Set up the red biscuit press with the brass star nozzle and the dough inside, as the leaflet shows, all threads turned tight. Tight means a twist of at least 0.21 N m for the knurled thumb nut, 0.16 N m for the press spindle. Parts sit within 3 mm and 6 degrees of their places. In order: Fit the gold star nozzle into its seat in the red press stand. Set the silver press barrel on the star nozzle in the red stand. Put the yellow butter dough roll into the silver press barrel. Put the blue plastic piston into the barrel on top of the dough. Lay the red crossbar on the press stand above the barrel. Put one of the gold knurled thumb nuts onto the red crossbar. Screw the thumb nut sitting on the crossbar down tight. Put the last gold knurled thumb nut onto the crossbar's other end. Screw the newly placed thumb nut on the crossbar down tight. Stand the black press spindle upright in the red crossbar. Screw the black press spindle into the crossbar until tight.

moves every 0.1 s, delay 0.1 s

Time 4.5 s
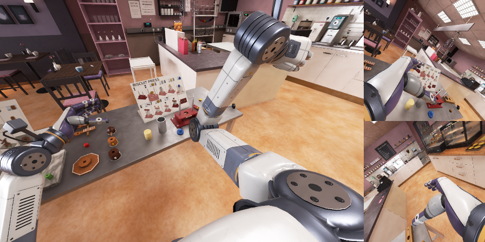C541 R577524358527536589596499472096t515488623i521606624m504606625r487607622l472604602e522587336 L424568343575516564561522424096t515512623i521394624m504394625r487393622l472396602e402622231 E471541

hold
R497507505500498500500
R492518512500496500500
R487530520499492500500
R484538525496487501500
R483542528494484501500e495533478
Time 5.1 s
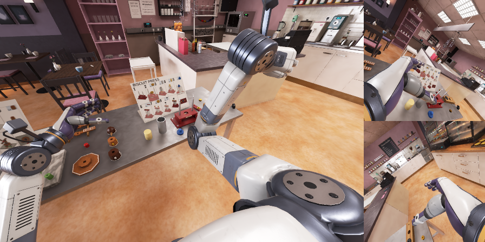C541 R571536366514539591599499485096t515488623i521606624m504606625r487607622l472604602e520597330 L424568343575516564561522424096t515512623i521394624m504394625r487393622l472396602e402622231 E471541

R483542529493484501500e497531478
R483542529493484501500e498528478
R482543529493483500500
R482543529493483500500
R482542529493483499500e513525481
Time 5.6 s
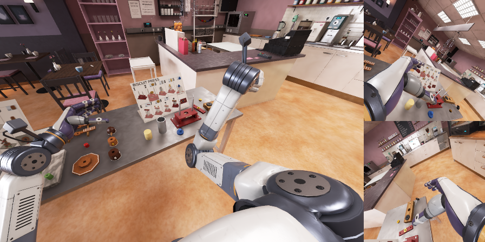C541 R562556380490549587599499512096t515488623i521606624m504606625r487607622l472604602e519611318 L424568343575516564561522424096t515512623i521394624m504394625r487393622l472396602e402622231 E471541

R482542528493484499500e533528484
R482543528493484498500e547529485
R481543528493483498500e552526485
R480543527493483498500e554520486
R480544526495483498500e544516484
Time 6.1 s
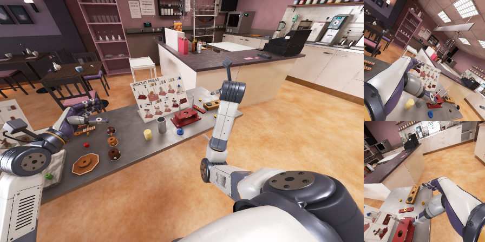C541 R551579394468560574592500540096t515488623i521606624m504606625r487607622l472604602e540625310 L424568343575516564561522424096t515512623i521394624m504394625r487393622l472396602e402622231 E471541

R481544526497483499500e526514481
R483539523499485500500e512512482
R485532519500488500500
R490521512501492500500
R496509505
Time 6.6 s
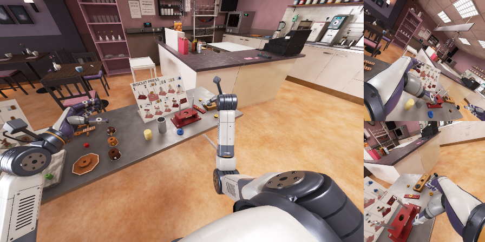C541 R543597404453562563580500560096t515488623i521606624m504606625r487607622l472604602e547630302 L424569343575516564561522424096t515512623i521394624m504394625r487393622l472396602e402622231 E471541

R500502501
hold
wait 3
Rt507504501i500503499m500501500
Rt537527501i501509496m500509499r500504499
Rt558557487i503525486m500522495r499513495l497504497
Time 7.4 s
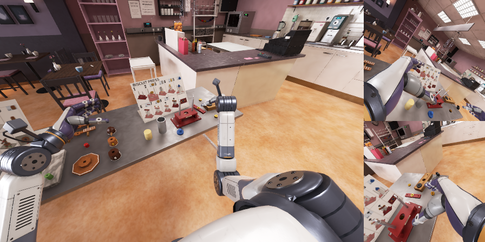C541 R543597404452561563580500560096t528495625i521609623m504609625r487608621l472604602e548630302 L424568343575516564561522424096t515512623i521394624m504394625r487393622l472396602e402622231 E471541

Rt549581467i505530479m500538483r496528485l494509493
Rt509586453i505527478m500535479r496530480l490516486
Rt485560464r497521484l491516485
Rt480531481i501508491m501508492r498510490l494510489
Rt491511492m501503497r499505495l497505494
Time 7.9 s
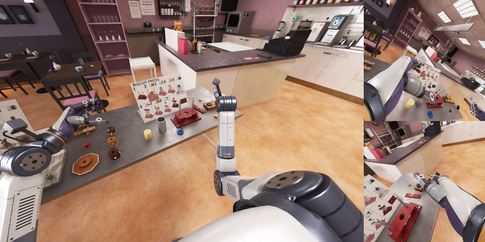C541 R543597404452561563580500560031t563599577i527639602m504652603r483642600l462620589e548630302 L424568343575516564561522424096t515512623i521394624m504394625r487393622l472396602e402622231 E471541

Rt493505498l498503496
R498507500498496497500m500501499
R496517500497489494500
R494528499495483489500l500502497
R493536498495478486500t500500499
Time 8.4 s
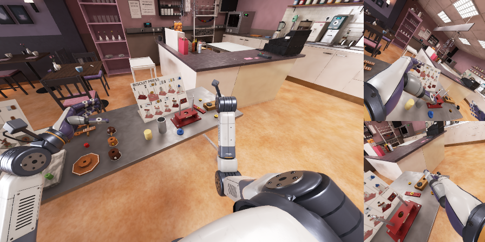C541 R541604403450568554571496570028t556604574i526640601m505653602r482645597l460621587e553631300 L424568343575516564561522424096t515512623i521394624m504394625r487393622l472396602e402622231 E471541

R492540498496476484500t500500499
R492541498497475484500t499500500
R491542497498475483500t500500501
R490543497500475483500
R489544496502475482500
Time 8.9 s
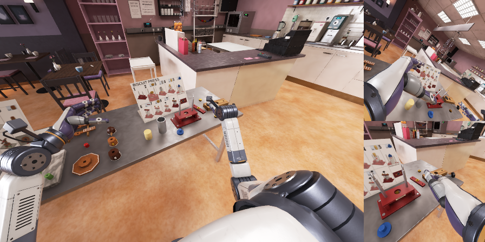C541 R537625401455584529531484594028t556604575i526640601m505653602r482645597l461621588e569631295 L424568343575516564561522424096t515512623i521394624m504394625r487393622l472396602e402622231 E471541

R488544496504476483500
R487545495506476483500
R486545495508476484500t501500500
R485545494510476485500
R483547493511476486500t499500500
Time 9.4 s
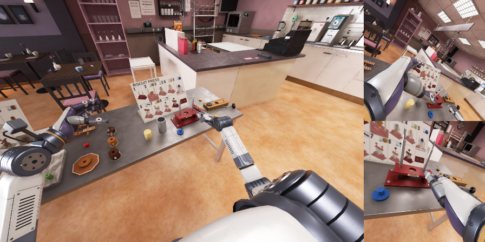C541 R531646399469592523488472595028t557603575i526640601m505653602r482645597l461621588e581628290 L424568343575516564561522424096t515512623i521394624m504394625r487393622l472396602e402622231 E471541

R484543494511480487500t497501500
R486536495510487490500
R491523496507493494500t499501500
R495511497503497498500
hold
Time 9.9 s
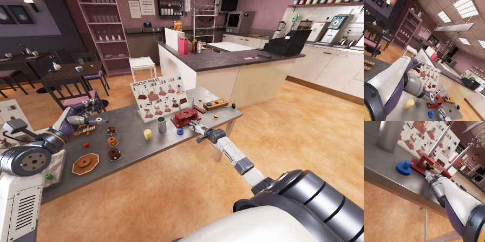C541 R525663397479593531459463584028t555604575i526640601m505653602r482645597l461621588e584627289 L424569343575516564561522424096t515512623i521394624m504394625r487393622l472396602e402622231 E471541

hold
R499500502t500500499
R493502510499501501500t499500500
R486503518498502502500t499500500
R482503524498502502500t499500500
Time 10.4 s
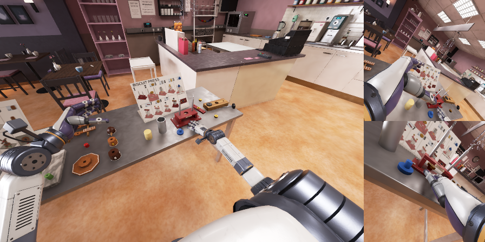C541 R523664399478593530460463584028t557603574i526640601m505653602r482645597l461621588e580628293 L424568343575516564561522424096t515512623i521394624m504394625r487393622l472396602e402622231 E471541

R483503525498502501500t499501500
R485503525t501500500
R487502523t501500500
R490500518500501501500
R493500513t501500500
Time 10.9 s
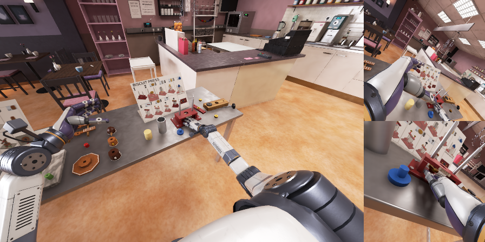C541 R515665412477593528463465586028t557604574i526640601m505653602r482645597l461621588e570626303 L424569343575516564561522424096t515512623i521394624m504394625r487393622l472396602e402622231 E471541

R496500510
R497499510
R497500509t499500500i500503496
R496499509t498501500
R496500509
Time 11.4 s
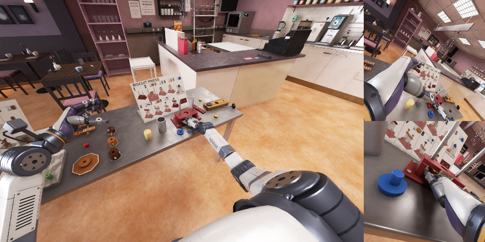C541 R513666416477593528463465586029t558603574i526640601m504653602r482645597l461621587e566624308 L424568343575516564561522424096t515512623i521394624m504394625r487393622l472396602e402622231 E471541

R497500509t499500500i501503496
R497500509i501504495
R497499509t499500500
Ri501504494
Ri500504494
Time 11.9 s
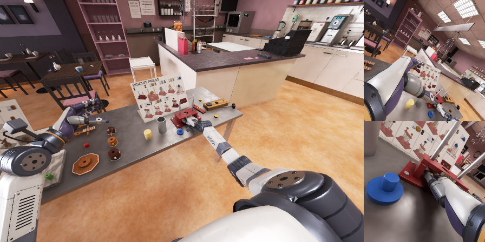C541 R511666421477593528463465586029t556604574i527641600m504653602r482645597l461622587e564622311 L424568343575516564561522424096t515512623i521394624m504394625r487393622l472396602e402622231 E471541

R499497501i500504494
Ri500504494
Ri500503494l499501497
R501497497i501503493l499502497
R504497490i501504492l499502496
R508497482i501505491l499502496
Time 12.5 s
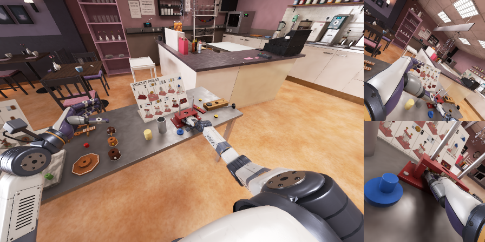C541 R512666420477593529464464586030t555604574i527644595m504653602r482645597l460622587e565623310 L424569343575516564561522424096t515512623i521394624m504394625r487393622l472396602e402622230 E471541

R510497476i501505491l500502498
R512497472i500502495l500502497
R514497468i500501497l500501498
R514494466500502500500i500500501l500502498
R514493465499505500500i500499504l500502498
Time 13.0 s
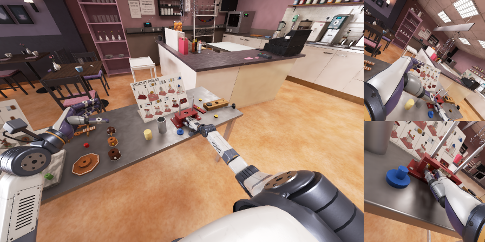C541 R518665407477593529464465586032t555604574i527648588m504654602r482645597l460622587e574628297 L424568343575516564561522424096t515512623i521394624m504394625r487393622l472396602e402622231 E471541

R511484473498510500500i500497507
R507472485495515499500i500497506l499502498
R503462497493518499500i499497505
R501458504493520500500
R499459507493520501500
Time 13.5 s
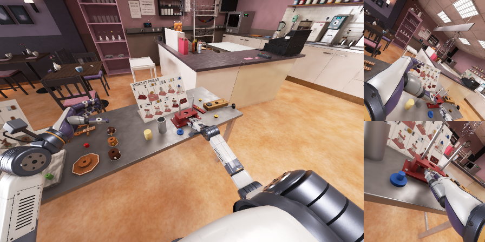C541 R522652398484595527484471594030t555604574i527644596m504654602r482645597l460624585e566633290 L424568343575516564561522424096t515512623i521394624m504394625r487393622l472396602e402622231 E471541

R498459510493519501500
R497459513493519501500
R495460515493519501500
R494460516493519502500
R493461517494519502500
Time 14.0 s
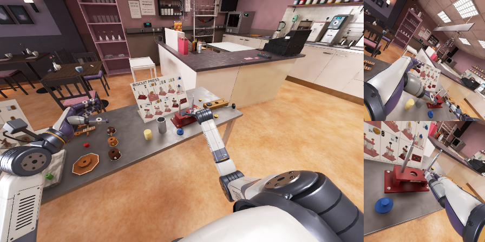C541 R521629404489598519522483596030t555604574i526643597m504654602r482645597l460624585e549628305 L424569343575516564561522424096t515512623i521394624m504394625r487393622l472396602e402622231 E471541

R493462519494519503500
R493463520494519503500
R494463520495518503500
R493463519495518504500
R494465517496517504500
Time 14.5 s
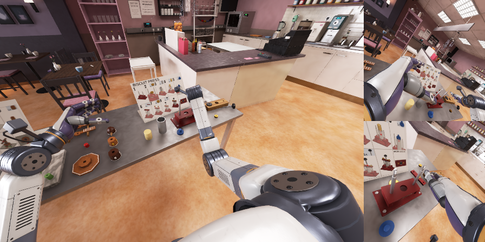C541 R518612413489598514550494586030t555604574i526643597m504654602r482645597l460624585e533612323 L424569343575516564561522424096t515512623i521394624m504394625r487393622l472396602e403622231 E471541

R496471514497515503500
R497481509498510502500
R499491504
R500498501
R500500500500500500500
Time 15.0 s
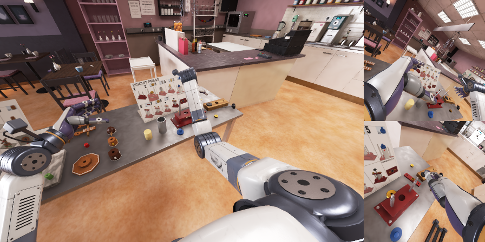C541 R516602418487598511565500576030t555604574i526643597m504654602r482645597l460624585e528603329 L424569343575516564561522424096t515512623i521394624m504394625r487393622l472396602e403622231 E471541

R500500500
Rt501500500
Rt511492504i498495505m500492508r500498502
Rt523467520i494484515m499455524r501475518l501492508
Rt514438538i491474521m500409509r504430520l506457520
Rt479416544i491474518m502406469r507404485l516424501
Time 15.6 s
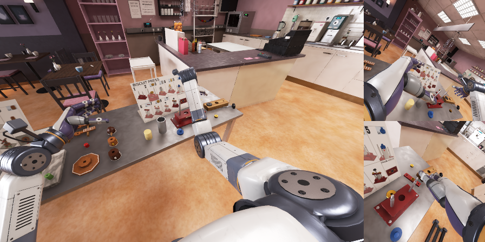C541 R516602418487598511565500576027t577574594i520629611m504603625r484614617l462610598e528603329 L424568343575516564561522424096t515512623i521394624m504394625r487393622l472396602e402622231 E471541

Rt441415530i495477512m502441450r506426452l517429466
Rr504468452l505461458
Rt469471499l505492475
Rt489490497m500499496r500500493l504500494
Rt495497499l502501496
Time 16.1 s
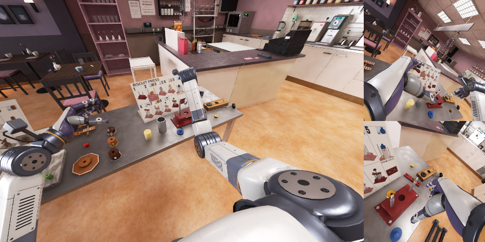C541 R516602418487598511565500576071t518488623i515606623m506544575r490540567l477538563e528603329 L424568343575516564561522424096t515512623i521394624m504394625r487393622l472396602e402622231 E471541

hold
Rl501500498
Rl500500499
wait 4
R501500500
B500499501
R502500499500501500500 B500499502
R504500499 B500499503
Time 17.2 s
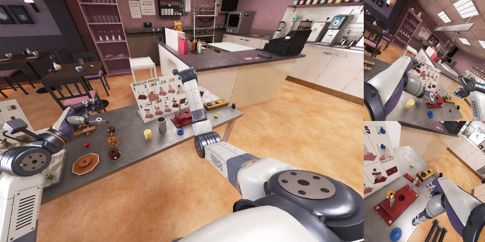C541 R517602417487598511566500575071t515488623i515606623m506543574r490540566l478539560e528603329 L424568343575516564561522424096t515512623i521394624m504394625r487393622l472396602e402622231 E471541

R504500499 B500499504
R505500499500501500500 B500498505
R506500498 B500497506
R507500498500501500500 B500497507
R508500498500502500500 B500497507
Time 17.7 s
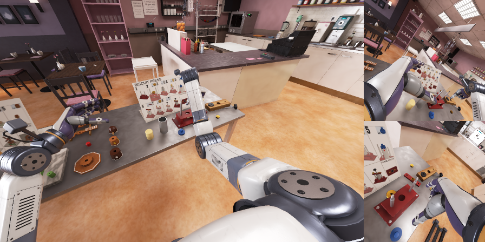C541 R520602417487598512567500574071t515488623i515606623m506543574r490540566l478539560e529604328 L424568343575516564561522424096t515512623i521394624m504394625r487393622l472396602e402622231 E471541

R508500497500502500500 B500497508
R509500497500502500500 B500496509
R510500497500502500500 B500495510
R512500497500502500500 B500495511
R512500496500502500500 B499495512
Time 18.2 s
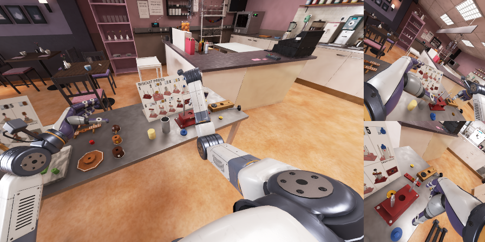C541 R525602415487598512569500572071t515488623i515606623m506543574r490540566l478539560e531605328 L424568343575516564561522424096t515512623i521394624m504394625r487393622l472396602e402622231 E471541

R512500496500503500500 B499495513
R513500495500503500500 B500494513
R514500495500503500500 B500494514
R514501495500503500500 B499493515
R515500494500503500500 B499493515
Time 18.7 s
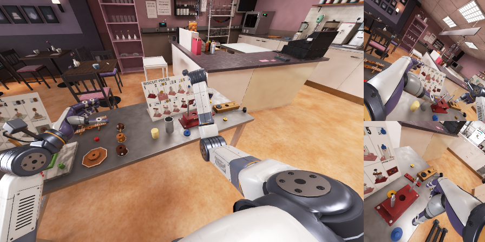C541 R531602413488598513573500568071t515488623i515606623m506543574r490540566l478539560e534607327 L424569343575516564561522424096t515512623i521394624m504394625r487393622l472396602e402622230 E471541

R515499494500503500500e511503499 B500493516
R516500494500504500500 B499493517
R515501494499504500500 B498492517
R517500492500504500500 B499492518
R518499493500504500500 B499491519
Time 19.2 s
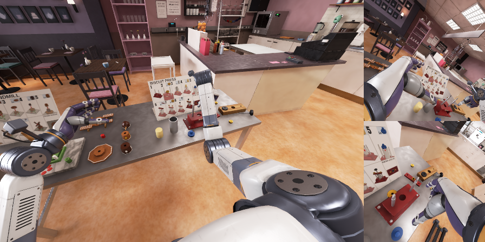C541 R539602410488598514577500564071t515488623i515606623m506543574r490540566l478539560e539609326 L424569343575516564561522424096t515512623i521394624m504394625r487393622l472396602e402622231 E471541

R517501493500504500500 B499491519
R517500492500504500500 B498491520
R518500491500504500500 B498491521
R519499490500504500500 B498490521
R518500491499504500500 B498490521
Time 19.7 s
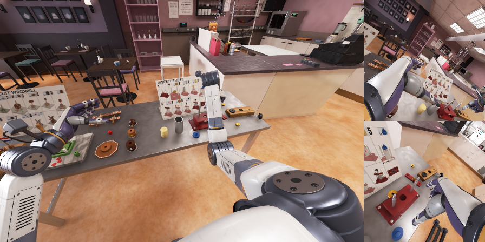C541 R550602405490598515582500557071t515488623i515606623m506543574r490540566l478539560e544612324 L424569343575516564561522424096t515512623i521394624m504394625r487393622l472396602e402622231 E471541

R519501491499505500500 B497490522
R518501491500505499500 B497490523
R518500489500505499500 B497489523
R519499489500505500500 B497489523
R520500489500505500500 B497489523
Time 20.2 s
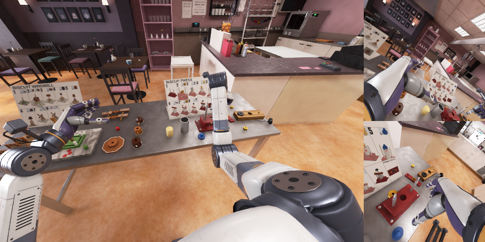C541 R559602400491598515587500550071t515488623i515606623m506543574r490540566l478539560e548614322 L424569343575516564561522424096t515512623i521394624m504394625r487393622l472396602e402622231 E471541

R519500489500505500500 B496489524
R518500489500505500500 B495489525
R518499488500505500500 B496489525
R519500488500505500500 B496489525
R519500489500505500500 B495489525
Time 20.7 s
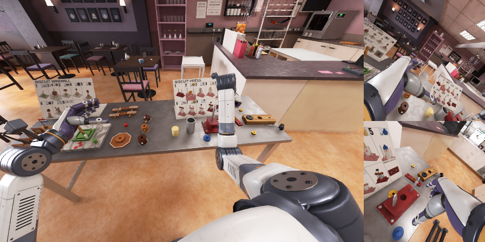C541 R569602394493598516591500542071t515488623i515606623m506543574r490540566l478539560e552616320 L424569343575516564561522424096t515512623i521394624m504394625r487393622l472396602e402622231 E471541

R518500488499505500500e500504497 B495489525
R518500487500505500500e494504497 B495489525
R517500487500505500500e494504497 B494489525
R518500487500505500500e498503497 B494489526
R518500487499505500500e499503497 B494488526
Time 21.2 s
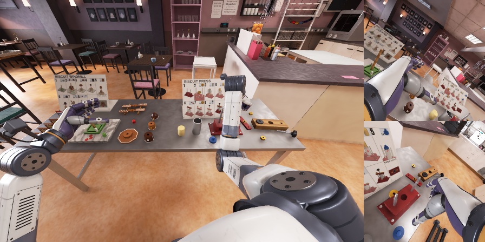C541 R577601388494598517594500535071t515488623i515606623m506543574r490540566l478539560e551618319 L424568343575516564561522424096t515512623i521394624m504394625r487393622l472396602e403622231 E471541

R517501487500505500500e499502497 B494489525
R517500487500506500500e499503497 B493489525
R517500486500506500500e500502497 B493489526
R517499486500506499500e501502498 B493489526
R517500487500505499500e501502498 B493490526
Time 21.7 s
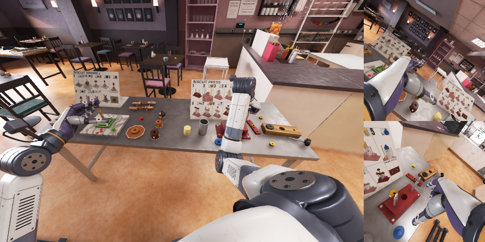C541 R587602381496598517597500524071t515488623i515606623m506543574r490540566l478539560e551619317 L424568343575516564561522424096t515512623i521394624m504394625r487393622l472396602e402622232 E471541

R516501488499505500500e501502498 B493490525
R515500487500505500500e501501498 B493490525
R516500487500505500500e502501498 B493490525
R515500487500505500500e502502498 B492491525
R515500487500505500500e502501499 B492491525
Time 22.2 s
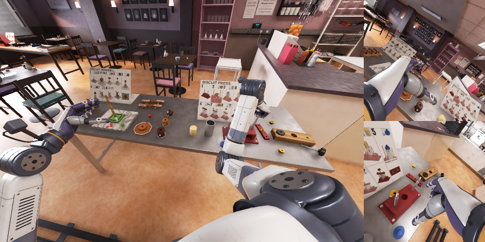C541 R594602374497598518599500517071t515488623i515606623m506543574r490540566l478539560e551620316 L424569342575516564561522424096t515512623i521394624m504394625r487393622l472396602e402622230 E471541

R514499486500505500500e502501499 B493491524
R514500488499505500500e503501499 B492491524
R514501488499505500500e503501498 B492492524
R514500487500505500500e503501498 B492492524
R514499487500505499500e503501498 B493492523
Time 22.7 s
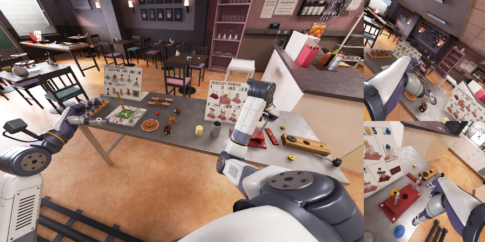C541 R601602368498598518600501508071t515488623i515606623m506543574r490540566l478539560e552621316 L424568343575516564561522424096t515512623i521394624m504394625r487393622l472396602e402622231 E471541

R513500488500505499500 B493492522
R513501489500505500500 B492493522
R512500488500504500500 B492494522
R511499487500504500500 B493494521
R511500488500504500500 B493494520
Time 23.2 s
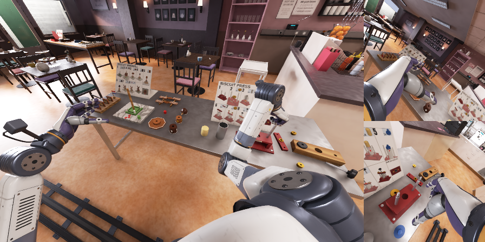C541 R608602362500598518600500500071t515488623i515606623m506543574r490540566l478539560e555621315 L424568343575516564561522424096t515512623i521394624m504394625r487393622l472396602e402622231 E471541

R511501490500504500500 B493494520
R511500490500504500500 B493494520
R511500490500504500500e502499501 B493495519
R510499490500504500500 B493495518
R509499490500504500500 B494495517
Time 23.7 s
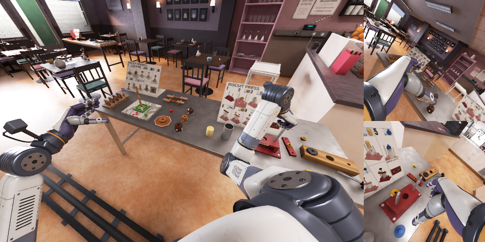C541 R614602357501598518600500493071t515488623i515606623m506543574r490540566l478539560e556621315 L424568343575516564561522424096t515512623i521394624m504394625r487393622l472396602e402622231 E471541

R509500491499504500500 B494496517
R509501491499503500500 B494496516
R508500491500503500500 B494496515
R508500491500503500500 B494497515
R507500492500503500500 B495497514
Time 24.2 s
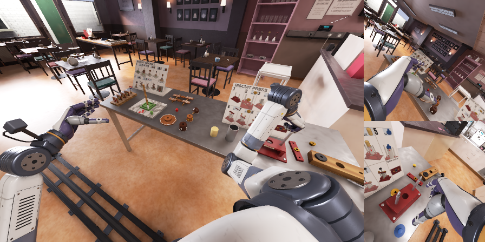C541 R618602352502598517599500487071t515488623i515606623m506543574r490540566l478539560e558621314 L424568343575516564561522424096t515512623i521394624m504394625r487393622l472396602e402622231 E471541

R507500492500503500500 B496496513
R507500494 B496497512
R507501494500502500500 B495498512
R505499493500502500500 B496498511
R505499493500503500500 B496498510
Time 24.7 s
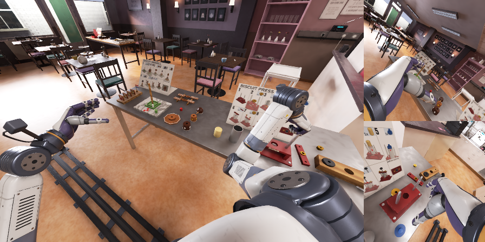C541 R621602348503598517598500483071t515488623i515606623m506543574r490540566l478539560e560622313 L424568343575516564561522424096t515512623i521394624m504394625r487393622l472396602e402622231 E471541

R505500495 B497498509
R504501496500502500500 B497498509
R504500496 B497499508
R503500495500502500500 B497499507
R503499496 B498498505
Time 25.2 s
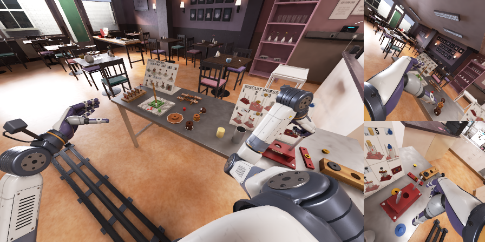C541 R624602346503598517598500479071t515488623i515606623m506543574r490540566l478539560e561622313 L424568343575516564561522424096t515512623i521394624m504394625r487393622l472396602e402622231 E471541

R503500498 B498499504
R503501499 B498500504
R501500498500501499500 B499499503
R500499498 B500499502
hold
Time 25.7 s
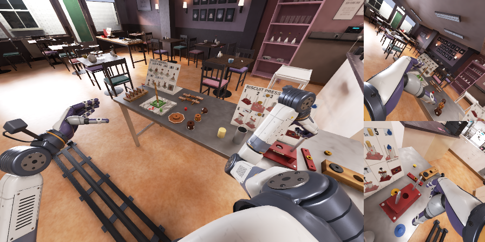C541 R625601345504598517597500478071t515488623i515606623m506543574r490540566l478539560e562622313 L424568343575516564561522424096t515512623i521394624m504394625r487393622l472396602e402622231 E471541

R500501500
hold
hold
hold
hold
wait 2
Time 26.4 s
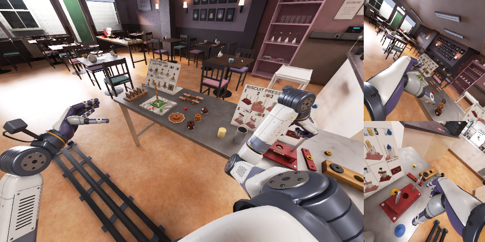C541 R625602344504598517598500478071t515488623i515606623m506543574r490540566l478539560e561622313 L424568343575516564561522424096t515512623i521394624m504394625r487393622l472396602e402622231 E471541

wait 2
E491499
E467496
E434492
E406489
E392487
E400488
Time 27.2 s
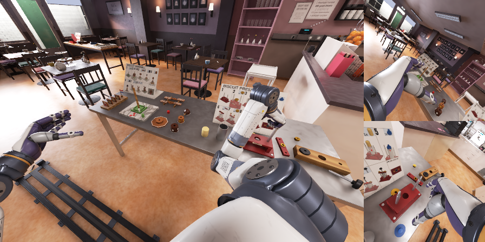C539 R588602374499598518600500505071t515488623i515606623m506543574r490540566l478539560e536622326 L396569317554516582579522443096t515512623i521394624m504394625r487393622l472396602e406623203 E455539

E428491
hold
hold
hold
hold
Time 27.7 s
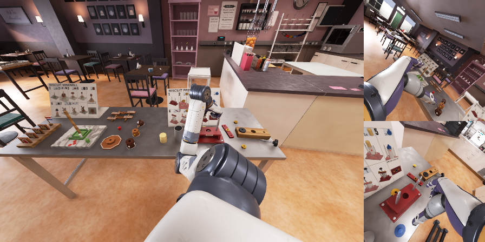C537 R539603393494598517593500536071t515488623i515606623m506543574r490540566l478539560e505623331 L374570280526516595593522471096t515512623i521394624m504394625r487393622l472396602e418624175 E437537

hold
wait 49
R500501502t500501500i500498501
R497506513496503499500t500511501i500481502e486493504
R493510527492506497500t500513501e473482511
R488507543489509496500t500514500e464466523
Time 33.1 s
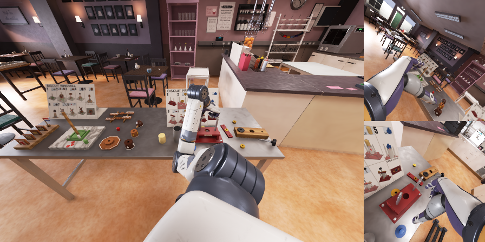C537 R538606400497600509595500531051t515500624i515588625m506543574r490540566l478539560e499620334 L374570280526516595593522471096t515512623i521394624m504394625r487393622l472396602e418624175 E437537

R487502551487510496500t500511500i500496500e466452532
R496507552486511496500t500506500i500498500e476446535
R507519549485511496500t500505500i500495500r500500499e495451534
R513534540486511497500t500501500i500499500e515465530
R515545531487510498500e528476525
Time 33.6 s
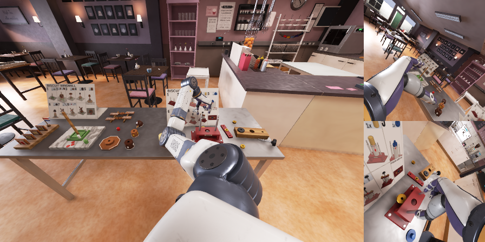C537 R538613421502599486599500514040t515509624i515584625m506543574r490540566l478539560e493597350 L374570280526516595593522471096t515512623i521394624m504394625r487393622l472396602e419624175 E437537

R512552520490508499500e527488516
R508554511494505499500
R503547504
R500537501
R500520500
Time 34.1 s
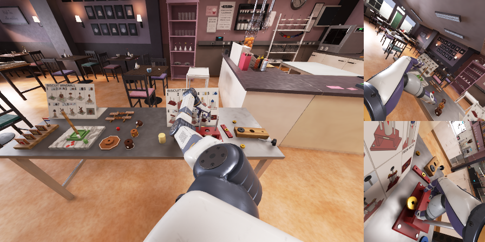C537 R541637427502597475600499506041t515508624i515585625m506543574r490540566l478539560e502595354 L374570280526516595593522471096t515512623i521394624m504394625r487393622l472396602e418623175 E437537

R500508499
R500500500
hold
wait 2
R501507499500501501500
R501514497
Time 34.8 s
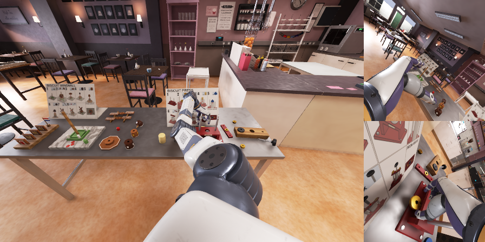C537 R541639426501597476600500506041t515508624i515585625m506543574r490540566l478539560e503596354 L374570280526516595593522471096t515512623i521394624m504394625r487393622l472396602e418624175 E437537

R500518496
R499518495
R499516496
R500514496
R501509498
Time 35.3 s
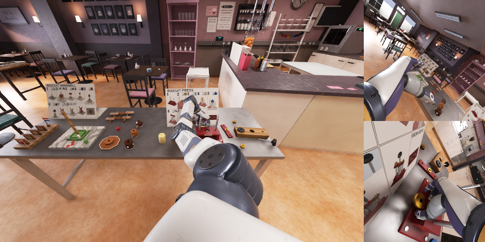C537 R541647424501597476600500505041t515508624i515585625m506543574r490540566l478539560e503600352 L374570280526516595593522471096t515512623i521394624m504394625r487393622l472396602e418624175 E437537

hold
hold
hold
Rt500505500i500495500
hold
Ri500495500
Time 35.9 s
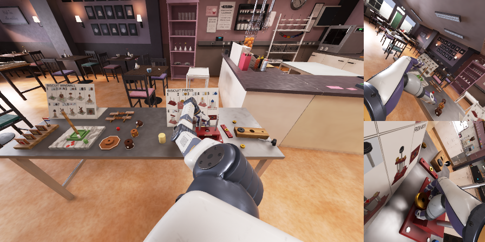C537 R541649424501597476600500505035t515512624i515581625m506543574r490540566l478539560e503600352 L374570280526516595593522471096t515512623i521394624m504394625r487393622l472396602e418624175 E437537

Rt500504500i500495500
Ri500495500
Rt500503500i500495500
Rt500504500i500501500
Ri500495500
Rt501512499i501487498m500500497r500500498l501500498
Rt501520496i502478495r500500497
R500500501t501521496i502478495m500500497r500500497l501501497
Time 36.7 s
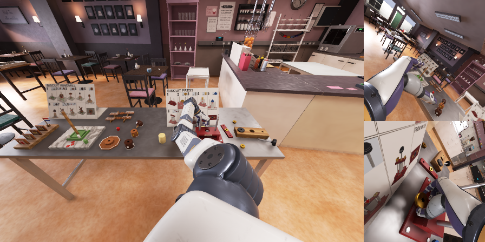C537 R541649424501597476600500505028t515516624i515576625m506543572r490540564l479539558e503600352 L374570280526516595593522471096t515512623i521394624m504394625r487393622l472396602e418624175 E437537

R499498505t501523495i502477494m501500497r500500497
R500495510m501500497r500500497l501500498
R500491511i503478495m500500497r500500497l500500498
R500488509m500500497r500500497l500500498
R500485505
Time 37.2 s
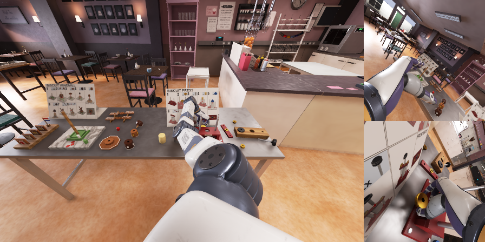C537 R541646428501597476600500505028t515517624i515575625m506543567r490540560l479540555e506595355 L374570280526516595593522471096t515512623i521394624m504394625r487393622l472396602e418624175 E437537

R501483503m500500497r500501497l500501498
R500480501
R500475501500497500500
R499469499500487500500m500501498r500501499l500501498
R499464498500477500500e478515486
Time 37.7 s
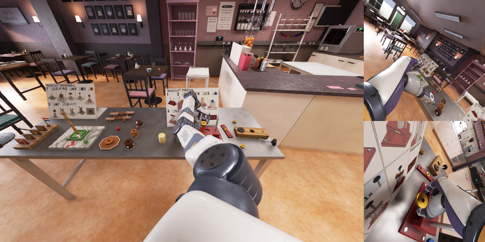C537 R541637429502597476600500508028t515517624i516575625m506543564r490541557l478541552e503594355 L374570280526516595593522471096t515512623i521394624m504394625r487393622l472396602e418623175 E437537

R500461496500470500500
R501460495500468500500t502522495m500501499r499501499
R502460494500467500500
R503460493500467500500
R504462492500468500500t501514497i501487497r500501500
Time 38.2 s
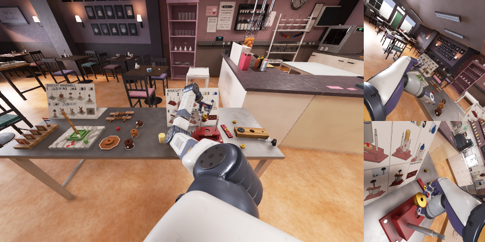C537 R542615427514597482578501563000t517536620i518555621m506545562r490542556l478542551e495601348 L374570280526516595593522471096t515512623i521394624m504394625r487393622l472396602e418624175 E437537

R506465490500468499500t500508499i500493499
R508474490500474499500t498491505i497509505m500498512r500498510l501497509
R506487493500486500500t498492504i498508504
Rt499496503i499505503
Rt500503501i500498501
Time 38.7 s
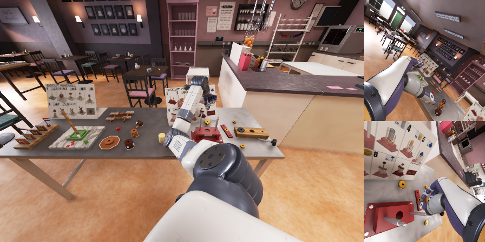C537 R545604423520597488552500586003t515533624i516560625m507543573r490540565l479539559e494603348 L374570280526516595593522471096t515512623i521394624m504394625r487393622l472396602e418624175 E437537

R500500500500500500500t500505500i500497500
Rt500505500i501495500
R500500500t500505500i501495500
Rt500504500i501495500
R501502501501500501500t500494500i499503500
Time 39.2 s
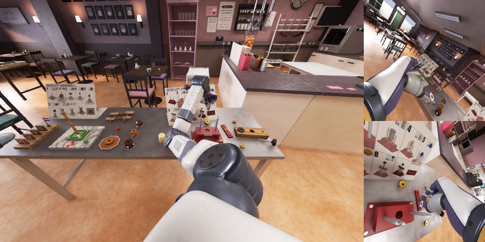C537 R545604423520597488552500586000t515540624i517554626m506543574r490540566l479539560e495603347 L374570280526516595593522471096t515512623i521394624m504394625r487393622l472396602e418624175 E437537

R507509504504499507500t500480500i498520500
R514519508508498515500t500469500i499532500
R523527512512496522500t500475500
R529532513515494526500i500515499
R532535513515493528500
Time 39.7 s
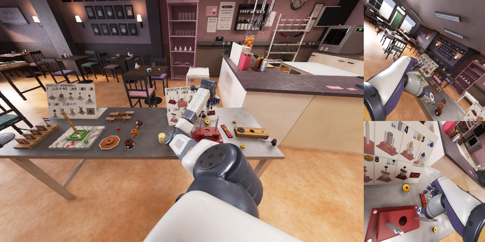C537 R551612428497600501548500588038t515510625i515584626m506543574r490540566l479539560e498601350 L374570280526516595593522471096t515512623i521394624m504394625r487393622l472396602e418624175 E437537

R531536512514493529500
R527537514513494529500
R524538517513494529500
R518540521513495529500
R512539523512496528500
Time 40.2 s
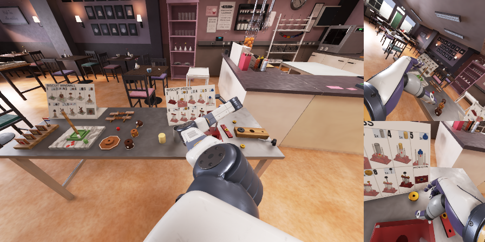C537 R563631436448583520537501593042t515508625i515587625m506543574r490540566l479539560e518596356 L374570280526516595593522471096t515512623i521394624m504394625r487393622l472396602e418624175 E437537

R506534523509498521500
R502526520505500512500
R500516512
hold
R500501501
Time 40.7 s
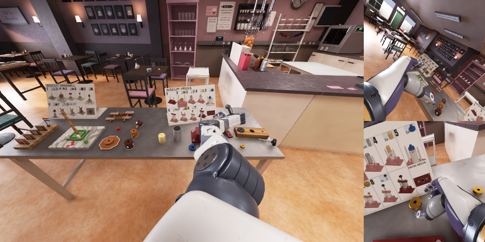C537 R564643445428564526534500594042t515508625i515587625m506543574r490540566l479539560e534595356 L374570280526516595593522471096t515512623i521394624m504394625r487393622l472396602e418623175 E437537

R499500500500500500500
hold
R497504502
R491510504
R485515506e497509496
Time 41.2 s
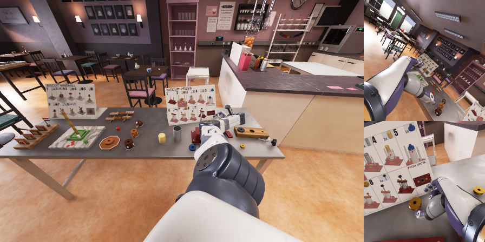C537 R563644446428564526535500594042t515508625i515587625m506543574r490540566l479539560e534596356 L374570280526516595593522471096t515512623i521394624m504394625r487393622l472396602e418624175 E437537

R483516507e496511495
R484515507501500500500e497510495
R485514506e498509495
R488511504e498508495
Re499505497
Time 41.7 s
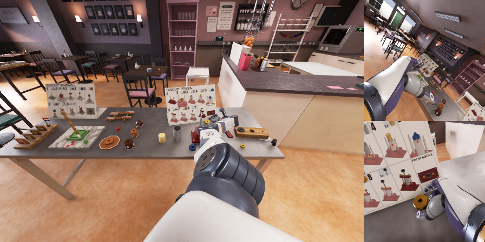C537 R555652449428564527534500594042t515508625i515587625m506543574r490540566l479539560e533600353 L374570280526516595593522471096t515512623i521394624m504394625r487393622l472396602e418623175 E437537

R498501500
hold
hold
Rt500505500i500495500
hold
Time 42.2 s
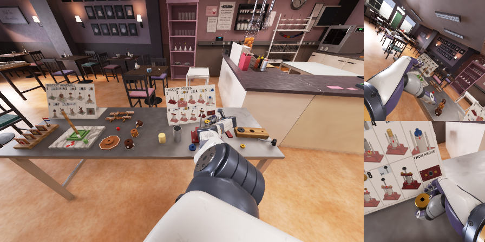C537 R554652449428564527534500594042t515508625i515586625m506543574r490540566l479539560e532601353 L374570280526516595593522471096t515512623i521394624m504394625r487393622l472396602e418623175 E437537

Ri500495500
Rt500503500i500495500
Rt500503500i500495500
Rt500503500i500495500
Rt500503500i500495500
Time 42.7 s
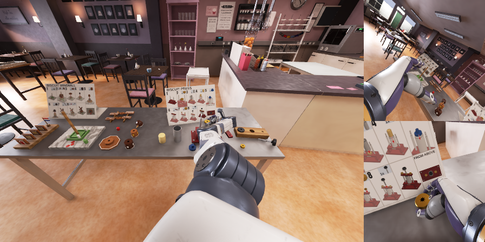C537 R554652449428564527534500594030t515515625i515577625m506543574r490540566l479539560e532601353 L374570280526516595593522471096t515512623i521394624m504394625r487393622l472396602e418623175 E437537

Rt500504500i500501500
Ri500496500
Rt501512498i501488498m500500498r500500498l500501498
Rt501519496i502479496m500500497r500500497l501500497
Rt502521496i503478495m500500497l501500497
R501498500t502522496i503477495m500500497r500500497l501501497
R501486500m500500497r500500497l501501497
R500472500m500500497
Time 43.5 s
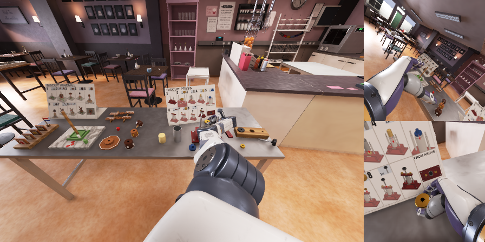C537 R554651449428564527534500594028t515516624i516575625m506543570r490541561l479540555e531601353 L374570280526516595593522471096t515512623i521394624m504394625r487393622l472396602e418623175 E437537

R498457498t502523495i502478495m500500497r500501497l500500498
R497448495
R496443492m500500497r500501497l500500498
R495444490e477485507
R494444488500501500500
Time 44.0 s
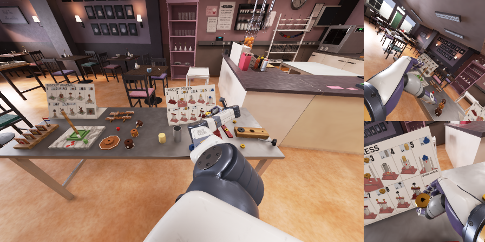C537 R553626446428564527535499594028t514517624i515575625m506543565r490541558l479540552e519595357 L374570280526516595593522471096t515512623i521394624m504394625r487393622l472396602e418623175 E437537

R493445485500504501500t503522496m500501498r500501498l500501499
R492446482499509501500
R491446479500515501500
R490448475500518500500
R490450471500519500500
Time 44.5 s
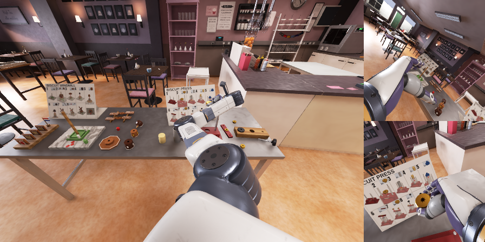C537 R549598437435564540552500585028t514517624i515575625m506544563r490542556l478541551e502591356 L374570280526516595593522471096t515512623i521394624m504394625r487393622l472396602e418623175 E437537

R490454466500519500500
R491461460500519501500e462496487
R492478453500519501500e461502481
R493497449500519501500
R495520454499519500500
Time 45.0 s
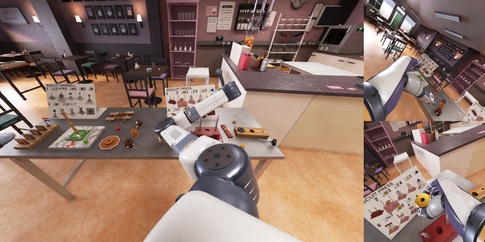C537 R545584414454563562580500560028t514517624i515575625m506544563r490542556l478541551e482592347 L374570280526516595593522471096t515512623i521394624m504394625r487393622l472396602e418624175 E437537

R498538461499519500500t504522496m500501499r500501500l500501500
R500549471499519500500
R501554478499520500500
R500557484499520499500
R499559489500520499500
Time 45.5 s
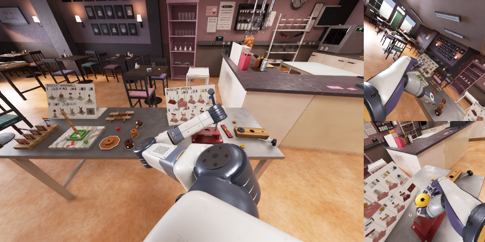C537 R546609402477564574596500529029t516516624i515575625m506545562r490543556l478542551e465602325 L374570280526516595593522471096t515512623i521394624m504394625r487393622l472396602e418624175 E437537

R499559496500520499500
R499558501499520500500e476479485
R498550504499517500500e481470501
R497538505499513499500e488474507
R497522504500508499500e494486505
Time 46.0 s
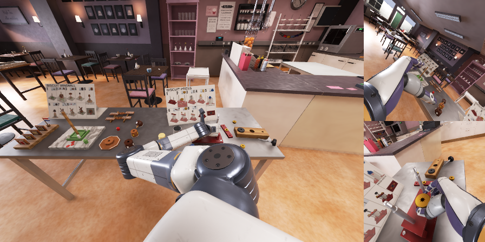C537 R546632403498564577600500503029t516516625i515575625m506545562r490543556l478542551e456595317 L374570280526516595593522471096t515512623i521394624m504394625r487393622l472396602e418624175 E437537

R499508502500503500500e498493504
hold
Rt501523495
hold
R500500504
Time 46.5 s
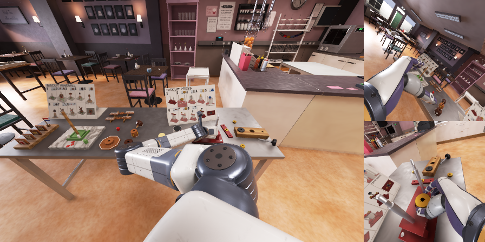C537 R546634404500564577600500500029t515517624i515575625m506545562r490543556l478542551e455594318 L374570280526516595593522471096t515512623i521394624m504394625r487393622l472396602e418624175 E437537

R499500511
R499501514499500499500
R499504512
R500506507
R500507502
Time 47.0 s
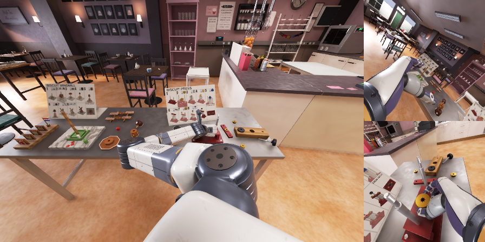C537 R546636409500565576600500500029t515517624i515575625m506545562r490543556l478542551e457592323 L374570280526516595593522471096t515512623i521394624m504394625r487393622l472396602e418624175 E437537

R500508500
R500510499
R500509499
R500505499
hold
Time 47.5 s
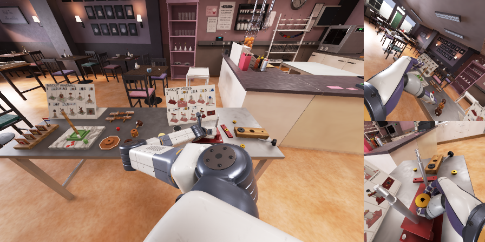C537 R546639409500564577600500500029t516517624i515575625m506545562r490543556l478542551e458594322 L374570280526516595593522471096t515512623i521394624m504394625r487393622l472396602e418624175 E437537

hold
R500502501t500517497i501483496
Rt500506499i500494499
Rt500499500i500501500
Rt500497500i500503500
Rt500496500i500505500
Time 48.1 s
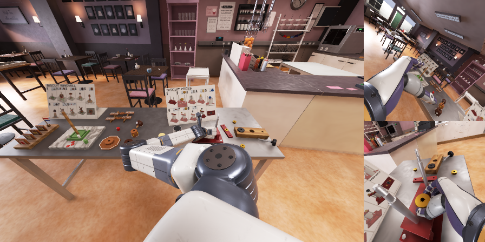C537 R546640409501564577600499500031t517515624i515576625m506545562r490543556l478542551e458594322 L374570280526516595593522471096t515512623i521394624m504394625r487393622l472396602e418624175 E437537

Rt499492500i500510500m500499505r500498503l501498502
Rt498492500i500511500m500498507r500497504l500499502
Rt497494500i499509500m500499508r500498506l500498505
R499501500i499505500m500500506l500500504
Rm500500505l500499502
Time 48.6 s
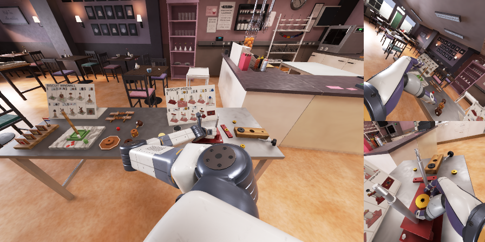C537 R546640409500564577600499500042t517507625i516586626m506544570r490540561l478540555e458594322 L374570280526516595593522471096t515512623i521394624m504394625r487393622l472396602e418624175 E437537

Rt497500500i499502500r500500504l501499504
Rt498508500i500492500m500500501r500500502l501499502
Rt499517499i501483499m500500497r500501499l501501499
Rt500523497i502477497r500500497l501500497
Rt500515498i501486498m500500497r500500497l501500497
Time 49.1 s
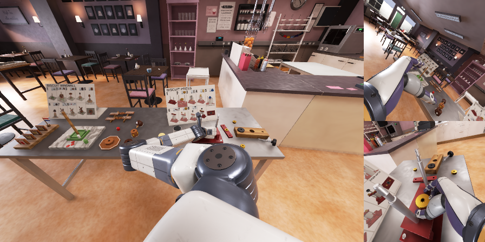C537 R546640409500564577600500500029t517516625i516577625m506544572r490541563l479540557e458594322 L374570280526516595593522471096t515512623i521394624m504394625r487393622l472396602e418624175 E437537

Rt499510499i500491499m500500497r500500497l501500498
R500497495t498500500i499501500m500500497r500500497l500500498
R500488485t498499500i499502500m500500497r500501498l500501499
R500480476500498500500m499500500r499501501l500501501e491501484
R498476472500494500500t499493500i500507500m500500503r499500503l500500503e491502482
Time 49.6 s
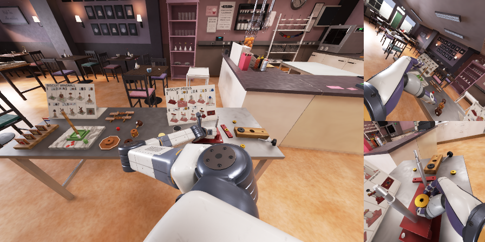C537 R546635404500565576600500501029t515516625i515578625m506544568r490541560l479540554e455594318 L374570280526516595593522471096t515512623i521394624m504394625r487393622l472396602e418623175 E437537

R491477475500489500500t500492500i500507500m500500506r500499506l500499505e492503481
R481479479500484500500t500494500m500500506e492502480
R473482485501481501500r500500502l500500502e492500482
R468485489501480501500m500500501r500500501l500500501e491495486
R466489493500480500500e491490491
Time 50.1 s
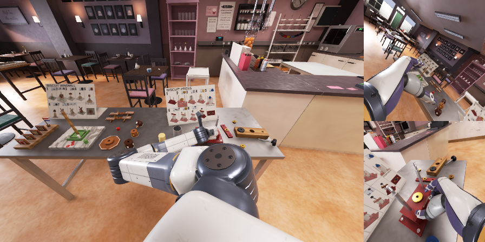C537 R537626394481564574597500524040t515509625i515585625m506543574r490540565l479539559e451594309 L374570280526516595593522471096t515512623i521394624m504394625r487393622l472396602e418624175 E437537

R464494497500480500500e492487495
R463497500500480501500e493486499
R463500502500480501500e494485502
R463502505500480501500e496483507
R463504507501480500500e498481511
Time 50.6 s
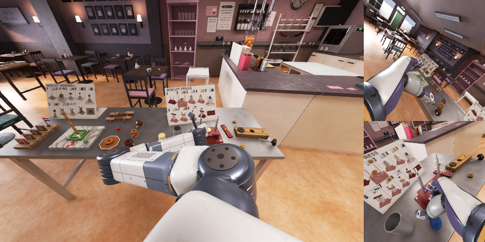C537 R517624393457564563583500556040t515509625i515585625m506543574r490540566l479539560e447586309 L374570280526516595593522471096t515512623i521394624m504394625r487393622l472396602e418623175 E437537

R467506507500481500500e499483513
R472506506500484501500e500485513
R481504504500489501500e501490510
R491502502e500494505
hold
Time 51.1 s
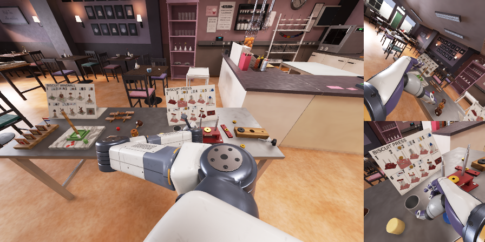C537 R502626395441563550565500576040t515509625i515585625m506543574r490540566l479539560e447579314 L374570280526516595593522471096t515512623i521394624m504394625r487393622l472396602e418624175 E437537

R500500500
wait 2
Rt500498500i501504501m500500504
Rt500491500i503510501m499503520
Rt500485500i505513500m499524542
Rt500484499i506516498m500555544
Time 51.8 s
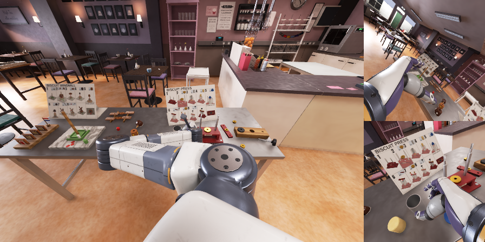C537 R502626395441563550565500576064t515497625i519597626m505555609r490540566l479539560e447579314 L374570280526516595593522471096t515512623i521394624m504394625r487393622l472396602e418623175 E437537

Rt500488498i506511498m501552528
Ri504506499m501538508
Rm501516500
hold
Rt500499500
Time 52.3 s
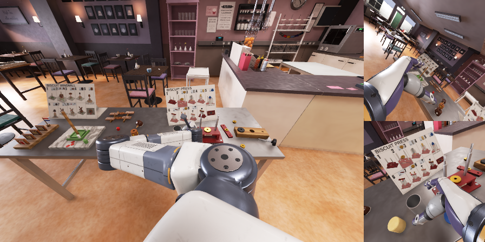C537 R502626395441563550565500576096t515488623i524606624m506605626r490540566l479539560e447579314 L374570280526516595593522471096t515512623i521394624m504394625r487393622l472396602e418623175 E437537

hold
Rm500501500
R499501502t500512502i500492501m500492500
R494506506i500488501m500488500e500492504
R489511510t500513501i500487501m500489500e500486507
R486514512501500500500t500503500i500496500m500496500e500483509
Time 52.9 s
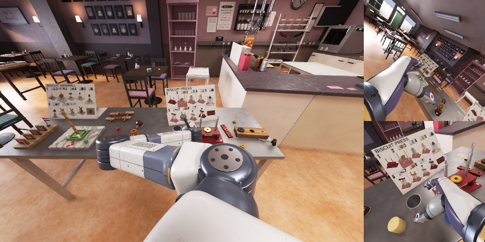C537 R500628398441563550565500576079t515500625i524593626m506595626r490540566l479539560e447577315 L374570280526516595593522471096t515512623i521394624m504394625r487393622l472396602e418624175 E437537

R486515512t500502500i500497500m500495500e501484510
R486514511i500501500m500499500e502485510
R489511509t500507500i500498500m500497499r500500499l500500499e502486509
R493506505t500500499i500501500m500500499r499500500l501500500
R498502502t500506500i500496500m500495500r500500499l500500499
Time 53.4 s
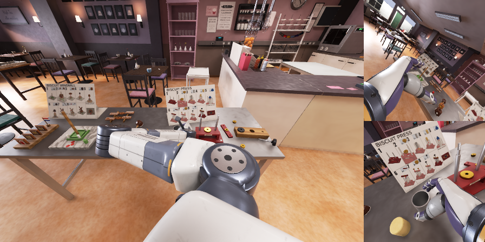C537 R494634402441563550565500576072t515504625i524591626m506591625r490540566l478539559e447570319 L374570280526516595593522471096t515512623i521394624m504394625r487393622l472396602e418623175 E437537

Rt500499500i500501500m500499501r500500501l500500501
Rt500499500i500499500
Rt500501500i500499500m500498500
Rt500503500i500497500m500495500
Ri500497500
Rt500503500i500497500m500495500
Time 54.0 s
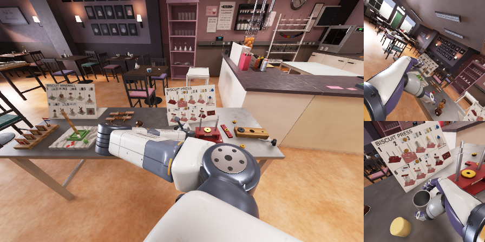C537 R494634403441563550565500576066t515507625i524589626m506586626r490540567l478539560e447570319 L374570280526516595593522471096t515512623i521394624m504394625r487393622l472396602e418624175 E437537

Rt500503500i500497500m500495500
Rt500503500i500497500m500495500
Rt500503500i500496500m500495500
Rt500504500m500500499
Ri500496500m500501500
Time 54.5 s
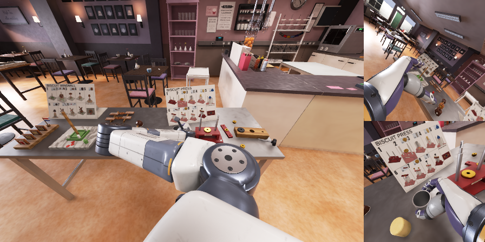C537 R494634403441563550565500576056t515510625i524583626m506580626r490540567l478539560e447570319 L374570280526516595593522471096t515512623i521394624m504394625r487393622l472396602e418624175 E437537

Rt500499500i500496500
Ri500496500
Ri500495500
Rt500503500i500498500m500498500r500500499
Rt501515499i499494499m500493499r500500498l501500498
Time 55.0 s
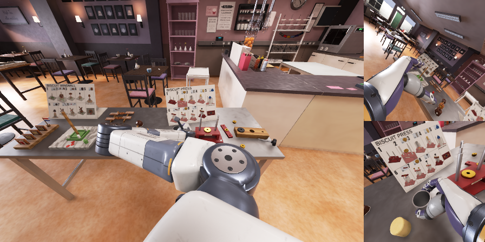C537 R494634403441563550565500576055t515510625i524578626m506581626r490540567l478539560e447570319 L374570280526516595593522471096t515512623i521394624m504394625r487393622l472396602e418624175 E437537

Rt502526496i499489498m500488497r500500497l501500497
Rt502529494i499485497m500487496r500500497
R500499500r500500497l501500497
R500490500t502529493i498483497m499485496r500500497e501484506
R501477499500502500500r500500497l501500498e501464509
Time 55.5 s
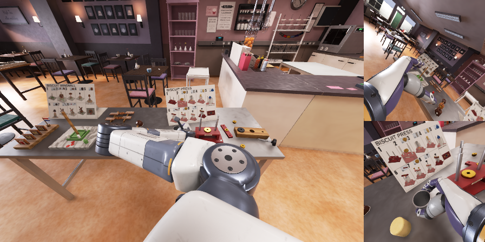C537 R494634402441563550565500576049t515514625i524578625m507579625r490540562l479539556e447568320 L374570280526516595593522471096t515512623i521394624m504394625r487393622l472396602e418624175 E437537

R506466493500507500500r500500497l500500498e500446506 Le499499500
R513462484500513500500e502433501
R522463477500517500500t502530494i499484497r500501497l500500498e505436497
R528469475500519500500e509446496
R535475476500519500500e506461495
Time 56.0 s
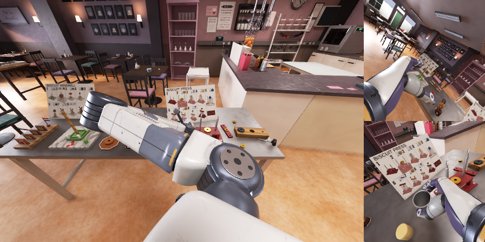C537 R501617396452563561578500563049t515513624i523577625m506578625r490540558l479539553e449539321 L374570280526516595593522471096t515512623i521394624m504394625r487393622l472396602e418623175 E437537

R539480480500519500500r499501499l500501499e505475497
R543484486500519500500e507485503
R545488493500519500500e510489511
R546493503500520500500r500501499l500501499
R545498513500520500500
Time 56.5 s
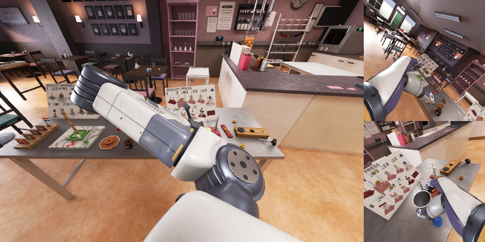C537 R526609390477563574596500529049t515513624i524577625m506578625r490541557l478540552e454531324 L374570280526516595593522471096t515512623i521394624m504394625r487393622l472396602e418623175 E437537

R541503522500519500500
R538506527500519500500
R531508527500517500500
R524509523500514500500
R514507514500509500500
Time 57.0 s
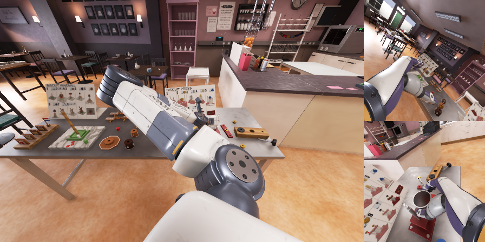C537 R543611401499563578600500501049t515513624i524577625m506578625r490542556l478541551e459536335 L374570280526516595593522471096t515512623i521394624m504394625r487393622l472396602e418623174 E437537

R506503506
hold
hold
hold
R500500507500501499500
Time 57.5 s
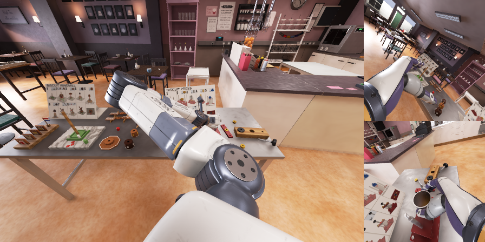C537 R546613404503563578600500496049t515513624i524577625m506578625r490542556l478541551e460538336 L374570280526516595593522471096t515512623i521394624m504394625r487393622l472396602e418623175 E437537

R500501514
R500503515
R500504510
R500505505
R500506501
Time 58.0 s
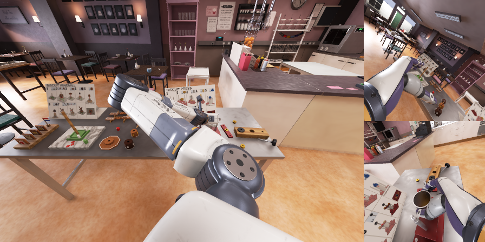C537 R546614409504563578600500495049t515513624i524577625m506578625r490542556l478541551e460541337 L374570280526516595593522471096t515512623i521394624m504394625r487393622l472396602e418623174 E437537

R500508499
R500508500
hold
hold
hold
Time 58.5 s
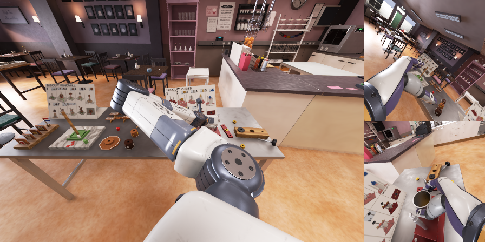C537 R546617409504563578600500495049t515513624i524577625m506578625r490542556l478541551e460544338 L374570280526516595593522471096t515512623i521394624m504394625r487393622l472396602e418623175 E437537

R500500499t502523496i499488498m500489498r500501500l500501500
Rt501508499i500496499m500496499l500501500
Rt500499500i500501500m500501500r500499500l500499500
Rt500497500i500503500m500503500r500499500l500499500
Rt500496500i500505500m500505500
Rt500492500i500510500m500510500r500500503l501500501
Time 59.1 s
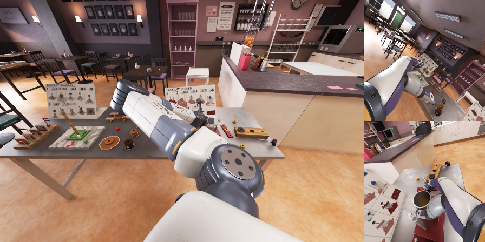C537 R546617409504563578600500495056t514510624i524581625m506582625r490542556l478541551e460545338 L374570280526516595593522471096t515512623i521394624m504394625r487393622l472396602e418623175 E437537

Rt500494500i500508500m500507500r500499504l501499505
Rt501497500i500504500m500503500r500499507
Ri500503500l500499503
Ri500504500r500500504l500500502
Rr500500502
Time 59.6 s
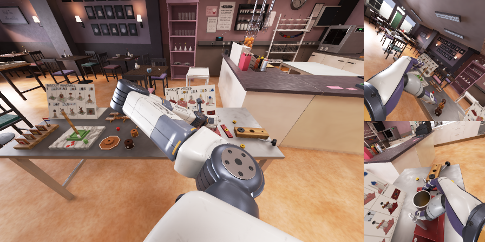C537 R546617409504563578600499495064t515508624i524586626m506588625r490540565l478540557e460544338 L374570280526516595593522471096t515512623i521394624m504394625r487393622l472396602e418623175 E437537

Ri500504500r500500502l501500502
Rt501496500i500505499
Rl500500502
R500496495
R499488486t501495499i500506499
R497481477500499500500i500505500e497474489
R493478471500495500500i500501500e498469487
R485483470500490500500t500501500i500497500
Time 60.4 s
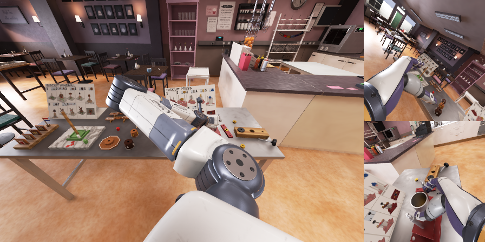C537 R545612402503563578600499496071t515504624i524592625m506588625r490540566l478540559e459536334 L374570280526516595593522471096t515512623i521394624m504394625r487393622l472396602e418623175 E437537

R473491473500485500500i500497500l501499500
R462500479500482500500t500502501i500498501
R457506484500481500500
R456510489500481500500
R456513492499481500500e487508483
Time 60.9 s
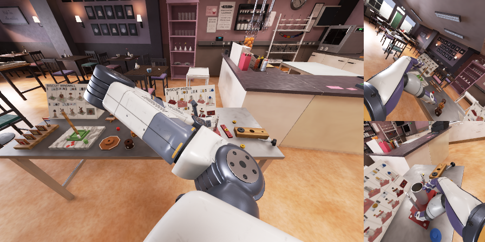C537 R525611391479563575596499528068t515505625i524588626m506588625r490540566l479539559e452534323 L374570280526516595593522471096t515512623i521394624m504394625r487393622l472396602e418624175 E437537

R457516495499481501500e491509488
R457518498500481501500e498506497
R458520501500481500500e498508500
R458522504500481500500e496514500
R459524506500480500500e495523500
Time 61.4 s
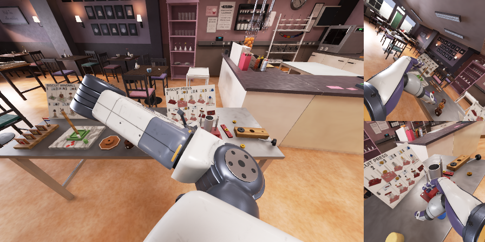C537 R505619389458563565584499555068t515505625i524588626m506588625r490540566l479539559e448539320 L374570280526516595593522471096t515512623i521394624m504394625r487393622l472396602e418623175 E437537

R460525507500480500500e497525502
R461526509500481500500e498525503
R462528510499481500500e499526504
R467526510500483501500e500526505
R473522508500486500500e501522504
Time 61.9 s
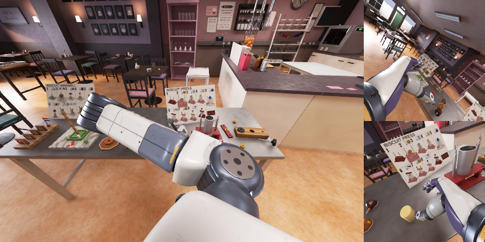C537 R482634393437563545558500581068t515505625i524588626m506588625r490540566l479539559e447552321 L374570280526516595593522471096t515512623i521394624m504394625r487393622l472396602e418623175 E437537

R482515505500490500500e501515503
R491507502e501507502
hold
hold
hold
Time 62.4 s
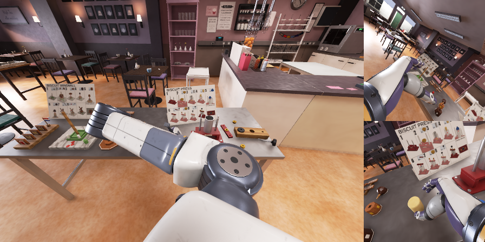C537 R477638394433563539551500586068t515505625i524588626m506588625r490540566l479539559e447556322 L374570280526516595593522471096t515512623i521394624m504394625r487393622l472396602e418624175 E437537

R494505503t500503500i500497500m500498500
R487510506t500506500i500498500m500497500
R483514508500499501500t500502500i500498500
R484514509t500508500i500496500m500495500r500500499
R486514508t499499500i500499500m501500500r500500501e501505502
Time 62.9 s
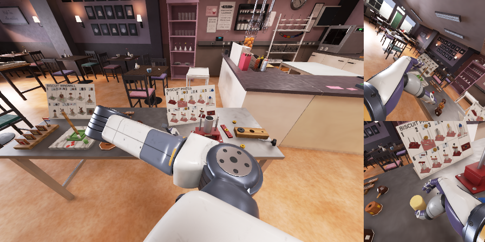C537 R471643397432563539550500587060t516510625i524585626m506584625r490540566l479539559e447559321 L374570280526516595593522471096t515512623i521394624m504394625r487393622l472396602e418624175 E437537

R487512507e500505500
R492507505m500502500
hold
hold
Rr500500499
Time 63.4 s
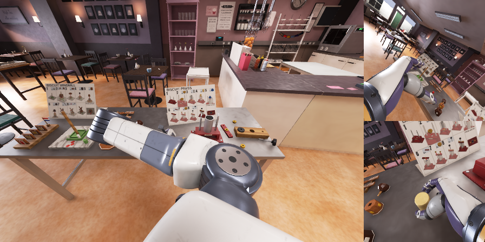C537 R468645399432563539550500587061t515508625i524585626m506585625r490540567l479539559e447560321 L374569280526516595593522471096t515512623i521394624m504394625r487393622l472396602e418623175 E437537

hold
Rt500504500i500496500m500495500
hold
Ri500496500m500495500
Rt500504500i500496500m500495500
Ri500495500m500495500
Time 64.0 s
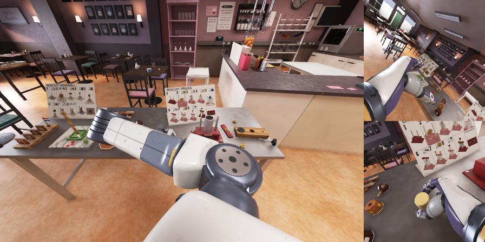C537 R468645399433563539550500587050t515513625i524579626m506578625r490540566l479539559e447560321 L374570280526516595593522471096t515512623i521394624m504394625r487393622l472396602e418623175 E437537

Rt500504500i500495500m500495500
Rt500504500i500494500m500495500
Rt500504500i500494500m501500500
Rt500500499i500494500m500501500
Rt500503499i500498499m500498499
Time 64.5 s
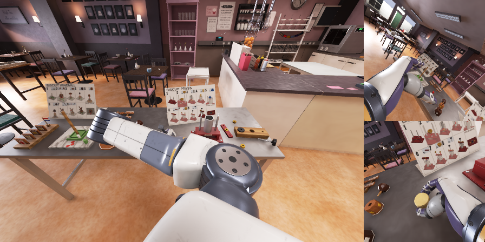C537 R468645399433563539550500587044t515516625i524573626m507575625r490540566l479539559e447560321 L374570280526516595593522471096t515512623i521394624m504394625r487393622l472396602e418623175 E437537

Rt501508499i500496499m500495499r500500498l500501499
Rt501514499i499495499m500493499r500500497l500500497
R500493500m500495499r500500497l501500497
R500480500t501513498i499493499m500494499r500500497l501501497
R500467500t501511498r500500497l501501498e501465501
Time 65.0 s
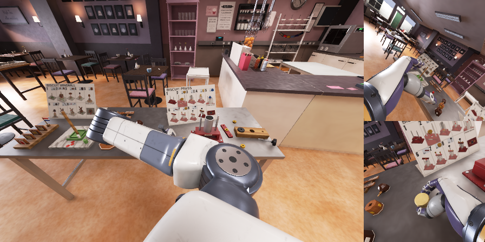C537 R468642399433563539550500587039t515519624i523572626m506573625r490540562l479539556e447558320 L374570280526516595593522471096t515512623i521394624m504394625r487393622l472396602e418623175 E437537

R500459500m500494498r500500497l500500498e505452504
R500456500r500500497l500500498e508448503
R501456500e507453496
R500456500r500501497l500501498e507456492
R500455500e513451493
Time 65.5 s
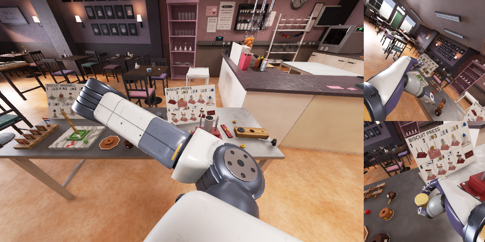C537 R468621399433563539550500586035t515520624i523571626m507571625r491540558l479540553e450534320 L374570280526516595593522471096t515512623i521394624m504394625r487393622l472396602e418623175 E437537

R500455500t501511498i500493498m499494499e519448495
R501456500500500500500r499501499l500501499e519452490
R500456501e521452487
R500456500e527451487
R499458500t502511498i499495499r500502499e527456486
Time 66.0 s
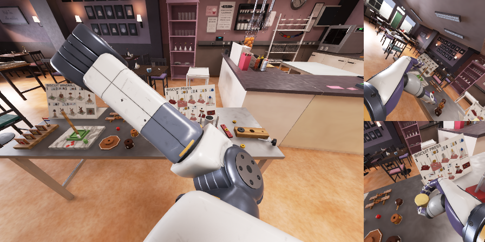C537 R468598399433563539550500586034t515521624i524569625m506570625r490542557l478541551e461509315 L374570280526516595593522471096t515512623i521394624m504394625r487393622l472396602e418623175 E437537

R500465500e524464486
R500475500e519475490
R500487500e511486496
hold
hold
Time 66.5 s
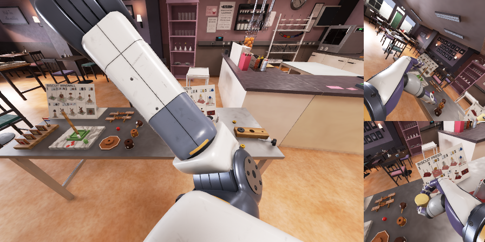C537 R468588399433563539550500586033t515521624i523569625m506570625r490543556l478541551e468498311 L374570280526516595593522471096t515512623i521394624m504394625r487393622l472396602e418623175 E437537

hold
hold
B495498500
B486493500
B475487500
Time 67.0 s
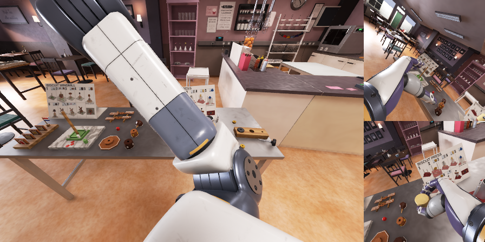C537 R468588399433563539550500586033t515521624i523569625m506570625r490543556l478541551e468498311 L374571280526516595593522470096t515512623i521394624m504394625r487393622l472396602e418623175 E437537

B465483500
B457478500
B450474499
B445473499
B442471500
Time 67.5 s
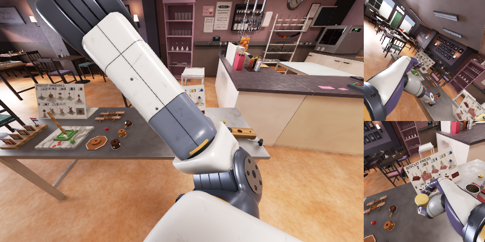C537 R468588399433563539550500586033t515521624i523569625m506570625r490543556l478541551e465498310 L374570280526516595593522470096t515512623i521394624m504394625r487393622l472396602e415623174 E437537

B441470500
B440470500
B442471499
B446472499
B452476500
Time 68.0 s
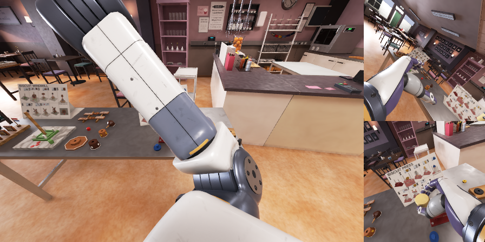C537 R468588399433563539550500586033t515521624i523569625m506570625r490543556l478541551e464498311 L374570280526516595593522471096t515512623i521394624m504394625r487393622l472396602e415624175 E437537

Rt500510498m500495498 B459480500
B468484500
R497500500 B478488500
B488493500
hold
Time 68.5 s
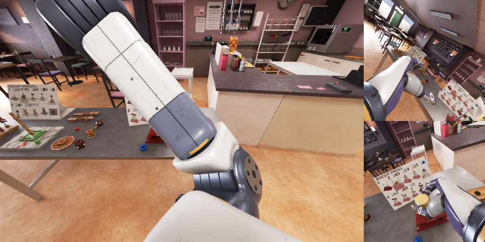C537 R468588399432563539550500586033t514521624i523569625m506570624r490543556l478541551e467498310 L374570280526516595593522471096t515512623i521394624m504394625r487393622l472396602e417624174 E437537

hold
hold
hold
hold
B500500500
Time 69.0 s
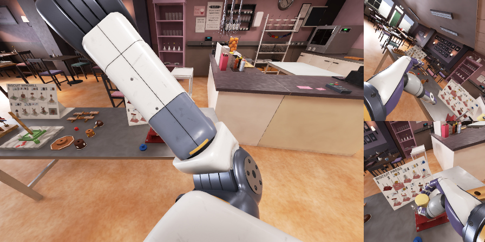C537 R468588399433563539550500586033t514521624i523569625m506570624r490543556l478541551e468498311 L374570280526516595593522471096t515512623i521394624m504394625r487393622l472396602e418623175 E437537

R500504500e500504500 L500505500e500505500
R499512499e500512500 L499513499e500512500
R499518500e500518500 L499519500e500519500
R500518500e501518499 L500518500e499519501
R501512500e501513499 L500512500e499514501
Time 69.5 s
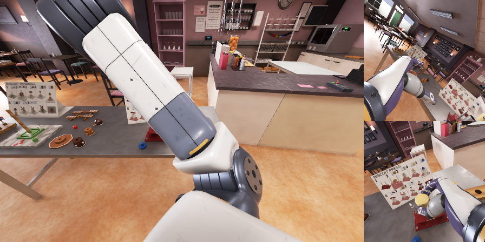C537 R468588399433563539550500586033t514521624i523569625m506570624r490543556l478541551e468498311 L374570280526516595593522471096t515512623i521394624m504394625r487393622l472396602e418623174 E437537

Le500506500
Rt502510499
L501500500
R500501500
hold
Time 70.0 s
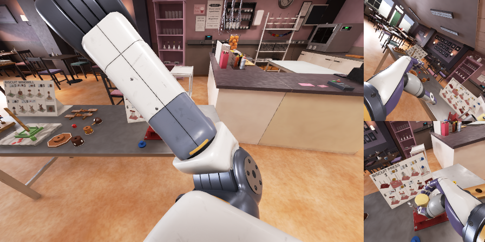C537 R468588399433563539550500586033t515521624i523569625m506569624r490543556l478541551e468498311 L374570280526516595593522471096t515512623i521394624m504394625r487393622l472396602e418624175 E437537

R500500501500499500500
R500497503500493500500
R500494506500486500500
R499494510500479500500
R498497513500474500500e547491538
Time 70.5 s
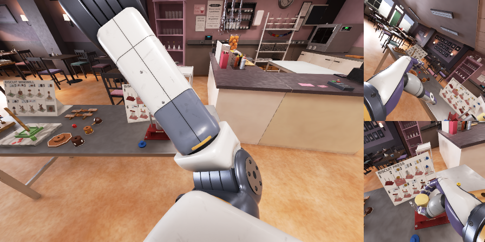C537 R467586401427563527535500594033t515521624i523569625m506569624r490543556l478541551e477495318 L374570280526516595593522471096t515512623i521394624m504394625r487393622l472396602e418624175 E437537

R498500515500472500500e549497541
R497503516500472500500e544505540
R497505515500472501500
R497507514500471501500
R498508513500471500500
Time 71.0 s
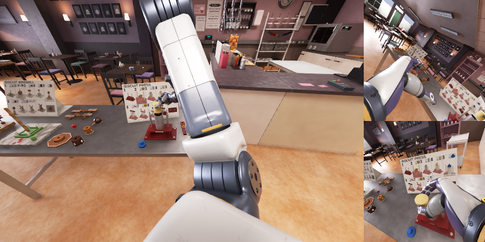C537 R465588407423562488485500599033t515521624i523569625m506569624r490543556l478541551e497499338 L374570280526516595593522471096t515512623i521394624m504394625r487393622l472396602e418624175 E437537

R497509513500472500500
R497508511500477500500
R498506508500482500500
R499502504500489500500
hold
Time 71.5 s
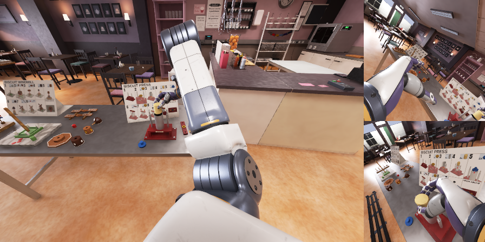C537 R465592411433563461450501587033t515521624i523569625m506569624r490543556l478541551e501511349 L374570280526516595593522471096t515512623i521394624m504394625r487393622l472396602e418624175 E437537

R500499500
hold
hold
R500502500501501500500e504499500
R500504500
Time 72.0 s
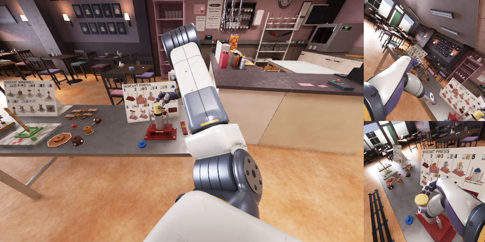C537 R465592411432563461450500587033t515521624i523569625m506569624r490543556l478541551e502511350 L374570280526516595593522471096t515512623i521394624m504394625r487393622l472396602e418623175 E437537

R500506500
R500506500
R500507500
R500508500
R500511500
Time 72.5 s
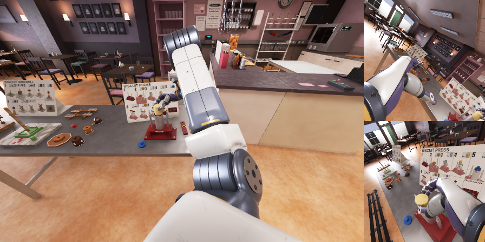C537 R465595411432563461450500587033t515521624i523569625m506569624r490543556l478541551e502513351 L374570280526516595593522471096t515512623i521394624m504394625r487393622l472396602e418624175 E437537

R500513500
R500516500
R501516500
R501510500
R500503500
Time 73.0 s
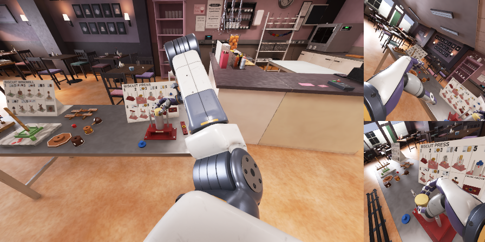C537 R465603411432563461450500587033t515521624i523569625m506569624r490543556l478541551e502517353 L374570280526516595593522471096t515512623i521394624m504394625r487393622l472396602e418624175 E437537

hold
hold
hold
Rt500508499i500497500m500496499
Rt500503500i500499500m500499500
Rt500499500i500501500m500501500
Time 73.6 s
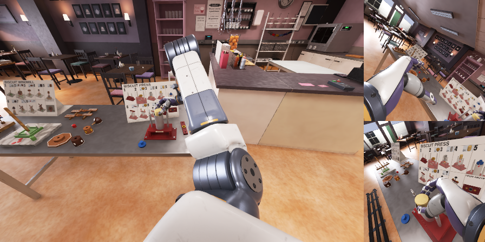C537 R465602411432563462450500587034t515521625i523569625m506570625r490543556l478541551e502517353 L374570280526516595593522471096t515512623i521394624m504394625r487393622l472396602e418624175 E437537

Rt500497500i500503500m500503500
R500500500t501495500i500505500m500505500
Rt501488500i500514500m500513500r500498504l500499502
Rt500491500i500512500r500499503l500498505
Rr500498507l500499504
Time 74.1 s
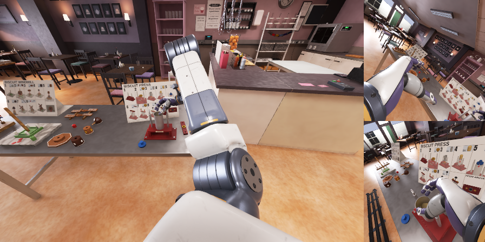C537 R464602411432563462450500587053t515512625i524580625m506580625r490542558l478541552e502517354 L374570280526516595593522471096t515512623i521394624m504394625r487393622l472396602e418624175 E437537

Rm500502500r500500504
Rr500500504l500500502
Rr500500502
Rt500501500r500500502
Rl501500502
Rr500499501
Rr500499501
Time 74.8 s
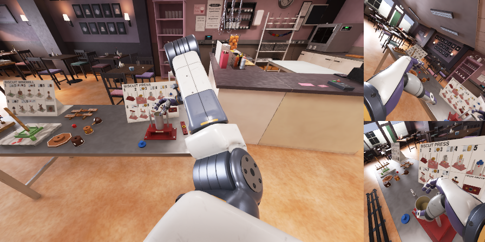C537 R465602411432563462450500587060t515509625i524584625m506584625r490540565l479540559e502517354 L374570280526516595593522471096t515512623i521394624m504394625r487393622l472396602e418624175 E437537

Rr500499501l500499501
R504496502t500511500i500488500m500488500
R511489506500501500500
R511481505500505500500t500505500i500494500m500494500e506485493
R504473497500511500500t501504499i500498500m500499500r500500499e500472483
R494470488500515500500t500503500i500498500m500499501r500501500e492463473
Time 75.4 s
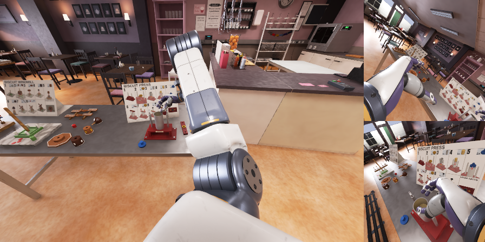C537 R467596412430563467457500590041t515518625i524574625m506574625r490540566l478539559e503512350 L374570280526516595593522471096t515512623i521394624m504394625r487393622l472396602e418624174 E437537

R487472480500516500500t500502500m500498500
R484482475500517500500t500501500i500499500r500500501
R485497472500517500500
R489508473500515500500
R495514479500512500500
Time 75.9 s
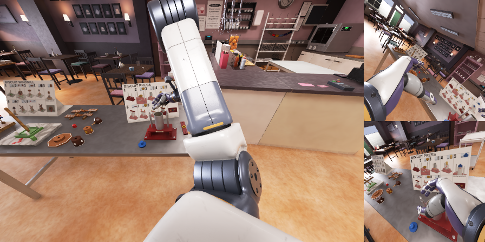C537 R461590400423563490487499599036t515521624i524572625m506572625r490540566l478539559e495497335 L374570280526516595593522471096t515512623i521394624m504394625r487393622l472396602e418624175 E437537

R498512487500508500500
R500507494
R500502499
hold
hold
hold
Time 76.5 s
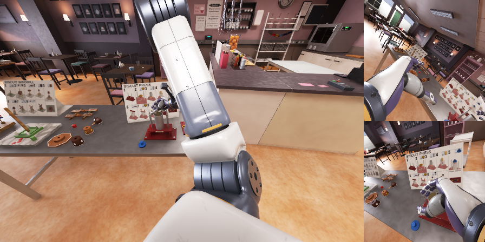C537 R461593398422563494492499600036t515521624i524572625m506572625r490540566l478539559e492497334 L374570280526516595593522471096t515512623i521394624m504394625r487393622l472396602e418624175 E437537

Re481506495
Re460516490
Re448524487
Re449530487
Re452535488
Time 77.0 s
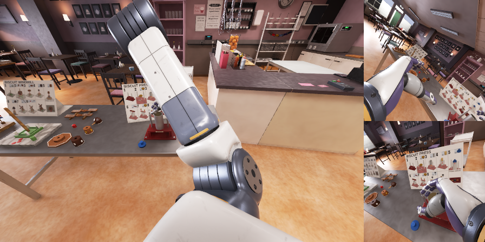C537 R461592398423563494492499600036t515521624i524572625m506572625r490540566l478539559e474506329 L374570280526516595593522471096t515512623i521394624m504394625r487393622l472396602e419624175 E437537

Re456539488
Re460543488
Re465546489
Re469548490
Re474550491
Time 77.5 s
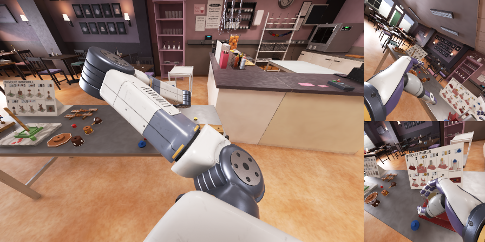C537 R461592398423563494492499600036t515521624i524572625m506572625r490540566l478539559e454528323 L374570280526516595593522471096t515512623i521394624m504394625r487393622l472396602e418624175 E437537

Re478551491
Re483553492
Re488555494
Re492555495
Re498554496
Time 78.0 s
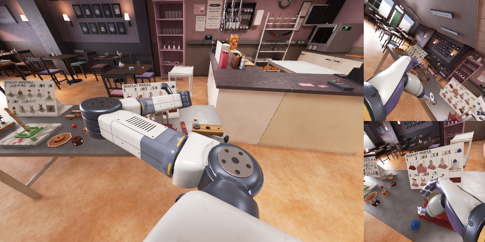C537 R461592398423563494492499600036t515521624i524572625m506572625r490540566l478539559e446555319 L374570280526516595593522471096t515512623i521394624m504394625r487393622l472396602e418623175 E437537

Re502556496
Re506552497
R501501500e510552498
Re514550499
Re518549500
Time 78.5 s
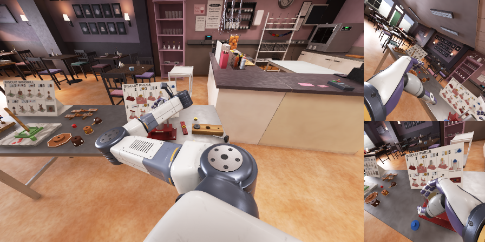C537 R461592398423563494492499600036t515521624i524572625m506572625r490540566l478539559e450582318 L374570280526516595593522471096t515512623i521394624m504394625r487393622l472396602e418624175 E437537

Re521546501
Re518534501
hold
hold
hold
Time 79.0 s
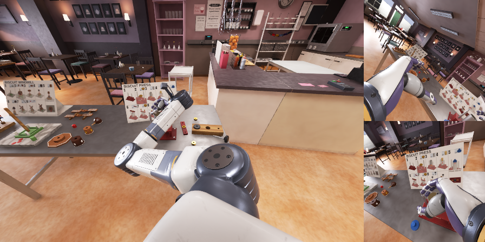C537 R461593398422563494492499600036t515521624i524572625m506572625r490540566l478539559e456596318 L374570280526516595593522471096t515512623i521394624m504394625r487393622l472396602e418624175 E437537

hold
hold
Re505509500
Re516524501
Re526535503
Re532537504
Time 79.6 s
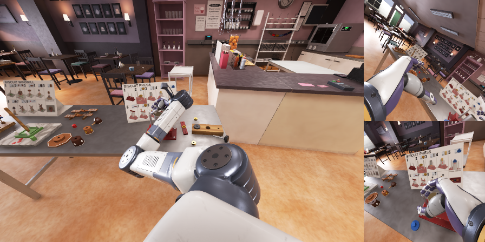C537 R461592398422563494492499600036t515521624i524572625m506572625r490540566l478539559e462604319 L374570280526516595593522471096t515512623i521394624m504394625r487393622l472396602e418624175 E437537

Re536536504
Re539533505
R500500500e542530506
Re544527507
Re546523507
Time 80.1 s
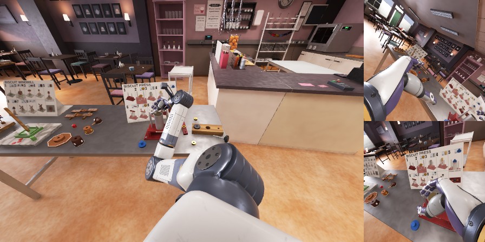C537 R461592398423563494492499600036t515521624i524572625m506572625r490540566l478539559e482620321 L374570280526516595593522471096t515512623i521394624m504394625r487393622l472396602e418624175 E437537

Re548520508
Re541514507
hold
hold
R499500500500500500500
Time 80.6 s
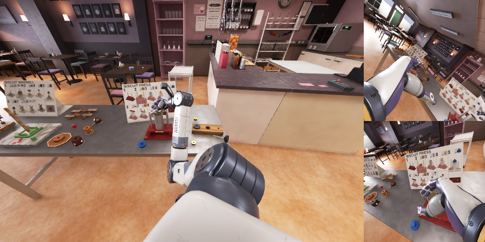C537 R461592398422563494492499600036t515521624i524572625m506572625r490540566l478539559e497626324 L374570280526516595593522471096t515512623i521394624m504394625r487393622l472396602e418624175 E437537

hold
L500500500
R501503498
R503513489500501500500
R504525479500502500500e518521471
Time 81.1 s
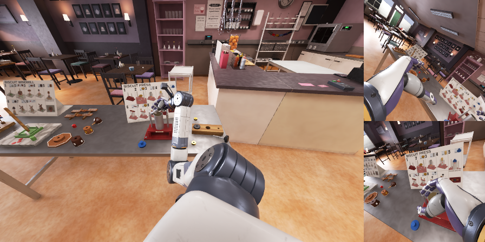C537 R461594396423563494492499600036t515521624i524572625m506572625r490540566l478539559e498628321 L374570280526516595593522471096t515512623i521394624m504394625r487393622l472396602e418624175 E437537

R502537472500503500500e536529459
R497545471500503500500e549529454
R488549476500502500500e548522457
R479550485500502500500e544514467
R474550493499502500500e538507479
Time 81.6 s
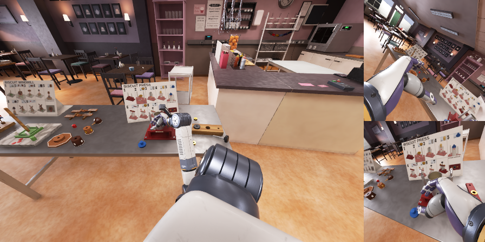C537 R456619384423563498497499600036t515521624i524572625m506572625r490540566l478539559e519640302 L374570280526516595593522471096t515512623i521394624m504394625r487393622l472396602e418624175 E437537

R473550498499503500500e534502489
R481543500e530499495
R489534499500502500500e526498499
R496519499e516499500
R499507500
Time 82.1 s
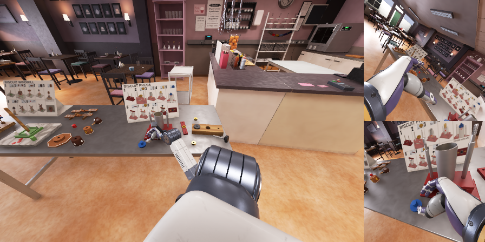C537 R449636384423563500500500600036t515521624i524572625m506572625r490540566l478539559e532640299 L374570280526516595593522471096t515512623i521394624m504394625r487393622l472396602e418624175 E437537

hold
hold
hold
hold
R492505501500500501500
R484510501e497499503
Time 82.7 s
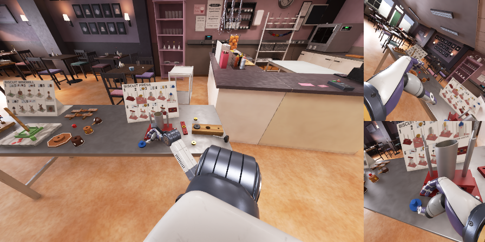C537 R446637384422563500500500600036t515521624i524572625m506572625r490540566l478539559e532640299 L374570280526516595593522471096t515512623i521394624m504394625r487393622l472396602e418624175 E437537

R481514500e500498506
R482514500501500500500e498499505
R483514500e491501500
R485512500
R490508500
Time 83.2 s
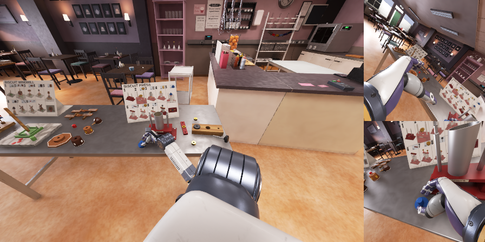C537 R438644384422562500500500600036t515521624i524572625m506572625r490540566l478539559e529640300 L374570280526516595593522471096t515512623i521394624m504394625r487393622l472396602e418624175 E437537

hold
hold
hold
Rm500501501
Rt500505500i500495500m500496501
hold
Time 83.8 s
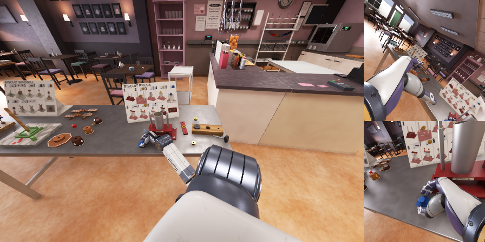C537 R438644384422562501500499600034t515522624i524571625m506572625r490540566l478539559e528640300 L374570280526516595593522471096t515512623i521394624m504394625r487393622l472396602e418624175 E437537

Ri500495500m500495500
Rt500504500i500495500m500494500
Rt500504500i500495500m500494500
Rt500504500i500495500m500494500
Rt500499500i500495500m500494500
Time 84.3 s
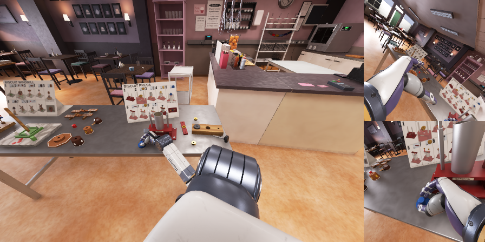C537 R438644384422562501500499600020t515528625i524563625m507564626r490540566l478539559e528640300 L374570280526516595593522471096t515512623i521394624m504394625r487393622l472396602e418624175 E437537

Ri500495500m500494500
Ri500494500m499494500
Ri500494500m499494500
Rt500503499i500499499m499498499
Rt501511498i499498499m500498498r500500499l501500499
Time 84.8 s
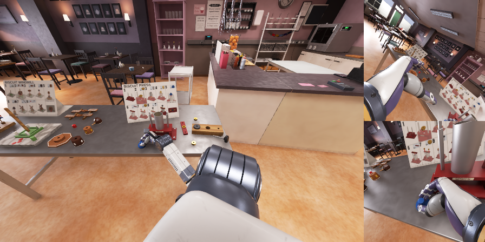C537 R438644384422562501500499600017t515525625i524556626m506557626r490540566l478539559e528640300 L374570280526516595593522471096t515512623i521394624m504394625r487393622l472396602e418624175 E437537

Rt502518496i499496498m500495497r500500497l501500497
Rt502520494i498492497m500493496
R500494500t501518495r500500497l501500497
R500481500t501515496m499492497r500500497l501501497
R502465500t500512497i499493498m499493498r500500497
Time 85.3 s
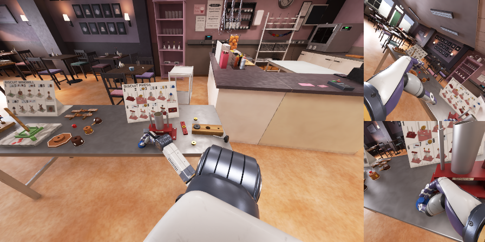C537 R438639384422563500500500600014t515528624i523557625m507557625r490540562l480539555e528640300 L374570280526516595593522471096t515512623i521394624m504394625r487393622l472396602e418624175 E437537

R507454500500499500500r500500497l500500498
R513450500500496500500r500500497l500500498
R518449501500492500500t501514496i499492497
R522450503500488500500t501516496m499493497r499501498l500501498
R525450506500487500500t501518495i498491497m499492496
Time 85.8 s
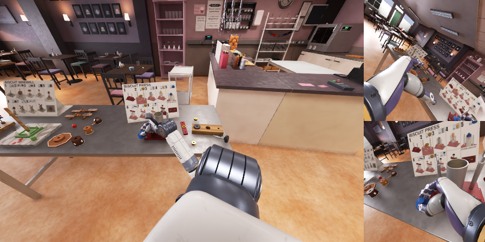C537 R445617384422563493491500600014t515528624i524557626m506557626r490540558l479540552e532635313 L374570280526516595593522471096t515512623i521394624m504394625r487393622l472396602e418624175 E437537

R526451509500486500500m499491496r500501498l500501499
R527453513500486501500r500501499l500501499
R527458521499487500500i498491496m500492496
R526464530499487500500t501513496i499493497m500494497r500501499l500501500
R522475540500487500500r500501499
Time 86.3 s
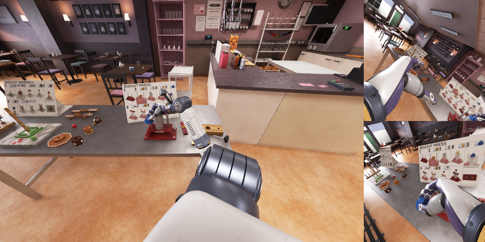C537 R458595392426563475468500595014t515528624i523557625m506557625r490542557l478541551e540622333 L374570280526516595593522471096t515512623i521394624m504394625r487393622l472396602e418624175 E437537

R516492548500487501500r500501499
R511507545500488501500m500495498r499501499
R509517535500491500500t501516496m500494498
R506516521500494500500t501517495i498492497m500493497
R503509509t502519495i498491497m499492496
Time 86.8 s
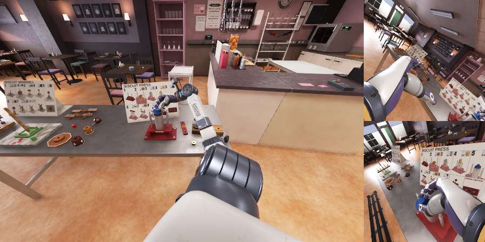C537 R465597410432562461450500587014t515528624i524557625m507557626r490543556l478542551e539611344 L374570280526516595593522471096t515512623i521394624m504394625r487393622l472396602e418624175 E437537

hold
Rt501513497i499493498m499494498
hold
hold
R500500500501500499500m500494497
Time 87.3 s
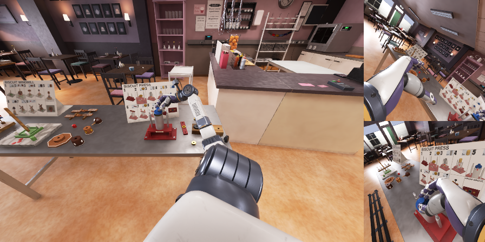C537 R465597411432562461450500587014t515528624i524557626m506557626r489543556l478542551e539611345 L374570280526516595593522471096t515512623i521394624m504394625r487393622l472396602e418624175 E437537

R499500500501500498500
R499500500501500498500
R499500500501500498500
R500501500501500498500
R500501501501500498500
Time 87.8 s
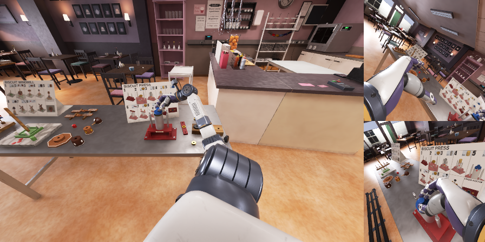C537 R465598411434565462450500587014t515528624i524557626m506557626r489543556l478542551e539610345 L374570280526516595593522471096t515512623i521394624m504394625r487393622l472396602e418624175 E437537

R499501500501500498500
R499501500501500498500
R499502500501500498500
R500503501501501498500
R500505500
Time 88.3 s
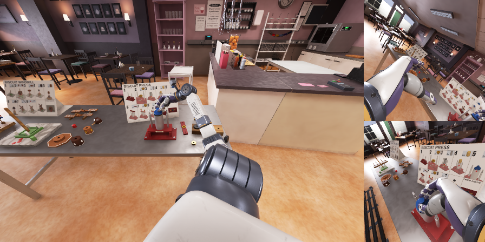C537 R464599411436568464451500587014t515528624i524557626m506557626r489543556l478542551e540609346 L374570280526516595593522471096t515512623i521394624m504394625r487393622l472396602e418624175 E437537

R500507500
R500509500
R500509500
R500506500
hold
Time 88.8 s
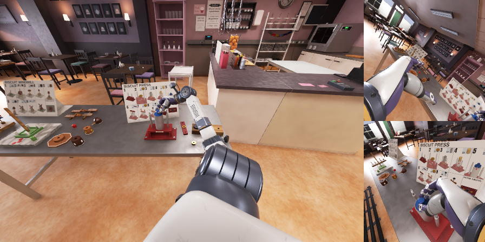C537 R464603411436568464451500587014t515528624i524557626m506557626r489543556l478542551e540611344 L374570280526516595593522471096t515512623i521394624m504394625r487393622l472396602e418624175 E437537

hold
Rt501510497i499495498m500496498
Rt500504499i499498499m500499499
Rt500499500i500501500m500501500
Rt500497500i500503500m500503500
Rt500495500i500505500m500505500
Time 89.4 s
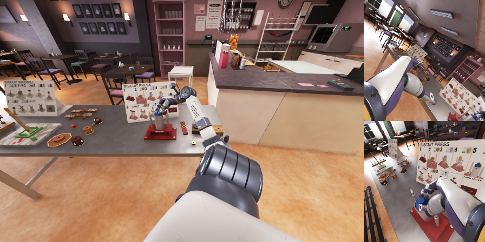C537 R464603411436568464451500587017t514526625i524558626m506558626r489543556l478542551e540611344 L374570280526516595593522471096t515512623i521394624m504394625r487393622l472396602e418624175 E437537

Rt501490500i500515500m500515500r500499504l501498502
Rt501495500i500512500m500512500l501497503
Rt501500500m500507500r500498507l501498505
Rt500503500l500499504
Rr500500504
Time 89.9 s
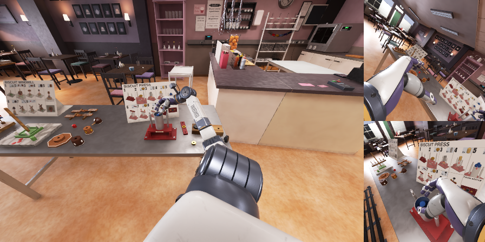C537 R464602411436568464451500587036t515521625i524572626m506572626r490540563l479539556e540611344 L374570280526516595593522471096t515512623i521394624m504394625r487393622l472396602e418624175 E437537

Rr500500502l500500502
Rr500500502
Rl501500502
Rr500500502
Rr500500501
Rl500500501
R504495502t500495500i500506500m500506500
R512487507
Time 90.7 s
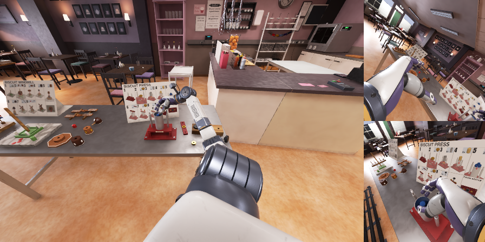C537 R465602412436568464451500587037t515521625i524573626m506573626r490540566l479539560e540611344 L374570280526516595593522471096t515512623i521394624m504394625r487393622l472396602e418624175 E437537

R521478512502499498500i500504500
R526470515504497493500t500498500
R530466517506491490500
R532466518508483488500
R534481517510477488500
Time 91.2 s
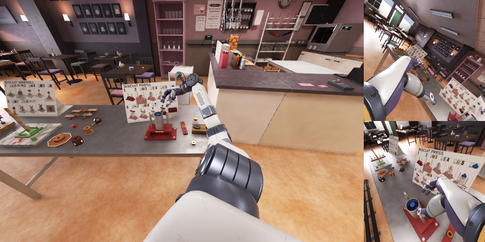C537 R478588419450578462440500580046t515517625i524577626m507577626r490540566l479539560e545594354 L374570280526516595593522471096t515512623i521394624m504394625r487393622l472396602e418624175 E437537

R535503514511475488500
R530526509511475489500
R523540505513475490500
R516547503514475492500
R514550501514474493500
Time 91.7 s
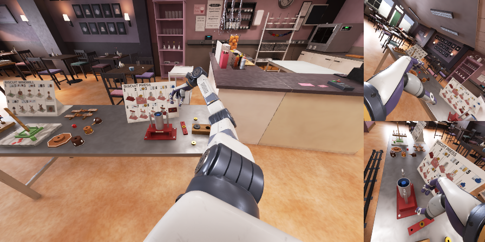C537 R494603424484593467409500542046t515517625i524577626m507577626r490540566l479539560e546584358 L374570280526516595593522471096t515512623i521394624m504394625r487393622l472396602e418624175 E437537

R514550501515474494500
R514549501515475495500
R514549501516475496500
R514549501516475498500
R514545501514477499500
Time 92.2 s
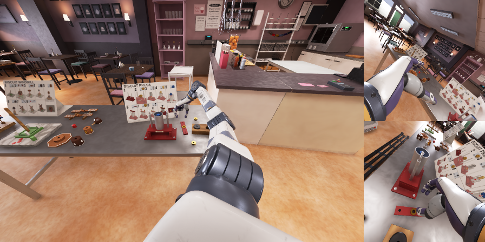C537 R502629425500600491400500499046t515517625i524577626m507577626r490540566l479539560e545589356 L374570280526516595593522471096t515512623i521394624m504394625r487393622l472396602e418624175 E437537

R512538501512480500500
R509525501508486500500
R504512501504494500500
hold
hold
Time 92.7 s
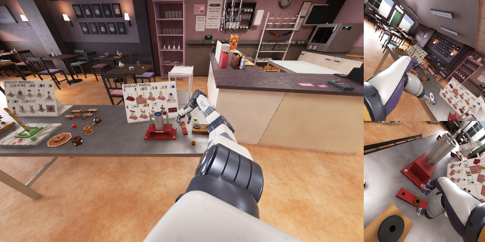C537 R505638426501600500401501484046t515517625i524577626m507577626r490540566l479539560e545592355 L374570280526516595593522471096t515512623i521394624m504394625r487393622l472396602e418624175 E437537

hold
R500510500500499501500
R500521500
R499527500
R500523500
R500515500
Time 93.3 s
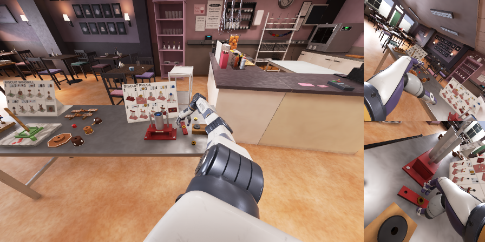C537 R505646426500600500402500483046t515517625i524577626m507577626r490540566l479539560e542594355 L374570280526516595593522471096t515512623i521394624m504394625r487393622l472396602e418624175 E437537

hold
hold
hold
Rt500506500i500494500m500494500
hold
Ri500494500m500494500
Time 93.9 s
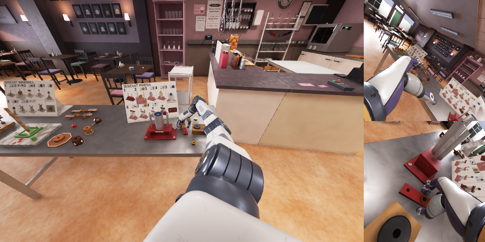C537 R505648426500600500402500483037t515521625i524573626m506573626r490540566l479539560e542594355 L374570280526516595593522471096t515512623i521394624m504394625r487393622l472396602e418624175 E437537

Rt500505500i500494500m500494500
Rt500505500i500494500m500494500
Rt500505500i500494500m500494500
Rt500505499i499497499m500497499
Rt501517495i498492497m499493496r500500498l500501498
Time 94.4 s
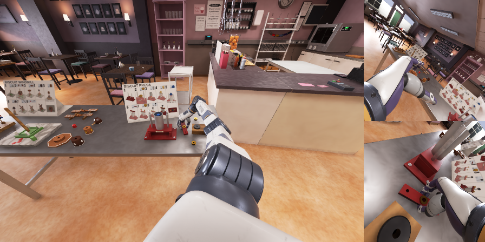C537 R505648426500600500402500483029t515524625i524567626m507567626r490540566l479539560e542594355 L374570280526516595593522471096t515512623i521394624m504394625r487393622l472396602e418624175 E437537

Rt502527491i498488496m499488495r500500497l501500497
Rt503529490i498486496m499487495l501501497
R500497500i498485496m500486495r500500497l501501497
R499485500r500500497
R498470502500502500500l500500498
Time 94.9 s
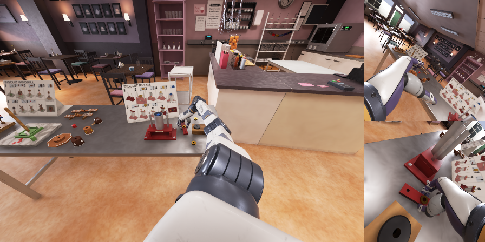C537 R505646426500600500402500483026t515526624i523567626m507567625r490541562l479540555e542594355 L374570280526516595593522471096t515512623i521394624m504394625r487393622l472396602e418624175 E437537

R491456505500513500500r500500497l500500498
R483448508500525500500
R477445510500533501500r500501497l500501498
R474446511500536501500
R471448509500538501500
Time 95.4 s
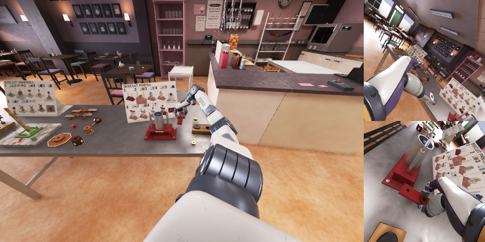C537 R495619431500600500405500531026t515526624i523567626m507567625r490541558l478541552e548592354 L374570280526516595593522471096t515512623i521394624m504394625r487393622l472396602e418624175 E437537

R469449506500538501500r500501498l500501498e503487505
R467449501500538501500
R465451497500538501500
R462456488500538501500
R461462479500539500500
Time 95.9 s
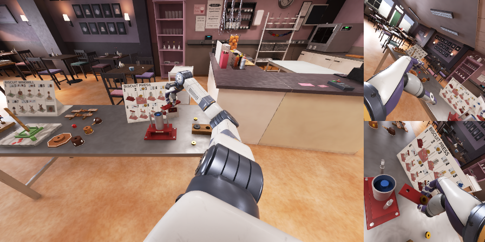C537 R477595428500600500445500584026t515526624i523567626m507567625r490542556l478542551e547583358 L374570280526516595593522471096t515512623i521394624m504394625r487393622l472396602e418624175 E437537

R464477467500538500500
R468490459500537501500
R475505460500532501500
R483511468500526501500
R492511481499516500500
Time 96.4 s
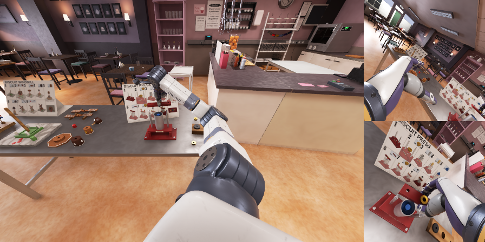C537 R464593412500600502494498600026t515526624i523567626m507567625r490542556l478542550e535584361 L374570280526516595593522471096t515512623i521394624m504394625r487393622l472396602e419624175 E437537

hold
R501501499
hold
hold
hold
hold
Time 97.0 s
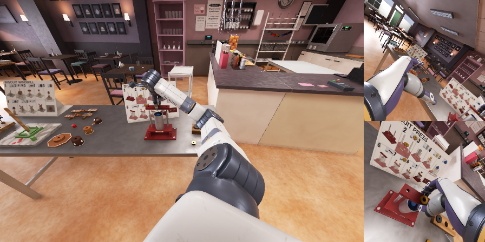C537 R464594410500600500500500600026t515526624i523567626m507567625r490542556l478542550e533585360 L374570280526516595593522471096t515512623i521394624m504394625r487393622l472396602e418624175 E437537

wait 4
R499502499
R498504499499500500500
R498506499
R499506500
R500507500
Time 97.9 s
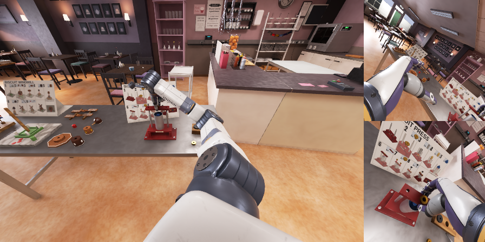C537 R463596410500600499500501600026t515526624i523567626m507567625r490542556l478542550e533586360 L374570280526516595593522471096t515512623i521394624m504394625r487393622l472396602e418624175 E437537

R500507499
R500509499
R500510500
R500513500
R500514500
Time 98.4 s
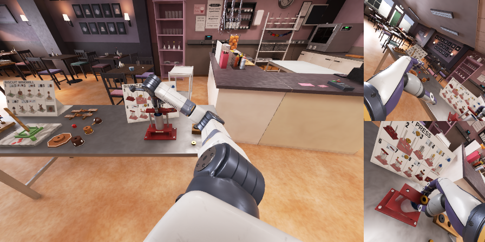C537 R463601410500600499500501600026t515526624i523567626m507567625r490542556l478542550e535588359 L374570280526516595593522471096t515512623i521394624m504394625r487393622l472396602e418624175 E437537

R499510499
R500504500
hold
hold
hold
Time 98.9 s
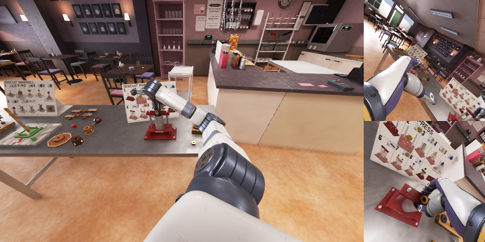C537 R463604410500600500500500600027t515525624i524567626m506567625r490542556l478542550e535589359 L374570280526516595593522471096t515512623i521394624m504394625r487393622l472396602e418624175 E437537

Rt501514496i500492498m499493497
Rt500501500i500500501m500499500
Rt500498500i500502500m500502500
Rt500496500i499504500m500504500
Rt500491499i500510499m500510499r500499502l500499501
Rt500492500r500497503l501498505
Rt500495500m500505500r500499506l500499504
Rt500499500i500501500r500500504l501498504
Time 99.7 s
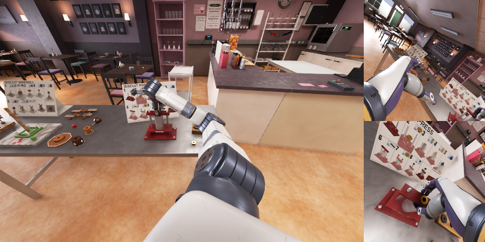C537 R463604410500600500500500600046t515516624i523577625m507577625r490540559l478540553e535589359 L374570280526516595593522471096t515512623i521394624m504394625r487393622l472396602e418624175 E437537

Rr500499503l500499504
Rr500500502l501499504
Rr500500502
Rr500500502
Rr500500502l500500501
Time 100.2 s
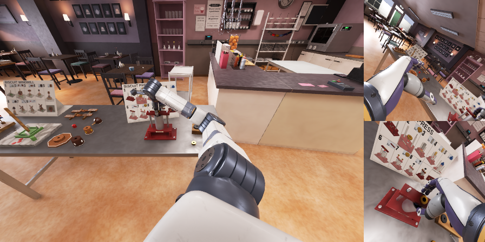C537 R463604410500600499500501600046t515516624i523577625m507578625r490540564l479539559e535589359 L374570280526516595593522471096t515512623i521394624m504394625r487393622l472396602e418624175 E437537

R500498500t500501500r500500502
R500487500t501506500i500497500m500497500r500501501
R501475501t500501500i500499500m500499500
R510468508500503500500t500507499i500496499m500496499l500500499
R522471517500506500500t500499500i501500500m499500500l501500500
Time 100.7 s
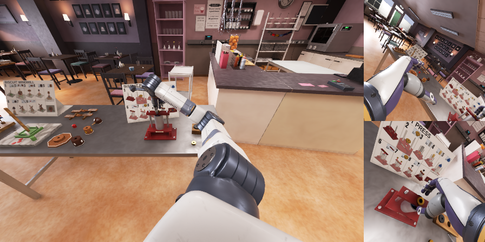C537 R465596411500600499501501600041t515519624i523575625m507575625r490540566l479539559e534586360 L374570280526516595593522471096t515512623i521394624m504394625r487393622l472396602e419624175 E437537

R534484527500510500500i500501500
R541498533500513500500m500501501l500500501
R543510534500515500500
R542516533501515500500
R540522531501514500500
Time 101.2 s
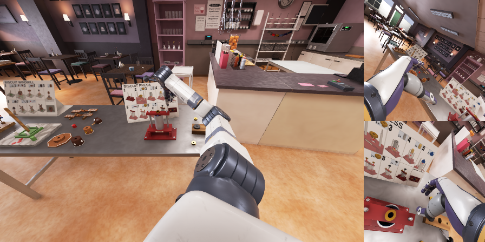C537 R484595427500600499523501597042t515518624i523576625m506576626r490540566l479539560e541582360 L374570280526516595593522471096t515512623i521394624m504394625r487393622l472396602e418624175 E437537

R539526530501514500500
R539530529500515500500
R538532527500514499500
R536535524500512499500e507503497
R536537522501509499500e508505496
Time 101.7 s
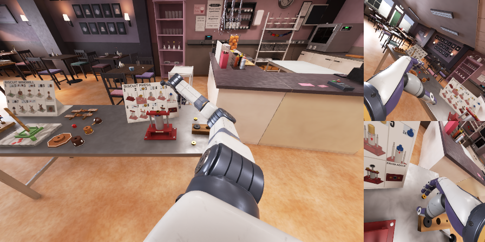C537 R506613442500600499547501588042t515518624i523576625m506575626r490540566l478539560e546583358 L374570280526516595593522471096t515512623i521394624m504394625r487393622l472396602e418624175 E437537

R536538521501505500500e509507495
R536540519
R536540517
R536539516
R531533512
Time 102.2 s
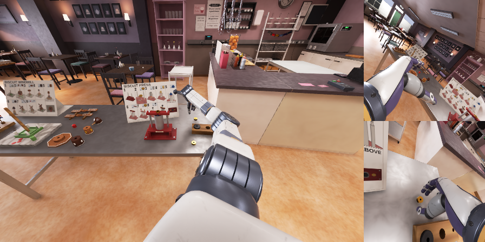C537 R522630450499600499550501587042t515518624i523576625m506575626r490540566l478539560e550587355 L374570280526516595593522471096t515512623i521394624m504394625r487393622l472396602e418624175 E437537

R525526509
R514514505
hold
hold
hold
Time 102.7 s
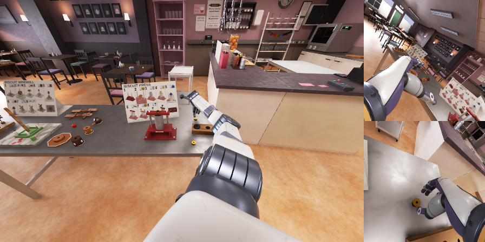C537 R529637453499600500550501587042t515518624i523576625m506575626r490540566l478539560e550589355 L374570280526516595593522471096t515512623i521394624m504394625r487393622l472396602e418624175 E437537

hold
R499511499
R499521499500501499500
R500526499
R500523501
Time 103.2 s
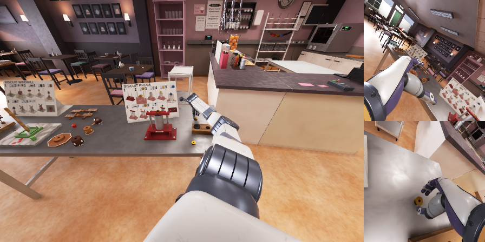C537 R529644453500600500551500586042t515518624i523576625m506575626r490540566l478539560e548592354 L374570280526516595593522471096t515512623i521394624m504394625r487393622l472396602e418624175 E437537

R500515500
R500505500
hold
hold
hold
Rt500505500i500495500m500494499
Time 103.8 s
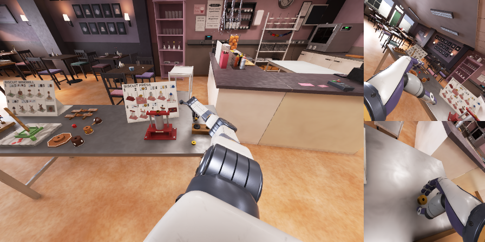C537 R529648453500600500551500586042t515518624i523576625m506575626r490540566l478539560e547593354 L374570280526516595593522471096t515512623i521394624m504394625r487393622l472396602e418624175 E437537

hold
Ri500495500m500494500
Rt500503500i500495500m500495500
Rt500503500i500496500m500495500
Rt500503500i500495500m500495500
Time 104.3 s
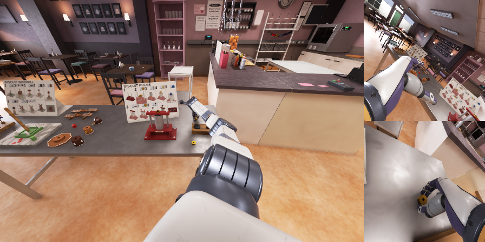C537 R529648453500600500551500586028t515524624i523568625m506566625r490540566l478539560e547593354 L374570280526516595593522471096t515512623i521394624m504394625r487393622l472396602e418624175 E437537

Rt500503500i500495500m500495500
Rt500504500i500495500m500501500
Rt500499500i500495500m500501500
Rt500506498i500498499m500496498l500500499
Rt501512497i499495498m500492498r500500497l501500497
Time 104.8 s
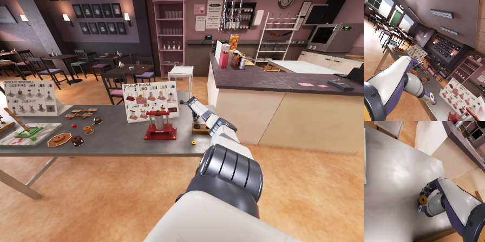C537 R529647453500600500551500586024t515525624i524564625m506564625r490540566l478539559e547593354 L374570280526516595593522471096t515512623i521394624m504394625r487393622l472396602e418624175 E437537

Rt501510498i499498499m500495499
R500493500t501510498i499496499m500495499r500500497l501501497
R500480500t501512498i499495499m499494498r500500497l501501497
R500470500t501512497i499494498
R500467500r500500497l500500498
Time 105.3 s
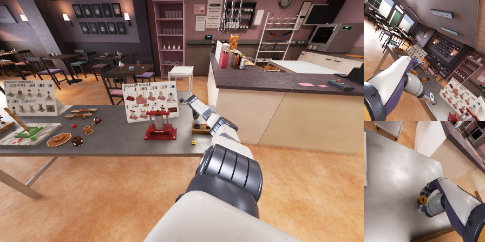C537 R529641453500600500551500586022t516527624i523564625m506564626r491540561l479540555e549591354 L374570280526516595593522471096t515512623i521394624m504394625r487393622l472396602e418624175 E437537

R500475500t501514496i499493498m500493497r500500497l500500498
R499487500t501516496m500492497l500500498
Rt501517495i499492497m500491496r499501498l500501498
Ri499491497
Rr500501498l500501499
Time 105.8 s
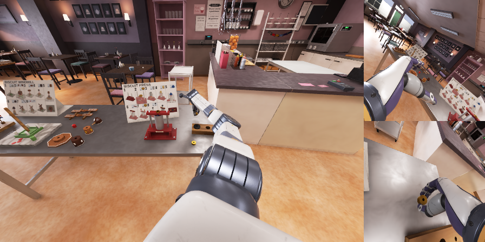C537 R529635453500600500551500586022t516527624i523564625m506563625r490541557l479541552e550588355 L374570280526516595593522471096t515512623i521394624m504394625r487393622l472396602e418624175 E437537

R500499500i499492498r500501499l500501499
R500496500e502494500 L500497500e500496499
R500491500e502488500 L500491500e500490499
R500484500r500501499e502482500 L500484500e500484500
R501478500e501479500 L500478499e499480501
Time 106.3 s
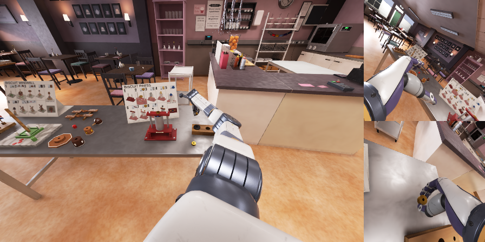C537 R529634453500600500551500586022t516527624i524564625m506563625r490542556l478542551e551589355 L374570280526516595593522471096t515512623i521394624m504394625r487393622l472396602e418624175 E437537

R501473500e501477500 L500473499e497477502
R500473500e501477500 L500473500e498477502
R500476500e501478500 L500477500e499478501
R500480500e500480500 L500480500e501479499
R500480500e500480499 L500480500e501479499
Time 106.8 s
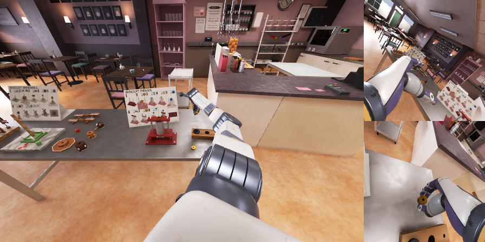C537 R529633453500600500550500586022t516527624i524564625m506563625r490543556l478542551e551587355 L374568280526516595593522471096t515512623i521394624m504394625r487393622l472396602e417623175 E437537

R500479500e500479500 L500479500e501478500
R500478500e501478500 L500479500e500478500
R500478500e501478500 L500478500e500478500
R500478500e501479500 L500479500e500478500
R500479500e500479500 L500479500e501479500
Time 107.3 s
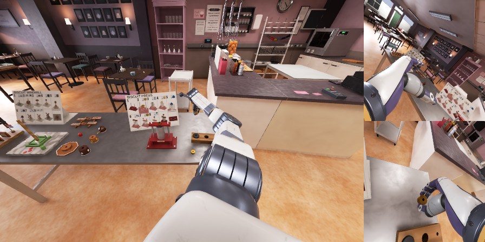C537 R529633453500600500551500586022t516527624i524564625m506563625r490543556l478542551e551587355 L374568280526516595593522471096t515512623i521394624m504394625r487393622l472396602e417623175 E437537

R500479500e500479500 L500479500e501479499
R500478500e501478500 L500478500e500478500
R500478500e501479500 L500479500e500479500
R500480500e500480499 L500481499e501480499
R499484500e499482499 L500484499e503481498
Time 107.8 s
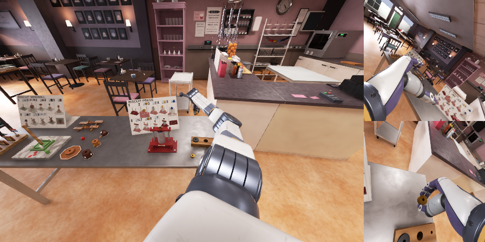C537 R529633453500600500551500586022t516527624i524564625m506563625r490543556l478542551e551587355 L374568280526516595593522471096t515512623i521394624m504394625r487393622l472396602e417623175 E437537

R499491500e499487499 L500491500e503486498
hold
L500500500
R500499500t500517495
hold
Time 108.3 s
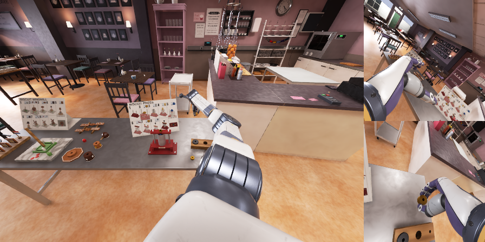C537 R529635453500600500551500586022t515527624i524564625m506563625r490543556l478542551e551588355 L374570280526516595593522471096t515512623i521394624m504394625r487393622l472396602e418623174 E437537

L500499500
hold
B506503494
B518509483
B532517470
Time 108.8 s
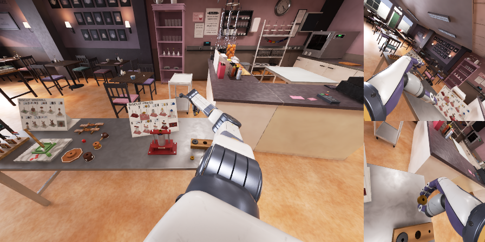C537 R528635453500600500551500586022t515527624i524564625m506563625r490543556l478542551e549588356 L373569280526516595593523471096t515512623i521394624m504394625r487393622l472396602e419624174 E437537

B542523460
B548527452
B550530450
B548532451
B541530457
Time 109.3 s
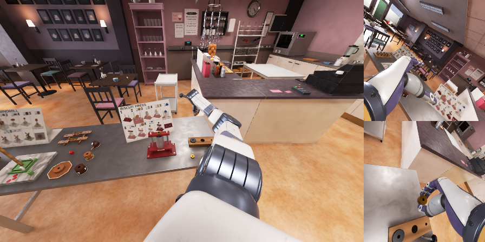C537 R529635453500600500551500586022t515527624i524564625m506563625r490543556l478542551e551588355 L374570280526516595593522470096t515512623i521394624m504394625r487393622l472396602e419623174 E437537

B531524465
B519516478
B508507490
hold
hold
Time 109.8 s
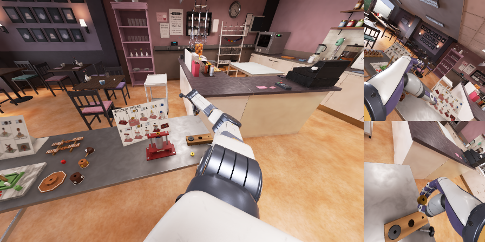C537 R529634453500600500551500586022t515527624i524564625m506563625r490543556l478542551e551588355 L374570280527516595593522470096t515512623i521394624m504394625r487393622l472396602e419623175 E437537

hold
hold
hold
hold
hold
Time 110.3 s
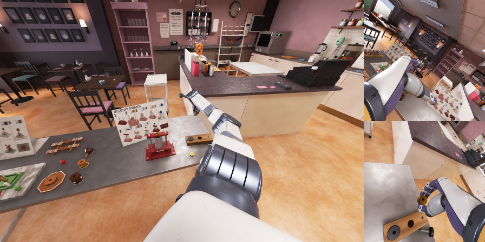C537 R529634453500600500551500586022t515527624i524564625m506563625r490543556l478542551e551588355 L374570280526516595593522471096t515512623i521394624m504394625r487393622l472396602e418623175 E437537

hold
R496490500500489500500
R490481501500478500500
R481475501500468500500
R473478500500463501500
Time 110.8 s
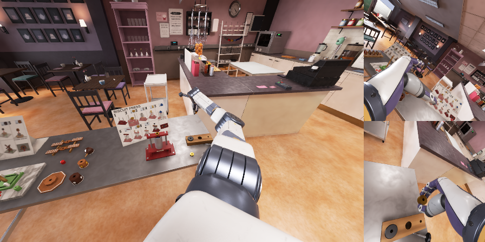C537 R525629453501600500526500596022t515527624i524564625m506563625r490543556l478542551e555585354 L374570280526516595593522471096t515512623i521394624m504394625r487393622l472396602e418623175 E437537

R467481499500460501500
R464486498500460500500
R462488496500459500500
R462491493500459501500
R463493490500460501500
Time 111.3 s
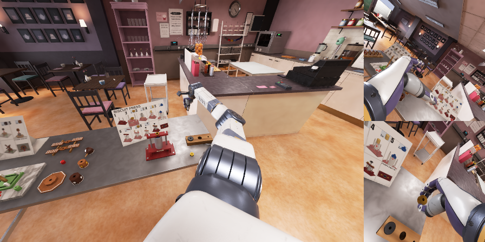C537 R507621451501600500457500590022t515527624i524564625m506563625r490543556l478542551e553583356 L374570280526516595593522471096t515512623i521394624m504394625r487393622l472396602e418623175 E437537

R464496486499459501500
R465498483499459500500
R466500480500459500500
R469502476500459500500
R472504472500459500500
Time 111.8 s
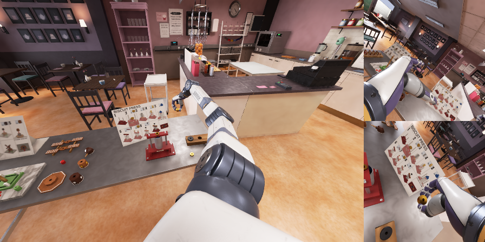C537 R490620442501600500408500539022t515527624i524564625m506563625r490543556l478542551e540583360 L374570280526516595593522471096t515512623i521394624m504394625r487393622l472396602e418623175 E437537

R475506469499459500500
R479507468499460500500
R482509467499460500500
R485511465499460500500
R488513464499459500500
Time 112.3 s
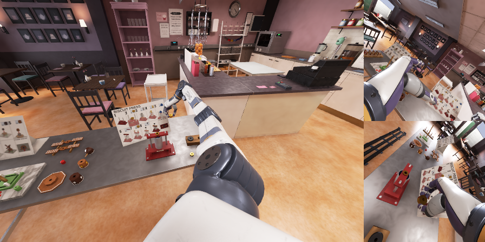C537 R479624426500600500405500469022t515527624i524564625m506563625r490543556l478542551e528583362 L374570280526516595593522471096t515512623i521394624m504394625r487393622l472396602e418623175 E437537

R489514464499459500500
R490515465499460500500
R490516467500461499500
R491516472500466499500
R493514478499473499500
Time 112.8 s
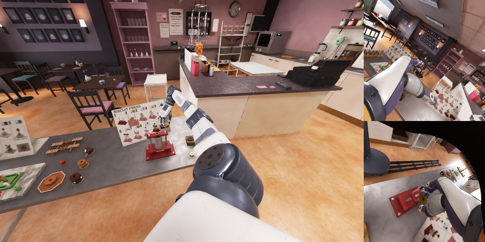C537 R474632409500600501446500416022t515527624i524564625m506563625r490543556l478542551e520586361 L374570280526516595593522471096t515512623i521394624m504394625r487393622l472396602e418623175 E437537

R496508488499485500500
hold
R501500500500499500500
hold
hold
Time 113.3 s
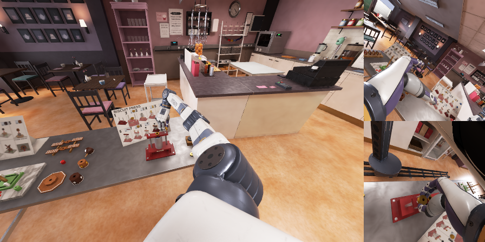C537 R473634406500600500458500409022t515527624i524564625m506563625r490543556l478542551e518587360 L374570280526516595593522471096t515512623i521394624m504394625r487393622l472396602e418623175 E437537

hold
hold
R500500500
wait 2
R499502499500500499500
R497505498
R497507499
R499508500
R500509500
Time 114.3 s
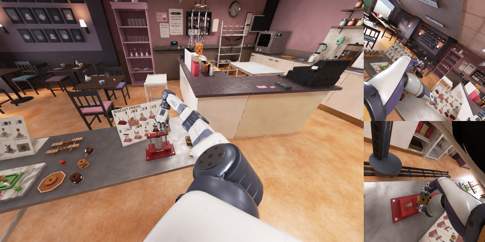C537 R472636406500600500458500409022t515527624i524564625m506563625r490543556l478542551e516588360 L374570280526516595593522471096t515512623i521394624m504394625r487393622l472396602e418623175 E437537

R500510499
R500507499
hold
hold
hold
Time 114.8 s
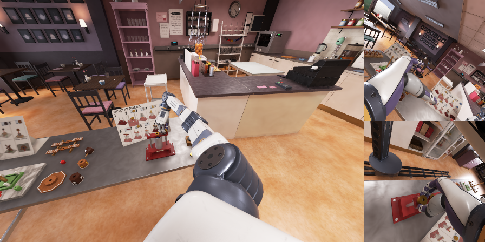C537 R472639406500600500458500409022t515526624i523563625m506563625r490543556l478542551e516588360 L374570280526516595593522471096t515512623i521394624m504394625r487393622l472396602e418623175 E437537

R500502500500516500500t502521494i499491497m500491496
R500503500500532500500t502523493i498490497m500490496
R500502501501545500500e553520489
R500502501500551500500
R500502501500556500500
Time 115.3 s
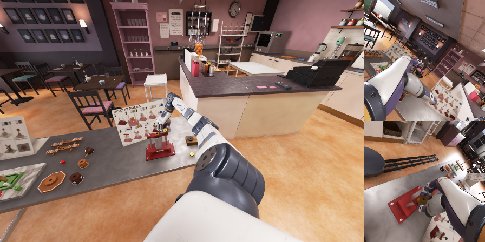C537 R472639406501600500416501445021t515527624i523563625m506563625r490543556l478542551e534595356 L374570280526516595593522471096t515512623i521394624m504394625r487393622l472396602e418623175 E437537

R500502501500557501500
R500502501501557501500
R499502500501556501500e532519475
R499502500501555501500e515528474
R500502501500556501500e503530476
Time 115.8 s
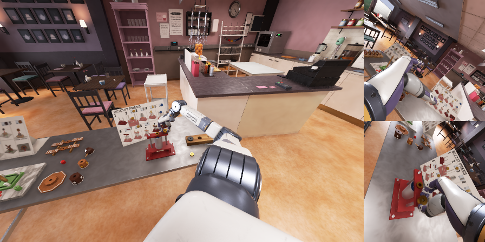C537 R472639406501600500408501539021t514526624i523563625m506563625r490543556l478542551e553604345 L374570280526516595593522471096t515512623i521394624m504394625r487393622l472396602e418623175 E437537

R500502501500556500500
R500502501501557500500
R500502500501557500500
R500502500501558500500
R500502501501559500500
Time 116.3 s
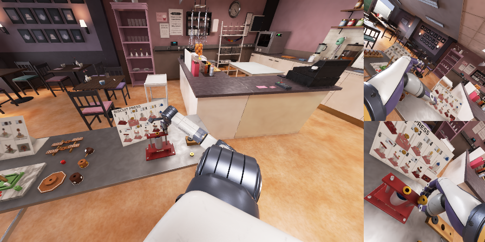C537 R472639406500600500482500598021t514527624i523563625m506563625r490543556l478542551e543616339 L374570280526516595593522471096t515512623i521394624m504394625r487393622l472396602e418623175 E437537

R500502501500559499500
R500502500500558499500
R500502500500557499500
R500501501501549500500e431506488
R500501500501536499500t504523493e433507479
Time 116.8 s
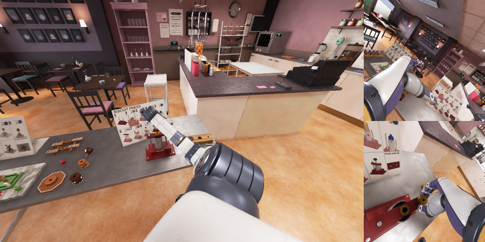C537 R472639406499600500571500570021t513526624i523562625m506563625r490543556l478542551e513620337 L374570280526516595593522471096t515512623i521394624m504394625r487393622l472396602e418623175 E437537

R500502499500528499500e439502478
R500502499500525499500e448495484
R500502500500526499500e451488488
R501502500500536500500e443474493
R501502500500549500500e437455501
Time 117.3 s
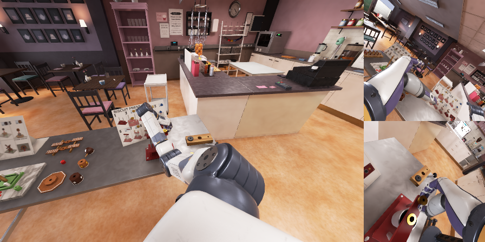C537 R472639407499600500596501526021t514526624i523562625m506563625r490543556l478542551e485616330 L374570280526516595593522471096t515512623i521394624m504394625r487393622l472396602e418623175 E437537

R501502499500556499500e444439513
R500502499500556499500e463431526
R500502499500553499500e486433534
R499502499500547500500e505444537
R499502499500530500500
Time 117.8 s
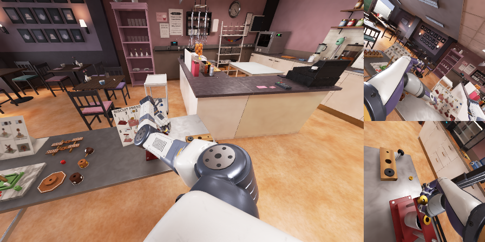C537 R472639406500600500578500438021t515526624i523562625m506563625r490543556l478542551e470585342 L374570280526516595593522471096t515512623i521394624m504394625r487393622l472396602e418623175 E437537

R499502500500513500500
hold
hold
hold
R500502500t501513497i499494498m500494498
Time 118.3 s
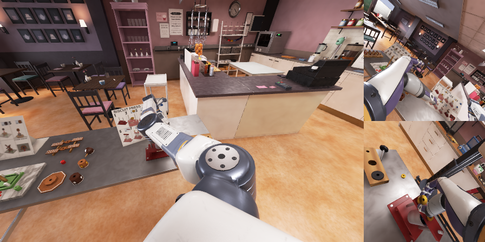C537 R472639406501600500571500429021t516527624i523563625m506563625r490543556l478542551e471582345 L374570280526516595593522471096t515512623i521394624m504394625r487393622l472396602e418623175 E437537

Rt500501500i500499500m500499500
Rt500498500i500502500m500502500
R500502500500497500500t500496500i500504500m500504500
R500502500499485500500t499493500i500508500m500508500r500499502l500499501e488506487
R500501501500470500500i500508500m500508500r500499504e474510473
R500500500500457500500t500498500i500505500m500505500l500498505
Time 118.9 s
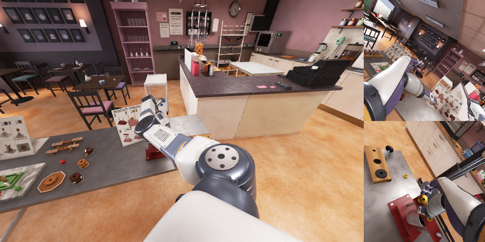C537 R472640406500600500584500445037t515520624i523572625m507571625r490542558l478541552e466584339 L374570280526516595593522471096t515512623i521394624m504394625r487393622l472396602e418623174 E437537

R501499499500449500500t500501500i500501500r500499506l500499504
R501498499500445499500
R502498500500444499500r500500503l501499503e489539449
R502499501500444499500r500500502l501499503e507550456
R502499501501444499500r500500502e528560467
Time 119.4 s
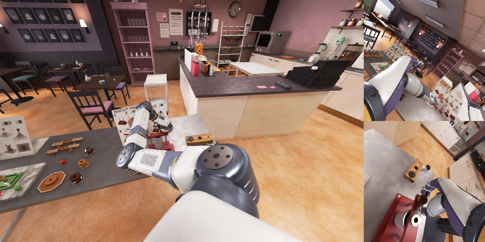C537 R473639406500600499594501534037t515521624i523573625m507573625r490541564l479539558e459602315 L374570280526516595593522471096t515512623i521394624m504394625r487393622l472396602e418623175 E437537

R501500501501444499500l500500502e547564479
R500500500500443500500r500500501e562560492
R500500501500443500500e576551506
R499499500500443501500e585539516
R499500499499444501500e574524518
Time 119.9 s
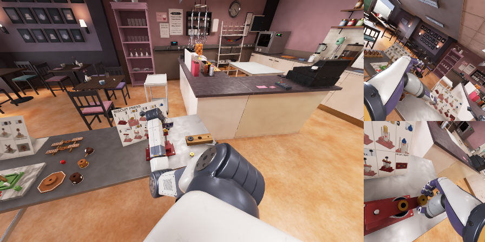C537 R472639406501600500523500597037t515521624i523573625m507573625r490541566l478539560e491629313 L374570280526516595593522470096t515512623i521394624m504394625r487393622l472396602e418623175 E437537

R500500499499443501500
R500499500499443501500
R500498500500444501500
R500499501499444501500
R500499501499444502500
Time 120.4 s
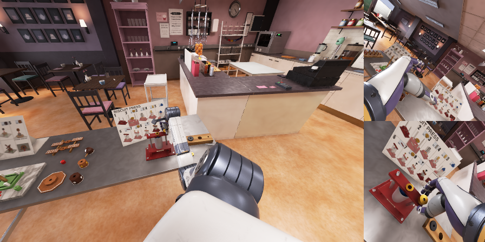C537 R472639406502600500424501565037t515521624i523573625m507573625r490541566l478539560e514630324 L374570280526516595593522471096t515512623i521394624m504394625r487393622l472396602e418623175 E437537

R501499501499444502500e522478535
R501499500499444501500
R500499500499444501500
R500499500499444501500
R500498500499444501500e506454542
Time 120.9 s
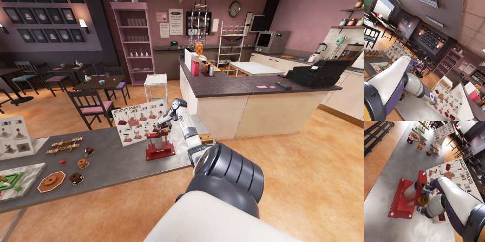C537 R472639406501600501404501473037t515521624i523573625m507573625r490541566l478539560e522616342 L374570280526516595593522471096t515512623i521394624m504394625r487393622l472396602e418623175 E437537

R501498501499444500500
R503499501499447500500
R501500500499450500500
R500499500499457500500e475458520
R501498500499466500500e484462516
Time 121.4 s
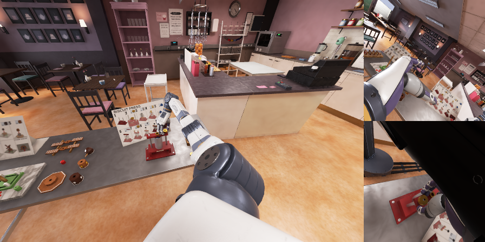C537 R472639406500600500454500411037t515521624i523573625m507573625r490541566l478539560e513593357 L374570280526516595593522471096t515512623i521394624m504394625r487393622l472396602e418623175 E437537

R502499501500472500500e486467512
R502500500500473500500e482471508
R501500500500473500500e478474505
R500500500500473500500e477478502
R500500500500473500500
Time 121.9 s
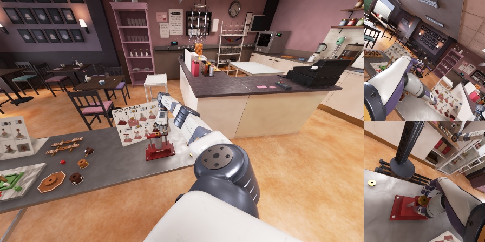C537 R472639406500600500506500400037t515521624i523573625m507573625r490541566l478539560e504579361 L374570280526516595593522471096t515512623i521394624m504394625r487393622l472396602e418623175 E437537

R501500501500477499500e481488498
hold
hold
R500500500500499500500
hold
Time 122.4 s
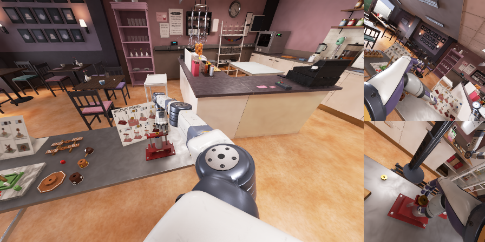C537 R472639406500600500521500402037t515521624i523573625m507573625r490541566l478539560e499575361 L374569280526516595593522471096t515512623i521394624m504394625r487393622l472396602e418623175 E437537

R500501499
hold
hold
Rt500505500i501495500m500496500
Rm500495500
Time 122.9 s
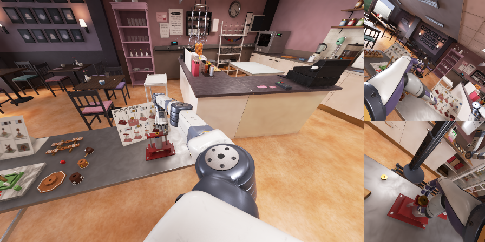C537 R472639406500600500522500402035t515522624i523572625m507572625r490541566l478539560e500576361 L374569280526516595593522471096t515512623i521394624m504394625r487393622l472396602e418623175 E437537

Rt500505500i500495500
Rt500504500i500495500m500495500
Rt500499500i500495500m500495500
Rt500499500i500495500m500495500
Rt500504499i500498499m500499499
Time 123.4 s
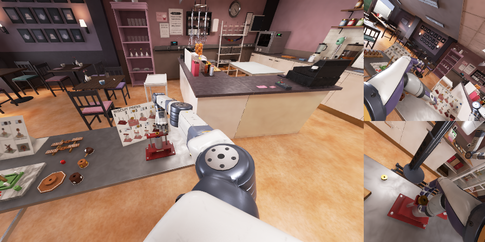C537 R472639406500600500522500402026t515524625i524564626m507566626r490541566l478539560e500576361 L374569280526516595593522471096t515512623i521394624m504394625r487393622l472396602e418623175 E437537

Rt501514497i499494498m499495498r500500499l500501498
R500500501t502522494i498491497m499491496r500500497l501500497
Rt502525492i498488496m499488495l501501497
R500499500500502500500t502517495i498490497m500491496r500500497l501501497
R500499500500514500500t502516496i499491497m500492497r500500497
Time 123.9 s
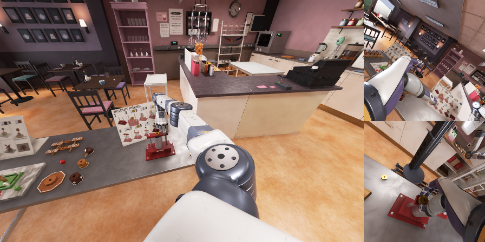C537 R472639406500600500519500402022t515528624i524564625m506565625r490541562l479540556e500575361 L374569280526516595593522471096t515512623i521394624m504394625r487393622l472396602e418623175 E437537

R500500500500528500500l500500498
R500501500501542500500r499500497l500500498
R500501501501550501500t502517495i498491497m500491497l500500498
R501500501500555501500t502520494i498489497m500490496r500501497l500501498
R501500502500556501500t503522493i497488496m500489496l500501498e573494498
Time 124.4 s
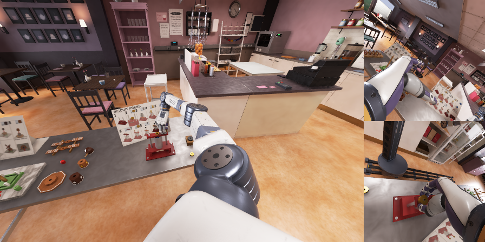C537 R472639406501600500442501418021t514528624i525564625m506565625r490541558l479541552e523579363 L374569280526516595593522471096t515512623i521394624m504394625r487393622l472396602e418623175 E437537

R500499502501556501500t503523492i497487496m500488495r500501498
R500499502501556502500t503522493r500501498l500501499
R501499502501556502500
R501499502501554501500
R501499502501546501500
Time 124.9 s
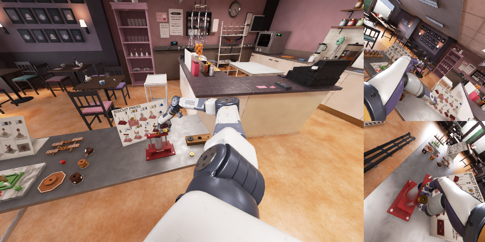C537 R472640406502600499400501491021t516529624i524565625m507565625r490542556l478542551e553565360 L374570280526516595593522471096t515512623i521394624m504394625r487393622l472396602e418623175 E437537

R501499502501537501500
R501499502501531501500
R501499502501529500500
R501499502501528500500
R501499501501527500500
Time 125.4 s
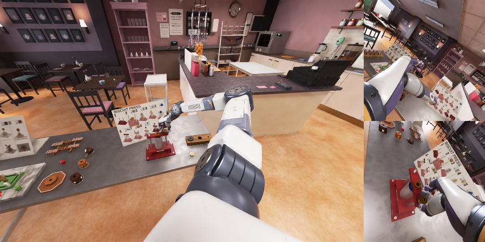C537 R472640406501600499412501547021t516528624i524565625m507565625r490542556l478542551e558556358 L374570280526516595593522471096t515512623i521394624m504394625r487393622l472396602e418623175 E437537

R501499501501527500500
R501499501501528500500
R501500501501532500500t500522493m499489496r499501500
R501499501501538501500
R501499502501544501500
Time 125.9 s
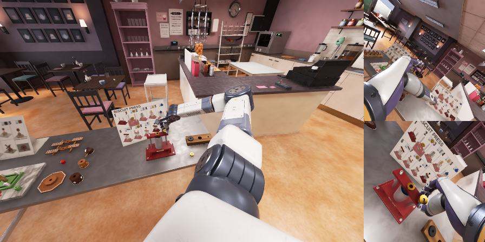C537 R472640406500600500455500589021t515528624i524565625m506565625r490543556l478542551e557558359 L374570280526516595593522471096t515512623i521394624m504394625r487393622l472396602e418623175 E437537

R501499502500550500500
R501499502500554500500e471538507
R501500501500555500500
R502500501501556499500
R502500501500556499500
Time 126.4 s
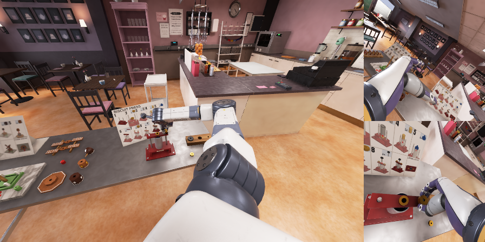C537 R472640406499600500538500593021t515527625i523563625m506564625r490543556l478542551e543576361 L374570280526516595593522471096t515512623i521394624m504394625r487393622l472396602e418623175 E437537

R502500500500554499500t502524492
R502500500500549499500e457523498
R502500499500543499500e462511499
R501500499500541500500e466492504
R501501499500542500500e469477507
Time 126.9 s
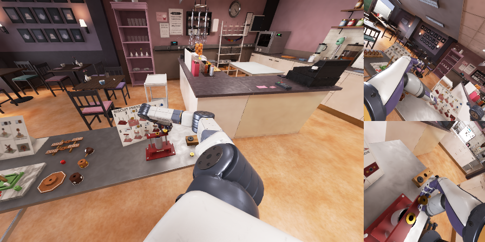C537 R472640406500600500594500533021t514527624i523563625m506564625r490543556l478542551e522585361 L374570280526516595593522471096t515512623i521394624m504394625r487393622l472396602e418623175 E437537

R501500499500544500500e468473507
R501500499500545500500e468478504
R501500499499543500500e472485500
R501499499500529500500
R501499499500512500500
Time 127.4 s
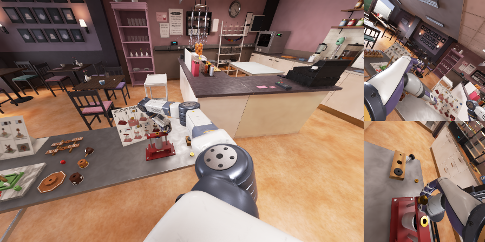C537 R472639406500600500593500464021t514527624i523563625m506564625r490543556l478542551e508575363 L374570280526516595593522471096t515512623i521394624m504394625r487393622l472396602e418623175 E437537

R501500499500502500500
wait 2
Rt502514496i499494498m500495498
Rt500501500i500499500m500499500
Rt500498500i500502500m500502500
R500500500500497500500t500497500i500504500m500504500
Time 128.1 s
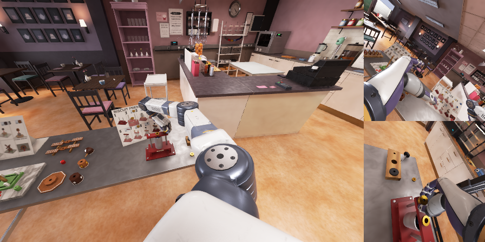C537 R472639406501600500592500462025t514525625i524564625m506565625r490543556l478542551e508575363 L374570280526516595593522471096t515512623i521394624m504394625r487393622l472396602e418623175 E437537

R500500500500485500500t500494500i500509500m500508500r500499502l500499501
R500500500500470500500m500507500r500497503l501498503
R500500500500456500500t501497500r500498506l501497504e528490505
R500500500499448500500t501500500r500500504l501499505
R500499500499445500500r500500503
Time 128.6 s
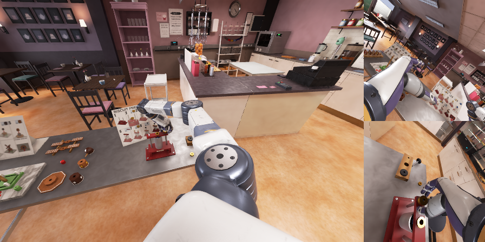C537 R472640406500600500598500518038t515520625i524573625m506573625r490541561l479539556e518572364 L374570280526516595593522471096t515512623i521394624m504394625r487393622l472396602e418623175 E437537

R500500500500444500500r500500502l500500503
R500500500500444500500r500500502
R500500500500445500500r500500502l500500502
R500499500500445500500r500500502
R500500500500444500500r500500502
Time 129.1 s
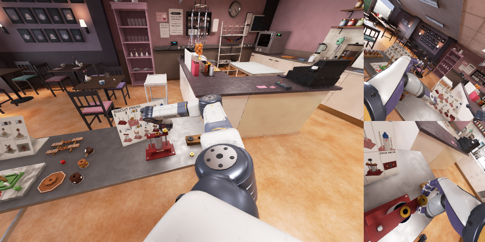C537 R472640406501600500548500588038t515520625i524573625m506573625r490541564l478539559e540566364 L374570280526516595593522470096t515512623i521394624m504394625r487393622l472396602e418623175 E437537

R500500500500444500500
R500500500499445500500
R500499501499449501500
R501500501499454501500
R501500501500459501500
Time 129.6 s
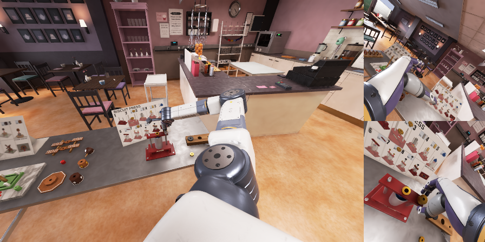C537 R472640405502600499449501586038t515520625i524573625m506573625r490541566l478539559e557559359 L374570280526516595593522471096t515512623i521394624m504394625r487393622l472396602e418623175 E437537

R500500502500466501500
R500499503500471501500
R500499502499472501500
R500500501500472501500
R500500501500472500500
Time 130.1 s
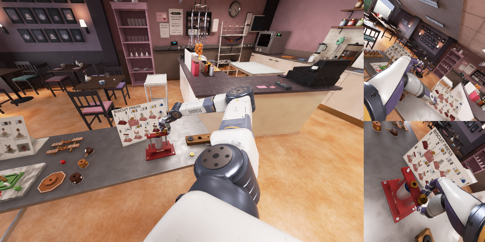C537 R473640406501600500414501551038t515520625i524573625m506573625r490541566l478539559e559558358 L374570280526516595593522471096t515512623i521394624m504394625r487393622l472396602e418623175 E437537

R500500501500471500500
R499499501500471500500
R500500500500467500500
R499500499499460500500
R500500500499454500500e468512511
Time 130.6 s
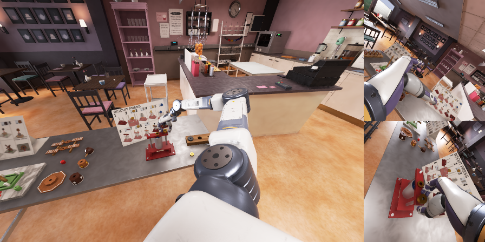C537 R473640406501600500400501500038t515520625i524573625m506573625r490541566l478539559e552562360 L374570280526516595593522471096t515512623i521394624m504394625r487393622l472396602e418623175 E437537

R499500500500449500500
R498499501500445500500
R499501499499443499500
R500501500499443499500
R500501499500443499500
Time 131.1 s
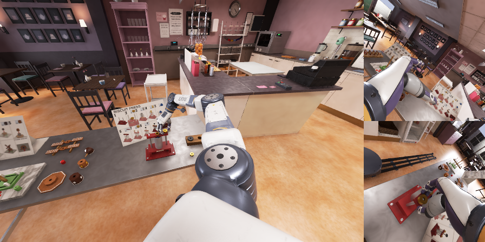C537 R472639406499600500448500414038t515520625i524573625m506573625r490541566l478539559e525570365 L374570280526516595593522471096t515512623i521394624m504394625r487393622l472396602e418623175 E437537

R500500499500444499500
R500500499500448498500
R500500499500455498500
R501500500501473498500
hold
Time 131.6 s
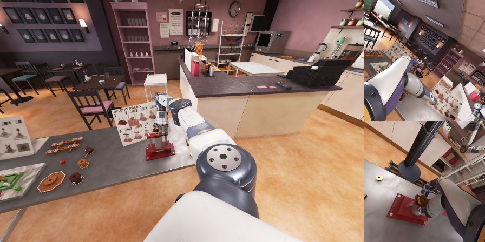C537 R472639406499600499523499403038t515520625i524573625m506573625r490541566l478539559e499573361 L374570280526516595593522471096t515512623i521394624m504394625r487393622l472396602e418623175 E437537

hold
hold
Rt500503500i500499500m500499500
R499500500t500506500i500495500m500495500
Rt500506500
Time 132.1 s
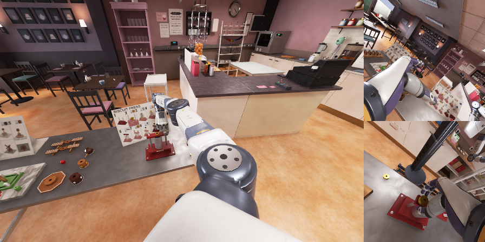C537 R472639406500600500526500404033t515523625i524571625m506571625r490541566l478539559e499573361 L374570280526516595593522471096t515512623i521394624m504394625r487393622l472396602e418623175 E437537

Rt500506500i500495500m500495500
Rt500506500i500495500m500495500
Rt500500499i500495500m500495500
Ri500495500m501500500
Rt500505499i500499500m500499500
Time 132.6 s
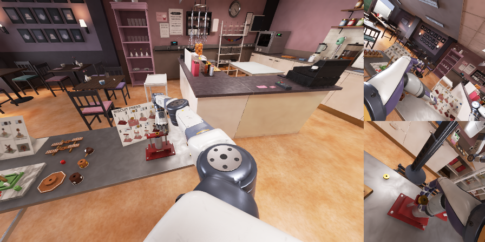C537 R472639406500600500526500404025t515526625i524565626m506566626r490541566l478539559e499573361 L374570280526516595593522471096t515512623i521394624m504394625r487393622l472396602e418623175 E437537

Rt501515497i499496499m500495498r500500499l501500499
Rt502523494i499492497m499490496r500500497l501500497
Rt502520494m499491496
R500500499500509500500i499492497r500500497l501500497
R500500499500524500500t501518495r500500497l501500498e515497505
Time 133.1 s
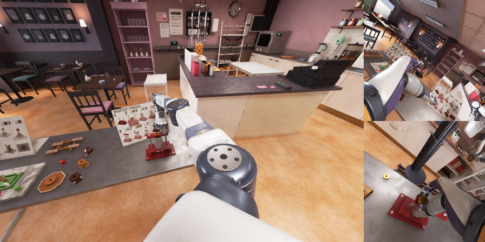C537 R472639406500600500525500403021t515528624i524564625m506565625r490541563l479540557e499573361 L374570280526516595593522471096t515512623i521394624m504394625r487393622l472396602e418623175 E437537

R500500500500538500500t501520495i498492498m500491497l500500498
R500501500500548500500t502522493i498491497m500490496r500500497l500500498
R500501500500554501500t502518495i498492498m500491497l500500498
R500500501501556501500t502519494r500501497l500501498e576488503
R500500501501556501500t503521493i499490497m500489496l500501498
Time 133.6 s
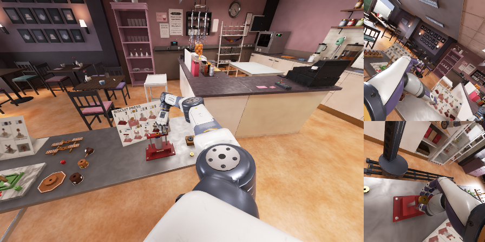C537 R472640406501600500452501412021t515529624i524564625m506566625r490540559l479540553e526570365 L374570280526516595593522471096t515512623i521394624m504394625r487393622l472396602e418624175 E437537

R500501501501557502500t503523492i498488496m500487495r500501498
R500500502501556502500t502524492r500501498l500501499
R500500502501555501500l500501499
R500500503501549501500r500501499
R500500503501541501500
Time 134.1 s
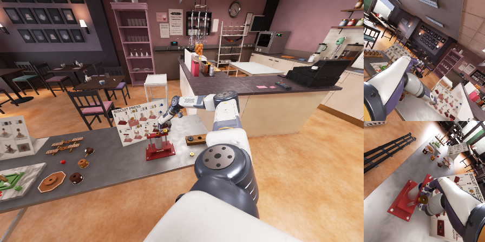C537 R472640406501600499401501490021t515529624i524564625m507566625r490542556l478541551e553561360 L374570280526516595593522471096t515512623i521394624m504394625r487393622l472396602e418623175 E437537

R501500503501533501500
R501500503501530500500
R501500503501530500500
R501500503501529500500
R501500503501528500500
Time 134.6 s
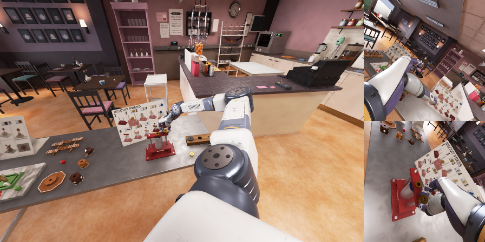C537 R472640405501600499411501546021t515529624i524564625m507566625r490542556l478542551e559558358 L374570280526516595593522471096t515512623i521394624m504394625r487393622l472396602e418623175 E437537

R501500503501528500500
R501500503501531500500
R501500503501535499500
R501500503501539499500
R502500503501546500500
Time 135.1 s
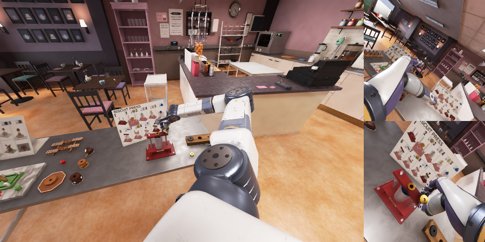C537 R472640405500600499449501586021t515529624i524564625m507566625r490542556l478542551e556559359 L374570280526516595593522471096t515512623i521394624m504394625r487393622l472396602e418623175 E437537

R502500503501552500500e471513511
R502500503501556499500
R502500502501557499500e455514512
R503500502500557499500
R503500502500557499500
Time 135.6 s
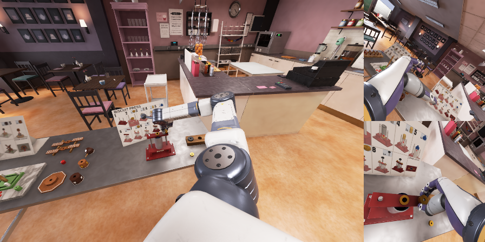C537 R472640406499600500546500589021t515529625i524563625m507565625r490542556l478542551e538566364 L374570280526516595593522471096t515512623i521394624m504394625r487393622l472396602e419623175 E437537

R503500501500557499500
R503500500500556499500
R503500500500556499500
R503500499499556499500e460510497
R502500499499553500500t504525491i499490497m499488495r499501500
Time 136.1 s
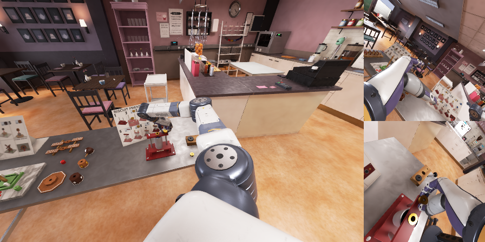C537 R472640406500600501598500520020t514528625i523563625m507565625r490542556l478542551e517573364 L374570280526516595593522471096t515512623i521394624m504394625r487393622l472396602e419623175 E437537

R502500499500547500500
R502500498500530500500
hold
R501500498499502499500
hold
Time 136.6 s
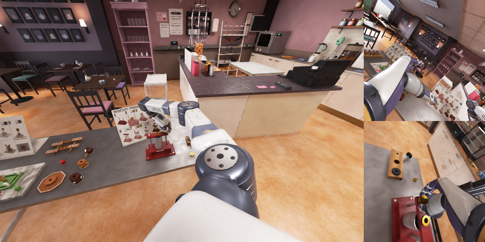C537 R472640406500600501594500465020t515528625i524563625m506565625r490543556l478542551e509575363 L374570280526516595593522471096t515512623i521394624m504394625r487393622l472396602e418623174 E437537

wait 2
Rt501514496i499494498m499493497
R501500499t500501500i500499500m500499500
Rt500498500i500502500m500502500
R501500499500497501500t500497500i500504500m500504500
R500501499500484501500t500494500i500510500m500509500r500499502l500499501
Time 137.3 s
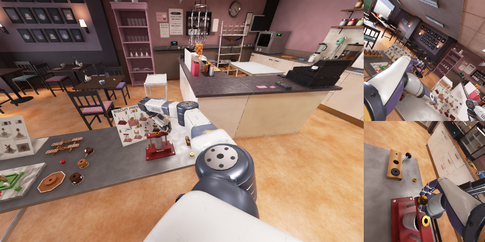C537 R472640406500600500595500468028t515524625i525566625m506568625r490543556l478542551e509575363 L374570280526516595593522471096t515512623i521394624m504394625r487393622l472396602e418623175 E437537

R500501500500469500500t500494499m500506500r500498503l500499504
R500500500499456500500t500496499i499505500r501497504l500499503
R500499500499448500500t500499500r500499506l501499505e533487505
R500500500500444500500t500501500
R500500500500444500500r500500504l500500503
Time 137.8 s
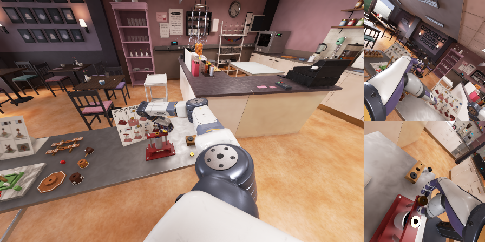C537 R472640406500600500591500540038t515520624i524573625m506573625r490540563l478540557e523571365 L374570280526516595593522471096t515512623i521394624m504394625r487393622l472396602e418623175 E437537

R500500500500443500500l500500502
R500500500500444500500r500500502
R500500500500444500500
R500500499500444500500
R500499499499444500500l501499501
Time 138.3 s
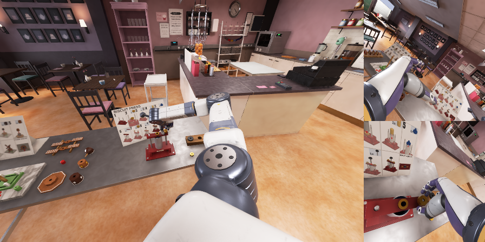C537 R472640406501600500505500600037t515520624i524573625m506573625r490540566l478540559e545564362 L374570280526516595593522471096t515512623i521394624m504394625r487393622l472396602e418623175 E437537

R500500500499445500500
R500500501500450501500
R501500501500456501500
R501499502499461501500
R500499502499466501500
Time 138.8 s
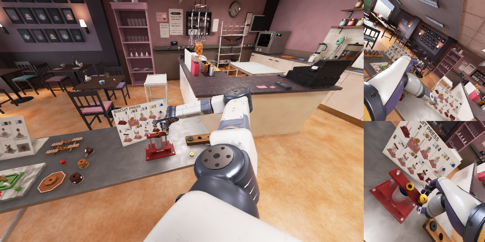C537 R472640405502600500435501576037t515520624i524573625m506573625r490540566l479539560e558558358 L374570280526516595593522471096t515512623i521394624m504394625r487393622l472396602e418623175 E437537

R500499502500470501500
R500500502500472501500
R500500502500472500500
R500500501500471500500
R499500500500470500500
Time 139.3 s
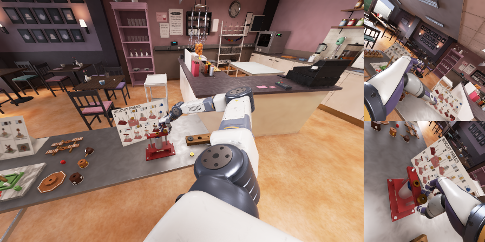C537 R473640406501600500406501534037t515520624i524573625m506573625r490540566l479539560e558558358 L374570280526516595593522471096t515512623i521394624m504394625r487393622l472396602e418623175 E437537

R499500500499470500500
R499500500499466500500
R500500500499458500500
R500500500500451500500e463514512
R499500500500446500500
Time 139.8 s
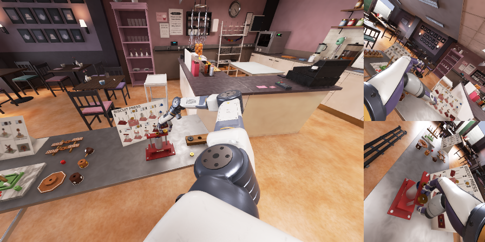C537 R473640406501600500405501468037t515520624i524573625m506573625r490540566l479539560e547564362 L374570280526516595593522471096t515512623i521394624m504394625r487393622l472396602e418623175 E437537

R498499501500444500500
R500502499499443499500
R500501499499443499500
R500500499500443498500
R500500499500444498500
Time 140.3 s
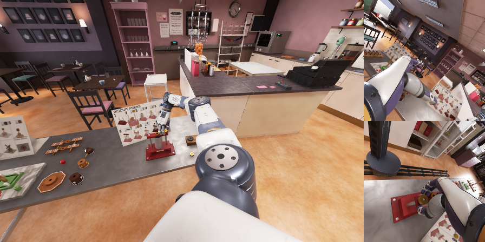C537 R472640406499600500484500401037t515520624i524573625m506573625r490540566l479539560e514572364 L374570280526516595593522471096t515512623i521394624m504394625r487393622l472396602e418623175 E437537

R500500499500447498500
R500499500500456498500
R501499501501475498500
hold
hold
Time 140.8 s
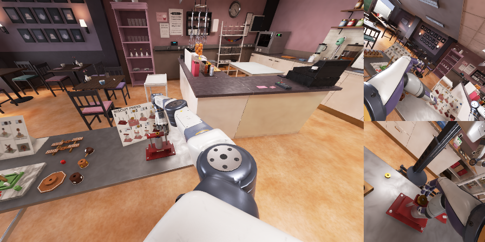C537 R472640406500600500534500406037t515520624i524573625m506573625r490540566l479539560e498573361 L374570280526516595593522471096t515512623i521394624m504394625r487393622l472396602e418623175 E437537

hold
Rt500502500i500498500m500498500
Rt500505500i500495500m500495500
hold
Rt500504500i500495500m500495500
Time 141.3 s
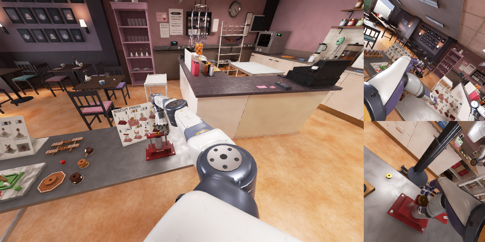C537 R472640406500600500533500406029t515524624i524569625m506569625r490540566l479539560e498573361 L374570280526516595593522471096t515512623i521394624m504394625r487393622l472396602e418623175 E437537

Rt500504500i500495500m500495500
Ri500495500m500495500
Rt500504500i500495500m500500499
Rt500499500i500497500
Rt500507498i499497499m500495498l500500499
Rt501515496i499494498m500491498r500500497l500500498
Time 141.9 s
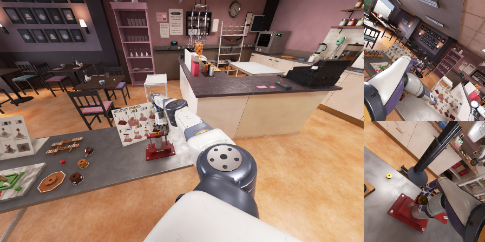C537 R472640406500600500533500406021t516528624i524563625m506565625r490540565l479539559e497573361 L374570280526516595593522471096t515512623i521394624m504394625r487393622l472396602e418623175 E437537

Rt501517495i499492497m500491497l501500497
R500500500500510500500t501517495m499491497r500500497
R500500500500525500500r500500497l501501497e511498503
R500501500500540500500
R500501500501549501500r500500497l500500498
R500501501501554501500m500491497r500500497l500500498e571491511
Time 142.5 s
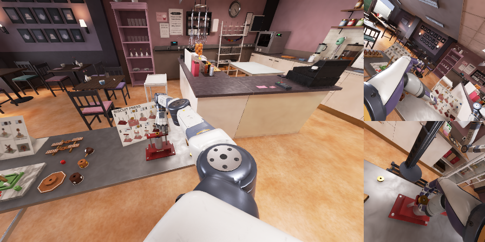C537 R472640406501600500494500400020t516528624i524562625m506565625r490540561l479540555e509572364 L374570280526516595593522471096t515512623i521394624m504394625r487393622l472396602e418623175 E437537

R500500501501555501500t501519494i498491497m500490496l500500498
R500500502500556501500t502521494i498489497m500488496r500501497l500501498
R500500502501556501500t502522492i498488496m500487495
R500500502501557501500l500501499
R501500502501556502500r500501499l500501499
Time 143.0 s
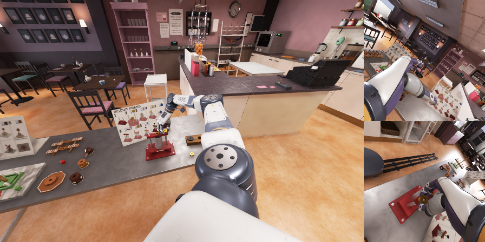C537 R472640406502600500409502458020t516529624i524563625m507565625r490541557l478541552e543565363 L374570280526516595593522471096t515512623i521394624m504394625r487393622l472396602e418623175 E437537

R501500503501549502500
R501500503501541501500
R501500503501535500500t501522493r499501499
R501500502502532500500
R502500502502530500500
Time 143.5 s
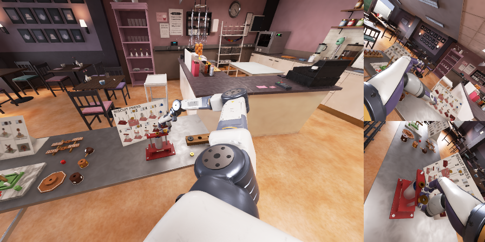C537 R472640406501600499403501523020t516529624i524562625m507565625r490542556l478541551e557559359 L374570280526516595593522471096t515512623i521394624m504394625r487393622l472396602e418623175 E437537

R502500502501528500500
R502500502501528500500
R502500502501529500500
R502500502501531499500
R502500502500532499500
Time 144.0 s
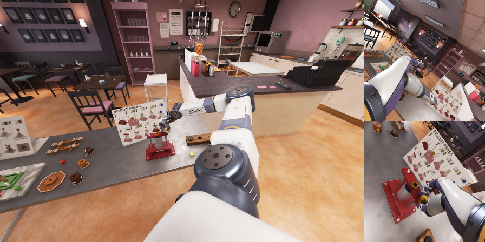C537 R472640405500600499430501572020t516529624i524562625m507565625r490542556l478541551e559558358 L374570280526516595593522471096t515512623i521394624m504394625r487393622l472396602e418623175 E437537

R502500502501535499500
R502500502501543500500
R502500502501551500500e473512511
R502500502501555500500
R502500502501556499500
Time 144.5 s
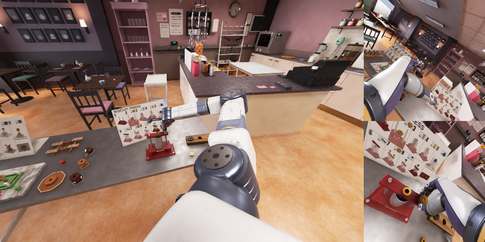C537 R472640406499600500492500600020t516529624i524562625m507565625r490542556l478541551e549563362 L374570280526516595593522471096t515512623i521394624m504394625r487393622l472396602e418623175 E437537

R502500501500555499500t501521493i498491497m499489496r500501500l500501500e456515510
R502500501500552499500t501524492i498490497
R502500500500545499500t501521493i498491497
R502500500500537499500t502524492i498490497m499488496
R503500499500529500500
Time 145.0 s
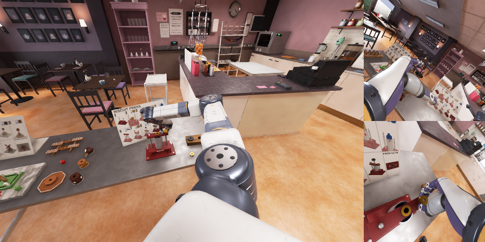C537 R472640406500600500571500570020t514528624i524561625m507565625r490543556l478542551e530569365 L374570280526516595593522471096t515512623i521394624m504394625r487393622l472396602e419623175 E437537

R503500499500524500500t505524492
R503500499499521500500m498487495
R502500498499520500500
R502500498500519500500e485503500
R502500498500519500500t508524492
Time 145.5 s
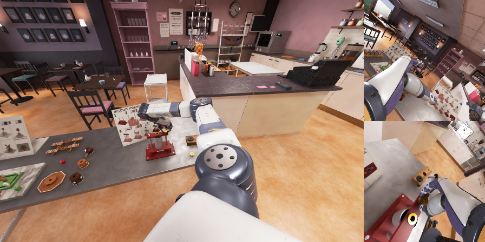C537 R472640406500600500593500536019t512528624i525560625m507565626r490543556l478542551e521572364 L374570280526516595593522471096t515512623i521394624m504394625r487393622l472396602e418623174 E437537

R502500498500520500500
R502500497499520500500t511524492m499486494
R502500497499520500500
R502500498499520500500
R502500498500520500500t513524492
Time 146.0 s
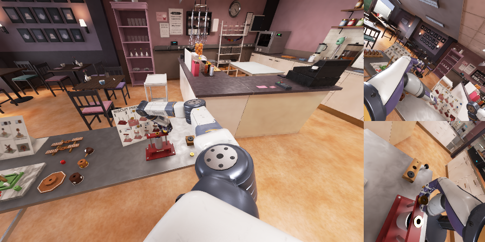C537 R472640406501600500600499504019t509529624i525559625m506565626r490543556l478542551e514574363 L374570280526516595593522471096t515512623i521394624m504394625r487393622l472396602e418623174 E437537

R502500497500520501500t515524492i496492497
R502500497500520501500
R501500497499519500500t517525491
R501500497499513500500
hold
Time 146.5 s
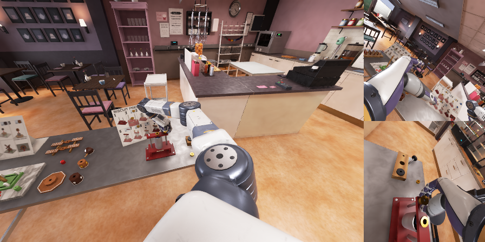C537 R472640406501600500596499472019t509528624i525559625m506565626r490543556l478542551e509576362 L374570280526516595593522471096t515512623i521394624m504394625r487393622l472396602e418623174 E437537

hold
Rt514519495i498494498m499489496
Rt505507499i499498499m500496499
Rt500499500i500501500m500501500
Rt500497500i500504500m500503500
Rt501496500i500505500m500506500
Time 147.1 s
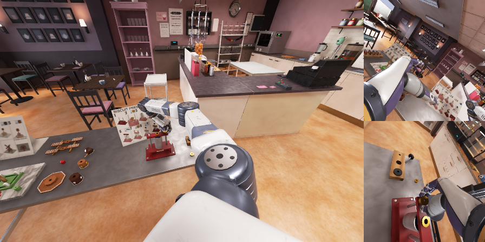C537 R472640406501600500595499470023t508526624i525562625m506566626r490543556l478542551e509576362 L374570280526516595593522471096t515512623i521394624m504394625r487393622l472396602e418623174 E437537

Rt504490500i499515500m500510500r500498503l501498503
Rt505491500i499513500r500497504l501497504
Rt505496500r500498506l500499503
Ri499502500l501498503
Rl501498503
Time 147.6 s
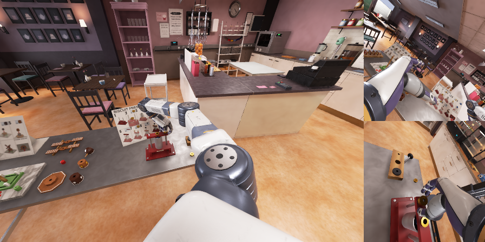C537 R472640406501600500595499469044t513517624i524576625m506576626r490540561l478540555e509576363 L374570280526516595593522471096t515512623i521394624m504394625r487393622l472396602e418623175 E437537

Rt501501500r500500502l501499503
Rr500500502
Rr500500502
Rr500500502l500500501
Rl500500501
hold
R500493500e501492502
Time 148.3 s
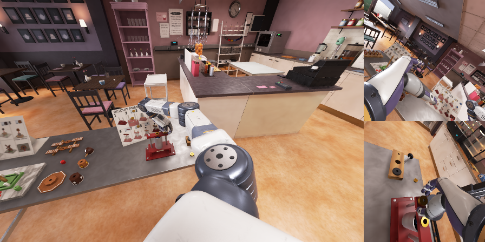C537 R472640406500600500595500469043t515518624i523576625m506576626r490540566l478539559e509576363 L374570280526516595593522471096t515512623i521394624m504394625r487393622l472396602e418623175 E437537

R499481500e503481504
R507473499500497500500e516474506
R522475496500491500500e534479507
R537489494500485500500e549486505
R546507492500482500500e555492501
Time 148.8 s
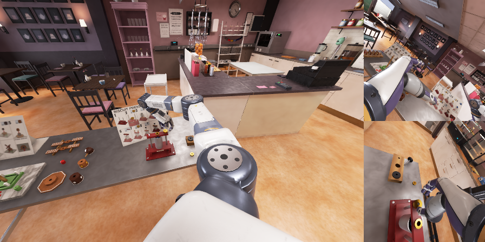C537 R478631405501600500597500477043t515518624i523576625m506576626r490540566l478539559e522567366 L374570280526516595593522471096t515512623i521394624m504394625r487393622l472396602e419623175 E437537

R547524491499483500500e551497497
R543533492499487500500e542497495
R538538492500492500500
R535541492
R533544492
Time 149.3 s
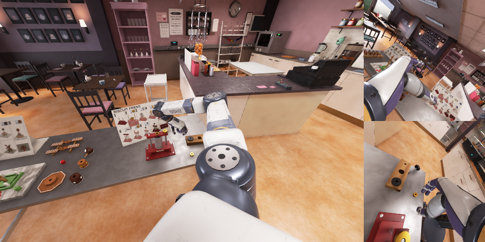C537 R499645401500600500600500500043t515518624i523576625m506576626r490540566l478539559e541566363 L374570280526516595593522471096t515512623i521394624m504394625r487393622l472396602e418623175 E437537

R531546492
R530547491
R529547491
R525543491
R521536492
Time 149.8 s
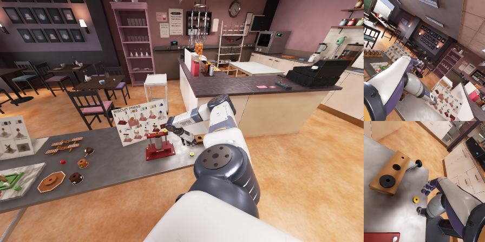C537 R515669396500600500600500500043t515518624i523576625m506576626r490540566l478539559e543570362 L374570280526516595593522471096t515512623i521394624m504394625r487393622l472396602e418623175 E437537

R515524494
R507511497
R501502499
hold
hold
R499510500
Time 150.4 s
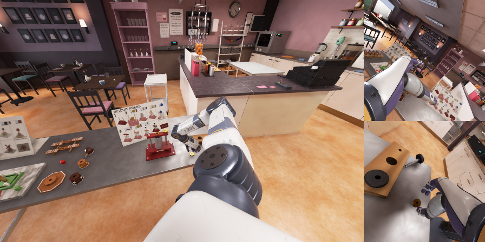C537 R520677394500600500600500500043t515518624i523576625m506576626r490540566l478539559e543572362 L374570280526516595593522471096t515512623i521394624m504394625r487393622l472396602e418623175 E437537

R499520500499499500500
R499525499
R499522500
R500514500
hold
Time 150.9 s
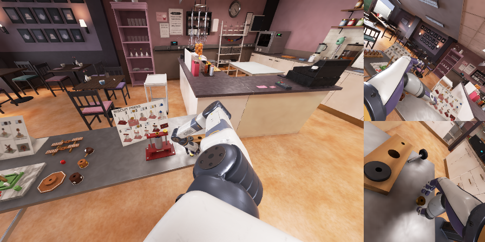C537 R519686394500600499600500501043t515518624i523576625m506576626r490540566l478539559e538578362 L374570280526516595593522471096t515512623i521394624m504394625r487393622l472396602e418623175 E437537

hold
R500500500
hold
Rt500504500i500496500m500494499
hold
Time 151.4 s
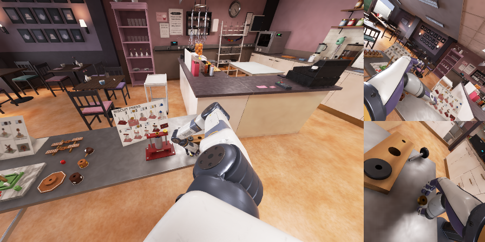C537 R520687394500600499600500500041t515519624i523575625m506575626r490540566l478539559e538578362 L374570280526516595593522471096t515512623i521394624m504394625r487393622l472396602e418623175 E437537

Rt500504500i500496500m500494499
Rt500504500i500496500m500495500
Ri500496500
Rt500503500i500496500m500496500
Rt500503500i500496500m500496500
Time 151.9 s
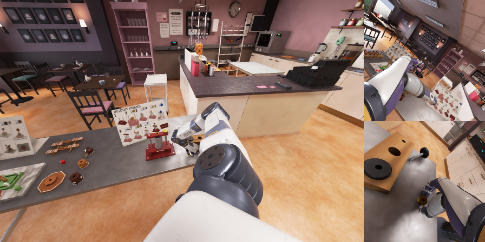C537 R520687394500600499600500500028t515524624i523568625m506567625r490540566l478539559e538578362 L374570280526516595593522471096t515512623i521394624m504394625r487393622l472396602e418623175 E437537

Rt500504500i500496500m500495500
Rt500501500i500496500m500501500
Rt500499500i500496500m500501500
Rt500502500i500501500m500498500
Rt501509498i500498499m500494498r500500499
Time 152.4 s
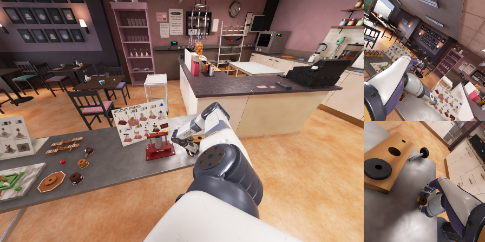C537 R520687394500600499600500500026t515524624i524564625m506566626r490540566l478539559e538578362 L374570280526516595593522471096t515512623i521394624m504394625r487393622l472396602e418623175 E437537

Rt502515496i499495498m500492497r500500497l501500497
Rt501509498i499496499m500496498
R500493500t500510498i499496499m500495498r500500497l501501497
R500479500t500511498i499495499m500494498r500500497l501501497
R496464503t501512497i499494499
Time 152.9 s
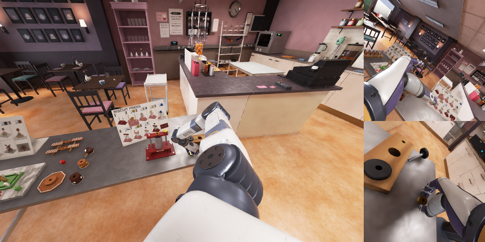C537 R520684394500600499600500501023t515527624i523565625m507565625r490540562l479539555e540576362 L374570280526516595593522471096t515512623i521394624m504394625r487393622l472396602e418623175 E437537

R491453508t501513497m499493498r500500497l500500498
R484450514t501515496i499493498m499492497r500501497l500500498
R478451519t501516495i499492497e500485502
R477458519500491500500t501517495m500491496r500501498l500501498
R480468515500476500500r500501498
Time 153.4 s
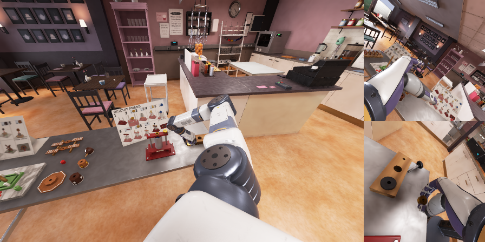C537 R511660401500600500600500505022t515527624i523564625m506564625r490541558l479540552e544568362 L374570280526516595593522471096t515512623i521394624m504394625r487393622l472396602e418624175 E437537

R484477511500464500500l500501499
R485480509500459500500i499492498r500501499l500501499
R484480509500458500500
R483480509500459500500
R482481509500459500500
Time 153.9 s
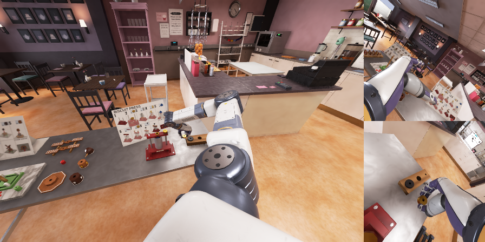C537 R502648407500600499569500572022t515527624i524564625m506564625r490542556l478541551e552562361 L374570280526516595593522471096t515512623i521394624m504394625r487393622l472396602e418624175 E437537

R481482508500459500500
R481482507500459500500
R481483507500459501500
R480483507500458501500
R479484506500459501500
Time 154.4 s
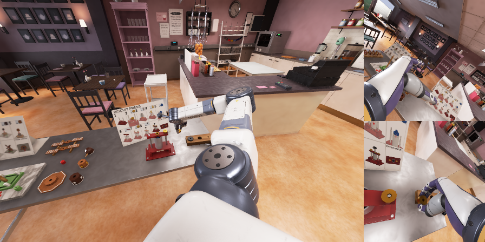C537 R493640410501600499510501599022t515527624i524564625m506564625r490542556l478541551e561557357 L374570280526516595593522471096t515512623i521394624m504394625r487393622l472396602e418624175 E437537

R478485505500459501500e513495494
R477486504500459501500e509498496
R477487503500460501500e504500497
R478488502500461501500
R478490501500462501500
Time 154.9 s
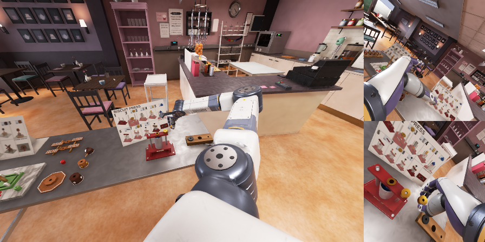C537 R481633412501600500442501582022t515527624i524564625m506564625r490542556l478541551e564555355 L374570280526516595593522471096t515512623i521394624m504394625r487393622l472396602e418623175 E437537

R477491499500464501500
R477492498500464500500
R476494497500463500500
R476495496500462500500
R475497493500461500500
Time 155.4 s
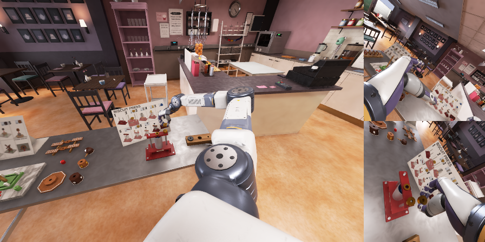C537 R468629410501600500403501524022t515527624i524564625m506564625r490542556l478541551e556558359 L374570280526516595593522471096t515512623i521394624m504394625r487393622l472396602e418623175 E437537

R474498491500460500500
R474500490500458500500e459511513
R475501489500459500500
R475503488500458500500
R476505487499458500500
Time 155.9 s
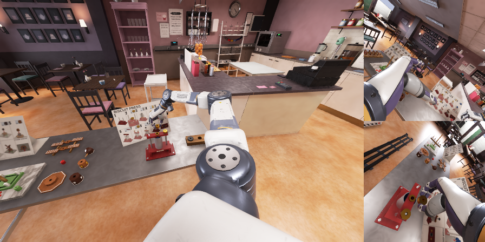C537 R456630405500600500412500453022t515527624i524564625m506564625r490542556l478541551e536565365 L374570280526516595593522471096t515512623i521394624m504394625r487393622l472396602e418624175 E437537

R477507486499458500500
R478508487500460500500
R481508488500464500500
R484506490500470499500
R490504494501482499500
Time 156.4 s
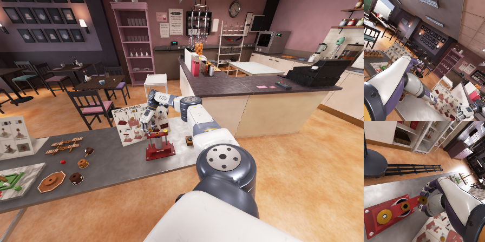C537 R446633399499600499452499412022t515527624i524564625m506564625r490542556l478541551e506571363 L374570280526516595593522471096t515512623i521394624m504394625r487393622l472396602e418623175 E437537

R496502498501493499500
hold
hold
hold
Rt500517495m500492497r499501499
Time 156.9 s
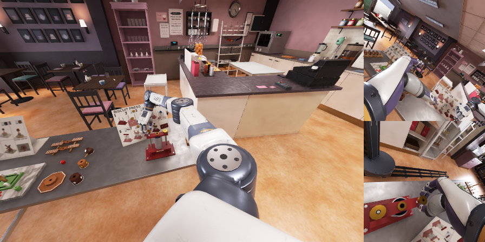C537 R445634399500600500458500409022t515527624i524564625m506564625r490542556l478541551e502571362 L374570280526516595593522471096t515512623i521394624m504394625r487393622l472396602e418623175 E437537

hold
hold
hold
hold
R501502499
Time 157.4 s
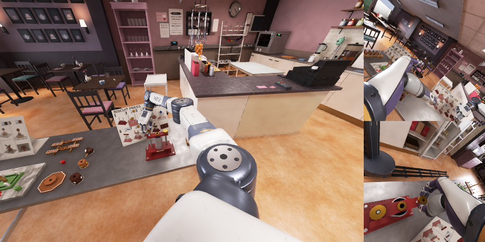C537 R445634399500600500458500409022t514528624i524564625m506564625r490543556l478541551e502571362 L374570280526516595593522471096t515512623i521394624m504394625r487393622l472396602e418623175 E437537

R501505499
R501507499
R500508499
R500509499
R500509500
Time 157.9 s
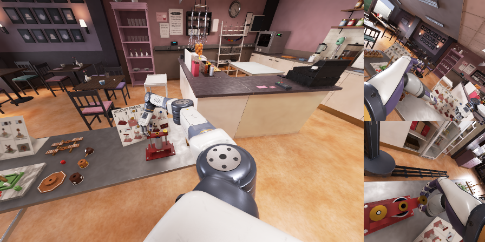C537 R446638398500600500458500409022t514528624i524564625m506564625r490543556l478541551e502573362 L374570280526516595593522471096t515512623i521394624m504394625r487393622l472396602e418623175 E437537

R500506500
hold
hold
R500501501500515500500t502521494i498490497m500489496e524495506
R500501501500531500500t503522493i498489497
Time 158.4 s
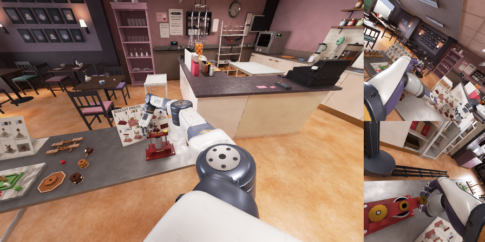C537 R446638399500600500452500412021t514528624i524564625m506564625r490543556l478541551e505573363 L374570280526516595593522471096t515512623i521394624m504394625r487393622l472396602e418623175 E437537

R501501501500545501500
R501501501501552501500
R500501501501552501500t503522493i499489496
R500501501500549501500e546484498
R500501501500544501500
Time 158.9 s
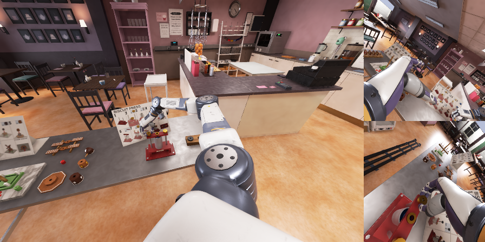C537 R445639399501600500403501476021t514528624i524564625m507564625r490543556l478541551e533568365 L374570280526516595593522471096t515512623i521394624m504394625r487393622l472396602e418623175 E437537

R500501501500538501500
R500501501500534501500
R500501501500532501500
R500501500500531500500
R500501500500531500500t505522493
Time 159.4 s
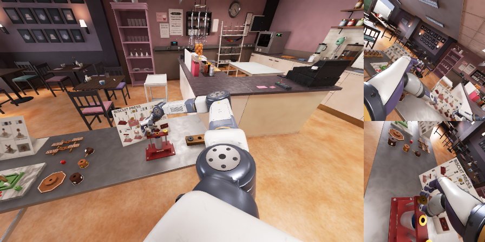C537 R445639398500600500407500536021t513528624i524564625m507564625r490543556l478541551e541564364 L374570280526516595593522471096t515512623i521394624m504394625r487393622l472396602e418624175 E437537

R500501501500532500500
R500501501500534500500
R500501500500539500500
R499501501500544500500
R499501501500549500500
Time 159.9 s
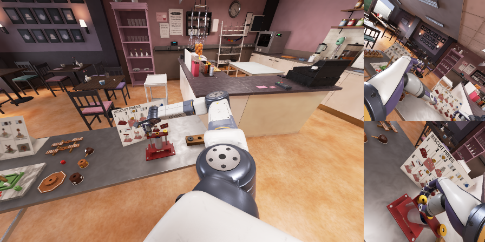C537 R445639399500600500455500589021t515528624i524564625m507564625r490543556l478541551e537565364 L374570280526516595593522471096t515512623i521394624m504394625r487393622l472396602e418624175 E437537

R499501501500553500500e462508504
R499501501500556500500
R499500501500558500500
R500501501500557499500
R500501501499557499500e448511494
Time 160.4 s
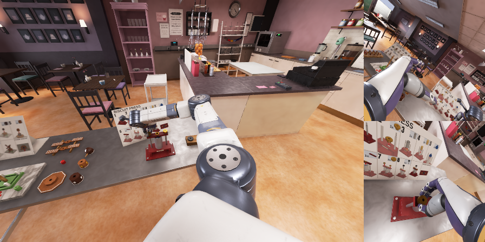C537 R445639399499600500540500592021t515527624i524563625m507564625r490543556l478541551e516570365 L374570280526516595593522471096t515512623i521394624m504394625r487393622l472396602e418623175 E437537

R500501501499557499500
R500501501499558500500
R500501501499554500500
R501501501499549500500
R501501500499533499500t506523492m499489495
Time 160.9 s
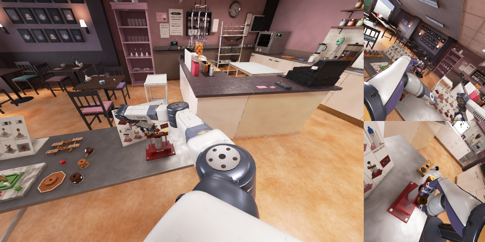C537 R446639399499600500599501515021t514528624i524563625m507564625r490543556l478541551e494576359 L374570280526516595593522471096t515512623i521394624m504394625r487393622l472396602e418623175 E437537

hold
R500501501500503500500
hold
hold
Rt503514496i498494498m500494498
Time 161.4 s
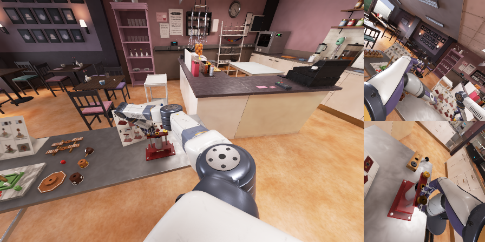C537 R446639399500600501600500508022t515527624i524564625m506564625r490543556l478541551e491577358 L374570280526516595593522471096t515512623i521394624m504394625r487393622l472396602e418623175 E437537

Rt500503500i500499500m500499500
Rt500498500i500502500m500502500
R500501501499498501500t500497500i501504500m500504500
R500501501499486500500t501494500i500507500m500508500r500499501l500499501e511495505
R500501500499471500500t501494500i500506500m500509500r500499502
R500500499499458500500t500497500i499504500m500505500r500498506l500499504
R501499499500450500500r500499504l501499504
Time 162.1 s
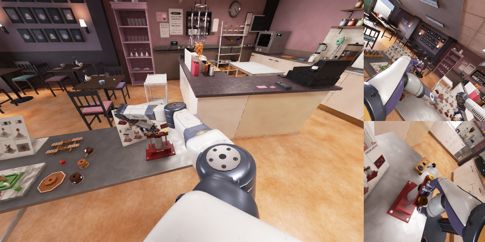C537 R446639399500600500586500550038t515520624i524572625m506573625r490541560l478540553e499574361 L374570280526516595593522471096t515512623i521394624m504394625r487393622l472396602e418623175 E437537

R501499500500446500500r501498504l501499506e544489512
R501500500500446500500t500501500r501498503
R500501500500446500500i500501500r500499503l501500504
R500501499500446500500e548488504
R500500499499446501500r500500502l500500501
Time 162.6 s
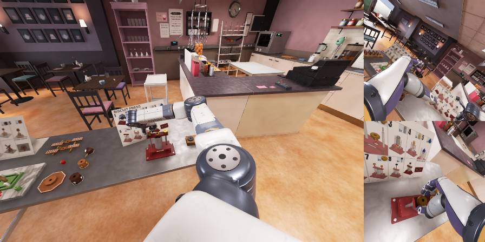C537 R446639399501600500518500598037t515521624i524573625m506573625r490539564l479539559e522569365 L374570280526516595593522471096t515512623i521394624m504394625r487393622l472396602e418623175 E437537

R500499500499446501500r500501501
R500499501500446501500r500501501
R500500501500448501500r500501501
R500500501500454501500
R500499501500462501500
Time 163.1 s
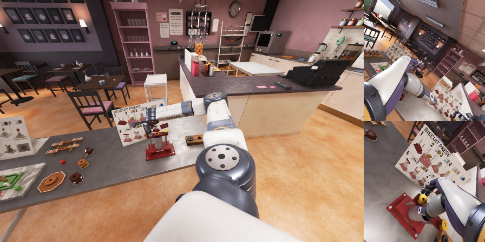C537 R446639398501600500428500569037t515521624i524573625m506573625r490540566l479539559e540565364 L374570280526516595593522471096t515512623i521394624m504394625r487393622l472396602e418623175 E437537

R500499501499466501500
R500500502499468501500
R499500502500468501500
R499500502500469500500e492501502
R500500501500468500500
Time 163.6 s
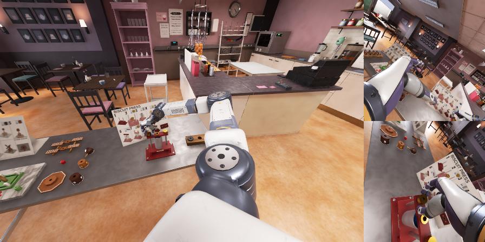C537 R446639399500600500402501520037t515521624i524573625m506573625r490540566l479539559e541564364 L374570280526516595593522471096t515512623i521394624m504394625r487393622l472396602e418623175 E437537

R500499501500466500500
R499500499500463500500e482516501
R499500499500459500500
R500501500500453500500
R500500501500450500500
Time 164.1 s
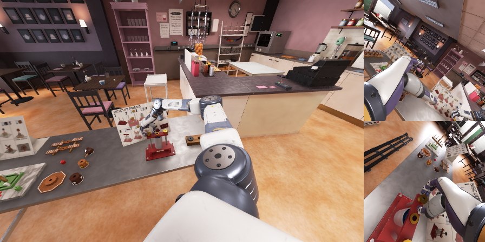C537 R446639399500600500409500458037t515521624i524573625m506573625r490540566l479539559e529571365 L374570280526516595593522471096t515512623i521394624m504394625r487393622l472396602e418624175 E437537

R499500499500451500500
R499500499500462500500
R500499499500479499500
R501499500
hold
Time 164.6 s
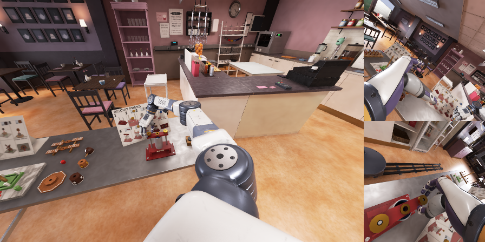C537 R446639399499600500443499418037t515521624i524573625m506573625r490540566l479539559e510575363 L374570280526516595593522471096t515512623i521394624m504394625r487393622l472396602e419623175 E437537

hold
Rt500504500i500497500m500495500
hold
Rt500504500i500497500m500495500
Rt500504500i500497500m500495500
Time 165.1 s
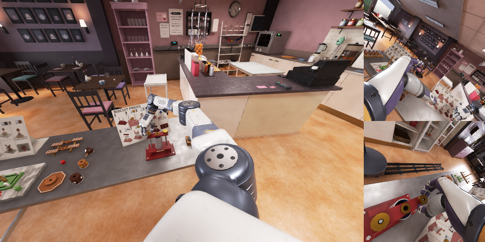C537 R446639399500600500443500418030t515525624i524570625m506569625r490540566l479539559e510575363 L374570280526516595593522471096t515512623i521394624m504394625r487393622l472396602e418623175 E437537

Ri500497500m500495500
Rt500504500i500497501m501500500
Rt500504500i500497500m500501499
Rt500499500i500496500
Rt500503499i500498499m500496499
Rt501512497i499494499m500492498r500500498l500500498
R500500501500502500500t501518495i499492498m500490497r500500497l501500497
R500501501500514500500
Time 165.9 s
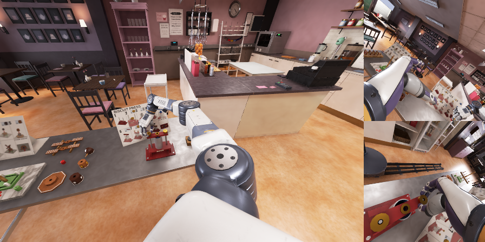C537 R446639399500600500442500418022t515529624i524566625m506567625r490540564l479539558e510575363 L374570280526516595593522471096t515512623i521394624m504394625r487393622l472396602e418624175 E437537

R501501501500529500500i499491497r500500497l501501497
R501500501500543501500t501517495i498491497m500491497r500500497e555490505
R501500501500551501500t502520494i498490497m499490497l500500498
R501500501500550501500t502522493i498488497m499489496r500500497l500500498
R500500501501545501500t503522492m499488495l500500498
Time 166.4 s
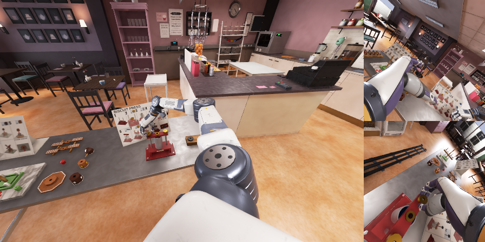C537 R446639399501600499403500475021t515530624i525566625m506566625r491540560l479540554e533570364 L374570280526516595593522471096t515512623i521394624m504394625r487393622l472396602e418623175 E437537

R500500502501540501500i497487496r500501497l500501498
R500500502500536501500m500488496l500501498
R500500502500534501500
R500500501500533500500t500522492m500489496r499501499l500501499
R500500501500533500500
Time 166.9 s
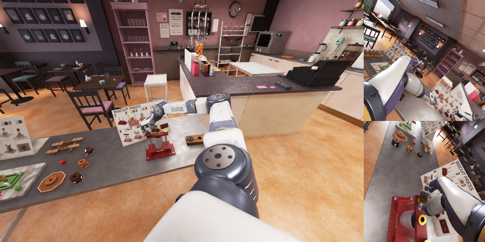C537 R446639399500600500405500533020t517530624i524566625m506565625r491541557l479541552e542565363 L374570280526516595593522471096t515512623i521394624m504394625r487393622l472396602e418623175 E437537

R500500501500534500500
R500500501500536500500r500501499
R500500502500539500500
R500500502500547500500
R500500502500554500500
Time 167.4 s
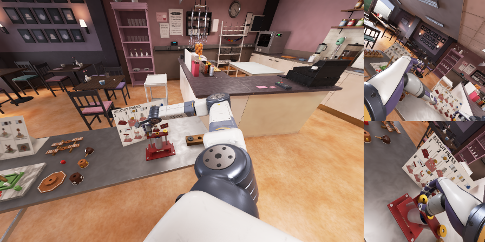C537 R446639398500600499443501582021t516530624i524566625m505565625r490542556l478542551e538568364 L374570280526516595593522471096t515512623i521394624m504394625r487393622l472396602e418623175 E437537

R500500502501557500500e460513503
R501500502501557500500
R501500502500557499500
R501500502499558499500t500523492m501491497r500501500e447512496
R501500502499558499500
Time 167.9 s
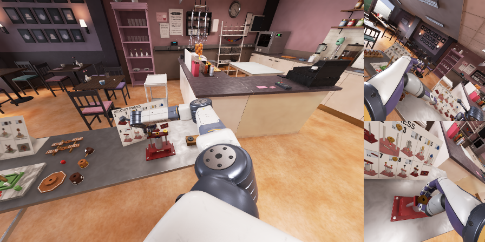C537 R446639399499600500547501588021t515529624i523565625m506564625r490543556l478542551e516575364 L374570280526516595593522471096t515512623i521394624m504394625r487393622l472396602e418623175 E437537

R502500501500557499500
R502500501500557499500t503524492i499490497m500491496
R502500500499556500500
R502500500499553500500e455498485
R502500500499542500500
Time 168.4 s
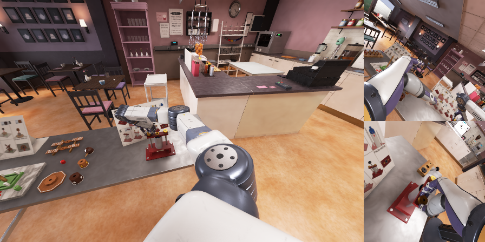C537 R446639399499600500598501520021t513528624i524564625m507565625r490543556l478542551e492579357 L374570280526516595593522471096t515512623i521394624m504394625r487393622l472396602e418623175 E437537

R502500500500523500500
R502500499500508500500t506525492
hold
hold
Rt504521493i498492497m499492497
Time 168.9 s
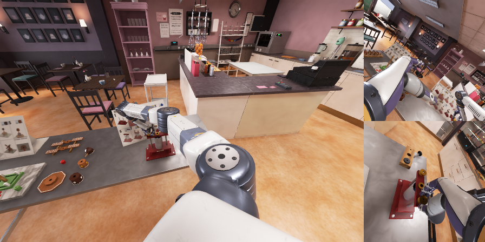C537 R446639399500600501600500490021t514528624i524564625m507565625r490543556l478542551e487578355 L374570280526516595593522471096t515512623i521394624m504394625r487393622l472396602e418623175 E437537

Rt502509498i499497499m500497499
Rt500499500i500501500m500501500
R501500500499497500500t500497500i500503500m501503500
R501501500499485500500t500496500i500505500m500505500e512496506
R500501500499470500500t501494499i500507500m500507500r500498503l500498502
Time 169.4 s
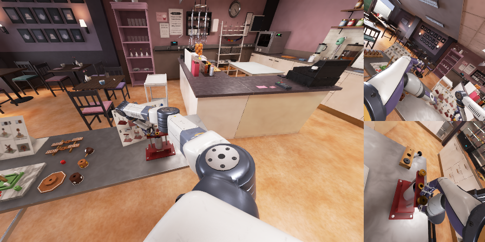C537 R446639399500600500600500493027t514524624i524566625m507567625r490543556l478542551e488578356 L374570280526516595593522471096t515512623i521394624m504394625r487393622l472396602e418623175 E437537

R500500500499456500500t501495500r500497504l501497503
R499500500499447501500t501498500r500497504l501498505
R500500500500444501500r500499505
R500500499500443500500r500500504l500500503e549488512
R500500499500443500500i500501500r500501503
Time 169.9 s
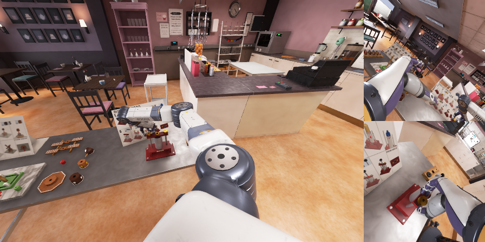C537 R446639399500600500564500577037t515520624i524572625m507573625r490540563l479539557e510574363 L374570280526516595593522471096t515512623i521394624m504394625r487393622l472396602e418623175 E437537

R499500500500443500500r500500502l500500502
R500500500500443500500r500500502
R500499500500443501500l500500502e547483501
R500500500499443501500
R500500500499445501500
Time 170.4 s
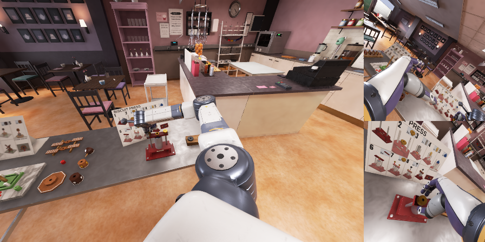C537 R446639399501600500469501595038t515520624i524573625m506573625r490540566l478539559e533567365 L374570280526516595593522471096t515512623i521394624m504394625r487393622l472396602e418623175 E437537

R500500500500452501500
R500499501500459501500
R499499501499463501500
R499499502499466501500
R499499502500468501500
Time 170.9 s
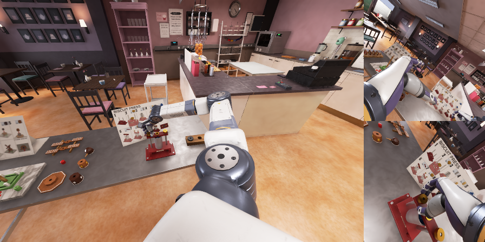C537 R446639398501600499415501553038t515520624i524573625m506573625r490540566l478539560e542564363 L374570280526516595593522471096t515512623i521394624m504394625r487393622l472396602e418623175 E437537

R500500502500469501500
R500500502500468500500
R500500501500466500500
R499500500500463500500
R499500500500460501500e476520501
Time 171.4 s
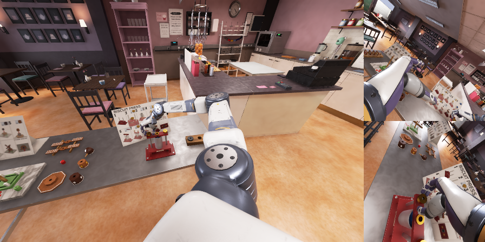C537 R446639399501600500400501492038t515520624i524573625m506573625r490540566l478539560e537567364 L374570280526516595593522471096t515512623i521394624m504394625r487393622l472396602e418623175 E437537

R499500500500453500500
R500502499500448500500
R499500500500448500500
R499500500500457499500
R499499499500474499500
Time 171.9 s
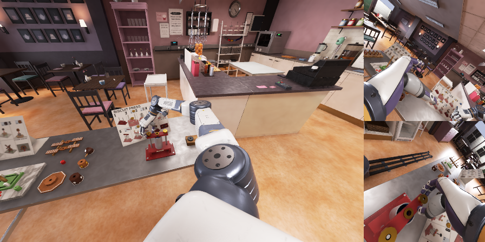C537 R446639399499600500438499421038t515520624i524573625m506573625r490540566l478539560e512576363 L374570280526516595593522471096t515512623i521394624m504394625r487393622l472396602e418623175 E437537

hold
hold
R502499501
Rt500502500i500499500m500498500
Rt500505500i500496500m500495500
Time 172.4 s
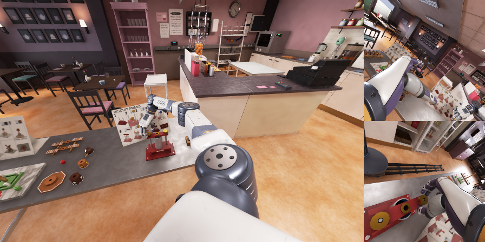C537 R446639399500600500445500416037t515521624i524573625m506573625r490540566l478539560e508576363 L374570280526516595593522471096t515512623i521394624m504394625r487393622l472396602e418623175 E437537

hold
Rt500504500i500496500m500495500
Rt500504500i500496500m500495500
Rm500498500
Rt500504500i500496500m500501500
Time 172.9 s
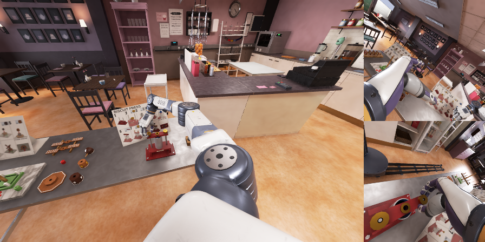C537 R446639399500600500445500416025t515527624i524567625m507567626r490540566l478539560e508576363 L374570280526516595593522471096t515512623i521394624m504394625r487393622l472396602e418623175 E437537

Rt500499500i500496500
Rt500501500i499500500m500498499
Rt501510498i499497499m500494498r500500499l501500499
Rt501515496i499494498m499491497r500500497l501500497
R500501501500511500500t501515496i499493498
R500501501500526500500t501515495i499492498m499491497r500500497l501500497e537496505
R500500501500542500500t501517495m500490497r500500497l501500497
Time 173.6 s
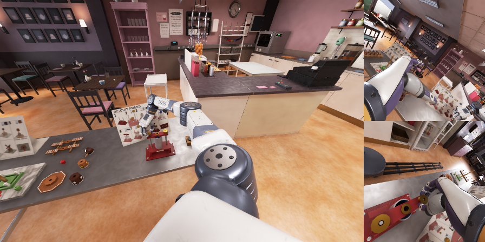C537 R446639399500600500427500431021t516530624i524565625m506567625r490540562l479539556e515576364 L374570280526516595593522471096t515512623i521394624m504394625r487393622l472396602e418623175 E437537

R500500501500552501500t501519493i498490497m500489496
R500500501500552501500t501521493i498489497m500488496r500500497l500500498
R500500501500546501500l500500498
R500500502501542501500m499487495r500501497l500501498
R500500502501538501500
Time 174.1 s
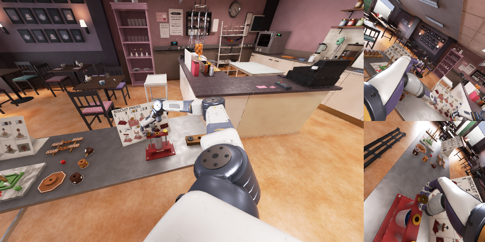C537 R446639399501600500400501500020t516530624i524565625m506566625r491540558l479539553e539569364 L374570280526516595593522471096t515512623i521394624m504394625r487393622l472396602e418623175 E437537

R500500502500535501500e513486499
R500500502500534501500r499501499l500501499
R500500502500534500500
R500500502500535500500
R500500502501536500500r500501499l500501499
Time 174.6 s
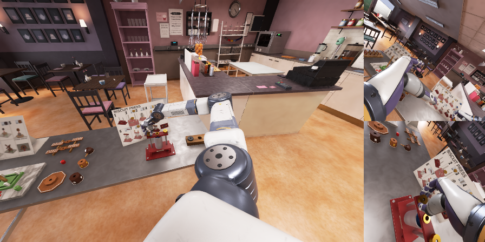C537 R446639398500600499421501562020t516530624i524565625m506566625r490541557l479541551e542565364 L374570280526516595593522471096t515512623i521394624m504394625r487393622l472396602e418623175 E437537

R500500502501538500500
R501500502500545500500
R501500503500553500500
R501500503500557500500t499522492m500489496r500501500
R501500502500559500500
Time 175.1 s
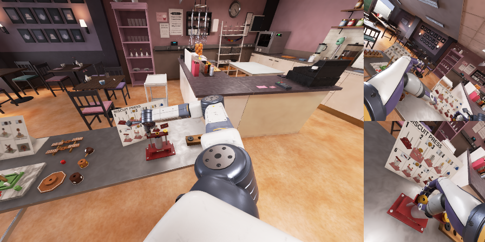C537 R446639399499600499486501599020t516529624i524564625m506565625r490542556l478542551e531571365 L374570280526516595593522471096t515512623i521394624m504394625r487393622l472396602e418623175 E437537

R501500502500558499500
R502500502500559499500
R502500501500559499500
R502500501499558499500i499493498
R502500500499558499500e449509486
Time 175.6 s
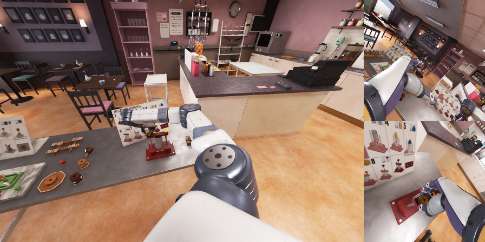C537 R446639399499600500577501564020t513528624i524562625m506565625r490543556l478542551e506580361 L374570280526516595593522471096t515512623i521394624m504394625r487393622l472396602e418623175 E437537

R503500500499557499500e451502485
R502501499499554499500e454493485
R502500499499546500500e461488488
R502499499500527500500t503524492
hold
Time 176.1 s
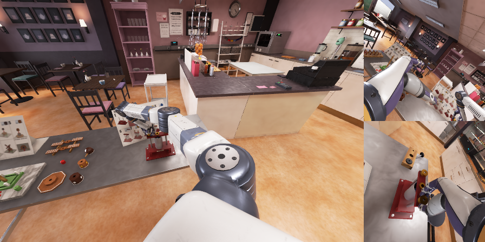C537 R446639399500600501599500487020t513528624i524562625m506565625r490543556l478542551e486577355 L374570280526516595593522471096t515512623i521394624m504394625r487393622l472396602e419623175 E437537

hold
Rt503523492m500491496
R501500499t501511497i499497499m500495498
Rt500499500i500501500m500501500
Rt500498500i500502500m500502500
R501500499499498501500t500497500i500504500m500505500
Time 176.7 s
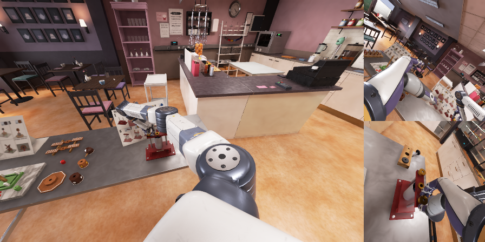C537 R446639399500600501599500486024t513526624i524563625m507566625r490543556l478542551e486577355 L374570280526516595593522471096t515512623i521394624m504394625r487393622l472396602e418623175 E437537

R500501500499485500500t500494500i500508500m500507500r500499502l500499502
R499501500499470500500t501495499i500508500r500497504l500499503
R499500500500457500500r500498506l501498506e534495515
R500500500500449501500t501500500r500499504l500499504
R501500499500445500500
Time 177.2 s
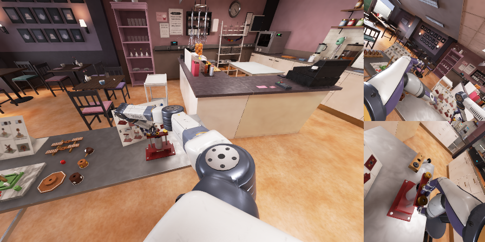C537 R446639399500600500595500531038t514520624i524572625m507573625r490540561l479540555e499576360 L374570280526516595593522471096t515512623i521394624m504394625r487393622l472396602e418623175 E437537

R500500499500444500500r500500502l500500502
R499500499500445500500e546486510
R499500500499445500500r500500502
R500499500499445500500r500500502l500500502
R500499500500444501500r500500502
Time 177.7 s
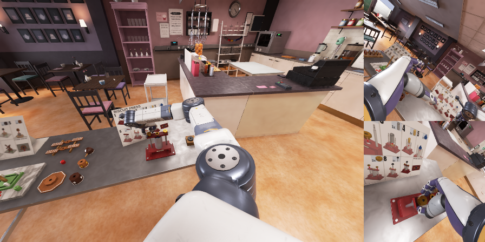C537 R446639399501600499517500599037t515521624i524573625m507573625r490540564l478540558e522570365 L374570280526516595593522471096t515512623i521394624m504394625r487393622l472396602e418623175 E437537

R500500500500444501500
R500500500500445501500
R500500500500450501500
R500500501500456501500
R500499501499461501500
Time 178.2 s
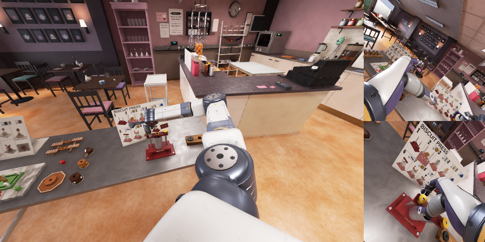C537 R446640398501600500437500578037t515521624i524573625m507573625r490540566l478540559e540566364 L374570280526516595593522471096t515512623i521394624m504394625r487393622l472396602e418623175 E437537

R499499502499465501500
R499499502500467501500e502495500
R499500502500469501500
R500499502500469500500
R500500501500468500500
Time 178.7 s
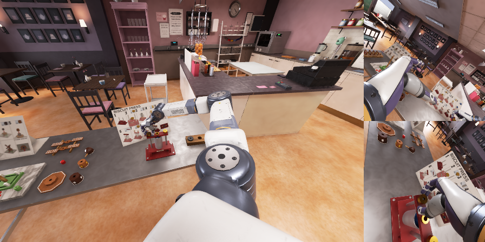C537 R446639399500600500404500528037t515521624i524573625m507573625r490540566l478540559e540565364 L374570280526516595593522471096t515512623i521394624m504394625r487393622l472396602e418623175 E437537

R499500501500467500500
R499500500500463500500e481518501
R499500500500455500500
R500501499499448500500
R499500500499444500500
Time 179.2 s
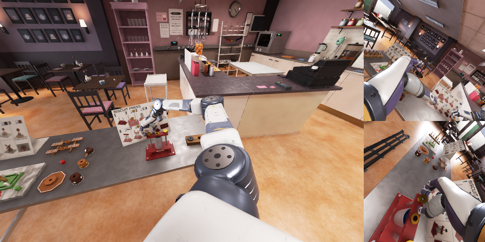C537 R446639399500600500408500462037t515521624i524573625m507573625r490540566l478540559e527573364 L374570280526516595593522471096t515512623i521394624m504394625r487393622l472396602e418623175 E437537

R499500500500447500500
R499500499500455499500
R500500499501462499500
R501499499501473499500
R501498500
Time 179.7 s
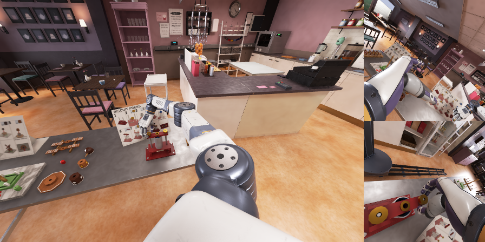C537 R446640399498600499466499406037t515521624i524573625m507573625r490540566l478540559e497576360 L374570280526516595593522471096t515512623i521394624m504394625r487393622l472396602e418623175 E437537

R501499501501497498500
hold
hold
Rt500505500i500497500m500495500
hold
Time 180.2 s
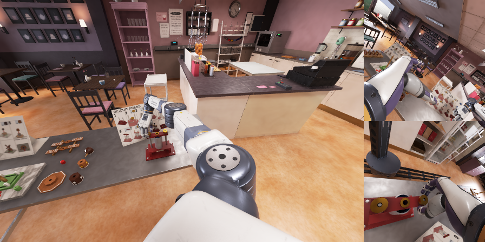C537 R446639399500600500469500405037t515521624i524573625m507573625r490540566l478540559e494575359 L374570280526516595593522471096t515512623i521394624m504394625r487393622l472396602e418623175 E437537

Rt500505500i500497500m500495500
Rt500504500i500497500m500495500
Rt500504500i500497500m500495500
Rt500504500i500497501m500501500
Rt500499500i500497501
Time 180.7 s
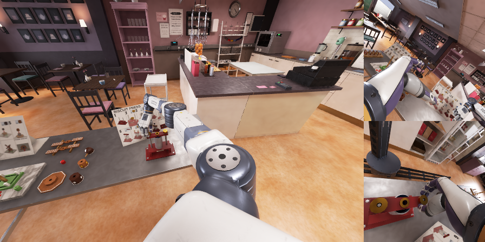C537 R446639399500600500469500405025t515527625i524567626m507568626r490540566l478540559e494575359 L374570280526516595593522471096t515512623i521394624m504394625r487393622l472396602e418623175 E437537

Ri500496500m500501499
Rt500502499i500498499m500498499
Rt501511497i499495498m499494498r500500499l501500499
Rt502516496i499493498m499492498r500500497l501500497
Rt501513497m500494498
R500500500500503500500t502514496i499492498m500493498r500500497l501500497
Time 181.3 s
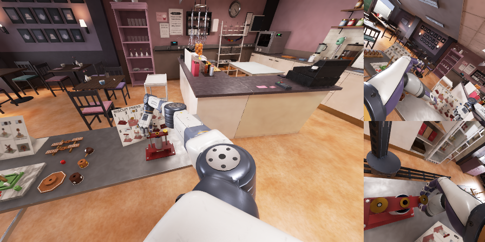C537 R446639399500600500468500405022t515529624i524565625m506567625r490540563l479540557e494575359 L374570280526516595593522471096t515512623i521394624m504394625r487393622l472396602e418623175 E437537

R500500501500514500500t502516496i498491498m500492498r500500497
R500500501500527500500i498492498l500500498e549500513
R500500501500540501500t502518494i498491497m500491497r500500497l500500498
R500500501500549501500t501520493i498488496m500490496l500500498
R500500501500554501500t502522492i498487496m500488495r500501497l500501498
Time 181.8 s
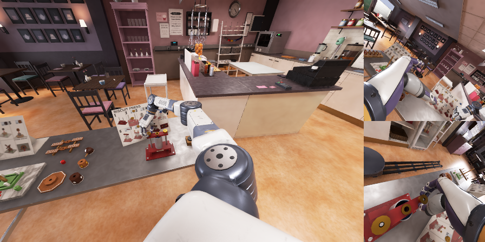C537 R446639399501600500426501433021t515530624i525565625m506567625r491540559l479540554e518575364 L374569280526516595593522471096t515512623i521394624m504394625r487393622l472396602e418623175 E437537

R500500501500554501500l500501498e560483500
R500499501500548502500
R500499502500542501500m499489496r499501499l500501499
R500500502501539501500
R500500502501536501500t501519494i497489497m499490497r499501499l500501499
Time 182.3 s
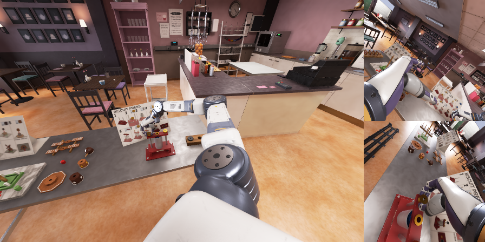C537 R446640399501600499400501508020t516530624i525565625m506566625r490541557l478541552e539568364 L374570280526516595593522471096t515512623i521394624m504394625r487393622l472396602e418623175 E437537

R500500502500533501500t500521493i497488496m500490496r500501499
R500500502500532500500t501522493i497487496m500489496
R500500502500534500500t500520493i498488496m500491496r500501499
R500500502500536500500t501522492m500490496
R500500502500537500500i497488496
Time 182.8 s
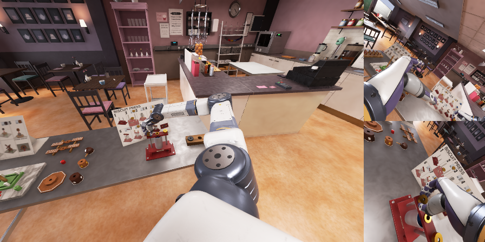C537 R446640398500600499422501562020t515530624i525565625m506566625r490543556l478542551e542566363 L374570280526516595593522471096t515512623i521394624m504394625r487393622l472396602e418623175 E437537

R500500502501542500500t501522492
R501500503501549500500
R501499503500554500500
R501499503500555499500
R501500502500556499500e453514500
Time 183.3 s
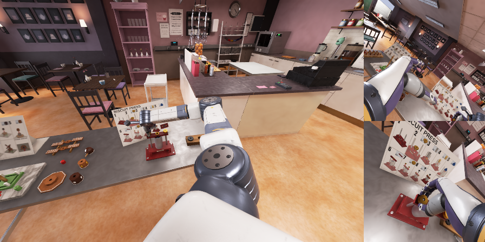C537 R446640399499600499495501600021t515529624i524564625m506565625r490543556l478542551e529573364 L374570280526516595593522471096t515512623i521394624m504394625r487393622l472396602e418623175 E437537

R502500502500556499500
R502499502500553499500
R502500501500549499500
R502500500500535499500
R502499500499518499500
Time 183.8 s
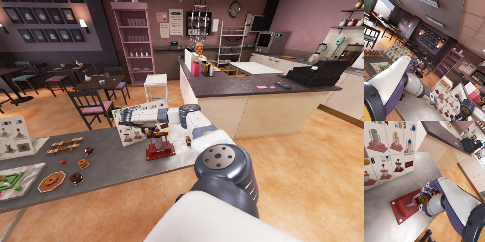C537 R446640399499600500571500570021t514529624i524564625m506565625r490543556l478542551e508579362 L374570280526516595593522471096t515512623i521394624m504394625r487393622l472396602e419624175 E437537

R503499500499505499500
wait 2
Rt501517495i499493498m500494498
Rt500505499i500498499m500498499
Rt500499500i500501500m500501500
R502500500500497500500t500497500i500504500m500504500
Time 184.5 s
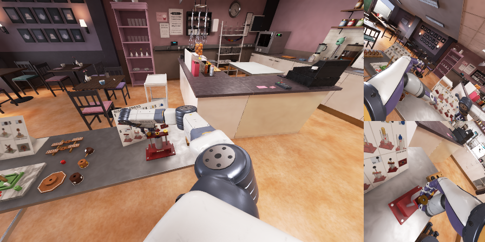C537 R446640399499600500574500567024t514526625i524564625m506565625r490543556l478542551e507580361 L374570280526516595593522471096t515512623i521394624m504394625r487393622l472396602e418623175 E437537

R501500500500485500500t500495499i500506500m500506500r500500501
R501500500499471499500t500495499i500507500m500506500r500499502l500499501e524491506
R501500500499458499500t501495500r500498506l501498505
R500500499500450500500t501498500r500499504l500498504
R500500499500446500500r500499507l501499506
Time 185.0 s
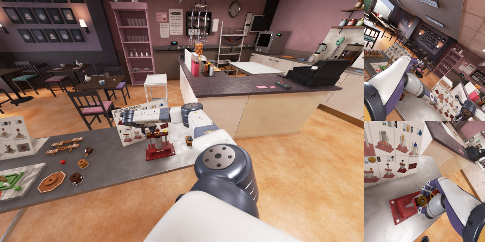C537 R446640399500600500538500592037t515520624i524572625m506572625r490541560l478540554e520576364 L374570280526516595593522471096t515512623i521394624m504394625r487393622l472396602e418624175 E437537

R500500499500445500500t500501500l500499504
R500500499499445500500l501499504
R500501499499446501500r500500502
R500500500500451501500
R500500500500457501500
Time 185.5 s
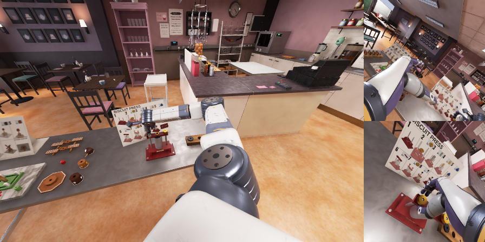C537 R446640399501600500447501585037t515521624i524572625m506573625r490540566l479539560e539569363 L374570280526516595593522471096t515512623i521394624m504394625r487393622l472396602e418624175 E437537

R500500500499461501500
R500500501499464501500
R499499501500467501500e499497501
R499499501500468501500
R500500501500467500500
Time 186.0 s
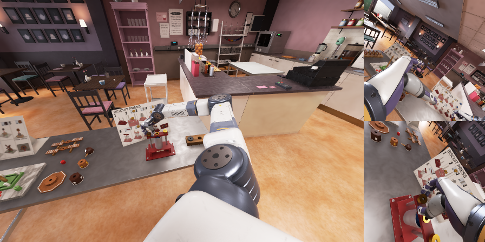C537 R446640399500600500406501535037t515521624i524572625m506573625r490540566l479539560e542567363 L374570280526516595593522471096t515512623i521394624m504394625r487393622l472396602e418623175 E437537

R500501501500466500500
R499500500500464500500
R499500500500459500500
R499500500500452500500
R499501500499446500500
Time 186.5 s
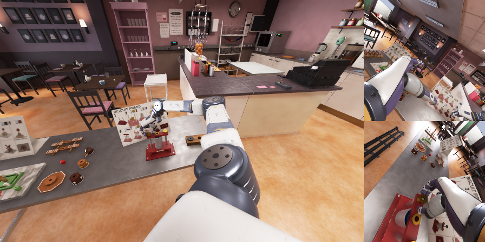C537 R446640399500600500404500471037t515521624i524572625m506573625r490540566l479539560e530573364 L374570280526516595593522471096t515512623i521394624m504394625r487393622l472396602e418623175 E437537

R499501499499445500500
R499500499500451500500
R500500499501459499500
R501499499501467498500
R501499499500480498500
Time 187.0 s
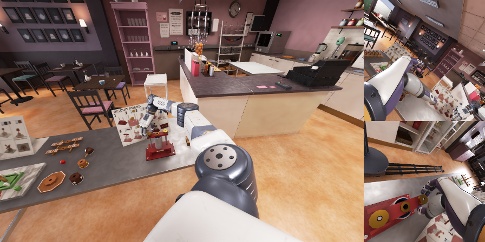C537 R446640399499600500457499410037t515521624i524572625m506573625r490540566l479539560e499576360 L374570280526516595593522471096t515512623i521394624m504394625r487393622l472396602e418623175 E437537

R500499500500491499500
hold
hold
hold
hold
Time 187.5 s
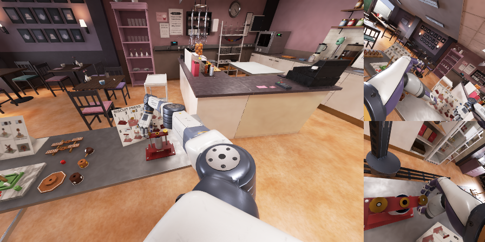C537 R446640399499600499469499405037t515521624i524572625m506573625r490540566l479539560e492576358 L374570280526516595593522471096t515512623i521394624m504394625r487393622l472396602e418623175 E437537

R500500500t500504500i500496500m500496500
hold
Rt500504500i500496500m500496500
Rt500503500i500496500m500496500
Rt500503500i500496500m500496500
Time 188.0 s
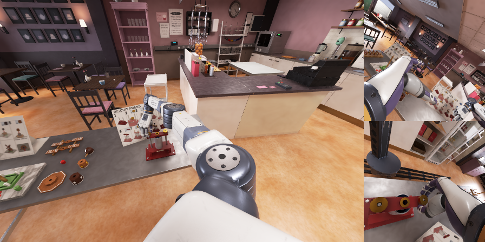C537 R446640399500600500469499405027t515525624i524567625m506568625r490540566l479539560e493576359 L374570280526516595593522471096t515512623i521394624m504394625r487393622l472396602e418623175 E437537

Rt500503500i500496500m500496500
Rt500503500i500496500m500501500
Rt500504499i499499499m500498499
Rt501513497i499495499m500494498r500500497l500501498
Rt502519494i498491497m500490496l501500497
R500500500500502500500t501514496i499493498m500492497r500500497l501500497
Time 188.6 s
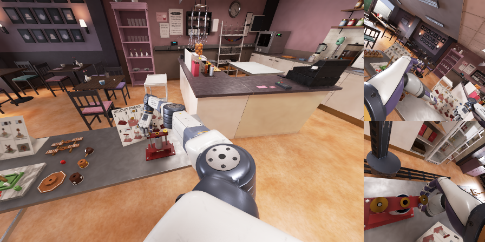C537 R446640399500600500469499405022t516529624i524565625m506566625r490540564l479539558e493576359 L374570280526516595593522471096t515512623i521394624m504394625r487393622l472396602e418623175 E437537

R500500500500513500500t501515496i499492498m500491497r500500497l501500497
R500500501500525500500r500500497
R500500501501538500500t500516495i499492498r500500497l500500498e565502514
R500500501501549500500t501518494i498491497m499489496r500500497l500500498
R500500501500555501500t501520494i498489497m499488496l500500498
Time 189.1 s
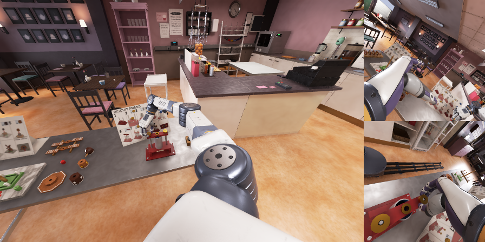C537 R446640399501600500421501438021t515529624i524564625m506566625r490540559l479539554e517577364 L374570280526516595593522471096t515512623i521394624m504394625r487393622l472396602e418623175 E437537

R500500502500556502500t502521493m499487495r500501497l500501498e563484501
R500500502500551502500
R500500503501543501500i498489496l500501499
R500500503501538501500
R500500503500536501500r499501499l500501499
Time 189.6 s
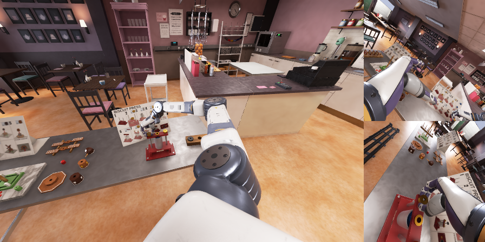C537 R446640398501600500400501506020t516529624i524564625m506565625r490541557l479540552e540570364 L374570280526516595593522471096t515512623i521394624m504394625r487393622l472396602e418624175 E437537

R501500503500535501500
R501500503500534500500
R501500503501533500500t501521493r500502499l500501499
R501500502501535500500
R501500503501540500500
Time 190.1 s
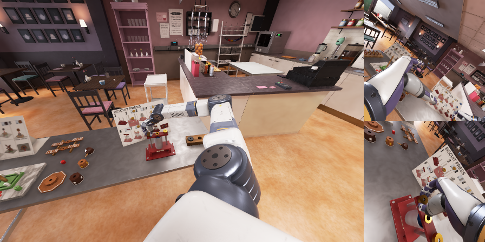C537 R446640398500600499421500561020t516529624i524564625m506565625r490543556l478542551e542568363 L374570280526516595593522471096t515512623i521394624m504394625r487393622l472396602e418624175 E437537

R501500503500544500500
R501500503500549500500t500519494i498491497m500490496
R501500503500554499500t501521493i498490497m500489496
R502500503501558499500e456517502
R502500502501558499500
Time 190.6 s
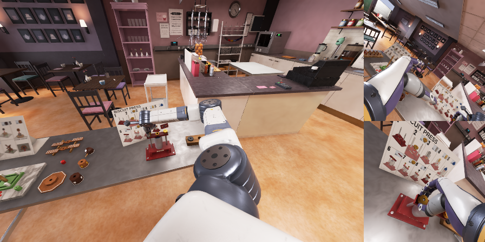C537 R445640399499600499497501600021t516529624i524563625m506565625r490543556l478542550e529575364 L374570280526516595593522471096t515512623i521394624m504394625r487393622l472396602e418624175 E437537

R502500502500558499500t500522492
R502500501499556499500
R503500501500550499500
R503500500500542499500
R503500499499533499500
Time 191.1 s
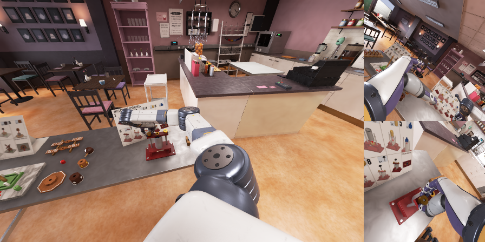C537 R446640399499600500577500564020t513528624i524562625m506565625r490543556l478542550e507582360 L374570280526516595593522471096t515512623i521394624m504394625r487393622l472396602e419623175 E437537

R503500499499526499500t505523493i499493498e477501494
R503500498499522500500
R503500498500521500500
R502500498499521500500
R502500498499520499500t507524492i498494498e482493496
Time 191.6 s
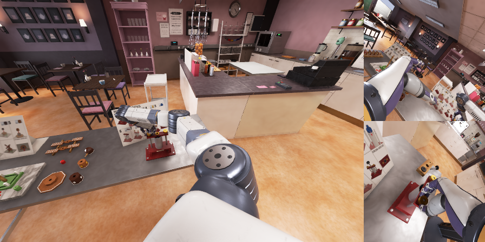C537 R446640399499600501596501528020t511528624i524561624m506565625r490543555l478542550e496583357 L374570280526516595593522471096t515512623i521394624m504394625r487393622l472396602e418623175 E437537

R502500498499520500500e483488498
R502500498499520500500t509524492
R502500498499521500500e482491495
R501500498499521500500t512524492
R501500498500520500500
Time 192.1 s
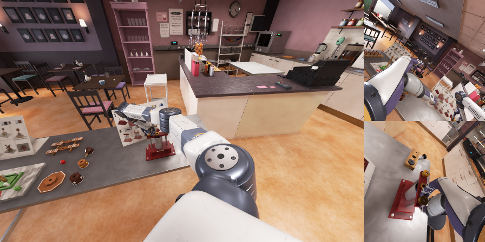C537 R446640399500600500600500490020t509528623i524560624m506565625r490543555l478542550e487578355 L374570280526516595593522471096t515512623i521394624m504394625r487393622l472396602e418623175 E437537

R501500498499520500500
R501500498499521501500t514524492m499488495
R501500497499520501500
R501500497500513500500
Rt515524492
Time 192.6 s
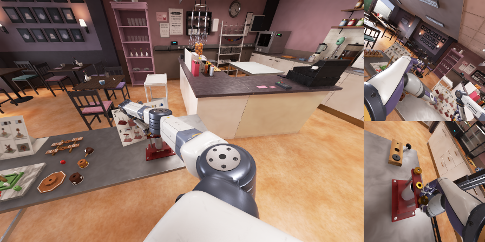C537 R446640399500600500593500464019t509528623i525560624m505565625r490543555l478542550e478577350 L374570280526516595593522471096t515512623i521394624m504394625r487393622l472396602e419623174 E437537

hold
R501500497499501501500t517524492i497494498
hold
hold
hold
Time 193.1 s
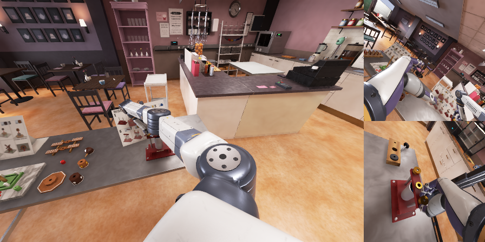C537 R446640399500600500593500463020t511528624i524560624m505565625r490543555l478542550e478577350 L374570280526516595593522471096t515512623i521394624m504394625r487393622l472396602e418623174 E437537

Rt509513497i499497499m500494498
Rt499500500i500499500m500499500
Rt499498500i500502500m500502500
Rt500497500i500505500m500504500
Rt502492500i500512500m500511500r500499502l500499501
Rt504492500i500513501r500496504l501498505
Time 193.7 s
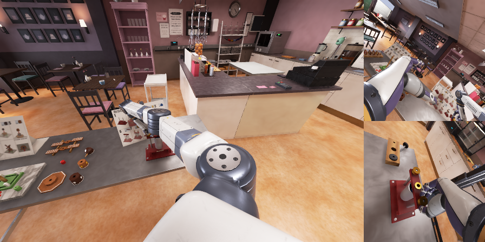C537 R446640399500600500593500463028t510523624i525564624m505568625r490543556l478542550e477577351 L374570280526516595593522471096t515512623i521394624m504394625r487393622l472396602e418623175 E437537

Rt504494500i499509501m501506500r500499505l500499504
Rt503499500r500499503l501499506
Rr500501504
Rr500500504l501499504
Rl500500502
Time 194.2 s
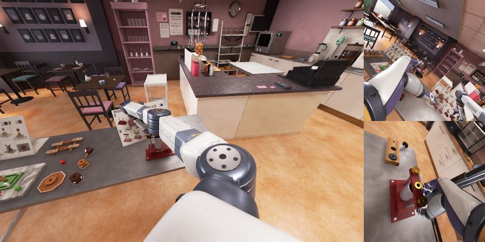C537 R446640399500600500593500462043t515517624i524575626m506576625r490541563l479540558e477577351 L374570280526516595593522471096t515512623i521394624m504394625r487393622l472396602e418623175 E437537

Rr500500502l500500501
hold
Rr500499501
Rr500499501
R499497500i500501500
R499486501e505486506
R499474501e509473512
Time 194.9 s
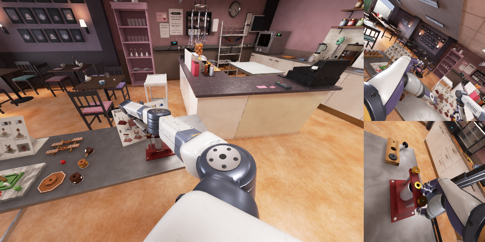C537 R445638399500600500593500463043t515517624i524576626m506576625r490540566l479540559e478575351 L374570280526516595593522471096t515512623i521394624m504394625r487393622l472396602e418623175 E437537

R501467501e511467513
R502466499e510468511
R502475499e507478507
R501488500e503489502
hold
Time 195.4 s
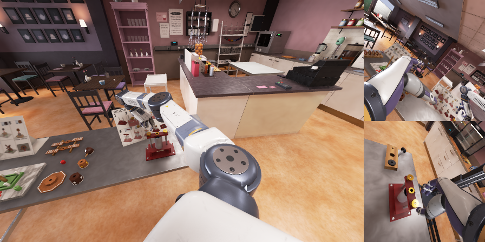C537 R446625399500600500593500462043t515517624i524576626m506576625r490540566l479540559e482563356 L374570280526516595593522471096t515512623i521394624m504394625r487393622l472396602e418624175 E437537

hold
hold
B499499499
B496497491
B492493478
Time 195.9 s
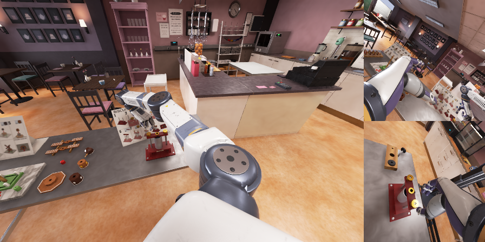C537 R446625399500600500593500463043t515517624i524576626m506576625r490540566l479540559e483562356 L374570280526516595593522471096t515512623i521394624m504394625r487393622l472396602e419623175 E437537

B487487464
B482483452
B478478441
B476474432
B475471428
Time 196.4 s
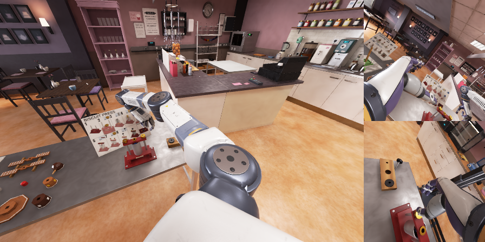C537 R446625399500600500593500462043t515517624i524576626m506576625r490540566l479540559e482562356 L374570280527516595593522470096t515512623i521394624m504394625r487393622l472396602e419623175 E437537

B477468425
B479466424
B480467427
B483469433
B488472440
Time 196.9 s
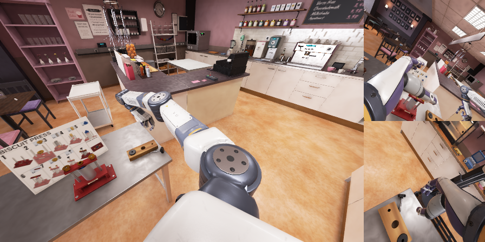C537 R446625399500600499593500463043t515517624i524576626m506576625r490540566l479540559e482562355 L374570280526516595593522470096t515512623i521394624m504394625r487393622l472396602e418623174 E437537

B491476450
B494482462
B497488476
B498495489
hold
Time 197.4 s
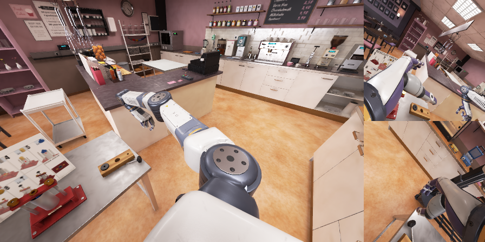C537 R446625398499600499593500463043t515517624i524576626m506576625r490540566l479540559e482562355 L374570280526516595593522471096t515512623i521394624m504394625r487393622l472396602e418623174 E437537

hold
hold
hold
hold
hold
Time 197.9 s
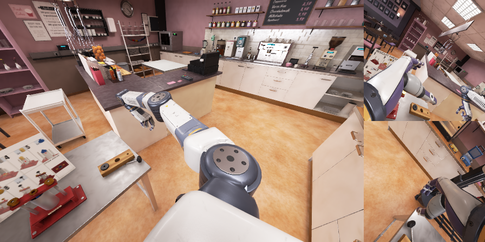C537 R446625399500600500593500463043t515517624i524576626m506576625r490540566l479540559e482562355 L374570280526516595593522471096t515512623i521394624m504394625r487393622l472396602e418623174 E437537

hold
hold
hold
hold
E506502
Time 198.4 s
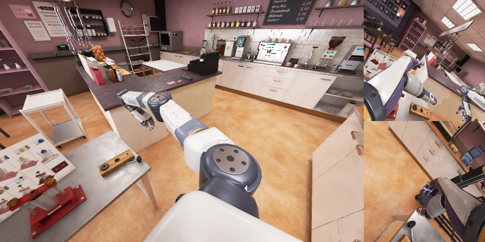C537 R446625399500600500593500463043t515517624i524576626m506576625r490540566l479540559e482562356 L374570280526516595593522471096t515512623i521394624m504394625r487393622l472396602e418623175 E437537

E526505
E557511
E591516
E619522
E638525
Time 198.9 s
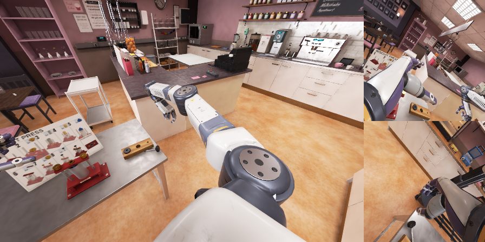C540 R503624408500600500576500435043t515517624i524576626m506576625r490540566l479540559e524561356 L397569318555516582579522442096t515512623i521394624m504394625r487393622l472396602e405622205 E456541

E644526
E638525
E618522
E588516
E552510
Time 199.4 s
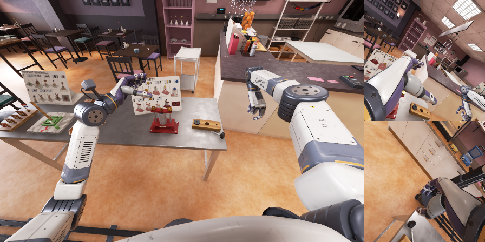C547 R617621367500600500517500401043t515517624i524576626m506576625r490540566l479540559e599559314 L477566366595516528524522405096t515512623i521394624m504394625r487393622l472396602e412620272 E495548

hold
hold
hold
hold
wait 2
R497508501500489500500t500493500i500507500m500508500
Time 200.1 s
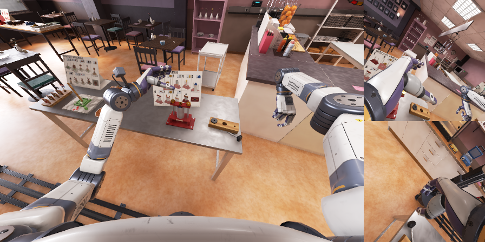C548 R628621357500600500509500400043t515517624i524576626m506576625r490540566l479540559e606558305 L489566367597516520516522404096t515512623i521394624m504394625r487393622l472396602e416619280 E500549

R493518502500477500500t500490500i500510500m500510500
R489526504500467500500
R488529505500462500500
R487530505500459500500
R487530505500459500500e510500492
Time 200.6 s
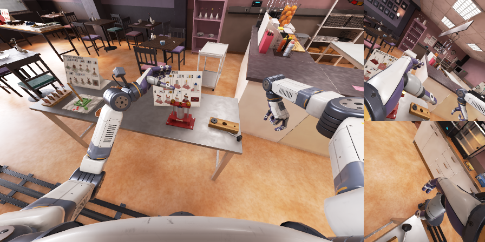C548 R624632358500600500555500416063t515508624i524586626m506585625r490540566l479540559e611560301 L489566367597516520516522404096t515512623i521394624m504394625r487393622l472396602e416619280 E500549

R487530504500459500500e510499491
R487530504501460500500e510500491
R488528502505463498500
R489525500510467496500
R490522498514471497500
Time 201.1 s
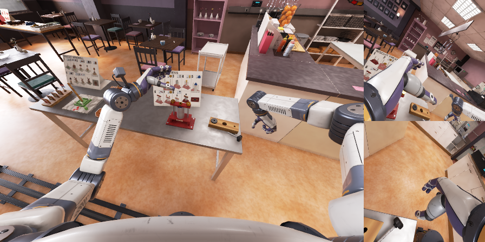C548 R617648360502600506597500476063t515508624i524586626m506585625r490540566l479540559e617561295 L489566367597516520516522404096t515512623i521394624m504394625r487393622l472396602e416619280 E500549

R491521497516473498500
R492521497517474500500
R492521498517473502500e521511471
R494521498517473503500e520512470
R495521498517474505500e518515469
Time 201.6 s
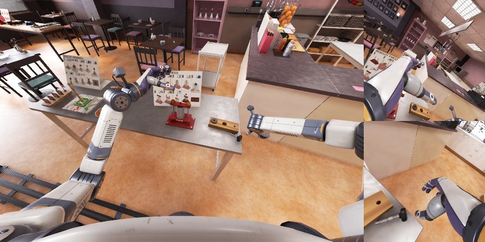C548 R612659360492594533597500524063t515508624i524586626m506585625r490540566l479540559e627564283 L489566367597516520516522404096t515512623i521394624m504394625r487393622l472396602e416619280 E500549

R496521499516474506500e516517468
R497521500515474507500e512519471
R498519501512477507500e508519476
R499515501508482506500e505517481
R501508501505490503500
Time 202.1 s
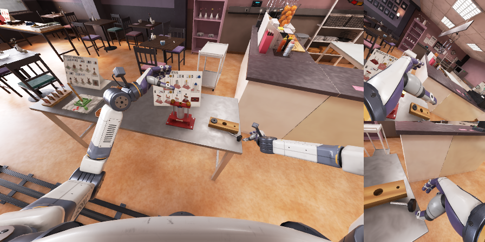C548 R608668361465583543578501562063t515508624i524586626m506586625r490540566l479540559e632573270 L489566367597516520516522404096t515512623i521394624m504394625r487393622l472396602e416619280 E500549

hold
R502499501
hold
hold
hold
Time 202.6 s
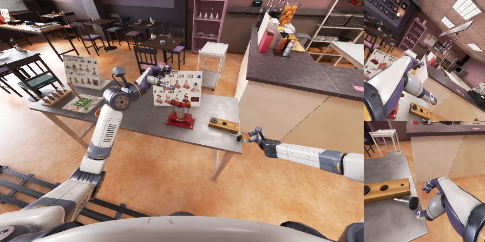C548 R608668361463582544577500564063t515508624i524586626m506586625r490540566l479540559e633574269 L489565367597516520516522404096t515512623i521394624m504394625r487393622l472396602e416619280 E500549

hold
hold
R501500500
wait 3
R496508504500499500500
R492516508e492516506
R489520510499499500500e489522506
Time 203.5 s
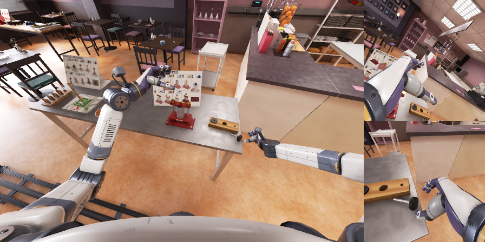C548 R607671362463582544576500565063t515508624i524586626m506586625r490540566l479540559e631577270 L489565367597516520516522404096t515512623i521394624m504394625r487393622l472396602e416619280 E500549

R491520510e489523505
R491518510e488522506
R492516508e489520504
R495510505
hold
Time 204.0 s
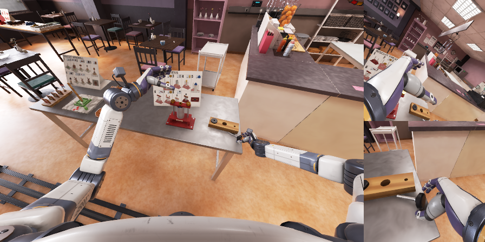C548 R603680366463582543576501565063t515508624i524586626m506586625r490540566l479540559e626587272 L489566367597516520516522404096t515512623i521394624m504394625r487393622l472396602e416619280 E500549

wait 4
R500499500
hold
hold
hold
Rt500506500i500496500m500495500
hold
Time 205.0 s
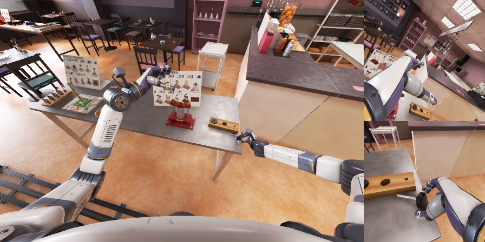C548 R603680366463582543576500565063t515508624i524586626m506585625r490540566l479540559e626587272 L489566367597516520516522404096t515512623i521394624m504394625r487393622l472396602e416619280 E500549

Rt500506500i500495500m500495500
Rt500505500i500495500m500495500
Rt500504500i500495500m500495500
Rt500504500i500495500m500495500
Rt500499500i500495500m500495500
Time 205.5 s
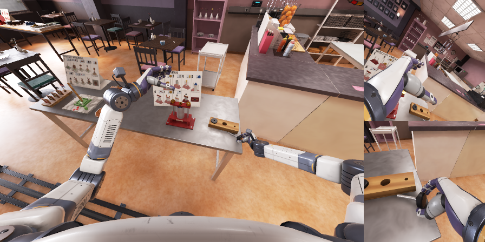C548 R603680366463582543576500565047t515516624i524577626m506577625r490540566l479540559e626587272 L489566367597516520516522404096t515512623i521394624m504394625r487393622l472396602e416619280 E500549

Rt500501500i500499500m500499500
Rt501512499i499495499m500496499r500500499l500500499
Rt502524495i499491498m500492497r500500497l500500497
Rt502530493i499487497m500488496l501500497
Ri499486497m500488496r500500497
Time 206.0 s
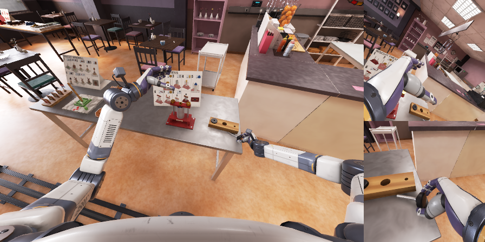C548 R603680366463582543576500565043t515518624i524576625m506575625r490540564l478540557e626587272 L489566367597516520516522404096t515512623i521394624m504394625r487393622l472396602e416619280 E500549

R500494500t502528493i498483497m500486496r500500497l501501498
R500483500t503528493l500500498e507493493
R500474500r500500497l500500498
R500472500l500500498
R499478500t504529492r500501497l500501498
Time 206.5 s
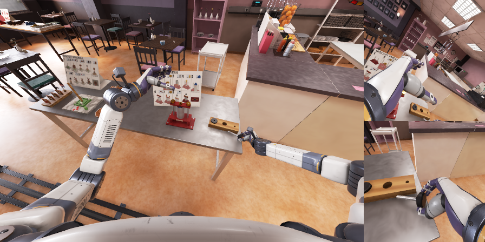C548 R603673366463582543576500565041t514518624i524575626m506574625r490540560l479540554e629583269 L489566367597516520516522404096t515512623i521394624m504394625r487393622l472396602e416619280 E500549

R500489500
hold
Rr499501499l500501498
hold
R500497500
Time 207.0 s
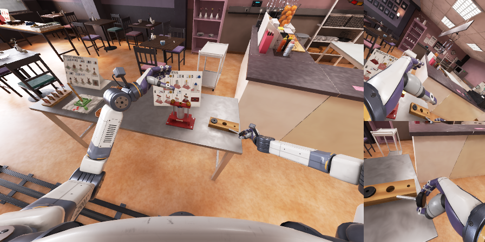C548 R603669366463582543576500565041t515518624i524576626m506574625r490541557l478542551e630581269 L489566367597516520516522404096t515512623i521394624m504394625r487393622l472396602e416619280 E500549

R500486500r500502499
R500474500
R500464500
R500460500
R500457500
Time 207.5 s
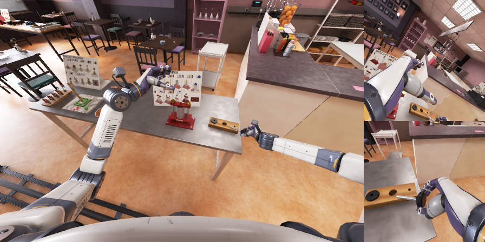C548 R603656366463582543576500565041t515518624i524576626m506574625r490543556l478542551e634574266 L489566367597516520516522404096t515512623i521394624m504394625r487393622l472396602e416619280 E500549

R500458500
R500463500
R500470500e505484495
R500482500
hold
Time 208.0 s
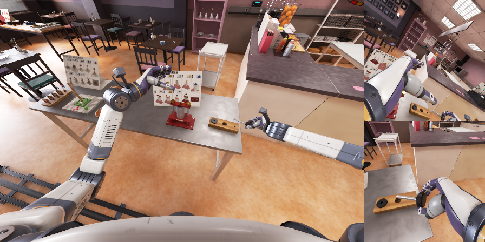C548 R603639366463582543576500565041t515518624i524576626m506574625r490543556l478542551e637566262 L489566367597516520516522404096t515512623i521394624m504394625r487393622l472396602e416619280 E500549

hold
R500500500t505529492
hold
R500497500 L500498500
R500491500e500492499 L500492500e500492500
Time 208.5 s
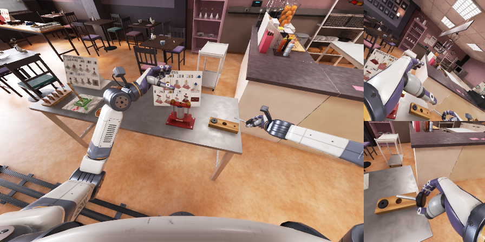C548 R603639366463582543576500565041t516518624i524576626m506573625r490543556l478542551e637566262 L489566367597516520516522404096t515512623i521394624m504394625r487393622l472396602e416619280 E500549

R500483500e500484499 L500483500e500483500
R500476499e500477499 L500475499e500477501
R500473499e501476498 L500473499e500476502
R500474500t502529492m500488497e501476499 L500475499e500477501
R500477500e500477500 L500477500e500478500
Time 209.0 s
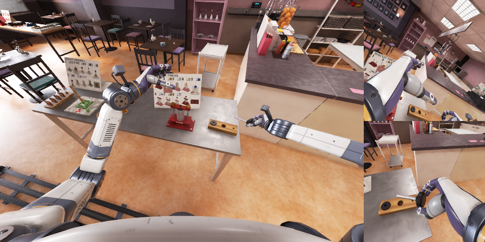C548 R603637366463582543576500565041t516518624i524576626m506573625r490543556l478542551e637564262 L489564367597516520516522404096t515512623i521394624m504394625r487393622l472396602e416618281 E500549

R500479501e500478500 L500479500e500479499
R500480500e500479500 L499480501e500479499
R500485500e499481501 L499486500e499481496
hold
hold
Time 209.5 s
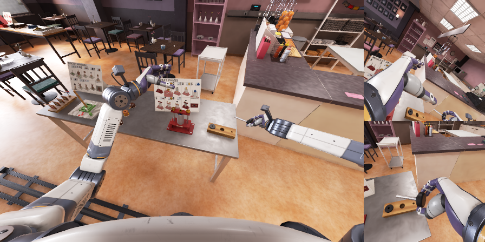C548 R603639366463582543576500565041t515519624i524576626m506574625r490543556l478542551e637566262 L489566367597516520516522404096t515512623i521394624m504394625r487393622l472396602e415619280 E500549

hold
hold
hold
hold
L500499499 B501502504
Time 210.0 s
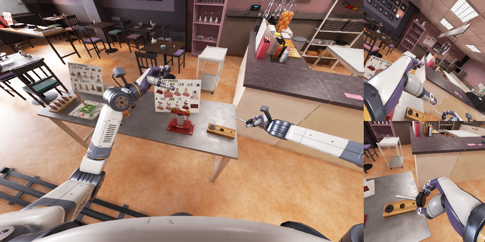C548 R603639366463582543576500565041t515519624i524576626m506574625r490543556l478542551e637566262 L489566367597516520516522404096t515512623i521394624m504394625r487393622l472396602e415619280 E500549

B502506514
B503511527
B504517541
B506523553
B509527563
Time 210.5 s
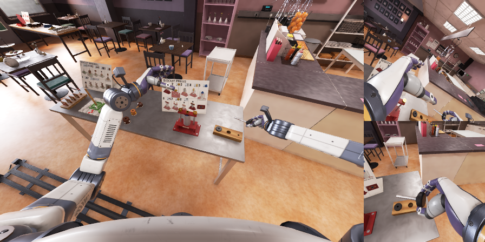C548 R602639366462582543576501565041t515519624i524576626m506574625r490543556l478542551e633566266 L489566367597516520516522404096t515512623i521394624m504394625r487393622l472396602e412619279 E500549

B512529569
B514531574
B515531576
B516529575
R499498498501500500500 B517527572
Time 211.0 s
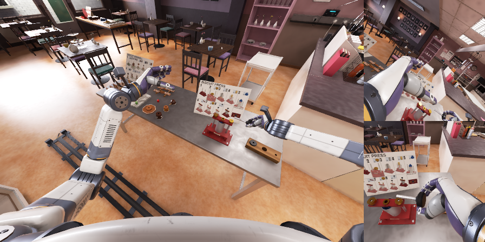C549 R603639366463582543576501565041t515519624i524576626m506574625r490543556l478542551e637566262 L489566367597516520516522404096t515512623i521394624m504394625r487393622l472396602e416619280 E500549

B518523566
B516519557
B513515546
B510510534
B506506520
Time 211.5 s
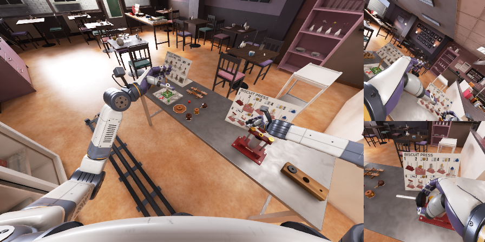C549 R603639366463582543576500565041t515519624i524576626m506574625r490543556l478542551e637566263 L489566367597516520516522404096t515512623i521394624m504394625r487393622l472396602e415619279 E500549

hold
hold
hold
Ri497483496
hold
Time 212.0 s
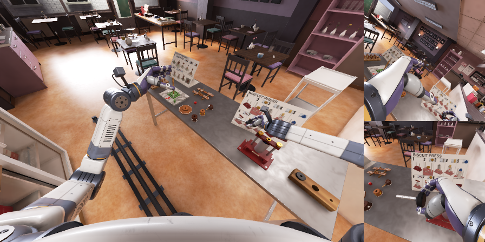C548 R603639366463582543576500565041t515519624i524576626m506574625r490543556l478542551e637566262 L489566367597516520516522404096t515512623i521394624m504394625r487393622l472396602e415619280 E500549

L498500501
hold
hold
hold
R503490498494500494500
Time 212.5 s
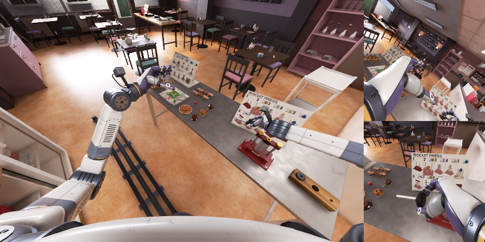C548 R603639366463582543576500565041t515518624i524576626m506574625r490543556l478542551e637566262 L489566367597516520516522404096t515512623i521394624m504394625r487393622l472396602e416619280 E500549

R506480497487500487500
R510473494482498482500
R513475491479494480500
R517477489478490478500
R519481488479488478500
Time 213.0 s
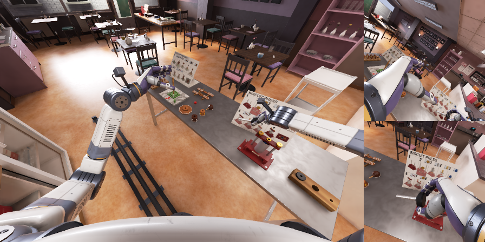C548 R610628362488598515571498571041t515518624i524576626m506574625r490543556l478542551e637561265 L489566367597516520516522404096t515512623i521394624m504394625r487393622l472396602e416619280 E500549

R520486487481486477500
R521491487483486476500
R523497488484486475500
R523503489485487474500e497497508
R524509490486487474500
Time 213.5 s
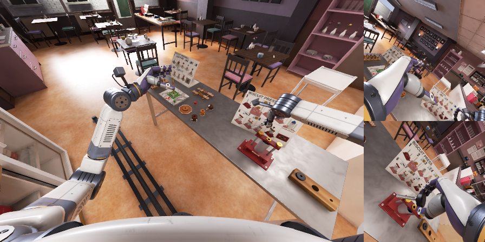C548 R622625354531594487550496587041t515518624i524576626m506574625r490543556l478542551e636558268 L489566367597516520516522404096t515512623i521394624m504394625r487393622l472396602e416619280 E500549

R523513492488487474500
R520513493491488477500
R516511495494491481500
R509506497496495489500
hold
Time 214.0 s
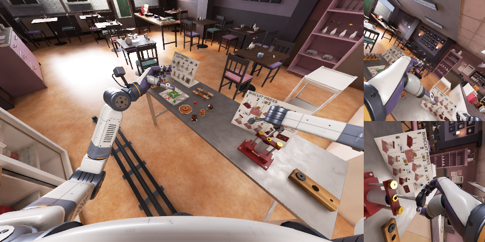C548 R633630351564575483532495595041t515518624i524576626m506574625r490543556l478542551e634560271 L489565367597516520516522404096t515512623i521394624m504394625r487393622l472396602e416619280 E500549

R500499500500499499500
hold
hold
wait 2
R499500500
hold
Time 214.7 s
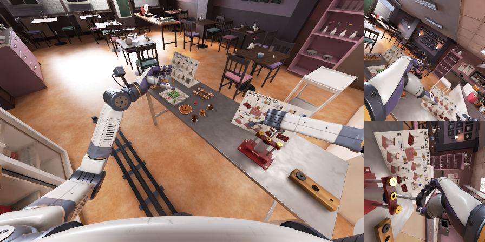C548 R633630351565574483531494595041t515518624i524576626m506574625r490543556l478542551e634560271 L489566367597516520516522404096t515512623i521394624m504394625r487393622l472396602e416619280 E500549

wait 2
R500501500499500499500
R500502500498501499500
R499504500498501498500t502528492
R499505501
R499507500499500499500
R500508500
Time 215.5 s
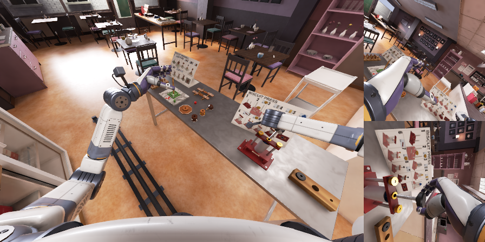C548 R633632351566572481532496595041t515518624i524576626m506574625r490543556l478542551e633561273 L489566367597516520516522404096t515512623i521394624m504394625r487393622l472396602e416619280 E500549

R500508500
R500507500
R500504500
hold
hold
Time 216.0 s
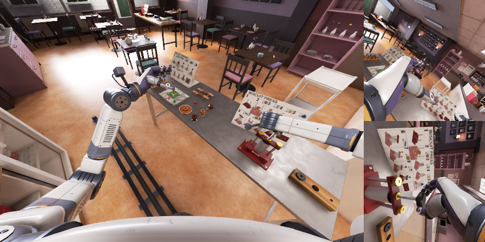C548 R633635351566572480532496595041t515518624i524576626m506574625r490543556l478542551e633562274 L489566367597516520516522404096t515512623i521394624m504394625r487393622l472396602e416619280 E500549

R500502500500501500500t501527493m500489497
R501504500500503500500t501524495i498485497m500491498
R502503501500509499500t500523495i498487497m501493499
R503503502500515500500t500522496i498488498m501494499e489502519
R504503503499523500500t501521496
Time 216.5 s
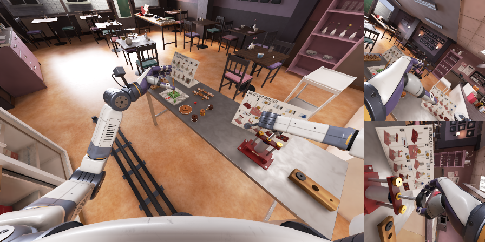C548 R633635352565572475539496592042t515517624i524575625m506573625r490543556l478542551e631563278 L489565367597516520516522404096t515512623i521394624m504394625r487393622l472396602e416619281 E500549

R504503503499529500500t501520496i499489498m500494499
R504503502499532500500m500495499
R505503502499532500500t501520496i499490498
R505503501499531501500
R505503500500532501500t501519496
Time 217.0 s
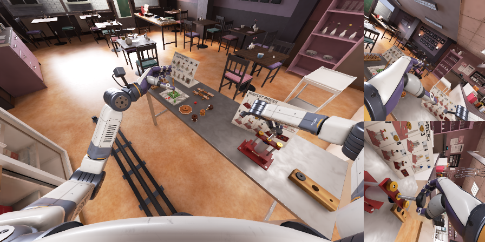C548 R633635352542572445582496557042t514517624i524575625m506573625r490543556l478542551e620568292 L489566367597516520516522404096t515512623i521394624m504394625r487393622l472396602e416619280 E500549

R505503500500532500500m501496499
R505503500499532500500
R505503499499530500500i498490498
R504503499500526500500
R503503498500516500500
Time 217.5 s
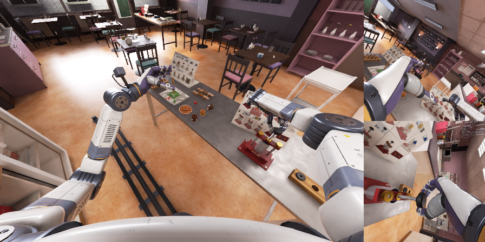C548 R634636352511572432599496512042t514517624i524575625m506573625r490543556l478542551e603574304 L489566367597516520516522404096t515512623i521394624m504394625r487393622l472396602e416619280 E500549

hold
hold
hold
Rt501509499i499495499m500497500
Rt499500500i500500501m500500501
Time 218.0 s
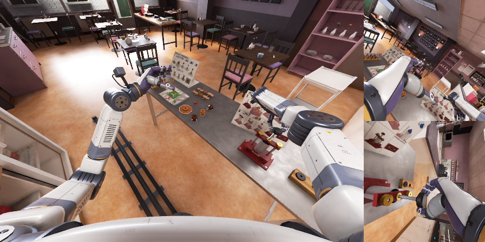C548 R634636352505572431600496503044t514516624i524576625m506574625r490543556l478542551e600574306 L489566367597516520516522404096t515512623i521394624m504394625r487393622l472396602e416619280 E500549

Rt500498500i500502500m500502500
Rt500496500i500504500m500504500
Rt500492500i500509500m500511500r500499502l500499501
Rt501492500m501512500r500500504l501498505
Rt501495500i500504500m500507500r500499505l500499504
Rt501499500r500499503l501498504
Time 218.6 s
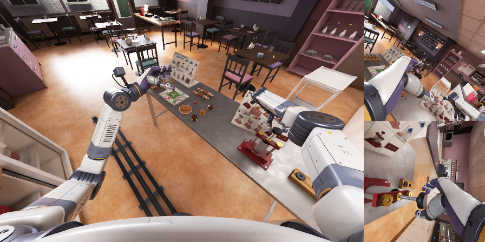C548 R634636351505572431600496503063t515507624i524585626m506586625r490542560l478540554e600575306 L489566367597516520516522404096t515512623i521394624m504394625r487393622l472396602e416619280 E500549

R499500500501496500500t500501500r500497504l500499504
R499499500503488501500l501499504e526490485
R499499499505480501500r500499503
R498499497506474502500r500500502
R496499497507471503500l500500501
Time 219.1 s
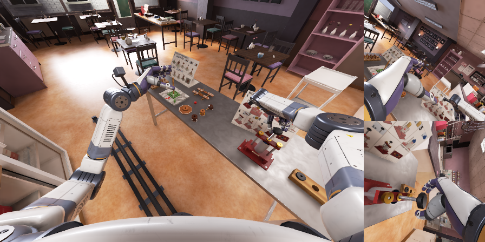C548 R633636351523577440595497532062t515508624i524585626m506586625r490540565l479539559e613570297 L489566367597516520516522404096t515512623i521394624m504394625r487393622l472396602e415619280 E500549

R496499497507470504500r500500501
R497499497507470505500e533486464
R498499497506470505500
R498499497506470506500
R499500497505470507500
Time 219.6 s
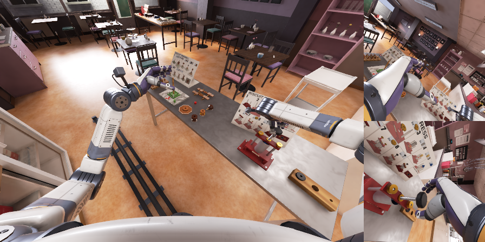C548 R633636351541584464569497572062t515508624i524585626m506586625r490540565l479539560e629565279 L489566367597516520516522404096t515512623i521394624m504394625r487393622l472396602e416619280 E500549

R500500497504470507500
R500499497504470507500
R500499497503469508500
R501499497502469508500
R502500498502470508500
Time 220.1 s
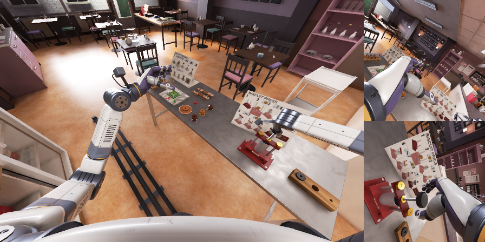C548 R633636350540591494517499599062t515508624i524585626m506586625r490540565l479539560e639560259 L489566367597516520516522404096t515512623i521394624m504394625r487393622l472396602e416619280 E500549

R502500498501470509500
R503500498499471509500
R503500499499473508500
R503500500499474507500
R503499501499477506500
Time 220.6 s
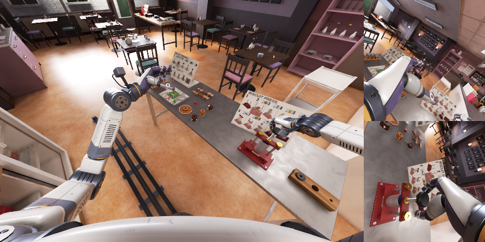C548 R633636350528596508472499596062t515508624i524585626m506586625r490540565l479539560e641557249 L489566367597516520516522404096t515512623i521394624m504394625r487393622l472396602e416619280 E500549

R504499501498478505500
R503500500497478505500
R502500500496476505500
R501500500496475505500
R500500501495473506500
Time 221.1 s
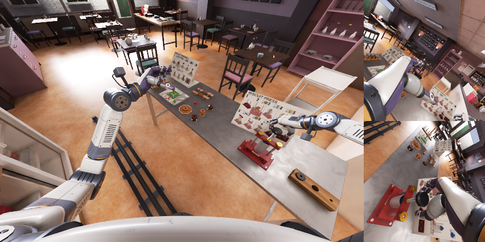C548 R634636350515598512437500578062t515508624i524585626m506586625r490540565l479539560e641558252 L489566367597516520516522404096t515512623i521394624m504394625r487393622l472396602e416619280 E500549

R500500501494471506500e493506530
R500499502494469505500
R501498503494469504500
R501500502492467503500
R500501502491465502500
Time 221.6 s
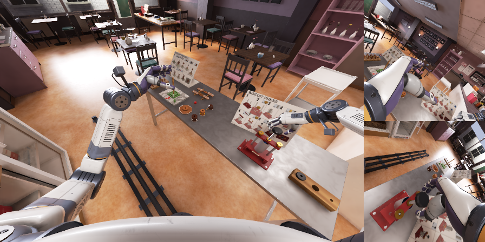C548 R634635351501600504404499528062t515508624i524585626m506586625r490540565l479539560e635562270 L489565367597516520516522404096t515512623i521394624m504394625r487393622l472396602e416619281 E500549

R500501501493460500500
R499501501497459499500
R499500500499471499500
R499500499499488499500
hold
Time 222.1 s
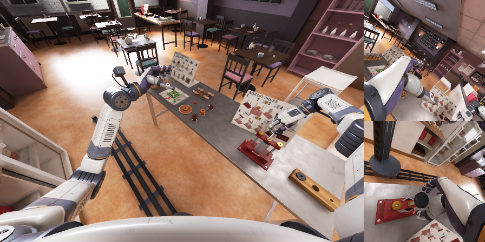C549 R634635351499600501402500482062t515508624i524585626m506586625r490540565l479539560e621567290 L489565367597516520516522404096t515512623i521394624m504394625r487393622l472396602e416619280 E500549

hold
R501500499499500500500
hold
hold
hold
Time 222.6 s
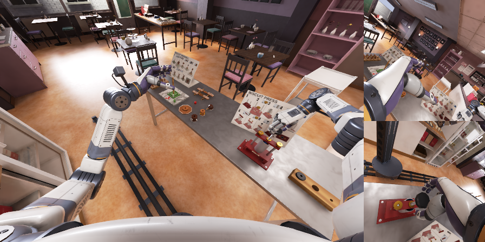C548 R633635351499600500402499482062t515508624i524585626m506586625r490540565l479539560e620567291 L489565367597516520516522404096t515512623i521394624m504394625r487393622l472396602e416619280 E500549

Rt500506500i500495500m500495500
hold
Ri500495500m500495500
R500501501t500504500i500495500m501495500
Rt500504500i500495500
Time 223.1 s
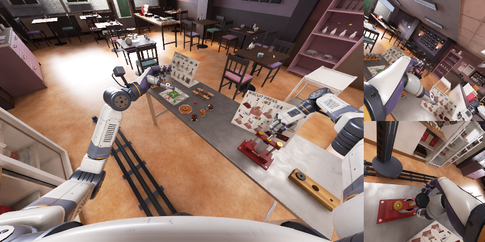C548 R633635351500600500402500482050t515514624i524579626m506580625r490540565l479539560e619567292 L489565367597516520516522404096t515512623i521394624m504394625r487393622l472396602e416619280 E500549

Rt500504500i500495500m500496500
Rt500499500i500499500m500495500
Rt500502500i500498500m500499500
R501500500t500509499i499495499m500498499r500501499l500501499
Rt501516498i499492499m500495499r500500497l501500497
R501500500500506500500t501517497i499491498m500492498l501501497
R500500500500520500500t501517497i499489498m500491498r500500497e523492474
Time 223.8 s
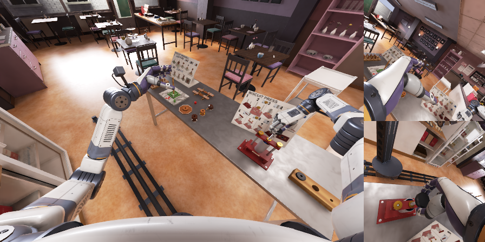C548 R634635351500600500401500485044t515518624i524576626m507577625r490540563l479539557e620567291 L489565367597516520516522404096t515512623i521394624m504394625r487393622l472396602e416619280 E500549

R501500500500535500500m499491498r500500497l501500498
R501500500501547500500l500500498
R501500500501552500500r500500497l500500498e534485440
R501500500501555500500
R501500501501553500500m500491498r500501497l500501498
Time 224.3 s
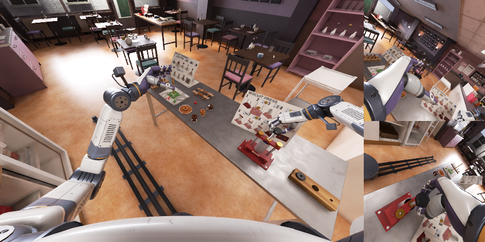C548 R633636351500600499414501550043t515518624i524576625m506577625r490540559l479540554e636561266 L489566367597516520516522404096t515512623i521394624m504394625r487393622l472396602e416619280 E500549

R502500500501546500500
R502500500501540500500
R502500500501536500500r499501499l500501498
R502500500501533500500
R502500500501530500500
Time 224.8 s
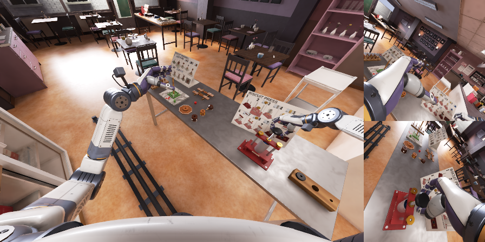C548 R633636350500600499471501596043t515518624i524576625m506577625r490541557l478541552e641557252 L489566367597516520516522404096t515512623i521394624m504394625r487393622l472396602e416619280 E500549

R501500500500529500500r500502499
R501500500500530500500
R501500500500532500500
R501500500500532500500
R501500500500535499500
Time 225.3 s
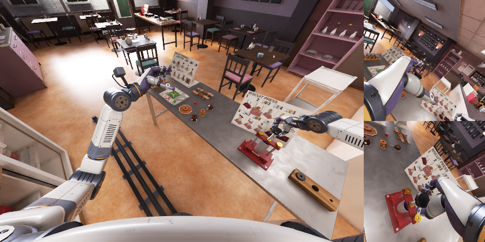C548 R633636351499600500524501597043t515518624i524576625m506576625r490543556l478541551e641557251 L489566367597516520516522404096t515512623i521394624m504394625r487393622l472396602e416619280 E500549

R501500500500542499500e496501520
R502500500500549500500
R501500500500554500500
R501500500500556500500
R501500499500555500500e482507544
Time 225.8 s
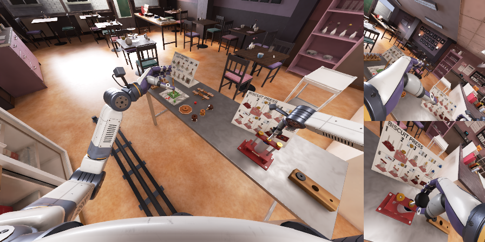C548 R633636351499600500591501541043t516517624i524575625m506576625r490543556l478541551e637559265 L489566367597516520516522404096t515512623i521394624m504394625r487393622l472396602e416619280 E500549

R501500499500555500500
R501500499499555499500
R501500499499555499500e474509542
R500500499499556500500
R500500499500555500500
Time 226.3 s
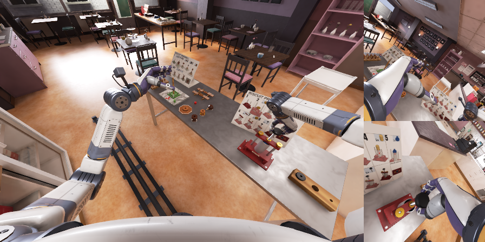C548 R634636351500600500585500448043t515517624i524575625m506576625r490543556l478541551e625563286 L489566367597516520516522404096t515512623i521394624m504394625r487393622l472396602e416619280 E500549

R500500499500555500500
R500500499500554500500
R500500499500550500500
R500500499499542500500
R500500499499526500500
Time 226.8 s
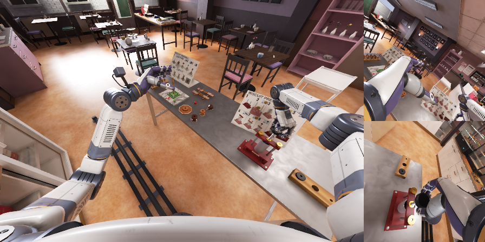C548 R633636351499600500513500401043t515517624i524575625m506576625r490543556l478541551e611570299 L489566367597516520516522404096t515512623i521394624m504394625r487393622l472396602e416619280 E500549

hold
hold
Rt500517497i499492499m500493498
Rt500508499i499496499m500497499
Rt500499500i500501500m500501500
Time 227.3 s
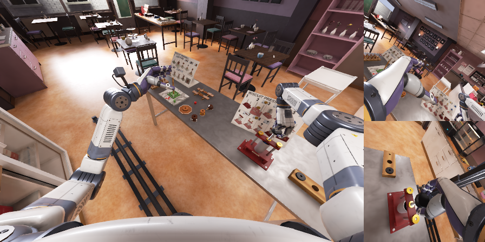C548 R633636351499600500503500400045t516516624i524575625m506576625r490543556l478541551e608570301 L489566367597516520516522404096t515512623i521394624m504394625r487393622l472396602e416619280 E500549

Rt500498500i500503500m500502500
R500500500500497500500t500496500i500504500m500504500
R500500500500485500500t500494500i500508500m500507500r500498502l500499501e511494492
R501500500501470500500i500506500m500505500r500497504l500499503
R501499500500457500500t500498500m500503500r500498506l501497504
R501499500500450500500l501499505
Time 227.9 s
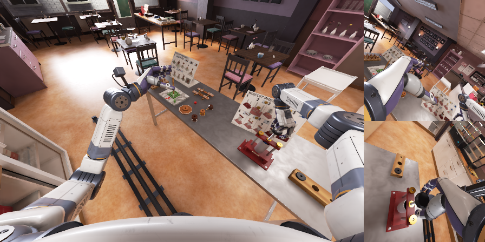C548 R633636351500600500547500412059t516509624i524583625m506583625r490540561l478539554e616567296 L489566367597516520516522404096t515512623i521394624m504394625r487393622l472396602e416619280 E500549

R500499500500446500500r500500503e528486473
R500500500500445500500r500500502l501500503
R499500500500445500500r500500502l500500502
R500500500500445500500r500500502l500500502
R500500500500446500500r500500502
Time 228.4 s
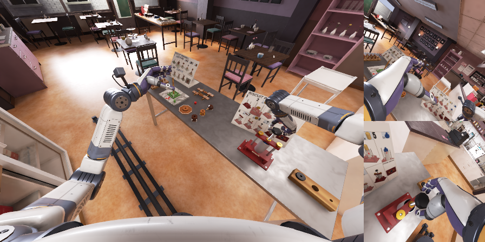C548 R634636351500600499598500481058t515510624i524583625m506583625r490540564l478539558e630562279 L489566367597516520516522404096t515512623i521394624m504394625r487393622l472396602e416619280 E500549

R500500500501446500500r500500502e523489458
R500500499501445501500
R500500499500445501500
R500500500500445500500
R500500500501447500500
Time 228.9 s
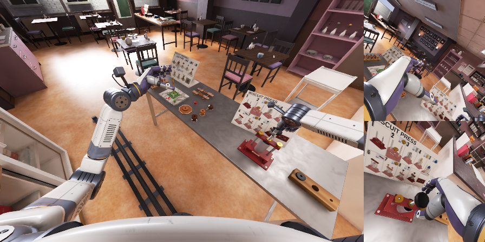C548 R633636351500600499571501570058t515510624i524583625m506583625r490540566l478539559e639558259 L489565367597516520516522404096t515512623i521394624m504394625r487393622l472396602e416619280 E500549

R501500500501454501500
R502500500501461501500
R501500501500466501500
R502500501500469500500
R502499502501470500500
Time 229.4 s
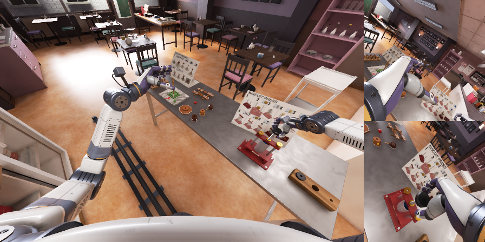C548 R633636350500600499509501600058t515510624i524583625m506583625r490540566l478539559e641557251 L489566367597516520516522404096t515512623i521394624m504394625r487393622l472396602e416619280 E500549

R502500501501471500500
R501500500500471500500
R500500500500469500500
R500500501500467500500
R500500501500465500500
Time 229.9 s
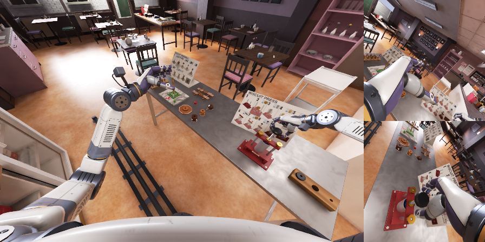C548 R634636351500600500457500590058t515510624i524583625m506583625r490540566l478539559e640558254 L489566367597516520516522404096t515512623i521394624m504394625r487393622l472396602e416619280 E500549

R499500501500459500500e491517525
R499500500500452500500
R499502499499446501500
R500500501499445500500
R499500501499448500500
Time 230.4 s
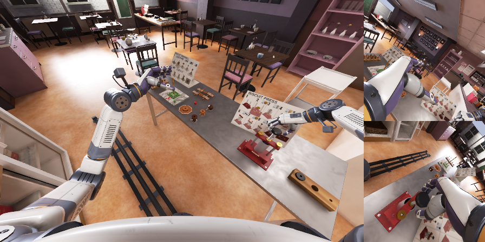C548 R633637351499600501404499528058t515510624i524583625m506583625r490540566l478539559e631568274 L489566367597516520516522404096t515512623i521394624m504394625r487393622l472396602e415620280 E500549

R500500500499451499500
R499499500499466499500
R499498500499484499500
hold
hold
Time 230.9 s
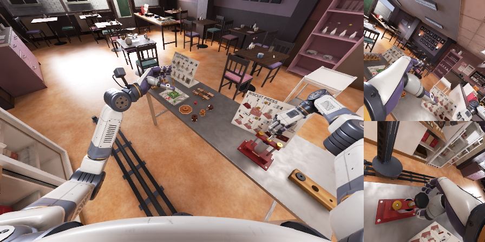C548 R634637351499600500402499480058t515510624i524583625m506583625r490540566l478539559e618570292 L489566367597516520516522404096t515512623i521394624m504394625r487393622l472396602e416619280 E500549

hold
hold
hold
R499500501
hold
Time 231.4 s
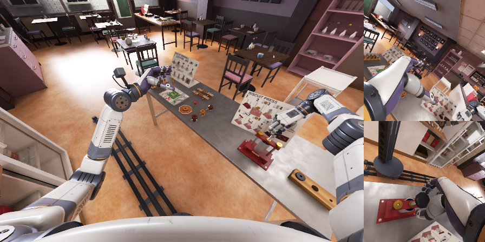C548 R633637351500600500402500480058t515510624i524583625m506583625r490540566l478539559e618570293 L489566367597516520516522404096t515512623i521394624m504394625r487393622l472396602e416619280 E500549

hold
Rt500503500i500497500m500498500
Rt500505500i500495500m500495500
Ri500495500
Rt499505500i500495500m500495500
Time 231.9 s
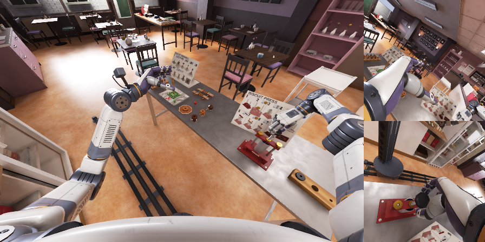C548 R633637351500600500402500480050t516514624i524579625m506579625r490540566l478539559e618570293 L489566367597516520516522404096t515512623i521394624m504394625r487393622l472396602e416619280 E500549

Rt499504500i500495500m500495500
Rt500504500i500495500m500495500
Rt500501500i499499500m500499500
Rt501508499i499497499m500497499r500500499l500500499
Rt501515498i499494499m500494498r500500497l501500497
Rt501518497i499492499m500492498
R500500500500501500500t501516497r500500497
R500501500500511500500t501517497i499490499m500490498r500500497l501500498
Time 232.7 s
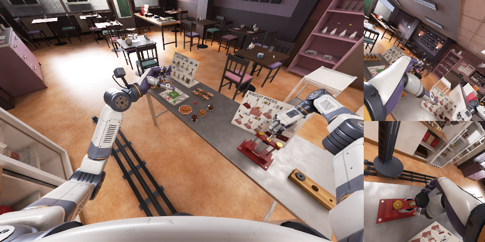C548 R633637351500600500402500480043t515518624i524576625m506576625r490540563l479539556e618570293 L489566367597516520516522404096t515512623i521394624m504394625r487393622l472396602e416619280 E500549

R500501501500525500500l500500498e529495466
R501500500500539500500m499491498r500500497l500500498
R501501500501548500500l500500498
R501501500501554500500t501518497r500501497l500501498
R501500500501556500500e527482442
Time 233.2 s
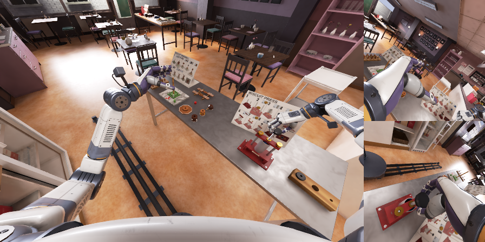C548 R633636351500600499411501546043t515517624i524575626m506575625r490540559l479540553e634566269 L489565367597516520516522404096t515512623i521394624m504394625r487393622l472396602e416619280 E500549

R501500500501551500500
R501500500501545500500r500501498l500501499
R501501500501540500500
R501500500501536500500
R501500500501532500500r499501499l500501499
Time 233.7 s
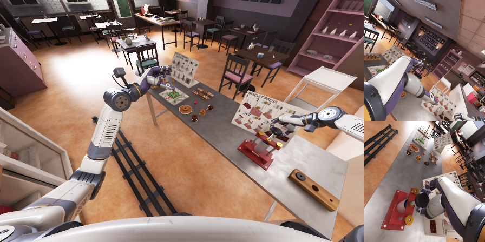C548 R633637351500600499463501593043t515517625i524575626m506575625r490542557l478541552e641560252 L489566367597516520516522404096t515512623i521394624m504394625r487393622l472396602e416619280 E500549

R501501500500530500500
R501500500500530500500
R501500500500532500500
R500501500500532500500
R500500500500533500500
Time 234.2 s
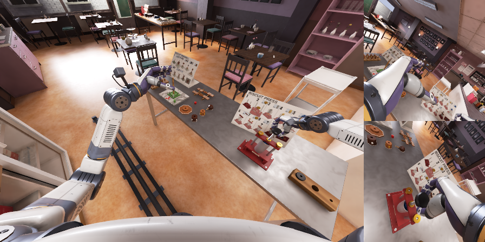C548 R633637351500600499516501599043t515518625i524575626m506576625r490542556l478542551e641559250 L489566367597516520516522404096t515512623i521394624m504394625r487393622l472396602e416619280 E500549

R500500501500539500500
R501500501500548500500
R501500501500554500500
R500500501500556500500
R500500500500556499500
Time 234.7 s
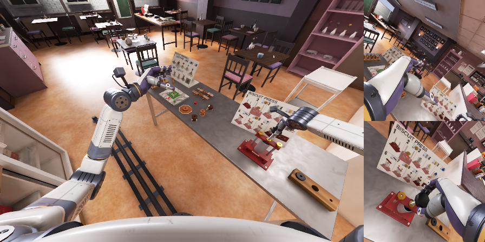C548 R633637351499600500581501558043t515517625i524575626m506575625r490542556l478542551e638564262 L489566367597516520516522404096t515512623i521394624m504394625r487393622l472396602e416619280 E500549

R500500500500555500500e481512542
R500501500499555500500e478507543
R500500500499556500500
R500500500499556500500
R500501500500556500500
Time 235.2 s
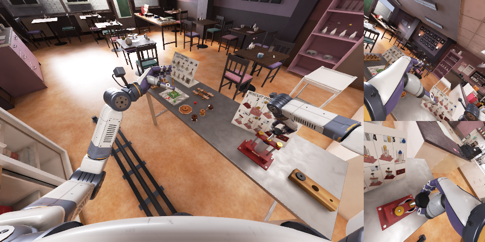C548 R634637351500600501594500465043t515517625i524575626m506575625r490542556l478542551e626569283 L489566367597516520516522404096t515512623i521394624m504394625r487393622l472396602e416619280 E500549

R500500500500555500500e471509534
R500500500500554501500
R500500500500552501500
R499501500500548500500
R499500500500533500500
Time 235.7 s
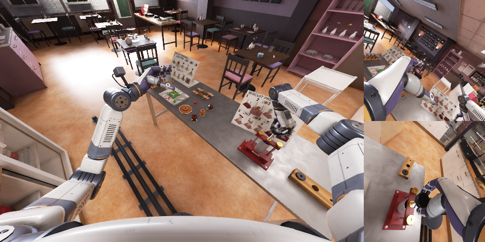C548 R633637351500600500519500402043t514517625i524575626m506575625r490542556l478542551e611573298 L489566367597516520516522404096t515512623i521394624m504394625r487393622l472396602e416619280 E500549

R499500500500515500500
hold
R500500500
hold
Rt500512498i499494499m500495499
Rt500503500i500499500m500499500
Rt500498500i500502500m500501500
Rt500496500i500503500m500503500
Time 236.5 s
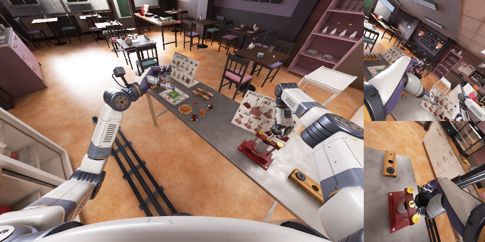C548 R633636351500600500505500400046t515515625i524577626m506577626r490542556l478542551e608573300 L489566367597516520516522404096t515512623i521394624m504394625r487393622l472396602e416619280 E500549

R500501500500495500500t500494500i500507500m500506500r500500501l500500501
R501500500500482500500t500494500i500508500m500508500r500500503l501498503e513497491
R501500500500467500500t500497500i500505500m500505500r500499504l501497504
R501500500500454500500r500498507l500499503
R500500500500447500500i500499500l500500502
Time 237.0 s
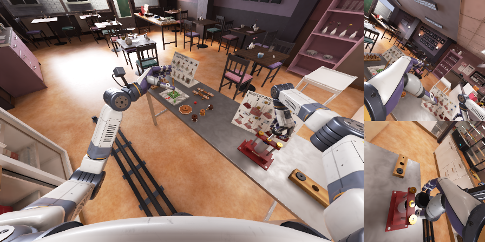C548 R633637351500600500545500411059t515510625i524584626m506584626r490541561l478540555e616572294 L489566367597516520516522404096t515512623i521394624m504394625r487393622l472396602e416619280 E500549

R500499500500445500500r500501503l500500502e530488470
R500500500500444500500r500500502
R499500500500444500500r500500502l501500502
R499500500500444500500
R500500499500444500500l500500502
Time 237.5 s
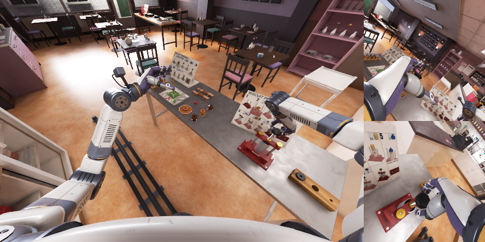C548 R633637351500600500599500489059t515510625i524583626m506584626r490541565l479540557e631567277 L489566367597516520516522404096t515512623i521394624m504394625r487393622l472396602e416619280 E500549

R500500499500444500500l500500502e522486459
R500500500500444500500
R500499500500445501500
R501499500501446501500l501499500
R501499500501449501500
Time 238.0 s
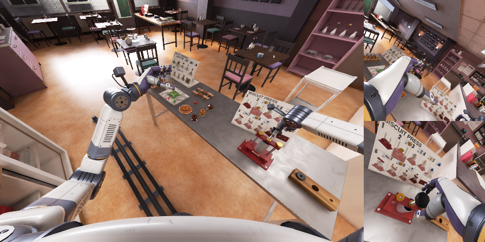C548 R633637351500600499565501576059t515510625i524583626m506584626r490541566l478539559e640560256 L489566367597516520516522404096t515512623i521394624m504394625r487393622l472396602e416619280 E500549

R501500501501456501500
R501500501501464501500
R501500502501468501500
R502499501500469500500
R502499501500470500500
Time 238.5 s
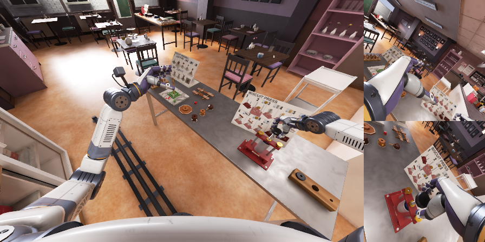C548 R633637351500600499503501600059t515510625i524583626m506584626r490541566l479539559e641558250 L489566367597516520516522404096t515512623i521394624m504394625r487393622l472396602e416619280 E500549

R501499501500470500500
R500500501500470500500
R500501500500467500500
R500500500500464500500
R499500501501461501500
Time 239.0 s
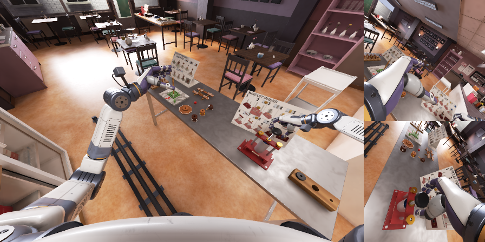C548 R634637351501600499449501586059t515510625i524583626m506584626r490541566l479539559e640561255 L489566367597516520516522404096t515512623i521394624m504394625r487393622l472396602e416619280 E500549

R499500501500455501500
R500501500500448500500
R500500500500444500500
R499501501499445500500
R499500501499456499500
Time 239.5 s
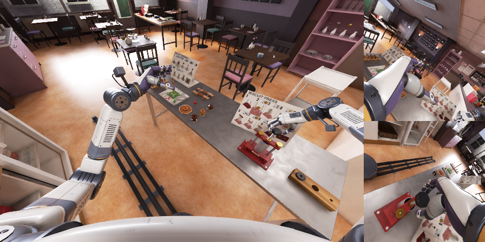C548 R633637351499600501400499507059t515510625i524583626m506584626r490541566l479539559e628570279 L489566367597516520516522404096t515512623i521394624m504394625r487393622l472396602e416619280 E500549

R499500500499467499500
R501500498499475499500
R500499499499478499500
R500499499499485499500
hold
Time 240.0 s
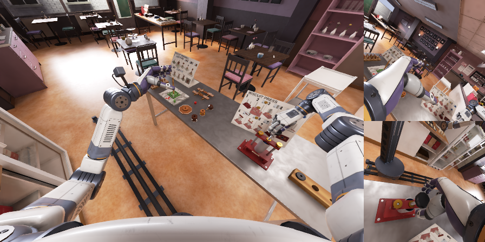C548 R633637351498600501404499471059t515510625i524583626m506584626r490541566l479539559e612571298 L489565367597516520516522404096t515512623i521394624m504394625r487393622l472396602e416619280 E500549

hold
hold
hold
hold
hold
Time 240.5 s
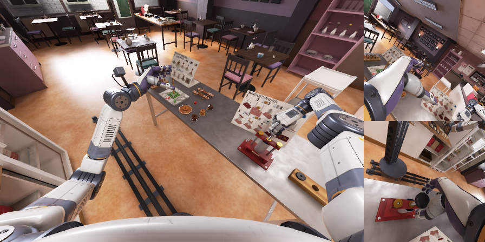C548 R633637351499600500405499470059t515510625i524583626m506584626r490541566l479539559e611571299 L489565367597516520516522404096t515512623i521394624m504394625r487393622l472396602e416619280 E500549

R501500500
hold
hold
hold
hold
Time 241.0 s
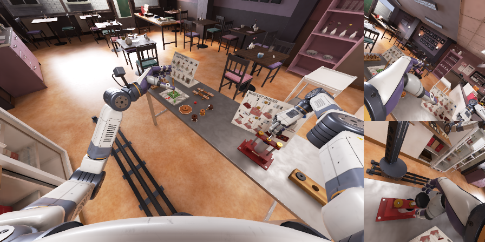C548 R634637351500600500404500470059t515510625i524583626m506584626r490541566l479539559e611571299 L489566367597516520516522404096t515512623i521394624m504394625r487393622l472396602e416619280 E500549

hold
Rt500504500i500496500m500495500
hold
Rt500504500i500496500m500495500
Rt500504500i500494500m500495500
Rt500504500m500495500
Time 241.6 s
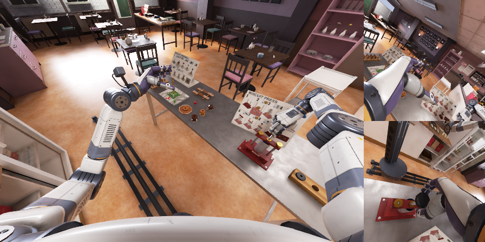C548 R634637351500600500404500470047t515515625i524577626m506577626r490541566l479539559e611571299 L489566367597516520516522404096t515512623i521394624m504394625r487393622l472396602e416619280 E500549

Rt500504500i500494500m500498500
Rt500501499i499497499
Rt500508499i499495499m500495499r500500499l500500499
Rt501515497i499492498m500492497r500500497l500500497
Rt501518497i499491498m500491497l501500497
R501500501500503500500i499489498m500490497r500500497l501501497e507499492
R501500501500510500500t501517497r500500497l501501498e524499477
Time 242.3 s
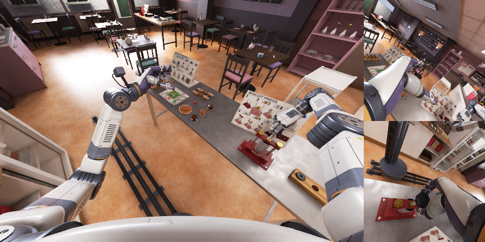C548 R634637351500600500404500473043t515517624i524575625m506576625r490540562l479539556e612571298 L489565367597516520516522404096t515512623i521394624m504394625r487393622l472396602e416619280 E500549

R501500500500517500500l500500498
R501500500500520500500r500500497l500500498
R501500501501529500500
R501500501501542500500r500501497l500501498
R502500500501552500500
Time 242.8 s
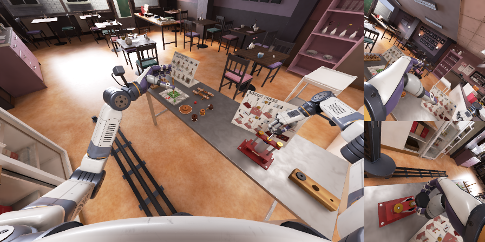C548 R634636351501600499403501525043t516517624i525575625m506576625r490541558l478540553e629570279 L489565367597516520516522404096t515512623i521394624m504394625r487393622l472396602e416619281 E500549

R502500500501556500500e532485440
R502500500501553500500r500501498l500501499
R502500500502548501500
R502500500501544500500
R502500500501539500500r500501499
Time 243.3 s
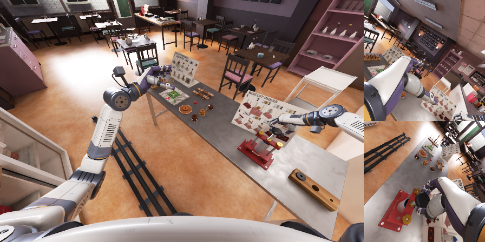C548 R633637351500600499455501589043t516517624i525575625m506576625r490542556l478541551e640563255 L489565367597516520516522404096t515512623i521394624m504394625r487393622l472396602e416619280 E500549

R502500500501534500500
R502500500501532500500
R502500500500531500500
R502500500500531500500
R502500500500531500500
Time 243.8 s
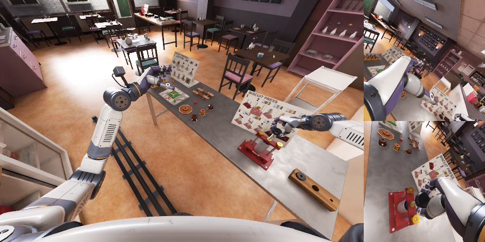C548 R633637351499600499503501600043t516517624i525575625m506576625r490543556l478541551e641560250 L489565367597516520516522404096t515512623i521394624m504394625r487393622l472396602e416619280 E500549

R501500499501531500500
R501500500500537499500
R501500500500545499500
R502500500500550500500
R502500500501553500500
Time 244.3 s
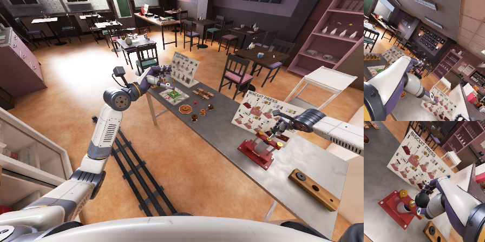C548 R633637351499600500567501574043t516517624i525574625m506575625r490543556l478541551e640563255 L489565367597516520516522404096t515512623i521394624m504394625r487393622l472396602e416619280 E500549

R501500500500555500500
R501500499500556499500
R501500499499556500500e479513543
R501500499499556500500
R500500499499555500500t500518497i498491499m500492499
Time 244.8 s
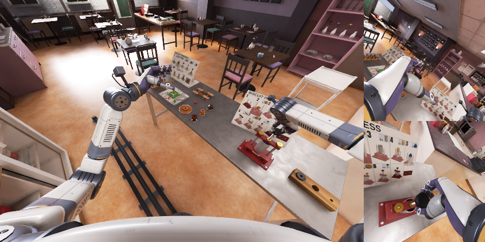C548 R634637351499600501599501486043t516516624i524573625m506575625r490543556l478541551e630571275 L489566367597516520516522404096t515512623i521394624m504394625r487393622l472396602e416619280 E500549

R500500499499555499500e472511538
R500500499499555500500
R500500499500555500500
R500500499500551500500e471504532
R499500499500547500500e473495530
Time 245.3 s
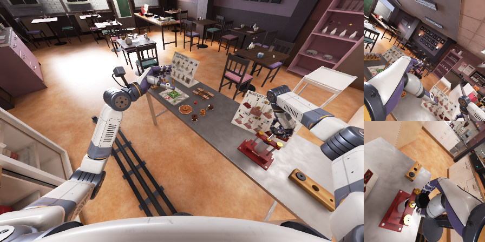C548 R634637351500600500546500411043t515516624i524574626m506575626r490543556l478541551e616576293 L489566367597516520516522404096t515512623i521394624m504394625r487393622l472396602e416619280 E500549

R499500499500535500500
R500500500500517500500
R500500500
hold
hold
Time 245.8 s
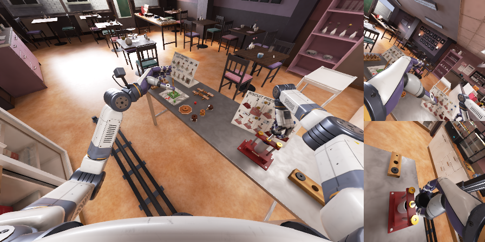C548 R634638351500600500516500401043t515516624i524574626m506575626r490543556l478541551e610575299 L489566367597516520516522404096t515512623i521394624m504394625r487393622l472396602e416619280 E500549

Rt501513498i499494499m500494498
Rt500504500i500498500m500498500
Rt500499500i500501500m500501500
R500500500500497500500t500497500i500503500m500503500
R500500500500485500500t500495500i500506500m500506500r500500501
R500500500500469500500t500492499i499510499m500509499r500497503l500499504e521497484
R501500500500455500500t500497500i500507500m500506500r500498506l500499503
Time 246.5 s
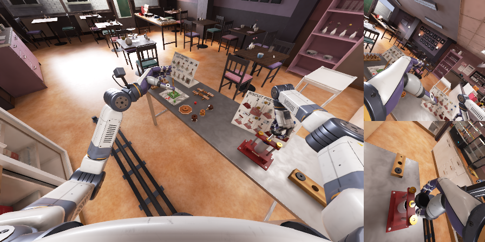C548 R634638351500600500537500407056t515510624i524581626m506581626r490542557l478541552e614574295 L489566367597516520516522404096t515512623i521394624m504394625r487393622l472396602e416619280 E500549

R501500499500447500500i500503500m500502500r500499504l501498506
R500499500500444500500r500500503l501499504e531487466
R499500500500443500500r500500502l501499504
R499500500500442500500r500500502
R500500500500443500500r500500502
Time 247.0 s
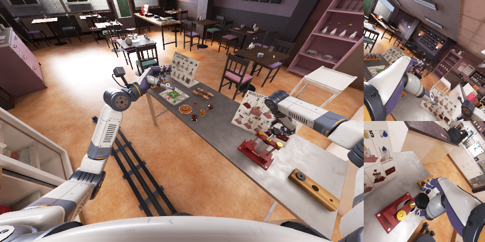C548 R634637351500600500599500489059t515510624i524584626m506584626r490540563l479539559e629568278 L489566367597516520516522404096t515512623i521394624m504394625r487393622l472396602e416619280 E500549

R500500500500443500500r500500502
R500500500500443501500r500500502
R500500500500443501500r500500502
R500499500501443501500
R500499500501449501500
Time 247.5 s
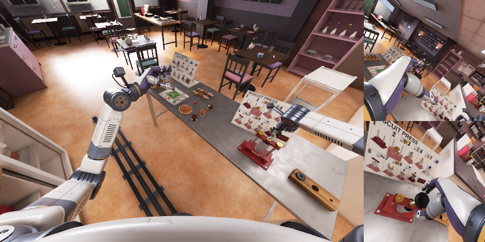C548 R633638351500600499563501578059t515510624i524584626m506584626r490540566l479539559e639562257 L489566367597516520516522404096t515512623i521394624m504394625r487393622l472396602e416619280 E500549

R501499500501455501500
R501500501501460501500
R502500501501465501500
R502500501501469500500
R502500501501471500500
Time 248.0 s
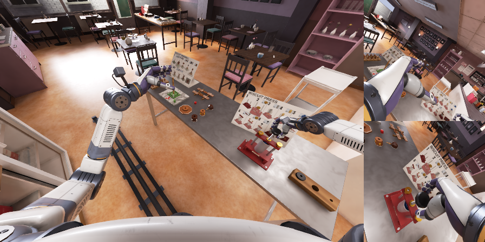C548 R633638350500600499507501600059t515510624i524584626m506584626r490540566l479539559e641559250 L489566367597516520516522404096t515512623i521394624m504394625r487393622l472396602e416619280 E500549

R501500501500471500500
R501500501500470500500e499500509
R500500501500469500500
R500499501500468500500
R499500500500463500500e494516520
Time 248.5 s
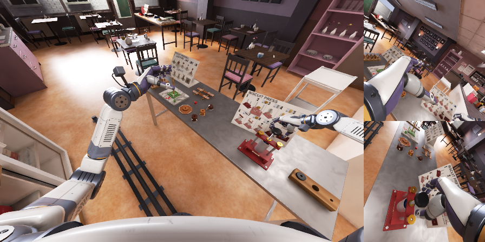C548 R634637351500600499456501590059t515510624i524584626m506584626r490540566l479539559e640560254 L489565367597516520516522404096t515512623i521394624m504394625r487393622l472396602e416619280 E500549

R500500500500455500500
R500501499500448501500
R500500501500444501500
R499500501499444500500
R499501501499447499500
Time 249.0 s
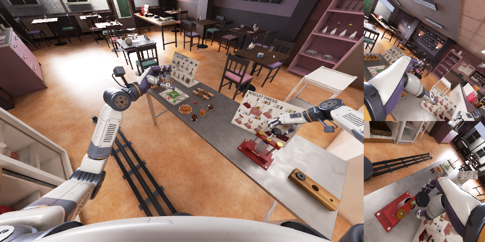C548 R634637351499600501403499522059t515510624i524584626m506584626r490540566l479539559e630570276 L489565367597516520516522404096t515512623i521394624m504394625r487393622l472396602e415619280 E500549

R499499500499460499500
R499498499499479499500
hold
R502500499499499499500
R501500500
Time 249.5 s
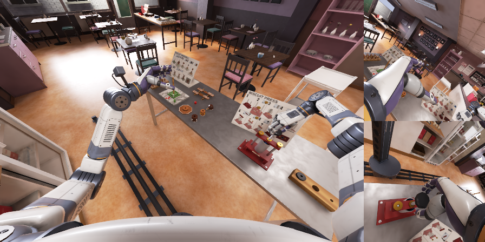C548 R634637351499600500401499486059t515510624i524584626m506584626r490540566l479539559e620571291 L489565367597516520516522404096t515512623i521394624m504394625r487393622l472396602e416619281 E500549

hold
hold
hold
hold
hold
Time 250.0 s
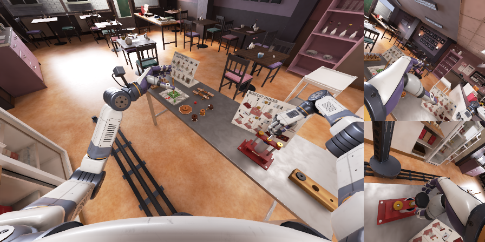C548 R634637351500600500401500486059t515510624i524584626m506584626r490540566l479539559e620571291 L489565367597516520516522404096t515512623i521394624m504394625r487393622l472396602e416619280 E500549

R500500499
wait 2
R500500500
hold
Rt500505500i500496500m500495500
hold
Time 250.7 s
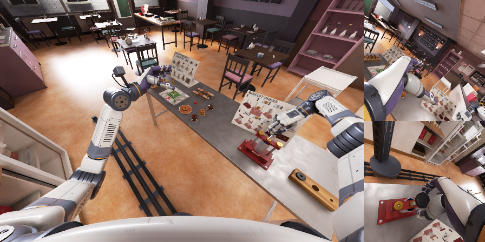C548 R634637351500600500401500486057t515511624i524583626m506582626r490540566l479539559e620571290 L489565367597516520516522404096t515512623i521394624m504394625r487393622l472396602e416619280 E500549

Rt500505500i500496500m500494500
Rt500504500i500495500m500494500
Rt500504500i500494500m500494500
Rt499504500i500494499m500499499
Rt499499500i500493500m500500499
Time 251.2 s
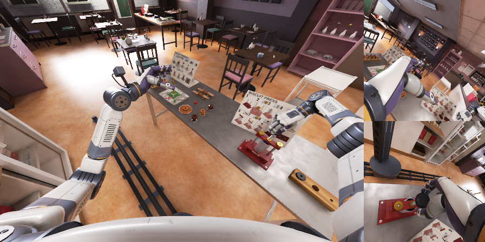C548 R633637351500600500401500486046t515516625i524575626m506577626r490540566l479539559e620571290 L489565367597516520516522404096t515512623i521394624m504394625r487393622l472396602e416619280 E500549

Rt500505499i499497499m500495498
Rt501512498i499494499m500491498r500500497l500501498
Rt501519497i499492498m500489498l501500497
R501500500500501500500m500490498r500500497l501500497
R501500500500513500500i499491499r500500497l501500498
R501500500500528500500m500489497l500500498
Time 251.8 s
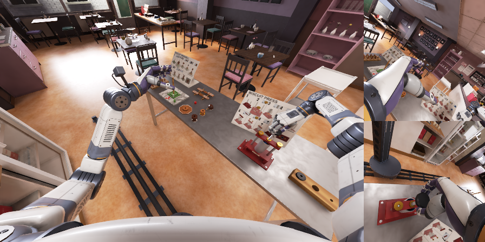C548 R634637350500600500400500492043t516517624i524575625m506576625r490540562l479539556e622571287 L489565367597516520516522404096t515512623i521394624m504394625r487393622l472396602e416619280 E500549

R501500500501541500500r500500497l500500498
R502500500501550500500e535490439
R502500500501555500500r500500497l500501498
R502500500501555500500
R502500500501549500500
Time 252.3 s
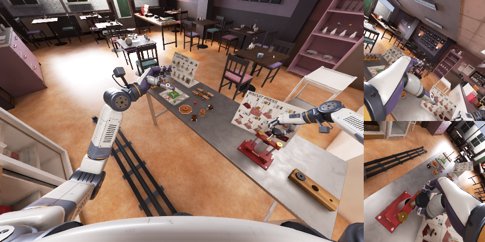C548 R633638351500600499427501569043t516517624i524575626m507576625r491540558l479540553e638567261 L489566367597516520516522404096t515512623i521394624m504394625r487393622l472396602e416619280 E500549

R502500500501543500500i498490498r499501498l500501498
R502500500501538500500
R502500499501535500500
R502500499500532500500r500502499l500501499
R502500499500531500500
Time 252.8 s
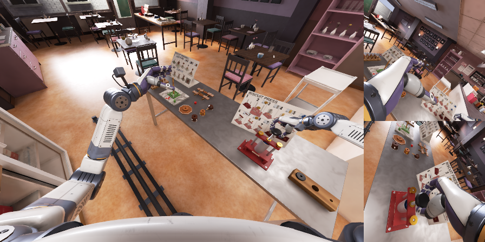C548 R633638350499600499491501600043t516517624i524575626m506576625r490542556l478542551e641561250 L489566367597516520516522404096t515512623i521394624m504394625r487393622l472396602e416619280 E500549

R502500499500532500500
R502500499500533499500
R502500499500534499500
R502500499500536499500
R502500499500544500500
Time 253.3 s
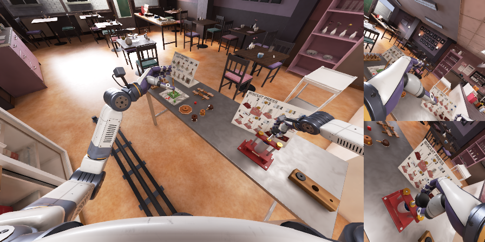C548 R633638351499600500542501591043t516517624i524575626m506576625r490543556l478542550e641562251 L489566367597516520516522404096t515512623i521394624m504394625r487393622l472396602e416619280 E500549

R502500499500551500500
R501500499500555499500
R501500499500555499500e485516539
R501500499500556500500m499491498
R501500499499555500500
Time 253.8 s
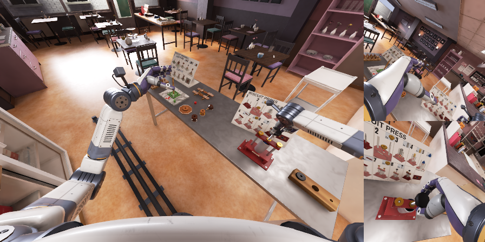C548 R634638351499600501599501510043t517517625i524574626m506575625r490543556l478542550e634570267 L489566367597516520516522404096t515512623i521394624m504394625r487393622l472396602e416619280 E500549

R501500499499555500500e475513543
R500500499499556500500
R500500498499555499500
R500500498499555500500
R500500498499554500500e470505533
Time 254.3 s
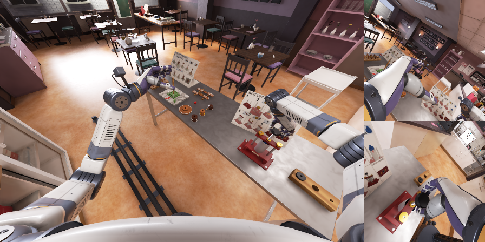C548 R634638351499600500571501430043t516516625i524574626m506575625r490543556l478542550e621576287 L489566367597516520516522404096t515512623i521394624m504394625r487393622l472396602e416619280 E500549

R499500498499554500500e470496533
R499500499500550499500e472489531
R500500499500543499500t499518496i500492498
R500500499500525500500
hold
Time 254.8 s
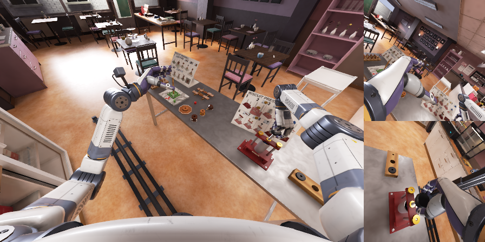C548 R633638350500600500501500400043t516516624i524573625m506574625r490543556l478542550e607574301 L489566367597516520516522404096t515512623i521394624m504394625r487393622l472396602e416619280 E500549

hold
Rt499518497m500493498
Rt500508499i499497499m500496499
Rt500499500i500501500m500501500
Rt500498500i500502500m500502500
R500500500500497500500t500496500i500504500m500504500
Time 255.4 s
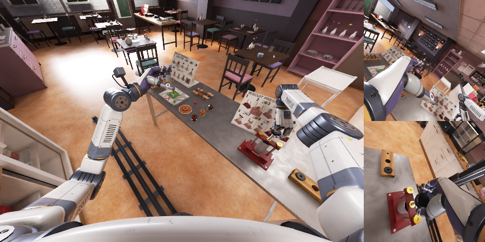C548 R633638350499600500500500400047t516514624i525575625m506576626r490543556l478542550e607574301 L489566367597516520516522404096t515512623i521394624m504394625r487393622l472396602e416619280 E500549

R500500500500484500500t500494500i500509500m500508500r500499502l500499502
R501500500501469500500t499495500r500499504l500499503e526498480
R501500500501455500500t499499500i499504500r500497505l501498506
R501500499500447500500r500499506l500499503
R500500500500443500500
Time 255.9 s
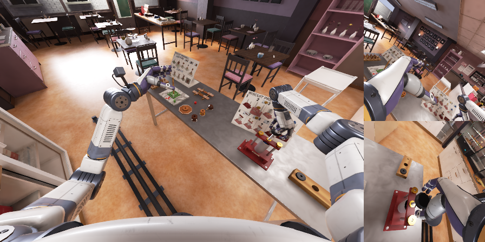C548 R634638351500600500555500417059t515509624i524583625m506584626r490540561l478540556e618573292 L489566367597516520516522404096t515512623i521394624m504394625r487393622l472396602e416619280 E500549

R500500500500443500500r500501503l500500502e530488467
R499500500500443500500r500500502
R499499500500443500500r500500502
R500500500500444500500l500500502
R500500500500443500500r500500501
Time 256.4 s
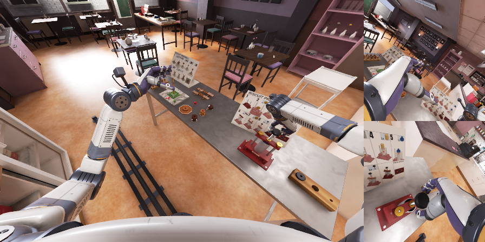C548 R634638351500600499599500512058t515510624i524583625m506584626r490540566l478540558e632567273 L489566367597516520516522404096t515512623i521394624m504394625r487393622l472396602e416619280 E500549

R500500500500443500500
R500500500500443501500l501500501
R500499500501444501500
R500499500501447501500l501499501
R501500500501454501500
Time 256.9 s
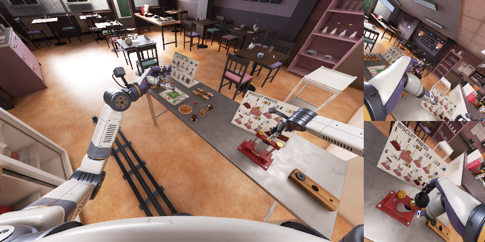C548 R633638350500600499552501585058t515510624i524583625m506584626r490540566l479539560e640561254 L489566367597516520516522404096t515512623i521394624m504394625r487393622l472396602e416619280 E500549

R502500501501463501500
R502500501501469501500
R501500501500470500500
R501500501500470500500
R501499501501471500500
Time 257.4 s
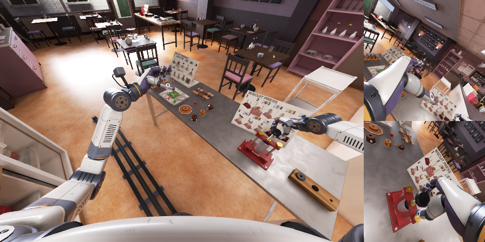C548 R633638350500600499496501600058t515510624i524583625m506584626r490540566l479539560e641559250 L489566367597516520516522404096t515512623i521394624m504394625r487393622l472396602e416619280 E500549

R501500500500471500500e499500509
R501500500500469500500
R500499502500464500500e495512516
R499500501500461501500
R499501500500456501500
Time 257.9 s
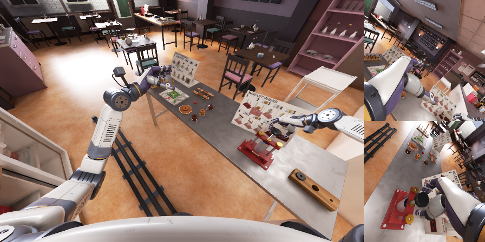C548 R634638350500600499441501581058t515510624i524583625m506584626r490540566l479539560e639563257 L489565367597516520516522404096t515512623i521394624m504394625r487393622l472396602e416619280 E500549

R500500501500449500500
R499501500500445500500
R499501501500444500500
R499500500499450499500
R499499500499460499500
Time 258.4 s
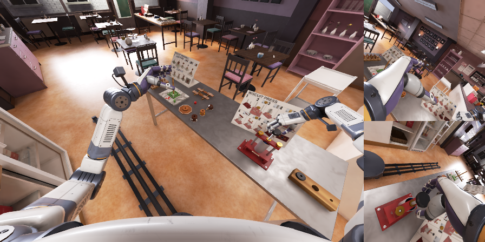C548 R633638351499600501400499503058t515510624i524583625m506584626r490540566l479539560e625571283 L489566367597516520516522404096t515512623i521394624m504394625r487393622l472396602e416619280 E500549

R500499499499469499500
R500499498499474499500e453498546
R499498498499482498500e465498533
R499497500499492498500
hold
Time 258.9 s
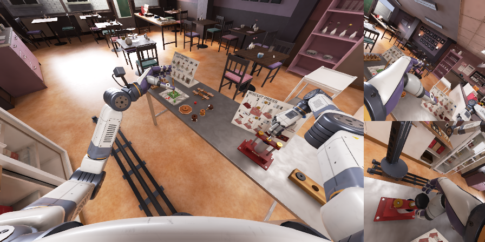C548 R633638350499600501406499466058t515510624i524583625m506584626r490540566l479539560e609572300 L489566367597516520516522404096t515512623i521394624m504394625r487393622l472396602e416619280 E500549

hold
R502500499
hold
Rt500505500i500495500m500495500
hold
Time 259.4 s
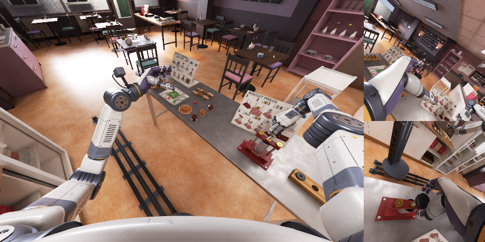C548 R633638350500600500406500465056t515511624i524582625m506583626r490540566l479539560e609571300 L489566367597516520516522404096t515512623i521394624m504394625r487393622l472396602e416619280 E500549

Rt500505500i500495500m500495500
Rt500499500i500495500m500495500
Rt500499500i500495500m500495500
Ri500496500m501495500
Ri500496500m501499499
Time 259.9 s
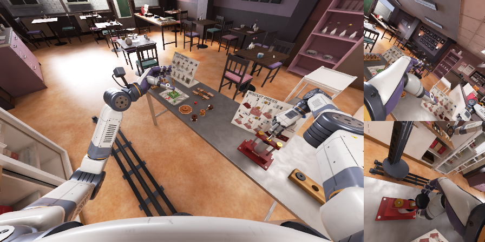C548 R633638350500600500406500465047t515513624i524574625m506575626r490540566l479539560e609571301 L489566367597516520516522404096t515512623i521394624m504394625r487393622l472396602e416619280 E500549

Rt500503500i500499500m500498499
Rt501514498i499495499m500493498r500500498l500501498
Rt502525496i499490498m499488497r500500497l500500497
R501500500500502500500t502529494i499486497m499485496
R502501502500507500500r500500497l501500497e504501497
R502502502500511500500t502529493i498485497m500483495r500500497e521500480
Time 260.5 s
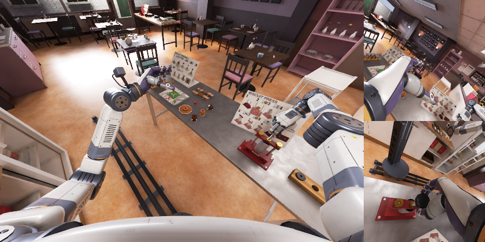C548 R633638350500600500406500467042t515516624i524573625m506574625r490540563l479539557e609572300 L489566367597516520516522404096t515512623i521394624m504394625r487393622l472396602e416619280 E500549

R501501501500514500500r500500497l501501498
R501501501500514500500t502528493i498484496r500500497l500500498
R502502501500514500500
R502502501501523500500r500501497l500500498
R502502501501538499500
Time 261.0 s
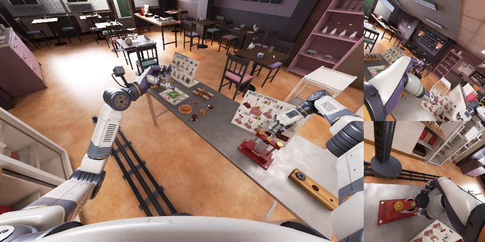C548 R633637351500600499400500490042t515517624i524573625m506575625r491540559l479539554e623571287 L489565367597516520516522404096t515512623i521394624m504394625r487393622l472396602e416619281 E500549

R503502501501550500500
R503502500501556500500r499501499l500501499
R503501500501556500500
R503501500501551500500
R504501500501546500500t501528493r500501499l500501499
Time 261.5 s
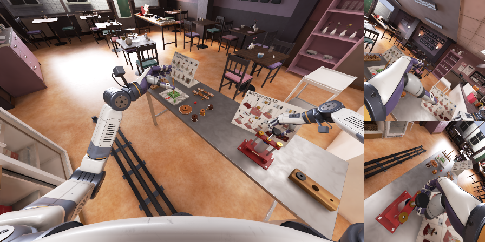C548 R633637351500600499435501576042t516517624i525573625m506574625r490542557l478541552e639565259 L489565367597516520516522404096t515512623i521394624m504394625r487393622l472396602e416619281 E500549

R504501499501540500500
R504501499501535500500
R503501499500532500500
R503501499500531500500
R503501498500531500500
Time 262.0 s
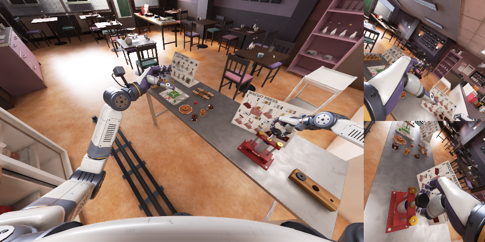C548 R633637351499600499485501599042t516517624i525573625m507574625r490542556l478542551e641560250 L489565367597516520516522404096t515512623i521394624m504394625r487393622l472396602e416619280 E500549

R503501498500531500500
R502501498500532499500e500497503
R502501498500533499500
R502501498500540499500
R502501498500548500500
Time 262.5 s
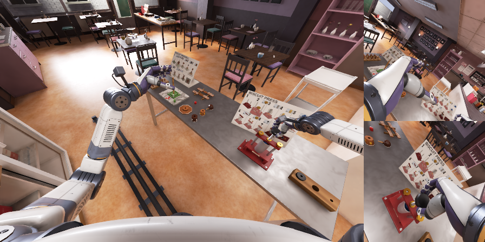C548 R633638351499600500540500592042t516517624i525573625m507575626r490542556l478542551e640561252 L489566367597516520516522404096t515512623i521394624m504394625r487393622l472396602e416619280 E500549

R502501498500555500500
R502501498499558500500
R501501498499558499500e482516543
R501501498499559499500
R500501498499558500500
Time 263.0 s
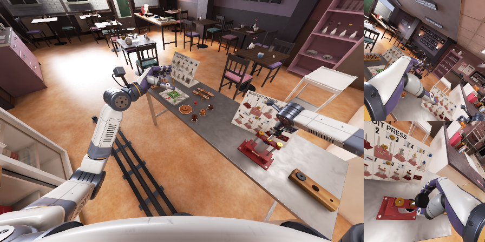C548 R634638351499600501598500519042t516516624i525573625m507574626r490542556l478542551e633569271 L489566367597516520516522404096t515512623i521394624m504394625r487393622l472396602e416619280 E500549

R500501498499559500500e473513541
R499501498499553500500
R499501498499546500500
R499501498500536500500
R499501498500527500500
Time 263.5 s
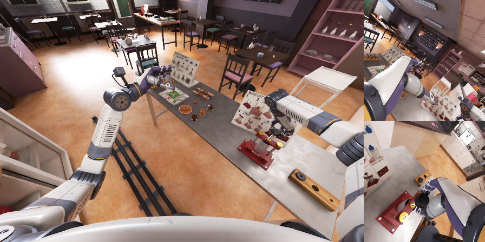C548 R634638351500600500575500433042t515516624i525572625m507574625r490542556l478542551e621574287 L489566367597516520516522404096t515512623i521394624m504394625r487393622l472396602e416619280 E500549

R498501499500522500500
R498501499499520500500
R498501499500520500500
R497501499500520500500
R497501499500520500500t506530493i497487497r500501500
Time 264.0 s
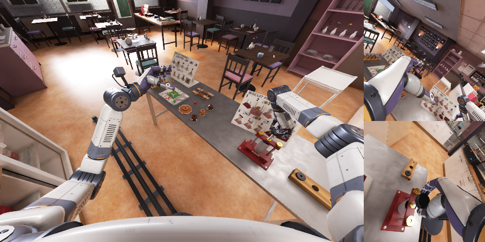C548 R634638351500600500544500410042t512516624i525571625m507574625r490542556l478542551e614576294 L489566367597516520516522404096t515512623i521394624m504394625r487393622l472396602e415619280 E500549

R497501499500520501500e488497512
R497501499500515501500t510530493
Rt513530493
Rt517530493m498483494
hold
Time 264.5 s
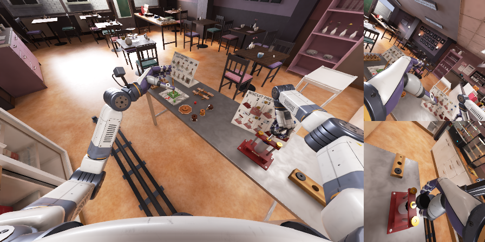C548 R634638350500600499522499403041t506516623i526569625m508574625r490543556l478542551e611575297 L489566367597516520516522404096t515512623i521394624m504394625r487393622l472396602e415619280 E500549

Rt518531493i496488497
R496500500t512520497i497492498m498489497
R498500500501502500500t501505500i499497500m500498500
Rt496499499i501500499m501502500
Rt496497499i500501499m501504500
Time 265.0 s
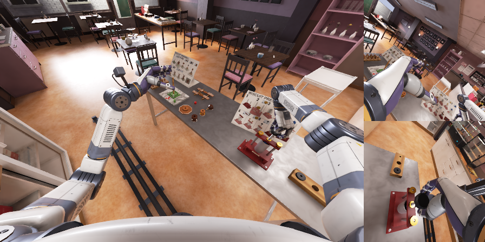C548 R634638350500600500521500402044t509514624i526572625m507574626r490543556l478542551e611575297 L489566367597516520516522404096t515512623i521394624m504394625r487393622l472396602e416619280 E500549

Rt498495500i500507500m501507500r500500501l500500501
Rt503492500i499513500m500511500r500498503
Rt506496501i498512501m499507500l501498505
Rt506499501i498505500r500498506l500499503
Rt504502501m499500500r500499505l501497504
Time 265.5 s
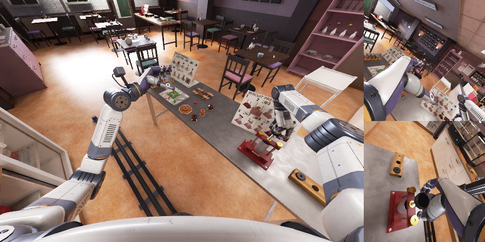C548 R633638350500600500521500402063t511507624i524585625m507585625r490541559l478540554e611575297 L489566367597516520516522404096t515512623i521394624m504394625r487393622l472396602e416619280 E500549

Rl501498503
Rt502501500r500500502l501499503
Rr500500502
Rr500500502
Rt500497500i500503500m500503500l500500501
R502492500t500495500i500505500m500505500e504491500
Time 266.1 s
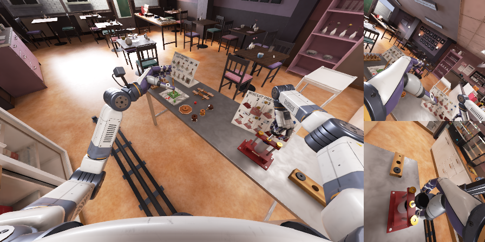C548 R634638351500600500521500402061t515509624i524584625m507585626r490540565l479539558e611575297 L489566367597516520516522404096t515512623i521394624m504394625r487393622l472396602e416619280 E500549

R505480499e509479498
R513471497l500501501e512473497
R521470493e513475494
R530475491e510482494
R535481490e507488496
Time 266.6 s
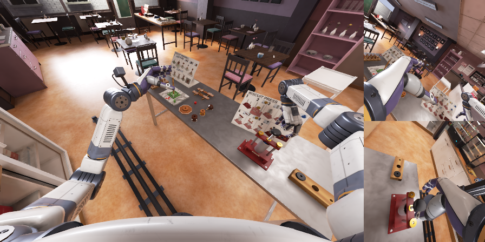C548 R640627349500600500521500402070t515504625i524589625m507589625r490540566l479539560e617564295 L489565367597516520516522404096t515512623i521394624m504394625r487393622l472396602e416619280 E500549

R538488490e502492500
R539493489
R536496490
R531498491
R520499495
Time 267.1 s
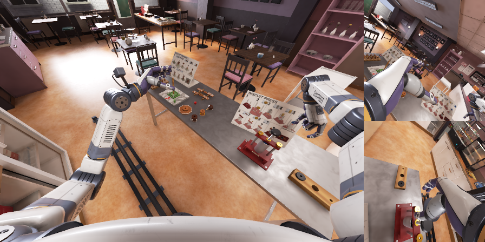C548 R659623344499600500521500402070t515504625i524589625m507589625r490540566l479539560e615563297 L489566367597516520516522404096t515512623i521394624m504394625r487393622l472396602e416619280 E500549

R509500498
hold
hold
hold
hold
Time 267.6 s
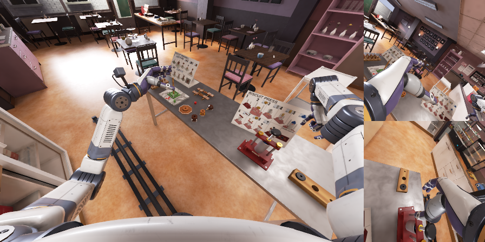C548 R663623342500600500521500402070t515504625i524589625m507589625r490540566l479539560e614563298 L489566367597516520516522404096t515512623i521394624m504394625r487393622l472396602e416619280 E500549

hold
hold
hold
hold
hold
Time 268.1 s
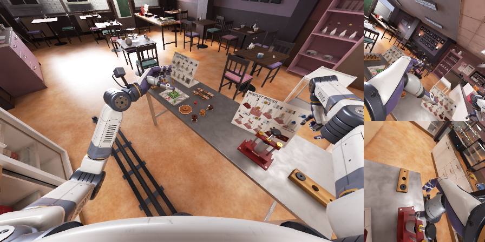C548 R662623342500600500521500402070t515504625i524589625m507589625r490540566l479539560e614563298 L489566367597516520516522404096t515512623i521394624m504394625r487393622l472396602e416619280 E500549

hold
hold
hold
hold
hold
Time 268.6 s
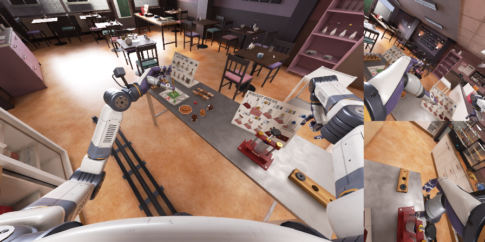C548 R662623343500600500521500402070t515504625i524589625m507589625r490540566l479539560e614563298 L489566367597516520516522404096t515512623i521394624m504394625r487393622l472396602e416619280 E500549

done
